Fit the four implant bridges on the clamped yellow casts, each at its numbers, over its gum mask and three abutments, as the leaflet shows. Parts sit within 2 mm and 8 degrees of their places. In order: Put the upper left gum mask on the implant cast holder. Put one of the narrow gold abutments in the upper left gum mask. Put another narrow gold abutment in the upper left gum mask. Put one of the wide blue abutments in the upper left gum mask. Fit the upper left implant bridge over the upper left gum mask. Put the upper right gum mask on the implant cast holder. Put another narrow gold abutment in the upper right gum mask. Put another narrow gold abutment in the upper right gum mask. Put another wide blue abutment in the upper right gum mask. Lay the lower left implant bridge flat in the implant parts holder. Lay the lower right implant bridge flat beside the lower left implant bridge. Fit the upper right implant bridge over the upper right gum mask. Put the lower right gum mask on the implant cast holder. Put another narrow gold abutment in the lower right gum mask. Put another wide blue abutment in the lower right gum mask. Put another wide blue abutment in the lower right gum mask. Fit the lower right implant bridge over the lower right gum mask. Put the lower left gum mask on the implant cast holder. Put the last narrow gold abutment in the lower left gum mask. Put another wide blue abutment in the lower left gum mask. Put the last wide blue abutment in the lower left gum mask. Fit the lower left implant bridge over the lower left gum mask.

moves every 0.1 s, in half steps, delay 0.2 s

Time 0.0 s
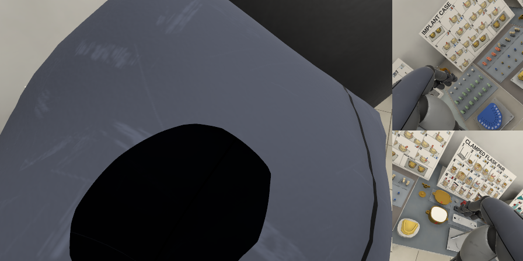C544 R567550382500600500432500573096t515488623i521606624m504606625r487607622l472604602e653542370 L492556290500600500568500427096t515512623i521394624m504394625r487393622l472396602e472536205

hold
B501500505
B504500516
B508500532
R494500498 L495502497 B511500547
B514501558
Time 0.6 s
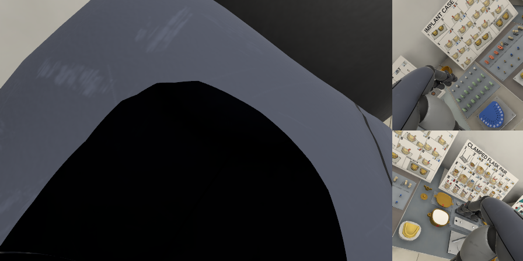C544 R559550381500600500428500570096t515488623i521606624m504606625r487607622l472604602e646542374 L489556286500600500572500430096t515512623i521394624m504394625r487393622l472396602e473536200

R495500497 B515501566
B516501569
B516501568
B516501563
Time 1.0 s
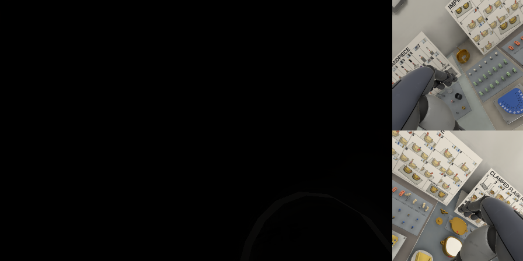C544 R526550373500600500416500554096t515488623i521606624m504606625r487607622l472604602e613542383 L476556266500600500584500445096t515512623i521394624m504394625r487393622l472396602e478536178

B513501555
B510501543
B507500529
R505498503 B504500513
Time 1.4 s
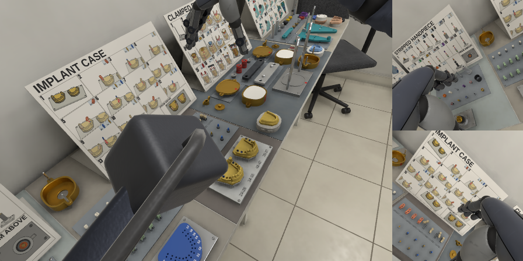C544 R498550360500600500408500538096t515488623i521606624m504606625r487607622l472604602e584542386 L468556245500600500592500461096t515512623i521394624m504394625r487393622l472396602e486536161

R506500506 L504498505
hold
hold
R499498497 L498500499
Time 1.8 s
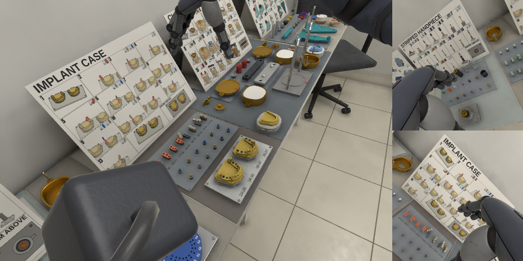C544 R497550360500600500407500537096t515488623i521606624m504606625r487607622l472604602e580542386 L468556245500600500593500463096t515512623i521394624m504394625r487393622l472396602e487536159

hold
hold
hold
hold
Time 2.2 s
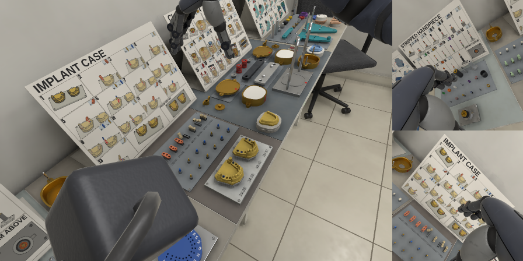C544 R497550359500600500407500537096t515488623i521606624m504606625r487607622l472604602e580542386 L468556245500600500593500463096t515512623i521394624m504394625r487393622l472396602e487536159

Ri499500500m500496500
Ri497500500m500476497r500484501l500495502
Ri496500500m501449480r500456492l502471507
Ri495500500m502445456r502438465l506442491
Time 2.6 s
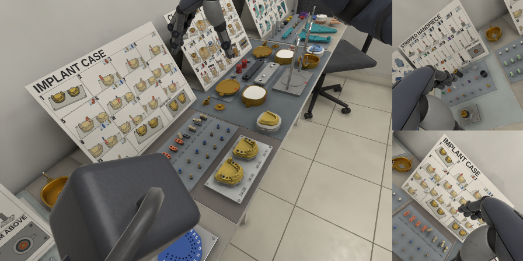C544 R497550359500600500407500537096t515488623i520606624m504599625r487603622l472603603e580542386 L468556245500600500593500463096t515512623i521394624m504394625r487393622l472396602e487536159

Rm502465456r503452448l507441463
Rm501487473r503477457l505466455
Rr501496479l501493468
Rm500499495l500501487
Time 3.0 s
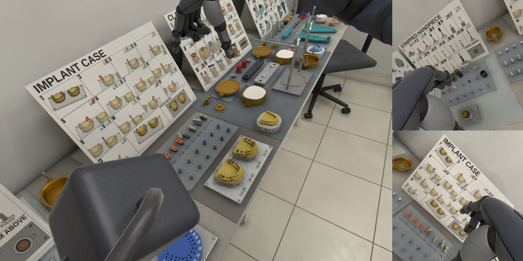C544 R497550360500600500407500537072t515488623i515605624m506545579r490540575l479538574e580542386 L468556245500600500593500463096t515512623i521394624m504394625r487393622l472396602e487536159

Rr500501496l501500495
Rl500500497
Rr500500498l500500498
Rr500500499
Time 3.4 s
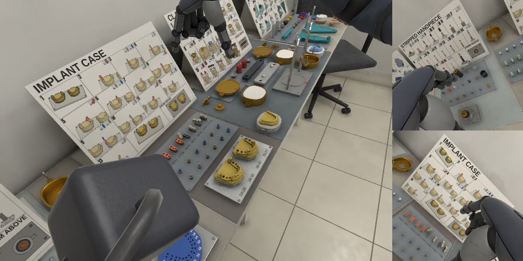C544 R497550360500600500407500537072t515488623i515605624m506544575r490540566l479539559e580542386 L468556245500600500593500463096t515512623i521394624m504394625r487393622l472396602e487536159

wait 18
R500502496496500500500
R499504490490502501500
R500506486487502501500
R500510478483502501500e505502503
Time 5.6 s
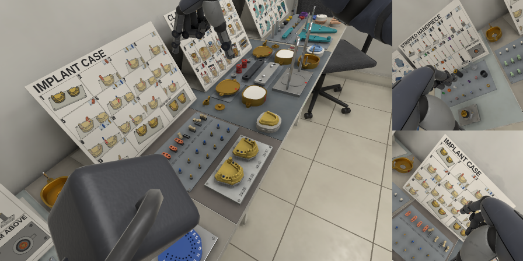C544 R497551358500600496407501538072t515488623i515605624m506544575r490540566l479539559e580542386 L468556245500600500593500463096t515512623i521394624m504394625r487393622l472396602e487536159

R501512472477504499500e508500503
R502510468471506498500e508502503
R502510463465506499500e512504503
R504510457461508499500e511506502
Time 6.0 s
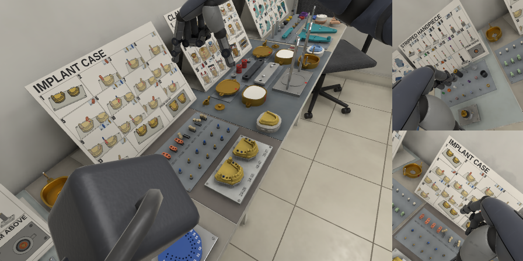C544 R497553352500598479409508540072t515488623i515605624m506544575r490540566l479539559e582543386 L468556245500600500593500463096t515512623i521394624m504394625r487393622l472396602e487536159

R506506454456510495500e511508502
R506502449449512494500e517506504
R507496448444516491500e515506502
R508492446439518487500e515510502
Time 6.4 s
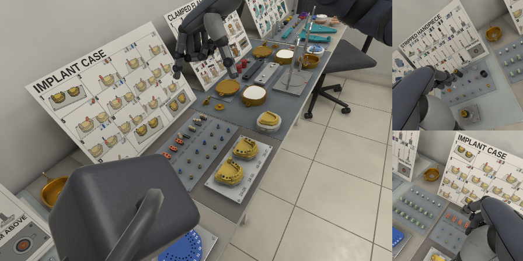C544 R498554340499585448412524541072t515488623i515605624m506544575r490540566l479539559e585544387 L468556245500600500593500463096t515512623i521394624m504394625r487393622l472396602e487536159

R508484446435522483500e515508502
R509476449430524477500e519506503
R507466455425526473500e524508503
R505460463422528469500e522506502
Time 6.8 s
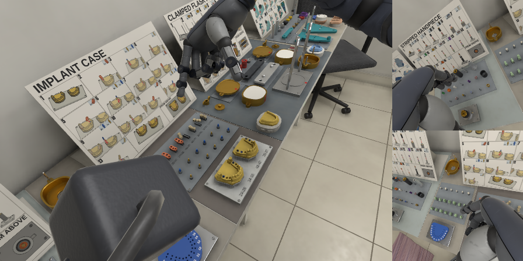C544 R499549327497551414424555535072t515488623i515605624m506544575r490540566l479539559e588546387 L468556245500600500593500463096t515512623i521394624m504394625r487393622l472396602e487536159

R502454471419530463500e521506501
R497448482414530457500e525506502
R492442495411530453500e525506502
R487440509411528450500e519508500
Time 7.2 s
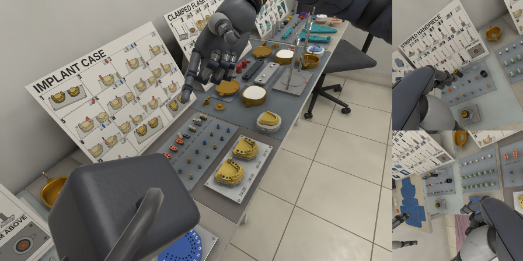C544 R499537320481494402449586505072t515488623i515605624m506544575r490540566l479539559e594547388 L468556245500600500593500463096t515512623i521394624m504394625r487393622l472396602e487536159

R483438520408526446500e519510500
R478434531407522448500e521504501
R474436540408520451500
R469440552407518453500
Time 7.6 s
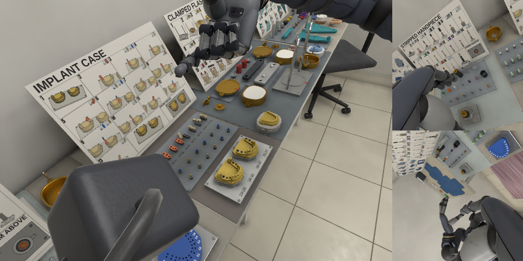C544 R493519326446444437483580443072t515488623i515605624m506544575r490540566l479539559e598549388 L468556245500600500593500463096t515512623i521394624m504394625r487393622l472396602e487536159

R469448561405516452500
R468462569405514449500e510504499
R468478572405512449500e510502499
R467494574406510447500e512504500
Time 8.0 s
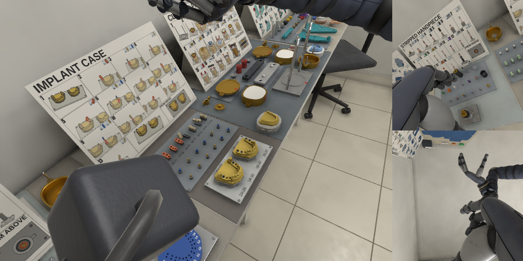C544 R486509340421441483495534406072t515488623i515605624m506544575r490540566l479539559e600550388 L468556245500600500593500463096t515512623i521394624m504394625r487393622l472396602e487536159

R468512572404506446500e507502500
R471528567404506446500
R477544559405504444500
R483554549405502444500
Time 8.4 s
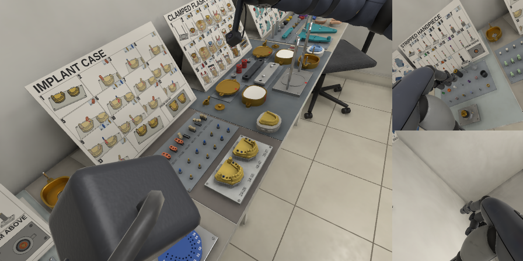C544 R478513357404480519489464407072t515488623i515605624m506544575r490540566l479539559e602550388 L468556245500600500593500463096t515512623i521394624m504394625r487393622l472396602e487536159

R491562537405500444500
R497568524408500444500e510502499
R501570510411500443500e507502500
R507574497415502439500e498506499
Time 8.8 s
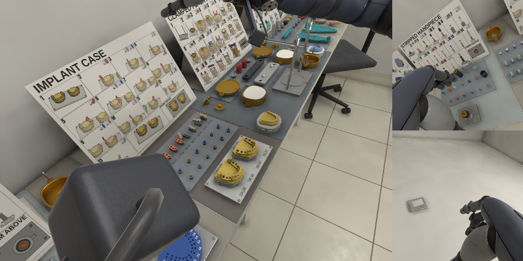C544 R476529365408536513462421452072t515488623i515605624m506544575r490540566l479539559e604551388 L468556245500600500593500463096t515512623i521394624m504394625r487393622l472396602e487536159

R508566491432504440500
R509550487456504446500
R509534489480506454500
R510524492495506459500
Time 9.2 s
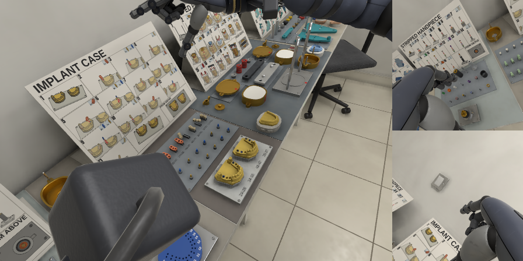C544 R478545363432572486428431494072t515488623i515605624m506544575r490540566l479539559e603551388 L468556245500600500593500463096t515512623i521394624m504394625r487393622l472396602e487536159

R510516495502506463500
R514512497504506467500e469496500
R516510501508508469500e468498498
R519506503507508471500e472494499
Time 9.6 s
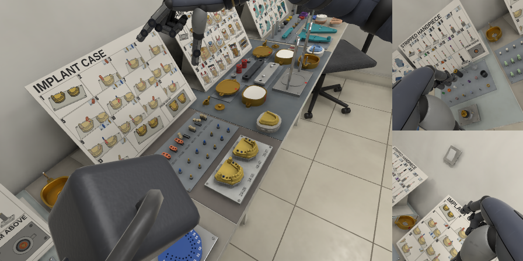C544 R482550362455588487411454499072t515488623i515605624m506544575r490540566l479539559e596550388 L468556245500600500593500463096t515512623i521394624m504394625r487393622l472396602e487536159

R521504501506508473500e475490498
R521502501504506474500e475492498
R522500502505506477500e478492498
R522500502507506478500e478492498
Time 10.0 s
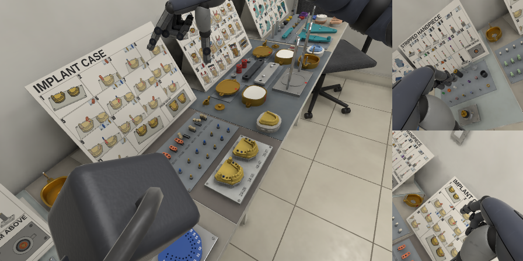C544 R487551362473596493404474503072t515488623i515605624m506544575r490540566l479539559e591548387 L468556245500600500593500463096t515512623i521394624m504394625r487393622l472396602e487536159

R519498503506506480500e482490498
R519496503505506482500e481492497
R518494502504506486500
R516496501505506489500
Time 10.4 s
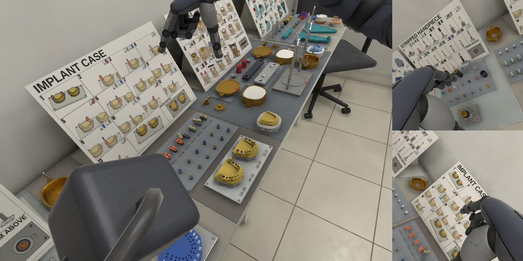C544 R492551363488599498401488507072t515488623i515605624m506544575r490540566l479539559e587547387 L468556245500600500593500463096t515512623i521394624m504394625r487393622l472396602e487536159

R513496501505504489500
R512496500502502489500
R507498500502502494500
R504500500
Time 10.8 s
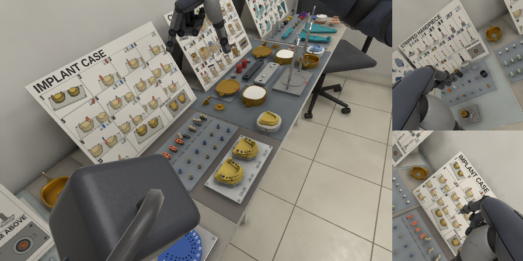C544 R496550363496600501401496510072t515488623i515605624m506544575r490540566l479539559e585545387 L468556245500600500593500463096t515512623i521394624m504394625r487393622l472396602e487536159

R503500499501500498500
hold
hold
hold
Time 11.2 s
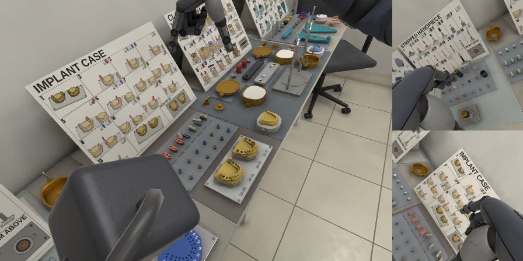C544 R496550363498600501401498510072t515488623i515605624m506544575r490540566l479539559e584545387 L468556245500600500593500463096t515512623i521394624m504394625r487393622l472396602e487536159

hold
R500500512500496500500t500505502i500489502
R497502524499488502500t500512502i500483502
R495512535501478503500t500511501i500484501
R494524539501472503500t500512500i500489500
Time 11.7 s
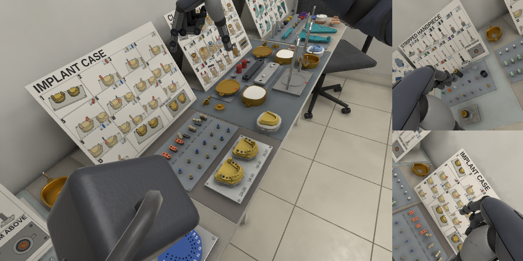C544 R496551366498600501400498506062t515493624i515595626m506544575r490540566l479539559e585545387 L468556245500600500593500463096t515512623i521394624m504394625r487393622l472396602e487536159

R494538536501468503500t500509500i500489500
R494550532502464504500t500511500i500488500
R496558526502464504500t500511500i500489500
R497560519501464503500t500510500i500488500
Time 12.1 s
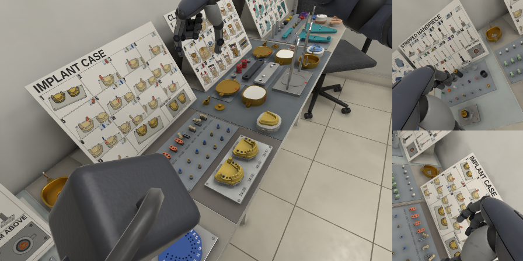C544 R494559374495600501402496482041t515506625i515580626m506544575r490540566l479539559e589549387 L468556245500600500593500463096t515512623i521394624m504394625r487393622l472396602e487536159

R499560516502464501500t500510500i500488500
R499562513503464502500t500509500i500488500
R499562509502464504500t500510500i500494500
R500562507501464503500t500511500i500496500
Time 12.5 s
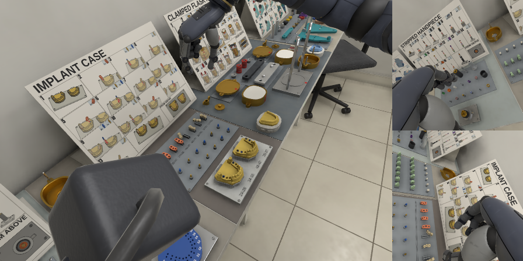C544 R494574378493600501412494452019t515520625i515564626m506544574r490540566l479539559e591554387 L468556245500600500593500463096t515512623i521394624m504394625r487393622l472396602e487536159

R498562506501464503500t500503499i500497499
R500558504502464504500t501509498i502489497m500500499r500500499l500500499
R500548504502464504500t500503500i500499500m500499500r499500500l501500500
R501538503501464503500t500508498i501494498m500500499r500500499
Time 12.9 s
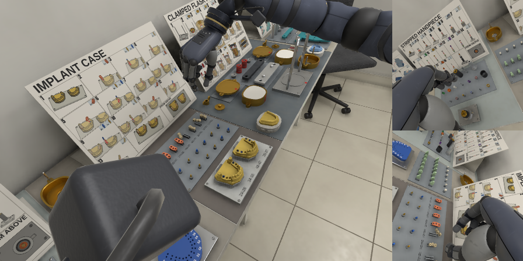C544 R494586379491600500426493433009t515527624i516559625m506544574r490540566l479539559e588559385 L468556245500600500593500463096t515512623i521394624m504394625r487393622l472396602e487536159

R500526500502470501500t501518494i502485494m500500497r500500497l500501498
R500518500502478501500t500501500i500501500m500501500r500501500l500500501
R500508500502488501500t499496502i498509503m500500501r500500501l500500501
Ri498511503
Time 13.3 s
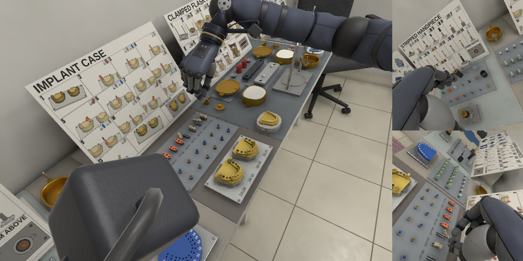C544 R493592379489599498444493418000t516538622i517550622m506544572r490540564l479540558e584562384 L468556245500600500593500463096t515512623i521394624m504394625r487393622l472396602e487536159

hold
R500500500500500500500
hold
hold
R491508492
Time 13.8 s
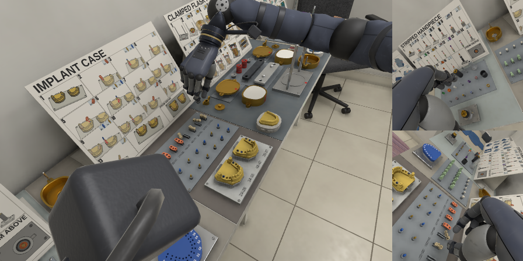C544 R493593379489599499445493417005t515532624i515561625m506544574r490540566l479539560e583562384 L468556245500600500593500463096t515512623i521394624m504394625r487393622l472396602e487536159

R480520483
R467530470501500498500
R458538461
R449542453503500499500
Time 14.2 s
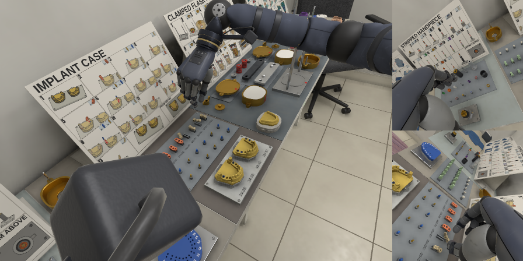C544 R489597376490599499445493417005t515532624i515561625m506544574r490540566l479539560e580564383 L468556245500600500593500463096t515512623i521394624m504394625r487393622l472396602e487536159

R447546450
R448548451503500499500e456516479
R452550456
R462546466
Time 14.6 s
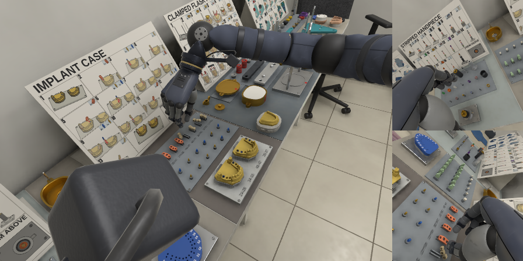C544 R478607365491600500445495416005t515532624i515561625m506544574r490540566l479539560e570569378 L468556245500600500593500463096t515512623i521394624m504394625r487393622l472396602e487536159

R475542477
R485532486503500499500
R494522491
R498510496
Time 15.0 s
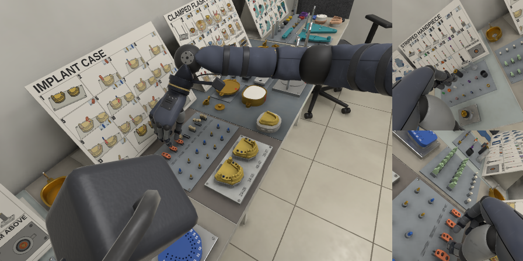C544 R472616360491600501445496416005t515532624i515561625m506544574r490540566l479539560e564572374 L468556245500600500593500463096t515512623i521394624m504394625r487393622l472396602e487536159

hold
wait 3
R502506501
R501512503
R501514503
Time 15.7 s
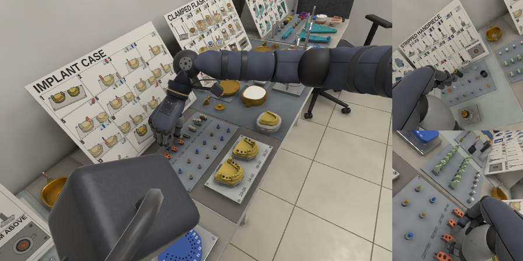C544 R471618359491600502445497416005t515532624i515561625m506544574r490540566l479539560e564573373 L468556245500600500593500463096t515512623i521394624m504394625r487393622l472396602e487536159

R500512500
R501508498
R501506498
hold
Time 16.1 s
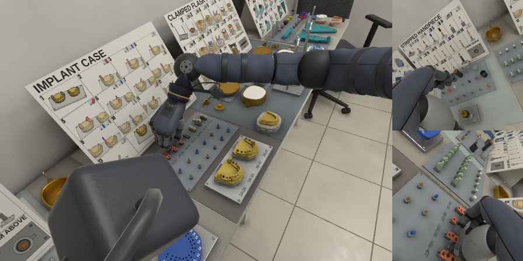C544 R471620359491600502445497416005t515532624i515561625m506544574r490540566l479539560e564574373 L468556245500600500593500463096t515512623i521394624m504394625r487393622l472396602e487536159

hold
Rt500504500i500497500
Rt500505500
Ri500496500
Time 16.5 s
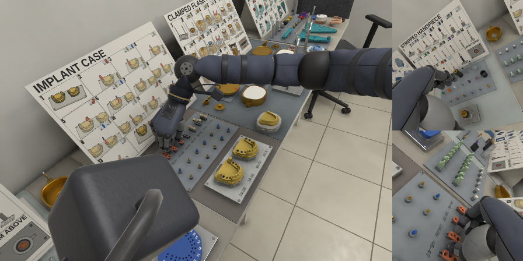C544 R471621359491600502445497416003t515534624i516560625m506544574r490540566l479539560e564574373 L468556245500600500593500463096t515512623i521394624m504394625r487393622l472396602e487536159

Rt500501500i500499500
Rt501505498i501494498m500500499r500500499l500500499
Rt501509497i501490497m500500497r500500497l500500497
Rt501510497l501500497
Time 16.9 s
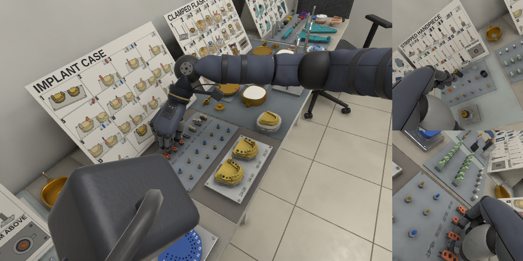C544 R471621359491600502445497416001t515535624i516559625m506544574r490540566l479539559e564574373 L468556245500600500593500463096t515512623i521394624m504394625r487393622l472396602e487536159

Rt501510497i501491497m500500497r500500497
Rm500500497r500500497l501501497
R500496500m500500497
R500494500m500500497r500500497
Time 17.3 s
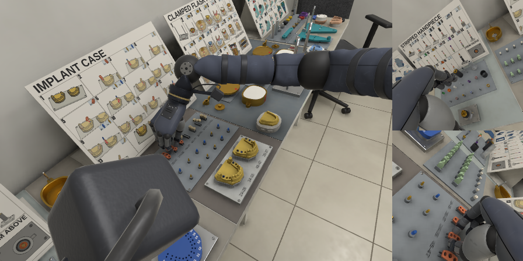C544 R471621359491600502445497416001t515535624i516558625m506544570r490540562l479539556e564574373 L468556245500600500593500463096t515512623i521394624m504394625r487393622l472396602e487536159

R500488500m500500497r500500497l500500498
R500482500
R500478500m500500497r500501497l500500498
R502478501
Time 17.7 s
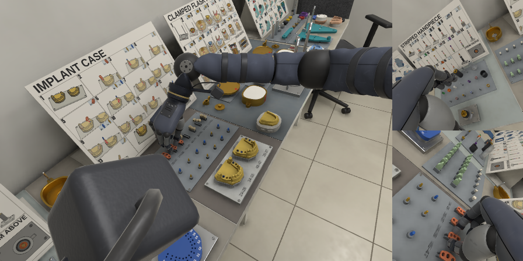C544 R471618359491600502445497416001t515535624i516558625m506544567r490540559l479540553e564574373 L468556245500600500593500463096t515512623i521394624m504394625r487393622l472396602e487536159

R500486500
Rm500501498r499501499l500501499
R500500500
hold
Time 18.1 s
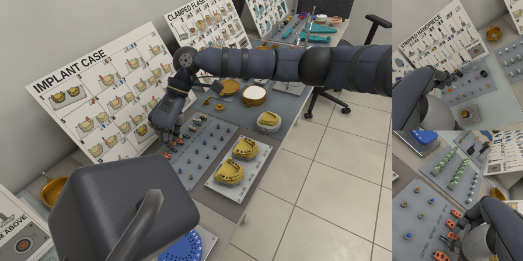C544 R471615359491600502445497416001t515535624i516558625m506545564r490541557l479541552e564572374 L468556245500600500593500463096t515512623i521394624m504394625r487393622l472396602e487536159

R503498499m500500499r500502499l500501499
R509488494500498500500
R519480486500496500500
R533478474500492500500
R549482460500488500500e539494520
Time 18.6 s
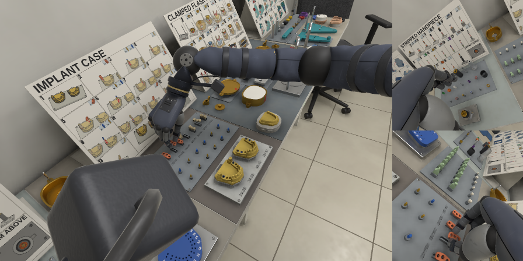C544 R473614358491600502446497416001t515535624i516558625m506545563r490543556l478542551e566572375 L468556245500600500593500463096t515512623i521394624m504394625r487393622l472396602e487536159

R561486453500486500500
R568490446500486500500
R569494444498488499500
R570498445498488499500
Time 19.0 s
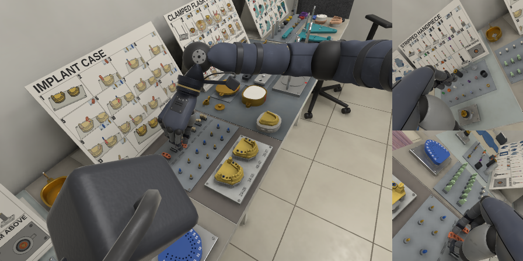C544 R484610349491600502454497411001t515535624i516558625m506545563r490543556l478542551e576571379 L468556245500600500593500463096t515512623i521394624m504394625r487393622l472396602e487536159

R568500446498486499500
R564502448498486499500
R553504458498488499500
R542506467500488500500
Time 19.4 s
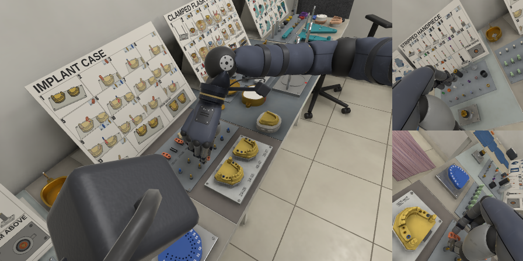C544 R499610337491600500463497407001t515535624i516558625m506545563r490543556l478542551e585572382 L468556245500600500593500463096t515512623i521394624m504394625r487393622l472396602e487536159

R529508476500488500500
R519508486499492497500
R509504494499496497500
hold
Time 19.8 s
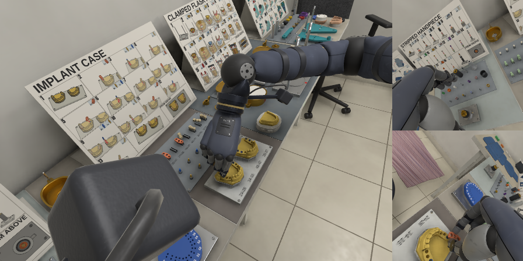C544 R507611330490600500471497404001t515535624i516558625m506545563r490543556l478542551e589572382 L468556245500600500593500463096t515512623i521394624m504394625r487393622l472396602e487536159

hold
hold
hold
R498506499499500502500
R498512499
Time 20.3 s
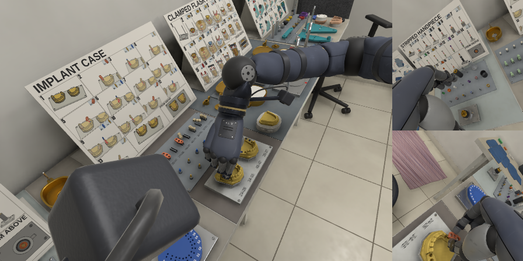C544 R508611330491600499472497404001t515535624i516558625m506545563r490543556l478542551e589572382 L468556245500600500593500463096t515512623i521394624m504394625r487393622l472396602e487536159

R501514498
R501514498
R500510500
R499506502
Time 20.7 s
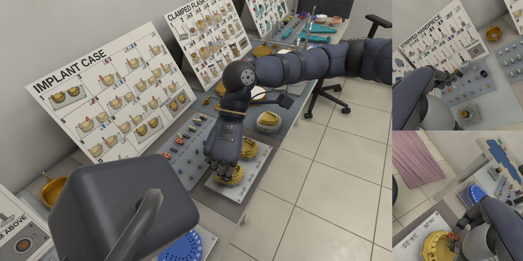C544 R508614329491600499472496404001t515535624i516558625m506545563r490543556l478542551e589573382 L468556245500600500593500463096t515512623i521394624m504394625r487393622l472396602e487536159

R501504503
hold
R499502502
R497500501
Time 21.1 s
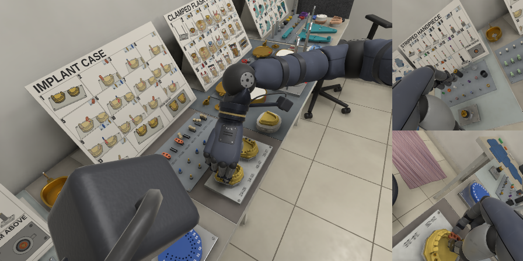C544 R508615330491600499472496404001t515535624i516558625m506545563r490543556l478542551e589574381 L468556245500600500593500463096t515512623i521394624m504394625r487393622l472396602e487536159

R498500496
R499500494
R502500497
hold
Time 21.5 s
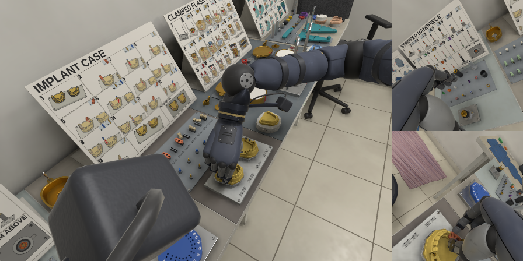C544 R507615329491600499472496404001t515535624i516558625m506545563r490543556l478542551e589574381 L468556245500600500593500463096t515512623i521394624m504394625r487393622l472396602e487536159

R503500502
R502500504e502492504
hold
R497502501
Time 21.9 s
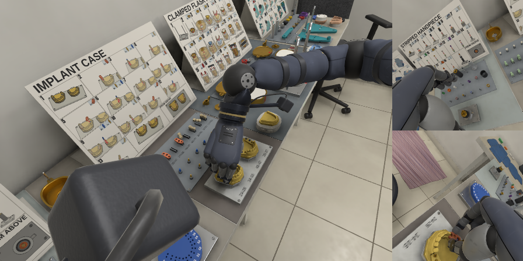C544 R508615330491600499472496404001t515535624i516558625m506545563r490543556l478542551e589573382 L468556245500600500593500463096t515512623i521394624m504394625r487393622l472396602e487536159

hold
R500500500t502507498i501493498
Rt500502499i500498499
Rt500499500i500501500
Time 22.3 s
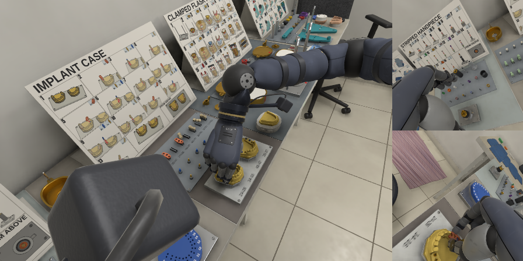C544 R508616330491600499472496404001t515535624i516558625m506545563r490543556l478542551e589573382 L468556245500600500593500463096t515512623i521394624m504394625r487393622l472396602e487536159

Rt500498500i500502500
Rt500497500i500503500
Rt500496500i500504500
Rm500500501r500499501l500500501
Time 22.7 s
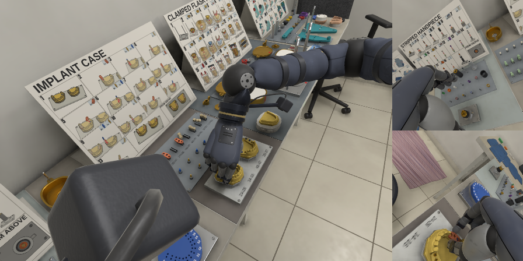C544 R508616330491600499472496404005t515533624i516560625m506545563r490543556l478542551e589573382 L468556245500600500593500463096t515512623i521394624m504394625r487393622l472396602e487536159

Ri499502500m500498504r500498504l500498504
Rm500497506l500499503
Rm500500505r500499507l500499504
Rm500500504r500499505
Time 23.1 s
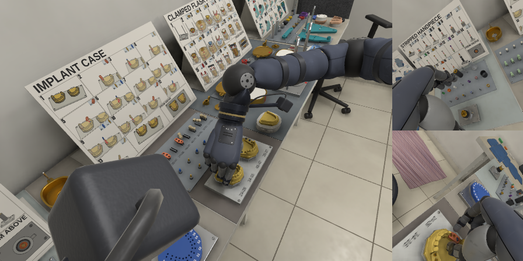C544 R508616330491600499472496404008t515530624i515564625m507543566r490541559l478540554e589573382 L468556245500600500593500463096t515512623i521394624m504394625r487393622l472396602e487536159

Rr500499504l501498504
Rm500500502r500500502
Rm500500502r500500502l501499503
R500494500m500500502
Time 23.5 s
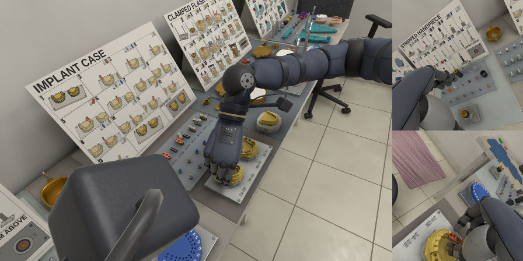C544 R508616330491600499472496404009t515530624i515564625m507543570r490540564l478539558e589573382 L468556245500600500593500463096t515512623i521394624m504394625r487393622l472396602e487536159

R500486500m500500502
R495480504501500506500m500500502
R489480510502500508500m500500502
R475486520502498511500
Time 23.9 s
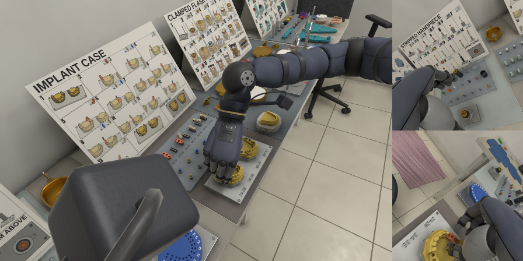C544 R507613330489599499472496404009t515530624i515564625m507543572r490540566l479539559e589572382 L468556245500600500593500463096t515512623i521394624m504394625r487393622l472396602e487536159

R461492532503498514500m499501501
R448502540502498515500
R445512546502498515500
R454524539502498515500
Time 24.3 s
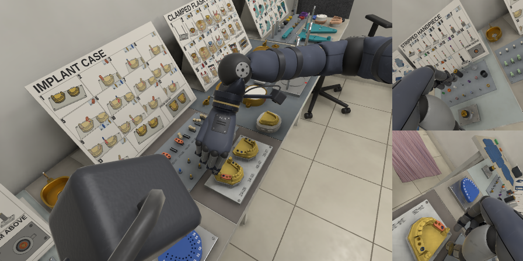C544 R499611337479598501474495404009t515530624i515564625m506543574r490540566l479539559e587572382 L468556245500600500593500463096t515512623i521394624m504394625r487393622l472396602e487536159

R467532529502500515500
R484532514502500515500
R497528505501500513500
R502520501502500508500
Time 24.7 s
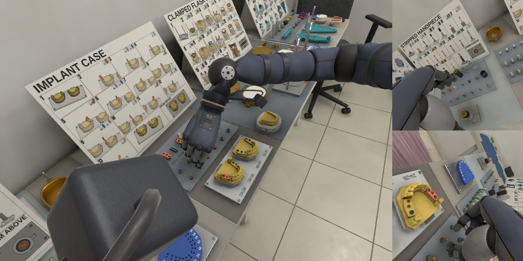C544 R491617343468595502475493403009t515530624i515564625m506544574r490540566l479539559e586576380 L468556245500600500593500463096t515512623i521394624m504394625r487393622l472396602e487536159

R501514498
hold
hold
R500500500
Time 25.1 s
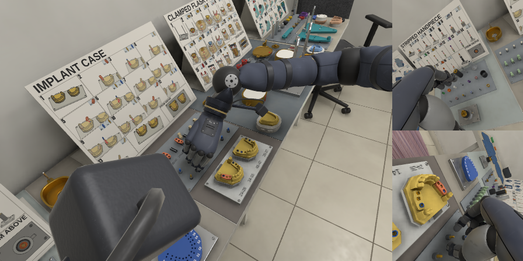C544 R491621343465594502476493403009t515530624i515564625m506544574r490540566l479539559e588577380 L468556245500600500593500463096t515512623i521394624m504394625r487393622l472396602e487536159

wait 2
R500498500
R500496500
R502498501
R502504501
hold
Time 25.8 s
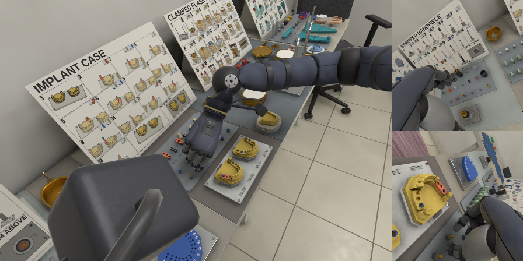C544 R491620343465594502476493403009t515530624i515564625m506544574r490540566l479539559e588577380 L468556245500600500593500463096t515512623i521394624m504394625r487393622l472396602e487536159

hold
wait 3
Rt500504500i500495500
hold
Rt500504500i501495500
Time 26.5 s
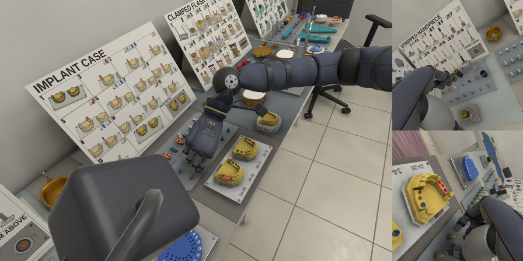C544 R491621343465594502476493403008t515530624i515563625m506544574r490540566l479539559e588577380 L468556245500600500593500463096t515512623i521394624m504394625r487393622l472396602e487536159

Rt500504500i501495500
Rt500504500i501495500
Rt500504500i500495500
Rt500504500i500495500
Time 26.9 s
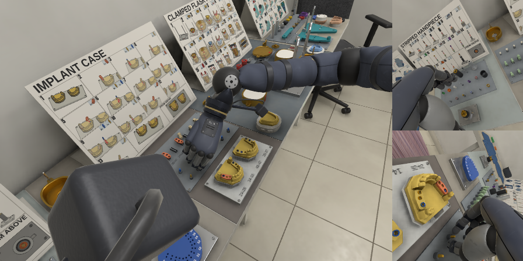C544 R491621343465594502476493403000t515536624i516557626m506544574r490540566l479539559e588577380 L468556245500600500593500463096t515512623i521394624m504394625r487393622l472396602e487536159

Rt500504500i500495500
Rt500501500i500498499
Rt500502499i500496498m500500499r500500499
Rm500500498l500500499
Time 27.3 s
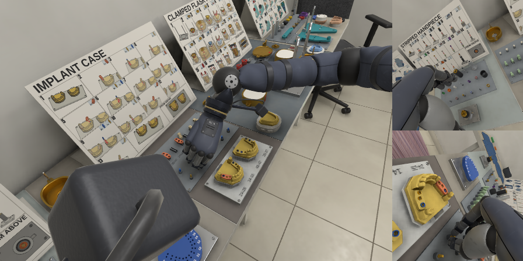C544 R491621343465594502476493403000t515538625i516554626m506544574r490540566l479539559e588577380 L468556245500600500593500463096t515512623i521394624m504394625r487393622l472396602e487536159

Ri500497499r500500498
Rl500501498
hold
hold
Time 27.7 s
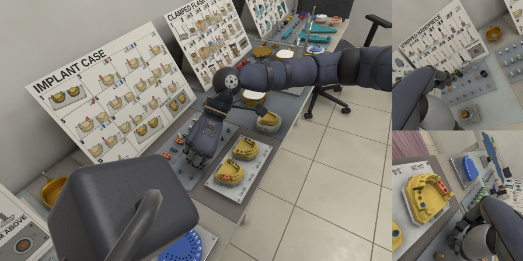C544 R491621343465594502476493403000t515538624i516554626m506544572r490540564l479539558e588577380 L468556245500600500593500463096t515512623i521394624m504394625r487393622l472396602e487536159

Rm501500499r500500499
R498498499t501503499m501500498
R498494499r500501499
R500490500l500500499
R501486498
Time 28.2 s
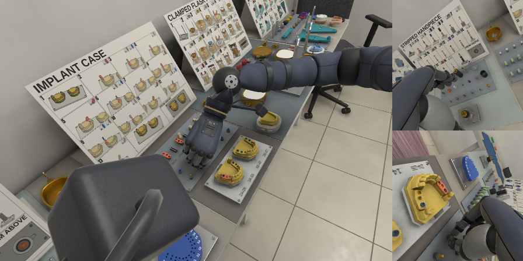C544 R491620343465594502476493403000t515538624i516554626m507544571r490540563l478540557e587577380 L468556245500600500593500463096t515512623i521394624m504394625r487393622l472396602e487536159

R501484498
R500482500
R500480500
R500486500
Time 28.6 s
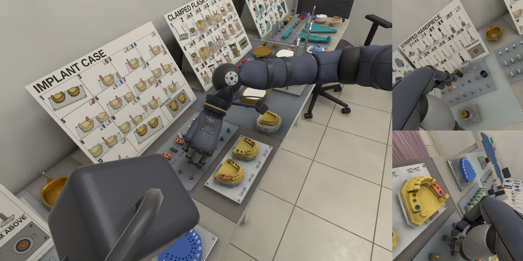C544 R491617343465594502476493403000t515538624i516554626m507544570r490541563l478540556e587576380 L468556245500600500593500463096t515512623i521394624m504394625r487393622l472396602e487536159

hold
hold
hold
R504486498
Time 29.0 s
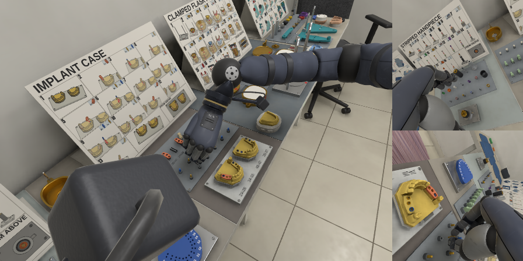C544 R491615343465594502476493403000t515538624i516554626m507544570r490541563l478540556e587576380 L468556245500600500593500463096t515512623i521394624m504394625r487393622l472396602e487536159

R512472493e505482508
R526466481
R542470467
R555480459
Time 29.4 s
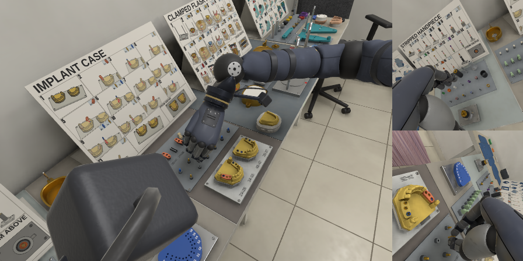C544 R494610341465594503476494403000t515538624i516554626m507544570r490541563l478540556e589573382 L468556245500600500593500463096t515512623i521394624m504394625r487393622l472396602e487536159

R560490458
R554500461
R542506467498498499500
R527512479
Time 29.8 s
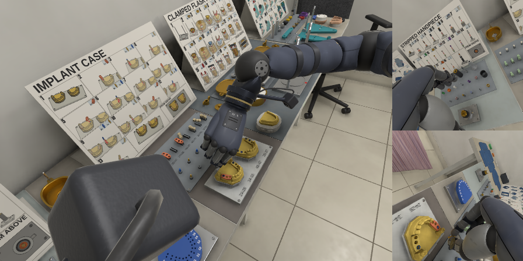C544 R506608332465594503475494403000t515538624i516554626m507544570r490541563l478540556e598569384 L468556245500600500593500463096t515512623i521394624m504394625r487393622l472396602e487536159

R514512490
R506506494
hold
hold
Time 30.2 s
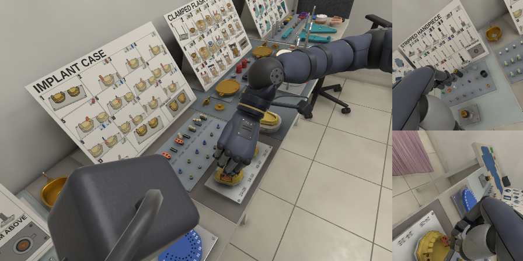C544 R510610329465594502476493403000t515538624i516554626m507544570r490541563l478540556e601569384 L468556245500600500593500463096t515512623i521394624m504394625r487393622l472396602e487536159

hold
R500508500
R500514500
R500514500
R500510500
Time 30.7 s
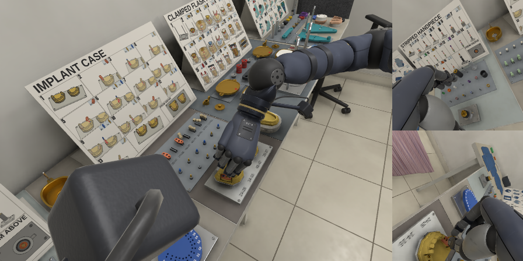C544 R510611329465594502476493403000t515538624i516554626m507544570r490541563l478540556e601570384 L468556245500600500593500463096t515512623i521394624m504394625r487393622l472396602e487536159

R500508500
R500506500
R502504501
R502502504
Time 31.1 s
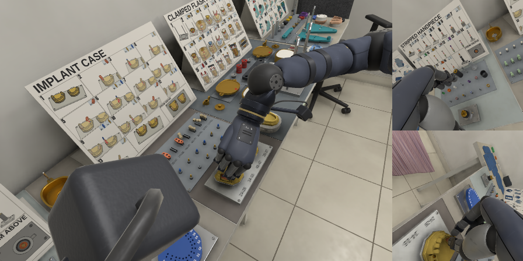C544 R510613329465594502476493403000t515538624i516554626m507544570r490541563l478540556e601570383 L468556245500600500593500463096t515512623i521394624m504394625r487393622l472396602e487536159

R499500502
R496500500
R498500496
R502500494
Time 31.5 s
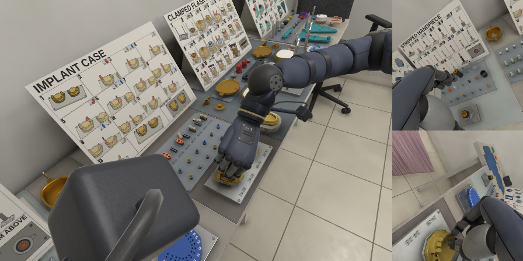C544 R509613329465594502476493403000t515538624i516554626m507544570r490541563l478540556e601570383 L468556245500600500593500463096t515512623i521394624m504394625r487393622l472396602e487536159

R505500496
R506500502
R501500503
hold
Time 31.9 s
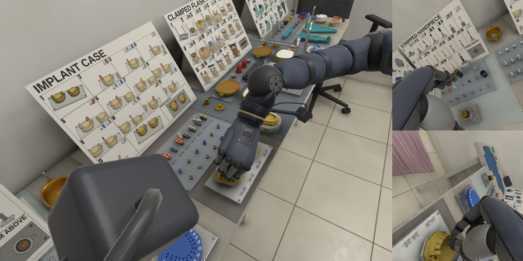C544 R510614329465594502476493403000t515538624i516554626m507544570r490541563l478540556e602570383 L468556245500600500593500463096t515512623i521394624m504394625r487393622l472396602e487536159

hold
hold
hold
R500502500
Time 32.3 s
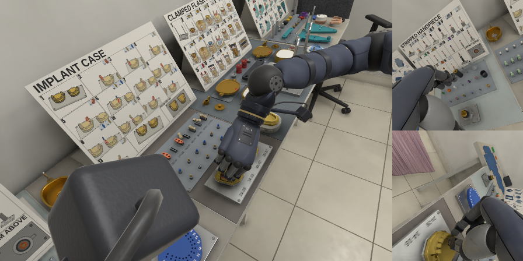C544 R510614329465594502476493403000t515538624i516554626m507544570r490541563l478540556e601570383 L468556245500600500593500463096t515512623i521394624m504394625r487393622l472396602e487536159

Rt500502499
Rt500501500i500499500
Rt500499500i500501500
Rt500498500i500502500
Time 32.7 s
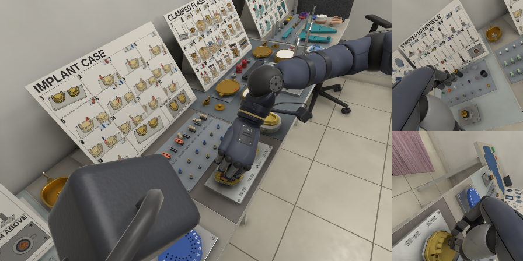C544 R510614329465594502476493403000t515538624i516554626m507544570r490541563l478540556e601570383 L468556245500600500593500463096t515512623i521394624m504394625r487393622l472396602e487536159

Rt500496500i499504500
Rt500496500i499504500
Rt500498500i499505500m500500501r500500501l500500501
Rm500500502r500500502l500500502
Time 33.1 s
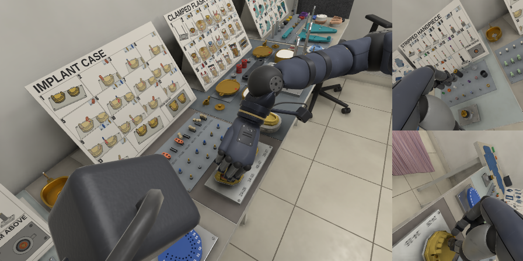C544 R510614329465594502476493403000t515535624i516556626m507544570r490541563l478540556e601570383 L468556245500600500593500463096t515512623i521394624m504394625r487393622l472396602e487536159

Rl501499502
Ri500501500m499500502r500500502l501499502
Rm499500502
Rr500499501l500500501
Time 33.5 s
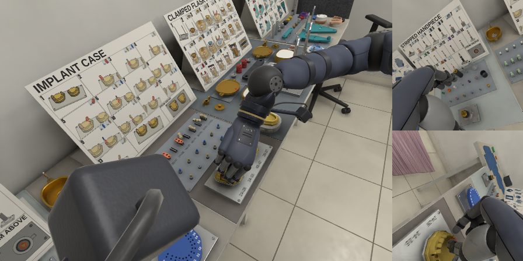C544 R510614329465594502476493403003t515534624i516560626m506544574r490541565l479539559e601570383 L468556245500600500593500463096t515512623i521394624m504394625r487393622l472396602e487536159

Rr500499501
hold
R500494500
R498486499
R490480501
R478480505
R459486512
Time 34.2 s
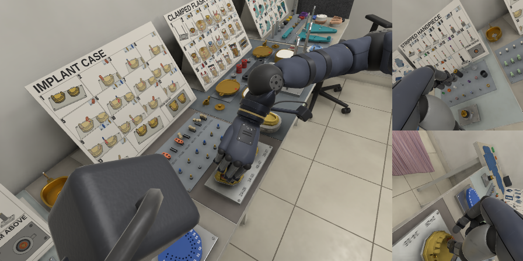C544 R509612329465594502476493403003t515534624i516560626m506544574r490540566l479539559e600570383 L468556245500600500593500463096t515512623i521394624m504394625r487393622l472396602e487536159

R441492515
R425502517e435516487
R420514518
R433528516
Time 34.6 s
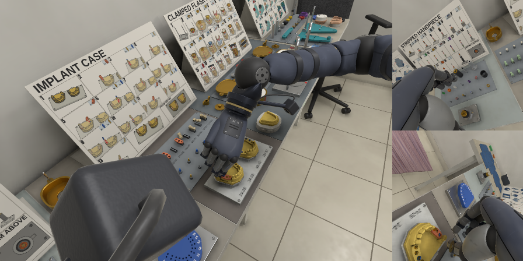C544 R499609331465594502476493403003t515534624i516560626m506544574r490540566l479539559e590573381 L468556245500600500593500463096t515512623i521394624m504394625r487393622l472396602e487536159

R452536512
R474536507502502501500
R492532502
R500524500
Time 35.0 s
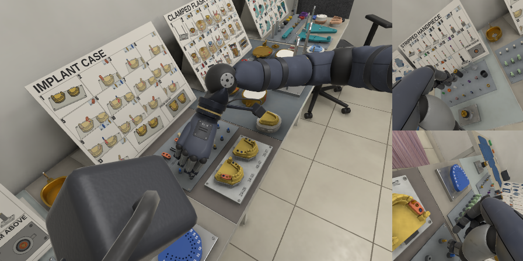C544 R486616335466594502476493403003t515534624i516560626m506544574r490540566l479539559e580578378 L468556245500600500593500463096t515512623i521394624m504394625r487393622l472396602e487536159

R502516501
hold
R500502500
hold
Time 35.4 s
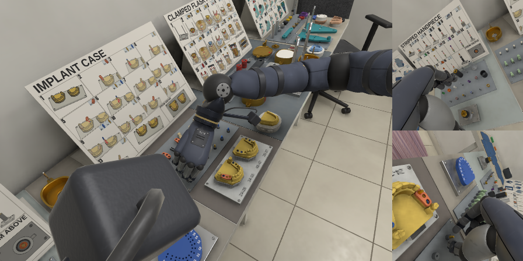C544 R485621335466594502476494403003t515534624i516560626m506544574r490540566l479539559e581579377 L468556245500600500593500463096t515512623i521394624m504394625r487393622l472396602e487536159

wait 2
Rt500504500i500494500
hold
Ri501494500
Rt500504500i501494499
hold
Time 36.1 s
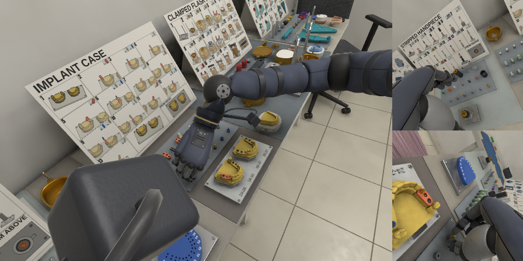C544 R485621335465594502476494403000t515537624i516556626m506544574r490540566l479539559e581579377 L468556245500600500593500463096t515512623i521394624m504394625r487393622l472396602e487536159

Rt500499500i500498499
Rt500501499i500497499m500500499r500500499l500500499
Rm500500498r500501498
Rt500503499l500500498
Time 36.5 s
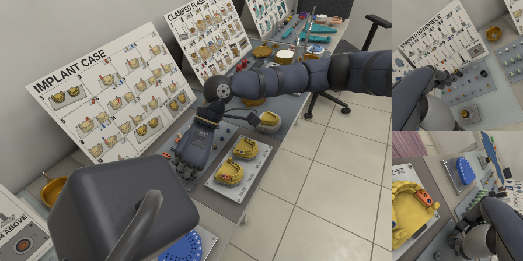C544 R485621335465594502476493403000t515537625i516554626m506544574r490540566l479539559e581579377 L468556245500600500593500463096t515512623i521394624m504394625r487393622l472396602e487536159

hold
Rm500500499r500500499
hold
hold
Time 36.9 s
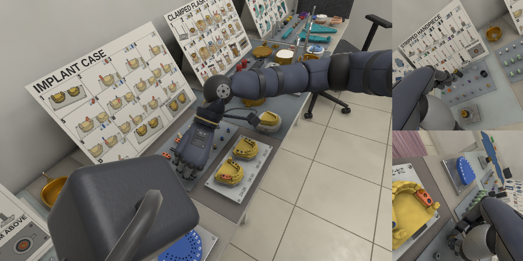C544 R485621335465594502476494403000t515538624i516554626m506544572r490541564l478539558e581579377 L468556245500600500593500463096t515512623i521394624m504394625r487393622l472396602e487536159

R500498500i501496499
R501498498m500500499r500500499l501501499
R499494497
R500490500t501503499
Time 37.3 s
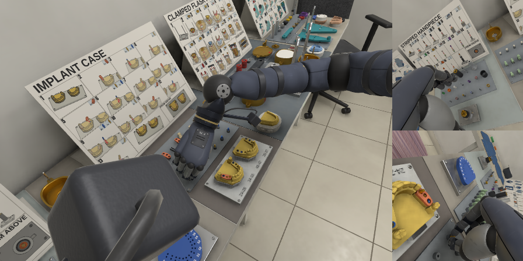C544 R485620335465594502476494403000t515538624i517553626m506544571r490541563l479539557e581579377 L468556245500600500593500463096t515512623i521394624m504394625r487393622l472396602e487536159

R500486500i500497499
R500484500
R500480500
R500480500
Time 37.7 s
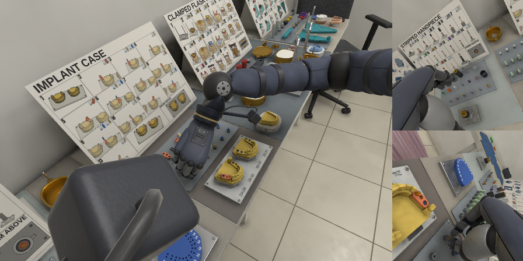C544 R485618335465594502476493403000t515538624i516553626m506544571r490541563l479540556e580578377 L468556245500600500593500463096t515512623i521394624m504394625r487393622l472396602e487536159

hold
hold
R500500500
hold
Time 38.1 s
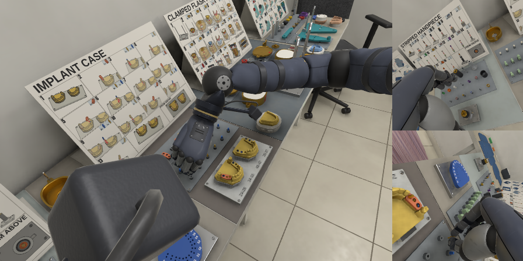C544 R485615335465594502476494403000t515538624i516553626m506544571r490541563l479540556e580577378 L468556245500600500593500463096t515512623i521394624m504394625r487393622l472396602e487536159

R503496499
R506486499
R512474496
R531468492
R551468487
R565478484
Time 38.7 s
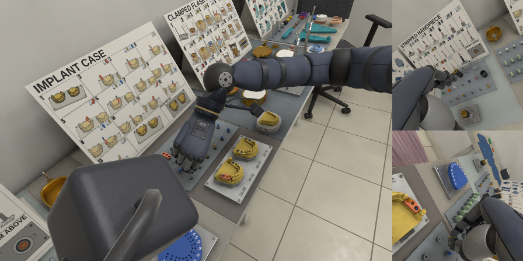C544 R487611334465594502476493403000t515538624i516553626m506544571r490541563l479540556e583575379 L468556245500600500593500463096t515512623i521394624m504394625r487393622l472396602e487536159

R570492483
R563502483
R551508487
R533510493
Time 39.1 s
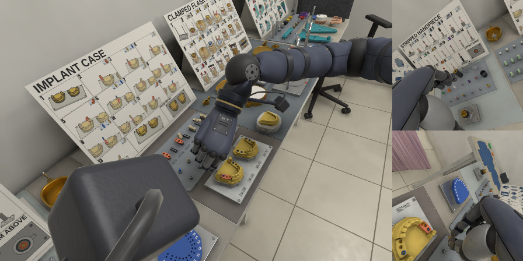C544 R502608331465594503476494403000t515538624i516553626m506544571r490541563l479540556e595572383 L468556245500600500593500463096t515512623i521394624m504394625r487393622l472396602e487536159

R518510495
R507508497e503492502
hold
hold
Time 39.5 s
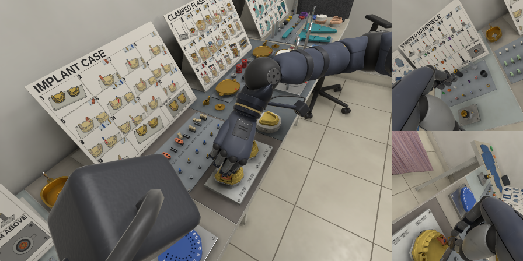C544 R508610329465594502476494403000t515538624i516553626m506544571r490541563l479540556e599570383 L468556245500600500593500463096t515512623i521394624m504394625r487393622l472396602e487536159

hold
R500504500
R500510500
R500512500
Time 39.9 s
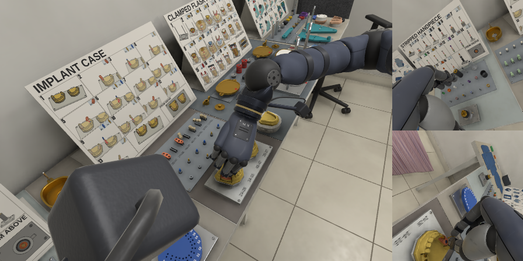C544 R508610329465594502476494403000t515538624i516553626m506544571r490541563l479540556e599570384 L468556245500600500593500463096t515512623i521394624m504394625r487393622l472396602e487536159

R500510500
R500508500
R500506500
R502504501
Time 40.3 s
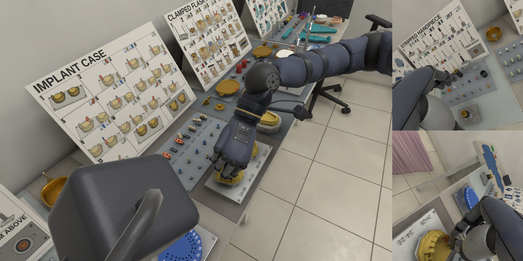C544 R508613329465594502476494403000t515538624i516553626m506544571r490541563l479540556e599570383 L468556245500600500593500463096t515512623i521394624m504394625r487393622l472396602e487536159

R502502504
R499500502
R496500500
R498500496
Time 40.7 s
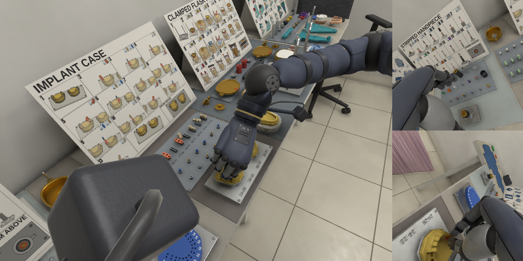C544 R508613329465594502476493403000t515538624i516553626m506544571r490541563l479540556e600570383 L468556245500600500593500463096t515512623i521394624m504394625r487393622l472396602e487536159

R502500494
R504500498
R506500502
R503500502
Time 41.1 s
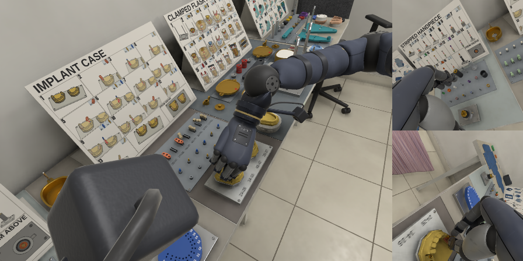C544 R508613329465594502476494403000t515538624i516553626m506544571r490541563l479540556e599571383 L468556245500600500593500463096t515512623i521394624m504394625r487393622l472396602e487536159

R497500501
hold
hold
hold
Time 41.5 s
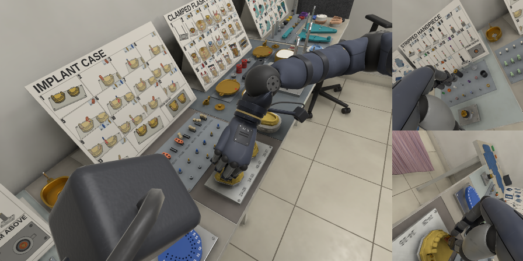C544 R508613329465594502476493403000t515538624i516553626m506544571r490541563l479540556e599571383 L468556245500600500593500463096t515512623i521394624m504394625r487393622l472396602e487536159

R500502500
R500504500t500502499i500498499m500500499
Rt500501500i500499500m500500499
Rt500499500i500501500m500500501
Rt500498500i500502500m500500501
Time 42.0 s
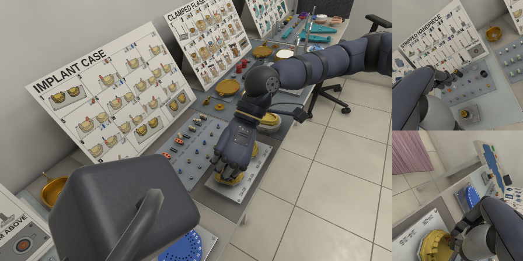C544 R508614329465594502476493403000t515537624i516553626m506544570r490541563l479540556e599571383 L468556245500600500593500463096t515512623i521394624m504394625r487393622l472396602e487536159

Rt500496500i499503500
Rt500496500i499504500
hold
Ri499504499r500500501l500500501
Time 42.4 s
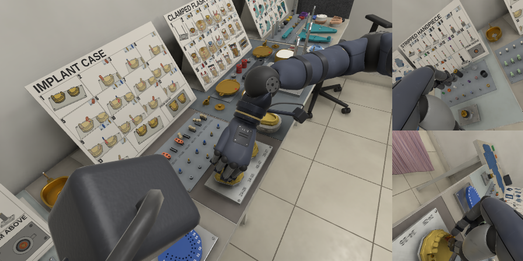C544 R508614329465594502476494403001t515534624i516556626m506544571r490541563l479540556e599571383 L468556245500600500593500463096t515512623i521394624m504394625r487393622l472396602e487536159

Rt500501501m500500502r500500502l500500502
hold
Rt500501500m500500502r500500502
Rl500499501
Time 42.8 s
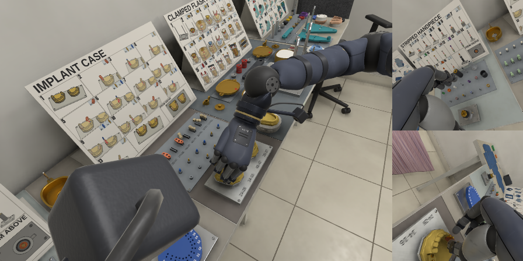C544 R508614329465594502476494403003t515533625i516559625m506544573r491541564l479540558e599571383 L468556245500600500593500463096t515512623i521394624m504394625r487393622l472396602e487536159

hold
Rm500499501
Rt500499500
hold
R500492500
R499484502
R487480506l500500501
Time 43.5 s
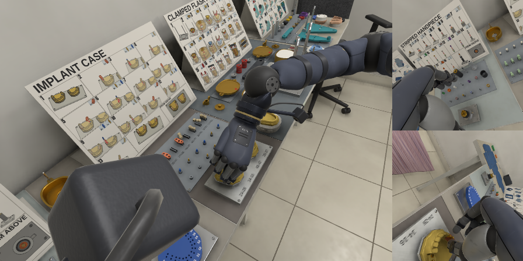C544 R508613329465594502476494403003t515533624i516560625m506543575r491541566l479539559e599571383 L468556245500600500593500463096t515512623i521394624m504394625r487393622l472396602e487536159

R472480511
R449486517
R430496524
R415504529
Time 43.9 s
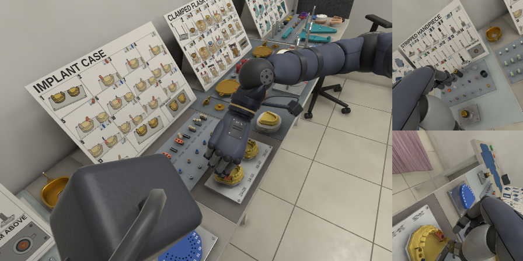C544 R501609331465594502476493403003t515533624i516560625m506543575r491541566l479539560e594572383 L468556245500600500593500463096t515512623i521394624m504394625r487393622l472396602e487536159

R409512532
R420524529
R438532522
R464536512
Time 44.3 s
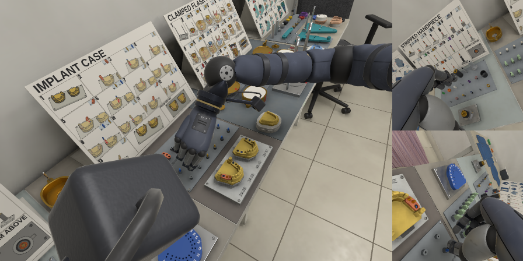C544 R481613339466594502476493403003t515533624i516560625m506543575r491541566l479539560e578576378 L468556245500600500593500463096t515512623i521394624m504394625r487393622l472396602e487536159

R485534505
R496528502
R500518500
R502510501
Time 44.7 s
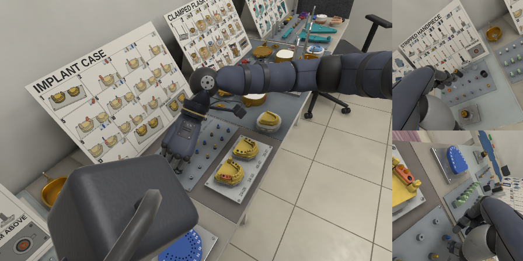C544 R478619340466594502476493403003t515533624i516560625m506543575r491541566l479539560e574580375 L468556245500600500593500463096t515512623i521394624m504394625r487393622l472396602e487536159

hold
hold
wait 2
R500496500
R500494500
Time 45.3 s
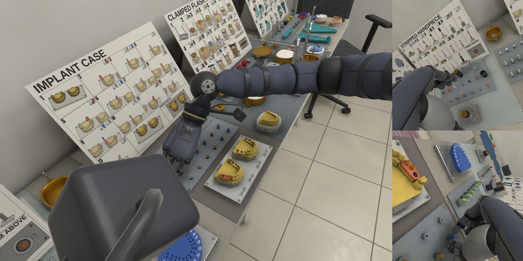C544 R478621340465594502476494403003t515533624i516560625m506543575r491541566l479539560e575580375 L468556245500600500593500463096t515512623i521394624m504394625r487393622l472396602e487536159

R500498500
R500502500
hold
hold
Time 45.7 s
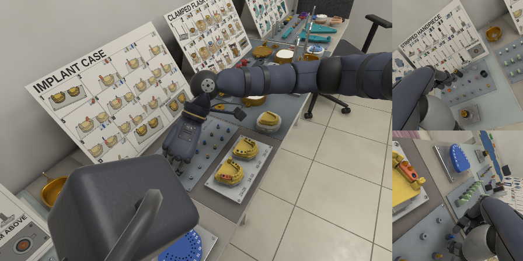C544 R478620340465594502476494403003t515533624i516560625m506543575r491541566l479539560e574580375 L468556245500600500593500463096t515512623i521394624m504394625r487393622l472396602e487536159

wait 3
Rt500504500i500497500
hold
Rt500504500i500497500
Rt500504500i500496500
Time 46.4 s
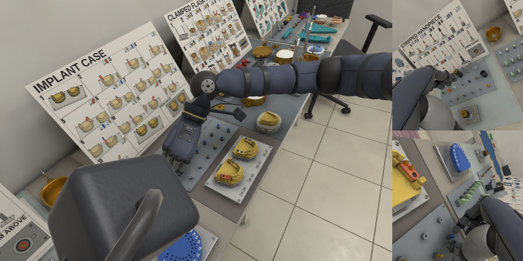C544 R478620340465594502476494403000t515536624i516558625m506543574r491541566l479539560e574580375 L468556245500600500593500463096t515512623i521394624m504394625r487393622l472396602e487536159

Rt500504500
Rt500504500i500496500
Rt500501499i500498499l500500499
Rm500500498r500500499
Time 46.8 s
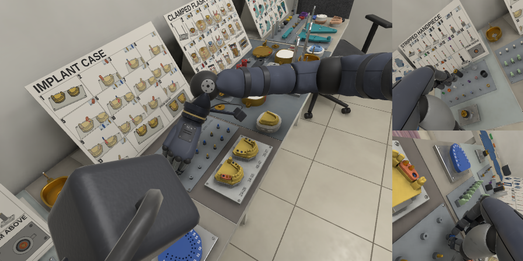C544 R478620340465594502476493403000t515539625i516556626m506543574r491541566l479539560e574580375 L468556245500600500593500463096t515512623i521394624m504394625r487393622l472396602e487536159

R500502500l500500498
Rt501502500m500500497r499500498
Ri500499500
hold
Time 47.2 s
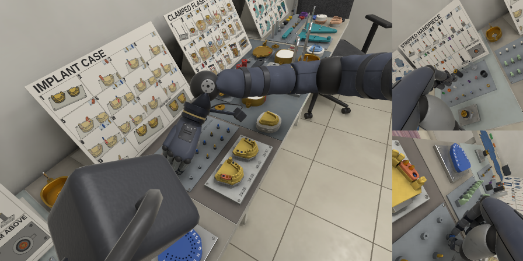C544 R478621340465594502476494403000t515538624i516555625m506543572r490541564l478539558e574580375 L468556245500600500593500463096t515512623i521394624m504394625r487393622l472396602e487536159

Rl501501499
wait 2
R500500500t500503499i500498499r500500499
R500498500i500497499m500500499
R500494500l500500499
R500490500t501503499
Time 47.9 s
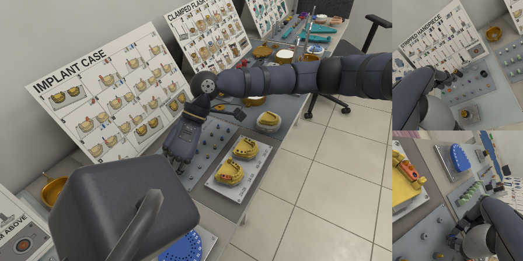C544 R478621340465594502476494403000t515538624i516555625m506543571r490541563l479540557e574580375 L468556245500600500593500463096t515512623i521394624m504394625r487393622l472396602e487536159

R500486500m500500499r500500499
R500484500
R502482501e497486508
R502480501
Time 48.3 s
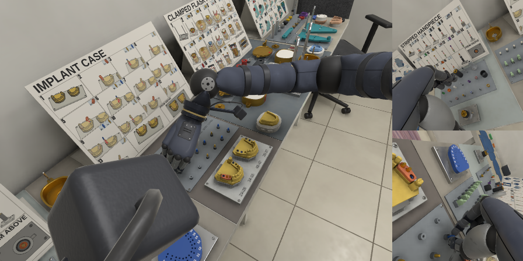C544 R478618340465594502476494403000t515539624i516555625m506544570r490541562l478540556e574579375 L468556245500600500593500463096t515512623i521394624m504394625r487393622l472396602e487536159

hold
R500496500
hold
hold
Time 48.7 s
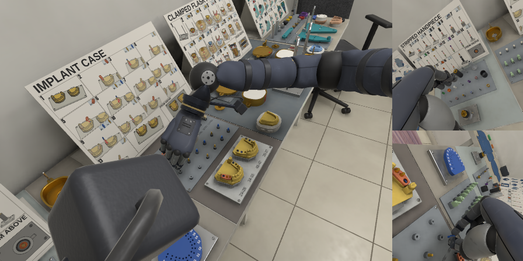C544 R478615340465594502476494403000t515539624i516555625m506544570r490541562l478540556e574577376 L468556245500600500593500463096t515512623i521394624m504394625r487393622l472396602e487536159

R508484495
R519468493
R542464486
R564470477
R581482473
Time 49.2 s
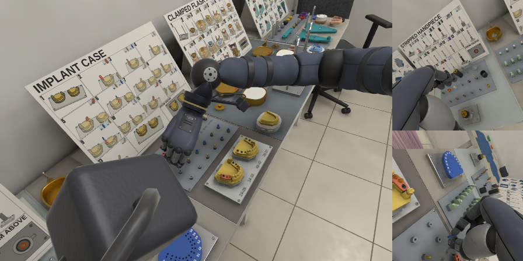C544 R481611339465594503476494403000t515539624i516555625m506544570r490541562l478540556e578575378 L468556245500600500593500463096t515512623i521394624m504394625r487393622l472396602e487536159

R587492472
R575502475
R559508478
R539512487
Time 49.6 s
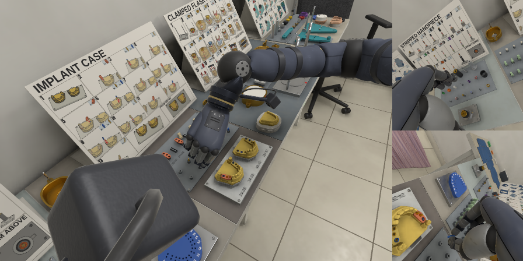C544 R500607332465594503475494403000t515539624i516555625m506544570r490541562l478540556e593572383 L468556245500600500593500463096t515512623i521394624m504394625r487393622l472396602e487536159

R521512492
R509506496
hold
hold
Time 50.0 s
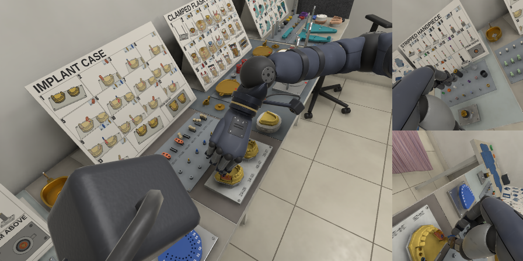C544 R506609330465594503476494403000t515539624i516555625m506544570r490541562l478540556e598571383 L468556245500600500593500463096t515512623i521394624m504394625r487393622l472396602e487536159

hold
R500506500
R500512500
R500512500
R500510500
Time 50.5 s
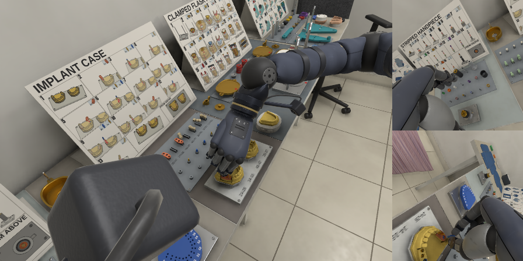C544 R506610330465594502476494403000t515539624i516555625m506544570r490541562l478540556e598571383 L468556245500600500593500463096t515512623i521394624m504394625r487393622l472396602e487536159

R500508500
R500506500
R502504501
R503502502
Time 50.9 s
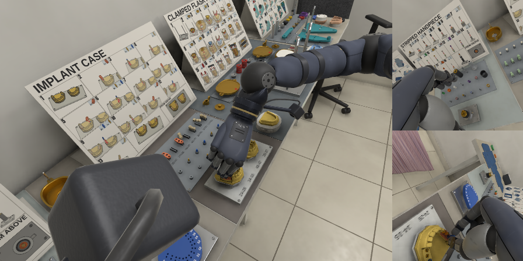C544 R506612330465594502476494403000t515539624i516555625m506544570r490541562l478540556e598572383 L468556245500600500593500463096t515512623i521394624m504394625r487393622l472396602e487536159

R499500502
R496500500
R498500496
R502500494
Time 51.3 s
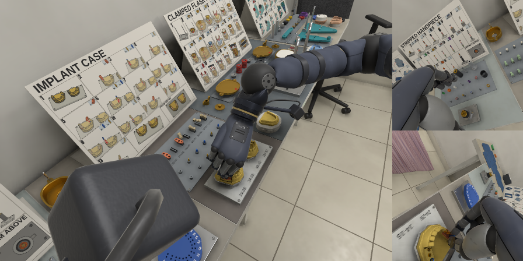C544 R506613330465594502476493403000t515539624i516555625m506544570r490541562l478540556e598572383 L468556245500600500593500463096t515512623i521394624m504394625r487393622l472396602e487536159

R504500498
R506500502
R502500501
R497500501
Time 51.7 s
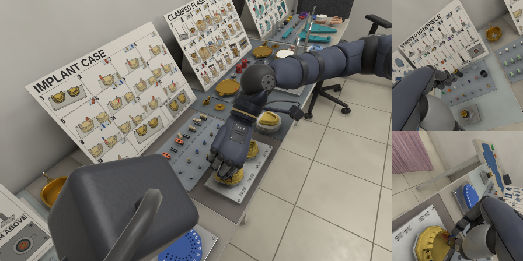C544 R506613330465594502476494403000t515538624i516555625m506544570r490541562l478540556e599572383 L468556245500600500593500463096t515512623i521394624m504394625r487393622l472396602e487536159

hold
hold
R500500500
hold
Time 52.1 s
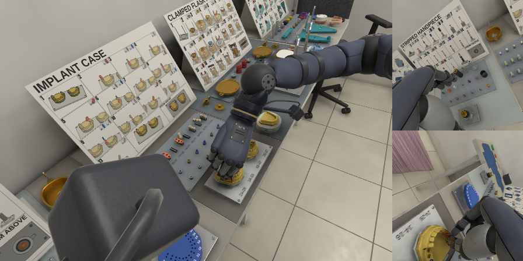C544 R506613330465594502476494403000t515538624i516555625m506544570r490541562l478540556e598572383 L468556245500600500593500463096t515512623i521394624m504394625r487393622l472396602e487536159

hold
R500502500
R500504500t499503499i500498499
R500504500t500501500i500499500
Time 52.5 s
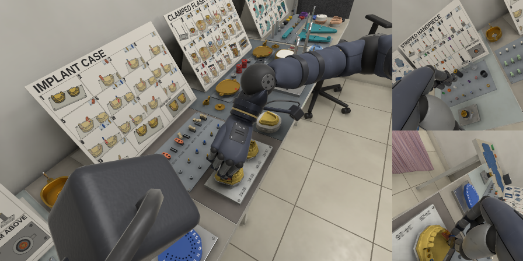C544 R506613330465594502476494403000t515538624i516555625m506544570r490541562l478540556e598572383 L468556245500600500593500463096t515512623i521394624m504394625r487393622l472396602e487536159

Rt500499500i500501500
Rt501497500i500502500
Rt501496500i500504500
Rt500497500
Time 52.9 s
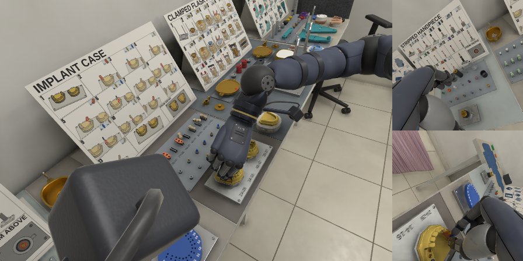C544 R506614330465594502476493403000t515537624i516556625m506544570r490541562l478540556e598572383 L468556245500600500593500463096t515512623i521394624m504394625r487393622l472396602e487536159

Rm500500502r500500501l500500501
Rr500500502l500500502
Rt500499500m500500502l501499502
Ri499501500m500500502r500500502l501499502
Rm500500502r500500502
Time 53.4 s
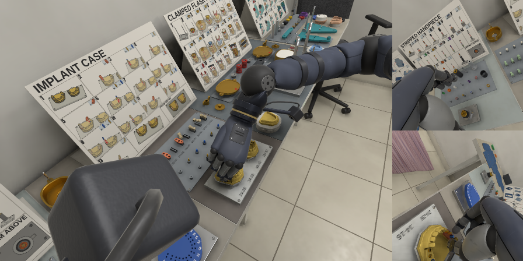C544 R506614330465594502476494403003t515534624i516560625m506543572r490540564l479539558e598572383 L468556245500600500593500463096t515512623i521394624m504394625r487393622l472396602e487536159

Rm500500502l500500501
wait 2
R500492500
R499484502499500497500
R494480513499504494500
R486482529497510493500t500498500i500501500
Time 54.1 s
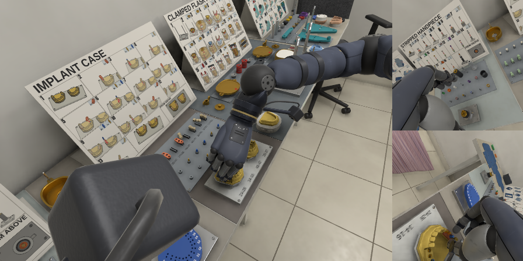C544 R506613330466594502476494403003t515534624i515560625m506543574r490540566l478539559e598572383 L468556245500600500593500463096t515512623i521394624m504394625r487393622l472396602e487536159

R476486549495512492500e489488502
R470492566496512491500e480490502
R460496581496512491500i500501500e478496500
R456498591496512491500
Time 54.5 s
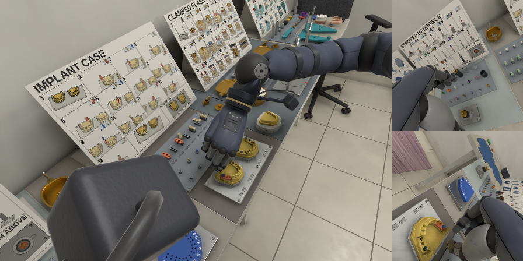C544 R502609338471596502469493405005t515532624i516561625m506544574r490540566l478539559e595570383 L468556245500600500593500463096t515512623i521394624m504394625r487393622l472396602e487536159

R456502595496512491500
R456506595496512491500
R456512591496512491500
R460516586496514491500
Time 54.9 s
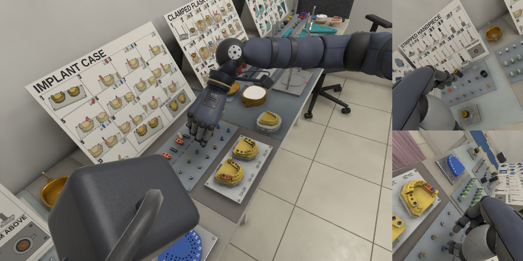C544 R492610361479598501458492409006t515532624i516561625m506544574r490540566l478539559e587570382 L468556245500600500593500463096t515512623i521394624m504394625r487393622l472396602e487536159

R467520571496514491500
R474524552498512492500
R484526533500510493500
R492522516500508493500
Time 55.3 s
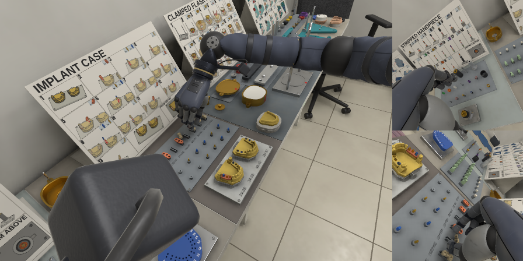C544 R485613376486599499450492414006t515532624i516561625m506544574r490540566l478539559e576571379 L468556245500600500593500463096t515512623i521394624m504394625r487393622l472396602e487536159

R497512505
hold
hold
hold
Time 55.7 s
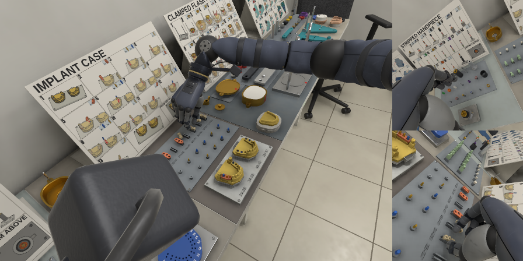C544 R484617379490599499446493416006t515532624i516561625m506544574r490540566l478539559e573571378 L468556245500600500593500463096t515512623i521394624m504394625r487393622l472396602e487536159

hold
R502506501
R502512501
R501512498
R501510498
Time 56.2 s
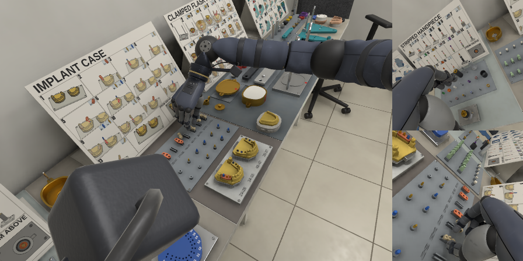C544 R484618379490599499446493416006t515532624i516561625m506544574r490540566l478539559e574572378 L468556245500600500593500463096t515512623i521394624m504394625r487393622l472396602e487536159

R500508500
R500506500
R500504500
hold
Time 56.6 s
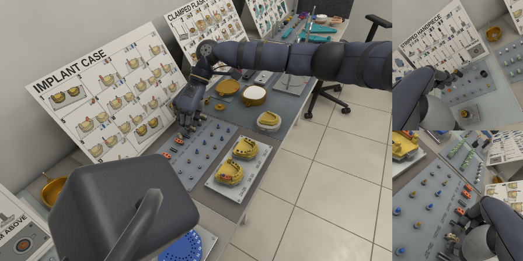C544 R484620379489599499446493416006t515532624i516561625m506544574r490540566l478539559e574573378 L468556245500600500593500463096t515512623i521394624m504394625r487393622l472396602e487536159

hold
Rt500504500i500496500
Rt500505500i500495500
Rt500505500i500495500
Rt500505500i501495500
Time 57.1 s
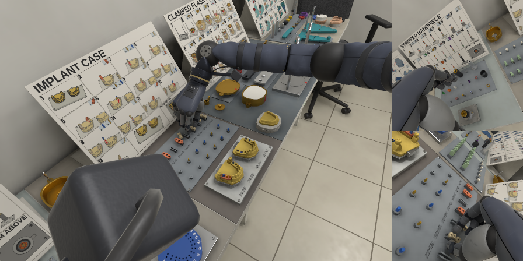C544 R484621379489599499446493416003t515533624i516560626m506544574r490540566l478539559e573573378 L468556245500600500593500463096t515512623i521394624m504394625r487393622l472396602e487536159

Rt500501500i500498500
Rt500505498i501495498m500500499r500500499l501500499
Rt501506498i501494498m500500497r500500497l501500497
Rt501508498i501493498
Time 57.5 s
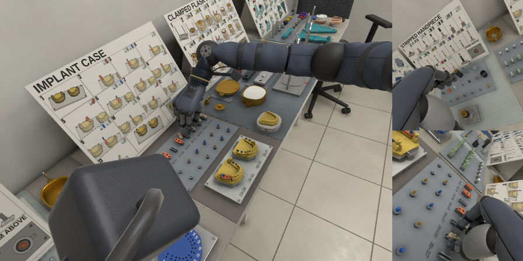C544 R484621379489599499446493416000t515536625i516557626m506544574r490540566l478539559e574573378 L468556245500600500593500463096t515512623i521394624m504394625r487393622l472396602e487536159

Rm500500497r500500497
R500496500m500500497r500500497l500500498
R498492499m500500497
R498486499
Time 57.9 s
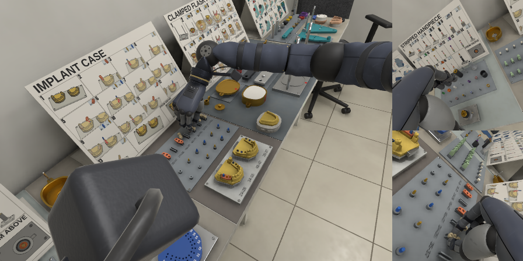C544 R484621379490599499446493416000t515537625i516556626m506544571r490540562l479539556e573573378 L468556245500600500593500463096t515512623i521394624m504394625r487393622l472396602e487536159

R500482500m500500497r500501498l500501499
R502478501
R501478498
R500488500
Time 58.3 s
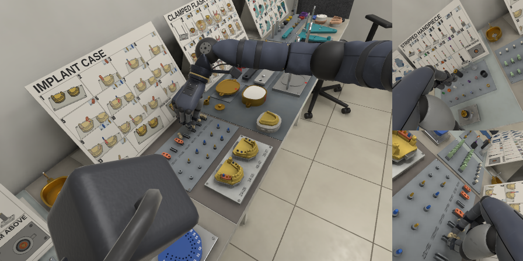C544 R484617379489599499446493416000t515537625i516556626m506544567r490541560l478540555e574571378 L468556245500600500593500463096t515512623i521394624m504394625r487393622l472396602e487536159

hold
R500500500
hold
R502498497
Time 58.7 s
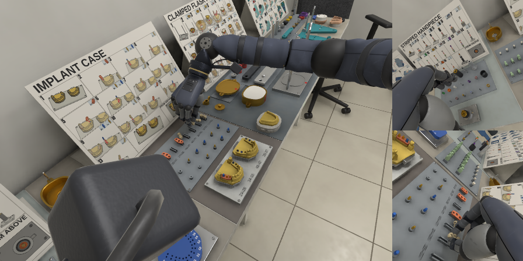C544 R484615379489599499446493416000t515537625i516556626m506544566r490541559l478540554e574571379 L468556245500600500593500463096t515512623i521394624m504394625r487393622l472396602e487536159

R508490488500498500500
R514480474500494500500e520490510
R523480453500490500500
R530482434499488502500
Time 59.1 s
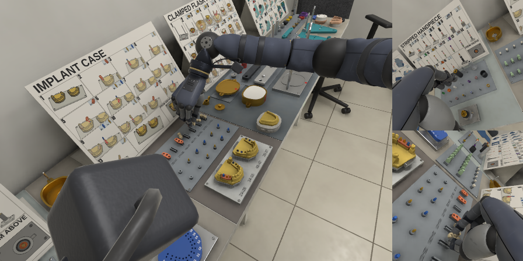C544 R486613376490599499448493415000t515537625i516556626m506544566r490541559l478540554e576570380 L468556245500600500593500463096t515512623i521394624m504394625r487393622l472396602e487536159

R538488418500486500500
R542490411500486500500
R545496408498488499500
R545498408498488499500
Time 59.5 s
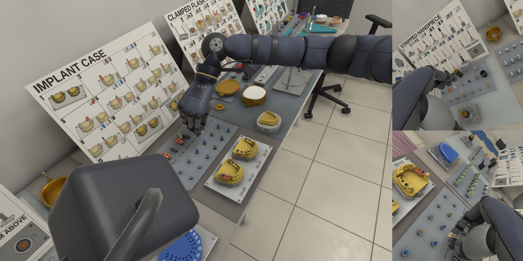C544 R493610359489599498457494410000t515537625i516556626m506544566r490541559l478540554e584570382 L468556245500600500593500463096t515512623i521394624m504394625r487393622l472396602e487536159

R542500411500486500500
R542502415498486499500
R536504428498486499500e509500501
R527506443497488501500
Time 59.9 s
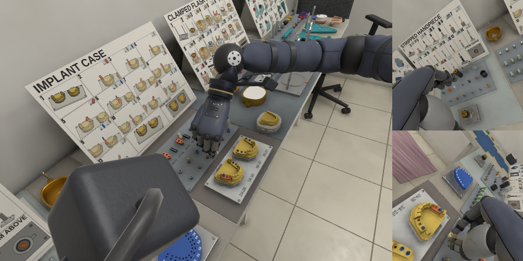C544 R503610339490599497466494406000t515537625i516556626m506544566r490541559l478540554e589572382 L468556245500600500593500463096t515512623i521394624m504394625r487393622l472396602e487536159

R517506461497490501500
R512508474498492499500
R505504489500494500500
hold
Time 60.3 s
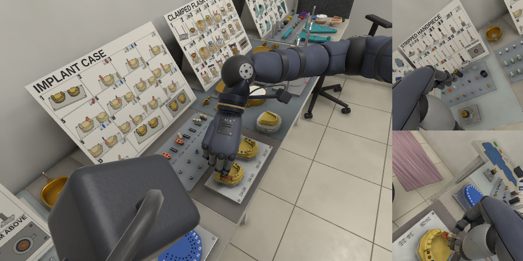C544 R507611330490599496473493404000t515537625i516556626m506544566r490541559l478540554e589572382 L468556245500600500593500463096t515512623i521394624m504394625r487393622l472396602e487536159

hold
R500500500
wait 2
R500502500
R500504500
R500506500
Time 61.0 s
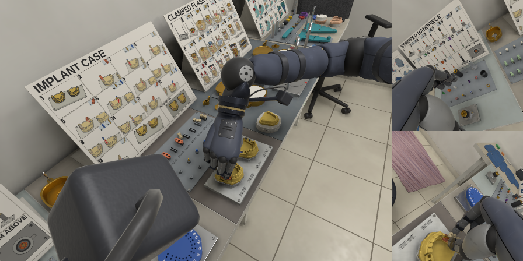C544 R507612329490599496474493404000t515537625i516556626m506544566r490541559l478540554e589572382 L468556245500600500593500463096t515512623i521394624m504394625r487393622l472396602e487536159

R500506500
R501504498
R501504498
hold
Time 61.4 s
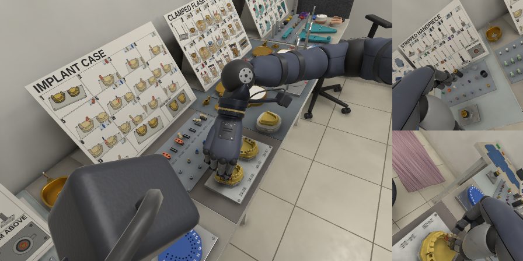C544 R508613329490599496475493404000t515537625i516556626m506544566r490541559l478540554e589573382 L468556245500600500593500463096t515512623i521394624m504394625r487393622l472396602e487536159

hold
hold
hold
hold
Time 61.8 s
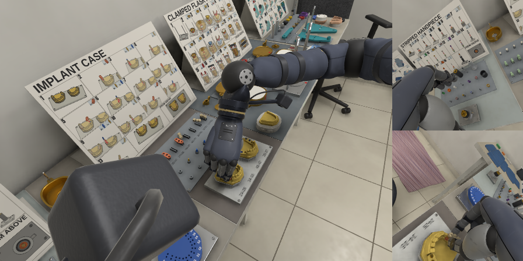C544 R508613329490599496475493404000t515537625i516556626m506544566r490541559l478540554e589573382 L468556245500600500593500463096t515512623i521394624m504394625r487393622l472396602e487536159

hold
R502502501
R502504501
R500504500
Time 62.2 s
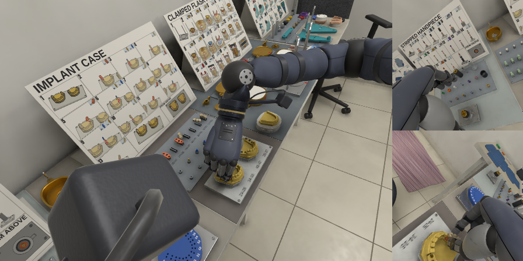C544 R508614329490599496475493404000t515537625i516556626m506544566r490541559l478540554e589573382 L468556245500600500593500463096t515512623i521394624m504394625r487393622l472396602e487536159

R500504500
hold
R500502500t501505498i501495498l500500499
Rt500502500i500498500l500500499
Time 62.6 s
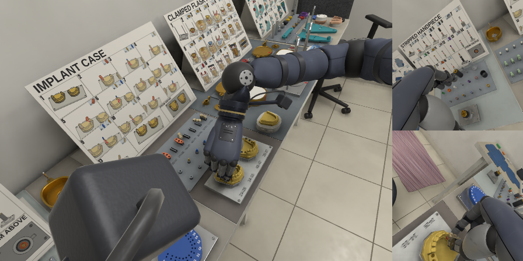C544 R508614329490599496474493404000t515537625i516556626m506544566r490541559l478540554e589573382 L468556245500600500593500463096t515512623i521394624m504394625r487393622l472396602e487536159

Rt500499500i500501500l500500501
Rt500498500i500502500l500500501
Rt500497500i500503500
Rt500496500i499505500
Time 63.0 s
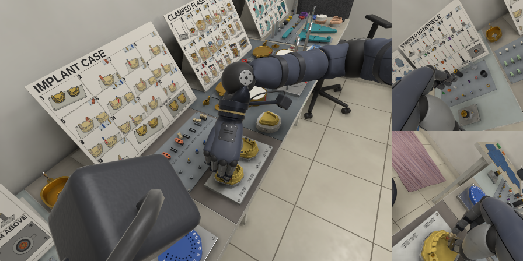C544 R508614329490599496474493404001t515535625i516558626m506544566r490541559l478540554e589573382 L468556245500600500593500463096t515512623i521394624m504394625r487393622l472396602e487536159

Rt500495500m500500502r500500502l501500502
Rm500501504l501499503
Rt500499500
Rt500501500m500501503r500500502l501499503
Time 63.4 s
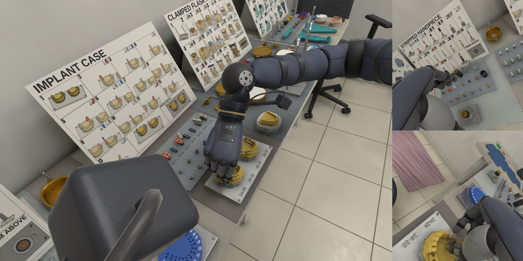C544 R508614329490599496475493404007t515530625i515562626m506544568r490541561l478540556e589573381 L468556245500600500593500463096t515512623i521394624m504394625r487393622l472396602e487536159

Rm500500502r500500502l500500502
Ri500499499m500500502r500500502
Rm500500502r500500502l500500501
Rr500500502
hold
Rm500499501r500499501
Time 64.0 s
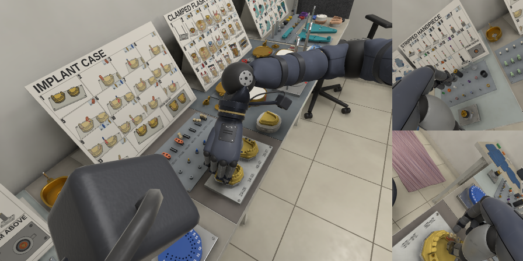C544 R508614329490599496475493404007t515531625i515561625m507545573r490541565l479539559e589573381 L468556245500600500593500463096t515512623i521394624m504394625r487393622l472396602e487536159

R500492500r500499501
R497484501
R488482504501506498500m500500501
R476482508501510498500
R457486515500512500500
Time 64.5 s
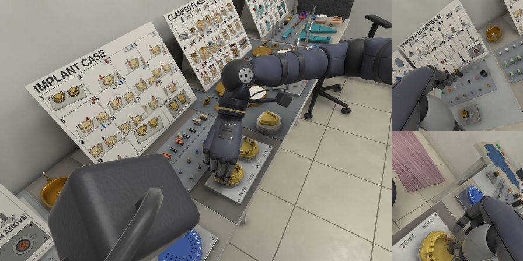C544 R506611330490599496472494404006t515531625i515561625m507544574r490540566l479539559e588573382 L468556245500600500593500463096t515512623i521394624m504394625r487393622l472396602e487536159

R438492522502512501500
R423498527503512499500
R414500531501512498500
R410502533503512499500
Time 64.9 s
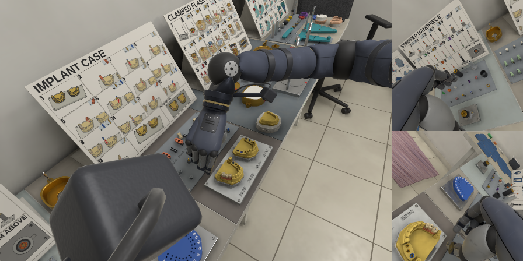C544 R494610334490599498464494407006t515531625i515561625m507544574r490540566l479539559e579574379 L468556245500600500593500463096t515512623i521394624m504394625r487393622l472396602e487536159

R411506531502514501500
R416510532502514501500e436492474
R421516531502512501500e439490473
R436520523503512502500
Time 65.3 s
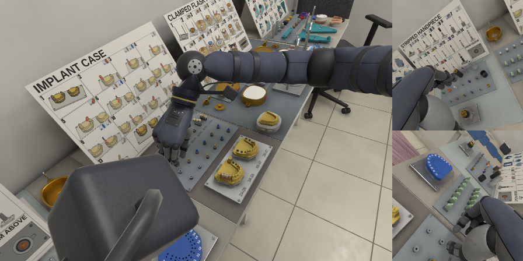C544 R474611342491600499455495411006t515531625i515561625m507544574r490540566l479539559e564573373 L468556245500600500593500463096t515512623i521394624m504394625r487393622l472396602e487536159

R452524517504512500500
R469524511502512501500
R487520506502510501500
R496512502
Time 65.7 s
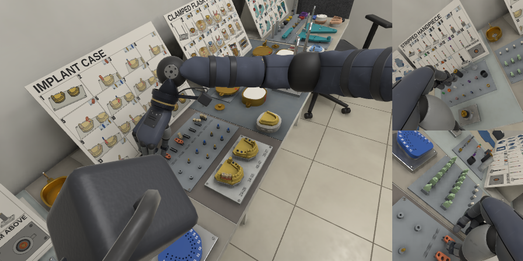C544 R463616346491600501447496415006t515531625i515561625m507544574r490540566l479539559e555573368 L468556245500600500593500463096t515512623i521394624m504394625r487393622l472396602e487536159

hold
hold
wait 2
R502506501
R502510501500498500500
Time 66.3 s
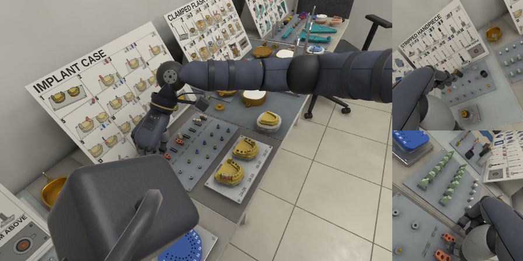C544 R462618346491600502445497416006t515531625i515561625m507544574r490540566l479539559e555574368 L468556245500600500593500463096t515512623i521394624m504394625r487393622l472396602e487536159

R502512501
R501512498
R501510498
R500506500
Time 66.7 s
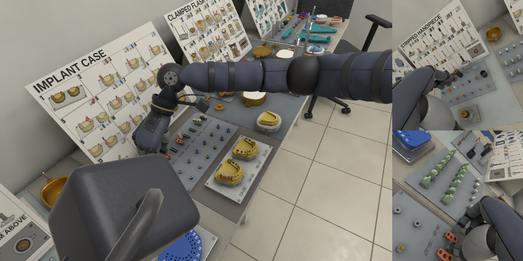C544 R463620346491600502446497416006t515531625i515561625m507544574r490540566l479539559e556575368 L468556245500600500593500463096t515512623i521394624m504394625r487393622l472396602e487536159

hold
hold
Rt500505499i500497500
Rt500506499i500496500
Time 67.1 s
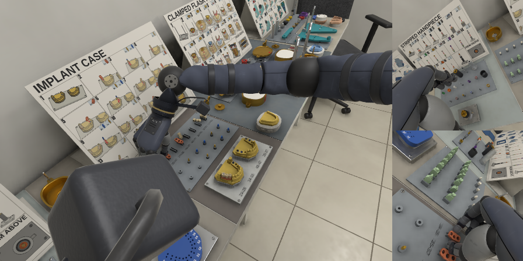C544 R463621346491600502446497416006t515531625i515561625m507544574r490540566l479539559e556575367 L468556245500600500593500463096t515512623i521394624m504394625r487393622l472396602e487536159

Rt500506500
Rt501500500i500499500
Rt501504498i501495498m500500499r500500499l500500499
Rt501508497i502490497m500500497r500500497l501500497
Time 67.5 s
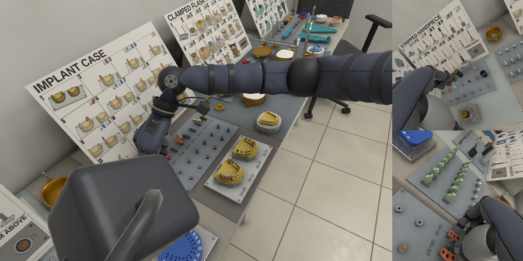C544 R463621346491600502446497416002t515535625i516560626m507544574r490540566l479539559e556575367 L468556245500600500593500463096t515512623i521394624m504394625r487393622l472396602e487536159

Rt501510497
Rm500500497r500500497
Rm500500497r500500497l501501497
R500498500i501491497m500500497
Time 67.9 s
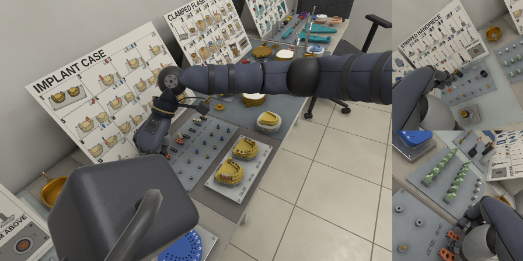C544 R463621346491600502446497416001t515535624i516558625m507544571r490540563l479539557e556575367 L468556245500600500593500463096t515512623i521394624m504394625r487393622l472396602e487536159

R500494500m500500497r500500497
R500486500m500500497r500500497l500500498
R500482500
R501478498m500500497r500501498l500500498
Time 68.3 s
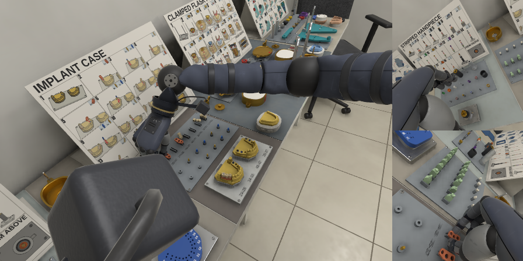C544 R463619346491600502446497416001t515535624i516558625m507544568r490540559l479540554e556575368 L468556245500600500593500463096t515512623i521394624m504394625r487393622l472396602e487536159

R501478498
Rm500500497l500501499
R502496501r499501499
hold
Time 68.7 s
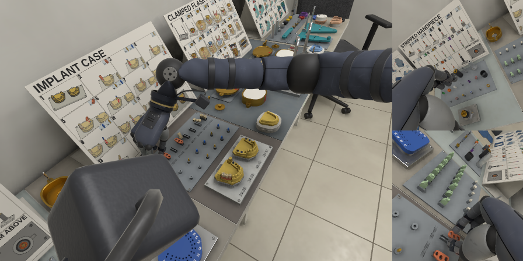C544 R463616346491600502446497416001t515535624i516558625m507544565r491541557l479540552e555573368 L468556245500600500593500463096t515512623i521394624m504394625r487393622l472396602e487536159

R500500500
R500498500m500501499r500501499l500501499
R511488498500504500500
R527480496500508500500
R549478493500510500500
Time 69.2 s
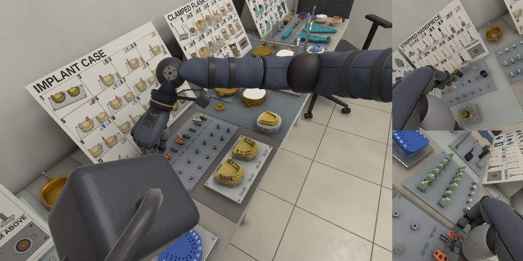C544 R464614346491600502445497416001t515535624i516558625m507545563r490542556l478541551e557573369 L468556245500600500593500463096t515512623i521394624m504394625r487393622l472396602e487536159

R569482492500512500500
R585486490500514500500e586492543
R593490488497514501500
R596494487498512499500
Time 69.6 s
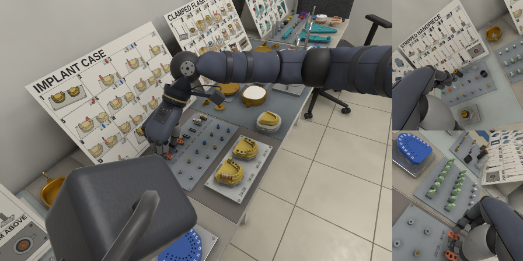C544 R475611345491600503439497421001t515535624i516558625m507545563r490542556l478542551e572572377 L468556245500600500593500463096t515512623i521394624m504394625r487393622l472396602e487536159

R596498487498512499500
R594500486498514499500
R589504488500514500500
R575504491500514500500
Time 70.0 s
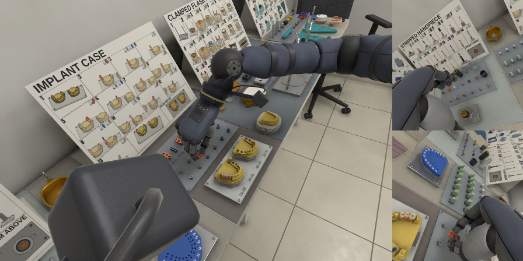C544 R496610342491600504431496428001t515535624i516558625m507545563r490542556l478542551e593569384 L468556245500600500593500463096t515512623i521394624m504394625r487393622l472396602e487536159

R559504493499512497500
R539506494499510497500
R524508496500508500500
R511506498
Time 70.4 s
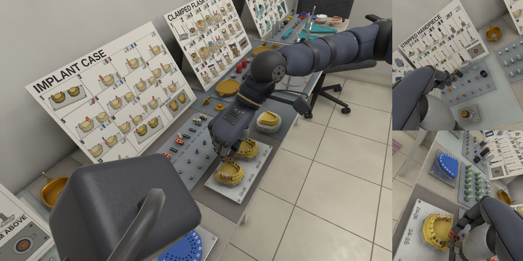C544 R512610339492600505424497435001t515535624i516558625m507545563r490542556l478542551e606563385 L468556245500600500593500463096t515512623i521394624m504394625r487393622l472396602e487536159

hold
R500500500498500499500
hold
hold
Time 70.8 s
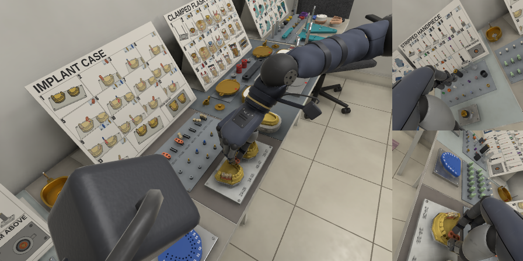C544 R514611339492600505422497437001t515535624i516558625m507545563r490542556l478542551e608562385 L468556245500600500593500463096t515512623i521394624m504394625r487393622l472396602e487536159

R500506500
R500512500
R498516499
R498514499
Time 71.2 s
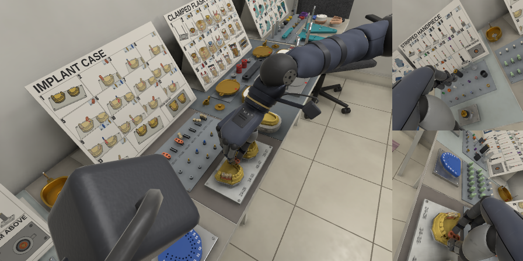C544 R514612339492600504422497437001t515535624i516558625m507545563r490542556l478542551e608563385 L468556245500600500593500463096t515512623i521394624m504394625r487393622l472396602e487536159

R500510500
R502506501
R502504501
R503502502
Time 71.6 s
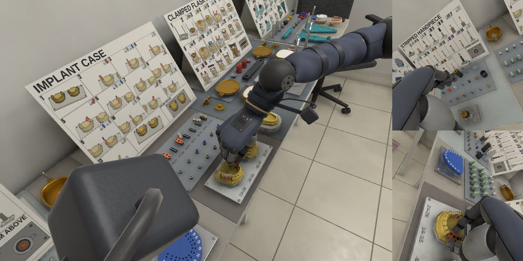C544 R514615339492600504422496437001t515535624i516558625m507545563r490542556l478542551e608564385 L468556245500600500593500463096t515512623i521394624m504394625r487393622l472396602e487536159

R499502502
hold
R497500498
R498500496
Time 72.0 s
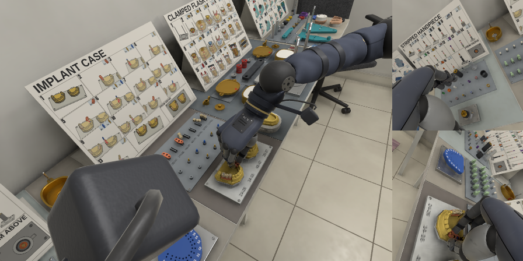C544 R514616339492600504422497437001t515536624i516558625m507545563r490542556l478542551e608564385 L468556245500600500593500463096t515512623i521394624m504394625r487393622l472396602e487536159

R502500497
R504500498
R502500501
R501500503
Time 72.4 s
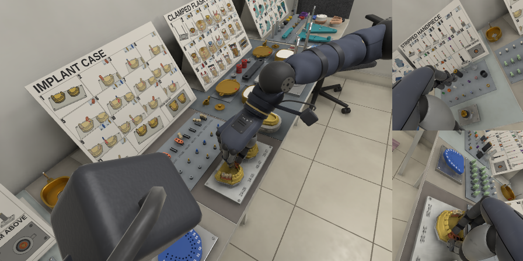C544 R514616339492600504422496437002t515535624i516558625m507545563r490542556l478542551e608564385 L468556245500600500593500463096t515512623i521394624m504394625r487393622l472396602e487536159

hold
R499500502
hold
R498500499t501507498i501493498r500501500
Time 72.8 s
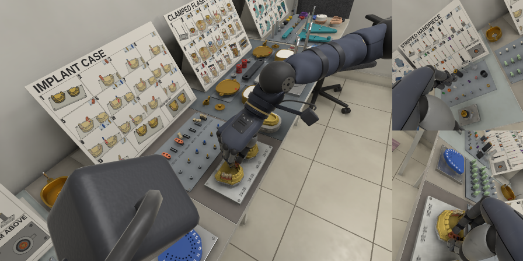C544 R514616339492600504422496437001t515535624i516558625m507545563r490542556l478542551e608564385 L468556245500600500593500463096t515512623i521394624m504394625r487393622l472396602e487536159

Rt500502499i500498499
Rt500499500i500501500r500499500
Rt500498500i500502500r500499500
Rt500497500i500503500
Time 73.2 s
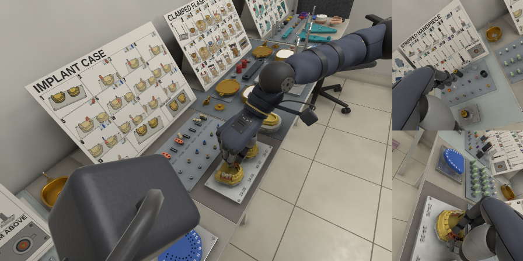C544 R514616339492600504422496437003t515534624i516559625m507545563r490543556l478542551e608564385 L468556245500600500593500463096t515512623i521394624m504394625r487393622l472396602e487536159

Rt500496500i500504500
Rt500497500
Ri499503500m500498503r500500503l500499503
Rm500499503r500499503
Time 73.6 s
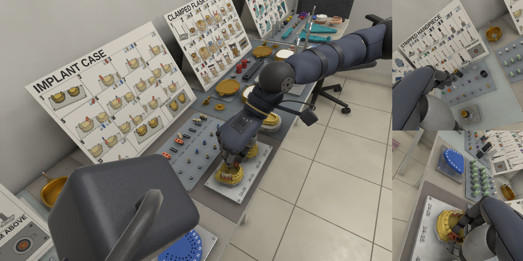C544 R514616339492600504422496437008t515531624i516562625m507545563r490542556l478542551e608564385 L468556245500600500593500463096t515512623i521394624m504394625r487393622l472396602e487536159

Rm500499508r500499507l501498506
Rm500500505l500499503
hold
Rm499500502r500500502l500500502
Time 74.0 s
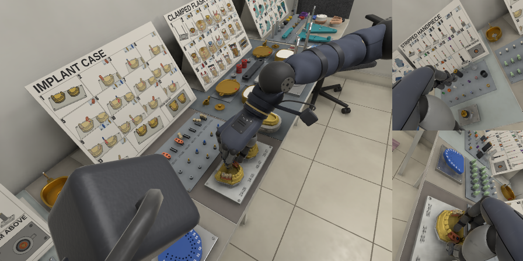C544 R514616339492600504422496437009t515530624i515564625m507544568r490541561l479540555e608564385 L468556245500600500593500463096t515512623i521394624m504394625r487393622l472396602e487536159

R503498499m499500502r500500502
R503490499
R499482502502500501500m500500502r500500502l500500502
R487480509506500506500m500500502
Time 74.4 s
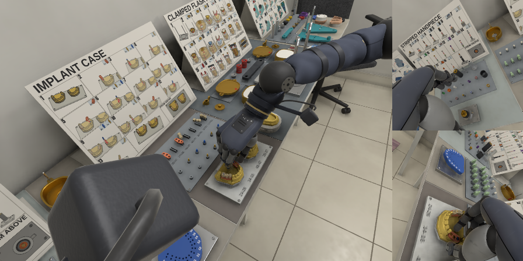C544 R514615339492600504422496437009t515530624i515565625m506543571r490541565l478539558e608563385 L468556245500600500593500463096t515512623i521394624m504394625r487393622l472396602e487536159

R475482517510500511500m500500502
R456490529511500512500m500500502l501500501
R442500539513500513500
R438514541513500513500
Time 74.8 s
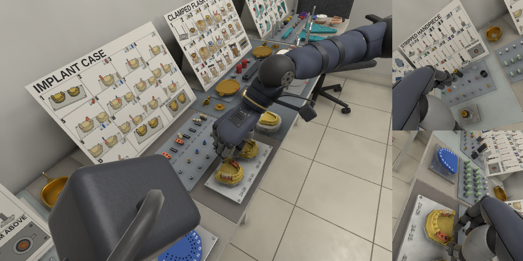C544 R508611343485598511422495437009t515530624i515565625m506543573r490541566l478539559e606564385 L468556245500600500593500463096t515512623i521394624m504394625r487393622l472396602e487536159

R446526537511498512500e472516496
R467534522511498512500
R487534509511500512500
R499530502507500507500
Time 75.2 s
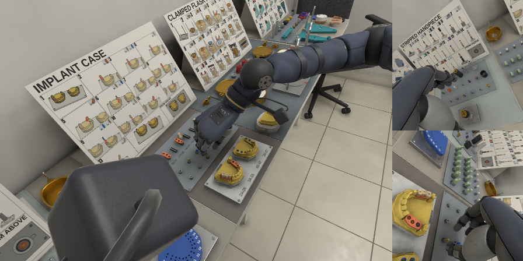C544 R496616351477595519424494436009t515530624i515565625m506543574r490541566l479539560e600568384 L468556245500600500593500463096t515512623i521394624m504394625r487393622l472396602e487536159

R500520500502500504500
R500510500
hold
hold
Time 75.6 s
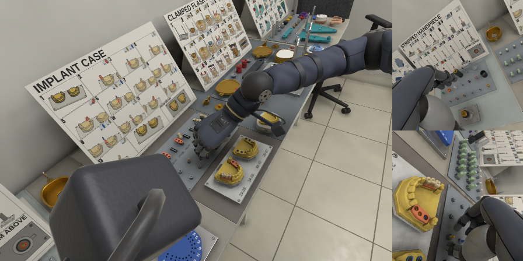C544 R496621351473594522424493436009t515530624i515565625m506543574r490541566l479539560e601570384 L468556245500600500593500463096t515512623i521394624m504394625r487393622l472396602e487536159

hold
hold
Rt500505500i501495500
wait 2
Rt500504500i500495500
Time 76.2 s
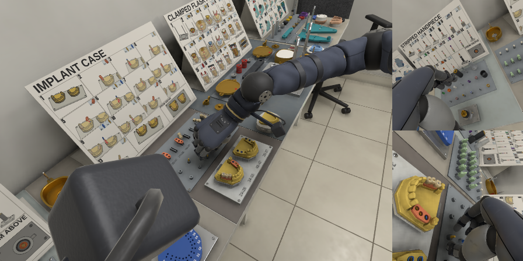C544 R496621351473594522424493436003t515534624i516560625m506543574r490541566l479539560e601570384 L468556245500600500593500463096t515512623i521394624m504394625r487393622l472396602e487536159

Rt500504500
Rt500504500i500495500
Rt500504500i501495500
Rt500504500i501495500
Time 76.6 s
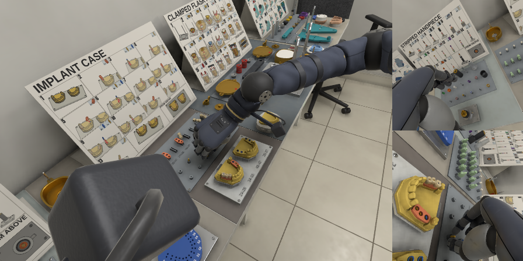C544 R496621351473594522424493436000t515537624i516556626m506543574r490541566l479539560e601570384 L468556245500600500593500463096t515512623i521394624m504394625r487393622l472396602e487536159

Rt500501500
Rt500502499i500498499m500500499r500500499l500500499
Rm500500498r500500498l500500498
hold
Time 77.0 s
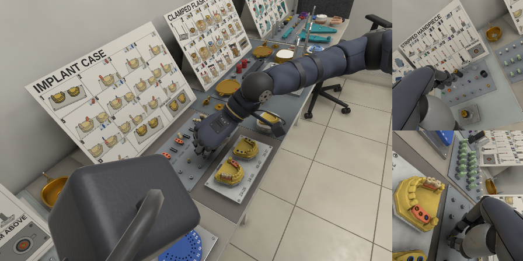C544 R496621351473594522424493436000t515538625i517554626m506543574r490541566l479539560e601570384 L468556245500600500593500463096t515512623i521394624m504394625r487393622l472396602e487536159

Rm500500498r500500498
hold
hold
Ri500497499m500500499r500500499l500500499
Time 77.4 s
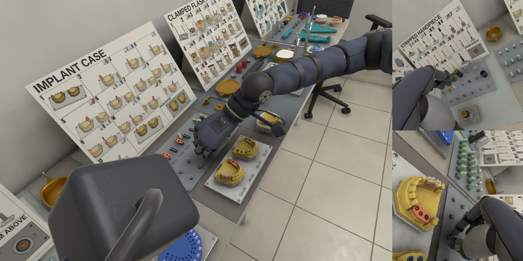C544 R496621351473594522424493436000t515538624i516555626m506543572r490540564l479539558e601570384 L468556245500600500593500463096t515512623i521394624m504394625r487393622l472396602e487536159

R500498500t500503499
R502494501m500500499l500500499
R502490501r500500499
R500486500m500500499
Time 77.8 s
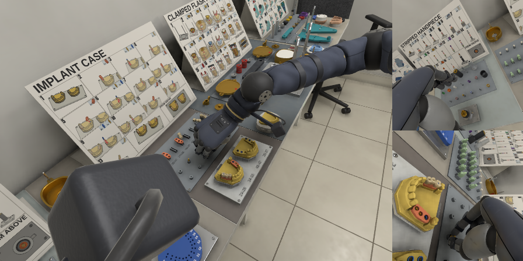C544 R496620352473594522424493436000t515539624i516554626m506543571r490540563l479539557e601569384 L468556245500600500593500463096t515512623i521394624m504394625r487393622l472396602e487536159

R500482500
R500480500
R500482500
R500488500
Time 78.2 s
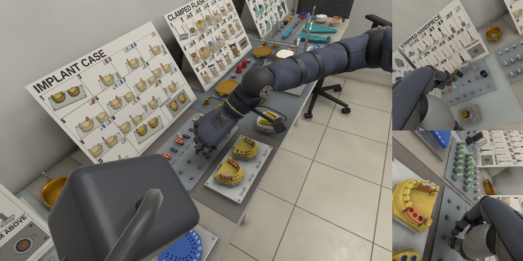C544 R496617352473594522424493436000t515539624i516554626m506543570r490540562l479539557e601568384 L468556245500600500593500463096t515512623i521394624m504394625r487393622l472396602e487536159

hold
hold
hold
R504486498
R513472491
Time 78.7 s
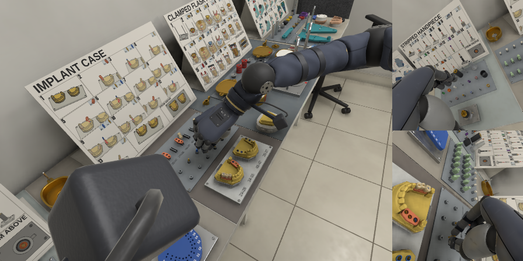C544 R496615352473594522424493436000t515539624i516554626m506543570r490540562l479539557e601568384 L468556245500600500593500463096t515512623i521394624m504394625r487393622l472396602e487536159

R527468479
R542470467
R554480461
R558492457
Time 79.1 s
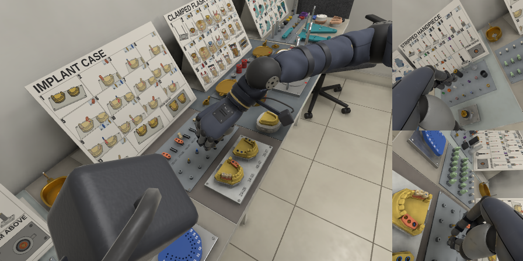C544 R500610348473594522424493436000t515539624i516554626m506543570r490540562l479539557e605564385 L468556245500600500593500463096t515512623i521394624m504394625r487393622l472396602e487536159

R552502460
R540506466
R527510479
R515512491
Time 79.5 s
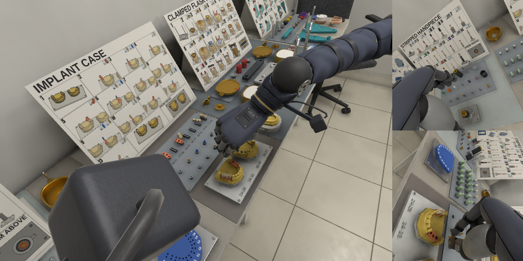C544 R512608339473594522424493436000t515539624i516554626m506543570r490540562l479539557e611561385 L468556245500600500593500463096t515512623i521394624m504394625r487393622l472396602e487536159

R506508494
hold
R500500500
hold
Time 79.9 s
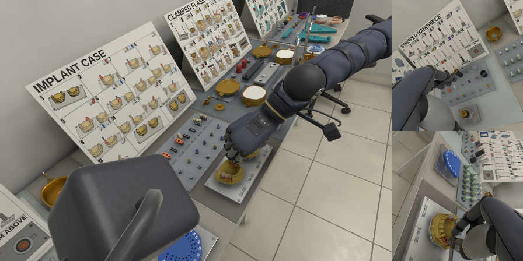C544 R515610337473594522424493436000t515539624i516554626m506543570r490540562l479539557e613560385 L468556245500600500593500463096t515512623i521394624m504394625r487393622l472396602e487536159

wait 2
R500506500t501503499l500500499
R500510500
R500512500
R500510500
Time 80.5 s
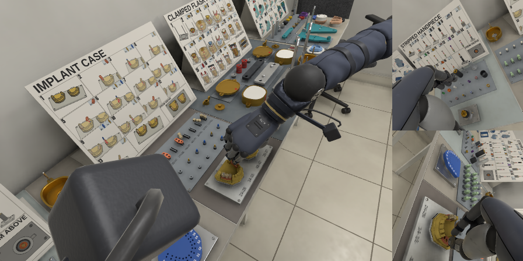C544 R515611337473594522424493436000t515539624i516554626m506543570r490540562l479539556e613561385 L468556245500600500593500463096t515512623i521394624m504394625r487393622l472396602e487536159

R500510500
R502508501
hold
R502500504
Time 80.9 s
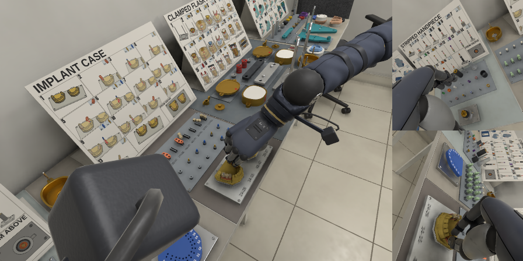C544 R515613337473594522424493436000t516539624i516554626m506543570r490540562l478539556e613561385 L468556245500600500593500463096t515512623i521394624m504394625r487393622l472396602e487536159

R499500502
R496500500
R496500495
R502500494
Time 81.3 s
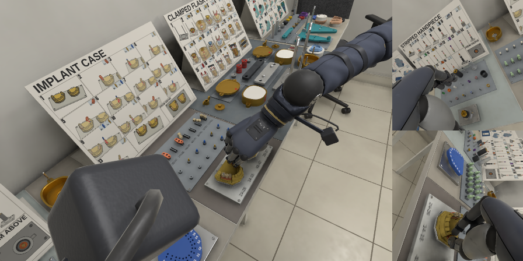C544 R515613338473594522424493436000t516539624i516554626m506543570r490540562l478539556e613562385 L468556245500600500593500463096t515512623i521394624m504394625r487393622l472396602e487536159

R504500498
R506500502
R503500502
R497500501
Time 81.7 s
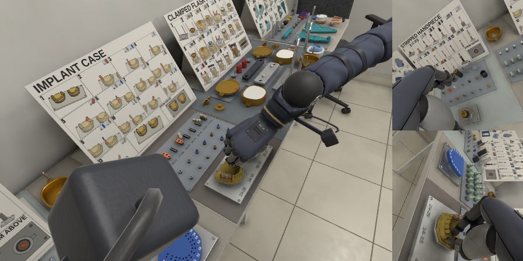C544 R515613337473594522424493436000t516539624i516554626m506543570r490540562l478539556e613561385 L468556245500600500593500463096t515512623i521394624m504394625r487393622l472396602e487536159

hold
hold
hold
R500502500
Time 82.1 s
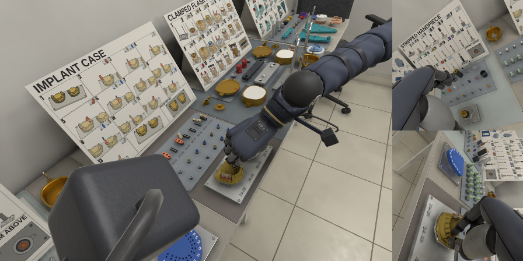C544 R515613337473594522424493436000t516539624i516554626m506543570r490540562l478539556e613562385 L468556245500600500593500463096t515512623i521394624m504394625r487393622l472396602e487536159

R500504500t500502500
Rt500501500i500499500
Rt500499500i500501500
Rt501498500i500502500
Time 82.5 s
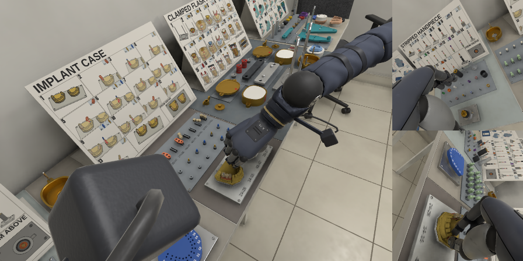C544 R515614337473594522424493436000t515539624i516554626m506543570r490540562l478539556e613562385 L468556245500600500593500463096t515512623i521394624m504394625r487393622l472396602e487536159

Rt500496500i499504500
Rt500496500i499504500
Rt500496500
Ri500502500
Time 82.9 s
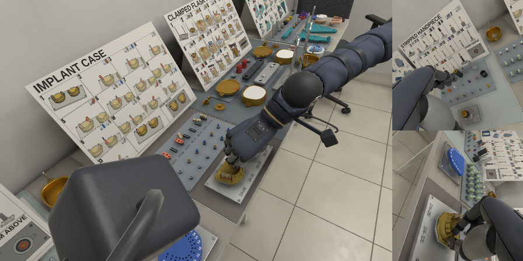C544 R515614337473594522424493436000t515536624i516557626m506543570r490540562l478539556e613562385 L468556245500600500593500463096t515512623i521394624m504394625r487393622l472396602e487536159

Rt500499500i500502500m500500501r500500501l500500501
Rm500500502r500500502l500500502
Rm500500502
Rm500500502r500500502l500500502
Rm500500502r500500502
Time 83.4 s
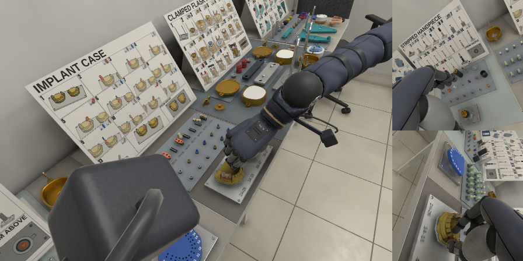C544 R515614337473594522424493436004t515533624i516560626m506543572r491540565l478539558e613562385 L468556245500600500593500463096t515512623i521394624m504394625r487393622l472396602e487536159

Rm500500502
Rl501500501
R500498500
R500492500
R501486503
R496480510
R487480520
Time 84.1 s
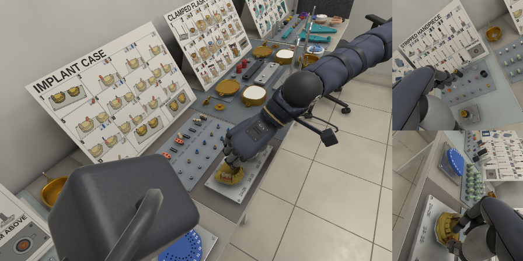C544 R515613337473594522424493436004t515533624i516561626m506543574r491540566l479539559e613561385 L468556245500600500593500463096t515512623i521394624m504394625r487393622l472396602e487536159

R476486537
R468494553
R460504567
R457514572
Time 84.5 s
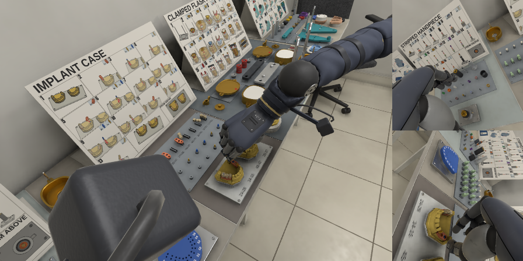C544 R511609343473594522424494436004t515533624i516561626m506543574r491540566l479539559e612560385 L468556245500600500593500463096t515512623i521394624m504394625r487393622l472396602e487536159

R463526562
R471536546
R484538525
R495532508
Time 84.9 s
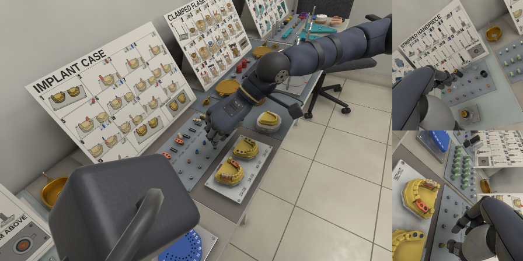C544 R502615359473594522424493436004t515533624i516561626m506543574r491540566l479539559e608563385 L468556245500600500593500463096t515512623i521394624m504394625r487393622l472396602e487536159

R502524501
R502516501
hold
hold
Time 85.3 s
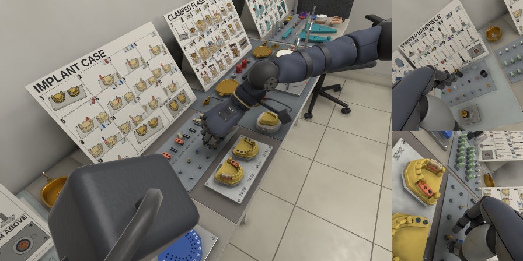C544 R502620360473594522424493436004t515533624i516561626m506543574r491540566l479539559e608565385 L468556245500600500593500463096t515512623i521394624m504394625r487393622l472396602e487536159

hold
R501500498
hold
hold
hold
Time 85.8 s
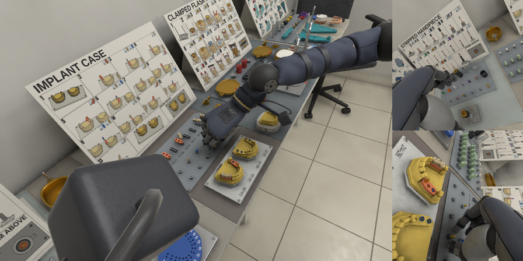C544 R502621360473594522424493436004t515533624i516561626m506543574r491540566l479539559e608565385 L468556245500600500593500463096t515512623i521394624m504394625r487393622l472396602e487536159

Rt500504500i501494500
hold
Rt500504500i501494500
Rt500504500i501494499
Rt500504500i500495499
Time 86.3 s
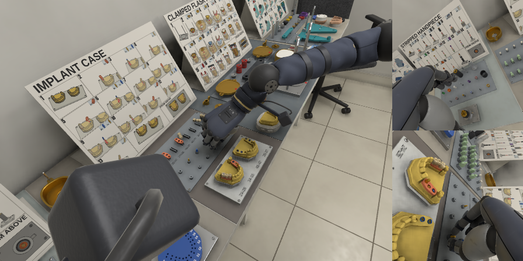C544 R502621360473594522424493436000t515537624i517555626m506543574r491540566l479539559e608565385 L468556245500600500593500463096t515512623i521394624m504394625r487393622l472396602e487536159

Rt500502500i500499499
Ri500497499m500500499r500500499
Rm500500498l500500499
Rt500501499r499500498l500500498
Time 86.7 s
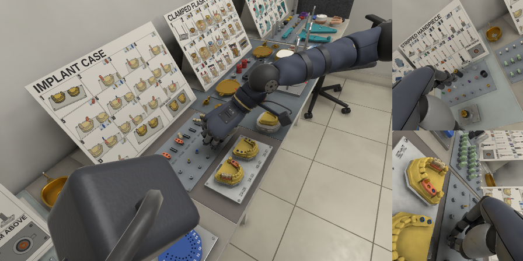C544 R502621360473594522424493436000t515538625i516554626m506543574r491540565l479539559e608565385 L468556245500600500593500463096t515512623i521394624m504394625r487393622l472396602e487536159

Rm500500498
hold
hold
R500498500t500503499r500501499
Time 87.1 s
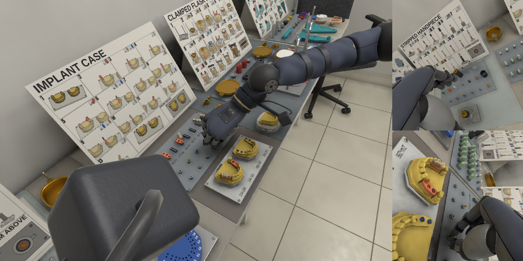C544 R502621360473594522424493436000t515537624i516554626m506543571r490540564l479539558e608565385 L468556245500600500593500463096t515512623i521394624m504394625r487393622l472396602e487536159

R498498499m500500499l500500499
R498494499
R500492500i500497499r500500499
R500486500m500500499
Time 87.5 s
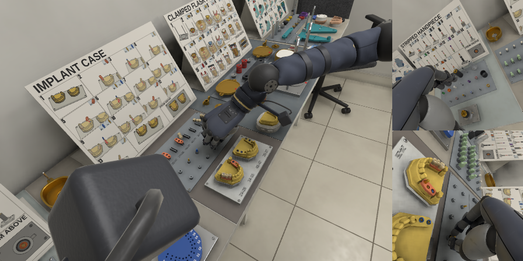C544 R501620360473594522424493436000t515538624i516554626m506544571r490541563l478540557e607565385 L468556245500600500593500463096t515512623i521394624m504394625r487393622l472396602e487536159

R500482500
R500480500
R500482500
R500488500
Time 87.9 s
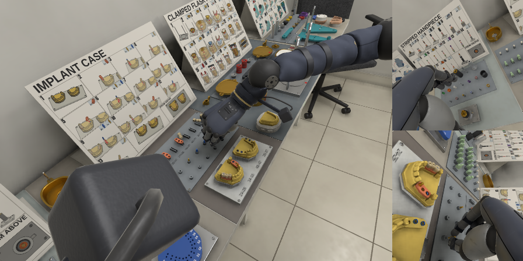C544 R501617360473594522424493436000t515538624i516553626m506544570r490541562l478539557e608564385 L468556245500600500593500463096t515512623i521394624m504394625r487393622l472396602e487536159

hold
hold
hold
R503486495
R509472487
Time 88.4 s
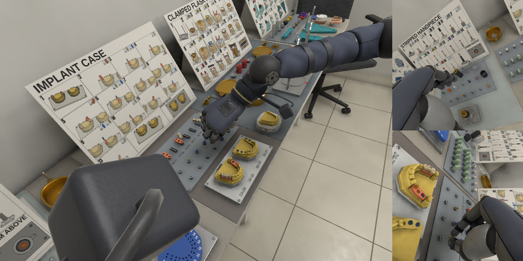C544 R501615360473594522424493436000t515538624i516553626m506544570r490541562l478539557e608563385 L468556245500600500593500463096t515512623i521394624m504394625r487393622l472396602e487536159

R518466471
R529470454
R538478441
R540490433
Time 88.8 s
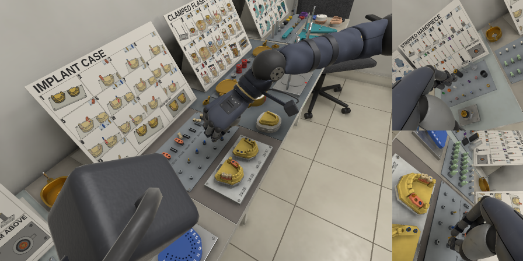C544 R504609355473594522424493436000t515538624i516553626m506544570r490541562l478539557e610560386 L468556245500600500593500463096t515512623i521394624m504394625r487393622l472396602e487536159

R535502442
R529508454
R519510470
R511512483
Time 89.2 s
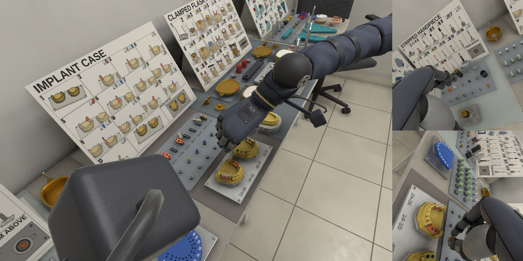C544 R512608342473594522424493436000t515538624i516553626m506544570r490541562l478539557e613560385 L468556245500600500593500463096t515512623i521394624m504394625r487393622l472396602e487536159

R505508492
hold
hold
hold
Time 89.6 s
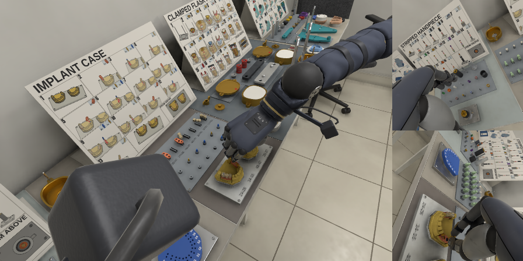C544 R514610339473594522424493436000t515538624i516553626m506544570r490541562l478539557e613560385 L468556245500600500593500463096t515512623i521394624m504394625r487393622l472396602e487536159

R498506499
R498512499500498500500
R500512500
R500510500
R500508500
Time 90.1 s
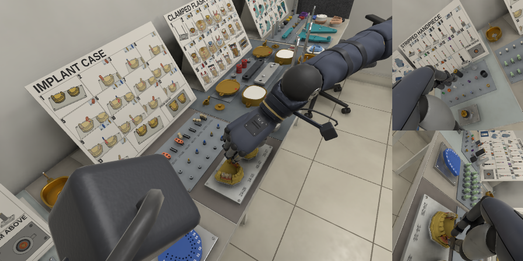C544 R514611338473594522424493435000t515538624i516553626m506544570r490541562l478539557e613561385 L468556245500600500593500463096t515512623i521394624m504394625r487393622l472396602e487536159

R502506501
R503504502
R502502504
R497500501
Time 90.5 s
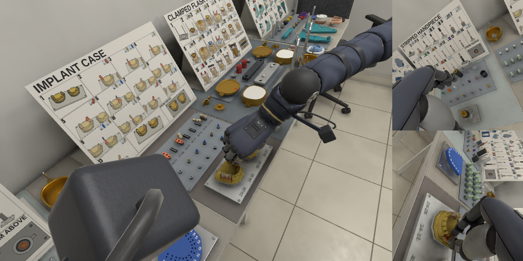C544 R514613339473594522424493435000t515538624i516553626m506544570r490541562l478539557e613561385 L468556245500600500593500463096t515512623i521394624m504394625r487393622l472396602e487536159

R494500498
R498500496
R503500495
R504500498
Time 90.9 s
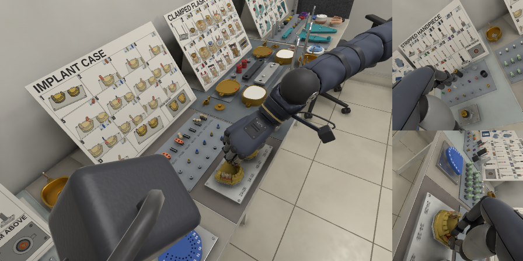C544 R514613339473594522424493435000t515538624i516553626m506544570r490541562l478539557e612562385 L468556245500600500593500463096t515512623i521394624m504394625r487393622l472396602e487536159

R503500502
hold
R499502502
hold
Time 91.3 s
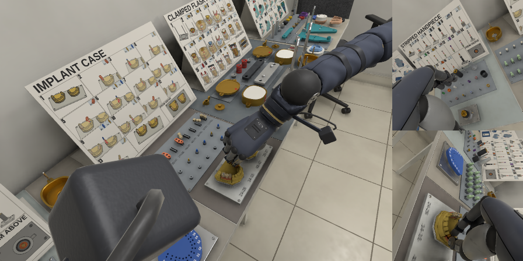C544 R515613338473594522424494435000t515538624i516553626m506544570r490541562l478539557e613561385 L468556245500600500593500463096t515512623i521394624m504394625r487393622l472396602e487536159

hold
hold
R500502500
R500504500
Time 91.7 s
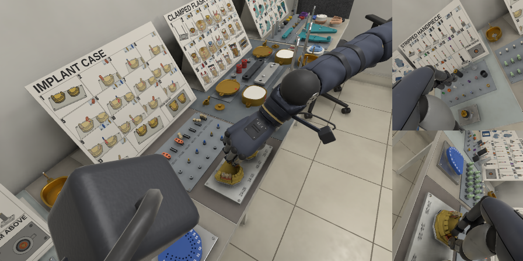C544 R514614338473594522424493435000t515538624i516553626m506544570r490541562l478539557e613562385 L468556245500600500593500463096t515512623i521394624m504394625r487393622l472396602e487536159

Rt500501500i500499500
Rt500499500i500501500
Rt500498500i500502500
Rt500496500i499504500
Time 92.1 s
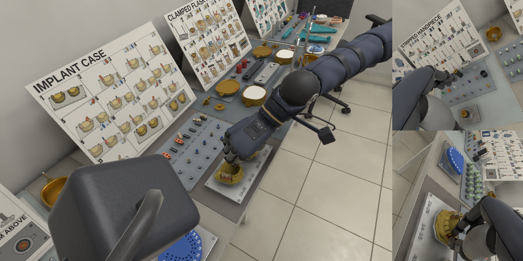C544 R514614338473594522424493435000t515537624i516554626m506544570r490541562l478539557e613562385 L468556245500600500593500463096t515512623i521394624m504394625r487393622l472396602e487536159

Rt500496500i499505500
hold
Rt500499500i499503500
Rt500501500i500501500
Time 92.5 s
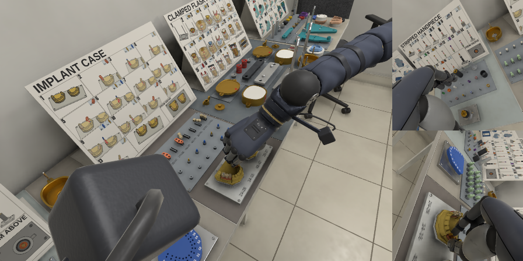C544 R514614338473594522424493435002t514534624i516557626m506544570r490541562l478539557e613562385 L468556245500600500593500463096t515512623i521394624m504394625r487393622l472396602e487536159

Ri500502500m500500502r500500501l500500501
Rr500500502l500500502
Rt501500500m500500502
Rm500500502r500500502
R500498500m500500502r500500502l501500501
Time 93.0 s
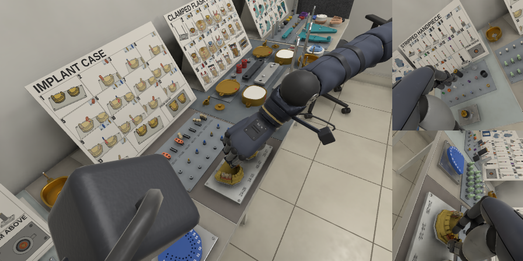C544 R514614338473594522424493435003t515534624i516560626m507544572r490541564l478539558e613562385 L468556245500600500593500463096t515512623i521394624m504394625r487393622l472396602e487536159

R500492500
R499484502
R497480512
R493480526
R488486549
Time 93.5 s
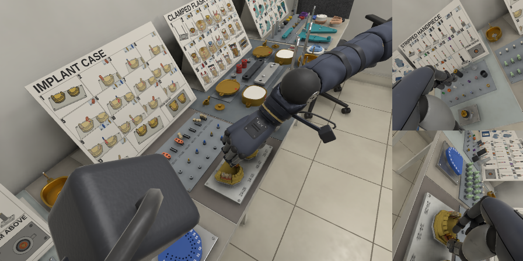C544 R514612339473594522424493435003t515534624i516560626m507544574r490541566l479539559e613560385 L468556245500600500593500463096t515512623i521394624m504394625r487393622l472396602e487536159

R483494567
R480504584
R477512592
R481524583
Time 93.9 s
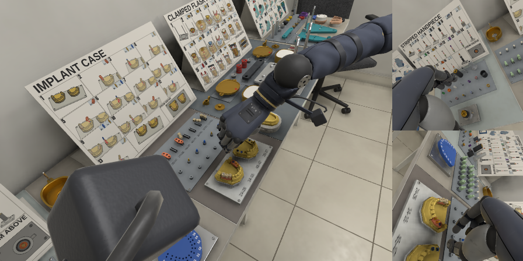C544 R511610354473594522424493435003t515534624i516560626m507544574r490541566l479539559e615557385 L468556245500600500593500463096t515512623i521394624m504394625r487393622l472396602e487536159

R484534563
R492538535e493506500
R496534514
R498524503
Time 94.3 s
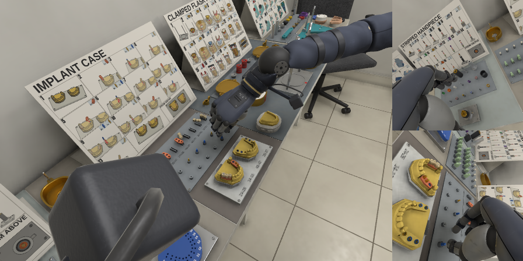C544 R507617368473594522424493435003t515534624i516560626m507544574r490541566l479539559e614558385 L468556245500600500593500463096t515512623i521394624m504394625r487393622l472396602e487536159

R500518500
hold
hold
R501500498
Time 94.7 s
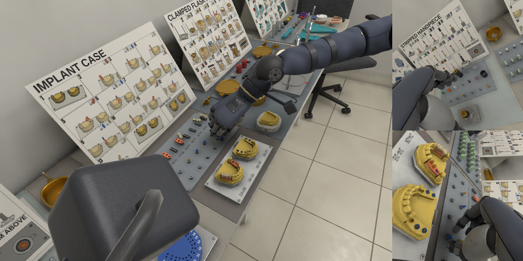C544 R507621368473594522424493435003t515534624i516560626m507544574r490541566l479539559e613559385 L468556245500600500593500463096t515512623i521394624m504394625r487393622l472396602e487536159

hold
hold
hold
Rt500504500i501494500
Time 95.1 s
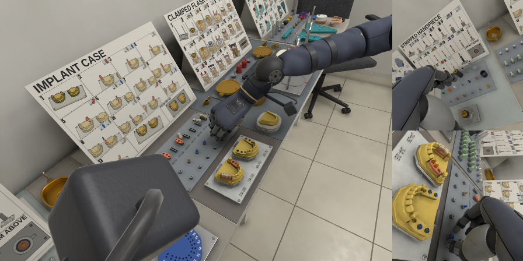C544 R507621368473594522424493435003t515534624i516560626m507544574r490541566l479539559e613559385 L468556245500600500593500463096t515512623i521394624m504394625r487393622l472396602e487536159

hold
Rt500504500i501494500
Rt499504500i500494499
Rt499500500i500496500
Rt500502499i500497499m500500499r500500499
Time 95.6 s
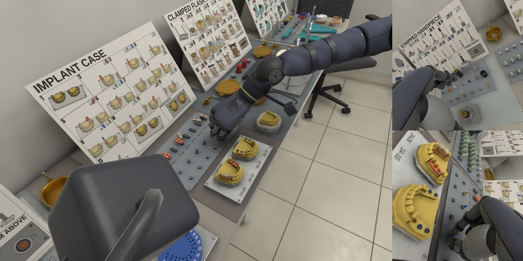C544 R507621368473594522424493435000t515537625i517555626m507544574r490541566l479539559e613559385 L468556245500600500593500463096t515512623i521394624m504394625r487393622l472396602e487536159

Rr500500498l500500499
Rm500500498
Ri500499499r500500498l500500498
hold
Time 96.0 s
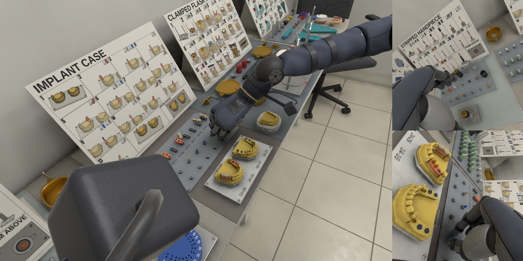C544 R507621368473594522424493435000t515537624i516554626m507544573r490541564l479539558e613559385 L468556245500600500593500463096t515512623i521394624m504394625r487393622l472396602e487536159

hold
hold
Rt500501500
Ri500499500
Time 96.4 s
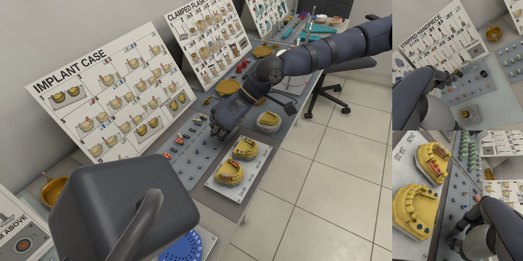C544 R507621368473594522424493435000t515537624i516555625m507544572r490540563l478539557e613559385 L468556245500600500593500463096t515512623i521394624m504394625r487393622l472396602e487536159

Rt500499500i500501500
Rt500498500i500502500
Rt500496500i500504500
hold
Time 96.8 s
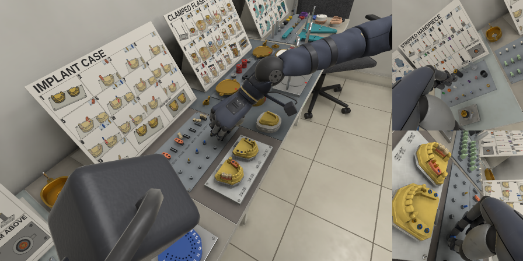C544 R507621368473594522424493435000t515536624i516555625m507544572r490540563l478539557e613559385 L468556245500600500593500463096t515512623i521394624m504394625r487393622l472396602e487536159

Rt500499500i499504500m500500501r500500501l500500501
Rm500500502r500500502l500500502
hold
R500498500r500500502
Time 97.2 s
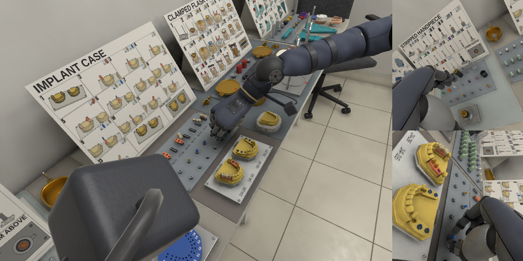C544 R507621368473594522424493435003t515534624i516560625m507544573r490540565l478539559e613559385 L468556245500600500593500463096t515512623i521394624m504394625r487393622l472396602e487536159

R500496500t500499500
R502498501l501500501
R502502501m500500501
R500504500
hold
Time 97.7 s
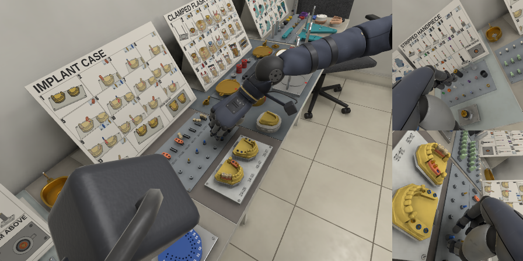C544 R507620368473594522424493435004t515533624i516560625m507544574r490540566l479539559e613559385 L468556245500600500593500463096t515512623i521394624m504394625r487393622l472396602e487536159

hold
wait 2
R500496500500502500500
R500494500
hold
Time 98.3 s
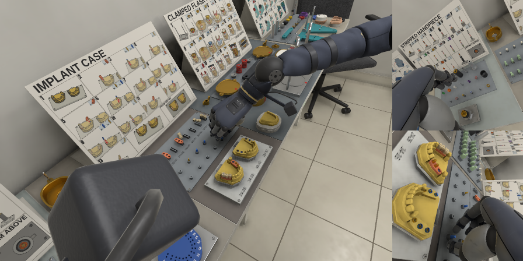C544 R507621368473594522424493435004t515533624i515560625m507544575r490540566l479539560e613559385 L468556245500600500593500463096t515512623i521394624m504394625r487393622l472396602e487536159

R500502500
R500504500
hold
hold
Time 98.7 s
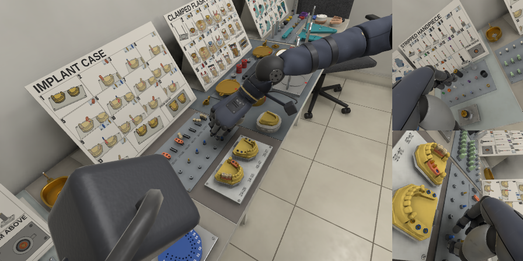C544 R507620368473594522424493436004t515533624i515560625m507544575r490540566l479539560e613559385 L468556245500600500593500463096t515512623i521394624m504394625r487393622l472396602e487536159

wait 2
Rt500505500i500495500
hold
Rt500505500i501495500
Rt500505500i501494500
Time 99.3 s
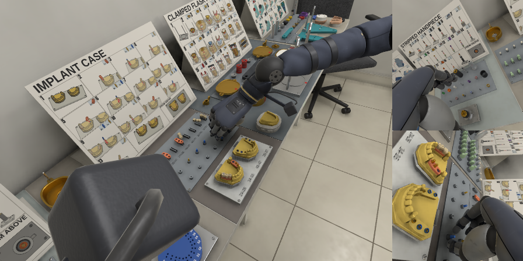C544 R507621368473594522424493436000t515536624i516557626m507544575r490540566l479539560e613559385 L468556245500600500593500463096t515512623i521394624m504394625r487393622l472396602e487536159

hold
Rt500502499i500497499m500500499r500500499l500500499
Ri500498498m500500498r500500498
Rt501502499i500499499l500500498
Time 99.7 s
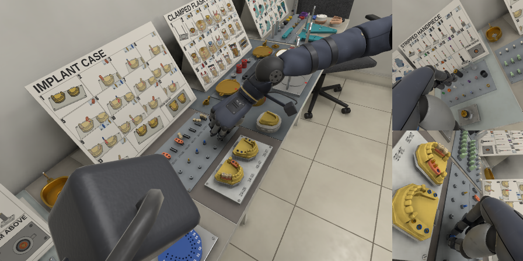C544 R507620368473594522424493436000t515538625i516554626m507544574r490540566l479539560e613559385 L468556245500600500593500463096t515512623i521394624m504394625r487393622l472396602e487536159

Ri500500499m500500498r500500498
hold
hold
R500500500t501504499i500500499m500500499r500500499l500500499
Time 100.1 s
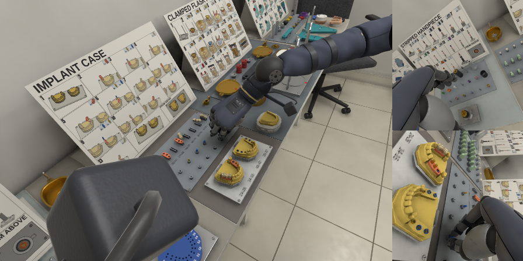C544 R507620368473594522424493436000t515536625i516553626m507544572r490540564l479539558e613559385 L468556245500600500593500463096t515512623i521394624m504394625r487393622l472396602e487536159

R498498499i500500499
R498496499i500500499m500500498
R500492500i500500499r500501499
R501486498i500500499
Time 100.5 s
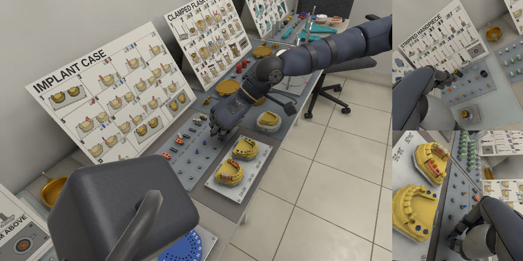C544 R507620368473594522424494436000t515536625i516552626m507544571r490540563l478539557e613559385 L468556245500600500593500463096t515512623i521394624m504394625r487393622l472396602e487536159

R501482498
R500480500
R499480502
R500488500
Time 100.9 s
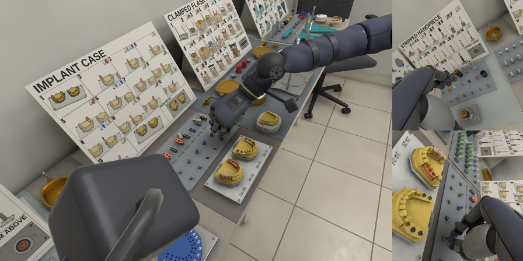C544 R507617368473594522424494436000t515536625i517552626m507544570r490541562l478539557e614558385 L468556245500600500593500463096t515512623i521394624m504394625r487393622l472396602e487536159

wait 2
R500500500
R501498498
R502484494
R504470483
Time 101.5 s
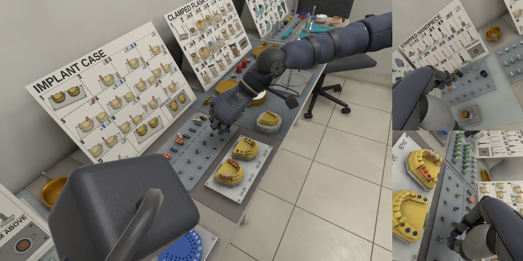C544 R507615368473594522424493436000t515536625i517552626m507544570r490541562l478539557e614557386 L468556245500600500593500463096t515512623i521394624m504394625r487393622l472396602e487536159

R507466459
R512472436
R517480421
R518490416
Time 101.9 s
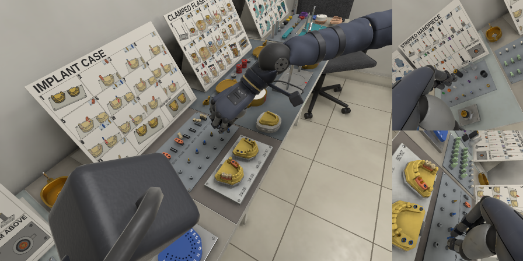C544 R508609361473594522424493436000t515536625i517552626m507544570r490541562l478539557e614556386 L468556245500600500593500463096t515512623i521394624m504394625r487393622l472396602e487536159

R515500424
R512508441
R507512459
R505512477
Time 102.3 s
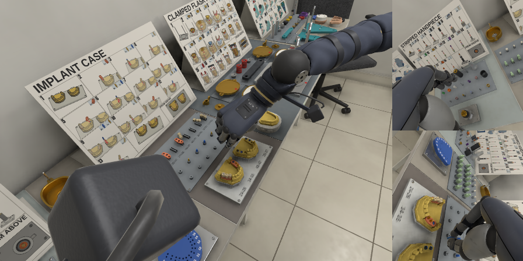C544 R511608344473594522424493436000t515536625i517552626m507544570r490541562l478539557e612559385 L468556245500600500593500463096t515512623i521394624m504394625r487393622l472396602e487536159

R502506489
hold
hold
R500500500
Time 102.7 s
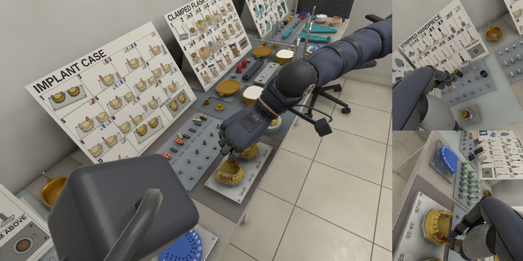C544 R512610340473594522424493436000t515536625i517552626m507544570r490541562l478539557e611561385 L468556245500600500593500463096t515512623i521394624m504394625r487393622l472396602e487536159

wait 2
R500506500
R500512500
R500514500
R500510500
R500508500
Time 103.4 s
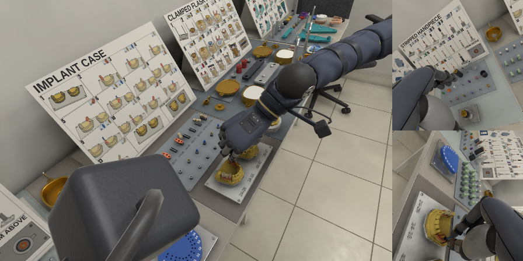C544 R512612340473594522424493436000t515536625i517552626m507544570r490541562l478539557e611561385 L468556245500600500593500463096t515512623i521394624m504394625r487393622l472396602e487536159

R502506501
R502504501
R502502504
R499500502
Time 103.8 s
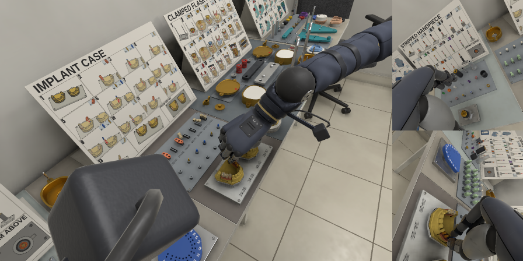C544 R512613340473594522424493436000t515536625i517552626m507544570r490541562l478539557e611562385 L468556245500600500593500463096t515512623i521394624m504394625r487393622l472396602e487536159

R496500500
R498500496
R502500494
R505500496
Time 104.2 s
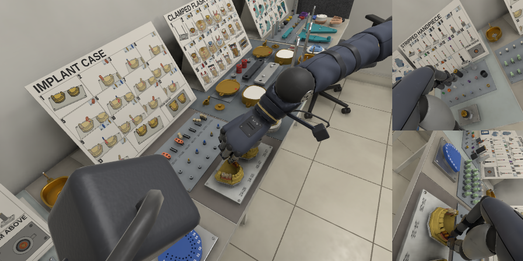C544 R512613340473594522424494436000t515536625i517552626m507544570r490541562l478539557e611562385 L468556245500600500593500463096t515512623i521394624m504394625r487393622l472396602e487536159

R504500500
R501500503
hold
R497500501
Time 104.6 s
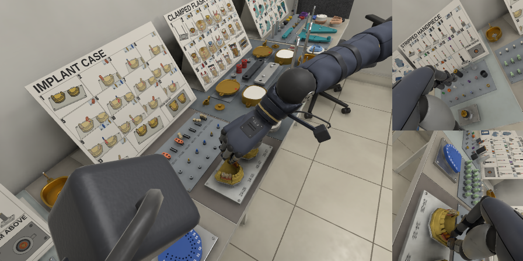C544 R513613340473594522424493436000t515536625i517552626m507544570r490541562l478539557e612562385 L468556245500600500593500463096t515512623i521394624m504394625r487393622l472396602e487536159

hold
R500500500
hold
hold
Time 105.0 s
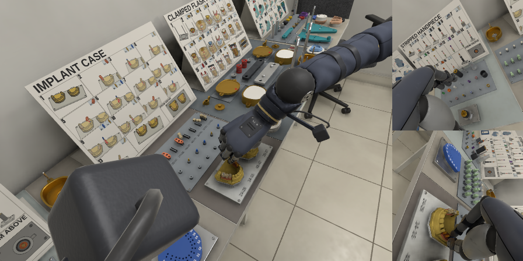C544 R512613340473594522424493436000t515536625i517552626m507544570r490541562l478539557e611562385 L468556245500600500593500463096t515512623i521394624m504394625r487393622l472396602e487536159

R500502500
R500504500t500504499i500501500
Rt500501499
Rt500499500
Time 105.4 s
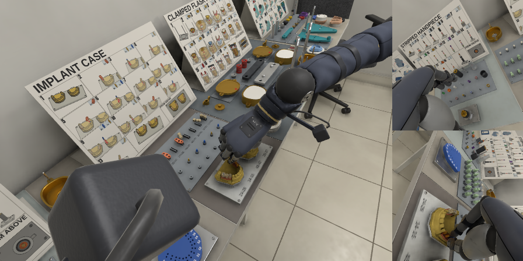C544 R512614340473594522424493436000t515536625i517552626m507544570r490541562l478539557e611562385 L468556245500600500593500463096t515512623i521394624m504394625r487393622l472396602e487536159

Rt500498500i499502501
Rt500497500i499504501
Rt500496500i499506501
Rt500496500i499509500m500500502r500500502l500500501
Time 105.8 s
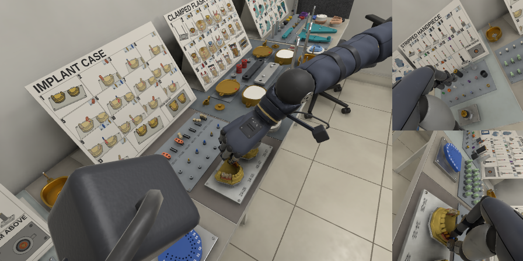C544 R512614340473594522424493436000t515534625i516552626m507544570r490541562l478539557e611562385 L468556245500600500593500463096t515512623i521394624m504394625r487393622l472396602e487536159

Rt500500499i499506499m500500503l500500502
Rt500502499m500500504
Rr500500502
Rl501500501
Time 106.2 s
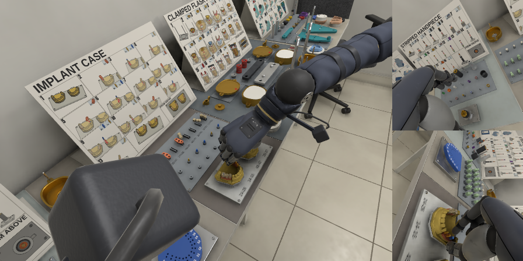C544 R512614340473594522424493436006t515531624i516560626m507544572r490541564l478539558e611562385 L468556245500600500593500463096t515512623i521394624m504394625r487393622l472396602e487536159

Rt500501500r500499501
Rr500499501
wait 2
R500496500
R500490500
R498482503496506500500
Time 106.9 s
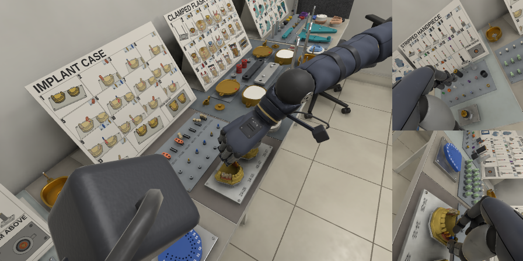C544 R512613340473594522424493436004t515533624i515561625m507544574r490540566l479539559e611562385 L468556245500600500593500463096t515512623i521394624m504394625r487393622l472396602e487536159

R495478511491512499500t500496500i499504500
R487482527488520497500
R479488541484526495500
R474492552482528495500i500501500
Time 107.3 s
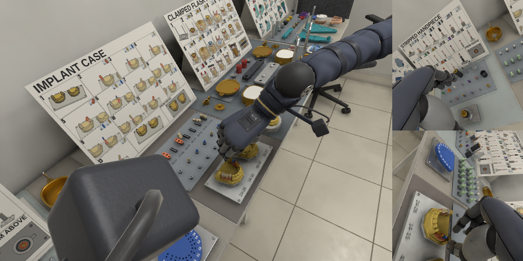C544 R511610343476595519418491443008t515531624i515563625m507544574r490540566l479539559e612560385 L468556245500600500593500463096t515512623i521394624m504394625r487393622l472396602e487536159

R469494561482530495500
R469494563482530495500
R469496563480530494500
R469498563480530494500
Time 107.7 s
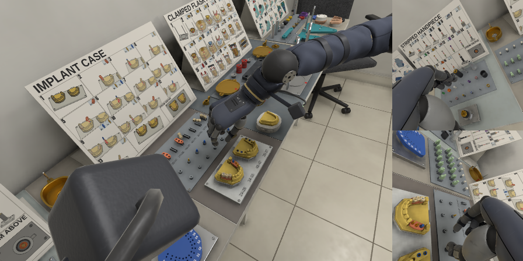C544 R505608355483598509407487465010t515529624i515564625m507544574r490540566l479539559e610561385 L468556245500600500593500463096t515512623i521394624m504394625r487393622l472396602e487536159

R467500562481532497500
R469502563482532495500
R470504562482530495500e478506500
R469504563482530495500
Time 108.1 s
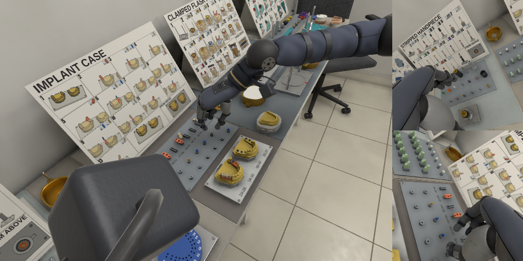C544 R498608369488599497401488490010t515529624i515564625m507544574r490540566l479539559e606563385 L468556245500600500593500463096t515512623i521394624m504394625r487393622l472396602e487536159

R470506562482530495500
R471510560482530495500
R473512557482532495500
R477516547482532495500
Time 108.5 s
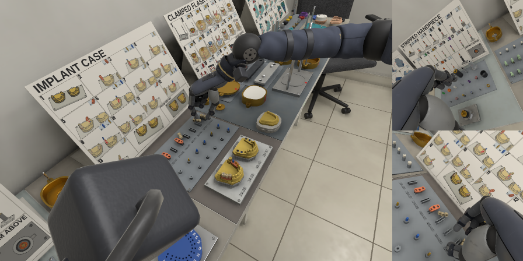C544 R491610384490598483402492517010t515529624i515564625m507544574r490540566l479539559e600565385 L468556245500600500593500463096t515512623i521394624m504394625r487393622l472396602e487536159

R484518537483530496500
R490516522486524496500
R497512512489518498500
R500506504494512498500
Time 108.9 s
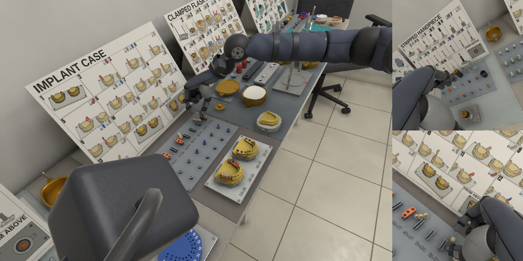C544 R488613390488596474407499536010t515529624i515564625m507544574r490540566l479539559e596568384 L468556245500600500593500463096t515512623i521394624m504394625r487393622l472396602e487536159

R500502500
hold
hold
hold
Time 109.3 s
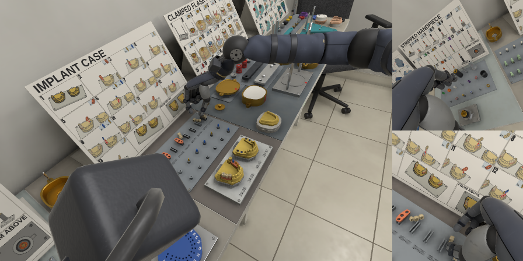C544 R487614391488595471409500541010t515529624i515564625m507544574r490540566l479539559e595569384 L468556245500600500593500463096t515512623i521394624m504394625r487393622l472396602e487536159

hold
Rt500496501i499506501
Rt500483503i499520503
Rt500470502i499532501
Rt500465498i500532497
Rt500474496i501522495
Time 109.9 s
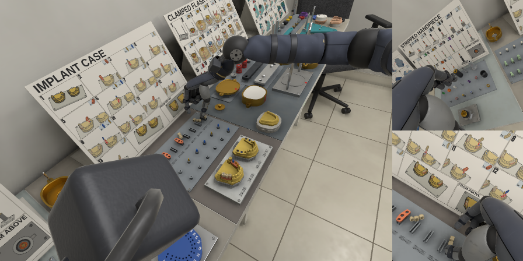C544 R487614391488595472409500541035t515514627i514583628m507544574r490540566l479539559e595569384 L468556245500600500593500463096t515512623i521394624m504394625r487393622l472396602e487536159

hold
hold
hold
hold
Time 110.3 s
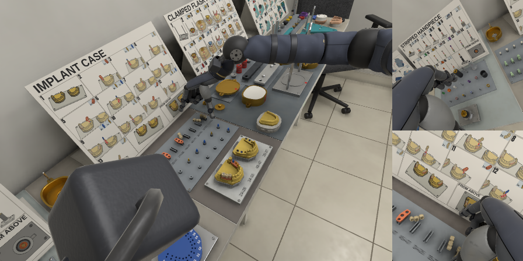C544 R487614391488595472409500541069t514488623i515601625m507544574r490540566l479539559e595569384 L468556245500600500593500463096t515512623i521394624m504394625r487393622l472396602e487536159

Rt501503501i500497500
Rt501511501i500489500
hold
Rt500512499
Rt500510495i500493489
Rt500512488i501489482
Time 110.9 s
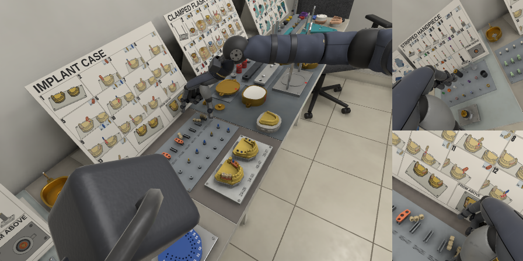C544 R487614391488595472409500541053t516498624i515590626m507544574r490540566l479539559e595569384 L468556245500600500593500463096t515512623i521394624m504394625r487393622l472396602e487536159

Rt500512484i501490484
Rt500510487i501491491
Rt500506493i500496498
Ri500496499
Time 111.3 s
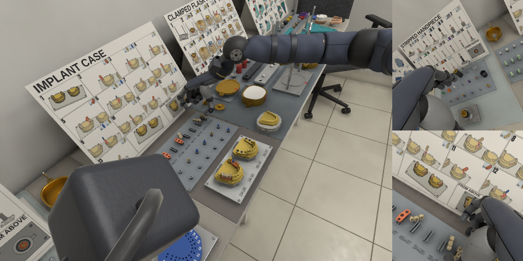C544 R487614391488595472409500541032t516514611i516578609m507544574r490540566l479539559e595569384 L468556245500600500593500463096t515512623i521394624m504394625r487393622l472396602e487536159

Rt501505499i500498500
Rt501505499i501495499m500500499r500500499
Rt500503499i500499500m499500500r499500500
Rt500504499i501495499m500500499r500500499l500500499
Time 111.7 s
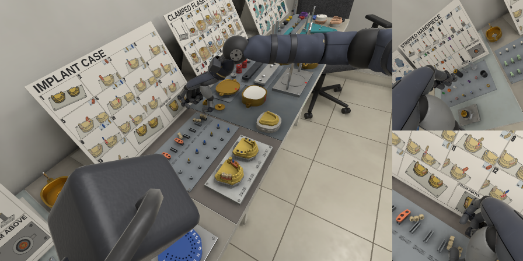C544 R487614391488595472409500541024t516520607i517573607m507544574r490540566l479539559e595569384 L468556245500600500593500463096t515512623i521394624m504394625r487393622l472396602e487536159

R500502500t501510497i502490496m500500497r500500497l500500497
R502510501t500499500i500499500m500500501r500501500l500499500
R502520501499498497500t500497501i499505501r500500501l500500501
R500532500499496494500
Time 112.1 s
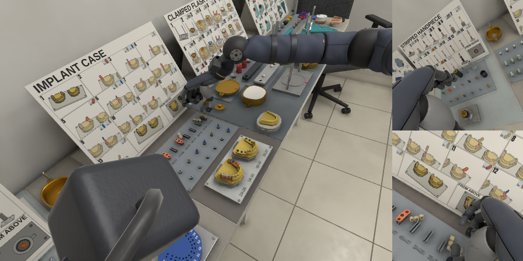C544 R487615391487595472409500541012t517527605i518565605m506544572r490540564l479539558e595569384 L468556245500600500593500463096t515512623i521394624m504394625r487393622l472396602e487536159

R500540500497496493500i499504501
R500536500497498493500
R500526500499498494500
R498516499499498497500
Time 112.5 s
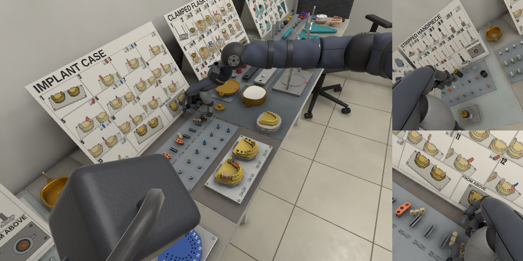C544 R488622391492595470408505539020t516522606i517572607m506544574r490540566l479539559e593572383 L468556245500600500593500463096t515512623i521394624m504394625r487393622l472396602e487536159

R500510500
hold
hold
hold
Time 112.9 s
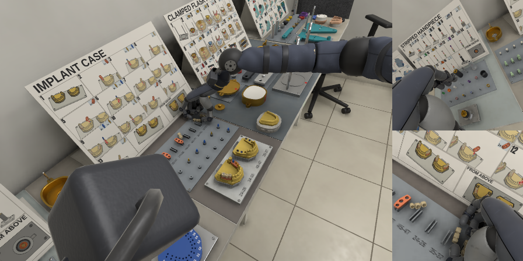C544 R488626391494595469408507538021t517522606i517572607m506544574r490540566l479539559e592573382 L468556245500600500593500463096t515512623i521394624m504394625r487393622l472396602e487536159

hold
Rt501504500i501496500
R500500500t501505500i501495500
hold
Ri500495500
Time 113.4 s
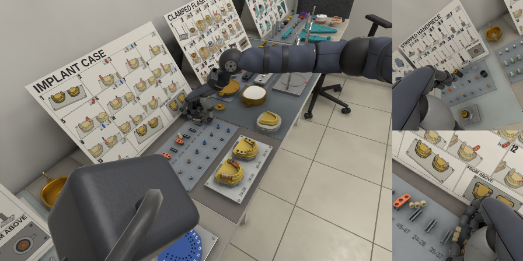C544 R488626391494595469408506538016t517525606i517569607m506544574r490540566l479539559e592573382 L468556245500600500593500463096t515512623i521394624m504394625r487393622l472396602e487536159

Ri500495500
Rt500497500i499500500
Rt499500499i500499499m500500498r500500499l500500499
Ri500499499m500500497r500500497l501500497
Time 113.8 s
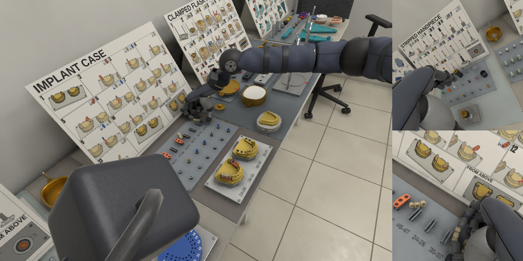C544 R488625391494595469408506538015t517525606i517566608m506544574r490540566l479539559e592573382 L468556245500600500593500463096t515512623i521394624m504394625r487393622l472396602e487536159

Rt500503499i501496499m500500497
Rm500500497r500500497
Rm500500497r500500497l500500498
Rm500500497
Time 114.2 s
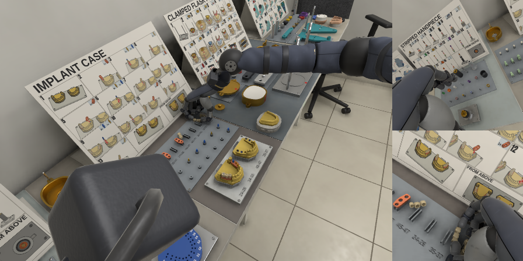C544 R488626391494595469408506538013t517526606i518565607m506544571r490540563l479539557e592573382 L468556245500600500593500463096t515512623i521394624m504394625r487393622l472396602e487536159

Ri500497499m500500497r500501498l500501498
R500498500
R500494500l500501500
R500488500
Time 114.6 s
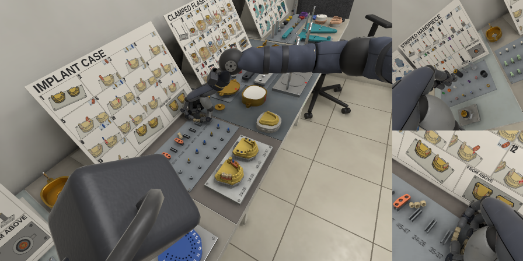C544 R488625391494595469408506538013t518527606i517565608m506544567r490540560l479540554e592573382 L468556245500600500593500463096t515512623i521394624m504394625r487393622l472396602e487536159

R500480500
R500476500
R500476500
R498484499
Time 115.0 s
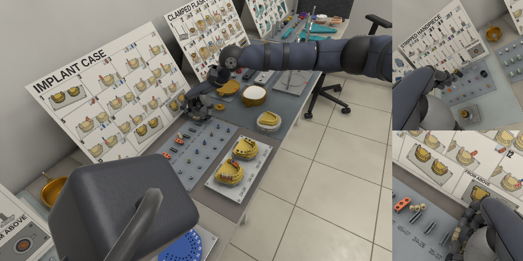C544 R488622391494595469408506538013t518527606i517566608m506544567r490541560l478540555e592571383 L468556245500600500593500463096t515512623i521394624m504394625r487393622l472396602e487536159

hold
hold
hold
hold
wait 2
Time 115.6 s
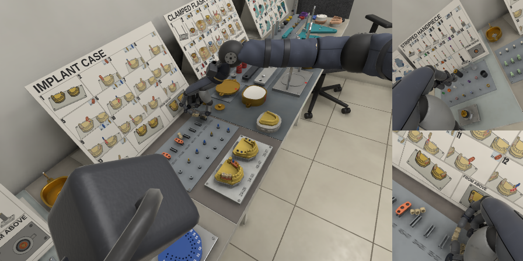C544 R488620391494595469408506538013t518527606i517566608m506544567r490541560l478540555e592571383 L468556245500600500593500463096t515512623i521394624m504394625r487393622l472396602e487536159

R501498498
R501498498501500498500
hold
R500498500503500499500t499500500m500500501
hold
R500498500
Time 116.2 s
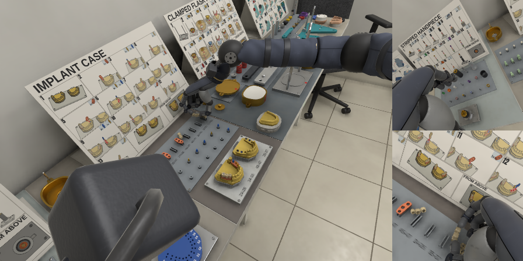C544 R488619391495595471408507538013t517527606i517565608m506544568r490541560l478540555e592570383 L468556245500600500593500463096t515512623i521394624m504394625r487393622l472396602e487536159

R500498500503500499500
hold
R501498498503500499500
R501498498503500499500
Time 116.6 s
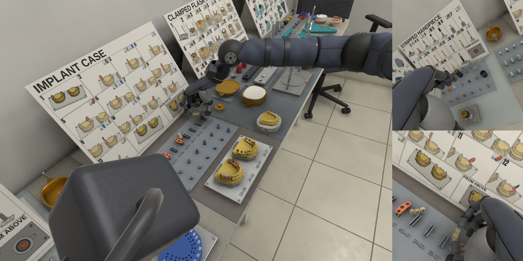C544 R488619391495596472408506538013t517526606i517565608m506544568r490541560l478540555e592570383 L468556245500600500593500463096t515512623i521394624m504394625r487393622l472396602e487536159

R501498498504500498500
R500498500504500498500
R499498497506500499500
hold
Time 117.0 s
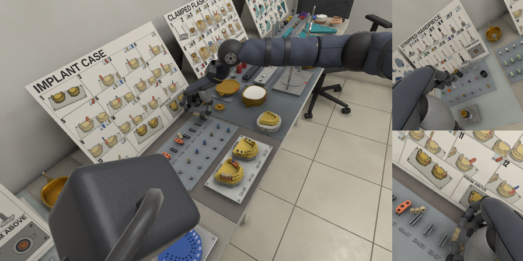C544 R488619391496597475408506538013t517526606i517565608m506544568r490541560l478540555e592570383 L468556245500600500593500463096t515512623i521394624m504394625r487393622l472396602e487536159

R501498498504500498500
R501498498506498499500
R501498498506498499500
R501498498506500499500
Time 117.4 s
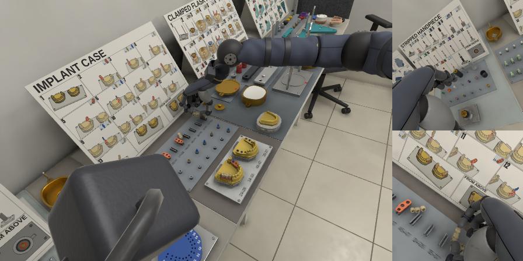C544 R488618390497598479408506538013t517526606i517565608m506544568r490541560l478540555e592570383 L468556245500600500593500463096t515512623i521394624m504394625r487393622l472396602e487536159

R500498500507500497500
R500498500507500497500
R499498497506500499500
R500500496507500497500
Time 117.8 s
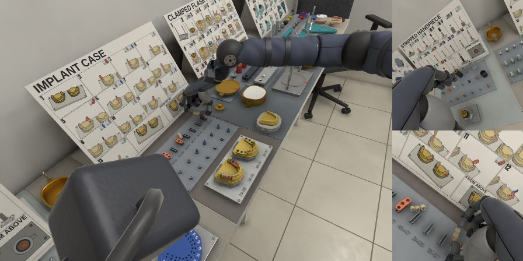C544 R488618390499598483408506538013t517526606i517565608m506544568r490541560l478540555e591569383 L468556245500600500593500463096t515512623i521394624m504394625r487393622l472396602e487536159

R501500498507500497500
R501498498507500497500
R501498498508500498500
R500500496508500498500
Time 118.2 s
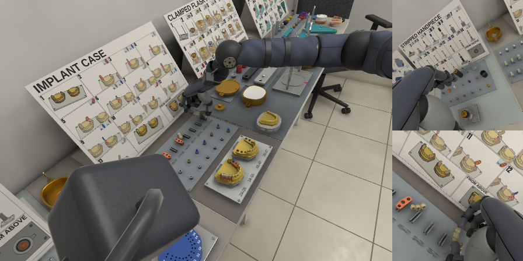C544 R488618390501599487408506538013t517526606i517565608m506544568r490541560l478540555e591569383 L468556245500600500593500463096t515512623i521394624m504394625r487393622l472396602e487536159

R502500497508500498500
R501500498509500496500
R501500498508500495500
R499498497508498495500
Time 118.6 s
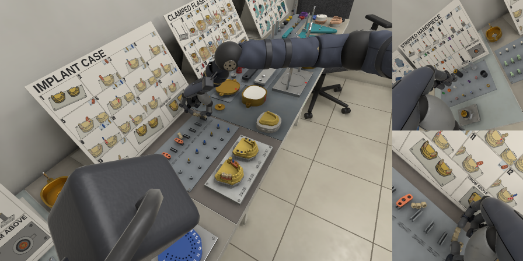C544 R489618390503600494408505539013t517526606i517565608m506544568r490541560l478540555e590569383 L468556245500600500593500463096t515512623i521394624m504394625r487393622l472396602e487536159

R499498497509498496500e496492502
R499500497511500498500
R502500497511500498500
R500500496509500496500
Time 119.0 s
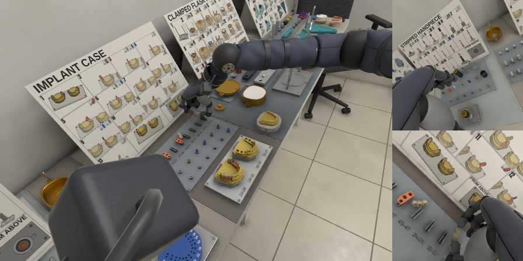C544 R489618390506600501408505539013t517526606i517565608m506544568r490541560l478540555e589568383 L468556245500600500593500463096t515512623i521394624m504394625r487393622l472396602e487536159

R501500498509500496500
R499500497511500498500
R499500497509500496500
R501500498507500497500
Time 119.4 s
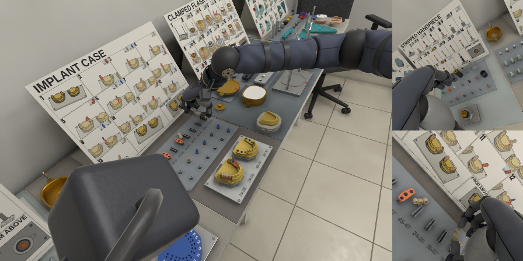C544 R489618389508599510408504539013t517526606i517565608m506544568r490541560l478540555e588568383 L468556245500600500593500463096t515512623i521394624m504394625r487393622l472396602e487536159

hold
hold
hold
R501502498504500498500
R499502497509500496500
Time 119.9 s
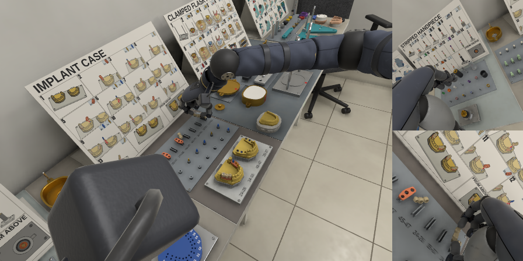C544 R489618389509599512408504539013t517526606i517565608m506544568r490541560l478540555e587569383 L468556245500600500593500463096t515512623i521394624m504394625r487393622l472396602e487536159

R498502496512498496500
R499500497512498496500
R501500498512500496500
R499502497512500496500
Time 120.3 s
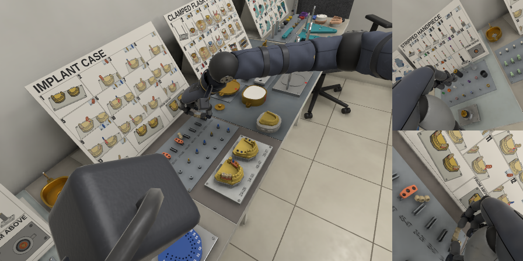C544 R489619389512598519408504538013t517526606i517565608m506544568r490541560l478540555e586569383 L468556245500600500593500463096t515512623i521394624m504394625r487393622l472396602e487536159

R499502497515500495500
R498502496515500495500
R499504497513500494500
R499502497513500494500
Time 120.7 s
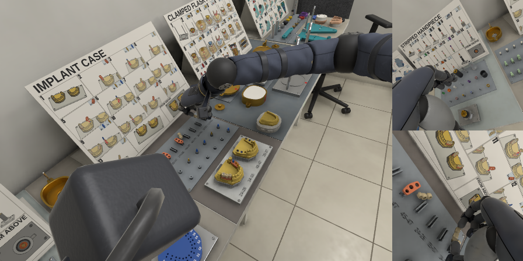C544 R489619389515595529408503539013t517526606i517565608m506544568r490541560l478540555e583570382 L468556245500600500593500463096t515512623i521394624m504394625r487393622l472396602e487536159

R499502497515498495500
R499502497515498495500
R499502497515500495500
R499502497515500495500
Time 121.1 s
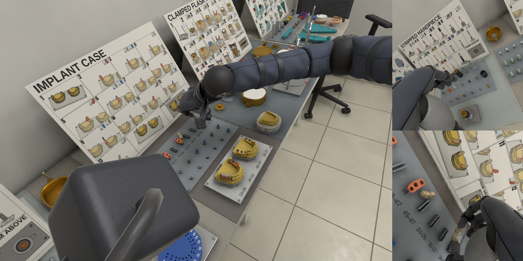C544 R489619389519590540408502538013t517526606i517565608m506544568r490541560l478540555e580571381 L468556245500600500593500463096t515512623i521394624m504394625r487393622l472396602e487536159

R499504497513500494500
R499504497513500494500
R499502497515500495500
R499502497516498494500
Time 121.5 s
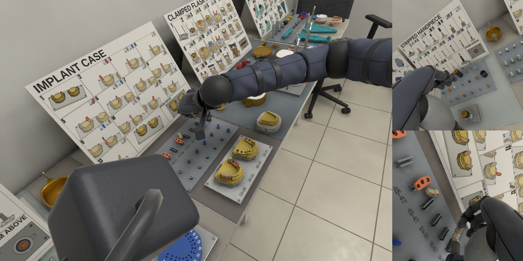C544 R489620388522584549408502539013t517526606i517565608m506544568r490541560l478540555e577572379 L468556245500600500593500463096t515512623i521394624m504394625r487393622l472396602e487536159

R499502497516498494500
R499504497517500496500
R499504497519500496500
R499504497521500492500
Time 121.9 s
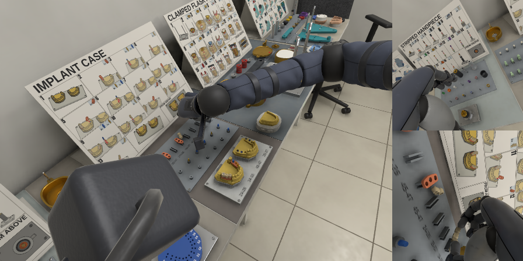C544 R489620388525578558408501538013t517526606i517565608m506544568r490541560l478540555e575574378 L468556245500600500593500463096t515512623i521394624m504394625r487393622l472396602e487536159

R499504497527500491500
R499504494531498489500e474506486
R499504497524498492500
R499502497515500495500
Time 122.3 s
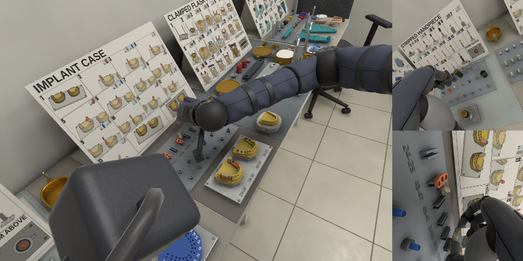C544 R489621388529564571408500538013t517526606i517565608m506544568r490541560l478540555e570575375 L468556245500600500593500463096t515512623i521394624m504394625r487393622l472396602e487536159

R501502498
R500500500501500498500
hold
hold
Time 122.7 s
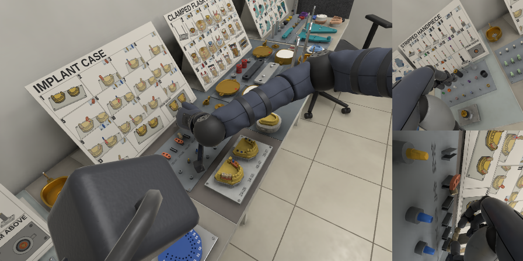C544 R489621388531556577407499538013t517526606i517565608m506544568r490541560l478540555e568576374 L468556245500600500593500463096t515512623i521394624m504394625r487393622l472396602e487536159

hold
R502504501
R502506501
R502506501
R500506500
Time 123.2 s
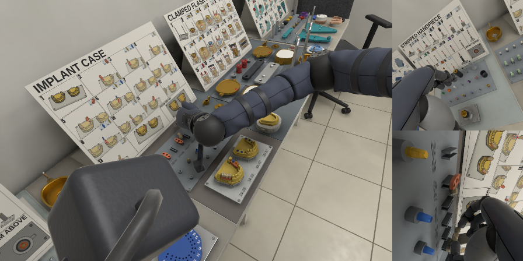C544 R489621388531556577407500538013t517526606i517565608m506544568r490541560l478540555e568576374 L468556245500600500593500463096t515512623i521394624m504394625r487393622l472396602e487536159

hold
R498502499
R500502500
R500502500
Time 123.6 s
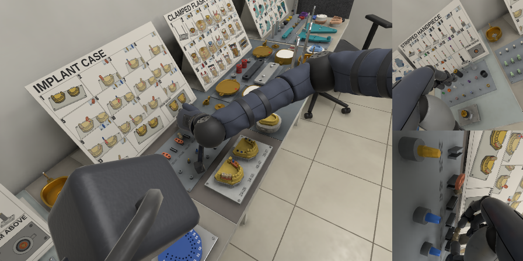C544 R489622388531556577407500538013t517526606i517565608m506544568r490541560l478540555e568577374 L468556245500600500593500463096t515512623i521394624m504394625r487393622l472396602e487536159

hold
Ri501498499
Ri500499500
Rt500499500i500501500
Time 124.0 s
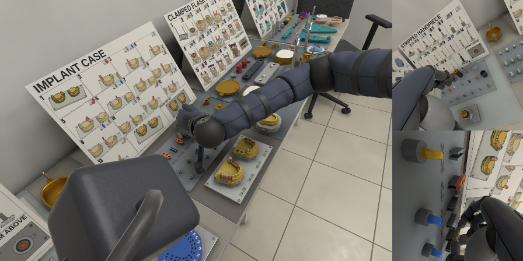C544 R489622388531556577407500538013t517526606i517565608m506544568r490541560l478540555e568577374 L468556245500600500593500463096t515512623i521394624m504394625r487393622l472396602e487536159

Rt500497500i500502500
Rt500496501i500504500
Rt499496500i499506500m500500501r500500501l500500501
Rt500498500m500500503r500500502l500500502
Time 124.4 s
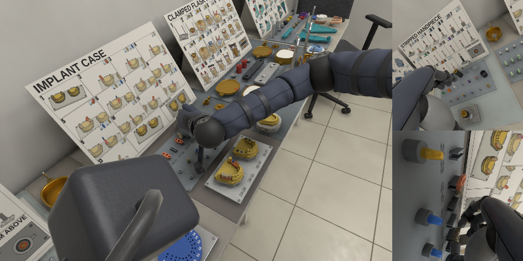C544 R489622388531556577407500538017t517524607i518567608m506544568r490541560l478540555e568577374 L468556245500600500593500463096t515512623i521394624m504394625r487393622l472396602e487536159

Rm500500505r500500504
Rr500500504l500500502
Rm500500503r500500502l500500502
Rr500500502
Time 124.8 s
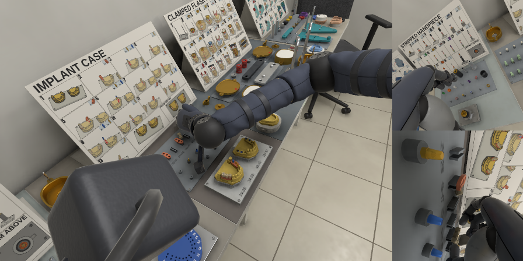C544 R489622388531556577407500538021t517522607i517572608m506544572r490541563l478540557e568577374 L468556245500600500593500463096t515512623i521394624m504394625r487393622l472396602e487536159

Rm500500501
Rl500499501
Rl501499501
R500496500l501499501
R500492500
R500488500
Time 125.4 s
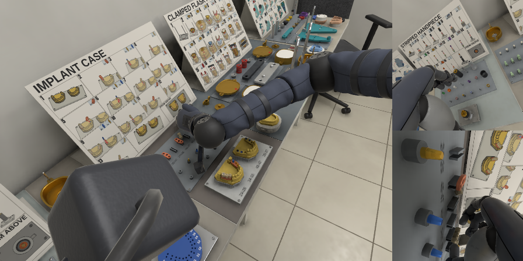C544 R489622388531556577407500538021t517522607i517572608m506544574r490541566l479539559e568577374 L468556245500600500593500463096t515512623i521394624m504394625r487393622l472396602e487536159

R500486500
R499486497493504503500
R496488495486510508500
R491492492478514512500
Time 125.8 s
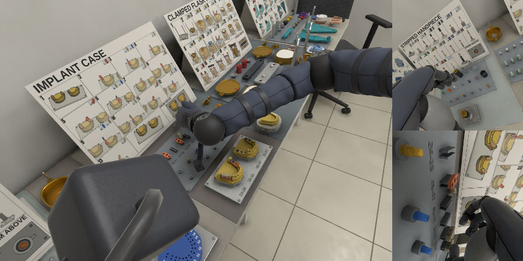C544 R489619388531558576408499539021t517522607i517572608m506544574r490541566l479539559e568576374 L468556245500600500593500463096t515512623i521394624m504394625r487393622l472396602e487536159

R488494490474518514500
R486496489473518516500e489498495
R485496486471518515500e490496496
R484496485471518515500
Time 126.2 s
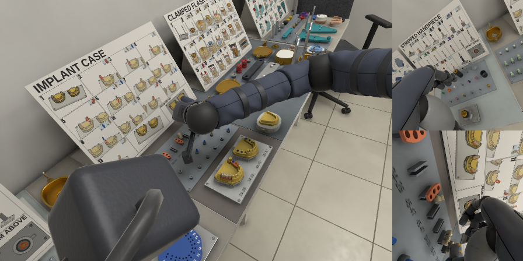C544 R486619385533573559413498550021t517522607i517572608m506544574r490541566l479539559e566576374 L468556245500600500593500463096t515512623i521394624m504394625r487393622l472396602e487536159

R484496485473518516500
R485498486473518516500
R485500486471518515500
R485502486471518515500
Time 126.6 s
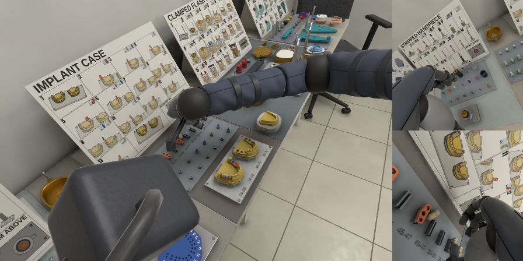C544 R482618381530588538422500562021t517522607i517572608m506544574r490541566l479539559e565576372 L468556245500600500593500463096t515512623i521394624m504394625r487393622l472396602e487536159

R485502486471518515500
R485502486473518516500
R485504486473518516500
R487506487471518515500
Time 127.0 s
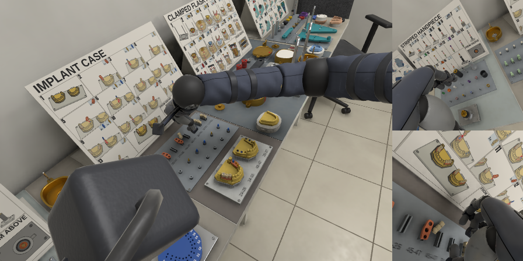C544 R479619377522596514431506572021t517522607i517572608m506544574r490541566l479539559e564578371 L468556245500600500593500463096t515512623i521394624m504394625r487393622l472396602e487536159

R490504489474516514500
R493504493478514512500
R495504497482512510500
R497502498490506505500
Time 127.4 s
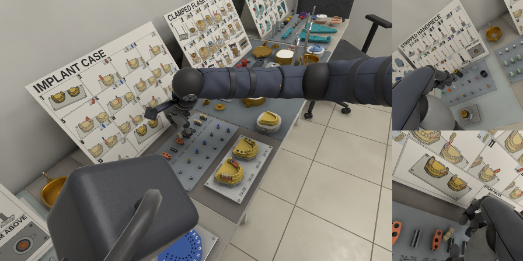C544 R476621374512599492439514578021t517522607i517572608m506544574r490541566l479539559e565581370 L468556245500600500593500463096t515512623i521394624m504394625r487393622l472396602e487536159

hold
hold
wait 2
R500506500e502498504
R500514500e503500502
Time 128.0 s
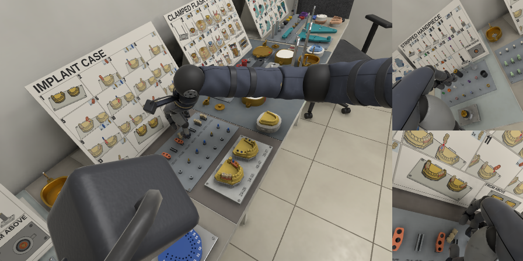C544 R475621373510599487441516579021t517522607i517572608m506544574r490541566l479539559e565581370 L468556245500600500593500463096t515512623i521394624m504394625r487393622l472396602e487536159

R502516501e504504500
R500514500
R500512500
R500508500
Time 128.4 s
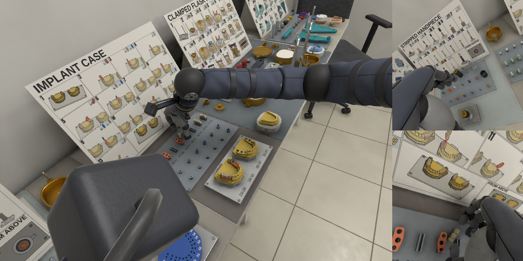C544 R475624374510599488441516579021t517522607i517572608m506544574r490541566l479539559e566582370 L468556245500600500593500463096t515512623i521394624m504394625r487393622l472396602e487536159

R500504500
R500502500
hold
Rt500504500i500496500
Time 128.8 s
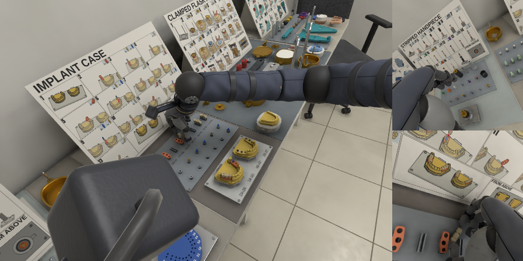C544 R475625374510599488441516579021t517522607i517572608m506544574r490541566l479539559e566582370 L468556245500600500593500463096t515512623i521394624m504394625r487393622l472396602e487536159

Rt501505500i501495500
Rt500505500i500495500
Ri501495500
Ri501495500
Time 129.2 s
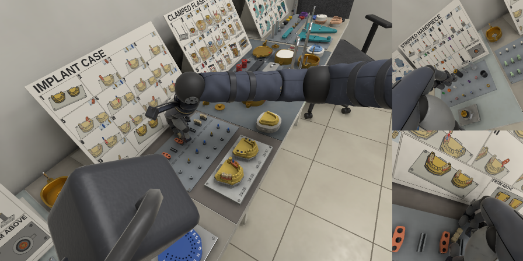C544 R475625374510599488441516579016t517525607i517568608m506544574r490541566l479539559e566582370 L468556245500600500593500463096t515512623i521394624m504394625r487393622l472396602e487536159

Rt499498499i500499499
Rt500500499i500498499m500500498r500500498l500500498
Rt500502499i500496499m500500497r500500497
Rm500500497l500500497
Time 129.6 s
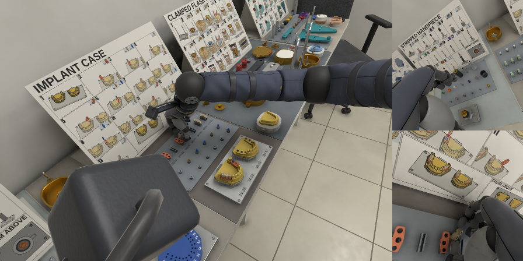C544 R475625374510599488441516579013t517526606i518565607m506544574r490541565l479539559e566582370 L468556245500600500593500463096t515512623i521394624m504394625r487393622l472396602e487536159

Rt501504501i501496501m500500502r500500502l500500502
Rt501504501i501496501
Ri501496500
Rt500504500i500495500
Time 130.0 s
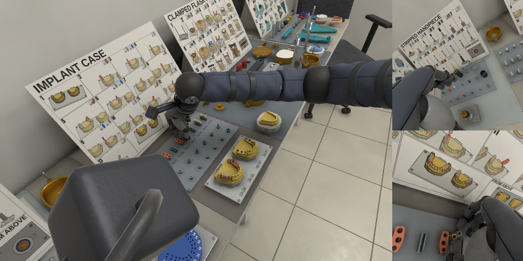C544 R475625374510599488441516579008t517529606i518561608m506543572r491540565l479539558e566582370 L468556245500600500593500463096t515512623i521394624m504394625r487393622l472396602e487536159

Rt500501499i500498499
Rt500503498i500496498m500500497r500500497l500500497
Rt500501498i500498498
Rt500502499i500497499m500500497
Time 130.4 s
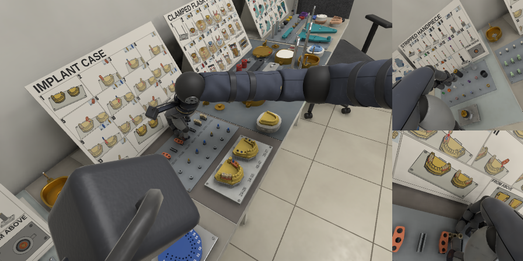C544 R475625374510599488441516579003t518532606i519557608m506544574r490540566l479539559e566582370 L468556245500600500593500463096t515512623i521394624m504394625r487393622l472396602e487536159

Rm500500497r499500497l500501498
Rm500500497
R500496500t500501500i500499500r500501498
R500492500i500498500r500501499l501500499
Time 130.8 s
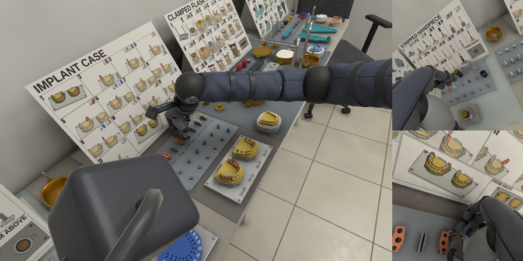C544 R475625374510599488441516579000t518534605i519555607m506544569r490540562l478540556e566582370 L468556245500600500593500463096t515512623i521394624m504394625r487393622l472396602e487536159

R500486500t500501500
R500482500t500502500
R500482500t500504501i500498501m500500506r500499505l500499505
Rt500505501
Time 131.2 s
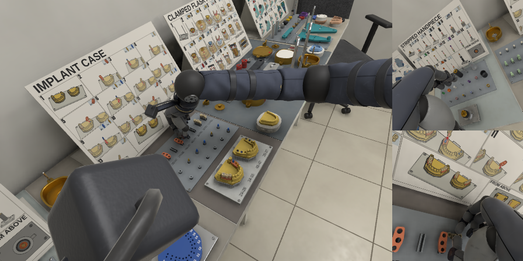C544 R475623374510599488441516579000t518535605i519553607m506544568r490541561l479540555e565582370 L468556245500600500593500463096t515512623i521394624m504394625r487393622l472396602e487536159

Rl500499504
R500500500t500500501i500503500
R500500500502494501500t500492500i499511499
R501500498504486505500
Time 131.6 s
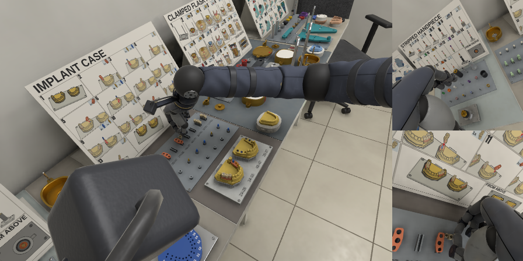C544 R475621374510599488441516579000t518539607i519552608m507543574r490540566l479539560e565581370 L468556245500600500593500463096t515512623i521394624m504394625r487393622l472396602e487536159

R502500497505478508500
R502500497506474509500
R500498496508470510500
R500500496510470511500
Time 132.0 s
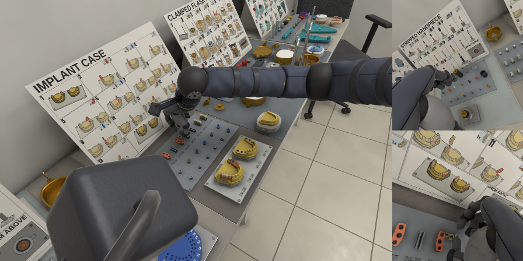C544 R475621373507599492431511571007t518532606i518563607m506544574r490540566l479539560e569581372 L468556245500600500593500463096t515512623i521394624m504394625r487393622l472396602e487536159

R502500497508474510500
R501500498506478506500
R501500498502486504500
hold
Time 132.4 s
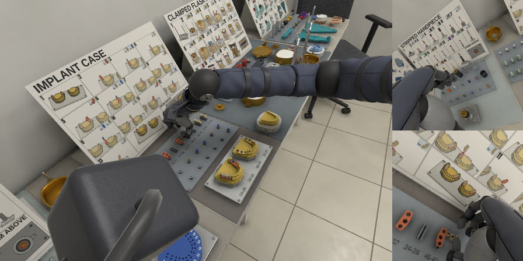C544 R475621373501600499417501555007t518531606i518563607m506544574r490540566l479539560e575581374 L468556245500600500593500463096t515512623i521394624m504394625r487393622l472396602e487536159

hold
hold
hold
R499508502
R499516502
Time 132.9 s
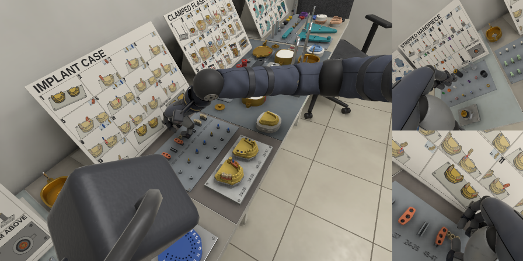C544 R475621373500600500415500552007t518531606i518563607m506544574r490540566l479539560e576581374 L468556245500600500593500463096t515512623i521394624m504394625r487393622l472396602e487536159

R500518500
R500516500
R500512500
R500510500
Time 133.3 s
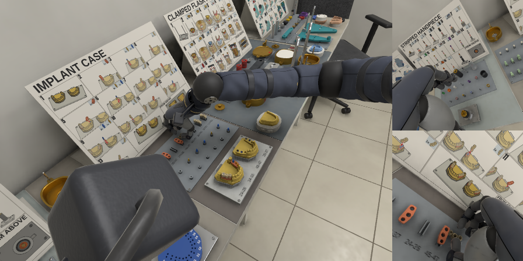C544 R475624373500600500415500552007t518531606i518563607m506544574r490540566l479539560e576583374 L468556245500600500593500463096t515512623i521394624m504394625r487393622l472396602e487536159

hold
hold
hold
hold
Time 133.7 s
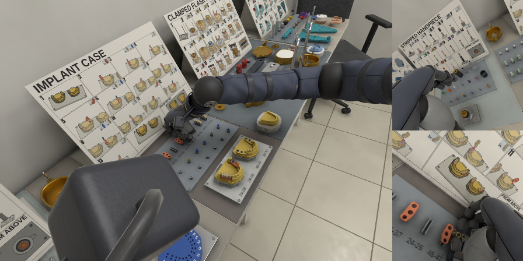C544 R475626373500600500415500552007t518531606i518563607m506544574r490540566l479539560e576583374 L468556245500600500593500463096t515512623i521394624m504394625r487393622l472396602e487536159

R500500500
R500502500
R500504500
hold
R500502500
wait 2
Rt500505500i500496501
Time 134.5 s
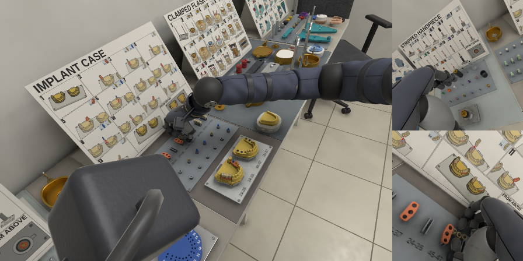C544 R475627373500600500415500552007t518531606i518563607m506544574r490540566l479539560e576583373 L468556245500600500593500463096t515512623i521394624m504394625r487393622l472396602e487536159

R501504498
Ri500496501
R502504501i501495500
R502504501
Rt500497500i500499500
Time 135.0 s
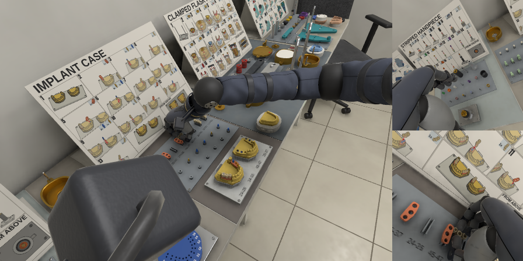C544 R475627373500600500415500552001t518536607i518559608m506544574r490540566l479539560e576583373 L468556245500600500593500463096t515512623i521394624m504394625r487393622l472396602e487536159

Rt500500498i500499499m500500499r500500499l500500499
Rt500502498i500498499m500500497r500500497l501500497
Ri500498499
Rt500503499i500497499m500500497r500500497
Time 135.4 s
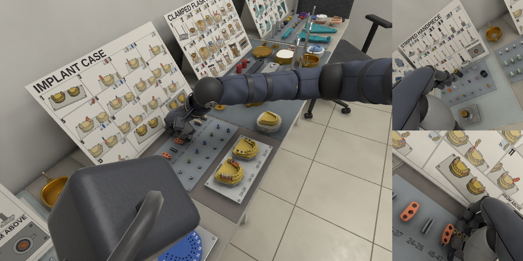C544 R475627373500600500415500552001t518535605i519557607m507544573r490540565l479539559e576584373 L468556245500600500593500463096t515512623i521394624m504394625r487393622l472396602e487536159

R500504500m500500497r500500497l501500497
Rm500500497
Rm500500497r500500497
Ri500497499m500500497l500501498
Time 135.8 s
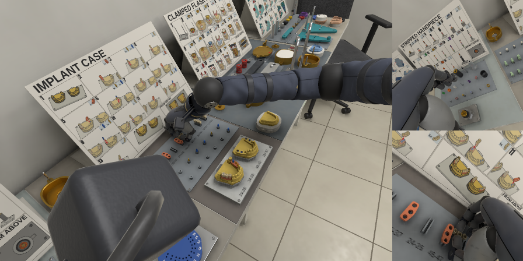C544 R475627373500600500415500552000t518535605i519557607m507544569r490540561l479539555e576584373 L468556245500600500593500463096t515512623i521394624m504394625r487393622l472396602e487536159

Rm500500497r500501498
R500500500
R502498501
R502496501m500501499r499501499l500501499
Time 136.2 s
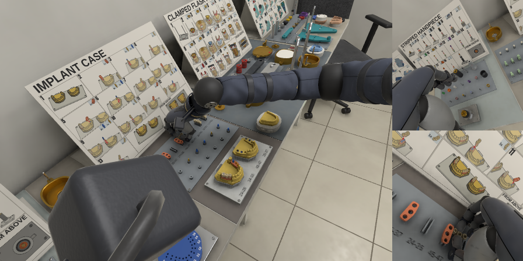C544 R475627373500600500415500552000t518535605i519557607m507544566r490541559l479540553e576584373 L468556245500600500593500463096t515512623i521394624m504394625r487393622l472396602e487536159

R501490503
R499484502
R499482502
R501482503
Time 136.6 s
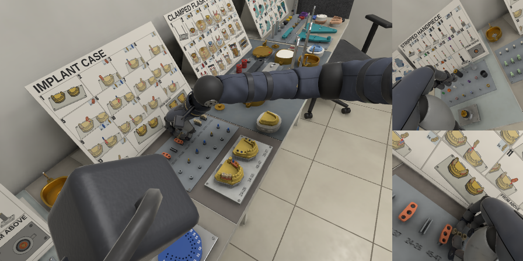C544 R475625373500600500415500552000t518535605i519557607m507545565r490541558l478541553e576583374 L468556245500600500593500463096t515512623i521394624m504394625r487393622l472396602e487536159

R501480503
R502484501
hold
R500498500
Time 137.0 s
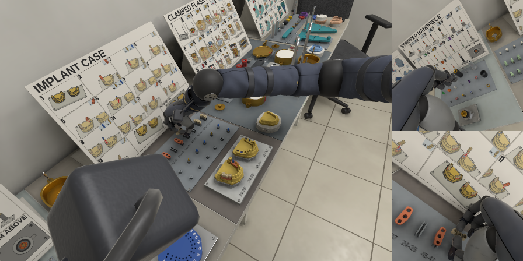C544 R475621374500600500415500552000t518535605i519557607m507545565r490541558l478541553e576582374 L468556245500600500593500463096t515512623i521394624m504394625r487393622l472396602e487536159

hold
hold
R505498503500490500500
R511498505500480500500
R516496508500474500500
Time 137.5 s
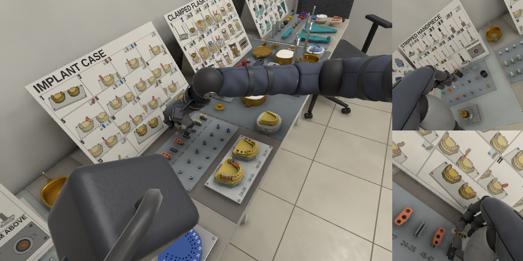C544 R475621374500600500413500549000t518535605i519557607m507545565r490541558l478541553e576581375 L468556245500600500593500463096t515512623i521394624m504394625r487393622l472396602e487536159

R520496510500468500500
R523496512500466500500
R526498514500466500500
R528498515500466500500i501496499r500501499
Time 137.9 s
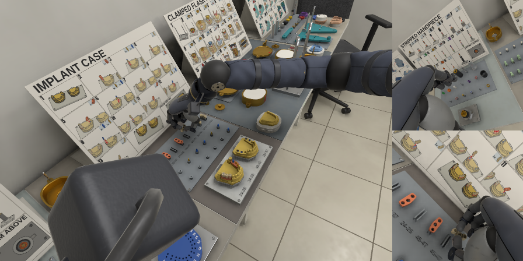C544 R480620376500600500403500525000t518535605i519557607m507545565r490541558l478541553e583578378 L468556245500600500593500463096t515512623i521394624m504394625r487393622l472396602e487536159

R528498515500466500500
R528498515498466499500
R527498513498464499500
R527498513499464502500
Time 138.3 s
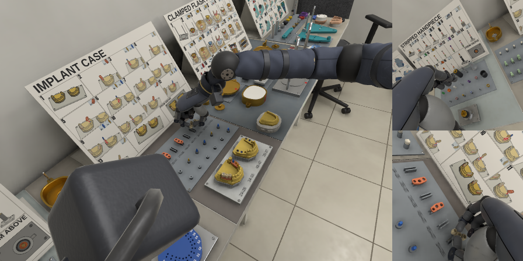C544 R486620379501600500400501502000t517535606i519556608m507545565r490542557l478541552e589575381 L468556245500600500593500463096t515512623i521394624m504394625r487393622l472396602e487536159

R528500515500466500500
R528502515500466500500
R528502515500464500500
R527502513500464500500
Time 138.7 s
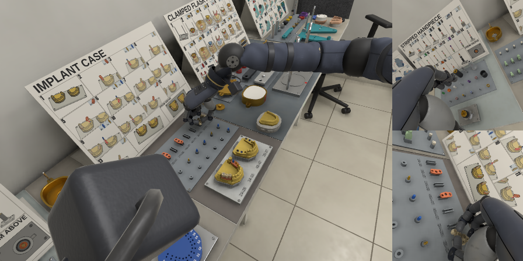C544 R492620382500600500403500476000t517535606i519556608m507545565r490542557l478541552e593573382 L468556245500600500593500463096t515512623i521394624m504394625r487393622l472396602e487536159

R527504513500466500500
R526506514500466500500
R526506514500466500500t501503500i501496498
R523508512500464500500
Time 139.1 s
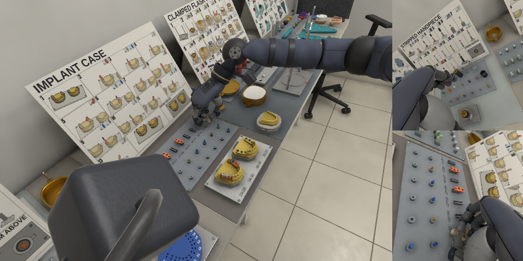C544 R498621385500600500413500451000t517535606i519556608m507545565r490542557l478541552e594572382 L468556245500600500593500463096t515512623i521394624m504394625r487393622l472396602e487536159

R522508510498466499500
R516506508498472499500
R510506506501478498500e488494500
R506512502501488498500
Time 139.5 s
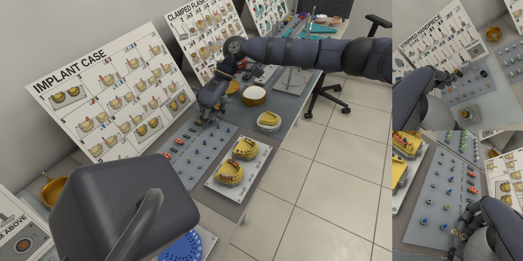C544 R503622388499600500428499431000t518535607i520556608m507545565r490542557l478541552e592573382 L468556245500600500593500463096t515512623i521394624m504394625r487393622l472396602e487536159

R504518500
R502518501500500500500
R499512502
R498508499
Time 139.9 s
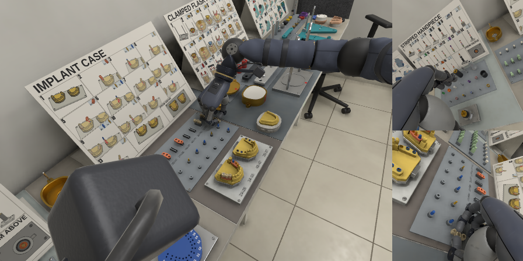C544 R504625388500600500431500427000t518535607i520556608m507545565r490542557l478541552e591573382 L468556245500600500593500463096t515512623i521394624m504394625r487393622l472396602e487536159

hold
R501502498
Ri500497498
Rt500501500i500499500
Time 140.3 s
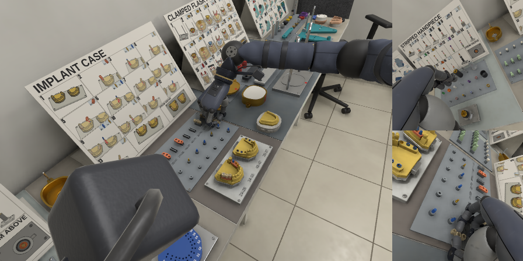C544 R503627388500600500431500427000t518535607i520556608m507545565r490542557l478541552e591574382 L468556245500600500593500463096t515512623i521394624m504394625r487393622l472396602e487536159

Rt500499500i500501500
Rt500498500i500502500
Rt500496500i500504499
Rt500495500i500504500
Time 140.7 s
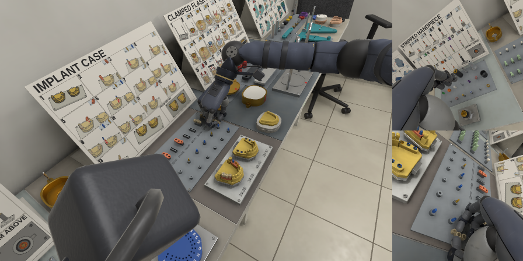C544 R504627388500600500431500427002t518534607i520557608m507545565r490542557l478541552e591574382 L468556245500600500593500463096t515512623i521394624m504394625r487393622l472396602e487536159

Rt500497500i499505500m500499502r500499502l500499501
R500500500t500500499m500499505r500499504l501498503
Rt500501500m500500506l501498503
Ri499501500m500500506l500499505
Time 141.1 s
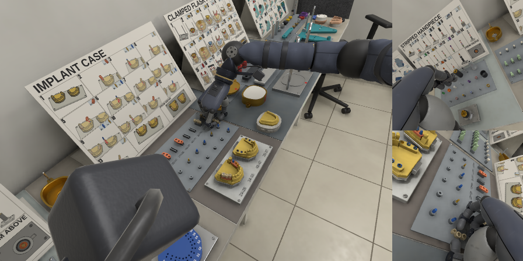C544 R504627388500600500431500427008t518530606i519562608m507544568r490541560l479540554e591574382 L468556245500600500593500463096t515512623i521394624m504394625r487393622l472396602e487536159

Rr500500502l500500503
Rr500500502
Rr500500502
Rr500500502
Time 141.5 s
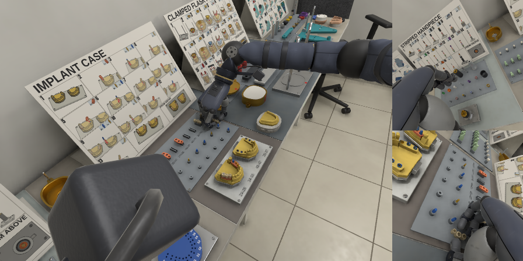C544 R503627388500600500431500427008t518530607i518563608m507544573r490541563l478539558e591574382 L468556245500600500593500463096t515512623i521394624m504394625r487393622l472396602e487536159

R500494500
R500490500r500499501
R500484500m500500501r500499501l500500501
R500482500t499496500i499504500r500500501
R500484500497508501500t499491501i499509500r500500501
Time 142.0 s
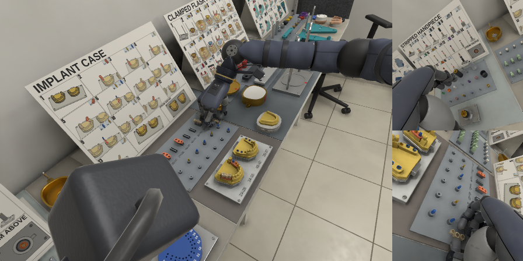C544 R503625388500600500431500427008t518530607i518563608m507544573r490540564l478539558e591573382 L468556245500600500593500463096t515512623i521394624m504394625r487393622l472396602e487536159

R502488501493516500500r500500501l501500501
R501492503488524500500t499495500m499500501
R501496503487530499500t500499499
R501498503487532499500t500500499
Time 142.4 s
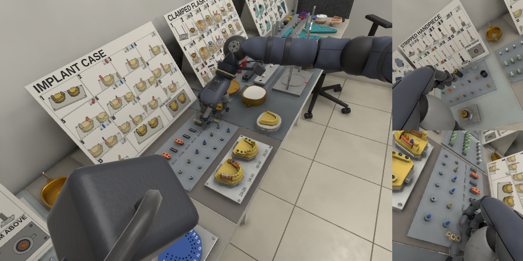C544 R504622388500600495424497435021t517522608i517572608m506544574r490540566l479539559e594572382 L468556245500600500593500463096t515512623i521394624m504394625r487393622l472396602e487536159

R501498503488534500500
R500498500487534501500
R502500501486532500500
R501498503486532500500
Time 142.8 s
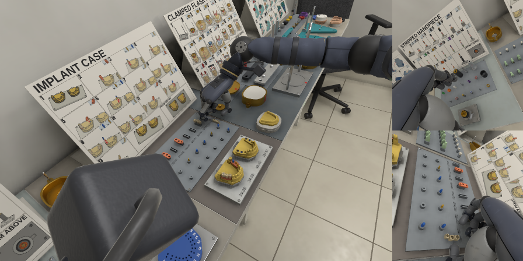C544 R503621388497599485410491457021t517522607i517572608m506544574r490540566l479539559e599572383 L468556245500600500593500463096t515512623i521394624m504394625r487393622l472396602e487536159

R500498500486532500500
R502500501487532499500
R502500501488532500500
R502498501488532500500
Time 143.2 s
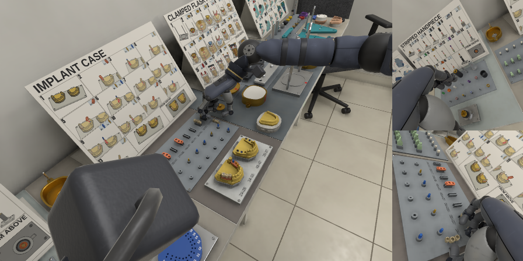C544 R503621388493597476402489482021t517522607i517572608m506544574r490540566l479539559e605571383 L468556245500600500593500463096t515512623i521394624m504394625r487393622l472396602e487536159

R502498501486532500500
R502500501486532500500e521482504
R502500501486532500500
R502500501487532499500
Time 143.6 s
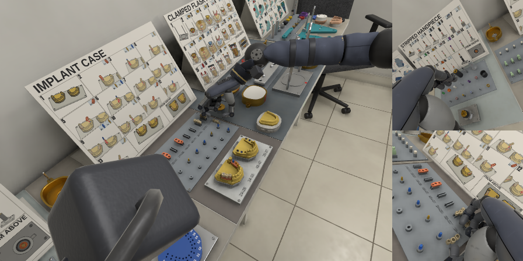C544 R503621388486594468401488508021t517522607i517572608m506544574r490540566l479539559e610568383 L468556245500600500593500463096t515512623i521394624m504394625r487393622l472396602e487536159

R502502501488532500500
R502502501488532500500
R502502501486532500500
R502502501486532500500
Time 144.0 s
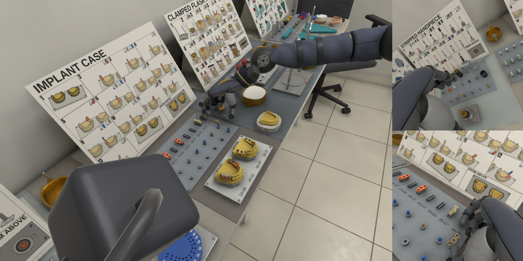C544 R503621388478591464406490533021t517522607i517572608m506544574r490540566l479539559e614564384 L468556245500600500593500463096t515512623i521394624m504394625r487393622l472396602e487536159

R500500500487532499500
R501500498487532499500
R503502499487532499500
R502502501488528500500
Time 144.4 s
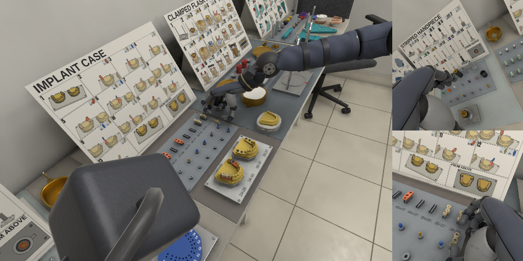C544 R503621388469587461417495556021t517522607i517572608m506544574r490540566l479539559e616562384 L468556245500600500593500463096t515512623i521394624m504394625r487393622l472396602e487536159

R500500500490522501500
R500500500496512500500
hold
hold
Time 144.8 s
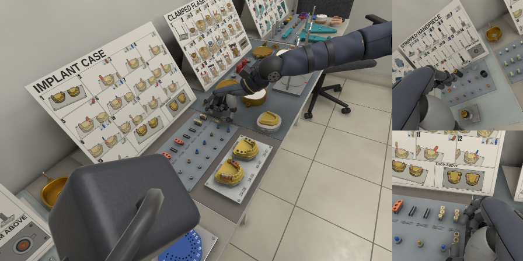C544 R503621388463584461427499568021t517522607i517572608m506544574r490540566l479539559e617562384 L468556245500600500593500463096t515512623i521394624m504394625r487393622l472396602e487536159

R500500500
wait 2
R499510497500496500500
R499518494500490500500
R499518494
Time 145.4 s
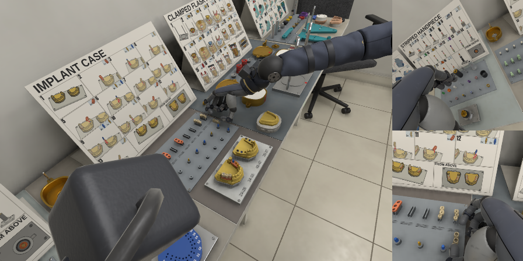C544 R503622388463584460426500567021t517522607i517572608m506544574r490540566l479539559e617562384 L468556245500600500593500463096t515512623i521394624m504394625r487393622l472396602e487536159

R499514497
R501512498
R500508500
R500506500
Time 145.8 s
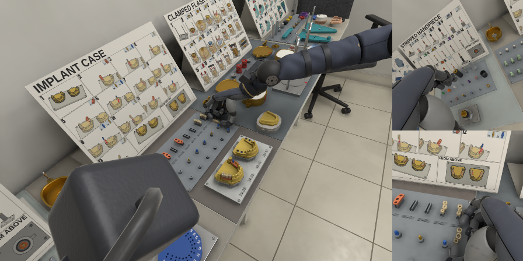C544 R503626387465584459424500565021t517522607i517572608m506544574r490540566l479539559e616564384 L468556245500600500593500463096t515512623i521394624m504394625r487393622l472396602e487536159

hold
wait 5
Rt500505500i500495500
hold
Ri500495500
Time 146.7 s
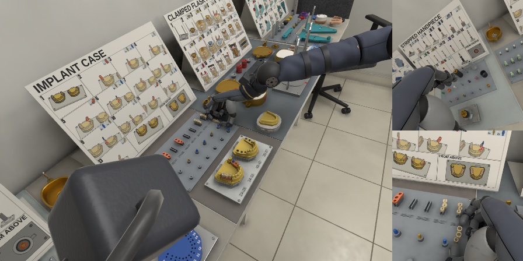C544 R503626387465584459424500565020t517523606i517571608m506544574r490540566l479539559e616564384 L468556245500600500593500463096t515512623i521394624m504394625r487393622l472396602e487536159

Ri501495500
Rt499497500i500499500
Rt499500499i500498499m501500498r500500499l500500499
Rt500501499m501500497r500500497l500500497
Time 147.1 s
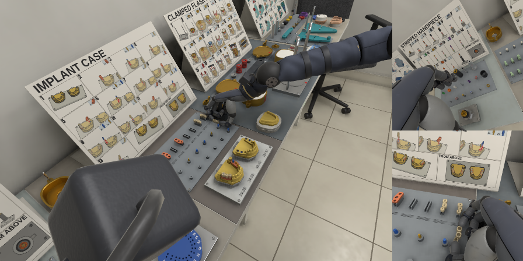C544 R503626387465584459424500565015t517526607i517567608m506544574r490540566l479539559e616564384 L468556245500600500593500463096t515512623i521394624m504394625r487393622l472396602e487536159

Rt500503499i500497499m500500497
Rm500500497r500500497
Rm500500497r500500497l500501498
Rt500501500m500500497r500501498
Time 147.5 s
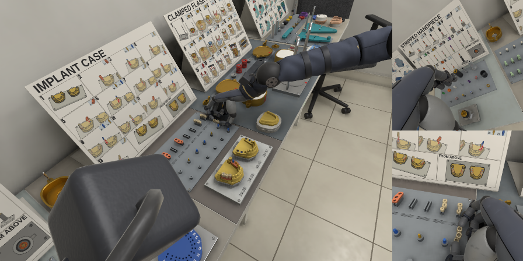C544 R503626387465584459424500565014t517526606i517566608m506544571r490540563l479539557e616564384 L468556245500600500593500463096t515512623i521394624m504394625r487393622l472396602e487536159

R500498500
R500494500
R500488500
R500484500
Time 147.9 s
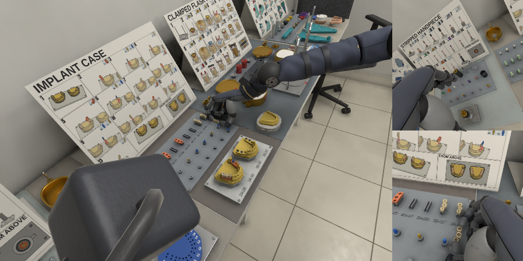C544 R503626387465584459424500565014t517526606i517566608m506544568r490541561l478540555e616564384 L468556245500600500593500463096t515512623i521394624m504394625r487393622l472396602e487536159

R500480500
R500482500
hold
hold
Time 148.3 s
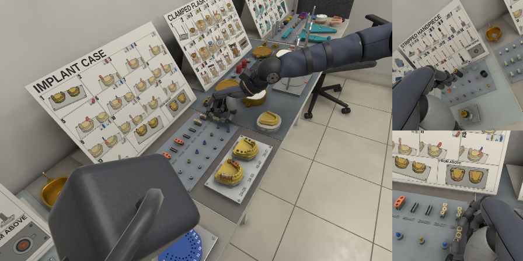C544 R503622387465584459424500565014t517526606i517566608m506544568r490541561l478540555e616562384 L468556245500600500593500463096t515512623i521394624m504394625r487393622l472396602e487536159

hold
R497498493507498497500
R495494490517494492500
R491492485525492487500
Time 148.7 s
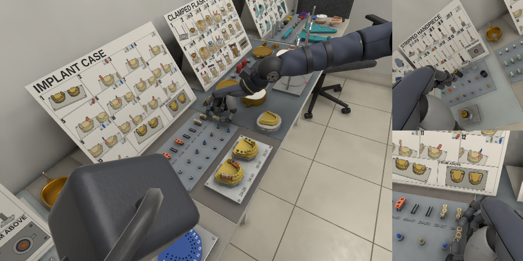C544 R503622387467586462423499564014t517526606i517566608m506544568r490541561l478540555e616562384 L468556245500600500593500463096t515512623i521394624m504394625r487393622l472396602e487536159

R488494481529492485500
R489492476531492484500
R488492474532492483500
R487492475532492483500
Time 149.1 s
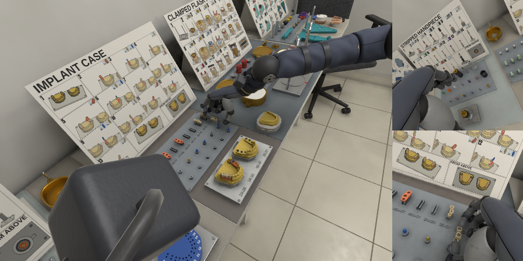C544 R501621384477595478419495559014t517526606i517566608m506544568r490541561l478540555e612565384 L468556245500600500593500463096t515512623i521394624m504394625r487393622l472396602e487536159

R487494475533490485500e462520497
R487496473533490485500e457518496
R487496473531492484500
R487496473532492483500
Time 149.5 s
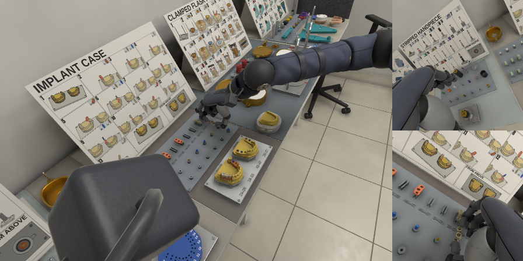C544 R499620379490599501415491552014t517526606i517566608m506544568r490541561l478540555e604570383 L468556245500600500593500463096t515512623i521394624m504394625r487393622l472396602e487536159

R487496473532492483500
R488498474531490484500
R488500474531490484500
R487502473534492484500
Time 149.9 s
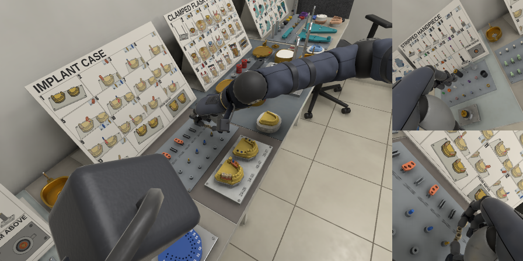C544 R497619374502597525410490543014t517526606i517566608m506544568r490541561l478540555e593575381 L468556245500600500593500463096t515512623i521394624m504394625r487393622l472396602e487536159

R487502473532492483500
R487502475531492484500
R487504475531490484500
R488508474532490483500
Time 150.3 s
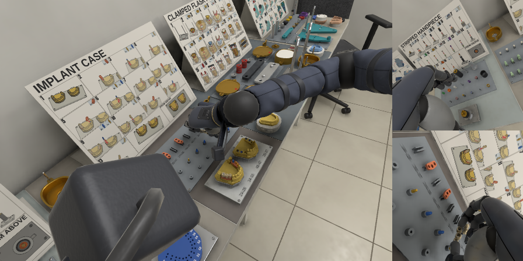C544 R494619369511587548407492535014t517526606i517566608m506544568r490541561l478540555e582580377 L468556245500600500593500463096t515512623i521394624m504394625r487393622l472396602e487536159

R488508474534492484500
R489508476531492484500e455506478
R490508479531492484500e460502481
R494508484527492487500
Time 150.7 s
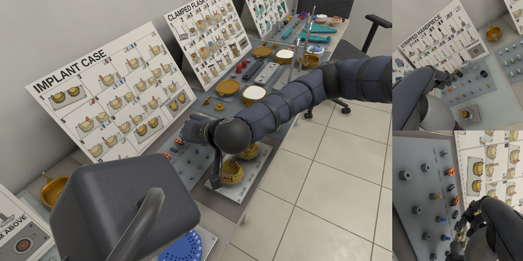C544 R491620364517568571404497527014t517526606i517566608m506544568r490541561l478540555e572582373 L468556245500600500593500463096t515512623i521394624m504394625r487393622l472396602e487536159

R496508488520494491500
R497512493510496495500
R499518497
R500518500
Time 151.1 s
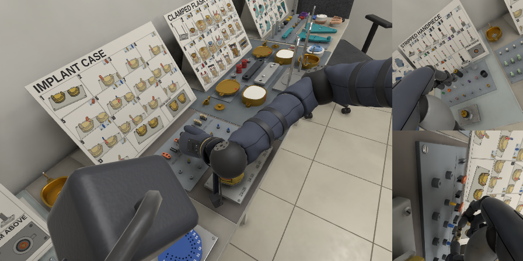C544 R490621362518557580403500522014t517526606i517566608m506544568r490541561l478540555e567583369 L468556245500600500593500463096t515512623i521394624m504394625r487393622l472396602e487536159

R502516501
R500510500
R500506500
R501504498
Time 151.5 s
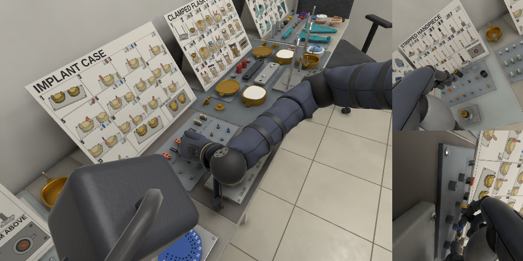C544 R490625362518557580403500522014t517526606i517566608m506544568r490541561l478540555e567585369 L468556245500600500593500463096t515512623i521394624m504394625r487393622l472396602e487536159

hold
R500502500t501500500i500499500
Rt501499500i500501500
Rt501497500i500502500
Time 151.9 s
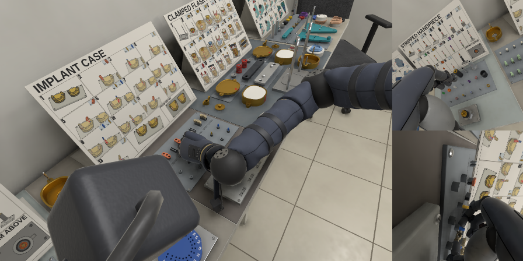C544 R490625362518557580403500522014t517527606i517566608m506544568r490541561l478540555e567585369 L468556245500600500593500463096t515512623i521394624m504394625r487393622l472396602e487536159

Rt500496500i499504500
Rt500496501
Rt500496501i499504500
hold
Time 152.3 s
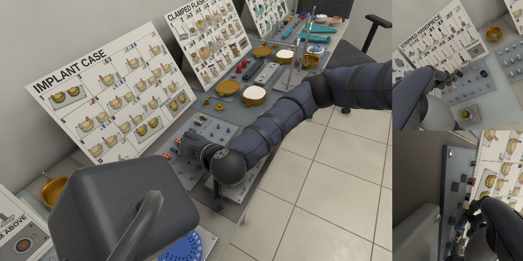C544 R490625362518558580403500522019t516523606i517570608m506544568r490541561l478540555e567585369 L468556245500600500593500463096t515512623i521394624m504394625r487393622l472396602e487536159

Ri500502500
Ri500500499
Rt501499500i500499500
hold
Rt502499500
hold
R500494500
R500488500
R500482500t501501500i500501500m500500501r500500501l500500501
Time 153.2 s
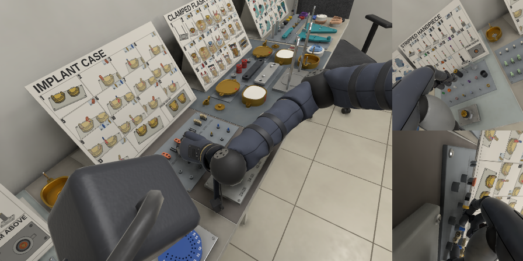C544 R490625362518558580403500522022t517520606i517571608m506544568r490541561l478540555e567585369 L468556245500600500593500463096t515512623i521394624m504394625r487393622l472396602e487536159

R500480500t499501500m500500503r500500502l500500502
R502482501492500502500m500500505r500499503l501499503
R501484503481502504500r500499503
R501490503472502506500m500500503r500500502l500499502
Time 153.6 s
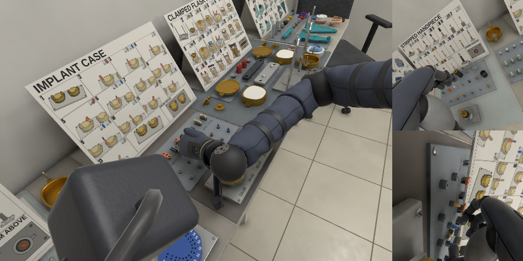C544 R490621362518560578402500522022t517521606i517572608m506544571r490541563l478540557e567583370 L468556245500600500593500463096t515512623i521394624m504394625r487393622l472396602e487536159

R501494503467500507500r500500502
R501496503464500508500m500500501l500500501
R501496503464500508500e531486522
R501496503466500509500
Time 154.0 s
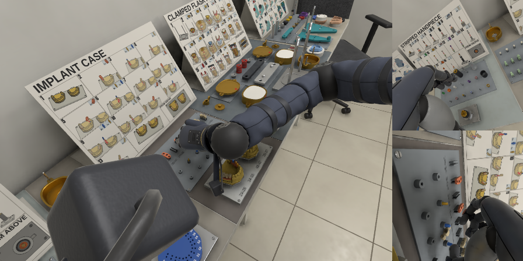C544 R490620362515577562403500523022t517521606i517572608m506544574r490540566l478539559e573582373 L468556245500600500593500463096t515512623i521394624m504394625r487393622l472396602e487536159

R501496503465500511500
R502498504464500508500
R502498504464500508500
R501498503464500508500
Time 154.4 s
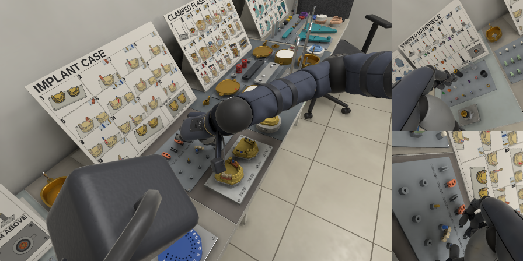C544 R490620362508593536403500523022t517521606i517572608m506544574r490540566l479539559e580579377 L468556245500600500593500463096t515512623i521394624m504394625r487393622l472396602e487536159

R501498503464500508500
R501500503464500508500
R501502503464500508500
R502502504464500508500
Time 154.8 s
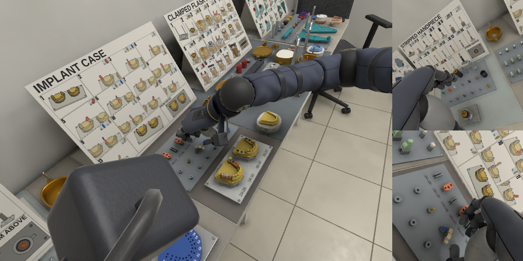C544 R490620361503599512403500523022t517521606i517572608m506544574r490540566l479539559e588578380 L468556245500600500593500463096t515512623i521394624m504394625r487393622l472396602e487536159

R502500504464500508500
R501502503464500508500e528486508
R501502503463500510500
R501504503464500508500
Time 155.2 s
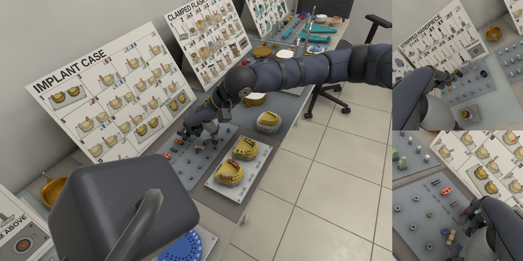C544 R490620361497599485403500523022t517521606i517572608m506544574r490540566l479539559e594575381 L468556245500600500593500463096t515512623i521394624m504394625r487393622l472396602e487536159

R502504504466500509500
R500502504471500508500
R500502504478500505500
R500500500488500504500
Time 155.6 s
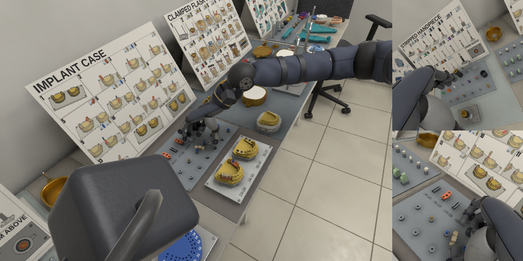C544 R490621361491592461403500523022t517521606i517572608m506544574r490540566l479539559e598575381 L468556245500600500593500463096t515512623i521394624m504394625r487393622l472396602e487536159

hold
hold
hold
hold
R499510497501500498500
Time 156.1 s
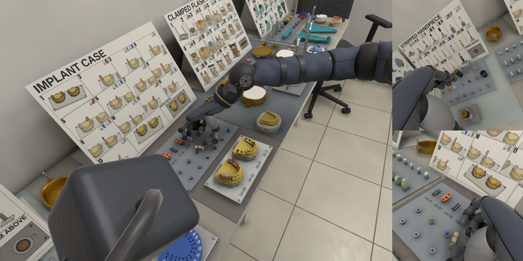C544 R490621361489589456403499523022t517521606i517572608m506544574r490540566l479539559e599576381 L468556245500600500593500463096t515512623i521394624m504394625r487393622l472396602e487536159

R502520494502500497500
R500522496
R501518498
R500514500
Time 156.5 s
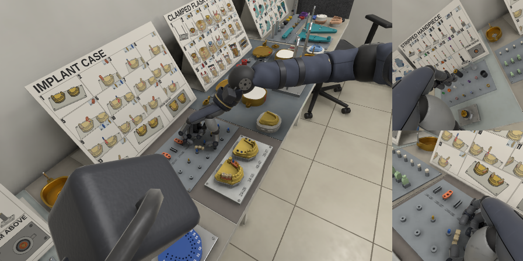C544 R490624360490590457403500523022t517521606i517572608m506544574r490540566l479539559e598577381 L468556245500600500593500463096t515512623i521394624m504394625r487393622l472396602e487536159

R500510500
hold
R501506498t499501500
hold
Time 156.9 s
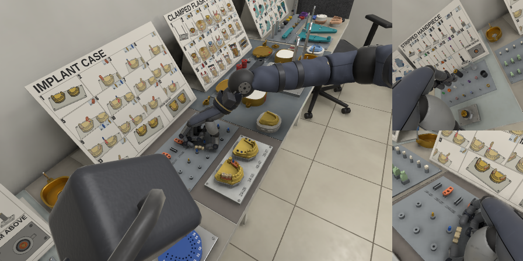C544 R490626360490590457403500523021t517521606i517572608m506544574r490540566l479539559e598578380 L468556245500600500593500463096t515512623i521394624m504394625r487393622l472396602e487536159

Rt499501501
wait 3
R498506499502500501500t499502499i500498499
R497508498t500508498i501492498m500500498r500500498l500500499
R498508496501500503500t500514496i502487495m500500497r500500497l501500497
R498508499t501518494i503485493m500500497
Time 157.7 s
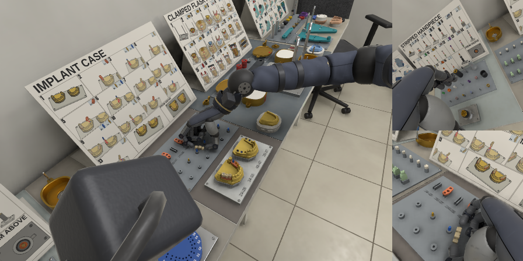C544 R490626360490590457403500523016t518524606i517568606m506544573r490540565l479539559e598578380 L468556245500600500593500463096t515512623i521394624m504394625r487393622l472396602e487536159

R502510501t498498501i499504502m500500502r500500502l500500502
R502510501r500500502l500500502
Rt497497501i499505503
Rr500500501l500500501
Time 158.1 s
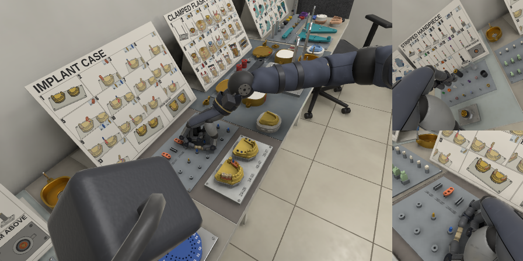C544 R489626360489590457403499523015t519526606i517568607m506543573r490540565l479539559e598578380 L468556244500600500593500463096t515512623i521394624m504394625r487393622l472396602e487536159

Rt496497501i500500499
Ri500500499
Rt496498500
Rt495499500
hold
R502506501t495499500
Rt497503500i500496501
R501506503t499504500
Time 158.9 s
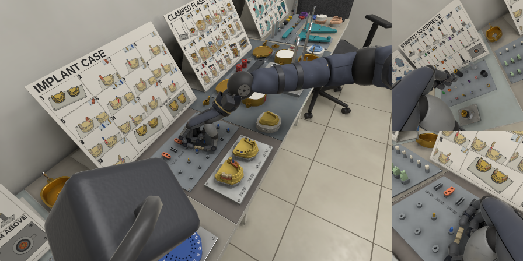C544 R489626359490590458403500523018t518524607i517570607m506544574r490540566l479539560e598578380 L468556244500600500593500463096t515512623i521394624m504394625r487393622l472396602e487536159

Rt499504500i500495501
Rt499503500i501495500
Rt498500499i500498499
Rt498501498i501497498m500500497r500500497l500500498
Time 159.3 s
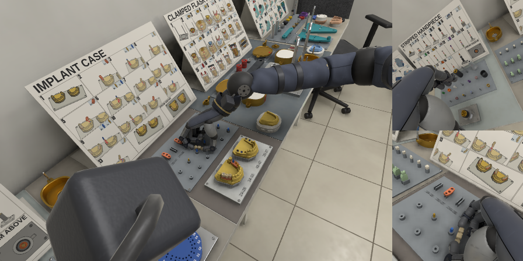C544 R489626359489590458403499523013t519527607i517566608m506544574r490540566l479539560e598578380 L468556245500600500593500463096t515512623i521394624m504394625r487393622l472396602e487536159

Rl501500497
Rt498503499i501496499m500500497
Rm500500497r500500497l501501497
hold
Rm500500497r500500497l500500498
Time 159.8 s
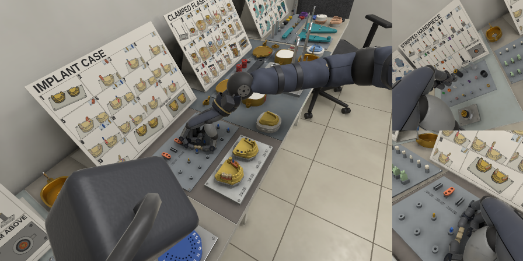C544 R489627359489590458403500523013t519527606i518566607m506544571r491540563l479539557e598578380 L468556245500600500593500463096t515512623i521394624m504394625r487393622l472396602e487536159

R502502501i500496499m500500497r499501498l500501498
R502500501
R502494501
R502486501
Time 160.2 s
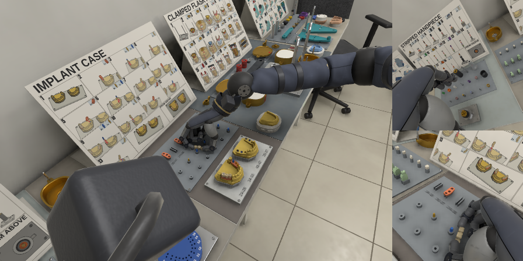C544 R489626359489590458403499523012t519527606i517566608m506544567r490541560l479540554e598578380 L468556245500600500593500463096t515512623i521394624m504394625r487393622l472396602e487536159

R502480501
R500478500t500501499i501497499r500501500
R500486500m500500501
R500494500l500500501
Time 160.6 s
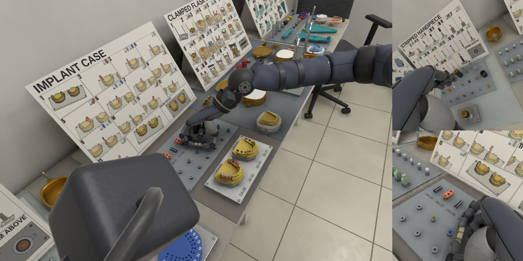C544 R489623360489590458403499523012t517527606i517566608m506544566r490541560l479541554e598577381 L468556245500600500593500463096t515512623i521394624m504394625r487393622l472396602e487536159

Rr500500501
hold
R500500500503500499500
R499498502509502496500
R498496503516502494500
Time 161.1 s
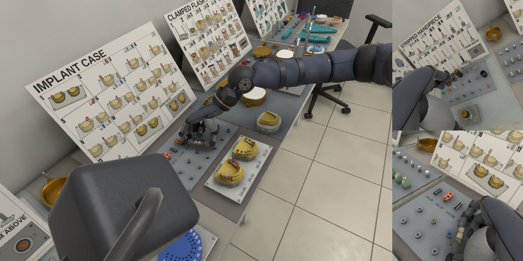C544 R489622360489590458403499523013t518527606i518566608m506544567r490541560l478541555e598577381 L468556245500600500593500463096t515512623i521394624m504394625r487393622l472396602e487536159

R497494508525504490500
R495492511532506487500
R493490515533508485500
R494492517535508487500
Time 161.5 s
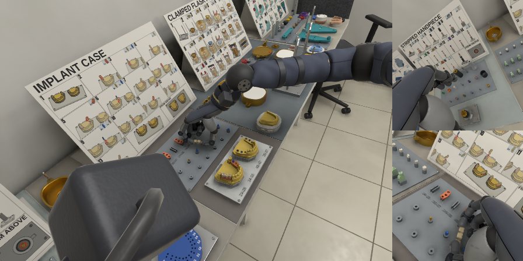C544 R489621361494596472403501526013t518527606i518566608m506544567r490541561l478541555e594576381 L468556245500600500593500463096t515512623i521394624m504394625r487393622l472396602e487536159

R494492517535508487500
R494494517535508487500
R493496515533506485500
R492496516533506485500
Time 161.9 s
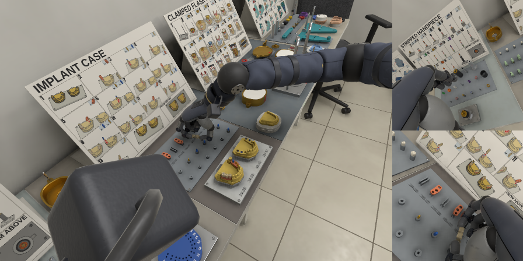C544 R488620366504600498406504532013t518527606i518566608m506544567r490541561l478541555e586576380 L468556245500600500593500463096t515512623i521394624m504394625r487393622l472396602e487536159

R494498517535506487500
R494500517535508487500
R495502516535508487500
R495502516535506487500
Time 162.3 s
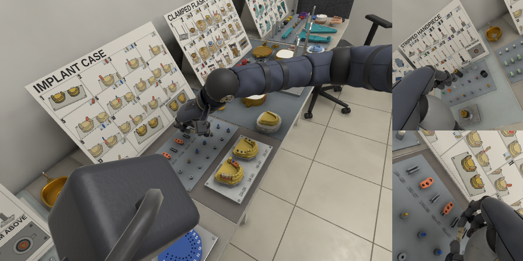C544 R487619371515596522408505538013t518527606i518566608m506544567r490541561l478541555e577576378 L468556245500600500593500463096t515512623i521394624m504394625r487393622l472396602e487536159

R494504517533506485500
R492504516533506485500e459498483
R494506517535508487500e460498481
R494508517535508487500e461502480
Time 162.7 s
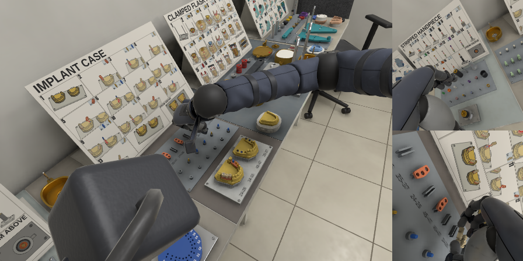C544 R486619376527585545411505545013t518527606i518566608m506544567r490541561l478541555e569577374 L468556245500600500593500463096t515512623i521394624m504394625r487393622l472396602e487536159

R493508515533506485500
R494508513532506487500
R496506510528506489500
R498506506521504492500
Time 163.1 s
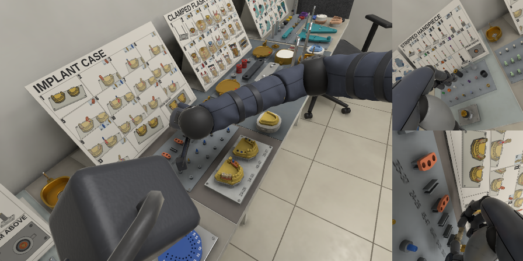C544 R485620380538568563414502550013t518527606i518566608m506544567r490541561l478541555e560578369 L468556245500600500593500463096t515512623i521394624m504394625r487393622l472396602e487536159

R498508503512502496500
R499510502
hold
hold
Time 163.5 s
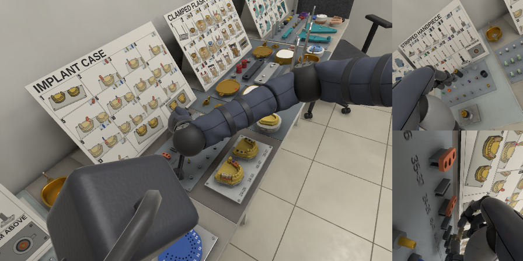C544 R485622382543557570415499553013t518527606i518566608m506544567r490541561l478541555e557579367 L468556245500600500593500463096t515512623i521394624m504394625r487393622l472396602e487536159

hold
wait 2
R503504499
R504508498
R503508499
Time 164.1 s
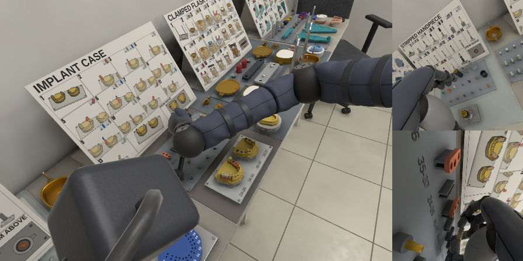C544 R485622382543557570415499553013t518527606i518566608m506544567r490541561l478541555e557579367 L468556245500600500593500463096t515512623i521394624m504394625r487393622l472396602e487536159

R500506500
R500504500
hold
R501502498
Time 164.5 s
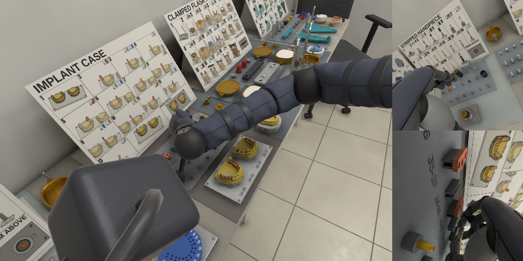C544 R485624382543557570415499553013t518527606i518566608m506544567r490541561l478541555e558580366 L468556245500600500593500463096t515512623i521394624m504394625r487393622l472396602e487536159

hold
hold
Ri500498499
Rt500501500i500499500
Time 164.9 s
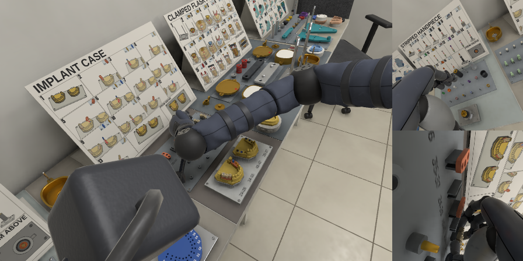C544 R485624381543557570415499553013t518527606i518566608m506544567r490541561l478541555e558580366 L468556245500600500593500463096t515512623i521394624m504394625r487393622l472396602e487536159

Rt500499500i500501500
Rt500497500i500502500
Rt500496501i500504500
Rt500495500i500505500
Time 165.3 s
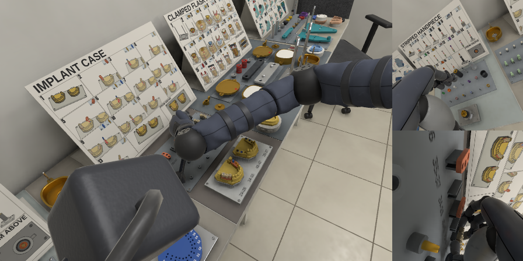C544 R485624381543557570415499553014t518527607i518567608m506544567r490541561l478541555e558580366 L468556245500600500593500463096t515512623i521394624m504394625r487393622l472396602e487536159

Rt499497500i499504500m500500503r500500502l500500502
Rm500500505r500499503
Rm500500505
Rm500500504r500499503l500500502
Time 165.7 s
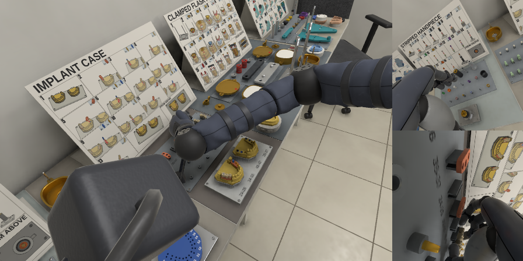C544 R485624381543557570415499553021t517522607i517572608m506544569r490541562l478541556e558580366 L468556245500600500593500463096t515512623i521394624m504394625r487393622l472396602e487536159

Rr500500502
Rr500500502
Rl500499501
Rr500500501
R500496500
R500492500l501499501
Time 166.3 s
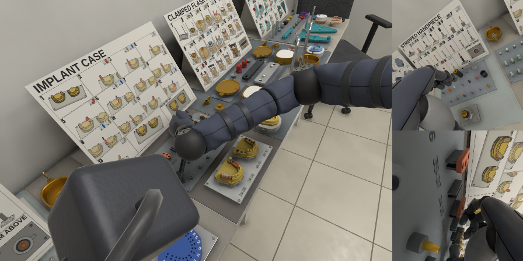C544 R485624381543557570415499553021t517522607i517572608m506544574r490540566l478540558e558580366 L468556245500600500593500463096t515512623i521394624m504394625r487393622l472396602e487536159

R500484500496500502500
R501478503488500507500
R501474503481500512500
R502472501477500514500
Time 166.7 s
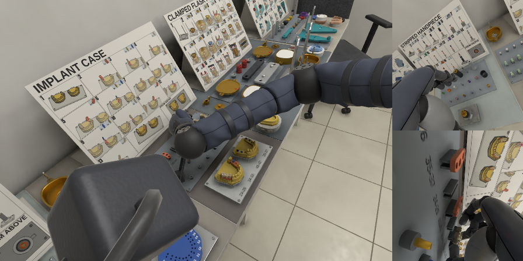C544 R485622381542559569415499553021t517522607i517572608m506544574r490540566l479539560e559579368 L468556245500600500593500463096t515512623i521394624m504394625r487393622l472396602e487536159

R502472501476500515500
R502476501477500514500
R502486501486500508500
hold
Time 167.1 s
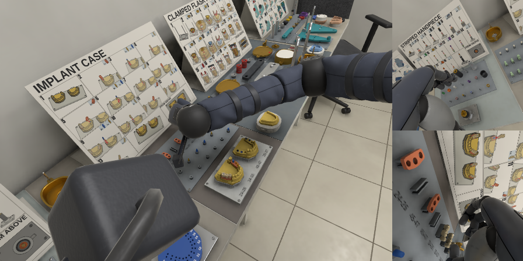C544 R485616381535574557415499553021t517522607i517572608m506544574r490540566l479539560e564576372 L468556245500600500593500463096t515512623i521394624m504394625r487393622l472396602e487536159

hold
hold
hold
Rt500500501i499501502
Rt501495508i498508510
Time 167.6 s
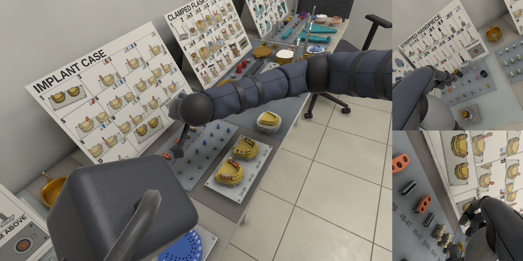C544 R485615381533577554415500553021t517522607i517572608m506544574r490540566l479539560e565576373 L468556245500600500593500463096t515512623i521394624m504394625r487393622l472396602e487536159

Rt501484516i498520516
Rt501473515i499527513
Rt498472508i501521506
Rt499482502
Rt498493499i501505499
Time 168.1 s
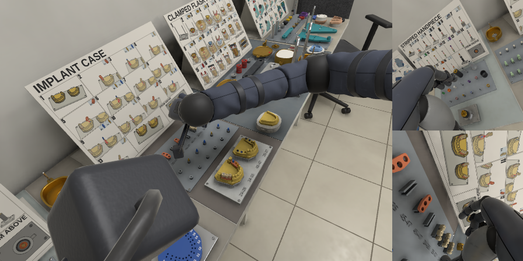C544 R485615381533577554415500553061t517496624i515601625m506544574r490540566l479539560e565576373 L468556245500600500593500463096t515512623i521394624m504394625r487393622l472396602e487536159

Rt499497499i500503499
hold
hold
hold
R502498501496492500500t500512502i500494502e512490510
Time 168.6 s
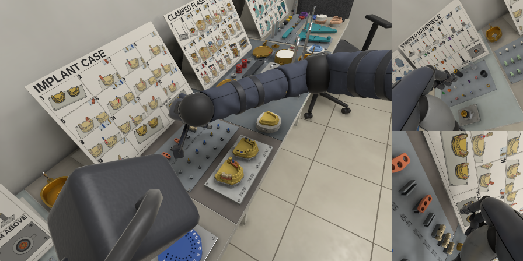C544 R485615381533577554415500553072t515488623i515606624m506544574r490540566l479539560e565576373 L468556245500600500593500463096t515512623i521394624m504394625r487393622l472396602e487536159

R504496505491482499500t500517502i500489502
R506494509488474500500i500488501
R506494509487470499500t500511500i500489500
R508494510487468499500t500510499i500490499
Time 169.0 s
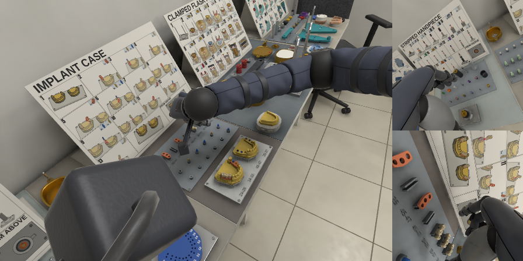C544 R486615382527580553409503542052t516503625i515595626m506544574r490540566l479539560e570574376 L468556245500600500593500463096t515512623i521394624m504394625r487393622l472396602e487536159

R510492511487468499500t500511500i500488500
R510492511485468498500t500512500i500488500
R510494511485468498500t500511500i500487500
R510496511484466499500t500509500i500488500
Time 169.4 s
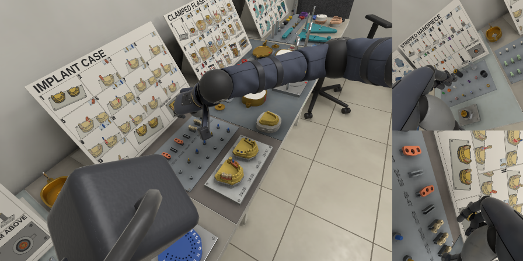C544 R487613385514586549401508515030t515517625i515579625m506544574r490540566l479539560e580570381 L468556245500600500593500463096t515512623i521394624m504394625r487393622l472396602e487536159

R509496513484466499500t500508500i500488500
R509496513486468500500t500509500i500488500
R507498512487468499500t500502499i500497499
R507500512485468498500t501514496i502486496m500500498r500500498l500500498
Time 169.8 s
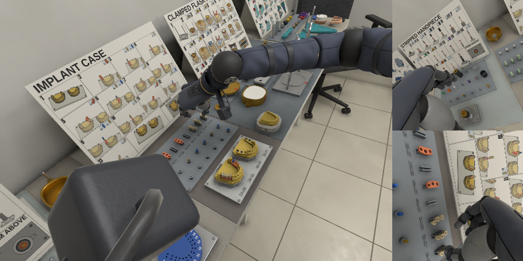C544 R488613386504590543401509492014t515526625i515566626m506544574r490540566l479539560e588566384 L468556245500600500593500463096t515512623i521394624m504394625r487393622l472396602e487536159

R509500513485468498500t500504500i500498500m500500501r500501500l501500500
R509500513485468498500t499501501m500500501r500500501l500500501
R509502513484468499500i499505502r500500501l500500501
R509504513486468500500t501512496i502488496m500500498r500500499l500500499
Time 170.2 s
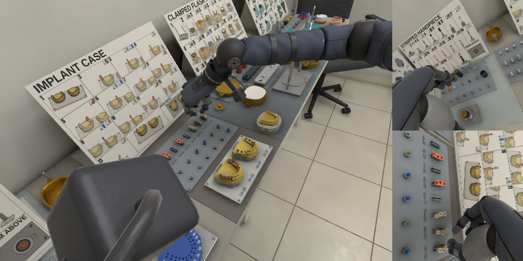C544 R490613389496595531407508464006t515531624i516561625m506544574r490540566l479539560e592564385 L468556245500600500593500463096t515512623i521394624m504394625r487393622l472396602e487536159

R507504512487468499500t500501500i499500500m499500500r500500499l501500500e497496501
R507506512485466498500i499502501m500500501l501500500
R507506512485466498500m500500501r500500501l500500501
R508508510487466499500
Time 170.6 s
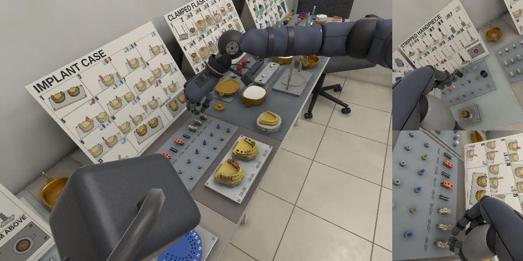C544 R491614391491597521417504444002t515535624i516559625m506544574r490540565l479539559e592563385 L468556245500600500593500463096t515512623i521394624m504394625r487393622l472396602e487536159

R508510510487468499500
R505508510487468499500
R504506509487468499500
R503506507488472497500
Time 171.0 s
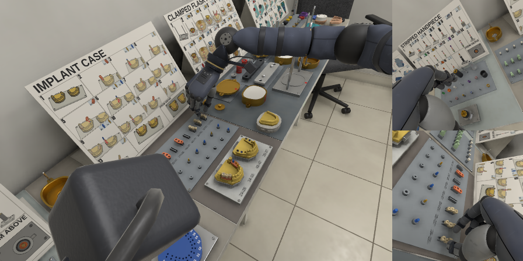C544 R493616393488599506436497423005t515532624i515561626m506544574r490540566l479539560e586566384 L468556245500600500593500463096t515512623i521394624m504394625r487393622l472396602e487536159

R505506503492478497500
R503502502496488500500
hold
hold
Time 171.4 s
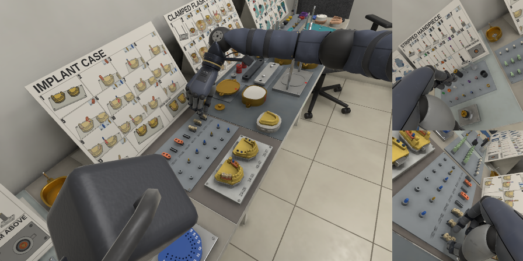C544 R494617393488599498447492415005t515532624i515561626m506544574r490540566l479539560e578567381 L468556245500600500593500463096t515512623i521394624m504394625r487393622l472396602e487536159

hold
hold
R498506499
R498512499501500498500
R500514500
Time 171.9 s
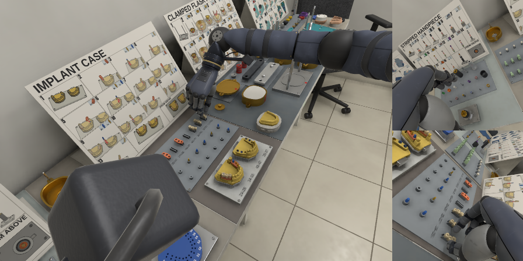C544 R493618393488599498447492415005t515532624i515561626m506544574r490540566l479539560e578567381 L468556245500600500593500463096t515512623i521394624m504394625r487393622l472396602e487536159

R500512500
R502510501
R502506501
hold
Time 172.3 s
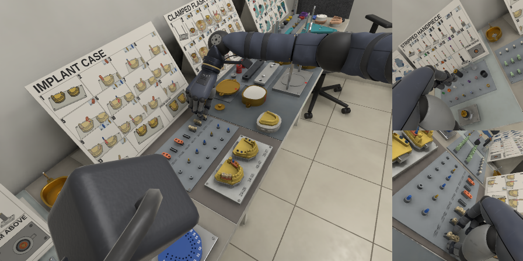C544 R493620393489599499447493415005t515532624i515561626m506544574r490540566l479539560e577568381 L468556245500600500593500463096t515512623i521394624m504394625r487393622l472396602e487536159

hold
Rt500506500i501494500
hold
R500500500i501494500
Rt500501500i500496500
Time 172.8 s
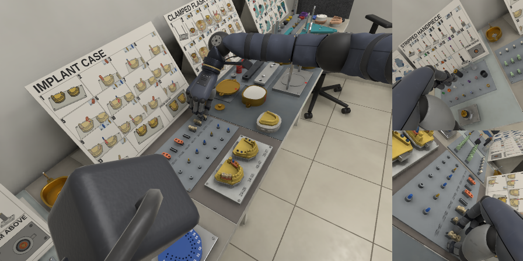C544 R493621393489599499447493415000t515536625i516557626m506544574r490540566l479539560e577568381 L468556245500600500593500463096t515512623i521394624m504394625r487393622l472396602e487536159

Rt501505498i501494498m500500499r500500499l500500499
Rt501506498i501493497m500500497r500500497l501500497
Rt500508498i501492497
Rt500508498m500500497r500500497
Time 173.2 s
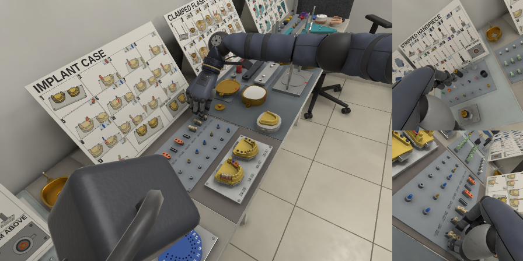C544 R493621393489599499447493415000t515536624i516556626m506544572r490540565l479539558e577568381 L468556245500600500593500463096t515512623i521394624m504394625r487393622l472396602e487536159

Rm500500497r500500497l500500498
R500496500t501507498m500500497r500500497l500500498
R500490500
R500484500m500500497r500501498l500501498
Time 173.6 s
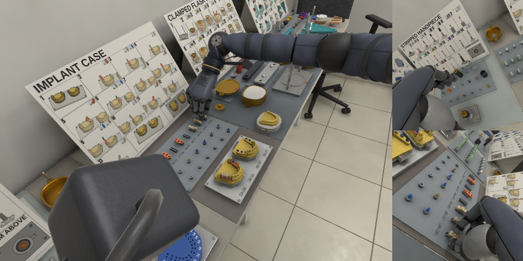C544 R493620393489599499447493415000t515537624i516556626m506544569r490540562l479539556e577568381 L468556245500600500593500463096t515512623i521394624m504394625r487393622l472396602e487536159

R500480500
R501476498
R501480498
hold
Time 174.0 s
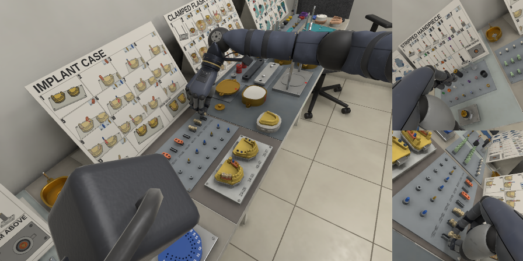C544 R493616393489599499447493415000t515537624i516556626m506544567r490541560l479540554e578567381 L468556245500600500593500463096t515512623i521394624m504394625r487393622l472396602e487536159

hold
hold
R504490486500504500500
R512478470500508500500
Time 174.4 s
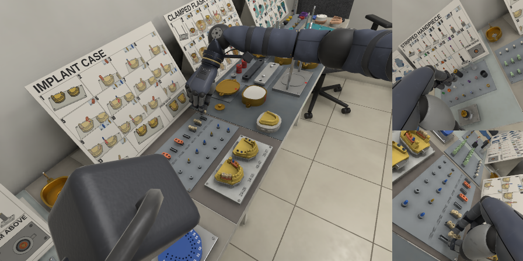C544 R493615393489599499447493415000t515537624i516556626m506544567r490541560l479540554e578566382 L468556245500600500593500463096t515512623i521394624m504394625r487393622l472396602e487536159

R522476447500512500500e563486516
R529482428500516500500
R535488411500516500500
R539492402499516502500
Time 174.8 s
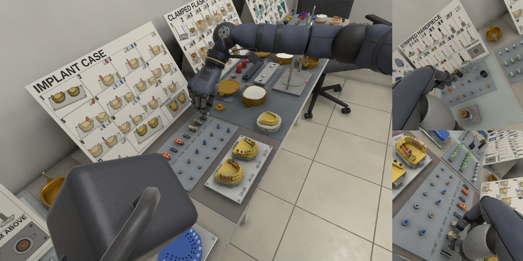C544 R497611383489599500440494421000t515537624i516556626m506544567r490541560l479540554e590564385 L468556245500600500593500463096t515512623i521394624m504394625r487393622l472396602e487536159

R539494397499516502500
R539498397497516501500
R537500400497516501500
R536502407498518499500
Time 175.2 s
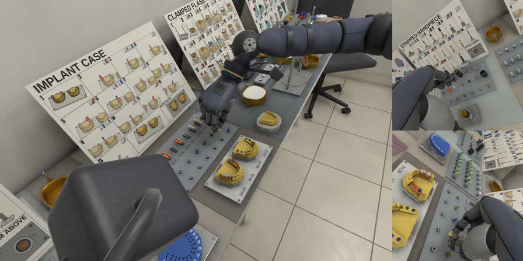C544 R506610360489599502430493429000t515537624i516556626m506544567r490541560l479540554e604560386 L468556245500600500593500463096t515512623i521394624m504394625r487393622l472396602e487536159

R530504419498518499500
R524506437499516502500
R518506457500512500500
R512506474498510499500
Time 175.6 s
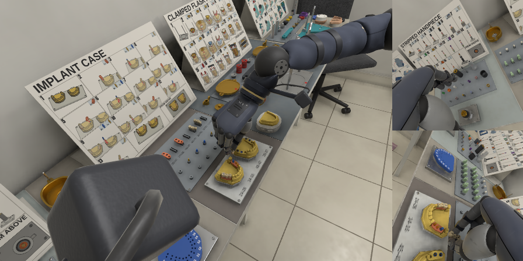C544 R512610343489599503422493438000t515537624i516556626m506544567r490541560l479540554e609559386 L468556245500600500593500463096t515512623i521394624m504394625r487393622l472396602e487536159

R505504489
R500502496
hold
hold
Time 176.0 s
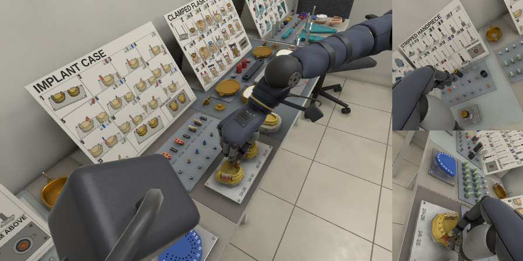C544 R514611339489599503419493442000t515537624i516556626m506544567r490541560l479540554e610559386 L468556245500600500593500463096t515512623i521394624m504394625r487393622l472396602e487536159

hold
R500502500
R500506500
R502506501t502507498r499501499
R502506501
R500506500
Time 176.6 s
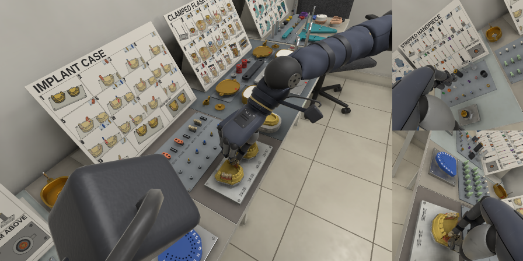C544 R514612339489599503419493442000t515537624i516556626m506544567r490541560l479540554e610559386 L468556245500600500593500463096t515512623i521394624m504394625r487393622l472396602e487536159

hold
R500502500
hold
hold
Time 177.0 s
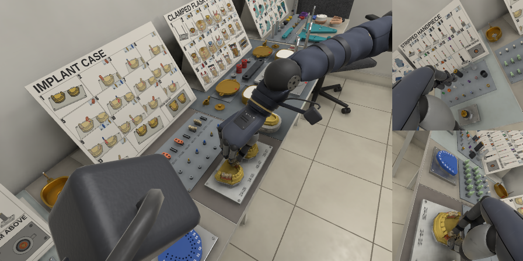C544 R514613339489599503419493442000t516537625i516556626m506544567r490542559l478540554e610559386 L468556245500600500593500463096t515512623i521394624m504394625r487393622l472396602e487536159

hold
hold
R500502500
R500504500
R500506500
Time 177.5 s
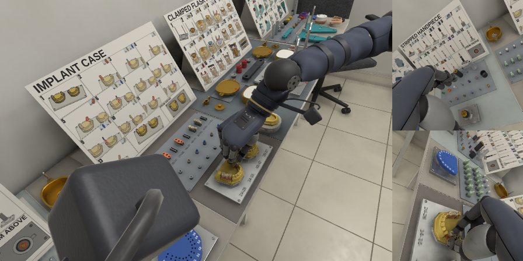C544 R514613339489599503419493442000t516537625i516556626m506544567r490542559l478540554e610560386 L468556245500600500593500463096t515512623i521394624m504394625r487393622l472396602e487536159

hold
hold
Rt501506499i501494499
Rt500502500i500498500
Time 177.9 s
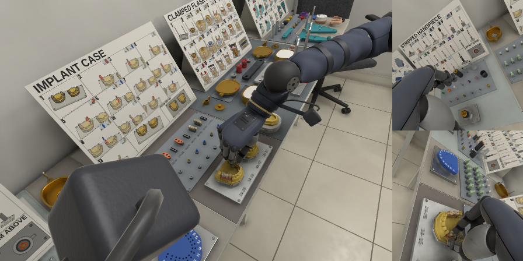C544 R514614339489599503419493442000t516537625i516556626m506544567r490542559l478540554e609560386 L468556245500600500593500463096t515512623i521394624m504394625r487393622l472396602e487536159

Rt500499500i500501500
Rt500498499i500502499
Rt500497499i499503499
R500502500t500496500i499505500
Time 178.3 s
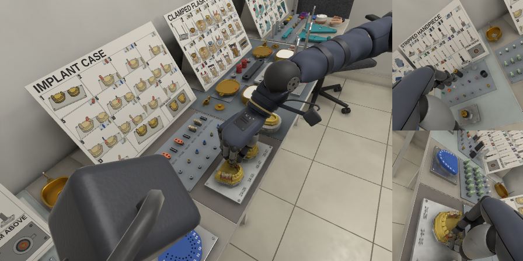C544 R514614339489599503419493442000t515535625i516557626m506544566r490542559l478540554e609560386 L468556245500600500593500463096t515512623i521394624m504394625r487393622l472396602e487536159

Rt500496500i499506500m500500502r500499503l500500502
Rt500498500i500503500m500501504r500498503l501498503
Rr501498504
Rt500501500m500501503r500499503l501499503
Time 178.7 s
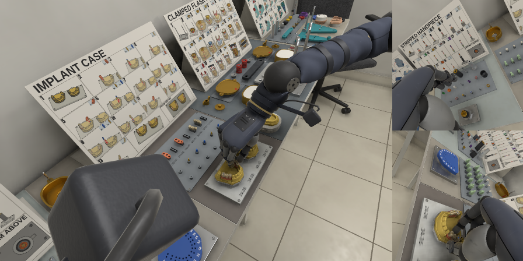C544 R514614339489599503419493442007t515531624i515562626m506544567r490541560l478540555e609560386 L468556245500600500593500463096t515512623i521394624m504394625r487393622l472396602e487536159

Rm500500502r500500502
Rm500500502r500500502
Rm500500502l500500501
Rr500500502
Rr500501501l500500501
Rm500499501
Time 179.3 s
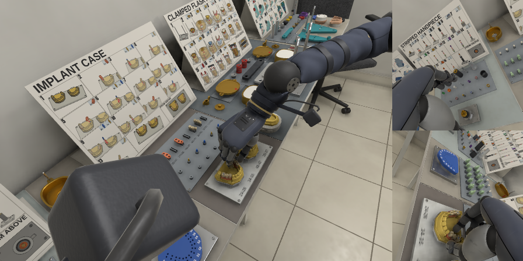C544 R514614339489599503419493442007t515532624i516562626m506545573r490540566l479538559e609560386 L468556245500600500593500463096t515512623i521394624m504394625r487393622l472396602e487536159

R500492500
R500484500
R491480506501494498500m500500501
R479482515501488498500
R461486527500486500500
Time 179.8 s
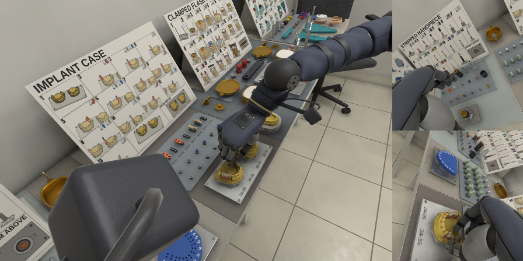C544 R514612339489599503419493441006t515532624i516562626m507544574r490540566l479539559e609559386 L468556245500600500593500463096t515512623i521394624m504394625r487393622l472396602e487536159

R446492537501484498500e452512500
R433496545503484499500
R425500552502484501500
R421504554500484500500
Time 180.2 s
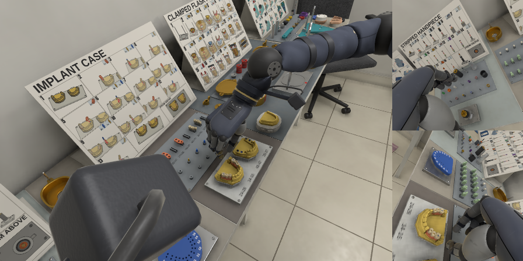C544 R504610346490599503427494432006t515532624i516562626m507544574r490540566l479539559e599562386 L468556245500600500593500463096t515512623i521394624m504394625r487393622l472396602e487536159

R422506552501484498500
R425510552503484499500
R431514549503484499500
R444520540503484499500
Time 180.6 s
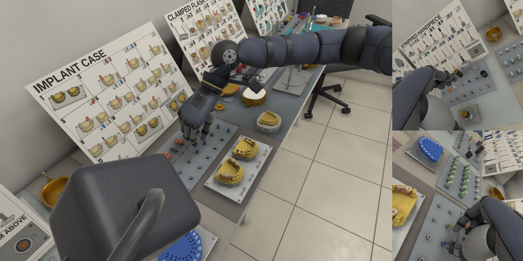C544 R487611358490600501436495424006t515532624i516562626m507544574r490540566l479539559e581568382 L468556245500600500593500463096t515512623i521394624m504394625r487393622l472396602e487536159

R457524530503484499500
R475524517502486501500
R490520508502490501500
R498510503
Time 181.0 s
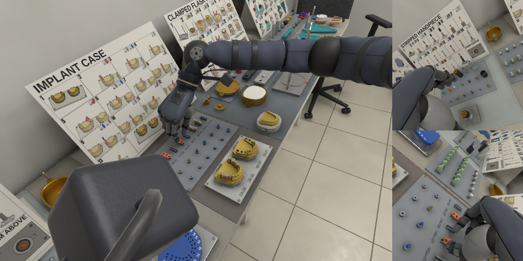C544 R475615366491600501446496416006t515532624i516562626m507544574r490540566l479539559e567570376 L468556245500600500593500463096t515512623i521394624m504394625r487393622l472396602e487536159

hold
hold
hold
hold
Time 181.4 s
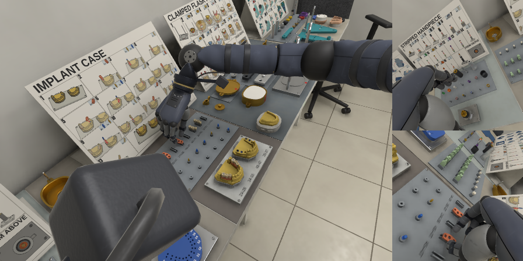C544 R475617366491600501448496414006t515532624i516562626m507544574r490540566l479539559e566570376 L468556245500600500593500463096t515512623i521394624m504394625r487393622l472396602e487536159

R501506503
R501512503
R500514500
R498512499
R500510500
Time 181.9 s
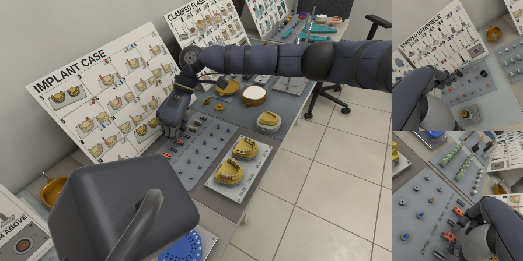C544 R475619367491600501448496415006t515532624i516562626m507544574r490540566l479539559e566571375 L468556245500600500593500463096t515512623i521394624m504394625r487393622l472396602e487536159

R500506500
hold
R500500500
Rt500504500i500495500
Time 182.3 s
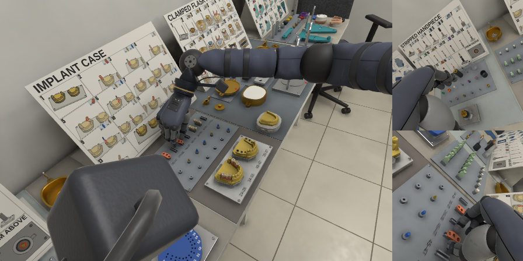C544 R475621367491600501448496415006t515532624i516562626m507544574r490540566l479539559e566571375 L468556245500600500593500463096t515512623i521394624m504394625r487393622l472396602e487536159

Rt500505500
Rt500505500i501494500
Rt500502499i501497499
Rt500506498i501493498m500500498r500500499l500501499
Rt501510497i502489496m500500497r500500497l501500497
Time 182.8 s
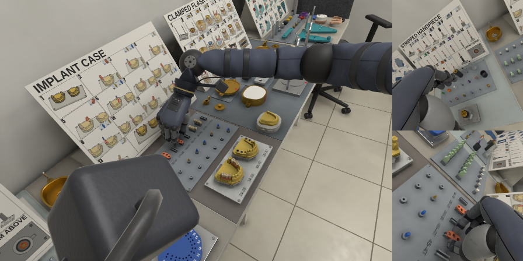C544 R475621367491600501448496415002t515534625i516559626m507544574r490540566l479539559e566571375 L468556245500600500593500463096t515512623i521394624m504394625r487393622l472396602e487536159

Ri501490496
Rt501511497i501490497m500500497r500500497l501500497
Ri501490497m500500497r500500497l501500497
R500498500m500500497
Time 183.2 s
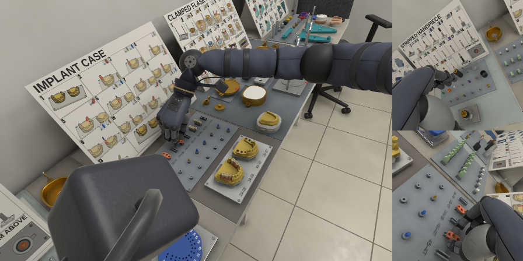C544 R475621367491600501448496415001t515534625i516557625m507544572r490540563l479539557e566571375 L468556245500600500593500463096t515512623i521394624m504394625r487393622l472396602e487536159

R500494500m500500497r500500497l500500498
R501486498
R501480498m500500497r500500497l500501498
R500478500
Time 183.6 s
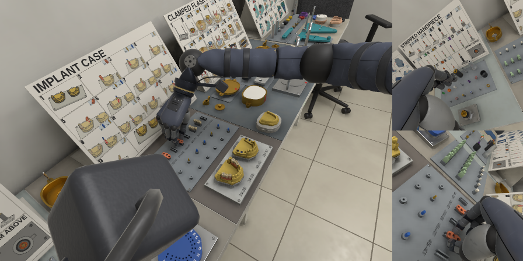C544 R475620367491600501448496415001t515535625i516558626m507544568r491540560l479539554e566571375 L468556245500600500593500463096t515512623i521394624m504394625r487393622l472396602e487536159

R500480500m500500497r499501498e500484507
R500486500e501488506
Rt502511496m500500497l500501499
hold
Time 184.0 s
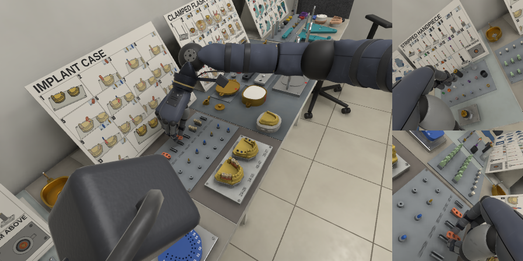C544 R475616367491600502448496415001t515535625i516558626m507544565r490540557l479540552e566569377 L468556245500600500593500463096t515512623i521394624m504394625r487393622l472396602e487536159

Rm500501498r500501499l500501499
R503498499
R509490496
R521480492500496500500t501510497r500502499l500501500
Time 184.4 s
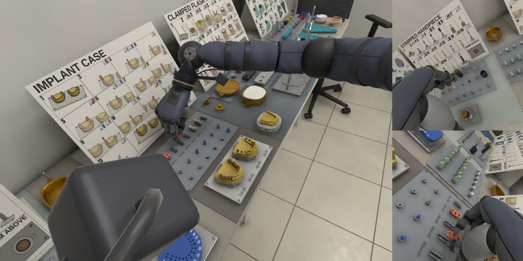C544 R475615366491600501448496415001t516535624i516558626m507545562r490541557l478541551e566569377 L468556245500600500593500463096t515512623i521394624m504394625r487393622l472396602e487536159

R543478485500494500500
R560480477500492500500
R572486472500490500500
R580490471501490498500
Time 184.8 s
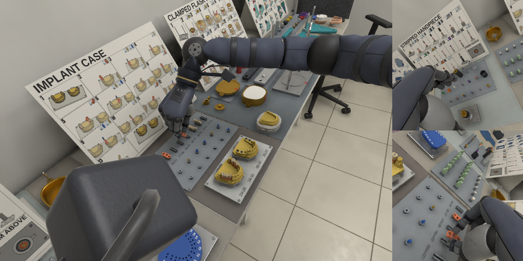C544 R482612364490600502451497413001t516535624i516558626m507545562r490543556l478542551e575568380 L468556245500600500593500463096t515512623i521394624m504394625r487393622l472396602e487536159

R583494470499492497500
R583498467498492499500e576480518
R580500468498492499500
R576502470498490499500
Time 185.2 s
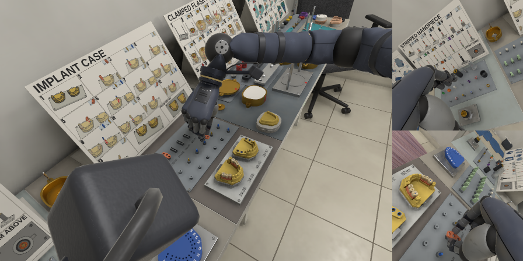C544 R499610357491600501457497410001t516535624i516558626m507545562r490543556l478542551e591565385 L468556245500600500593500463096t515512623i521394624m504394625r487393622l472396602e487536159

R564504477498490499500
R552506481498492499500
R535508487498492499500
R520508491500494500500
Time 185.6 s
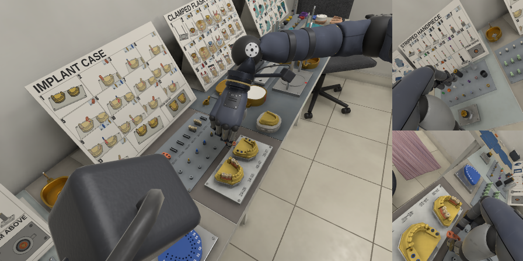C544 R515610351491600501463497407001t516535624i516558626m507545562r490543556l478542551e603561386 L468556245500600500593500463096t515512623i521394624m504394625r487393622l472396602e487536159

R509504496
hold
hold
hold
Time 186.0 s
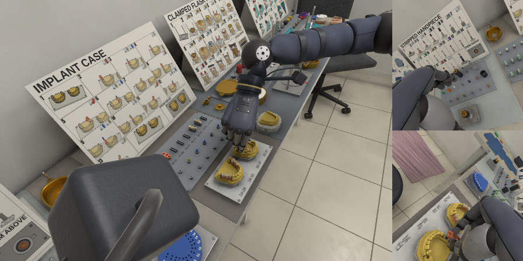C544 R519611349491600500466497406001t516535624i516558626m507545562r490543556l478542551e605560386 L468556245500600500593500463096t515512623i521394624m504394625r487393622l472396602e487536159

hold
R500506500
R500514500
R500516500
R500514500
R500510500
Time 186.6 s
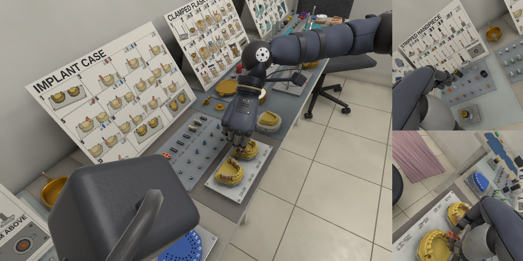C544 R519613349491600500466497406001t516535624i516558626m507545562r490543556l478542551e605561386 L468556245500600500593500463096t515512623i521394624m504394625r487393622l472396602e487536159

R500506500
R501504503
R502502504
R499500502
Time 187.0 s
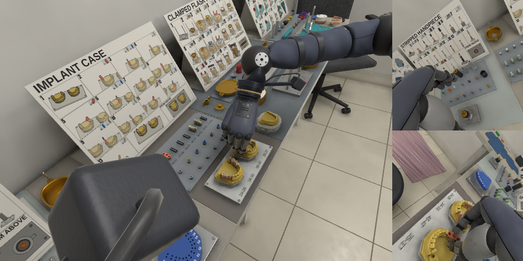C544 R519615349491600500466497406001t516535624i516558626m507545562r490543556l478542551e605562386 L468556245500600500593500463096t515512623i521394624m504394625r487393622l472396602e487536159

R497500501
R498500499
R499500497
hold
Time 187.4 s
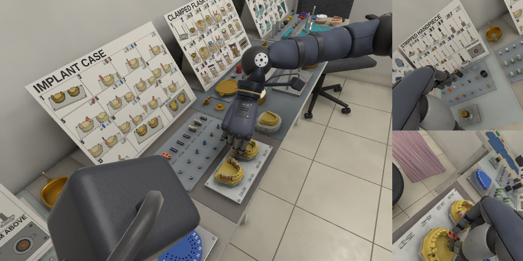C544 R518615350491600500466497406001t516535624i516558626m507545562r490543556l478542551e605562386 L468556245500600500593500463096t515512623i521394624m504394625r487393622l472396602e487536159

R504500498
R503500499
R501500503
hold
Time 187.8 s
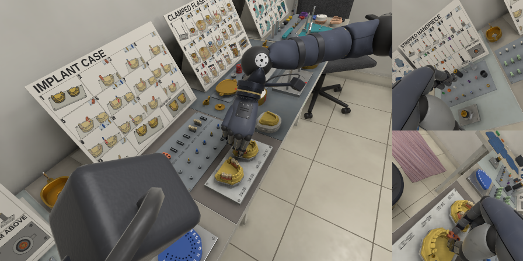C544 R519615349491600500466497406001t515535624i516558626m507545562r490543556l478542551e605562386 L468556245500600500593500463096t515512623i521394624m504394625r487393622l472396602e487536159

R499500502
hold
R500500500t500507498i501491497
Rt500502499i500497499
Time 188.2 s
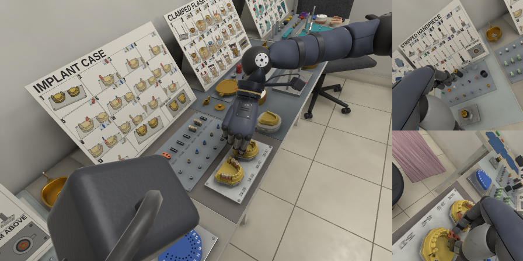C544 R519616350491600500466497406001t515535624i516558626m507545562r490543556l478542551e605562386 L468556245500600500593500463096t515512623i521394624m504394625r487393622l472396602e487536159

Rt500499500i500501500
Rt500498500i500502500
Rt500497500i499503500
Rt500496500i499504500
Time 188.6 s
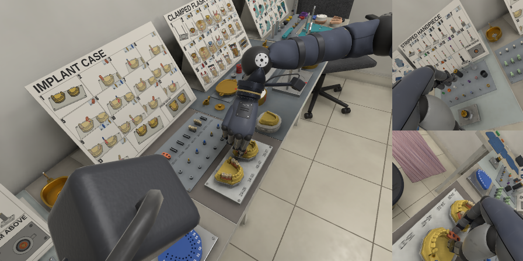C544 R519616350491600500466497406004t515534624i516560626m507545562r490543556l478542551e605562386 L468556245500600500593500463096t515512623i521394624m504394625r487393622l472396602e487536159

Rt500496500i499505499m500499505r500498504l501498503
Rt500498500m500499504r500499503l500499503
Rm500499507r500498507l501498505
Ri500500501m500500503r500500504l500499503
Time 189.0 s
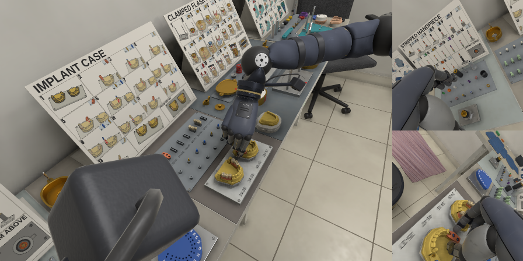C544 R519616350491600500466497406009t515530624i515564625m507545565r490542558l478541553e605562386 L468556245500600500593500463096t515512623i521394624m504394625r487393622l472396602e487536159

Ri500499500m500498505r500500504
Rm499499504r500500502l500500502
Rr500500502
Rm500500502
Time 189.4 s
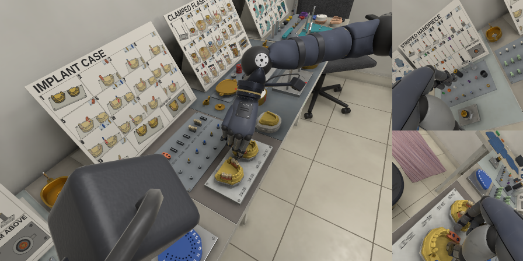C544 R519616350491600500466497406009t515530624i515565626m507543570r490541563l478540556e605562386 L468556245500600500593500463096t515512623i521394624m504394625r487393622l472396602e487536159

Rm500501502r500500502l500500502
Rr500499501
R500492500r500499501
R499484502l501499501
R492480509501498506500
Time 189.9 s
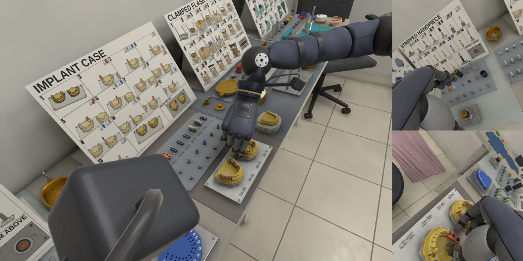C544 R519614350491600500466497406009t515530624i515564625m506543574r490540566l478540559e605562386 L468556245500600500593500463096t515512623i521394624m504394625r487393622l472396602e487536159

R484482521502498511500
R472486537501498513500
R460492552501498513500
R448502567503498514500
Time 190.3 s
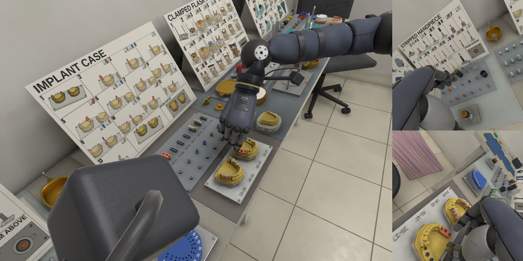C544 R515611354484599501468496405009t515530624i515564625m506543574r490540566l479539560e605561386 L468556245500600500593500463096t515512623i521394624m504394625r487393622l472396602e487536159

R442510572503500514500
R449520565503500514500e467514496
R461528551503498514500
R478532531505498515500
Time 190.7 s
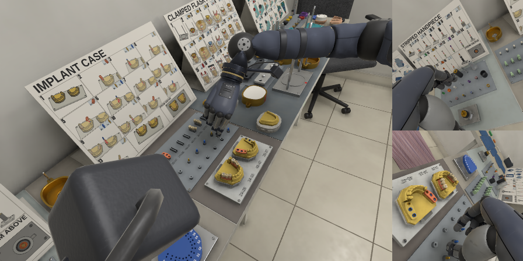C544 R502614371473596503469494405009t515530624i515564625m506543574r490540566l479539560e597565385 L468556245500600500593500463096t515512623i521394624m504394625r487393622l472396602e487536159

R492532512503500514500
R499524502502500508500
R500516500
R500510500
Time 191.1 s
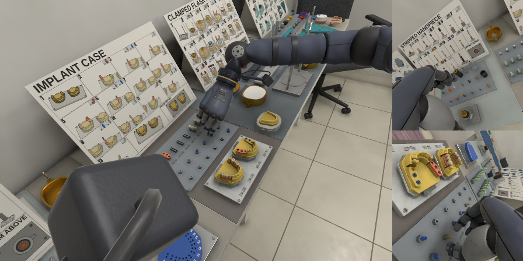C544 R500620373466594504470493405009t515530624i515564625m506543574r490540566l479539560e597568384 L468556245500600500593500463096t515512623i521394624m504394625r487393622l472396602e487536159

hold
hold
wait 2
R500496500
R501494498
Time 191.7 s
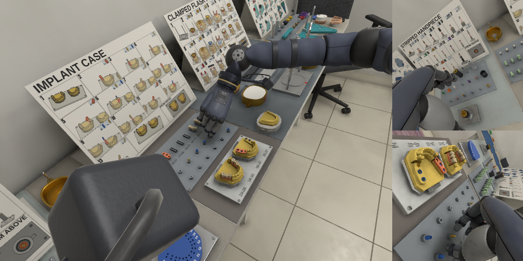C544 R500621374466594504471493405009t515530624i515564625m506543574r490540566l479539560e597568384 L468556245500600500593500463096t515512623i521394624m504394625r487393622l472396602e487536159

R501498498
R500504500
hold
hold
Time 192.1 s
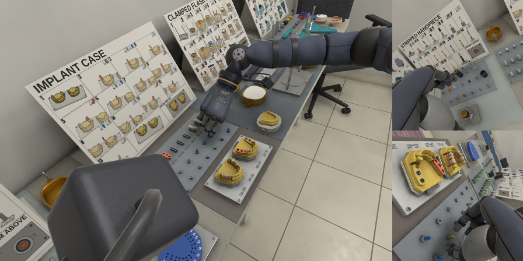C544 R500621373466594504470493405009t515530624i515564625m506543574r490540566l479539560e597568384 L468556245500600500593500463096t515512623i521394624m504394625r487393622l472396602e487536159

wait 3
Rt500504500i500496500
hold
Rt500504500i500496500
Rt500504500i501496500
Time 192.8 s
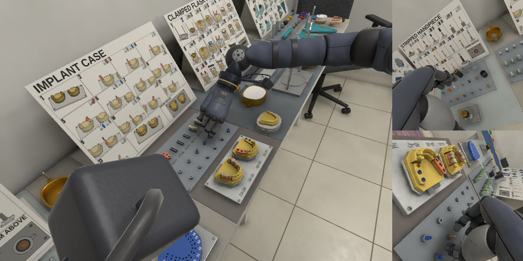C544 R500621373466594504470493405007t515531624i515563625m506543574r490540566l479539560e597568384 L468556245500600500593500463096t515512623i521394624m504394625r487393622l472396602e487536159

Ri501496500
Rt500504500i501496500
Rt500504500i500496500
Rt500504500i500496500
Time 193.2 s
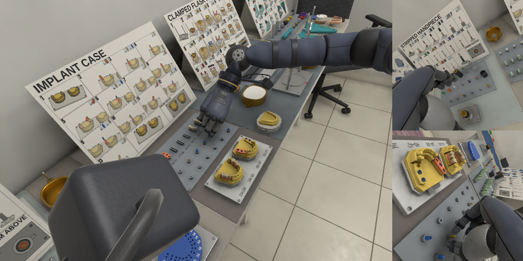C544 R500621373466594504471493405000t515536624i516558625m506544574r490540566l479539560e597568384 L468556245500600500593500463096t515512623i521394624m504394625r487393622l472396602e487536159

Rt500504500i500495500
Rt500500499i500497500
Rt500502499i500498499m500500499r500500499l500501499
Rm500500498r500500498l500501498
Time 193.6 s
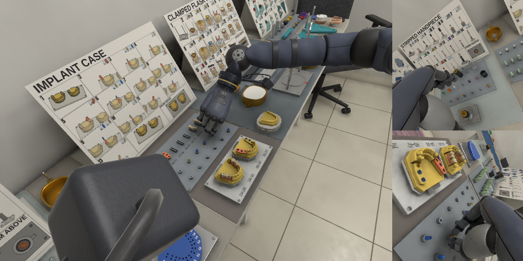C544 R500621373466594504471493405000t515539625i516555626m506544574r490540566l479539560e597568384 L468556245500600500593500463096t515512623i521394624m504394625r487393622l472396602e487536159

hold
Rm500500498l500500498
Rr500500499
hold
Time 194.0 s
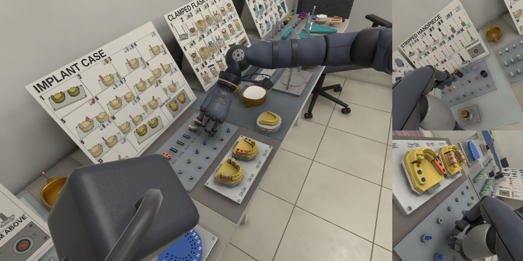C544 R500621373466594504470493405000t515538624i516555626m506544572r490540564l479540558e597568384 L468556245500600500593500463096t515512623i521394624m504394625r487393622l472396602e487536159

hold
Ri500498499
R500498500i500497499m500500499r500501499
R500494500t500503499l500500499
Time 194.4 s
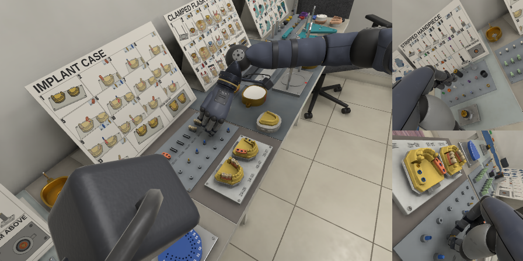C544 R500621373466594504470493405000t515538624i516555626m506544571r490540563l479539557e597568384 L468556245500600500593500463096t515512623i521394624m504394625r487393622l472396602e487536159

R500490500
R501486498m500500499
R501482498
R500480500
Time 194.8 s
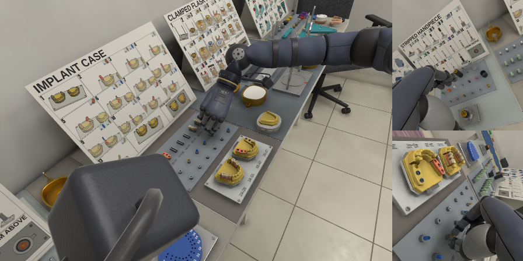C544 R500619373466594504471493405000t515539624i516554625m506544570r490541562l479539556e597568384 L468556245500600500593500463096t515512623i521394624m504394625r487393622l472396602e487536159

R499482502
R500488500
hold
hold
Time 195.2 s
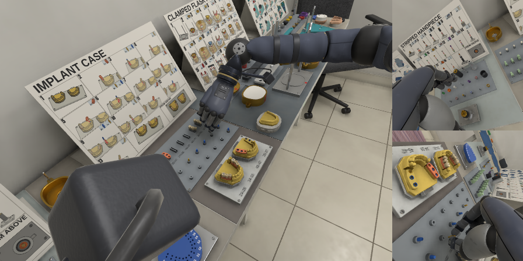C544 R500615373466594504471493405000t515539624i516554625m506544570r490541562l479539556e597567385 L468556245500600500593500463096t515512623i521394624m504394625r487393622l472396602e487536159

hold
R505486496
R509474489
R523470475
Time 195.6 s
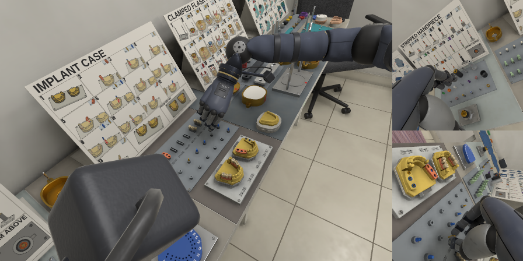C544 R500614373466594504470493405000t515539624i516554625m506544570r490541562l479539556e598566385 L468556245500600500593500463096t515512623i521394624m504394625r487393622l472396602e487536159

R537472460
R548480447
R552488441
R552494441
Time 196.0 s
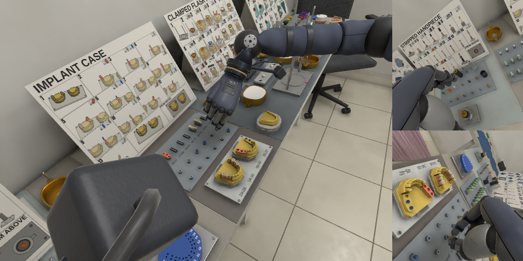C544 R509608363466594505470494405000t515539624i516554625m506544570r490541562l479539556e606561386 L468556245500600500593500463096t515512623i521394624m504394625r487393622l472396602e487536159

R550500444
R544506452
R535508463
R523510475
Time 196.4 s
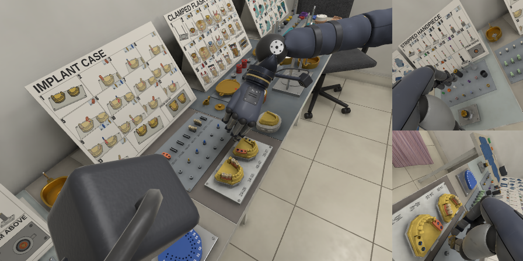C544 R518608353465594505470494405000t515539624i516554625m506544570r490541562l478539556e616555386 L468556245500600500593500463096t515512623i521394624m504394625r487393622l472396602e487536159

R512510484
R504506493
hold
hold
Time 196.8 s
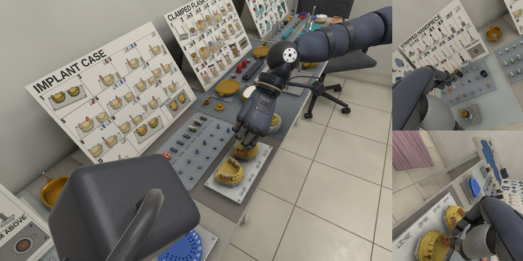C544 R522610349466594504470493405000t515539624i516554625m506544570r490541562l478539556e618553385 L468556245500600500593500463096t515512623i521394624m504394625r487393622l472396602e487536159

Rt501502500
hold
hold
R500506500
R500512500
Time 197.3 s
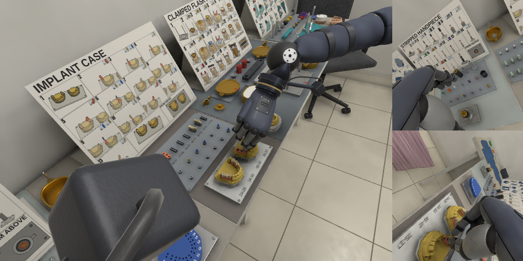C544 R522610349466594504471493405000t515538624i516554625m506544570r490541562l478539556e618553385 L468556245500600500593500463096t515512623i521394624m504394625r487393622l472396602e487536159

R500512500
R500510500
R500508500
R500506500
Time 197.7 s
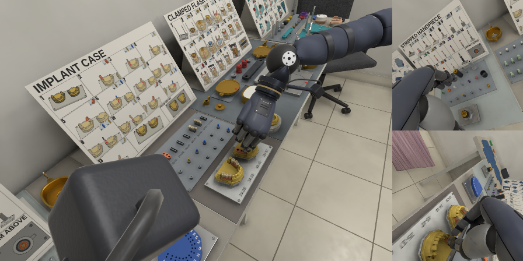C544 R521612349466594504471493405000t515538624i516554625m506544570r490541562l478539556e618554385 L468556245500600500593500463096t515512623i521394624m504394625r487393622l472396602e487536159

R502504501
R502500504
R499500502
R496500500
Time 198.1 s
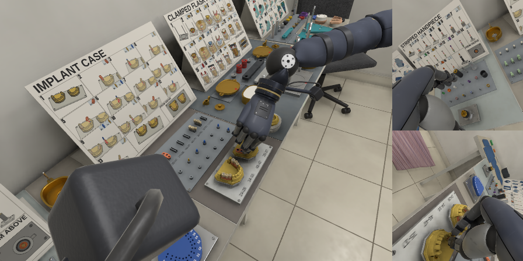C544 R522613349466594504470493405000t515538624i516554625m506544570r490541562l479539556e618554385 L468556245500600500593500463096t515512623i521394624m504394625r487393622l472396602e487536159

R498500496
R502500494
R505500496
R504500500
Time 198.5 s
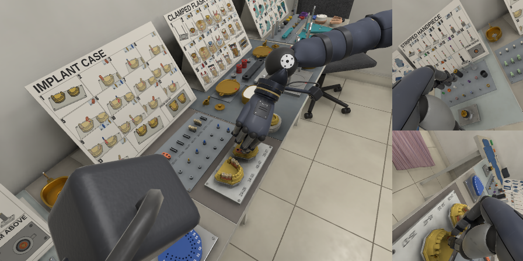C544 R521613349466594504471493405000t515538625i516554625m506544570r490541562l478539556e618555385 L468556245500600500593500463096t515512623i521394624m504394625r487393622l472396602e487536159

R502500501
R499500502
Rt501504499
hold
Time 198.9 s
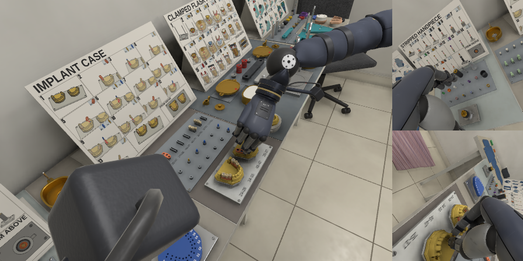C544 R522614349466594504471493405000t515538625i516554625m506544570r490541562l479539556e618554385 L468556245500600500593500463096t515512623i521394624m504394625r487393622l472396602e487536159

hold
R500502500
Rt500502499
Rt500501500i500499500
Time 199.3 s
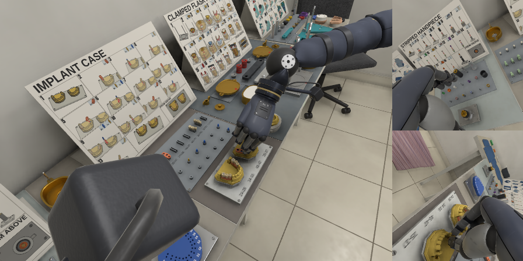C544 R522614349466594504471493405000t515539624i516554625m506544570r490541562l479539556e618554385 L468556245500600500593500463096t515512623i521394624m504394625r487393622l472396602e487536159

Rt500499500i500501500
Rt500498500i500502500
Rt500496500i499504500
Rt500496500i499504500
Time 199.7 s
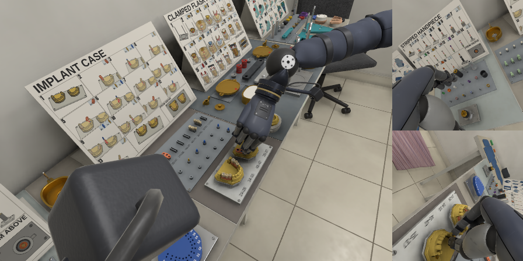C544 R522614349466594504471493405000t515538625i516555626m506544570r490541562l478539556e618554385 L468556245500600500593500463096t515512623i521394624m504394625r487393622l472396602e487536159

Ri499504500m500500501r500500501l500500501
Rm500500502r500500502l500500502
Rm500500502
Ri500501500m500500502r500500502l500500502
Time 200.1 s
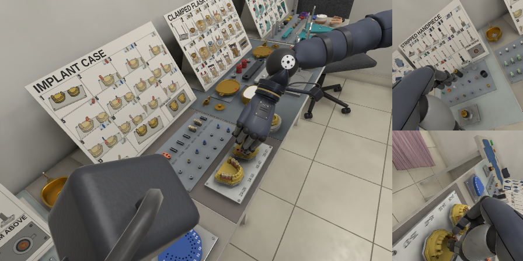C544 R522614349466594504471493405002t515534625i516559625m506544570r490541563l478539557e618554385 L468556245500600500593500463096t515512623i521394624m504394625r487393622l472396602e487536159

Rm500500502
Rr500499501
Rm500500502
Rm500500501
Rr500500501
hold
R500492500
R499484502
R495480511
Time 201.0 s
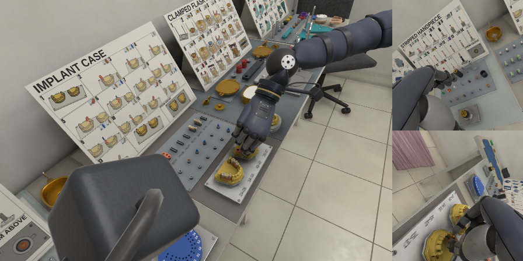C544 R522614349466594504471493405003t515534624i516560625m506544574r490540566l478539559e618554385 L468556245500600500593500463096t515512623i521394624m504394625r487393622l472396602e487536159

R491480525
R484486547
R480494565
R475504581e479510503
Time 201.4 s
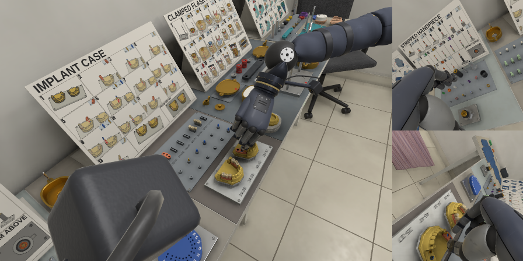C544 R520610353465594504471493405003t515534624i516560625m506544574r490540566l478539559e617554385 L468556245500600500593500463096t515512623i521394624m504394625r487393622l472396602e487536159

R473514587
R475524577
R482536558
R488538533
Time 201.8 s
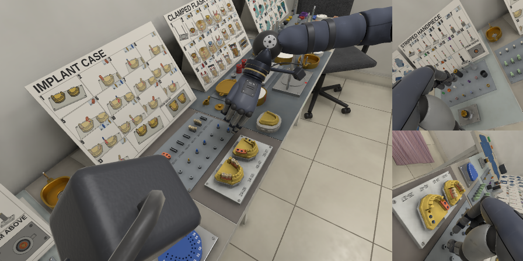C544 R514612372465594504471493405003t515534624i516560625m506544574r490540566l478539559e612558386 L468556245500600500593500463096t515512623i521394624m504394625r487393622l472396602e487536159

R497534512
R501526503
R500516500
R500508500
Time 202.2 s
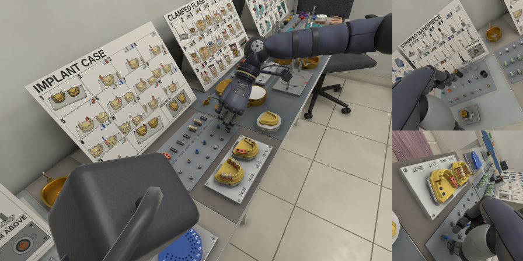C544 R513619377466594504471493405003t515534624i516560625m506544574r490540566l478539559e609562385 L468556245500600500593500463096t515512623i521394624m504394625r487393622l472396602e487536159

hold
hold
hold
hold
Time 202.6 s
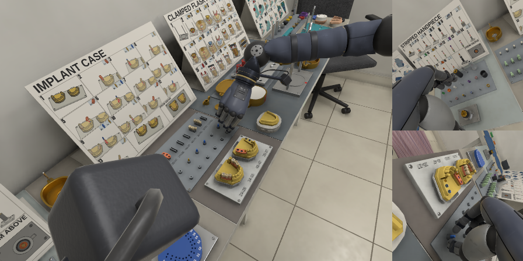C544 R513621377466594504471493405003t515534624i516560625m506544574r490540566l478539559e609562385 L468556245500600500593500463096t515512623i521394624m504394625r487393622l472396602e487536159

Rt500505500i500495500
hold
Rt500505500i501495500
Rt500505500i501494500
Rt500502500i500496500
Rt500502499i500497499m500500499r500500499
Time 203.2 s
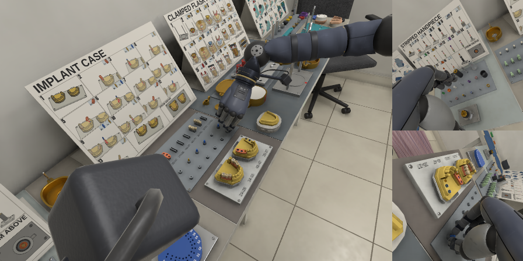C544 R513621377466594504471493405000t515538625i516556626m506544574r490540566l478539559e609562385 L468556245500600500593500463096t515512623i521394624m504394625r487393622l472396602e487536159

Ri500498498m500500498r500500498l501500499
Ri500499499
Rt501503499i500500499m500500498r500500498l501500498
hold
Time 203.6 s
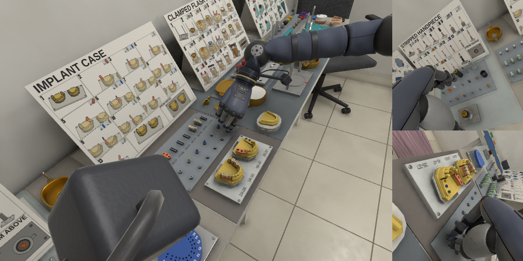C544 R513620377466594504471493405000t515537625i516553626m506544573r491540565l479539559e609562385 L468556245500600500593500463096t515512623i521394624m504394625r487393622l472396602e487536159

hold
R498500499t500505499i500500499m500500499r499500499
R499498497i500500499
R499494497i500500499m500500499l500500499
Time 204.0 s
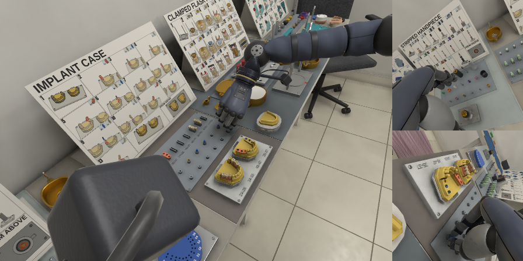C544 R513620377466594504471493405000t515537625i516553626m506544571r491540564l479539557e609562385 L468556245500600500593500463096t515512623i521394624m504394625r487393622l472396602e487536159

R500492500i500500499r500501499
R500486500t501505498i500500499m500500499
R500482500
R500480500
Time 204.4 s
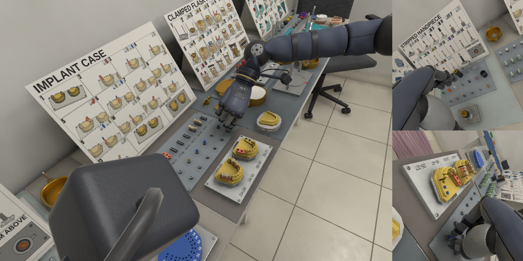C544 R513619377466594504470493405000t515537625i516553626m506544570r490541563l479540556e609562385 L468556245500600500593500463096t515512623i521394624m504394625r487393622l472396602e487536159

R500482500
R500488500
hold
hold
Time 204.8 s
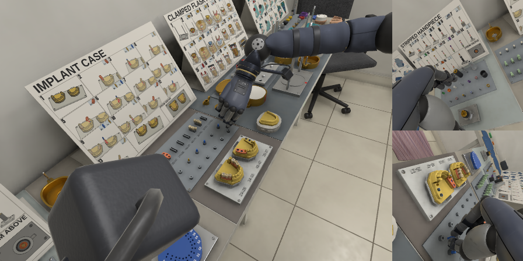C544 R513615377466594504470493405000t515537625i516553626m506544570r490541562l479539556e609560386 L468556245500600500593500463096t515512623i521394624m504394625r487393622l472396602e487536159

hold
R501484491
R506470480
R511466460
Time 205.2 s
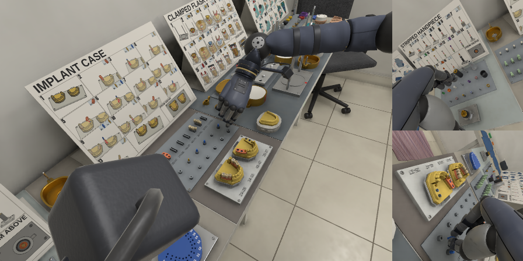C544 R513614376466594504470493405000t515537625i516553626m506544570r490541562l479539556e610560386 L468556245500600500593500463096t515512623i521394624m504394625r487393622l472396602e487536159

R516470437
R520480420
R520492416
R518502426
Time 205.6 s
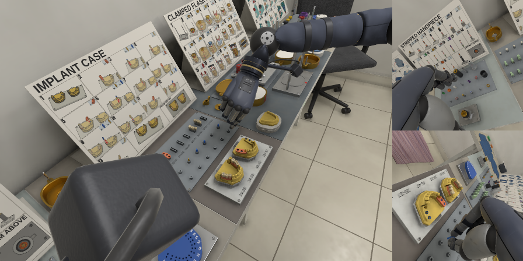C544 R516607361466594505470494405000t515537625i516553626m506544570r490541562l479539556e614556386 L468556245500600500593500463096t515512623i521394624m504394625r487393622l472396602e487536159

R514506440
R509510460499500502500
R505512477t502505499i500500499
R504508490
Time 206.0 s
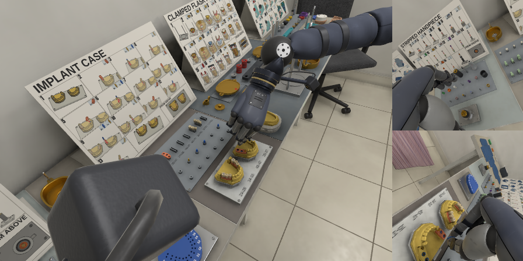C544 R519609350465594504470494405000t515537625i516553626m506544570r490541562l479539556e616555386 L468556245500600500593500463096t515512623i521394624m504394625r487393622l472396602e487536159

hold
hold
R500506500
R501512498
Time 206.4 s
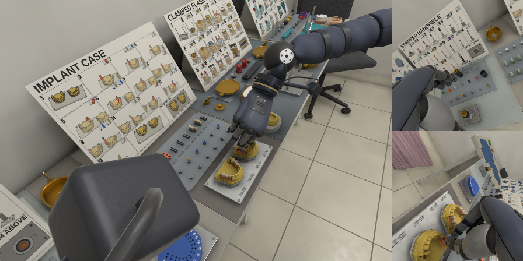C544 R519610349465594504470493405000t516536625i516552626m506544570r490541562l479539556e617555385 L468556245500600500593500463096t515512623i521394624m504394625r487393622l472396602e487536159

R501512498
R500510500
R500508500
R500506500
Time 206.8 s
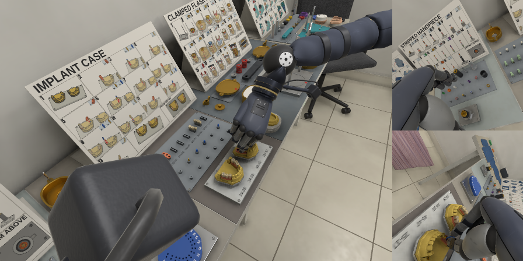C544 R519612348465594504470493405000t516536625i516552626m506544570r490541562l479539556e616556385 L468556245500600500593500463096t515512623i521394624m504394625r487393622l472396602e487536159

R501504503
hold
R499502502
R496502500
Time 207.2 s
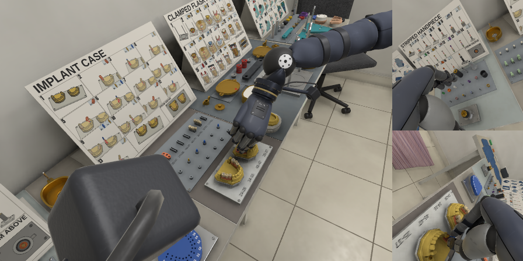C544 R519613349465594504471493405000t516537625i516552626m506544570r490541562l479539556e616556385 L468556245500600500593500463096t515512623i521394624m504394625r487393622l472396602e487536159

R498502496
R500502496
R504502498
R506502502
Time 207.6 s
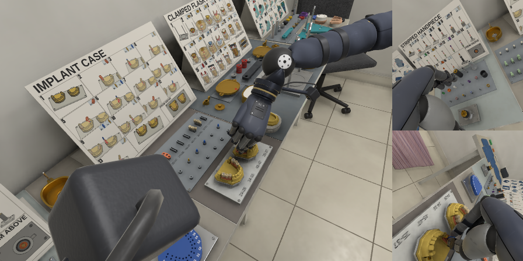C544 R519613348465594504470493405000t515537625i516552626m506544570r490541562l479539556e616556385 L468556245500600500593500463096t515512623i521394624m504394625r487393622l472396602e487536159

R503504502
R497504501
hold
hold
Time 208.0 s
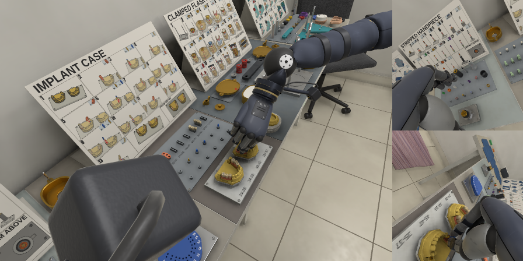C544 R519613348465593504470493405000t515537625i516552626m506544570r490541562l479539556e616556385 L468556245500600500593500463096t515512623i521394624m504394625r487393622l472396602e487536159

hold
R498502499
R498502496
R499502497
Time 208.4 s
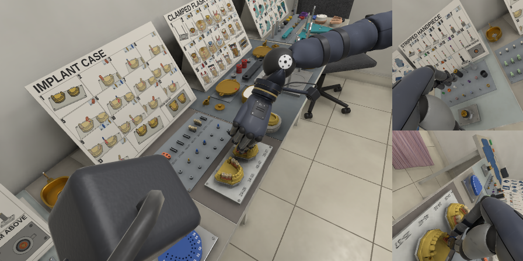C544 R519613348465594504470493405000t515537625i516552626m506544570r490541562l479539556e616556385 L468556245500600500593500463096t515512623i521394624m504394625r487393622l472396602e487536159

R506502499
R506502502
R503502507
R497502508
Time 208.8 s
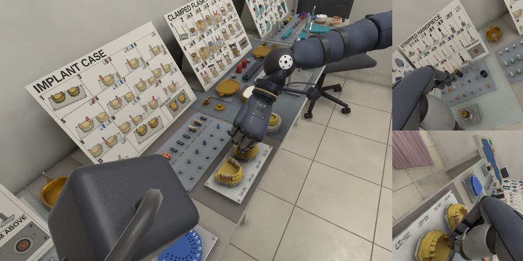C544 R520613348465593504470493405000t515537625i516552626m506544570r490541562l479539556e617556385 L468556245500600500593500463096t515512623i521394624m504394625r487393622l472396602e487536159

R495502504
R493500500
R495500497
R499500494
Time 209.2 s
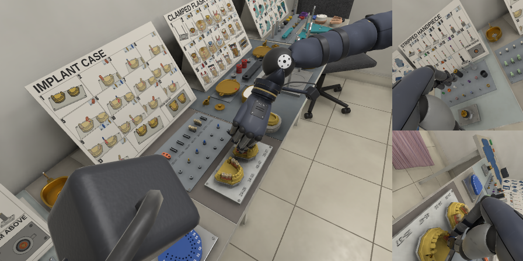C544 R519613349465594504471493405000t516537625i516552626m506544570r490541562l479539556e616556385 L468556245500600500593500463096t515512623i521394624m504394625r487393622l472396602e487536159

R503500492
R505500496
R504500500
R502500501
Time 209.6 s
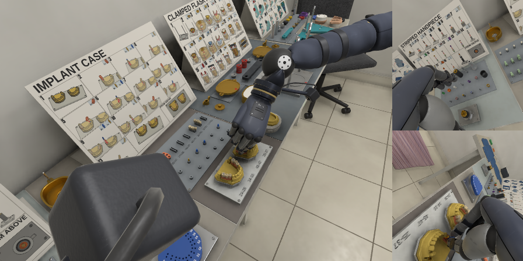C544 R519613348465594504470493405000t515536625i516552626m506544570r490541562l479539556e616556385 L468556245500600500593500463096t515512623i521394624m504394625r487393622l472396602e487536159

R499500502
R499500502
hold
hold
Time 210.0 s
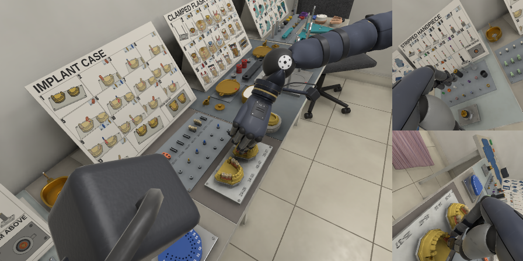C544 R519613348465594504471493405000t515536625i516552626m506544570r490541562l479539556e616556385 L468556245500600500593500463096t515512623i521394624m504394625r487393622l472396602e487536159

hold
R500502500
R500504500t501504499i500501500
R500504500t500501499
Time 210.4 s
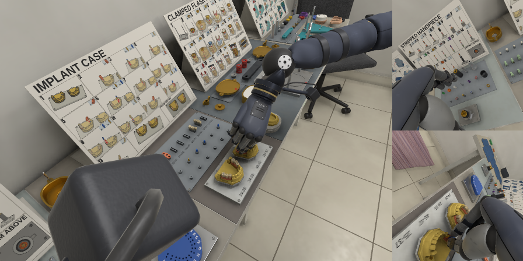C544 R519613348465594504470493405000t515536625i516552626m506544570r490541562l479539556e616556385 L468556245500600500593500463096t515512623i521394624m504394625r487393622l472396602e487536159

Rt500499500
Rt500498500i499503501
Rt500497500i499504501
Rt501496500i499506501
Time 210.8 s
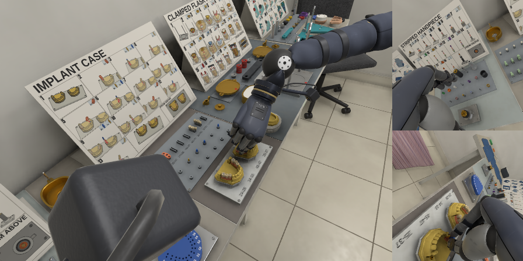C544 R519614348465594504470493405000t515535625i517552626m506544570r490541562l479539556e616556385 L468556245500600500593500463096t515512623i521394624m504394625r487393622l472396602e487536159

Rt501494500i499510500m500500502r500500502l500500502
Ri499507500m500500503
Rt500499500i500505499m500500503r500500502
Rt500503500i500501499r500500502l500500502
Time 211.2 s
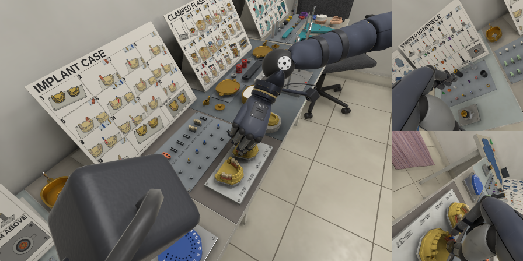C544 R519614349465594504470493405007t516529625i516560626m506544572r490541564l479539558e616556385 L468556245500600500593500463096t515512623i521394624m504394625r487393622l472396602e487536159

Rm500500502
Rt500503500r500499501
hold
hold
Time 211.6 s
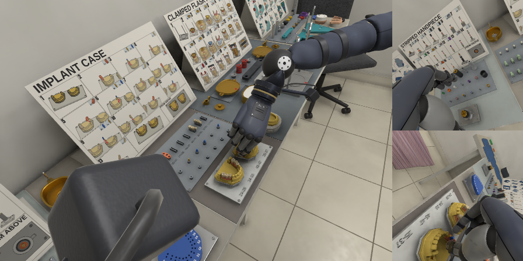C544 R519614349465594504470493405005t516532625i516560625m507544574r490540566l478539559e616556385 L468556245500600500593500463096t515512623i521394624m504394625r487393622l472396602e487536159

R500492500t499501499
R499484502t499502499
R488480507
R477480514t500500501e477504502
R460486526t500499500
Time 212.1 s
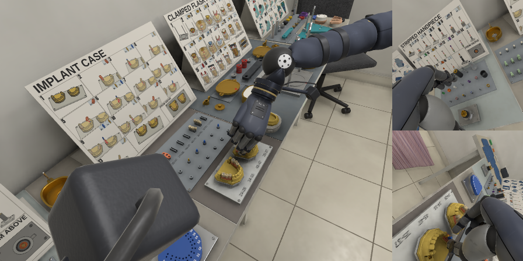C544 R519612349465594504470493405004t515534624i516560625m507544574r490540566l478539560e616556385 L468556245500600500593500463096t515512623i521394624m504394625r487393622l472396602e487536159

R442494539
R428504546
R421512549
R432524544
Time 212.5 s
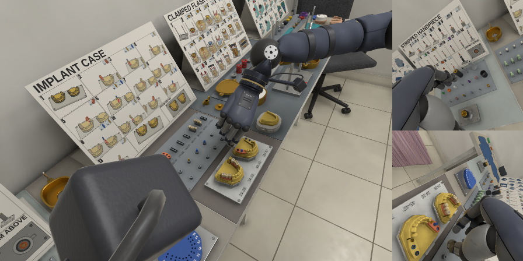C544 R506610357465594504471493405004t515533624i516560625m507544574r490540566l478539560e605562386 L468556245500600500593500463096t515512623i521394624m504394625r487393622l472396602e487536159

R448534533
R471536519
R490534508
R499526502
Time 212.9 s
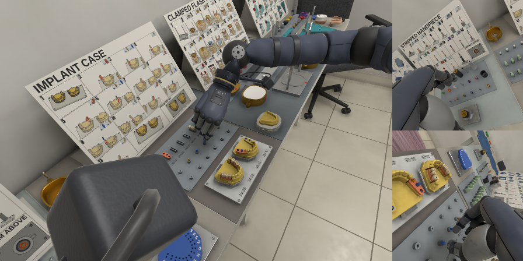C544 R494616365465594504471493405004t515533624i516560625m507544574r490540566l478539560e593569384 L468556245500600500593500463096t515512623i521394624m504394625r487393622l472396602e487536159

R500518500
R500508500
hold
hold
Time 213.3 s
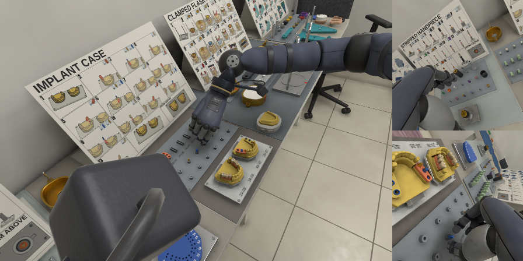C544 R494621365465594504471493405004t515533624i516560625m507544574r490540566l478539560e593571383 L468556245500600500593500463096t515512623i521394624m504394625r487393622l472396602e487536159

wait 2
Rt500504500i500495500
hold
Rt500504500i500495500
Rt500504500i501494500
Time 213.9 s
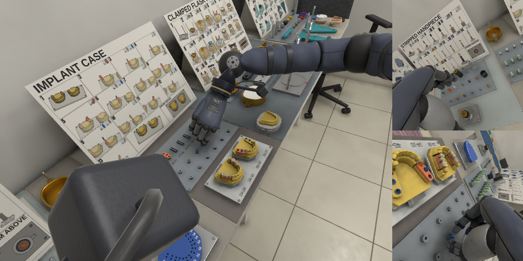C544 R494621365465594504470493405000t515535624i516557626m507544574r490540566l478539560e593571383 L468556245500600500593500463096t515512623i521394624m504394625r487393622l472396602e487536159

Rt500504500i501495500
Rt500504500
Rt501502499i501496498m500500499l501500499
Rm500500498r500500499
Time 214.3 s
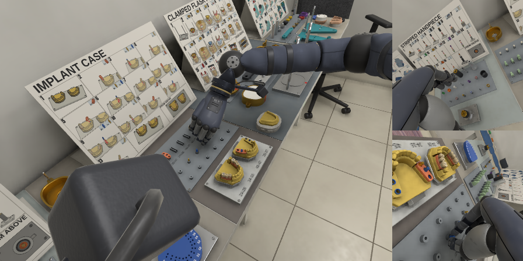C544 R494620365465594504470493405000t515538625i516554626m507544574r490540566l478539560e593571383 L468556245500600500593500463096t515512623i521394624m504394625r487393622l472396602e487536159

Rm500500497r500501498l501500498
hold
hold
hold
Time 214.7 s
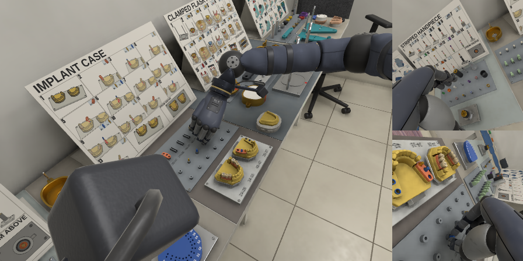C544 R494621365465594504470493405000t515537624i517554625m507544572r490541564l479539558e593571383 L468556245500600500593500463096t515512623i521394624m504394625r487393622l472396602e487536159

Rt500503499m500500499r500500499l500500499
R499498497
R499494497r500500499
R500490500m500500499r500500499
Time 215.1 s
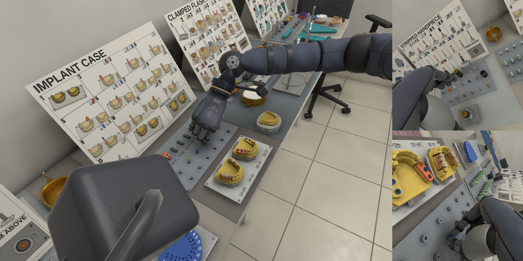C544 R494620365465594504470493405000t515537624i517554625m507544571r490541563l479540557e593571383 L468556245500600500593500463096t515512623i521394624m504394625r487393622l472396602e487536159

R502486501
R500484500
R500482500e500486504
R500482500
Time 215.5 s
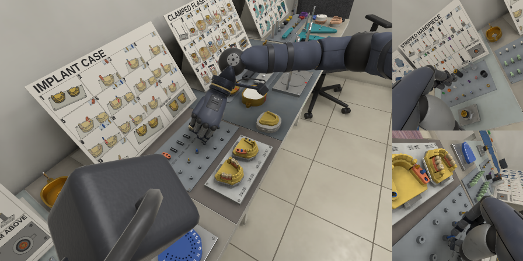C544 R494618365465594504470493405000t515537624i517554625m507544570r490540563l479539557e593570383 L468556245500600500593500463096t515512623i521394624m504394625r487393622l472396602e487536159

R500488500
R501496498
hold
hold
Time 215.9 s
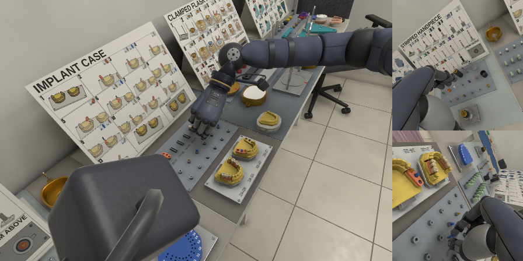C544 R494615365465594504470493405000t515537624i517554625m507544570r490540563l479539557e593568384 L468556245500600500593500463096t515512623i521394624m504394625r487393622l472396602e487536159

R505484496
R514470490
R533466478
R551470468
R565480461t502503499
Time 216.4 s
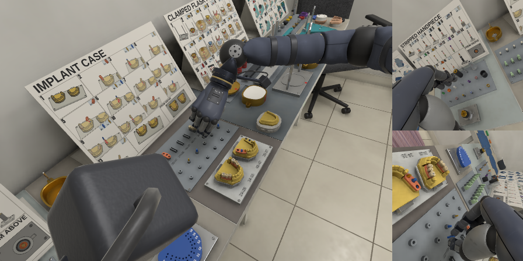C544 R496611363465594504470493405000t515537624i517554625m507544570r490540563l479539557e597565385 L468556245500600500593500463096t515512623i521394624m504394625r487393622l472396602e487536159

R568492456
R561502460
R548506469
R533510478
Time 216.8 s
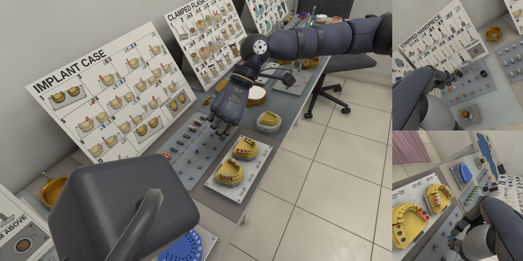C544 R510608354465593505470493405000t516537624i517554625m507544570r490540563l479539557e610559386 L468556245500600500593500463096t515512623i521394624m504394625r487393622l472396602e487536159

R519512488
R508508495
hold
hold
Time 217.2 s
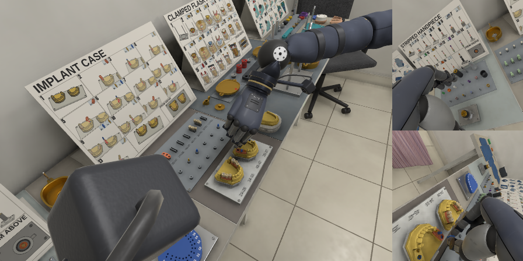C544 R517610350465594504470493405000t516537624i517554625m507544570r490540563l479539557e614556386 L468556245500600500593500463096t515512623i521394624m504394625r487393622l472396602e487536159

hold
R500506500501500498500
R500510500t500503499
R500512500
R500512500
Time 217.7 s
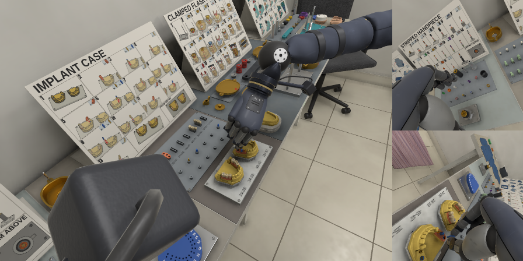C544 R517611350466594505470494405000t516537624i517554625m507544570r490540563l479539557e614557386 L468556245500600500593500463096t515512623i521394624m504394625r487393622l472396602e487536159

R500508500
R500506500
R502504501
R501502503
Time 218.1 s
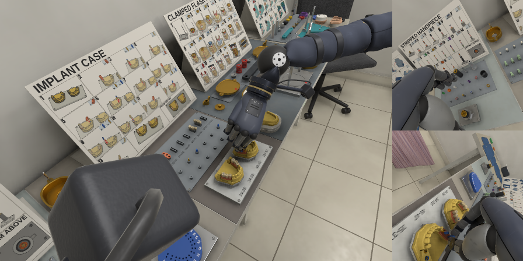C544 R517613350466594505470494405000t516537624i517554625m507544570r490540563l479539557e614558385 L468556245500600500593500463096t515512623i521394624m504394625r487393622l472396602e487536159

R499500502
R496500500
R498500496
R502500494
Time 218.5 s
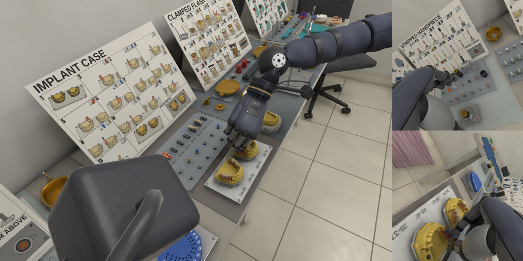C544 R517613350466594505470494405000t516537624i517554625m507544570r490540563l479539557e614558385 L468556245500600500593500463096t515512623i521394624m504394625r487393622l472396602e487536159

R505500496
R506500502
R502500504
R497500501
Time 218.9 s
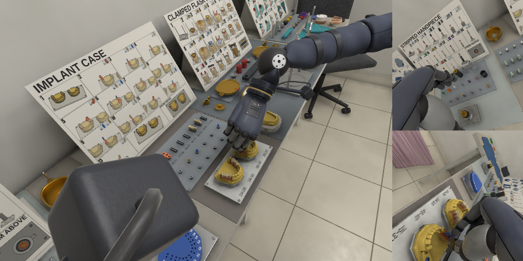C544 R517613350466594505470494405000t516537624i517554625m507544570r490540563l479539557e614557385 L468556245500600500593500463096t515512623i521394624m504394625r487393622l472396602e487536159

hold
hold
hold
R500502500
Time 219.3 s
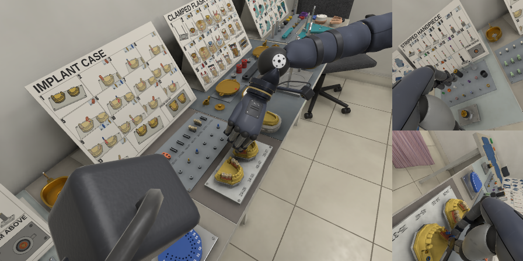C544 R517613350466594505470494405000t516537624i517554625m507544570r490540563l479539557e614558385 L468556245500600500593500463096t515512623i521394624m504394625r487393622l472396602e487536159

Rt500503500i500498500
R500502500t500501500i500499500
Rt500499500i500501500
Rt500497500i500502500
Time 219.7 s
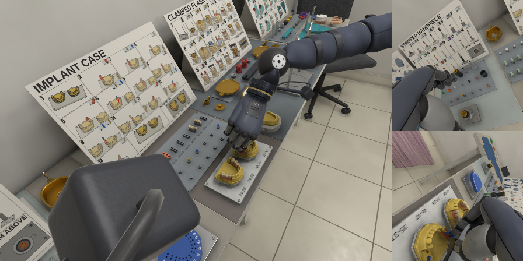C544 R517614350466594505470494405000t515537624i517554626m507544570r490540563l479539557e614558385 L468556245500600500593500463096t515512623i521394624m504394625r487393622l472396602e487536159

Rt500496500i500503500
hold
Rt500499500i499504500m500500502r500500501l500500501
Rm500500503r500500502l500500502
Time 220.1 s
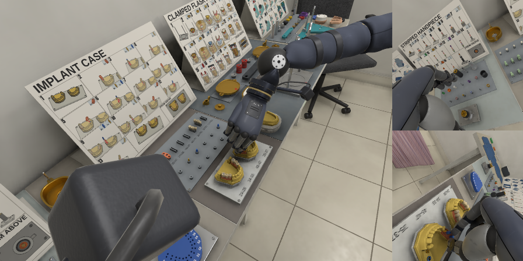C544 R517614350466594505470494405001t515534624i517556626m507544570r490540563l479539557e614558385 L468556245500600500593500463096t515512623i521394624m504394625r487393622l472396602e487536159

R500500500m500500503
Rr500500502
Rm500500501l500500501
Rr500500501
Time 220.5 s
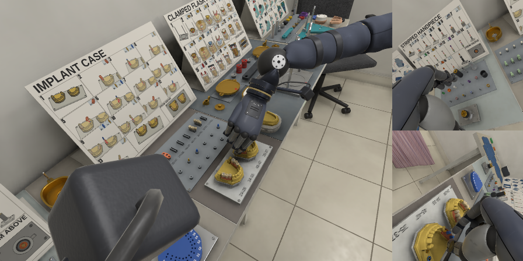C544 R517614350466594505470494405003t515534624i516560626m507544574r490540566l478539559e614558385 L468556245500600500593500463096t515512623i521394624m504394625r487393622l472396602e487536159

Rm500500501
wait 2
R500492500
R499482502
R488478511499502494500
R474482522496504491500t500498500i500502499
R458488537495504490500e454520502
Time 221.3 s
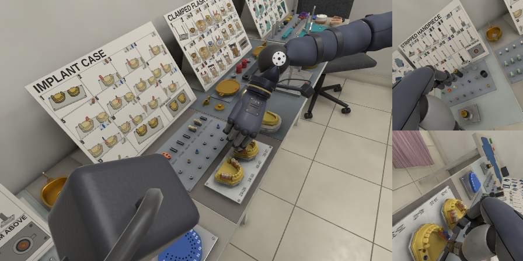C544 R516611351467594504470494405003t515534624i516560626m507544574r490540566l478539559e613558386 L468556245500600500593500463096t515512623i521394624m504394625r487393622l472396602e487536159

R442492551496504488500e433524500
R429498564496504488500
R422502571496504488500
R422508571498504489500
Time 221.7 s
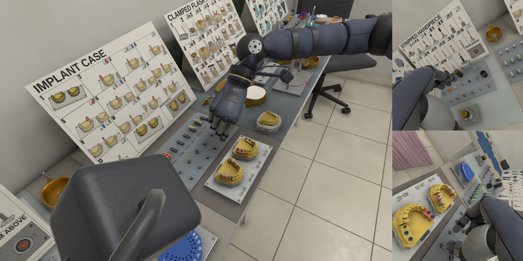C544 R504609362476597501466493406006t515532624i516561625m507544574r490540566l478539559e599564385 L468556245500600500593500463096t515512623i521394624m504394625r487393622l472396602e487536159

R426514564498504489500
R440522554498504489500
R453526541498504489500
R472526525498504492500
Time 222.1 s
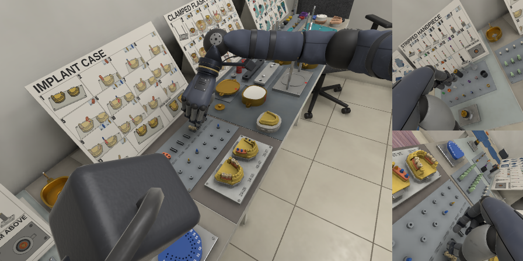C544 R489612376484599498463492407006t515532624i516562625m507544574r490540566l478539559e577568381 L468556245500600500593500463096t515512623i521394624m504394625r487393622l472396602e487536159

R488522511499504494500
R497514505
hold
hold
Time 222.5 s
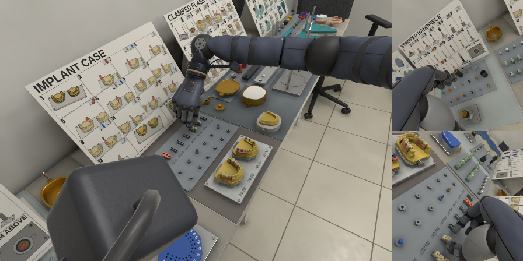C544 R485617379489599496461492408006t515532624i516562625m507544574r490540566l478539559e569569378 L468556245500600500593500463096t515512623i521394624m504394625r487393622l472396602e487536159

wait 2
R500506500
R500512500
R500514500
R500512500
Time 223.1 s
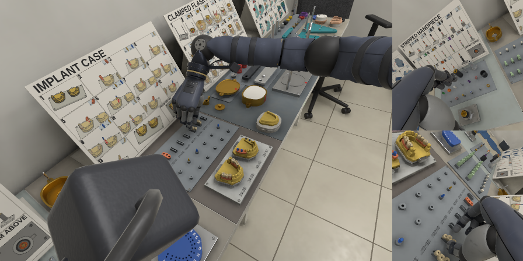C544 R485618379489599497461493408006t515532624i516562625m507544574r490540566l478539559e569569378 L468556245500600500593500463096t515512623i521394624m504394625r487393622l472396602e487536159

R500508500501500498500
R500506500
hold
hold
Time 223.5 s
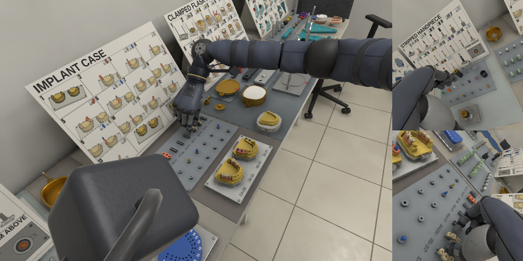C544 R485620380490599497460493408006t515532624i516562625m507544574r490540566l478539559e569570377 L468556245500600500593500463096t515512623i521394624m504394625r487393622l472396602e487536159

Rt500504500i500498500
Rt500505500
Ri500497500
Rt500504500i500497500
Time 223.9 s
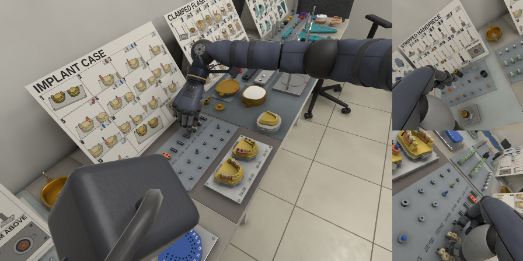C544 R485621380490599497460493408003t515534624i516560625m507544574r490540566l478539559e569570377 L468556245500600500593500463096t515512623i521394624m504394625r487393622l472396602e487536159

Rt500504500
Rt500501500i500499500
Rt500505498i500496498m500500498r500500498l501500499
Ri501496498m500500497r500500497l501500497
Rt500506498i501494498m500500497
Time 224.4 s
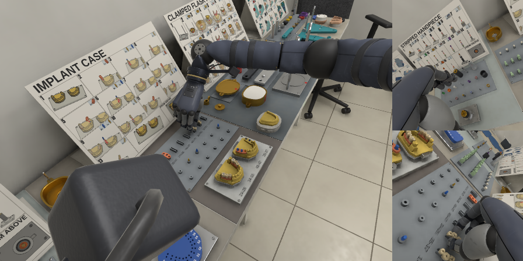C544 R485621380490599497460493408000t515537625i516559625m507544574r490540565l479539559e569570377 L468556245500600500593500463096t515512623i521394624m504394625r487393622l472396602e487536159

Rm500500497r500500497
Rm500500497r500500497l500500498
R501496498i501495499m500500497
R500494500
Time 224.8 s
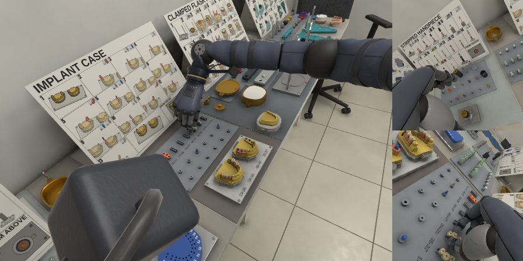C544 R485621380490599497460493408000t515537624i516558625m507544570r490540561l479539556e569570377 L468556245500600500593500463096t515512623i521394624m504394625r487393622l472396602e487536159

R500488500t501506499m500500497r499501499l500501499
R500482500
R500478500e506484506
R500478500
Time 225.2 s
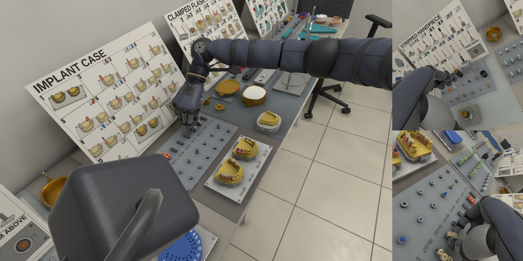C544 R485618380490599497460494408000t515537624i516559625m507544567r490541560l479540554e569569378 L468556245500600500593500463096t515512623i521394624m504394625r487393622l472396602e487536159

R500486500
hold
hold
hold
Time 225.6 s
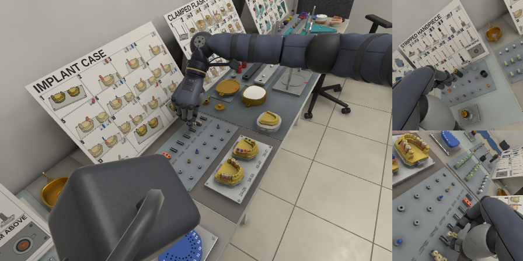C544 R485615379490599497460493408000t515538625i516559625m507544566r490541560l478541554e569567378 L468556245500600500593500463096t515512623i521394624m504394625r487393622l472396602e487536159

R511488490
R526476478
R544476464500498500500
R558482449500496500500
R569488440499496502500
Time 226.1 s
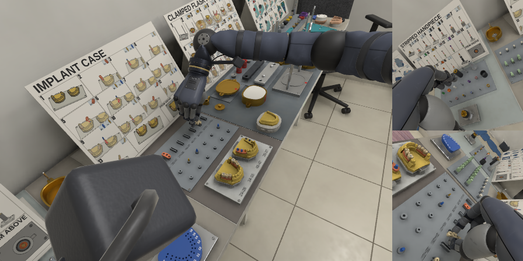C544 R490612375490599498461494408000t515538625i516559625m507544566r490541560l478541554e577567381 L468556245500600500593500463096t515512623i521394624m504394625r487393622l472396602e487536159

R578492433497496501500
R579496432498496499500
R575502434e573476511
R563504445498496499500
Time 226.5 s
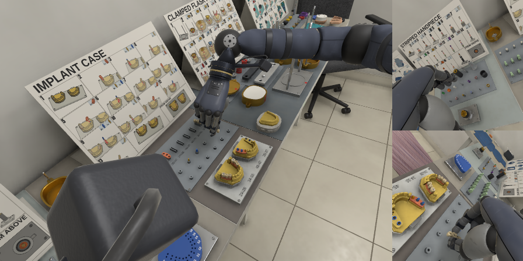C544 R506610361489599498464494407000t515538625i516559625m507544566r490541560l478541554e595565385 L468556245500600500593500463096t515512623i521394624m504394625r487393622l472396602e487536159

R551506457t502505498r500501499l500500499
R534508469498498499500
R521508482
R510504492499498502500
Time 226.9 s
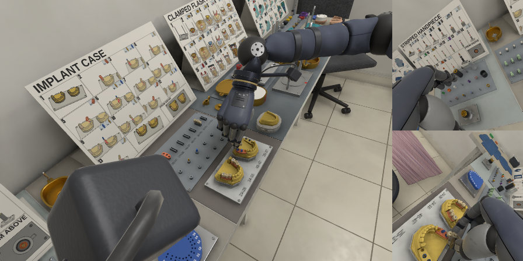C544 R518611350490599497466494406000t516538624i516559625m507544566r490542559l478541553e605561386 L468556245500600500593500463096t515512623i521394624m504394625r487393622l472396602e487536159

hold
hold
hold
hold
R499504502
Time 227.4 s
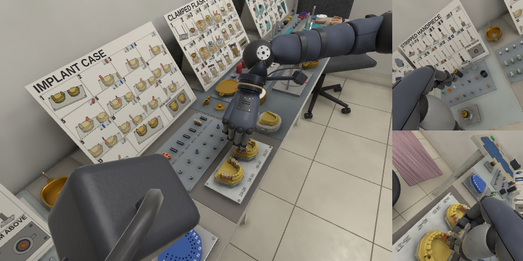C544 R519611349489599497466493406000t516537624i516559625m507544566r490542559l478541553e606561386 L468556245500600500593500463096t515512623i521394624m504394625r487393622l472396602e487536159

R499506502
R500506500
R500504500
R500504500
R500506500
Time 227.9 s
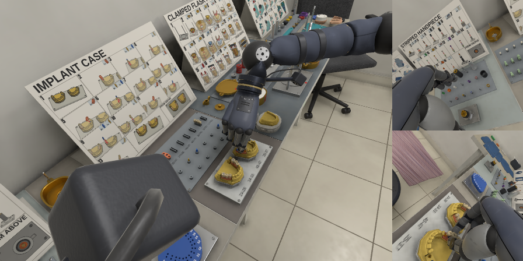C544 R519613350489599497466493406000t516537624i516559625m507544566r490542559l478541553e606561386 L468556245500600500593500463096t515512623i521394624m504394625r487393622l472396602e487536159

hold
hold
hold
hold
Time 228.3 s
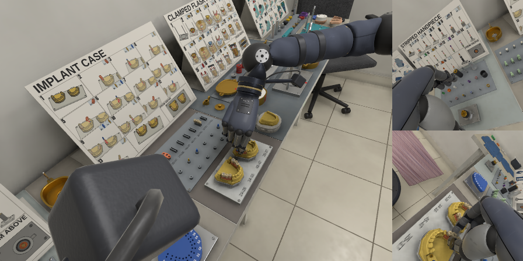C544 R519613350489599497466493406000t516537624i516559625m507544566r490542559l478541553e606561386 L468556245500600500593500463096t515512623i521394624m504394625r487393622l472396602e487536159

R503502499
R503504499
R500504500
R500504500
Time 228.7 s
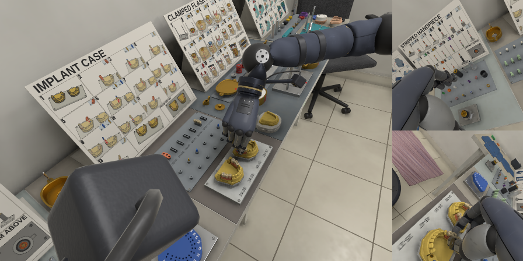C544 R519614350489599497466493406000t516537624i516559625m507544566r490542559l478541553e606561386 L468556245500600500593500463096t515512623i521394624m504394625r487393622l472396602e487536159

hold
Rt500504499i500496499
Rt500501500i500499500
Rt500499500i500501500
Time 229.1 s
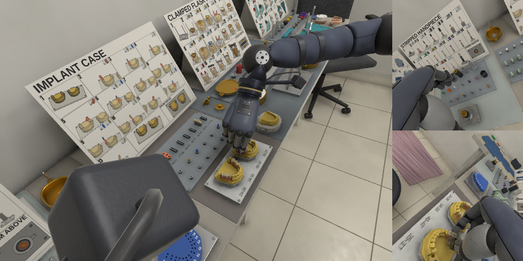C544 R519614350489599497466493406000t516537624i516559625m507544566r490542559l478541553e606561386 L468556245500600500593500463096t515512623i521394624m504394625r487393622l472396602e487536159

Rt500498500i500502500
Rt501497500i500503500
Ri500502500
Ri500501500
Rt499498500m500499503r500499503l501499502
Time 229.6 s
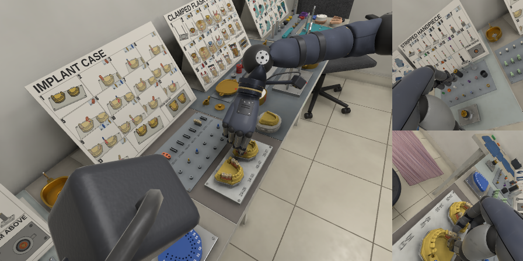C544 R519614350489599497466493406004t516534624i516562625m507544566r490542559l478541553e606561386 L468556245500600500593500463096t515512623i521394624m504394625r487393622l472396602e487536159

Rm500498504r500499505l501498503
Ri499500500m500499504l501498503
Rt499499500m500499503r500499504l500499503
Rr500500502
Rm499500502r500500502
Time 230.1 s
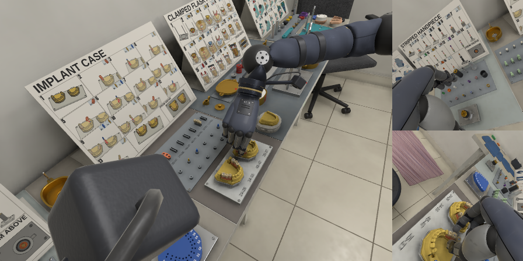C544 R519614350489599497466493406005t516532624i516562625m507543570r490541563l479538556e606561386 L468556245500600500593500463096t515512623i521394624m504394625r487393622l472396602e487536159

R500498500m499500502l501500501
R500492500l501501501
R497484501m500501502
R486480500501504498500l500501501
R469482500501508498500l500500501
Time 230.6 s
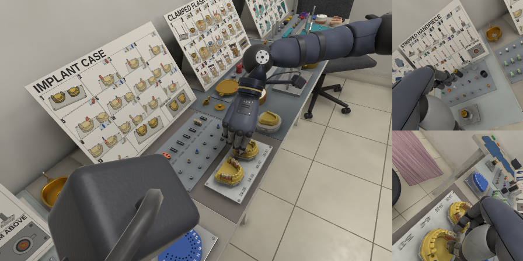C544 R519613350489599497467493406005t515532624i515562625m506542573r490540566l479539559e606561386 L468556245500600500593500463096t515512623i521394624m504394625r487393622l472396602e487536159

R448488503501508498500
R430494505501508498500
R411496505500510500500
R402500504502510501500e413518485
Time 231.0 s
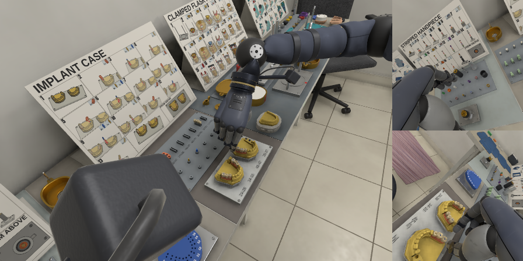C544 R510610350490599498462494408005t515532624i515562625m506543574r490540566l479539560e597565385 L468556245500600500593500463096t515512623i521394624m504394625r487393622l472396602e487536159

R400502505503510499500
R400506505503510499500
R402512504502510501500
R409516506503510502500
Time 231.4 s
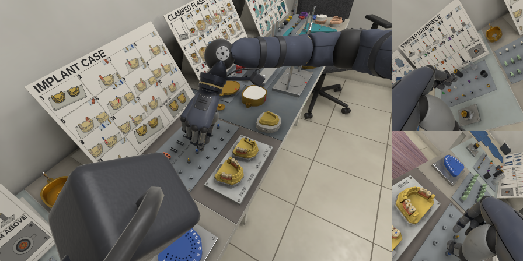C544 R489610352491600499455495411005t515532624i515562625m506543574r490540566l479539560e576569380 L468556245500600500593500463096t515512623i521394624m504394625r487393622l472396602e487536159

R426520505504508500500
R444524502503508499500
R466524502502508501500
R485522502502506501500
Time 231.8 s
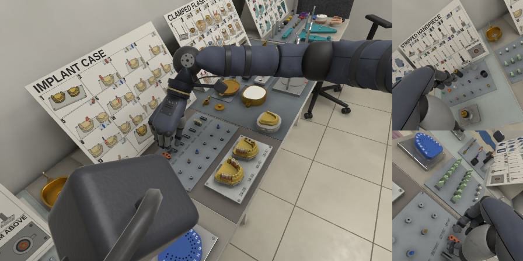C544 R471614353492600501449497414005t515532624i515562625m506543574r490540566l479539560e561570373 L468556245500600500593500463096t515512623i521394624m504394625r487393622l472396602e487536159

R496512502502504501500
R500504500
hold
hold
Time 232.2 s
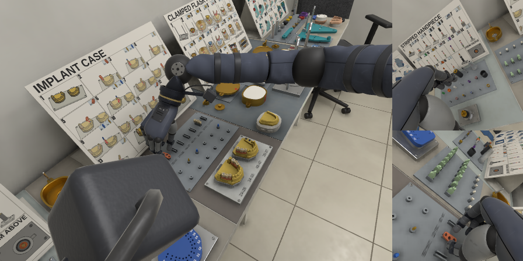C544 R467617353492600502446497416005t515532624i515562625m506543574r490540566l479539560e560571372 L468556245500600500593500463096t515512623i521394624m504394625r487393622l472396602e487536159

hold
R500506500
R500512500499498502500
R500512500
R500510500
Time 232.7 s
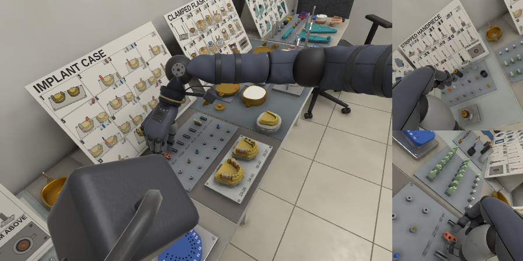C544 R467619353491600502446497416005t515532624i515562625m506543574r490540566l479539560e560572372 L468556245500600500593500463096t515512623i521394624m504394625r487393622l472396602e487536159

R500508500
R500506500
hold
hold
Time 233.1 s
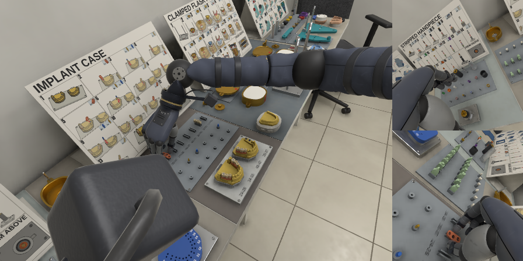C544 R467621353491600502446496416005t515532624i515562625m506543574r490540566l479539560e560573371 L468556245500600500593500463096t515512623i521394624m504394625r487393622l472396602e487536159

Rt500504500i501496500
Rt500505500i501495500
Rt500505500i501495500
Rt500502499i500498499
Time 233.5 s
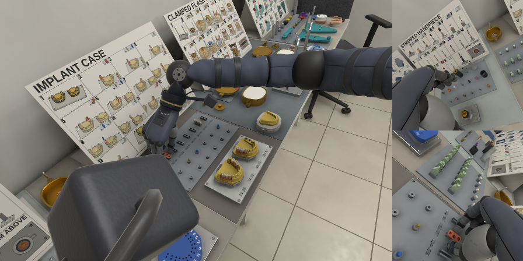C544 R467621353491600502446496416002t515534625i516560626m506543574r490540566l479539560e560573371 L468556245500600500593500463096t515512623i521394624m504394625r487393622l472396602e487536159

Rt501506498i501494498m500500499r500500499l500500499
Rt501510496i501490496m500500497r500500497l500500497
Rl501500497
Rt501510497i501490497m500500497r500500497
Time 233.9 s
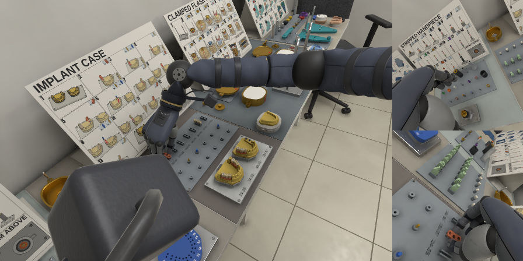C544 R467621353491600502446496416001t515535624i516559625m506543573r490540565l479539559e560573371 L468556245500600500593500463096t515512623i521394624m504394625r487393622l472396602e487536159

Rm500500497r500500497l501501497
R500498500m500500497
R500494500m500500497r500500497
R500486500m500500497r500501497l500500498e501488506
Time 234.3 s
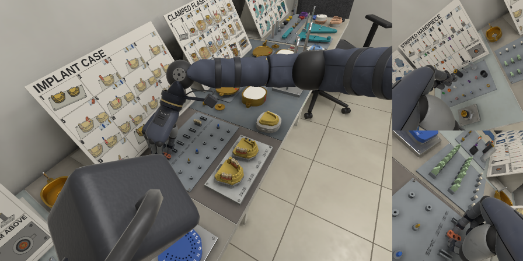C544 R467621353491600502446496416001t515535624i516558625m506544569r490540561l479540555e560573371 L468556245500600500593500463096t515512623i521394624m504394625r487393622l472396602e487536159

R500480500
R500478500m500500497r500501497l500500498
R501480498
R500488500m500500497r500501498l500501499
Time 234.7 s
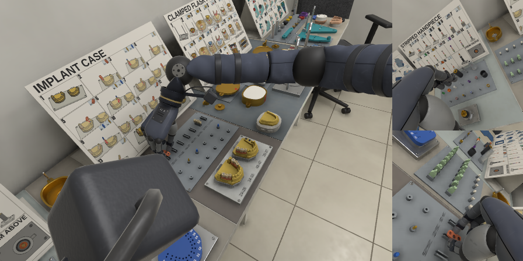C544 R467617353491600502446496416001t515535624i516558625m506544566r490541558l479540553e560571372 L468556245500600500593500463096t515512623i521394624m504394625r487393622l472396602e487536159

hold
hold
Rm500501499r499501499l500501499
R503496499
R516488501500504500500
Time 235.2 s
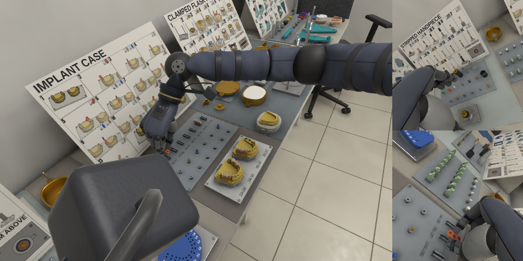C544 R467616353491600502446496416001t515535624i516558625m507544563r490542556l478541551e560570373 L468556245500600500593500463096t515512623i521394624m504394625r487393622l472396602e487536159

R533478504500506500500
R557478508500508500500
R577482509500512500500
R595486511500512500500
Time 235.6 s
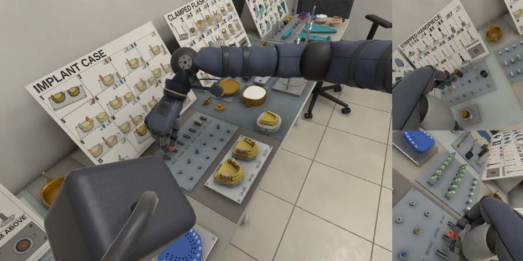C544 R474612354491600502443497418001t515535624i516558625m507545563r490543556l478542551e568569377 L468556245500600500593500463096t515512623i521394624m504394625r487393622l472396602e487536159

R604490512500512500500e610476537
R608496512498512499500e614468530
R608498512498512499500e615462521
R606500513498510499500
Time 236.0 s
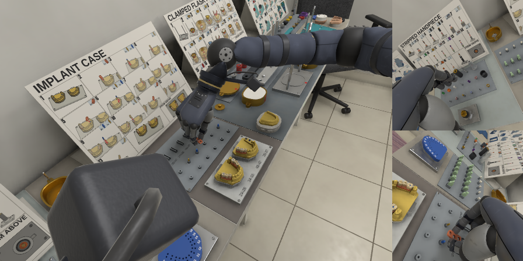C544 R496610356491599504435497424001t515535624i516558625m507545563r490543556l478542551e592565385 L468556245500600500593500463096t515512623i521394624m504394625r487393622l472396602e487536159

R600502511498510499500
R585504509498512499500
R567506507498512499500
R544506505501510498500
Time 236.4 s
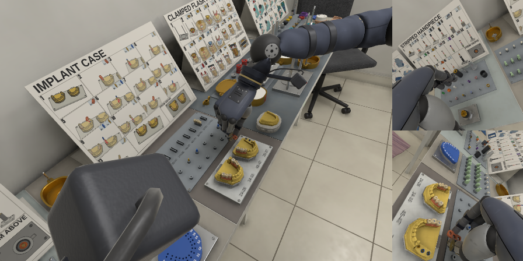C544 R518610359491599504429496430001t515535624i516558625m507545563r490543556l478542551e615554386 L468556245500600500593500463096t515512623i521394624m504394625r487393622l472396602e487536159

R526506504501506498500
R512506503
R504502500
hold
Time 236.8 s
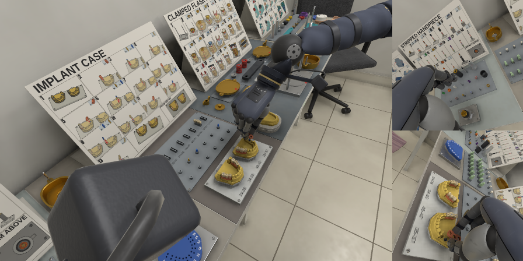C544 R525611359492600505425497434001t515535624i516558625m507545563r490543556l478542551e622548385 L468556245500600500593500463096t515512623i521394624m504394625r487393622l472396602e487536159

R500500500500502500500
hold
R500500500
hold
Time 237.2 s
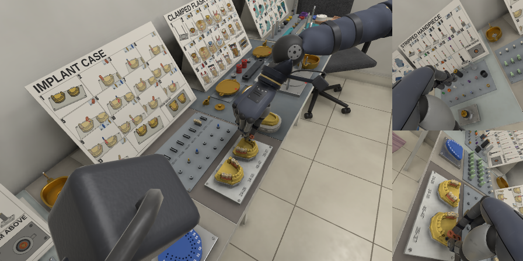C544 R525611359492600505425497434001t515535624i516558625m507545563r490543556l478542551e622548385 L468556245500600500593500463096t515512623i521394624m504394625r487393622l472396602e487536159

hold
R500506500
R500514500
R503516499
R503514499
R500510500
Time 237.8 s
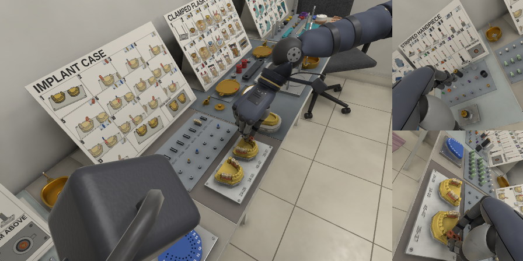C544 R525614359492600505425497434001t515535624i516558625m507545563r490543556l478542551e622549385 L468556245500600500593500463096t515512623i521394624m504394625r487393622l472396602e487536159

R500506500
R501504503
hold
R499500502
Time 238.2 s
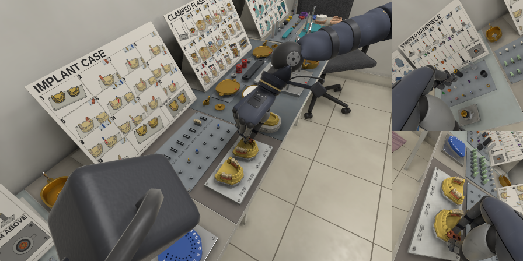C544 R525615360492600505425497434001t515535624i516558626m507545563r490543556l478542551e622549385 L468556245500600500593500463096t515512623i521394624m504394625r487393622l472396602e487536159

R497500501
R497500498
R498502496
R502502497
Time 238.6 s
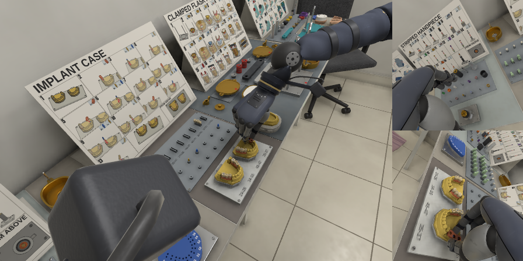C544 R525615360492600505425497434001t515535624i516558626m507545563r490543556l478542551e621549385 L468556245500600500593500463096t515512623i521394624m504394625r487393622l472396602e487536159

R506500499
R504500500
R501502503
hold
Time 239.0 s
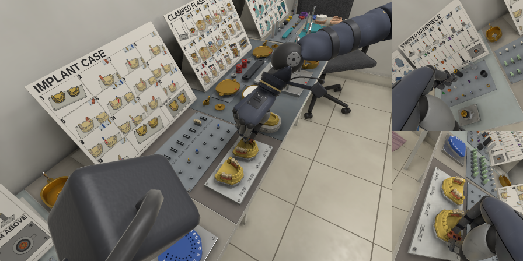C544 R526615359492600505425497434001t515536624i516558626m507545563r490543556l478542551e622549385 L468556245500600500593500463096t515512623i521394624m504394625r487393622l472396602e487536159

R499500502
hold
R498500499t500507498i501492497
Rt500502499i500497499
Rt500499500i500501500
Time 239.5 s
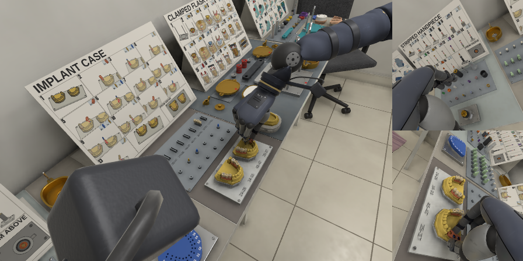C544 R525616359492600505425497434001t515536624i516558626m507545563r490543556l478542551e621549385 L468556245500600500593500463096t515512623i521394624m504394625r487393622l472396602e487536159

Rt500498500i500503500
Rt500497500i499504500
Rt500496500i499504500
Rt500497500i499504500m500500501r500500501l500500501
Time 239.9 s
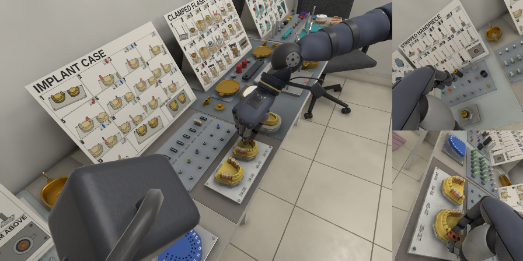C544 R525616359492600505425497434004t515533624i516560625m507545563r490543556l478542551e621549385 L468556245500600500593500463096t515512623i521394624m504394625r487393622l472396602e487536159

Rm500499505r500500503l500499504
Ri500501500m500499504r500499504l500499503
Rm500499507r500498507l501498505
Rr500499504l500500503
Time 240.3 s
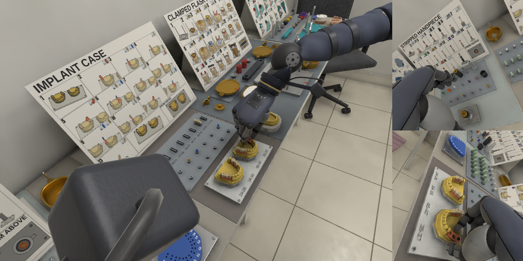C544 R525616359492600505425497434009t515530624i515565625m507544566r490542558l478541553e621549385 L468556245500600500593500463096t515512623i521394624m504394625r487393622l472396602e487536159

Rm500501504r500501504l500500503
Rm500500502r500500502l500500502
R500498500m499500502r500500502
R502490501m499500502
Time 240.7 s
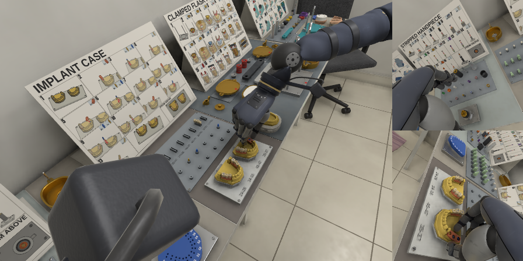C544 R525616359492600505425497434009t515530624i515565626m507544571r490542564l478540557e621549385 L468556245500600500593500463096t515512623i521394624m504394625r487393622l472396602e487536159

R498484499m500500502r500499501l501500501
R487482494502498504500
R473482490505498508500m500500501r500499501
R452488486506498509500l500499501
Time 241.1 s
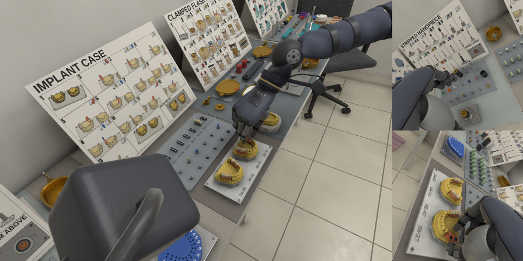C544 R524613359491599505425496434009t515530624i515565626m506543574r490540565l478540559e621549385 L468556245500600500593500463096t515512623i521394624m504394625r487393622l472396602e487536159

R432494480508498510500
R416498475508500510500
R406500473509500508500l501500500
R402504471509498508500e409548494
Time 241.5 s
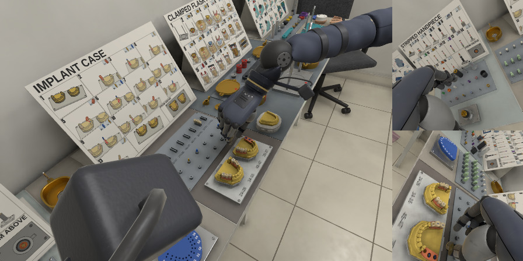C544 R510611355484598510426495433009t515530624i515565626m506543574r490540566l478539560e610558386 L468556245500600500593500463096t515512623i521394624m504394625r487393622l472396602e487536159

R405512470508498510500
R418518476508500510500
R436524481508500510500
R461530487508498510500
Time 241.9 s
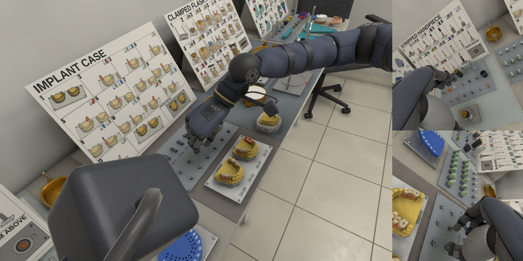C544 R489613350478596516427495432009t515530624i515565626m506543574r490540566l479539559e591568384 L468556245500600500593500463096t515512623i521394624m504394625r487393622l472396602e487536159

R483534494508498510500
R497526498
R500516500
R500510500
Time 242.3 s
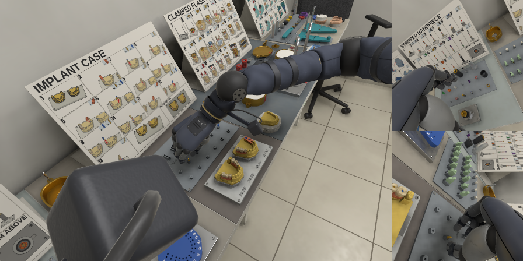C544 R483620348472594521428494431009t515530624i515565626m506543574r490540566l479539559e587573382 L468556245500600500593500463096t515512623i521394624m504394625r487393622l472396602e487536159

R500504500
hold
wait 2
R502496501
R502494501
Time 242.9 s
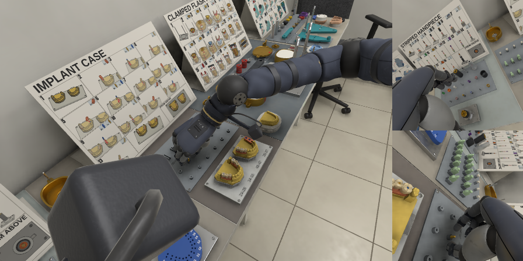C544 R483621348472594521428494431009t515530624i515565626m506543574r490540566l479539559e587573381 L468556245500600500593500463096t515512623i521394624m504394625r487393622l472396602e487536159

R500498500
R500502500
hold
R500502500
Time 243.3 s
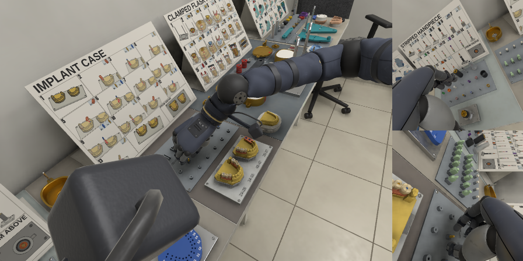C544 R483620348472594521428494431009t515530624i515565626m506543574r490540566l479539559e587573381 L468556245500600500593500463096t515512623i521394624m504394625r487393622l472396602e487536159

hold
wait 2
Rt500504500i500495500
hold
Rt500504500i500494500
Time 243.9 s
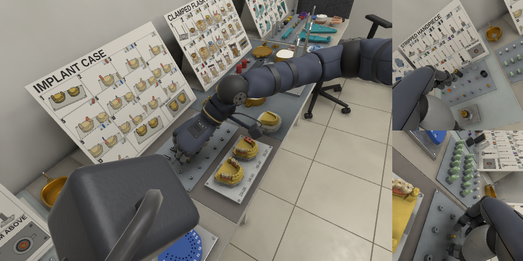C544 R483621348472594521428494431009t515530624i515564626m506543574r490540566l479539559e587573381 L468556245500600500593500463096t515512623i521394624m504394625r487393622l472396602e487536159

Rt500504500i501494500
Rt500504500i501494500
Rt500504500i501494500
Rt500504500i501494499
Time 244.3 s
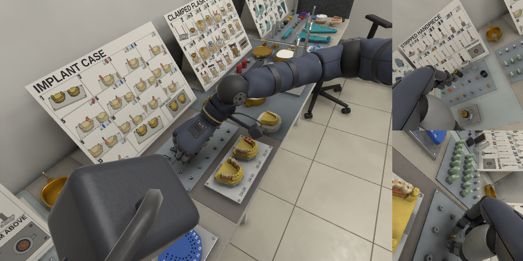C544 R483621348472594521428494431000t515536624i516556626m506543574r490540566l479539559e587573381 L468556245500600500593500463096t515512623i521394624m504394625r487393622l472396602e487536159

Rt500504500i500497499
Rt500501500i500497499
Rt500502499i500496499m500500499r500500499l500500499
Rm500500498r500500498
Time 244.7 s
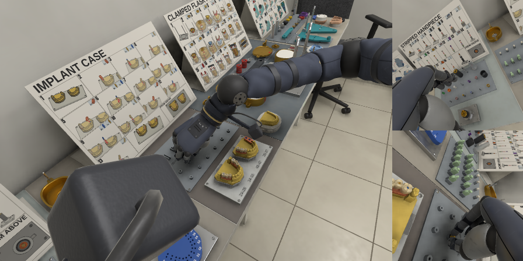C544 R483621348472594521428494431000t515538625i516554626m506543574r490540566l479539559e587573381 L468556245500600500593500463096t515512623i521394624m504394625r487393622l472396602e487536159

Rl500500498
Rm500500498r500501498
hold
hold
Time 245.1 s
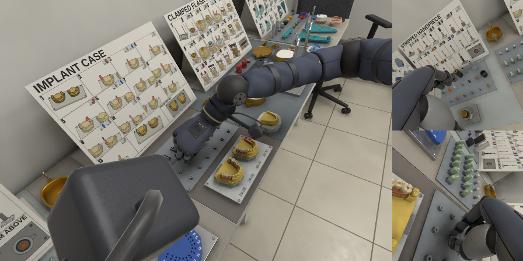C544 R483621348472594521428494431000t515538624i516553626m506543572r490540564l479539558e587573381 L468556245500600500593500463096t515512623i521394624m504394625r487393622l472396602e487536159

Rt500501500i500498500
Rt500499500i500499500m500500501r500499501
Rt500498500i500501500
Rt500497500i500503500
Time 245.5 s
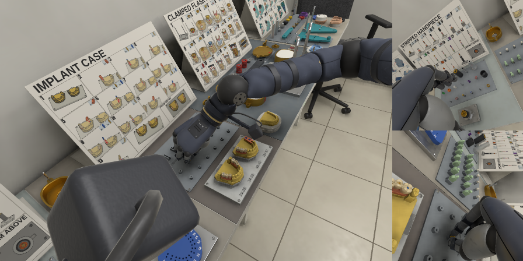C544 R483621348472594521428494431000t515537624i516553626m506543571r490541563l479539557e587573381 L468556245500600500593500463096t515512623i521394624m504394625r487393622l472396602e487536159

Rt500496500i499505500
Ri498512501l500500501
Rt500499500i498514500m500500501r500500501
Rm500500502l500500502
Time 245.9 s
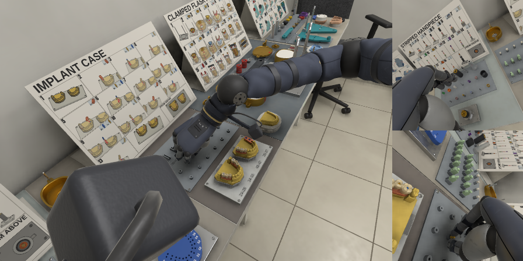C544 R483621348472594521428494431001t514533624i516555626m506543572r490540564l479539558e587573381 L468556245500600500593500463096t515512623i521394624m504394625r487393622l472396602e487536159

Ri500504499r500500501
Ri501497499r500500501
R500498500
R501496498i500496499
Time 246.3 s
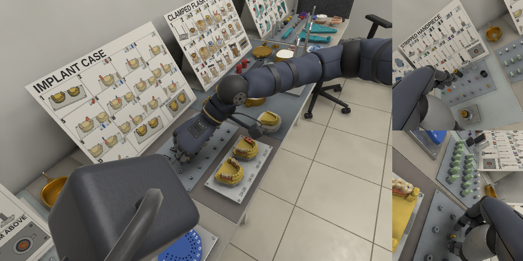C544 R483621348472594521428494431006t515533624i515564626m506544574r490540565l478539559e587573381 L468556245500600500593500463096t515512623i521394624m504394625r487393622l472396602e487536159

hold
R500500500
R500502500
hold
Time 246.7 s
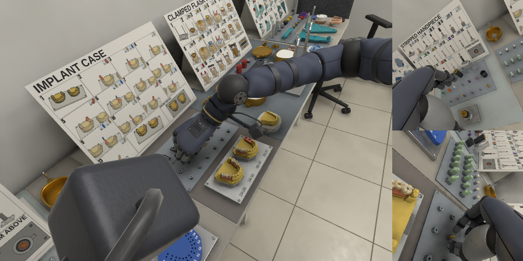C544 R483620348472594521428494431004t515533624i515560625m506543574r490540566l478539560e587573381 L468556245500600500593500463096t515512623i521394624m504394625r487393622l472396602e487536159

hold
hold
R500500500
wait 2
Rt501505500i501495500
hold
Rt500505500i500495500
Rt500505500i500495500
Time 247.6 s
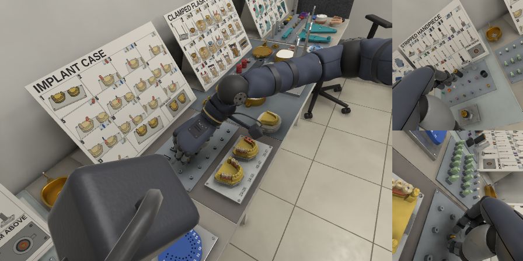C544 R483621348472594521428494431000t515535625i516558626m506543574r490540566l478539560e587573381 L468556245500600500593500463096t515512623i521394624m504394625r487393622l472396602e487536159

Rt500505500i501495500
Rt500502499i500497499
Rm500500499r500501499l501500499
Ri500498498m500500498r500501498l501500498
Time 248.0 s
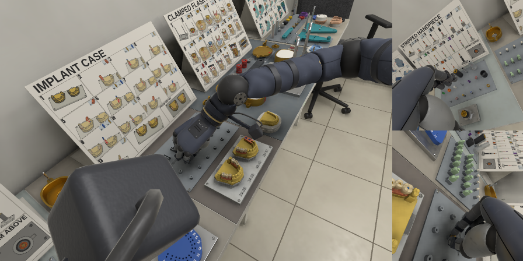C544 R483621348472594521428494431000t515539625i516555626m506543574r490540566l478539560e587573381 L468556245500600500593500463096t515512623i521394624m504394625r487393622l472396602e487536159

Ri500500499
Rm500500498
hold
hold
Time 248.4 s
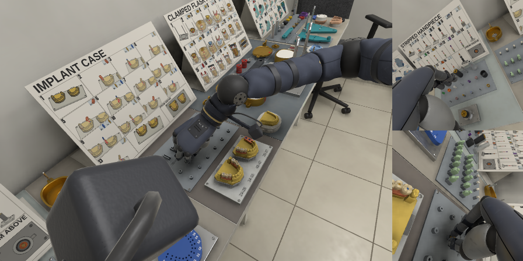C544 R483621348472594521428494431000t515537625i516552626m506544572r490541564l479539558e587573381 L468556245500600500593500463096t515512623i521394624m504394625r487393622l472396602e487536159

R500500500t501505499i500500499m500500499r500500499l500500499
R498498499i500500499
R498496499i500500499m500500499
R498492499i500500499r500500499
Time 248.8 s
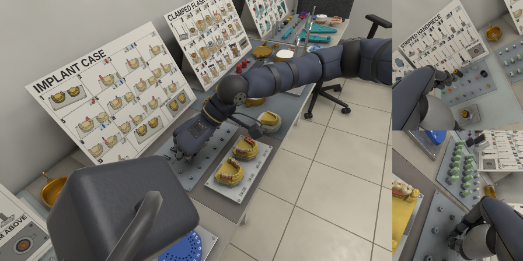C544 R483620348472594521428494431000t515537625i516552626m506544571r490541563l479539557e587573381 L468556245500600500593500463096t515512623i521394624m504394625r487393622l472396602e487536159

R500486500i500500499
R501482498
R501480498
R500480500
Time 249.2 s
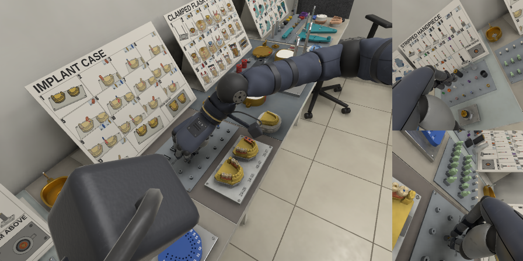C544 R483618348472594521428494431000t515537625i517552626m506544570r490540562l479539557e587572382 L468556245500600500593500463096t515512623i521394624m504394625r487393622l472396602e487536159

hold
R500496500
hold
hold
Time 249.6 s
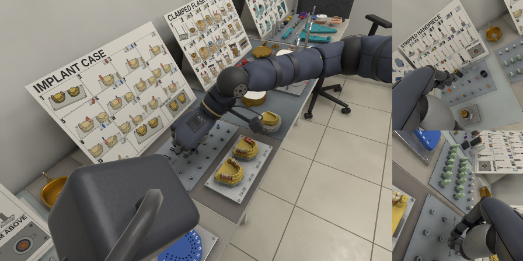C544 R483615348472594521428494431000t515537625i517552626m506544570r490540562l479539557e587571382 L468556245500600500593500463096t515512623i521394624m504394625r487393622l472396602e487536159

R511484502
R525470506
R550468511
R574474514
R592480519
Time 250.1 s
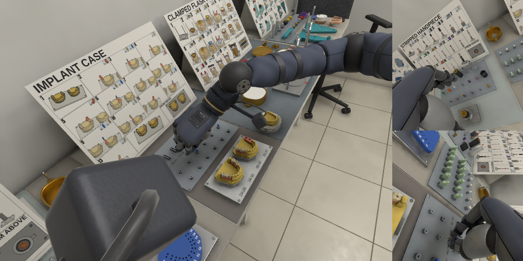C544 R489610349472594521428494431000t515537625i517552626m506544570r490540562l479539557e593568384 L468556245500600500593500463096t515512623i521394624m504394625r487393622l472396602e487536159

R602488522
R603496521
R599502520
R584506518498502499500
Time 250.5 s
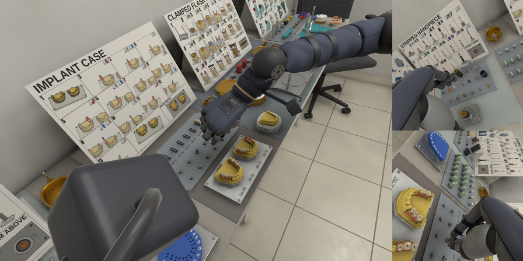C544 R507607353472594521428494431000t515537625i517552626m506544570r490540562l479539557e615555386 L468556245500600500593500463096t515512623i521394624m504394625r487393622l472396602e487536159

R565508513
R544510509500500500500
R527510506
R512508503
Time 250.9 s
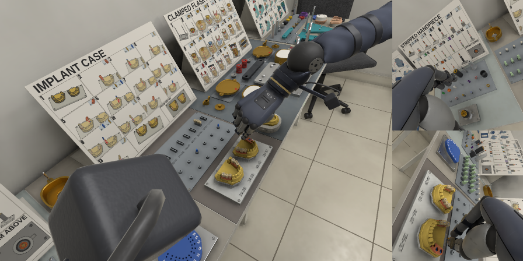C544 R525608356472594521427493432000t515537625i517552626m506544570r490540562l479539557e628541383 L468556245500600500593500463096t515512623i521394624m504394625r487393622l472396602e487536159

hold
hold
hold
R500504500
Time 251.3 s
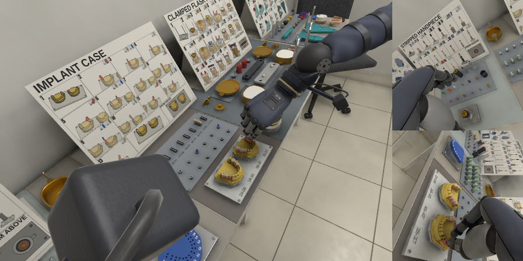C544 R527610356472594521427493431000t515537625i517552626m506544570r490540562l479539557e629540383 L468556245500600500593500463096t515512623i521394624m504394625r487393622l472396602e487536159

R500510500
R500512500
R500512500
R500510500
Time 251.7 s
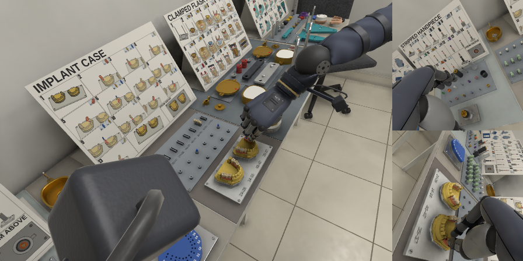C544 R527611357472594521427493431000t515537625i517552626m506544570r490540562l479539557e629541383 L468556245500600500593500463096t515512623i521394624m504394625r487393622l472396602e487536159

R500506500
R502504501
R502502504
R501502503
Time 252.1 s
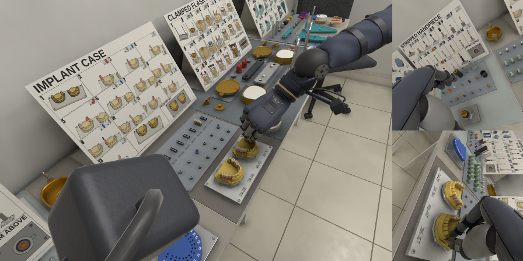C544 R527613357472594521427493432000t515537625i517552626m506544570r490540562l479539557e628541383 L468556245500600500593500463096t515512623i521394624m504394625r487393622l472396602e487536159

R497500498
R499500494
R502500494
R504500498
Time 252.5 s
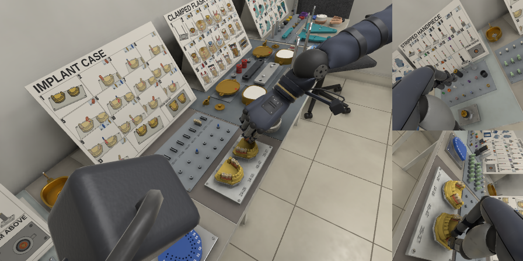C544 R527613356472594521427493432000t515537625i517552626m506544570r490540562l479539557e628542383 L468556245500600500593500463096t515512623i521394624m504394625r487393622l472396602e487536159

R504500500
R503500502
R499500502
hold
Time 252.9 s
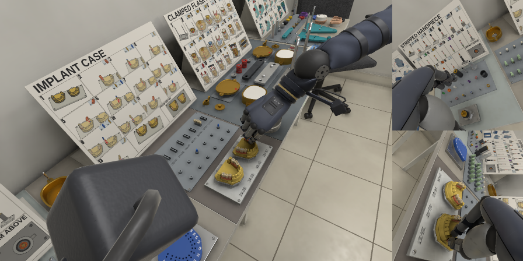C544 R527613356472594521427493432000t515538625i516553626m506544570r490540562l479539557e629541383 L468556245500600500593500463096t515512623i521394624m504394625r487393622l472396602e487536159

hold
hold
R500502500
R502504501t501503499
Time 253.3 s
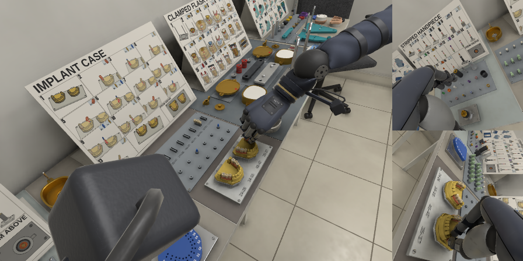C544 R527613356472594521427493432000t515538625i516552626m506544570r490540562l479539557e628542383 L468556245500600500593500463096t515512623i521394624m504394625r487393622l472396602e487536159

R502504501t500501500
Rt500499500i500501500
Rt500498500i500502501
Rt500497500i499504501
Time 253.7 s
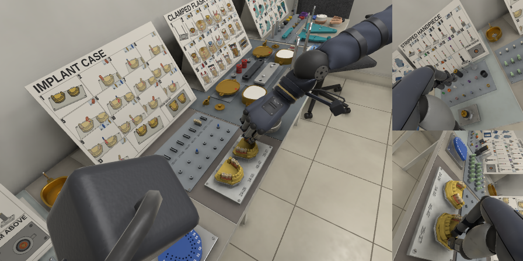C544 R527614357472594521427493432000t515536625i516552626m506544570r490540562l479539557e628542383 L468556245500600500593500463096t515512623i521394624m504394625r487393622l472396602e487536159

Rt500496500i499506501
Rt501493499i499510499m500500502r500500502l500500501
Rt501496500i499511499m500500503l500500502
Rt500500499i499507498m500500503r500500502
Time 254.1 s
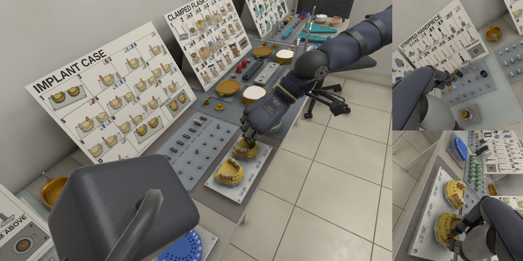C544 R527614357472594521427493432002t515533625i516557627m506544571r490540563l479539557e628542383 L468556245500600500593500463096t515512623i521394624m504394625r487393622l472396602e487536159

Ri500501500m500500502r500500502l500500502
Rt500503500
hold
Ri500498500
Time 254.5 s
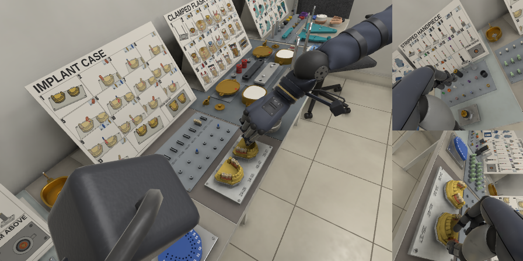C544 R527614357472594521427493432005t515532624i516562626m506543574r490540565l478539559e628542383 L468556245500600500593500463096t515512623i521394624m504394625r487393622l472396602e487536159

hold
hold
R501492498
R497482501
R491478511
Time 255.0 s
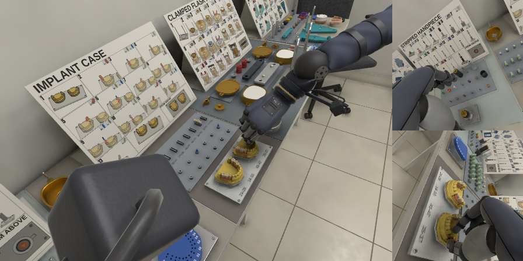C544 R527613357472594521427493432003t515533625i516560626m506544574r490540566l478539560e628541383 L468556245500600500593500463096t515512623i521394624m504394625r487393622l472396602e487536159

R479482525
R463488540
R449496558
R439504570
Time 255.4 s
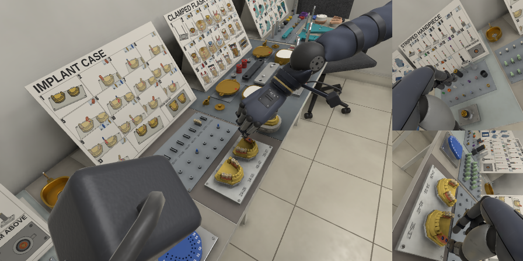C544 R522609362472594521427493432003t515534625i516560626m506544574r490540566l478539560e626544384 L468556245500600500593500463096t515512623i521394624m504394625r487393622l472396602e487536159

R434512574
R441524567e445544508
R455534552
R473534531
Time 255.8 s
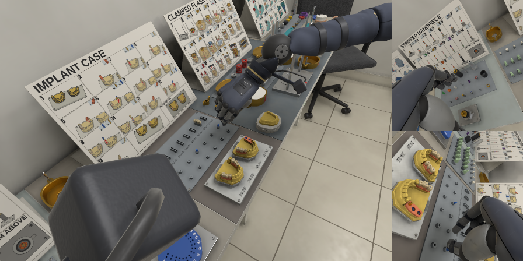C544 R509612377472594520428493431003t515534625i516560626m506544574r490540566l478539560e616554386 L468556245500600500593500463096t515512623i521394624m504394625r487393622l472396602e487536159

R490534512
R498528503
R500518500
R500510500
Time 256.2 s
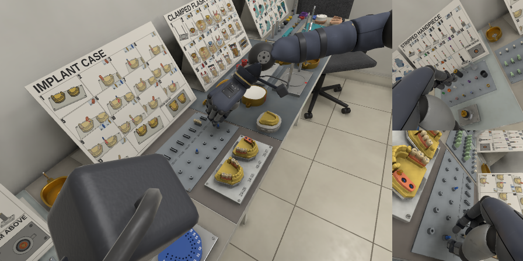C544 R505619382472594521427493431003t515534625i516560626m506544574r490540566l478539560e611559386 L468556245500600500593500463096t515512623i521394624m504394625r487393622l472396602e487536159

hold
hold
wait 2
R500496500
R500494500
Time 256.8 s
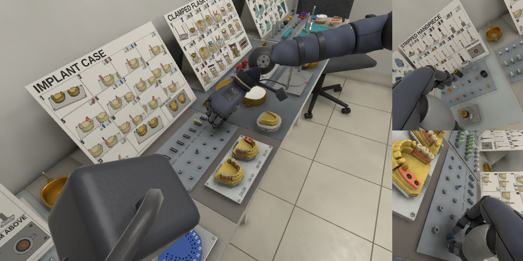C544 R505621382472594521427493432003t515534625i516560626m506544574r490540566l478539560e611559386 L468556245500600500593500463096t515512623i521394624m504394625r487393622l472396602e487536159

R500498500
R500502500
R500504500
hold
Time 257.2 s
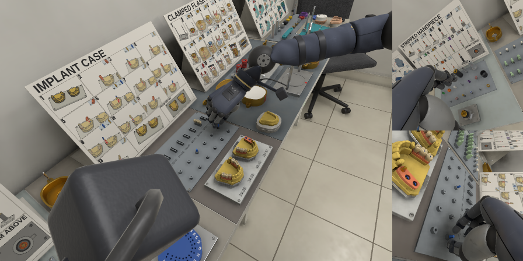C544 R505620382472594521427493432003t515534625i516560626m506544574r490540566l478539560e611559386 L468556245500600500593500463096t515512623i521394624m504394625r487393622l472396602e487536159

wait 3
Rt500505500i501494500
hold
Rt500505500i501493500
Rt500505500i501494499
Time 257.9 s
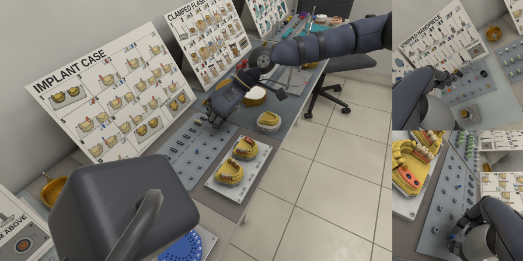C544 R505621382472594521427493432000t515536625i516558626m506544574r490540566l478539560e611559386 L468556245500600500593500463096t515512623i521394624m504394625r487393622l472396602e487536159

Rt500503499i500496499
Rm500500499r500500499l501500499
Rm500500498r500500498l501500498
hold
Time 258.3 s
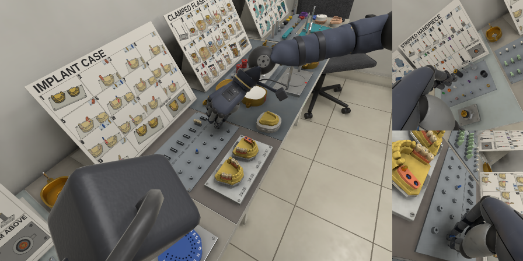C544 R505621382472594521427493432000t515538625i516554626m506544574r490540566l479539559e611559386 L468556245500600500593500463096t515512623i521394624m504394625r487393622l472396602e487536159

Rm500500498
hold
hold
Rt500501500i500499500
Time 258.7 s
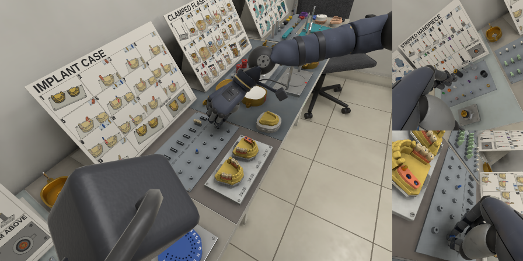C544 R505621382472594521427493432000t515538625i516554626m506544572r490540564l479539558e611559386 L468556245500600500593500463096t515512623i521394624m504394625r487393622l472396602e487536159

Rt500499500i500499500m500500501
Rt500498500i500501500
Rt500497500i500503500
Rt500496500i499506500
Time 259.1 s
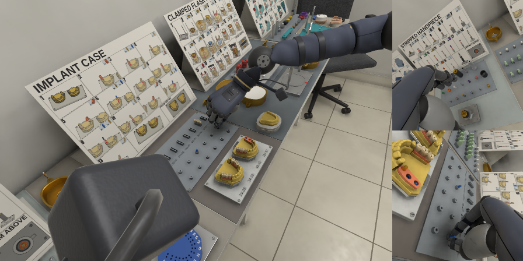C544 R505621382472594521427493432000t515537625i516555627m506544572r490540564l479539558e611559386 L468556245500600500593500463096t515512623i521394624m504394625r487393622l472396602e487536159

Rt500496500i498511500r500500501l500500501
Rt500499500i498513500m500500501
Ri499505499m500500502r500500502
Ri500499499l500500501
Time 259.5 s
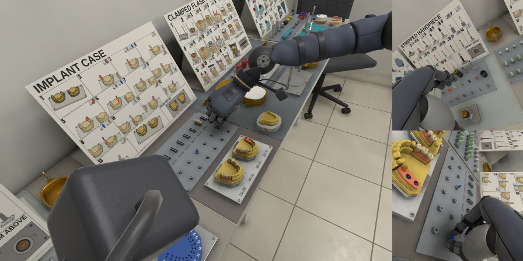C544 R505621382472594521427493432004t515533625i515560627m506544572r490540564l479539558e611559386 L468556245500600500593500463096t515512623i521394624m504394625r487393622l472396602e487536159

hold
R501498498
R500496500
hold
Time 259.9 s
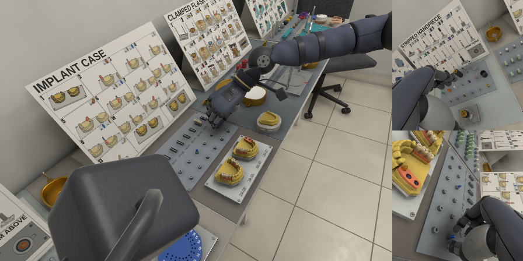C544 R505621382472594521427493432004t515533625i515561626m506544574r490540566l479539559e611559386 L468556245500600500593500463096t515512623i521394624m504394625r487393622l472396602e487536159

R500500500
hold
R500502500
hold
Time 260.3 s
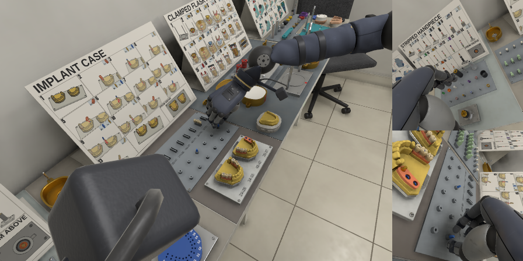C544 R505620382472594521427493432004t515533625i515561626m506544574r490540566l479539559e611559386 L468556245500600500593500463096t515512623i521394624m504394625r487393622l472396602e487536159

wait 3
Rt500506500i501494500
hold
Rt500506500i501493500
Rt500506499i501494499
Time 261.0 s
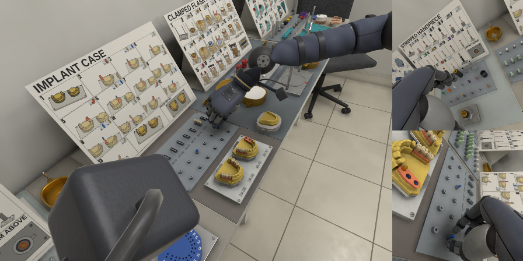C544 R505621382472594521427493432000t515537625i516557626m506544574r490540566l479539559e611559386 L468556245500600500593500463096t515512623i521394624m504394625r487393622l472396602e487536159

Rt500503499i500497499
Rm500500498r500500499l500500499
Rr500500498
Rm500500498l500500498
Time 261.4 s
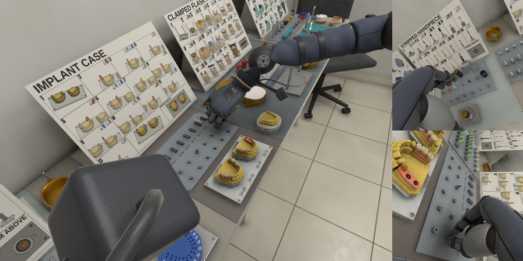C544 R505621382472594521427493432000t515539625i516555626m506544573r490540565l479539559e611559386 L468556245500600500593500463096t515512623i521394624m504394625r487393622l472396602e487536159

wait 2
Rt501503499i501497499m500500499r500501499
R500498500i501496499
R500494500m500500498r500501499l501501499
R502490501
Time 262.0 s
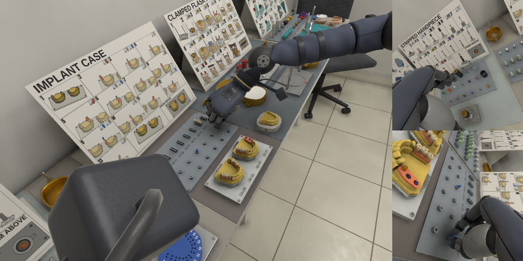C544 R505620382472594521427493432000t515539625i516555626m506544571r490541563l478539557e611559386 L468556245500600500593500463096t515512623i521394624m504394625r487393622l472396602e487536159

R503486499r500500499
R501484498
R500482500
R500482500
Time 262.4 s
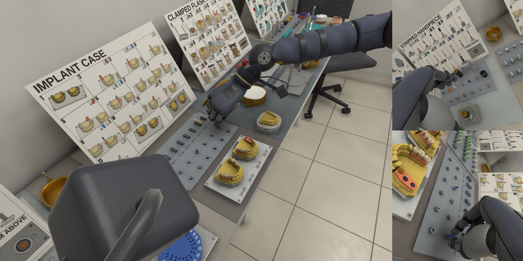C544 R505618382472594521427493432000t515538625i517555626m506544570r490541562l479540556e612558386 L468556245500600500593500463096t515512623i521394624m504394625r487393622l472396602e487536159

R500488500
hold
hold
hold
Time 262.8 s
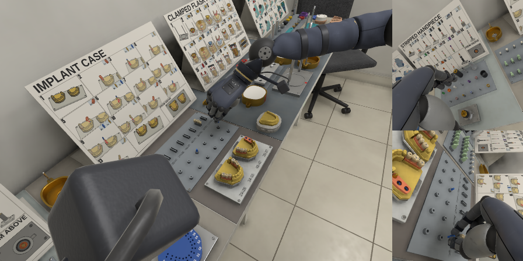C544 R505615382472594521427493432000t515538625i517555626m506544570r491541562l479540556e612557386 L468556245500600500593500463096t515512623i521394624m504394625r487393622l472396602e487536159

R506484494
R515468484
R531464465
R547470449
R559482438
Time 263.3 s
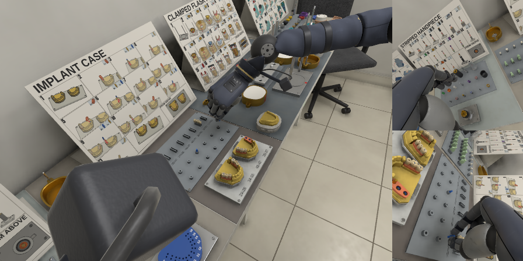C544 R509610378472594521427493432000t515538625i517555626m506544570r491541562l479540556e616553386 L468556245500600500593500463096t515512623i521394624m504394625r487393622l472396602e487536159

R564492434498498499500
R555502440
R543508451
R528512468
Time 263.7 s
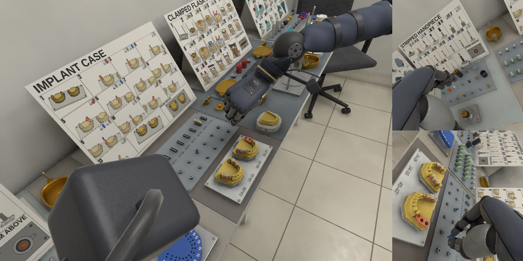C544 R520607366472594521428493431000t515538625i517555626m506544570r491541562l479540556e626544384 L468556245500600500593500463096t515512623i521394624m504394625r487393622l472396602e487536159

R516512482
R508508491
hold
R500500500
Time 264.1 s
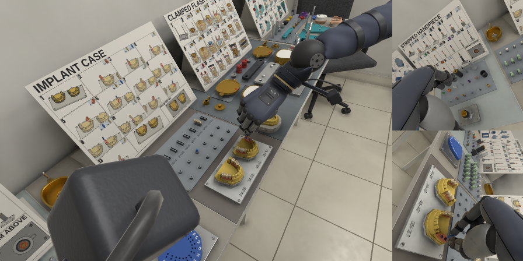C544 R526610359472594520428493431000t515538625i517555626m506544570r491541562l479540556e629541383 L468556245500600500593500463096t515512623i521394624m504394625r487393622l472396602e487536159

hold
hold
R500506500
R499510502
R502512501
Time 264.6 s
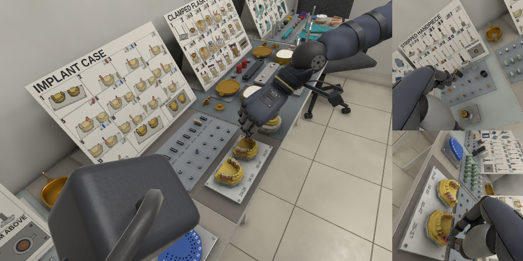C544 R526610359472594520428493431000t515538625i517555626m506544570r491541562l479540556e629541383 L468556245500600500593500463096t515512623i521394624m504394625r487393622l472396602e487536159

R502510501
R500508500
R500506500
R502504501
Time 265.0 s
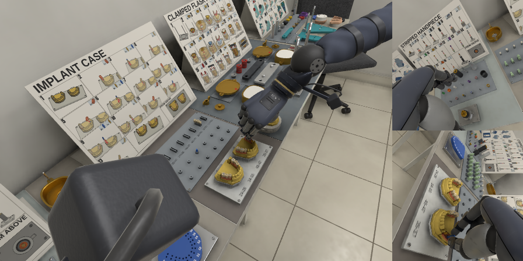C544 R526612359472594520428493431000t515538625i517555626m506544570r491541562l479540556e628542383 L468556245500600500593500463096t515512623i521394624m504394625r487393622l472396602e487536159

R502502504
R499500502
R496500500
R498500496
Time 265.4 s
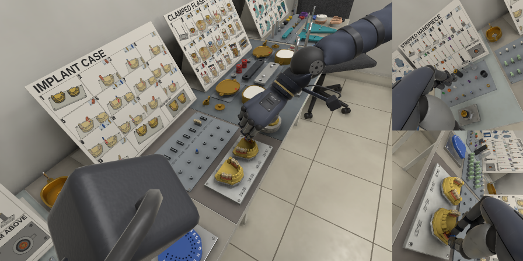C544 R526613360472594520428493431000t515538625i517555626m506544570r491541562l479540556e628542383 L468556245500600500593500463096t515512623i521394624m504394625r487393622l472396602e487536159

R502500494
R504500498
R503500502
hold
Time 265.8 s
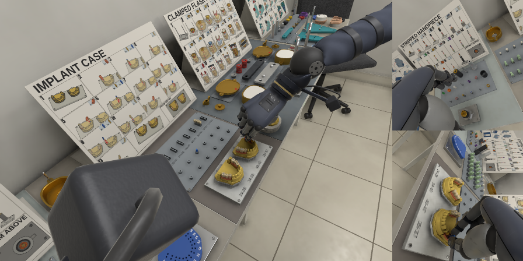C544 R526613359472594520428493431000t515538625i517555626m506544570r491541562l479540556e628542383 L468556245500600500593500463096t515512623i521394624m504394625r487393622l472396602e487536159

R499502502
hold
R498500499
hold
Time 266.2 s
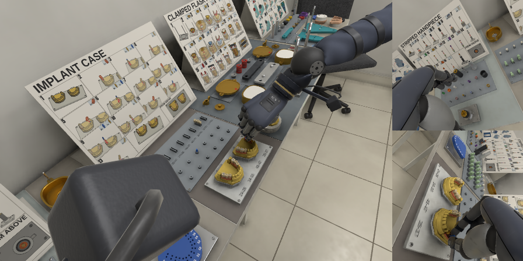C544 R526613359472594520428493431000t515538625i517555626m506544570r491541562l479540556e628542383 L468556245500600500593500463096t515512623i521394624m504394625r487393622l472396602e487536159

hold
hold
R500502500
R500504500t501503499i500498499
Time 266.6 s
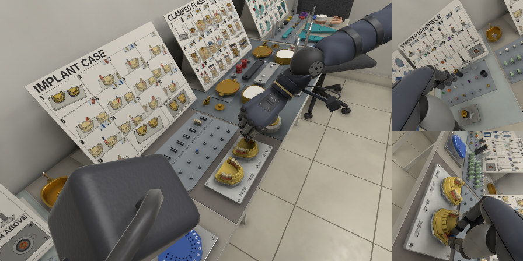C544 R526613359472594520428493431000t515538625i517555626m506544570r491541562l479540556e628542383 L468556245500600500593500463096t515512623i521394624m504394625r487393622l472396602e487536159

Rt500501500i500499500
Rt500499500i500501500
Rt500498500i500502500
Rt500496500i500504500
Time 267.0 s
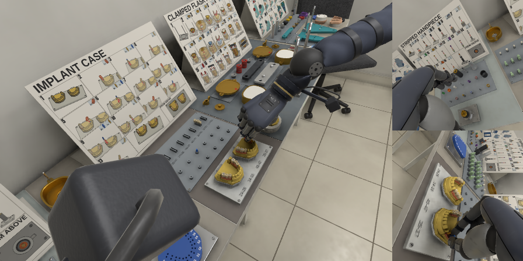C544 R526614359472594520428493431000t515538625i516555626m506544570r491541562l479540556e628543383 L468556245500600500593500463096t515512623i521394624m504394625r487393622l472396602e487536159

Rt500495500i499505500
Rt500497500m500500502r500500502l500500501
Rl500500502
Rm500500502l500499502
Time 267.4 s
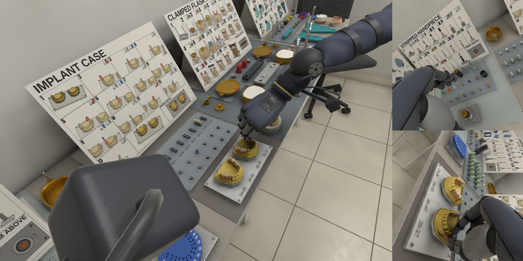C544 R526614359472594520428493431003t515534625i516559626m506544570r491541562l479540556e628543383 L468556245500600500593500463096t515512623i521394624m504394625r487393622l472396602e487536159

Rm500500502r499500502
Rm500500502l500499501
Rr500499501l500500501
Rm500500501r500499501
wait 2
R500492500
R500484500
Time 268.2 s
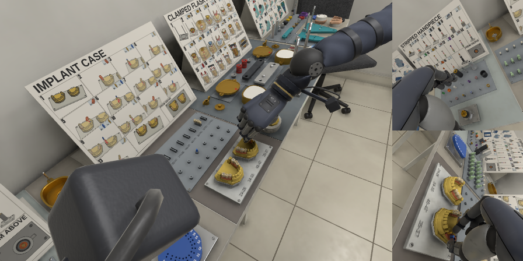C544 R526614359472594520428493431004t515533625i516561626m506544574r490540566l479539559e628543383 L468556245500600500593500463096t515512623i521394624m504394625r487393622l472396602e487536159

R491480499
R475482498
R454488497
R437492495
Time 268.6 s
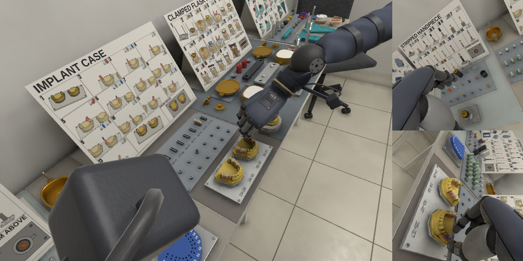C544 R524610359472594520428493431004t515533625i516561626m506544574r490540566l479539559e627544384 L468556245500600500593500463096t515512623i521394624m504394625r487393622l472396602e487536159

R422496493
R413502492e419562508
R410510492
R412516494
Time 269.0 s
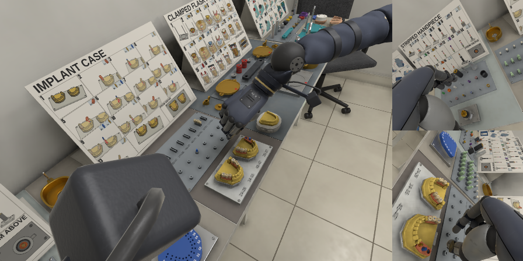C544 R509609358472594520428493431004t515533625i516561626m506544574r490540566l479539559e612557386 L468556245500600500593500463096t515512623i521394624m504394625r487393622l472396602e487536159

R426526493
R445532493
R469534497
R488530500
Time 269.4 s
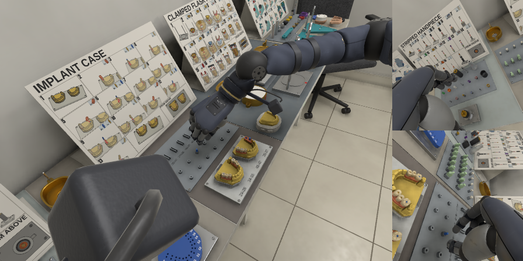C544 R491614357473594520428493431004t515533625i516561626m506544574r490540566l479539559e596567384 L468556245500600500593500463096t515512623i521394624m504394625r487393622l472396602e487536159

R500524500
R503516499
hold
R500502500
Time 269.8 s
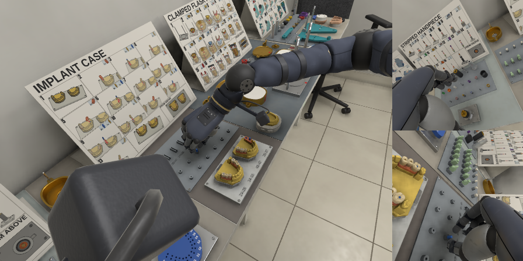C544 R489620356472594520428493431004t515533625i516561626m506544574r490540566l479539559e595570383 L468556245500600500593500463096t515512623i521394624m504394625r487393622l472396602e487536159

hold
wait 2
Rt500506500i501493500
hold
Rt500506500i501493500
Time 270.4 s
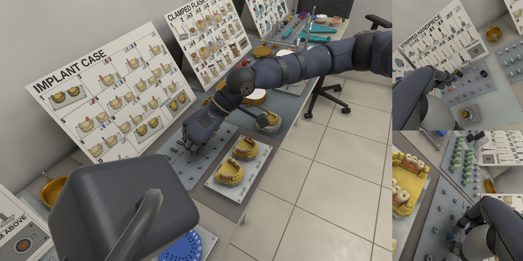C544 R489621356472594520428493431003t515534625i516560626m506544574r490540566l479539559e595570383 L468556245500600500593500463096t515512623i521394624m504394625r487393622l472396602e487536159

Rt500506500i501494499
Rt500503499r500500499
Rm500500499r500501498l500500499
Rm500500498l500500498
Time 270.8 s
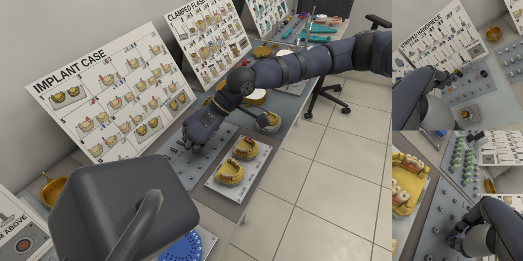C544 R489620356472594520428493431000t515538625i517555626m506544574r490540566l479539559e595570383 L468556245500600500593500463096t515512623i521394624m504394625r487393622l472396602e487536159

Ri500497499
Rt501503499m500500498r500500499
hold
hold
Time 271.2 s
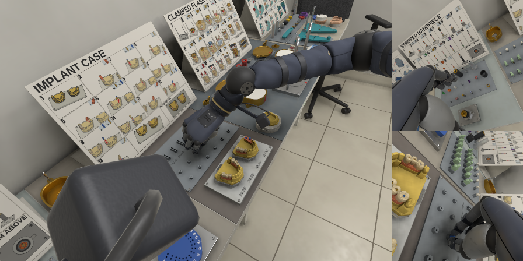C544 R489621356472594520428493431000t515538625i516554626m506544572r490541564l478539558e595570383 L468556245500600500593500463096t515512623i521394624m504394625r487393622l472396602e487536159

R500498500t501504499i501496499r500500499
Rm500500499l501500499
R500494500
R500490500t500504499i500496498r500500499
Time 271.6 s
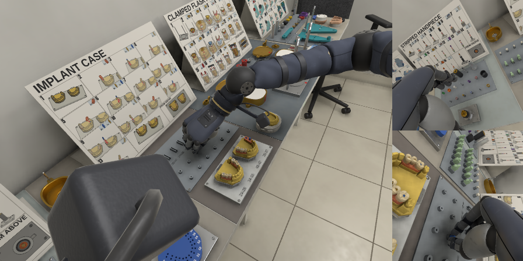C544 R489620356472594520428493431000t515538625i517554626m506544571r490540563l479539557e595570383 L468556245500600500593500463096t515512623i521394624m504394625r487393622l472396602e487536159

R500486500
R500484500
R500480500
R500480500
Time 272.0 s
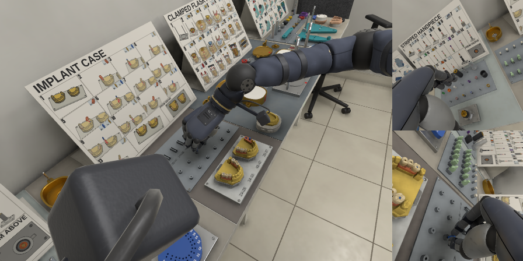C544 R489618356472594520428493431000t515538625i516554626m506544570r490540562l479539556e595569384 L468556245500600500593500463096t515512623i521394624m504394625r487393622l472396602e487536159

hold
R500496500
hold
hold
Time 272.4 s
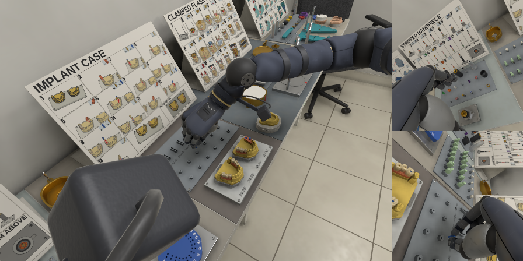C544 R489615356472594520428493431000t515538625i516554626m506544570r490540562l479539556e595568384 L468556245500600500593500463096t515512623i521394624m504394625r487393622l472396602e487536159

R509486501
R518474502
R537470505
R558472506
R575480510
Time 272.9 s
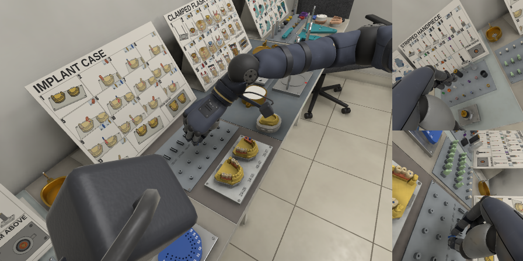C544 R491611357472594520428493431000t515538625i516554626m506544570r490540562l479539556e599565385 L468556245500600500593500463096t515512623i521394624m504394625r487393622l472396602e487536159

R583488510500502500500
R583494510
R579500510
R567506510
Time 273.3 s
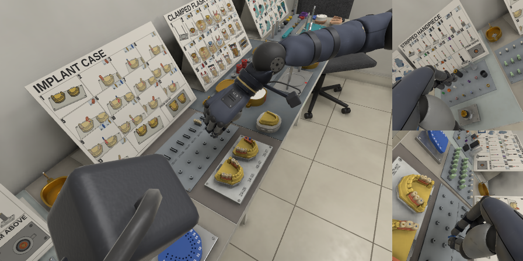C544 R508607359472594521427493432000t515538625i516554626m506544570r490540562l479539556e616553386 L468556245500600500593500463096t515512623i521394624m504394625r487393622l472396602e487536159

R552508507
R536510504
R522512502
hold
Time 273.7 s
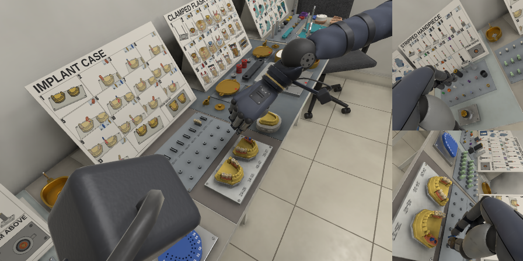C544 R522608361472594521427493432000t515538625i516554626m506544570r490540562l479539556e627543383 L468556245500600500593500463096t515512623i521394624m504394625r487393622l472396602e487536159

R502502501
hold
hold
R500506500
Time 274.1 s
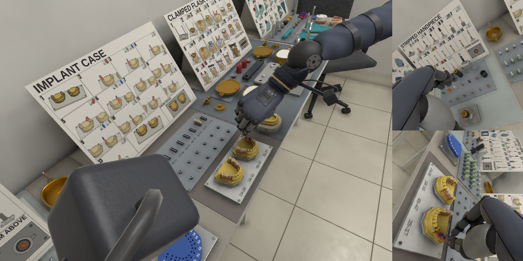C544 R524610361472594521427493432000t515538625i516554626m506544570r490540562l479539556e627542383 L468556245500600500593500463096t515512623i521394624m504394625r487393622l472396602e487536159

R500512500
R500512500500498500500
R500510500
R500508500
R500508500
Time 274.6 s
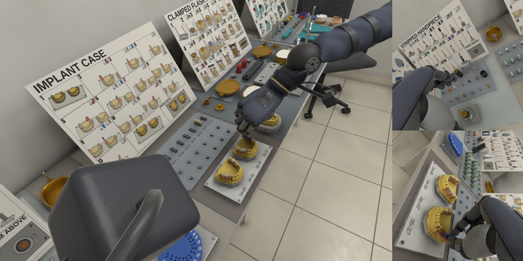C544 R524612361472594520428493431000t515538625i516554626m506544570r490540562l479539556e627543383 L468556245500600500593500463096t515512623i521394624m504394625r487393622l472396602e487536159

R502504501
R502500504
R499500502
R496500500
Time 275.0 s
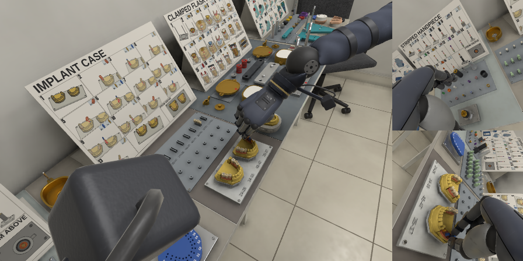C544 R524613361472594520428493431000t515538625i516555626m506544570r490540562l479539556e627543383 L468556245500600500593500463096t515512623i521394624m504394625r487393622l472396602e487536159

R498500496
R502500494
R504500498
R506500502
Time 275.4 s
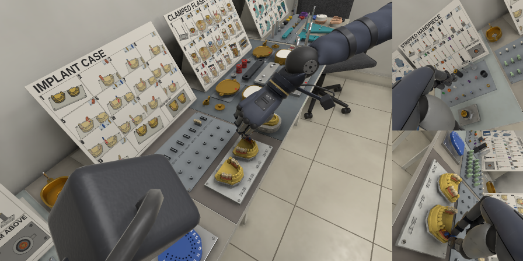C544 R523613361472594521428493431000t515538625i516554626m506544570r490540562l479539556e626544384 L468556245500600500593500463096t515512623i521394624m504394625r487393622l472396602e487536159

R502500501
R497500501
hold
hold
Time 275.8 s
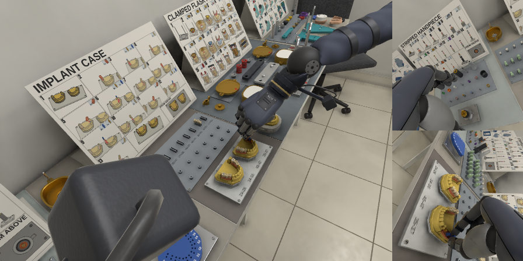C544 R524613361472594521428493431000t515538625i516554626m506544570r490540562l479539556e627544384 L468556245500600500593500463096t515512623i521394624m504394625r487393622l472396602e487536159

R500500500
hold
hold
R500502500
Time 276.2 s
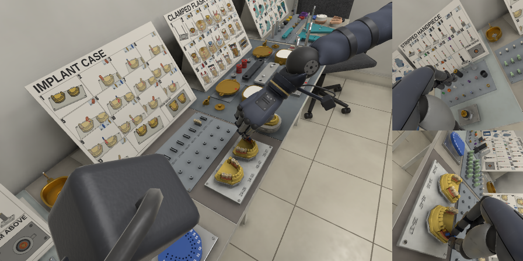C544 R524613361472594521428493431000t515538625i516554626m506544570r490540562l479539556e627544384 L468556245500600500593500463096t515512623i521394624m504394625r487393622l472396602e487536159

Rt501503499i500497499
R500502500t500501500i500499500
Rt500499500i500501500
Rt500498500i500502500
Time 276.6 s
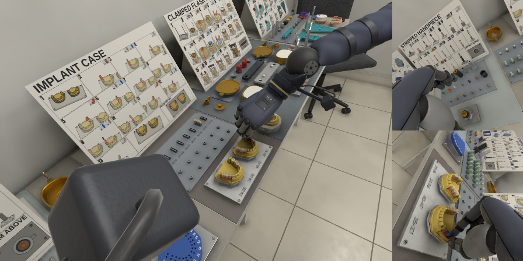C544 R524614361472594521428493431000t515538625i516555626m506544570r490540562l479539556e626544384 L468556245500600500593500463096t515512623i521394624m504394625r487393622l472396602e487536159

Rt500496500i500503500
Rt500495500i499505500
Rt500497500m500500502r500500502l500500501
Rl500500502
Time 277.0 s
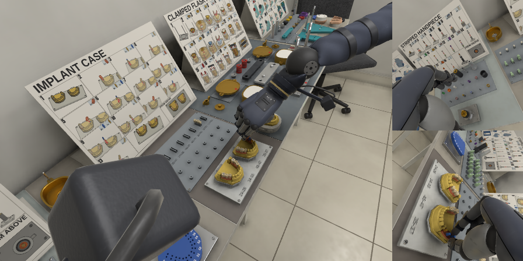C544 R524614361472594521428493431000t515535625i516557626m506544570r490540562l479539556e626544384 L468556245500600500593500463096t515512623i521394624m504394625r487393622l472396602e487536159

Rm500500502r500500502
Rm500500502r500500502l500500502
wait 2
R500492500
R499482502
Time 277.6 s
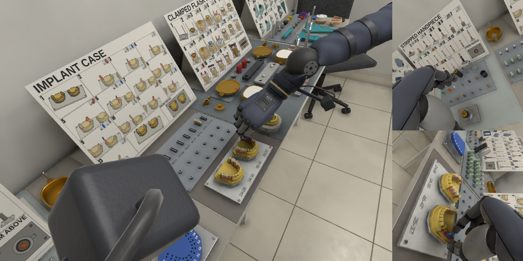C544 R524614361472594521428493431004t515533625i515561626m507544574r490540566l479539559e626544384 L468556245500600500593500463096t515512623i521394624m504394625r487393622l472396602e487536159

R488480511498496496500
R473482521494490491500t500499500i500501500
R452488534492488490500
R437494547492488490500
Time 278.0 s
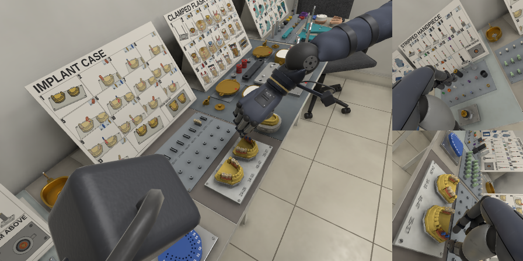C544 R522611363473595519429494430004t515533625i515561626m507544574r490540566l479539559e624546384 L468556244500600500593500463096t515512623i521394624m504394625r487393622l472396602e487536159

R423498558492488490500e411560510
R415500562492486490500
R415506562494486491500
R420514558494488491500
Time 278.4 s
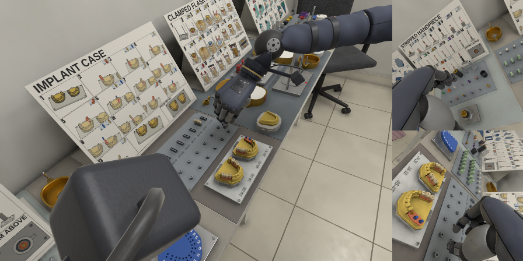C544 R507609373479597510436494423005t514532625i515561626m507544574r490540566l479539559e606559386 L468556245500600500593500463096t515512623i521394624m504394625r487393622l472396602e487536159

R434522551494490491500
R451528540494490491500
R471528524495490492500
R486522510497492493500
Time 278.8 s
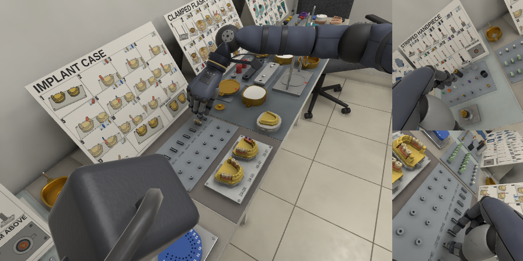C544 R492613385485599501444493418006t514532625i515561626m507544574r490540566l479539559e582567383 L468556245500600500593500463096t515512623i521394624m504394625r487393622l472396602e487536159

R497512505
R501504503
hold
hold
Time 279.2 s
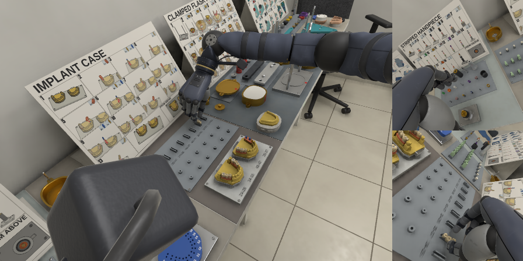C544 R489617387489599498448493415006t514532625i515561626m507544574r490540566l479539559e576568381 L468556245500600500593500463096t515512623i521394624m504394625r487393622l472396602e487536159

hold
R500506500
R502512501
R502514501
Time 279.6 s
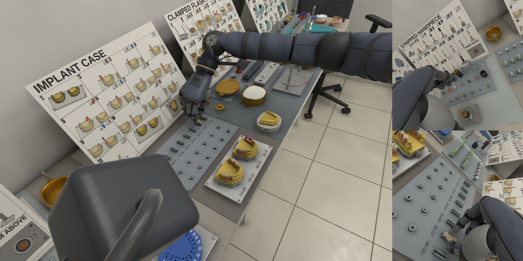C544 R489618387489599499447493415006t514532625i515561626m507544574r490540566l479539559e576568381 L468556245500600500593500463096t515512623i521394624m504394625r487393622l472396602e487536159

R500512500
R500510500
R500506500
hold
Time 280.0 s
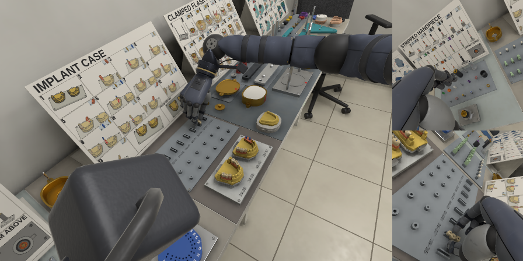C544 R489620387489599499447493415006t514532625i515561626m507544574r490540566l479539559e576569380 L468556245500600500593500463096t515512623i521394624m504394625r487393622l472396602e487536159

hold
Rt501507500i501494500
hold
Ri501493500
Rt500503499i500496499
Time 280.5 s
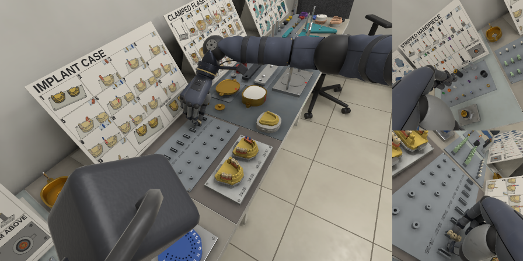C544 R489621387489599499447493415000t515536625i516558626m507544574r490540566l479539559e576569380 L468556245500600500593500463096t515512623i521394624m504394625r487393622l472396602e487536159

Rt500507497i501492497m500500498r500500499l500500499
Rm500500497r500500497l501500497
Rt501509497i502491497m500500497
Rt501508498m500500497r500500497
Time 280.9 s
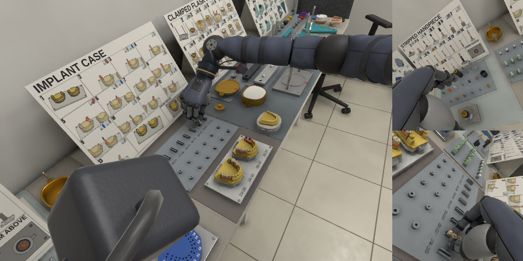C544 R489620387489599499447493415000t515536625i516557626m507544572r490540565l478539558e576569380 L468556245500600500593500463096t515512623i521394624m504394625r487393622l472396602e487536159

Rm500500497r500500497l500500498
R501496498
R500490500m500500497r500501498l500501498
R500484500
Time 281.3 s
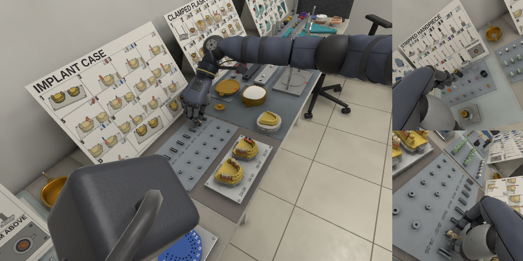C544 R489620387489599499447493415000t515536625i517557626m507544569r490540561l479539555e576569380 L468556245500600500593500463096t515512623i521394624m504394625r487393622l472396602e487536159

R500480500
R500478500r500501499l500501499
R500482500
hold
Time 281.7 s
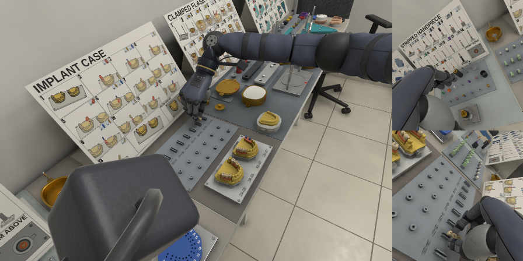C544 R489616387489599499447493415000t514536625i517557626m507544567r490541560l479540554e576568381 L468556245500600500593500463096t515512623i521394624m504394625r487393622l472396602e487536159

hold
hold
R511488490500504500500e522490510
R525476480500510500500t502509498i500492498
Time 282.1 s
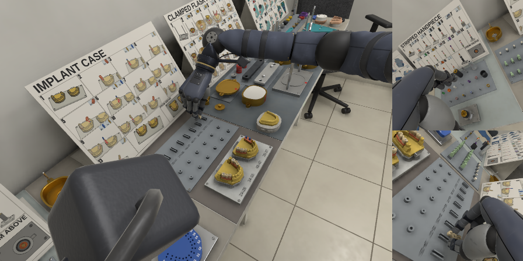C544 R489615387489599499447493415000t514536625i517557626m507544567r490542559l478541553e576567381 L468556245500600500593500463096t515512623i521394624m504394625r487393622l472396602e487536159

R546474468500514500500
R563480453500516500500
R577488442500518500500
R583492437497518501500
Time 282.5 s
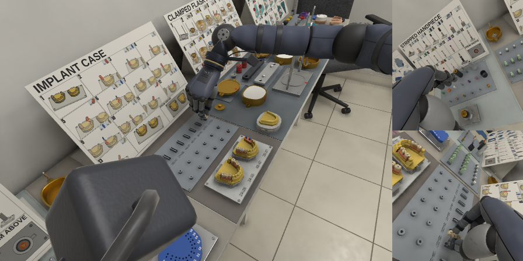C544 R498610380489599501439494421000t515537625i516557626m507544567r490542559l478541553e592564385 L468556245500600500593500463096t515512623i521394624m504394625r487393622l472396602e487536159

R584496435497516501500
R579500439500516500500
R567504448498518499500
R553506458498516499500
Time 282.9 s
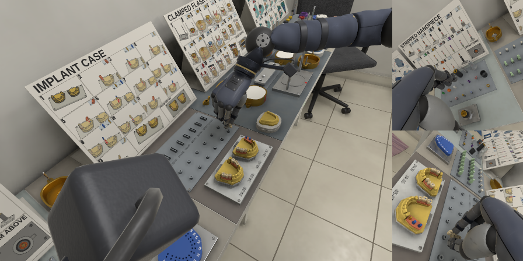C544 R516610366489599502429494430000t515537625i516557627m507544567r490542559l478541553e615554386 L468556245500600500593500463096t515512623i521394624m504394625r487393622l472396602e487536159

R537508471498514499500
R522508483500510500500
R509506494500506500500
R503502499
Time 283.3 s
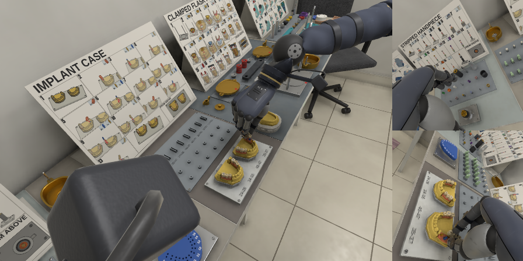C544 R525611359489599503422493438000t515537625i516557627m507544567r490542559l478541553e624547384 L468556245500600500593500463096t515512623i521394624m504394625r487393622l472396602e487536159

hold
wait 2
R500502500
R500506500
R500508500
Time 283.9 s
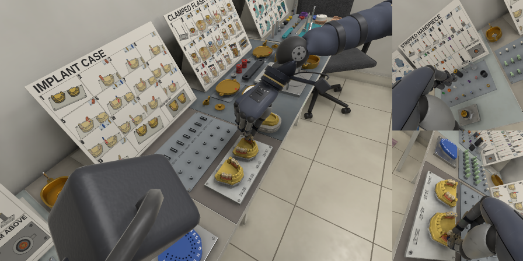C544 R525611359489599503421493439000t515537625i516557627m507544567r490542559l478541553e624546384 L468556245500600500593500463096t515512623i521394624m504394625r487393622l472396602e487536159

R500506500
R500504500
R500504500
hold
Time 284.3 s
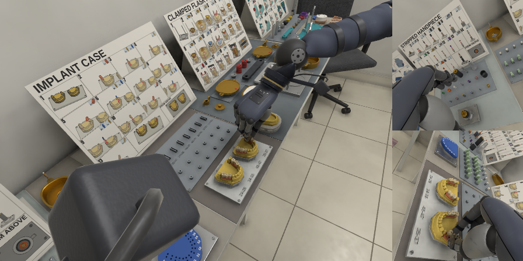C544 R525613359489599503421493439000t515537625i516557627m507544567r490542559l478541553e624547384 L468556245500600500593500463096t515512623i521394624m504394625r487393622l472396602e487536159

hold
hold
R501502498
R500506500
R500506500
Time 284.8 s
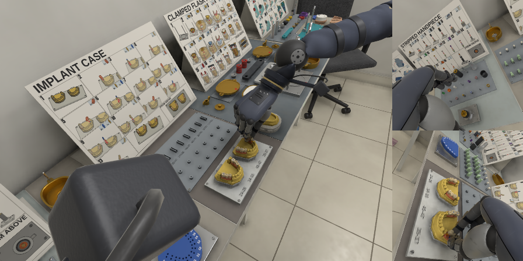C544 R525613359489599503421493439000t515537625i516557626m507544567r490542559l478541553e624547384 L468556245500600500593500463096t515512623i521394624m504394625r487393622l472396602e487536159

R500506500
hold
Rt500506498i501493498
Rt500502499i500498499
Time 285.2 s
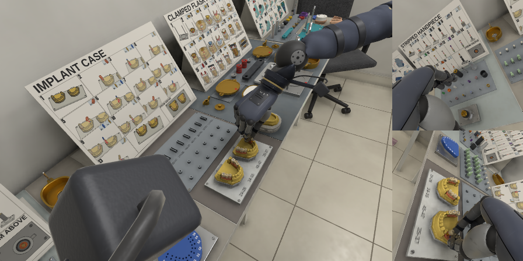C544 R525614359489599503421493439000t515537625i516557626m507544567r490542559l478541553e623547384 L468556245500600500593500463096t515512623i521394624m504394625r487393622l472396602e487536159

Rt500499500i500501500
R500502500t501498500i500502500
Rt500497500i499503500
Rt500496500i499504500
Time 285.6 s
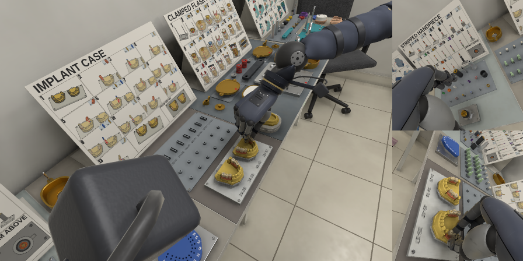C544 R525614359489599503421493439001t515535625i516558626m507544567r490542559l478541553e623547384 L468556245500600500593500463096t515512623i521394624m504394625r487393622l472396602e487536159

Rt500496499i499505499m500500502r500500502l500500502
Rt500498499i500503499r500500503
Ri500501499m500500502r499501503l501498503
Rm500500502r500500502l501498503
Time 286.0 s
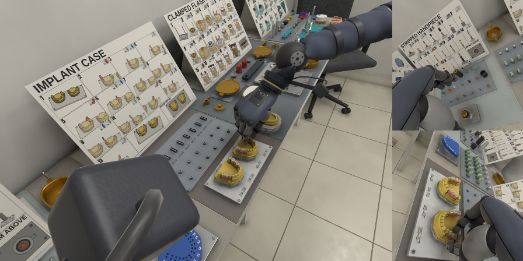C544 R525614359489599503421493439007t515531625i515562626m507544568r490542560l478541554e623547384 L468556245500600500593500463096t515512623i521394624m504394625r487393622l472396602e487536159

Rt500501500m500500502r500500502l500498503
Rm500500502l500500502
Rm500500502r500500502l500500502
Rm499500502r500499501
Rm499500502r500499501
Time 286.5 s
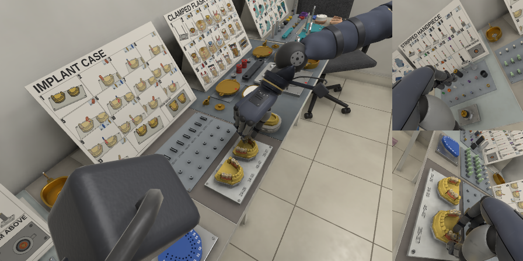C544 R525614359489599503421493439006t515532624i515562625m506544572r490541565l479539559e623547384 L468556245500600500593500463096t515512623i521394624m504394625r487393622l472396602e487536159

Rm500500502r500499501
R500494500m500500502
R500486500
R500476500500498500500
R500468500500494500500t500495500i500505500
R500456500500492500500t500492500i500507500
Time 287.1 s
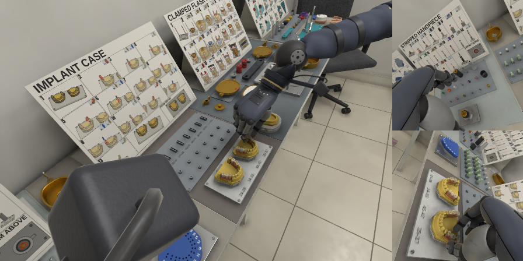C544 R525611359489599503422493438006t515532624i515562625m506544574r490541566l479539560e624546384 L468556245500600500593500463096t515512623i521394624m504394625r487393622l472396602e487536159

R499444502500492500500
R494436506500490500500
R492434509500490500500
R484448514498490499500
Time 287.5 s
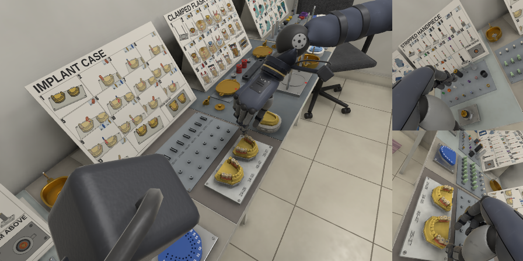C544 R525602360489599503425494434016t515525624i516569625m506544574r490541566l479539560e624545384 L468556245500600500593500463096t515512623i521394624m504394625r487393622l472396602e487536159

R479466518498490499500
R482488517500492500500
R491504511500494500500
R495506504500496500500
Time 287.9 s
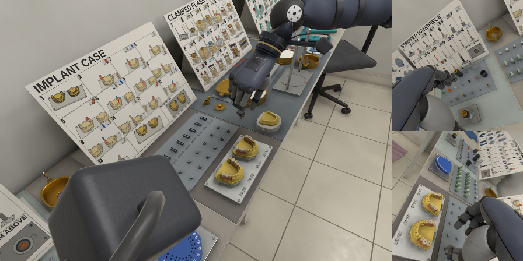C544 R522591363489599501431493428017t515524624i516569625m506544574r490541566l479539560e620548385 L468556245500600500593500463096t515512623i521394624m504394625r487393622l472396602e487536159

hold
hold
hold
hold
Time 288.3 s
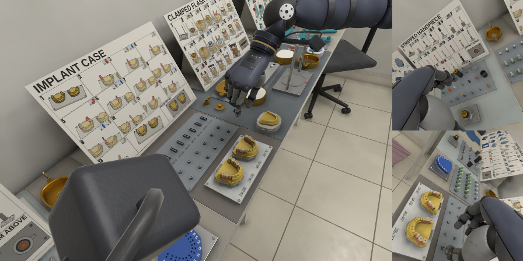C544 R521593364489599501432493427017t515524624i516569625m506544574r490541566l479539560e618549386 L468556245500600500593500463096t515512623i521394624m504394625r487393622l472396602e487536159

hold
hold
hold
hold
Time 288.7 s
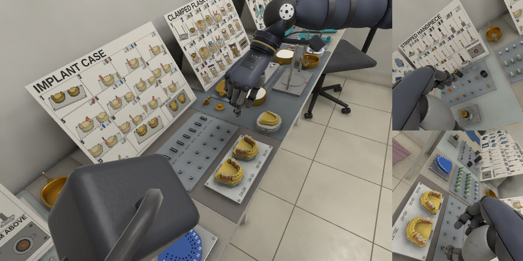C544 R521593364489599501432493427017t515524624i516569625m506544574r490541566l479539560e619549386 L468556245500600500593500463096t515512623i521394624m504394625r487393622l472396602e487536159

hold
hold
hold
hold
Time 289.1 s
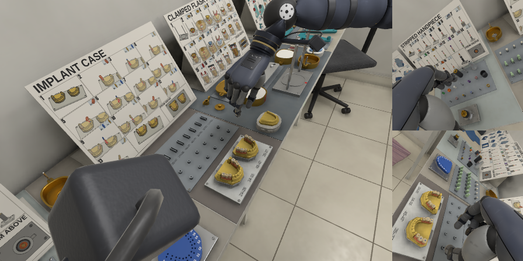C544 R521593364489599501432493427017t515524624i516569625m506544574r490541566l479539560e619549386 L468556245500600500593500463096t515512623i521394624m504394625r487393622l472396602e487536159

done
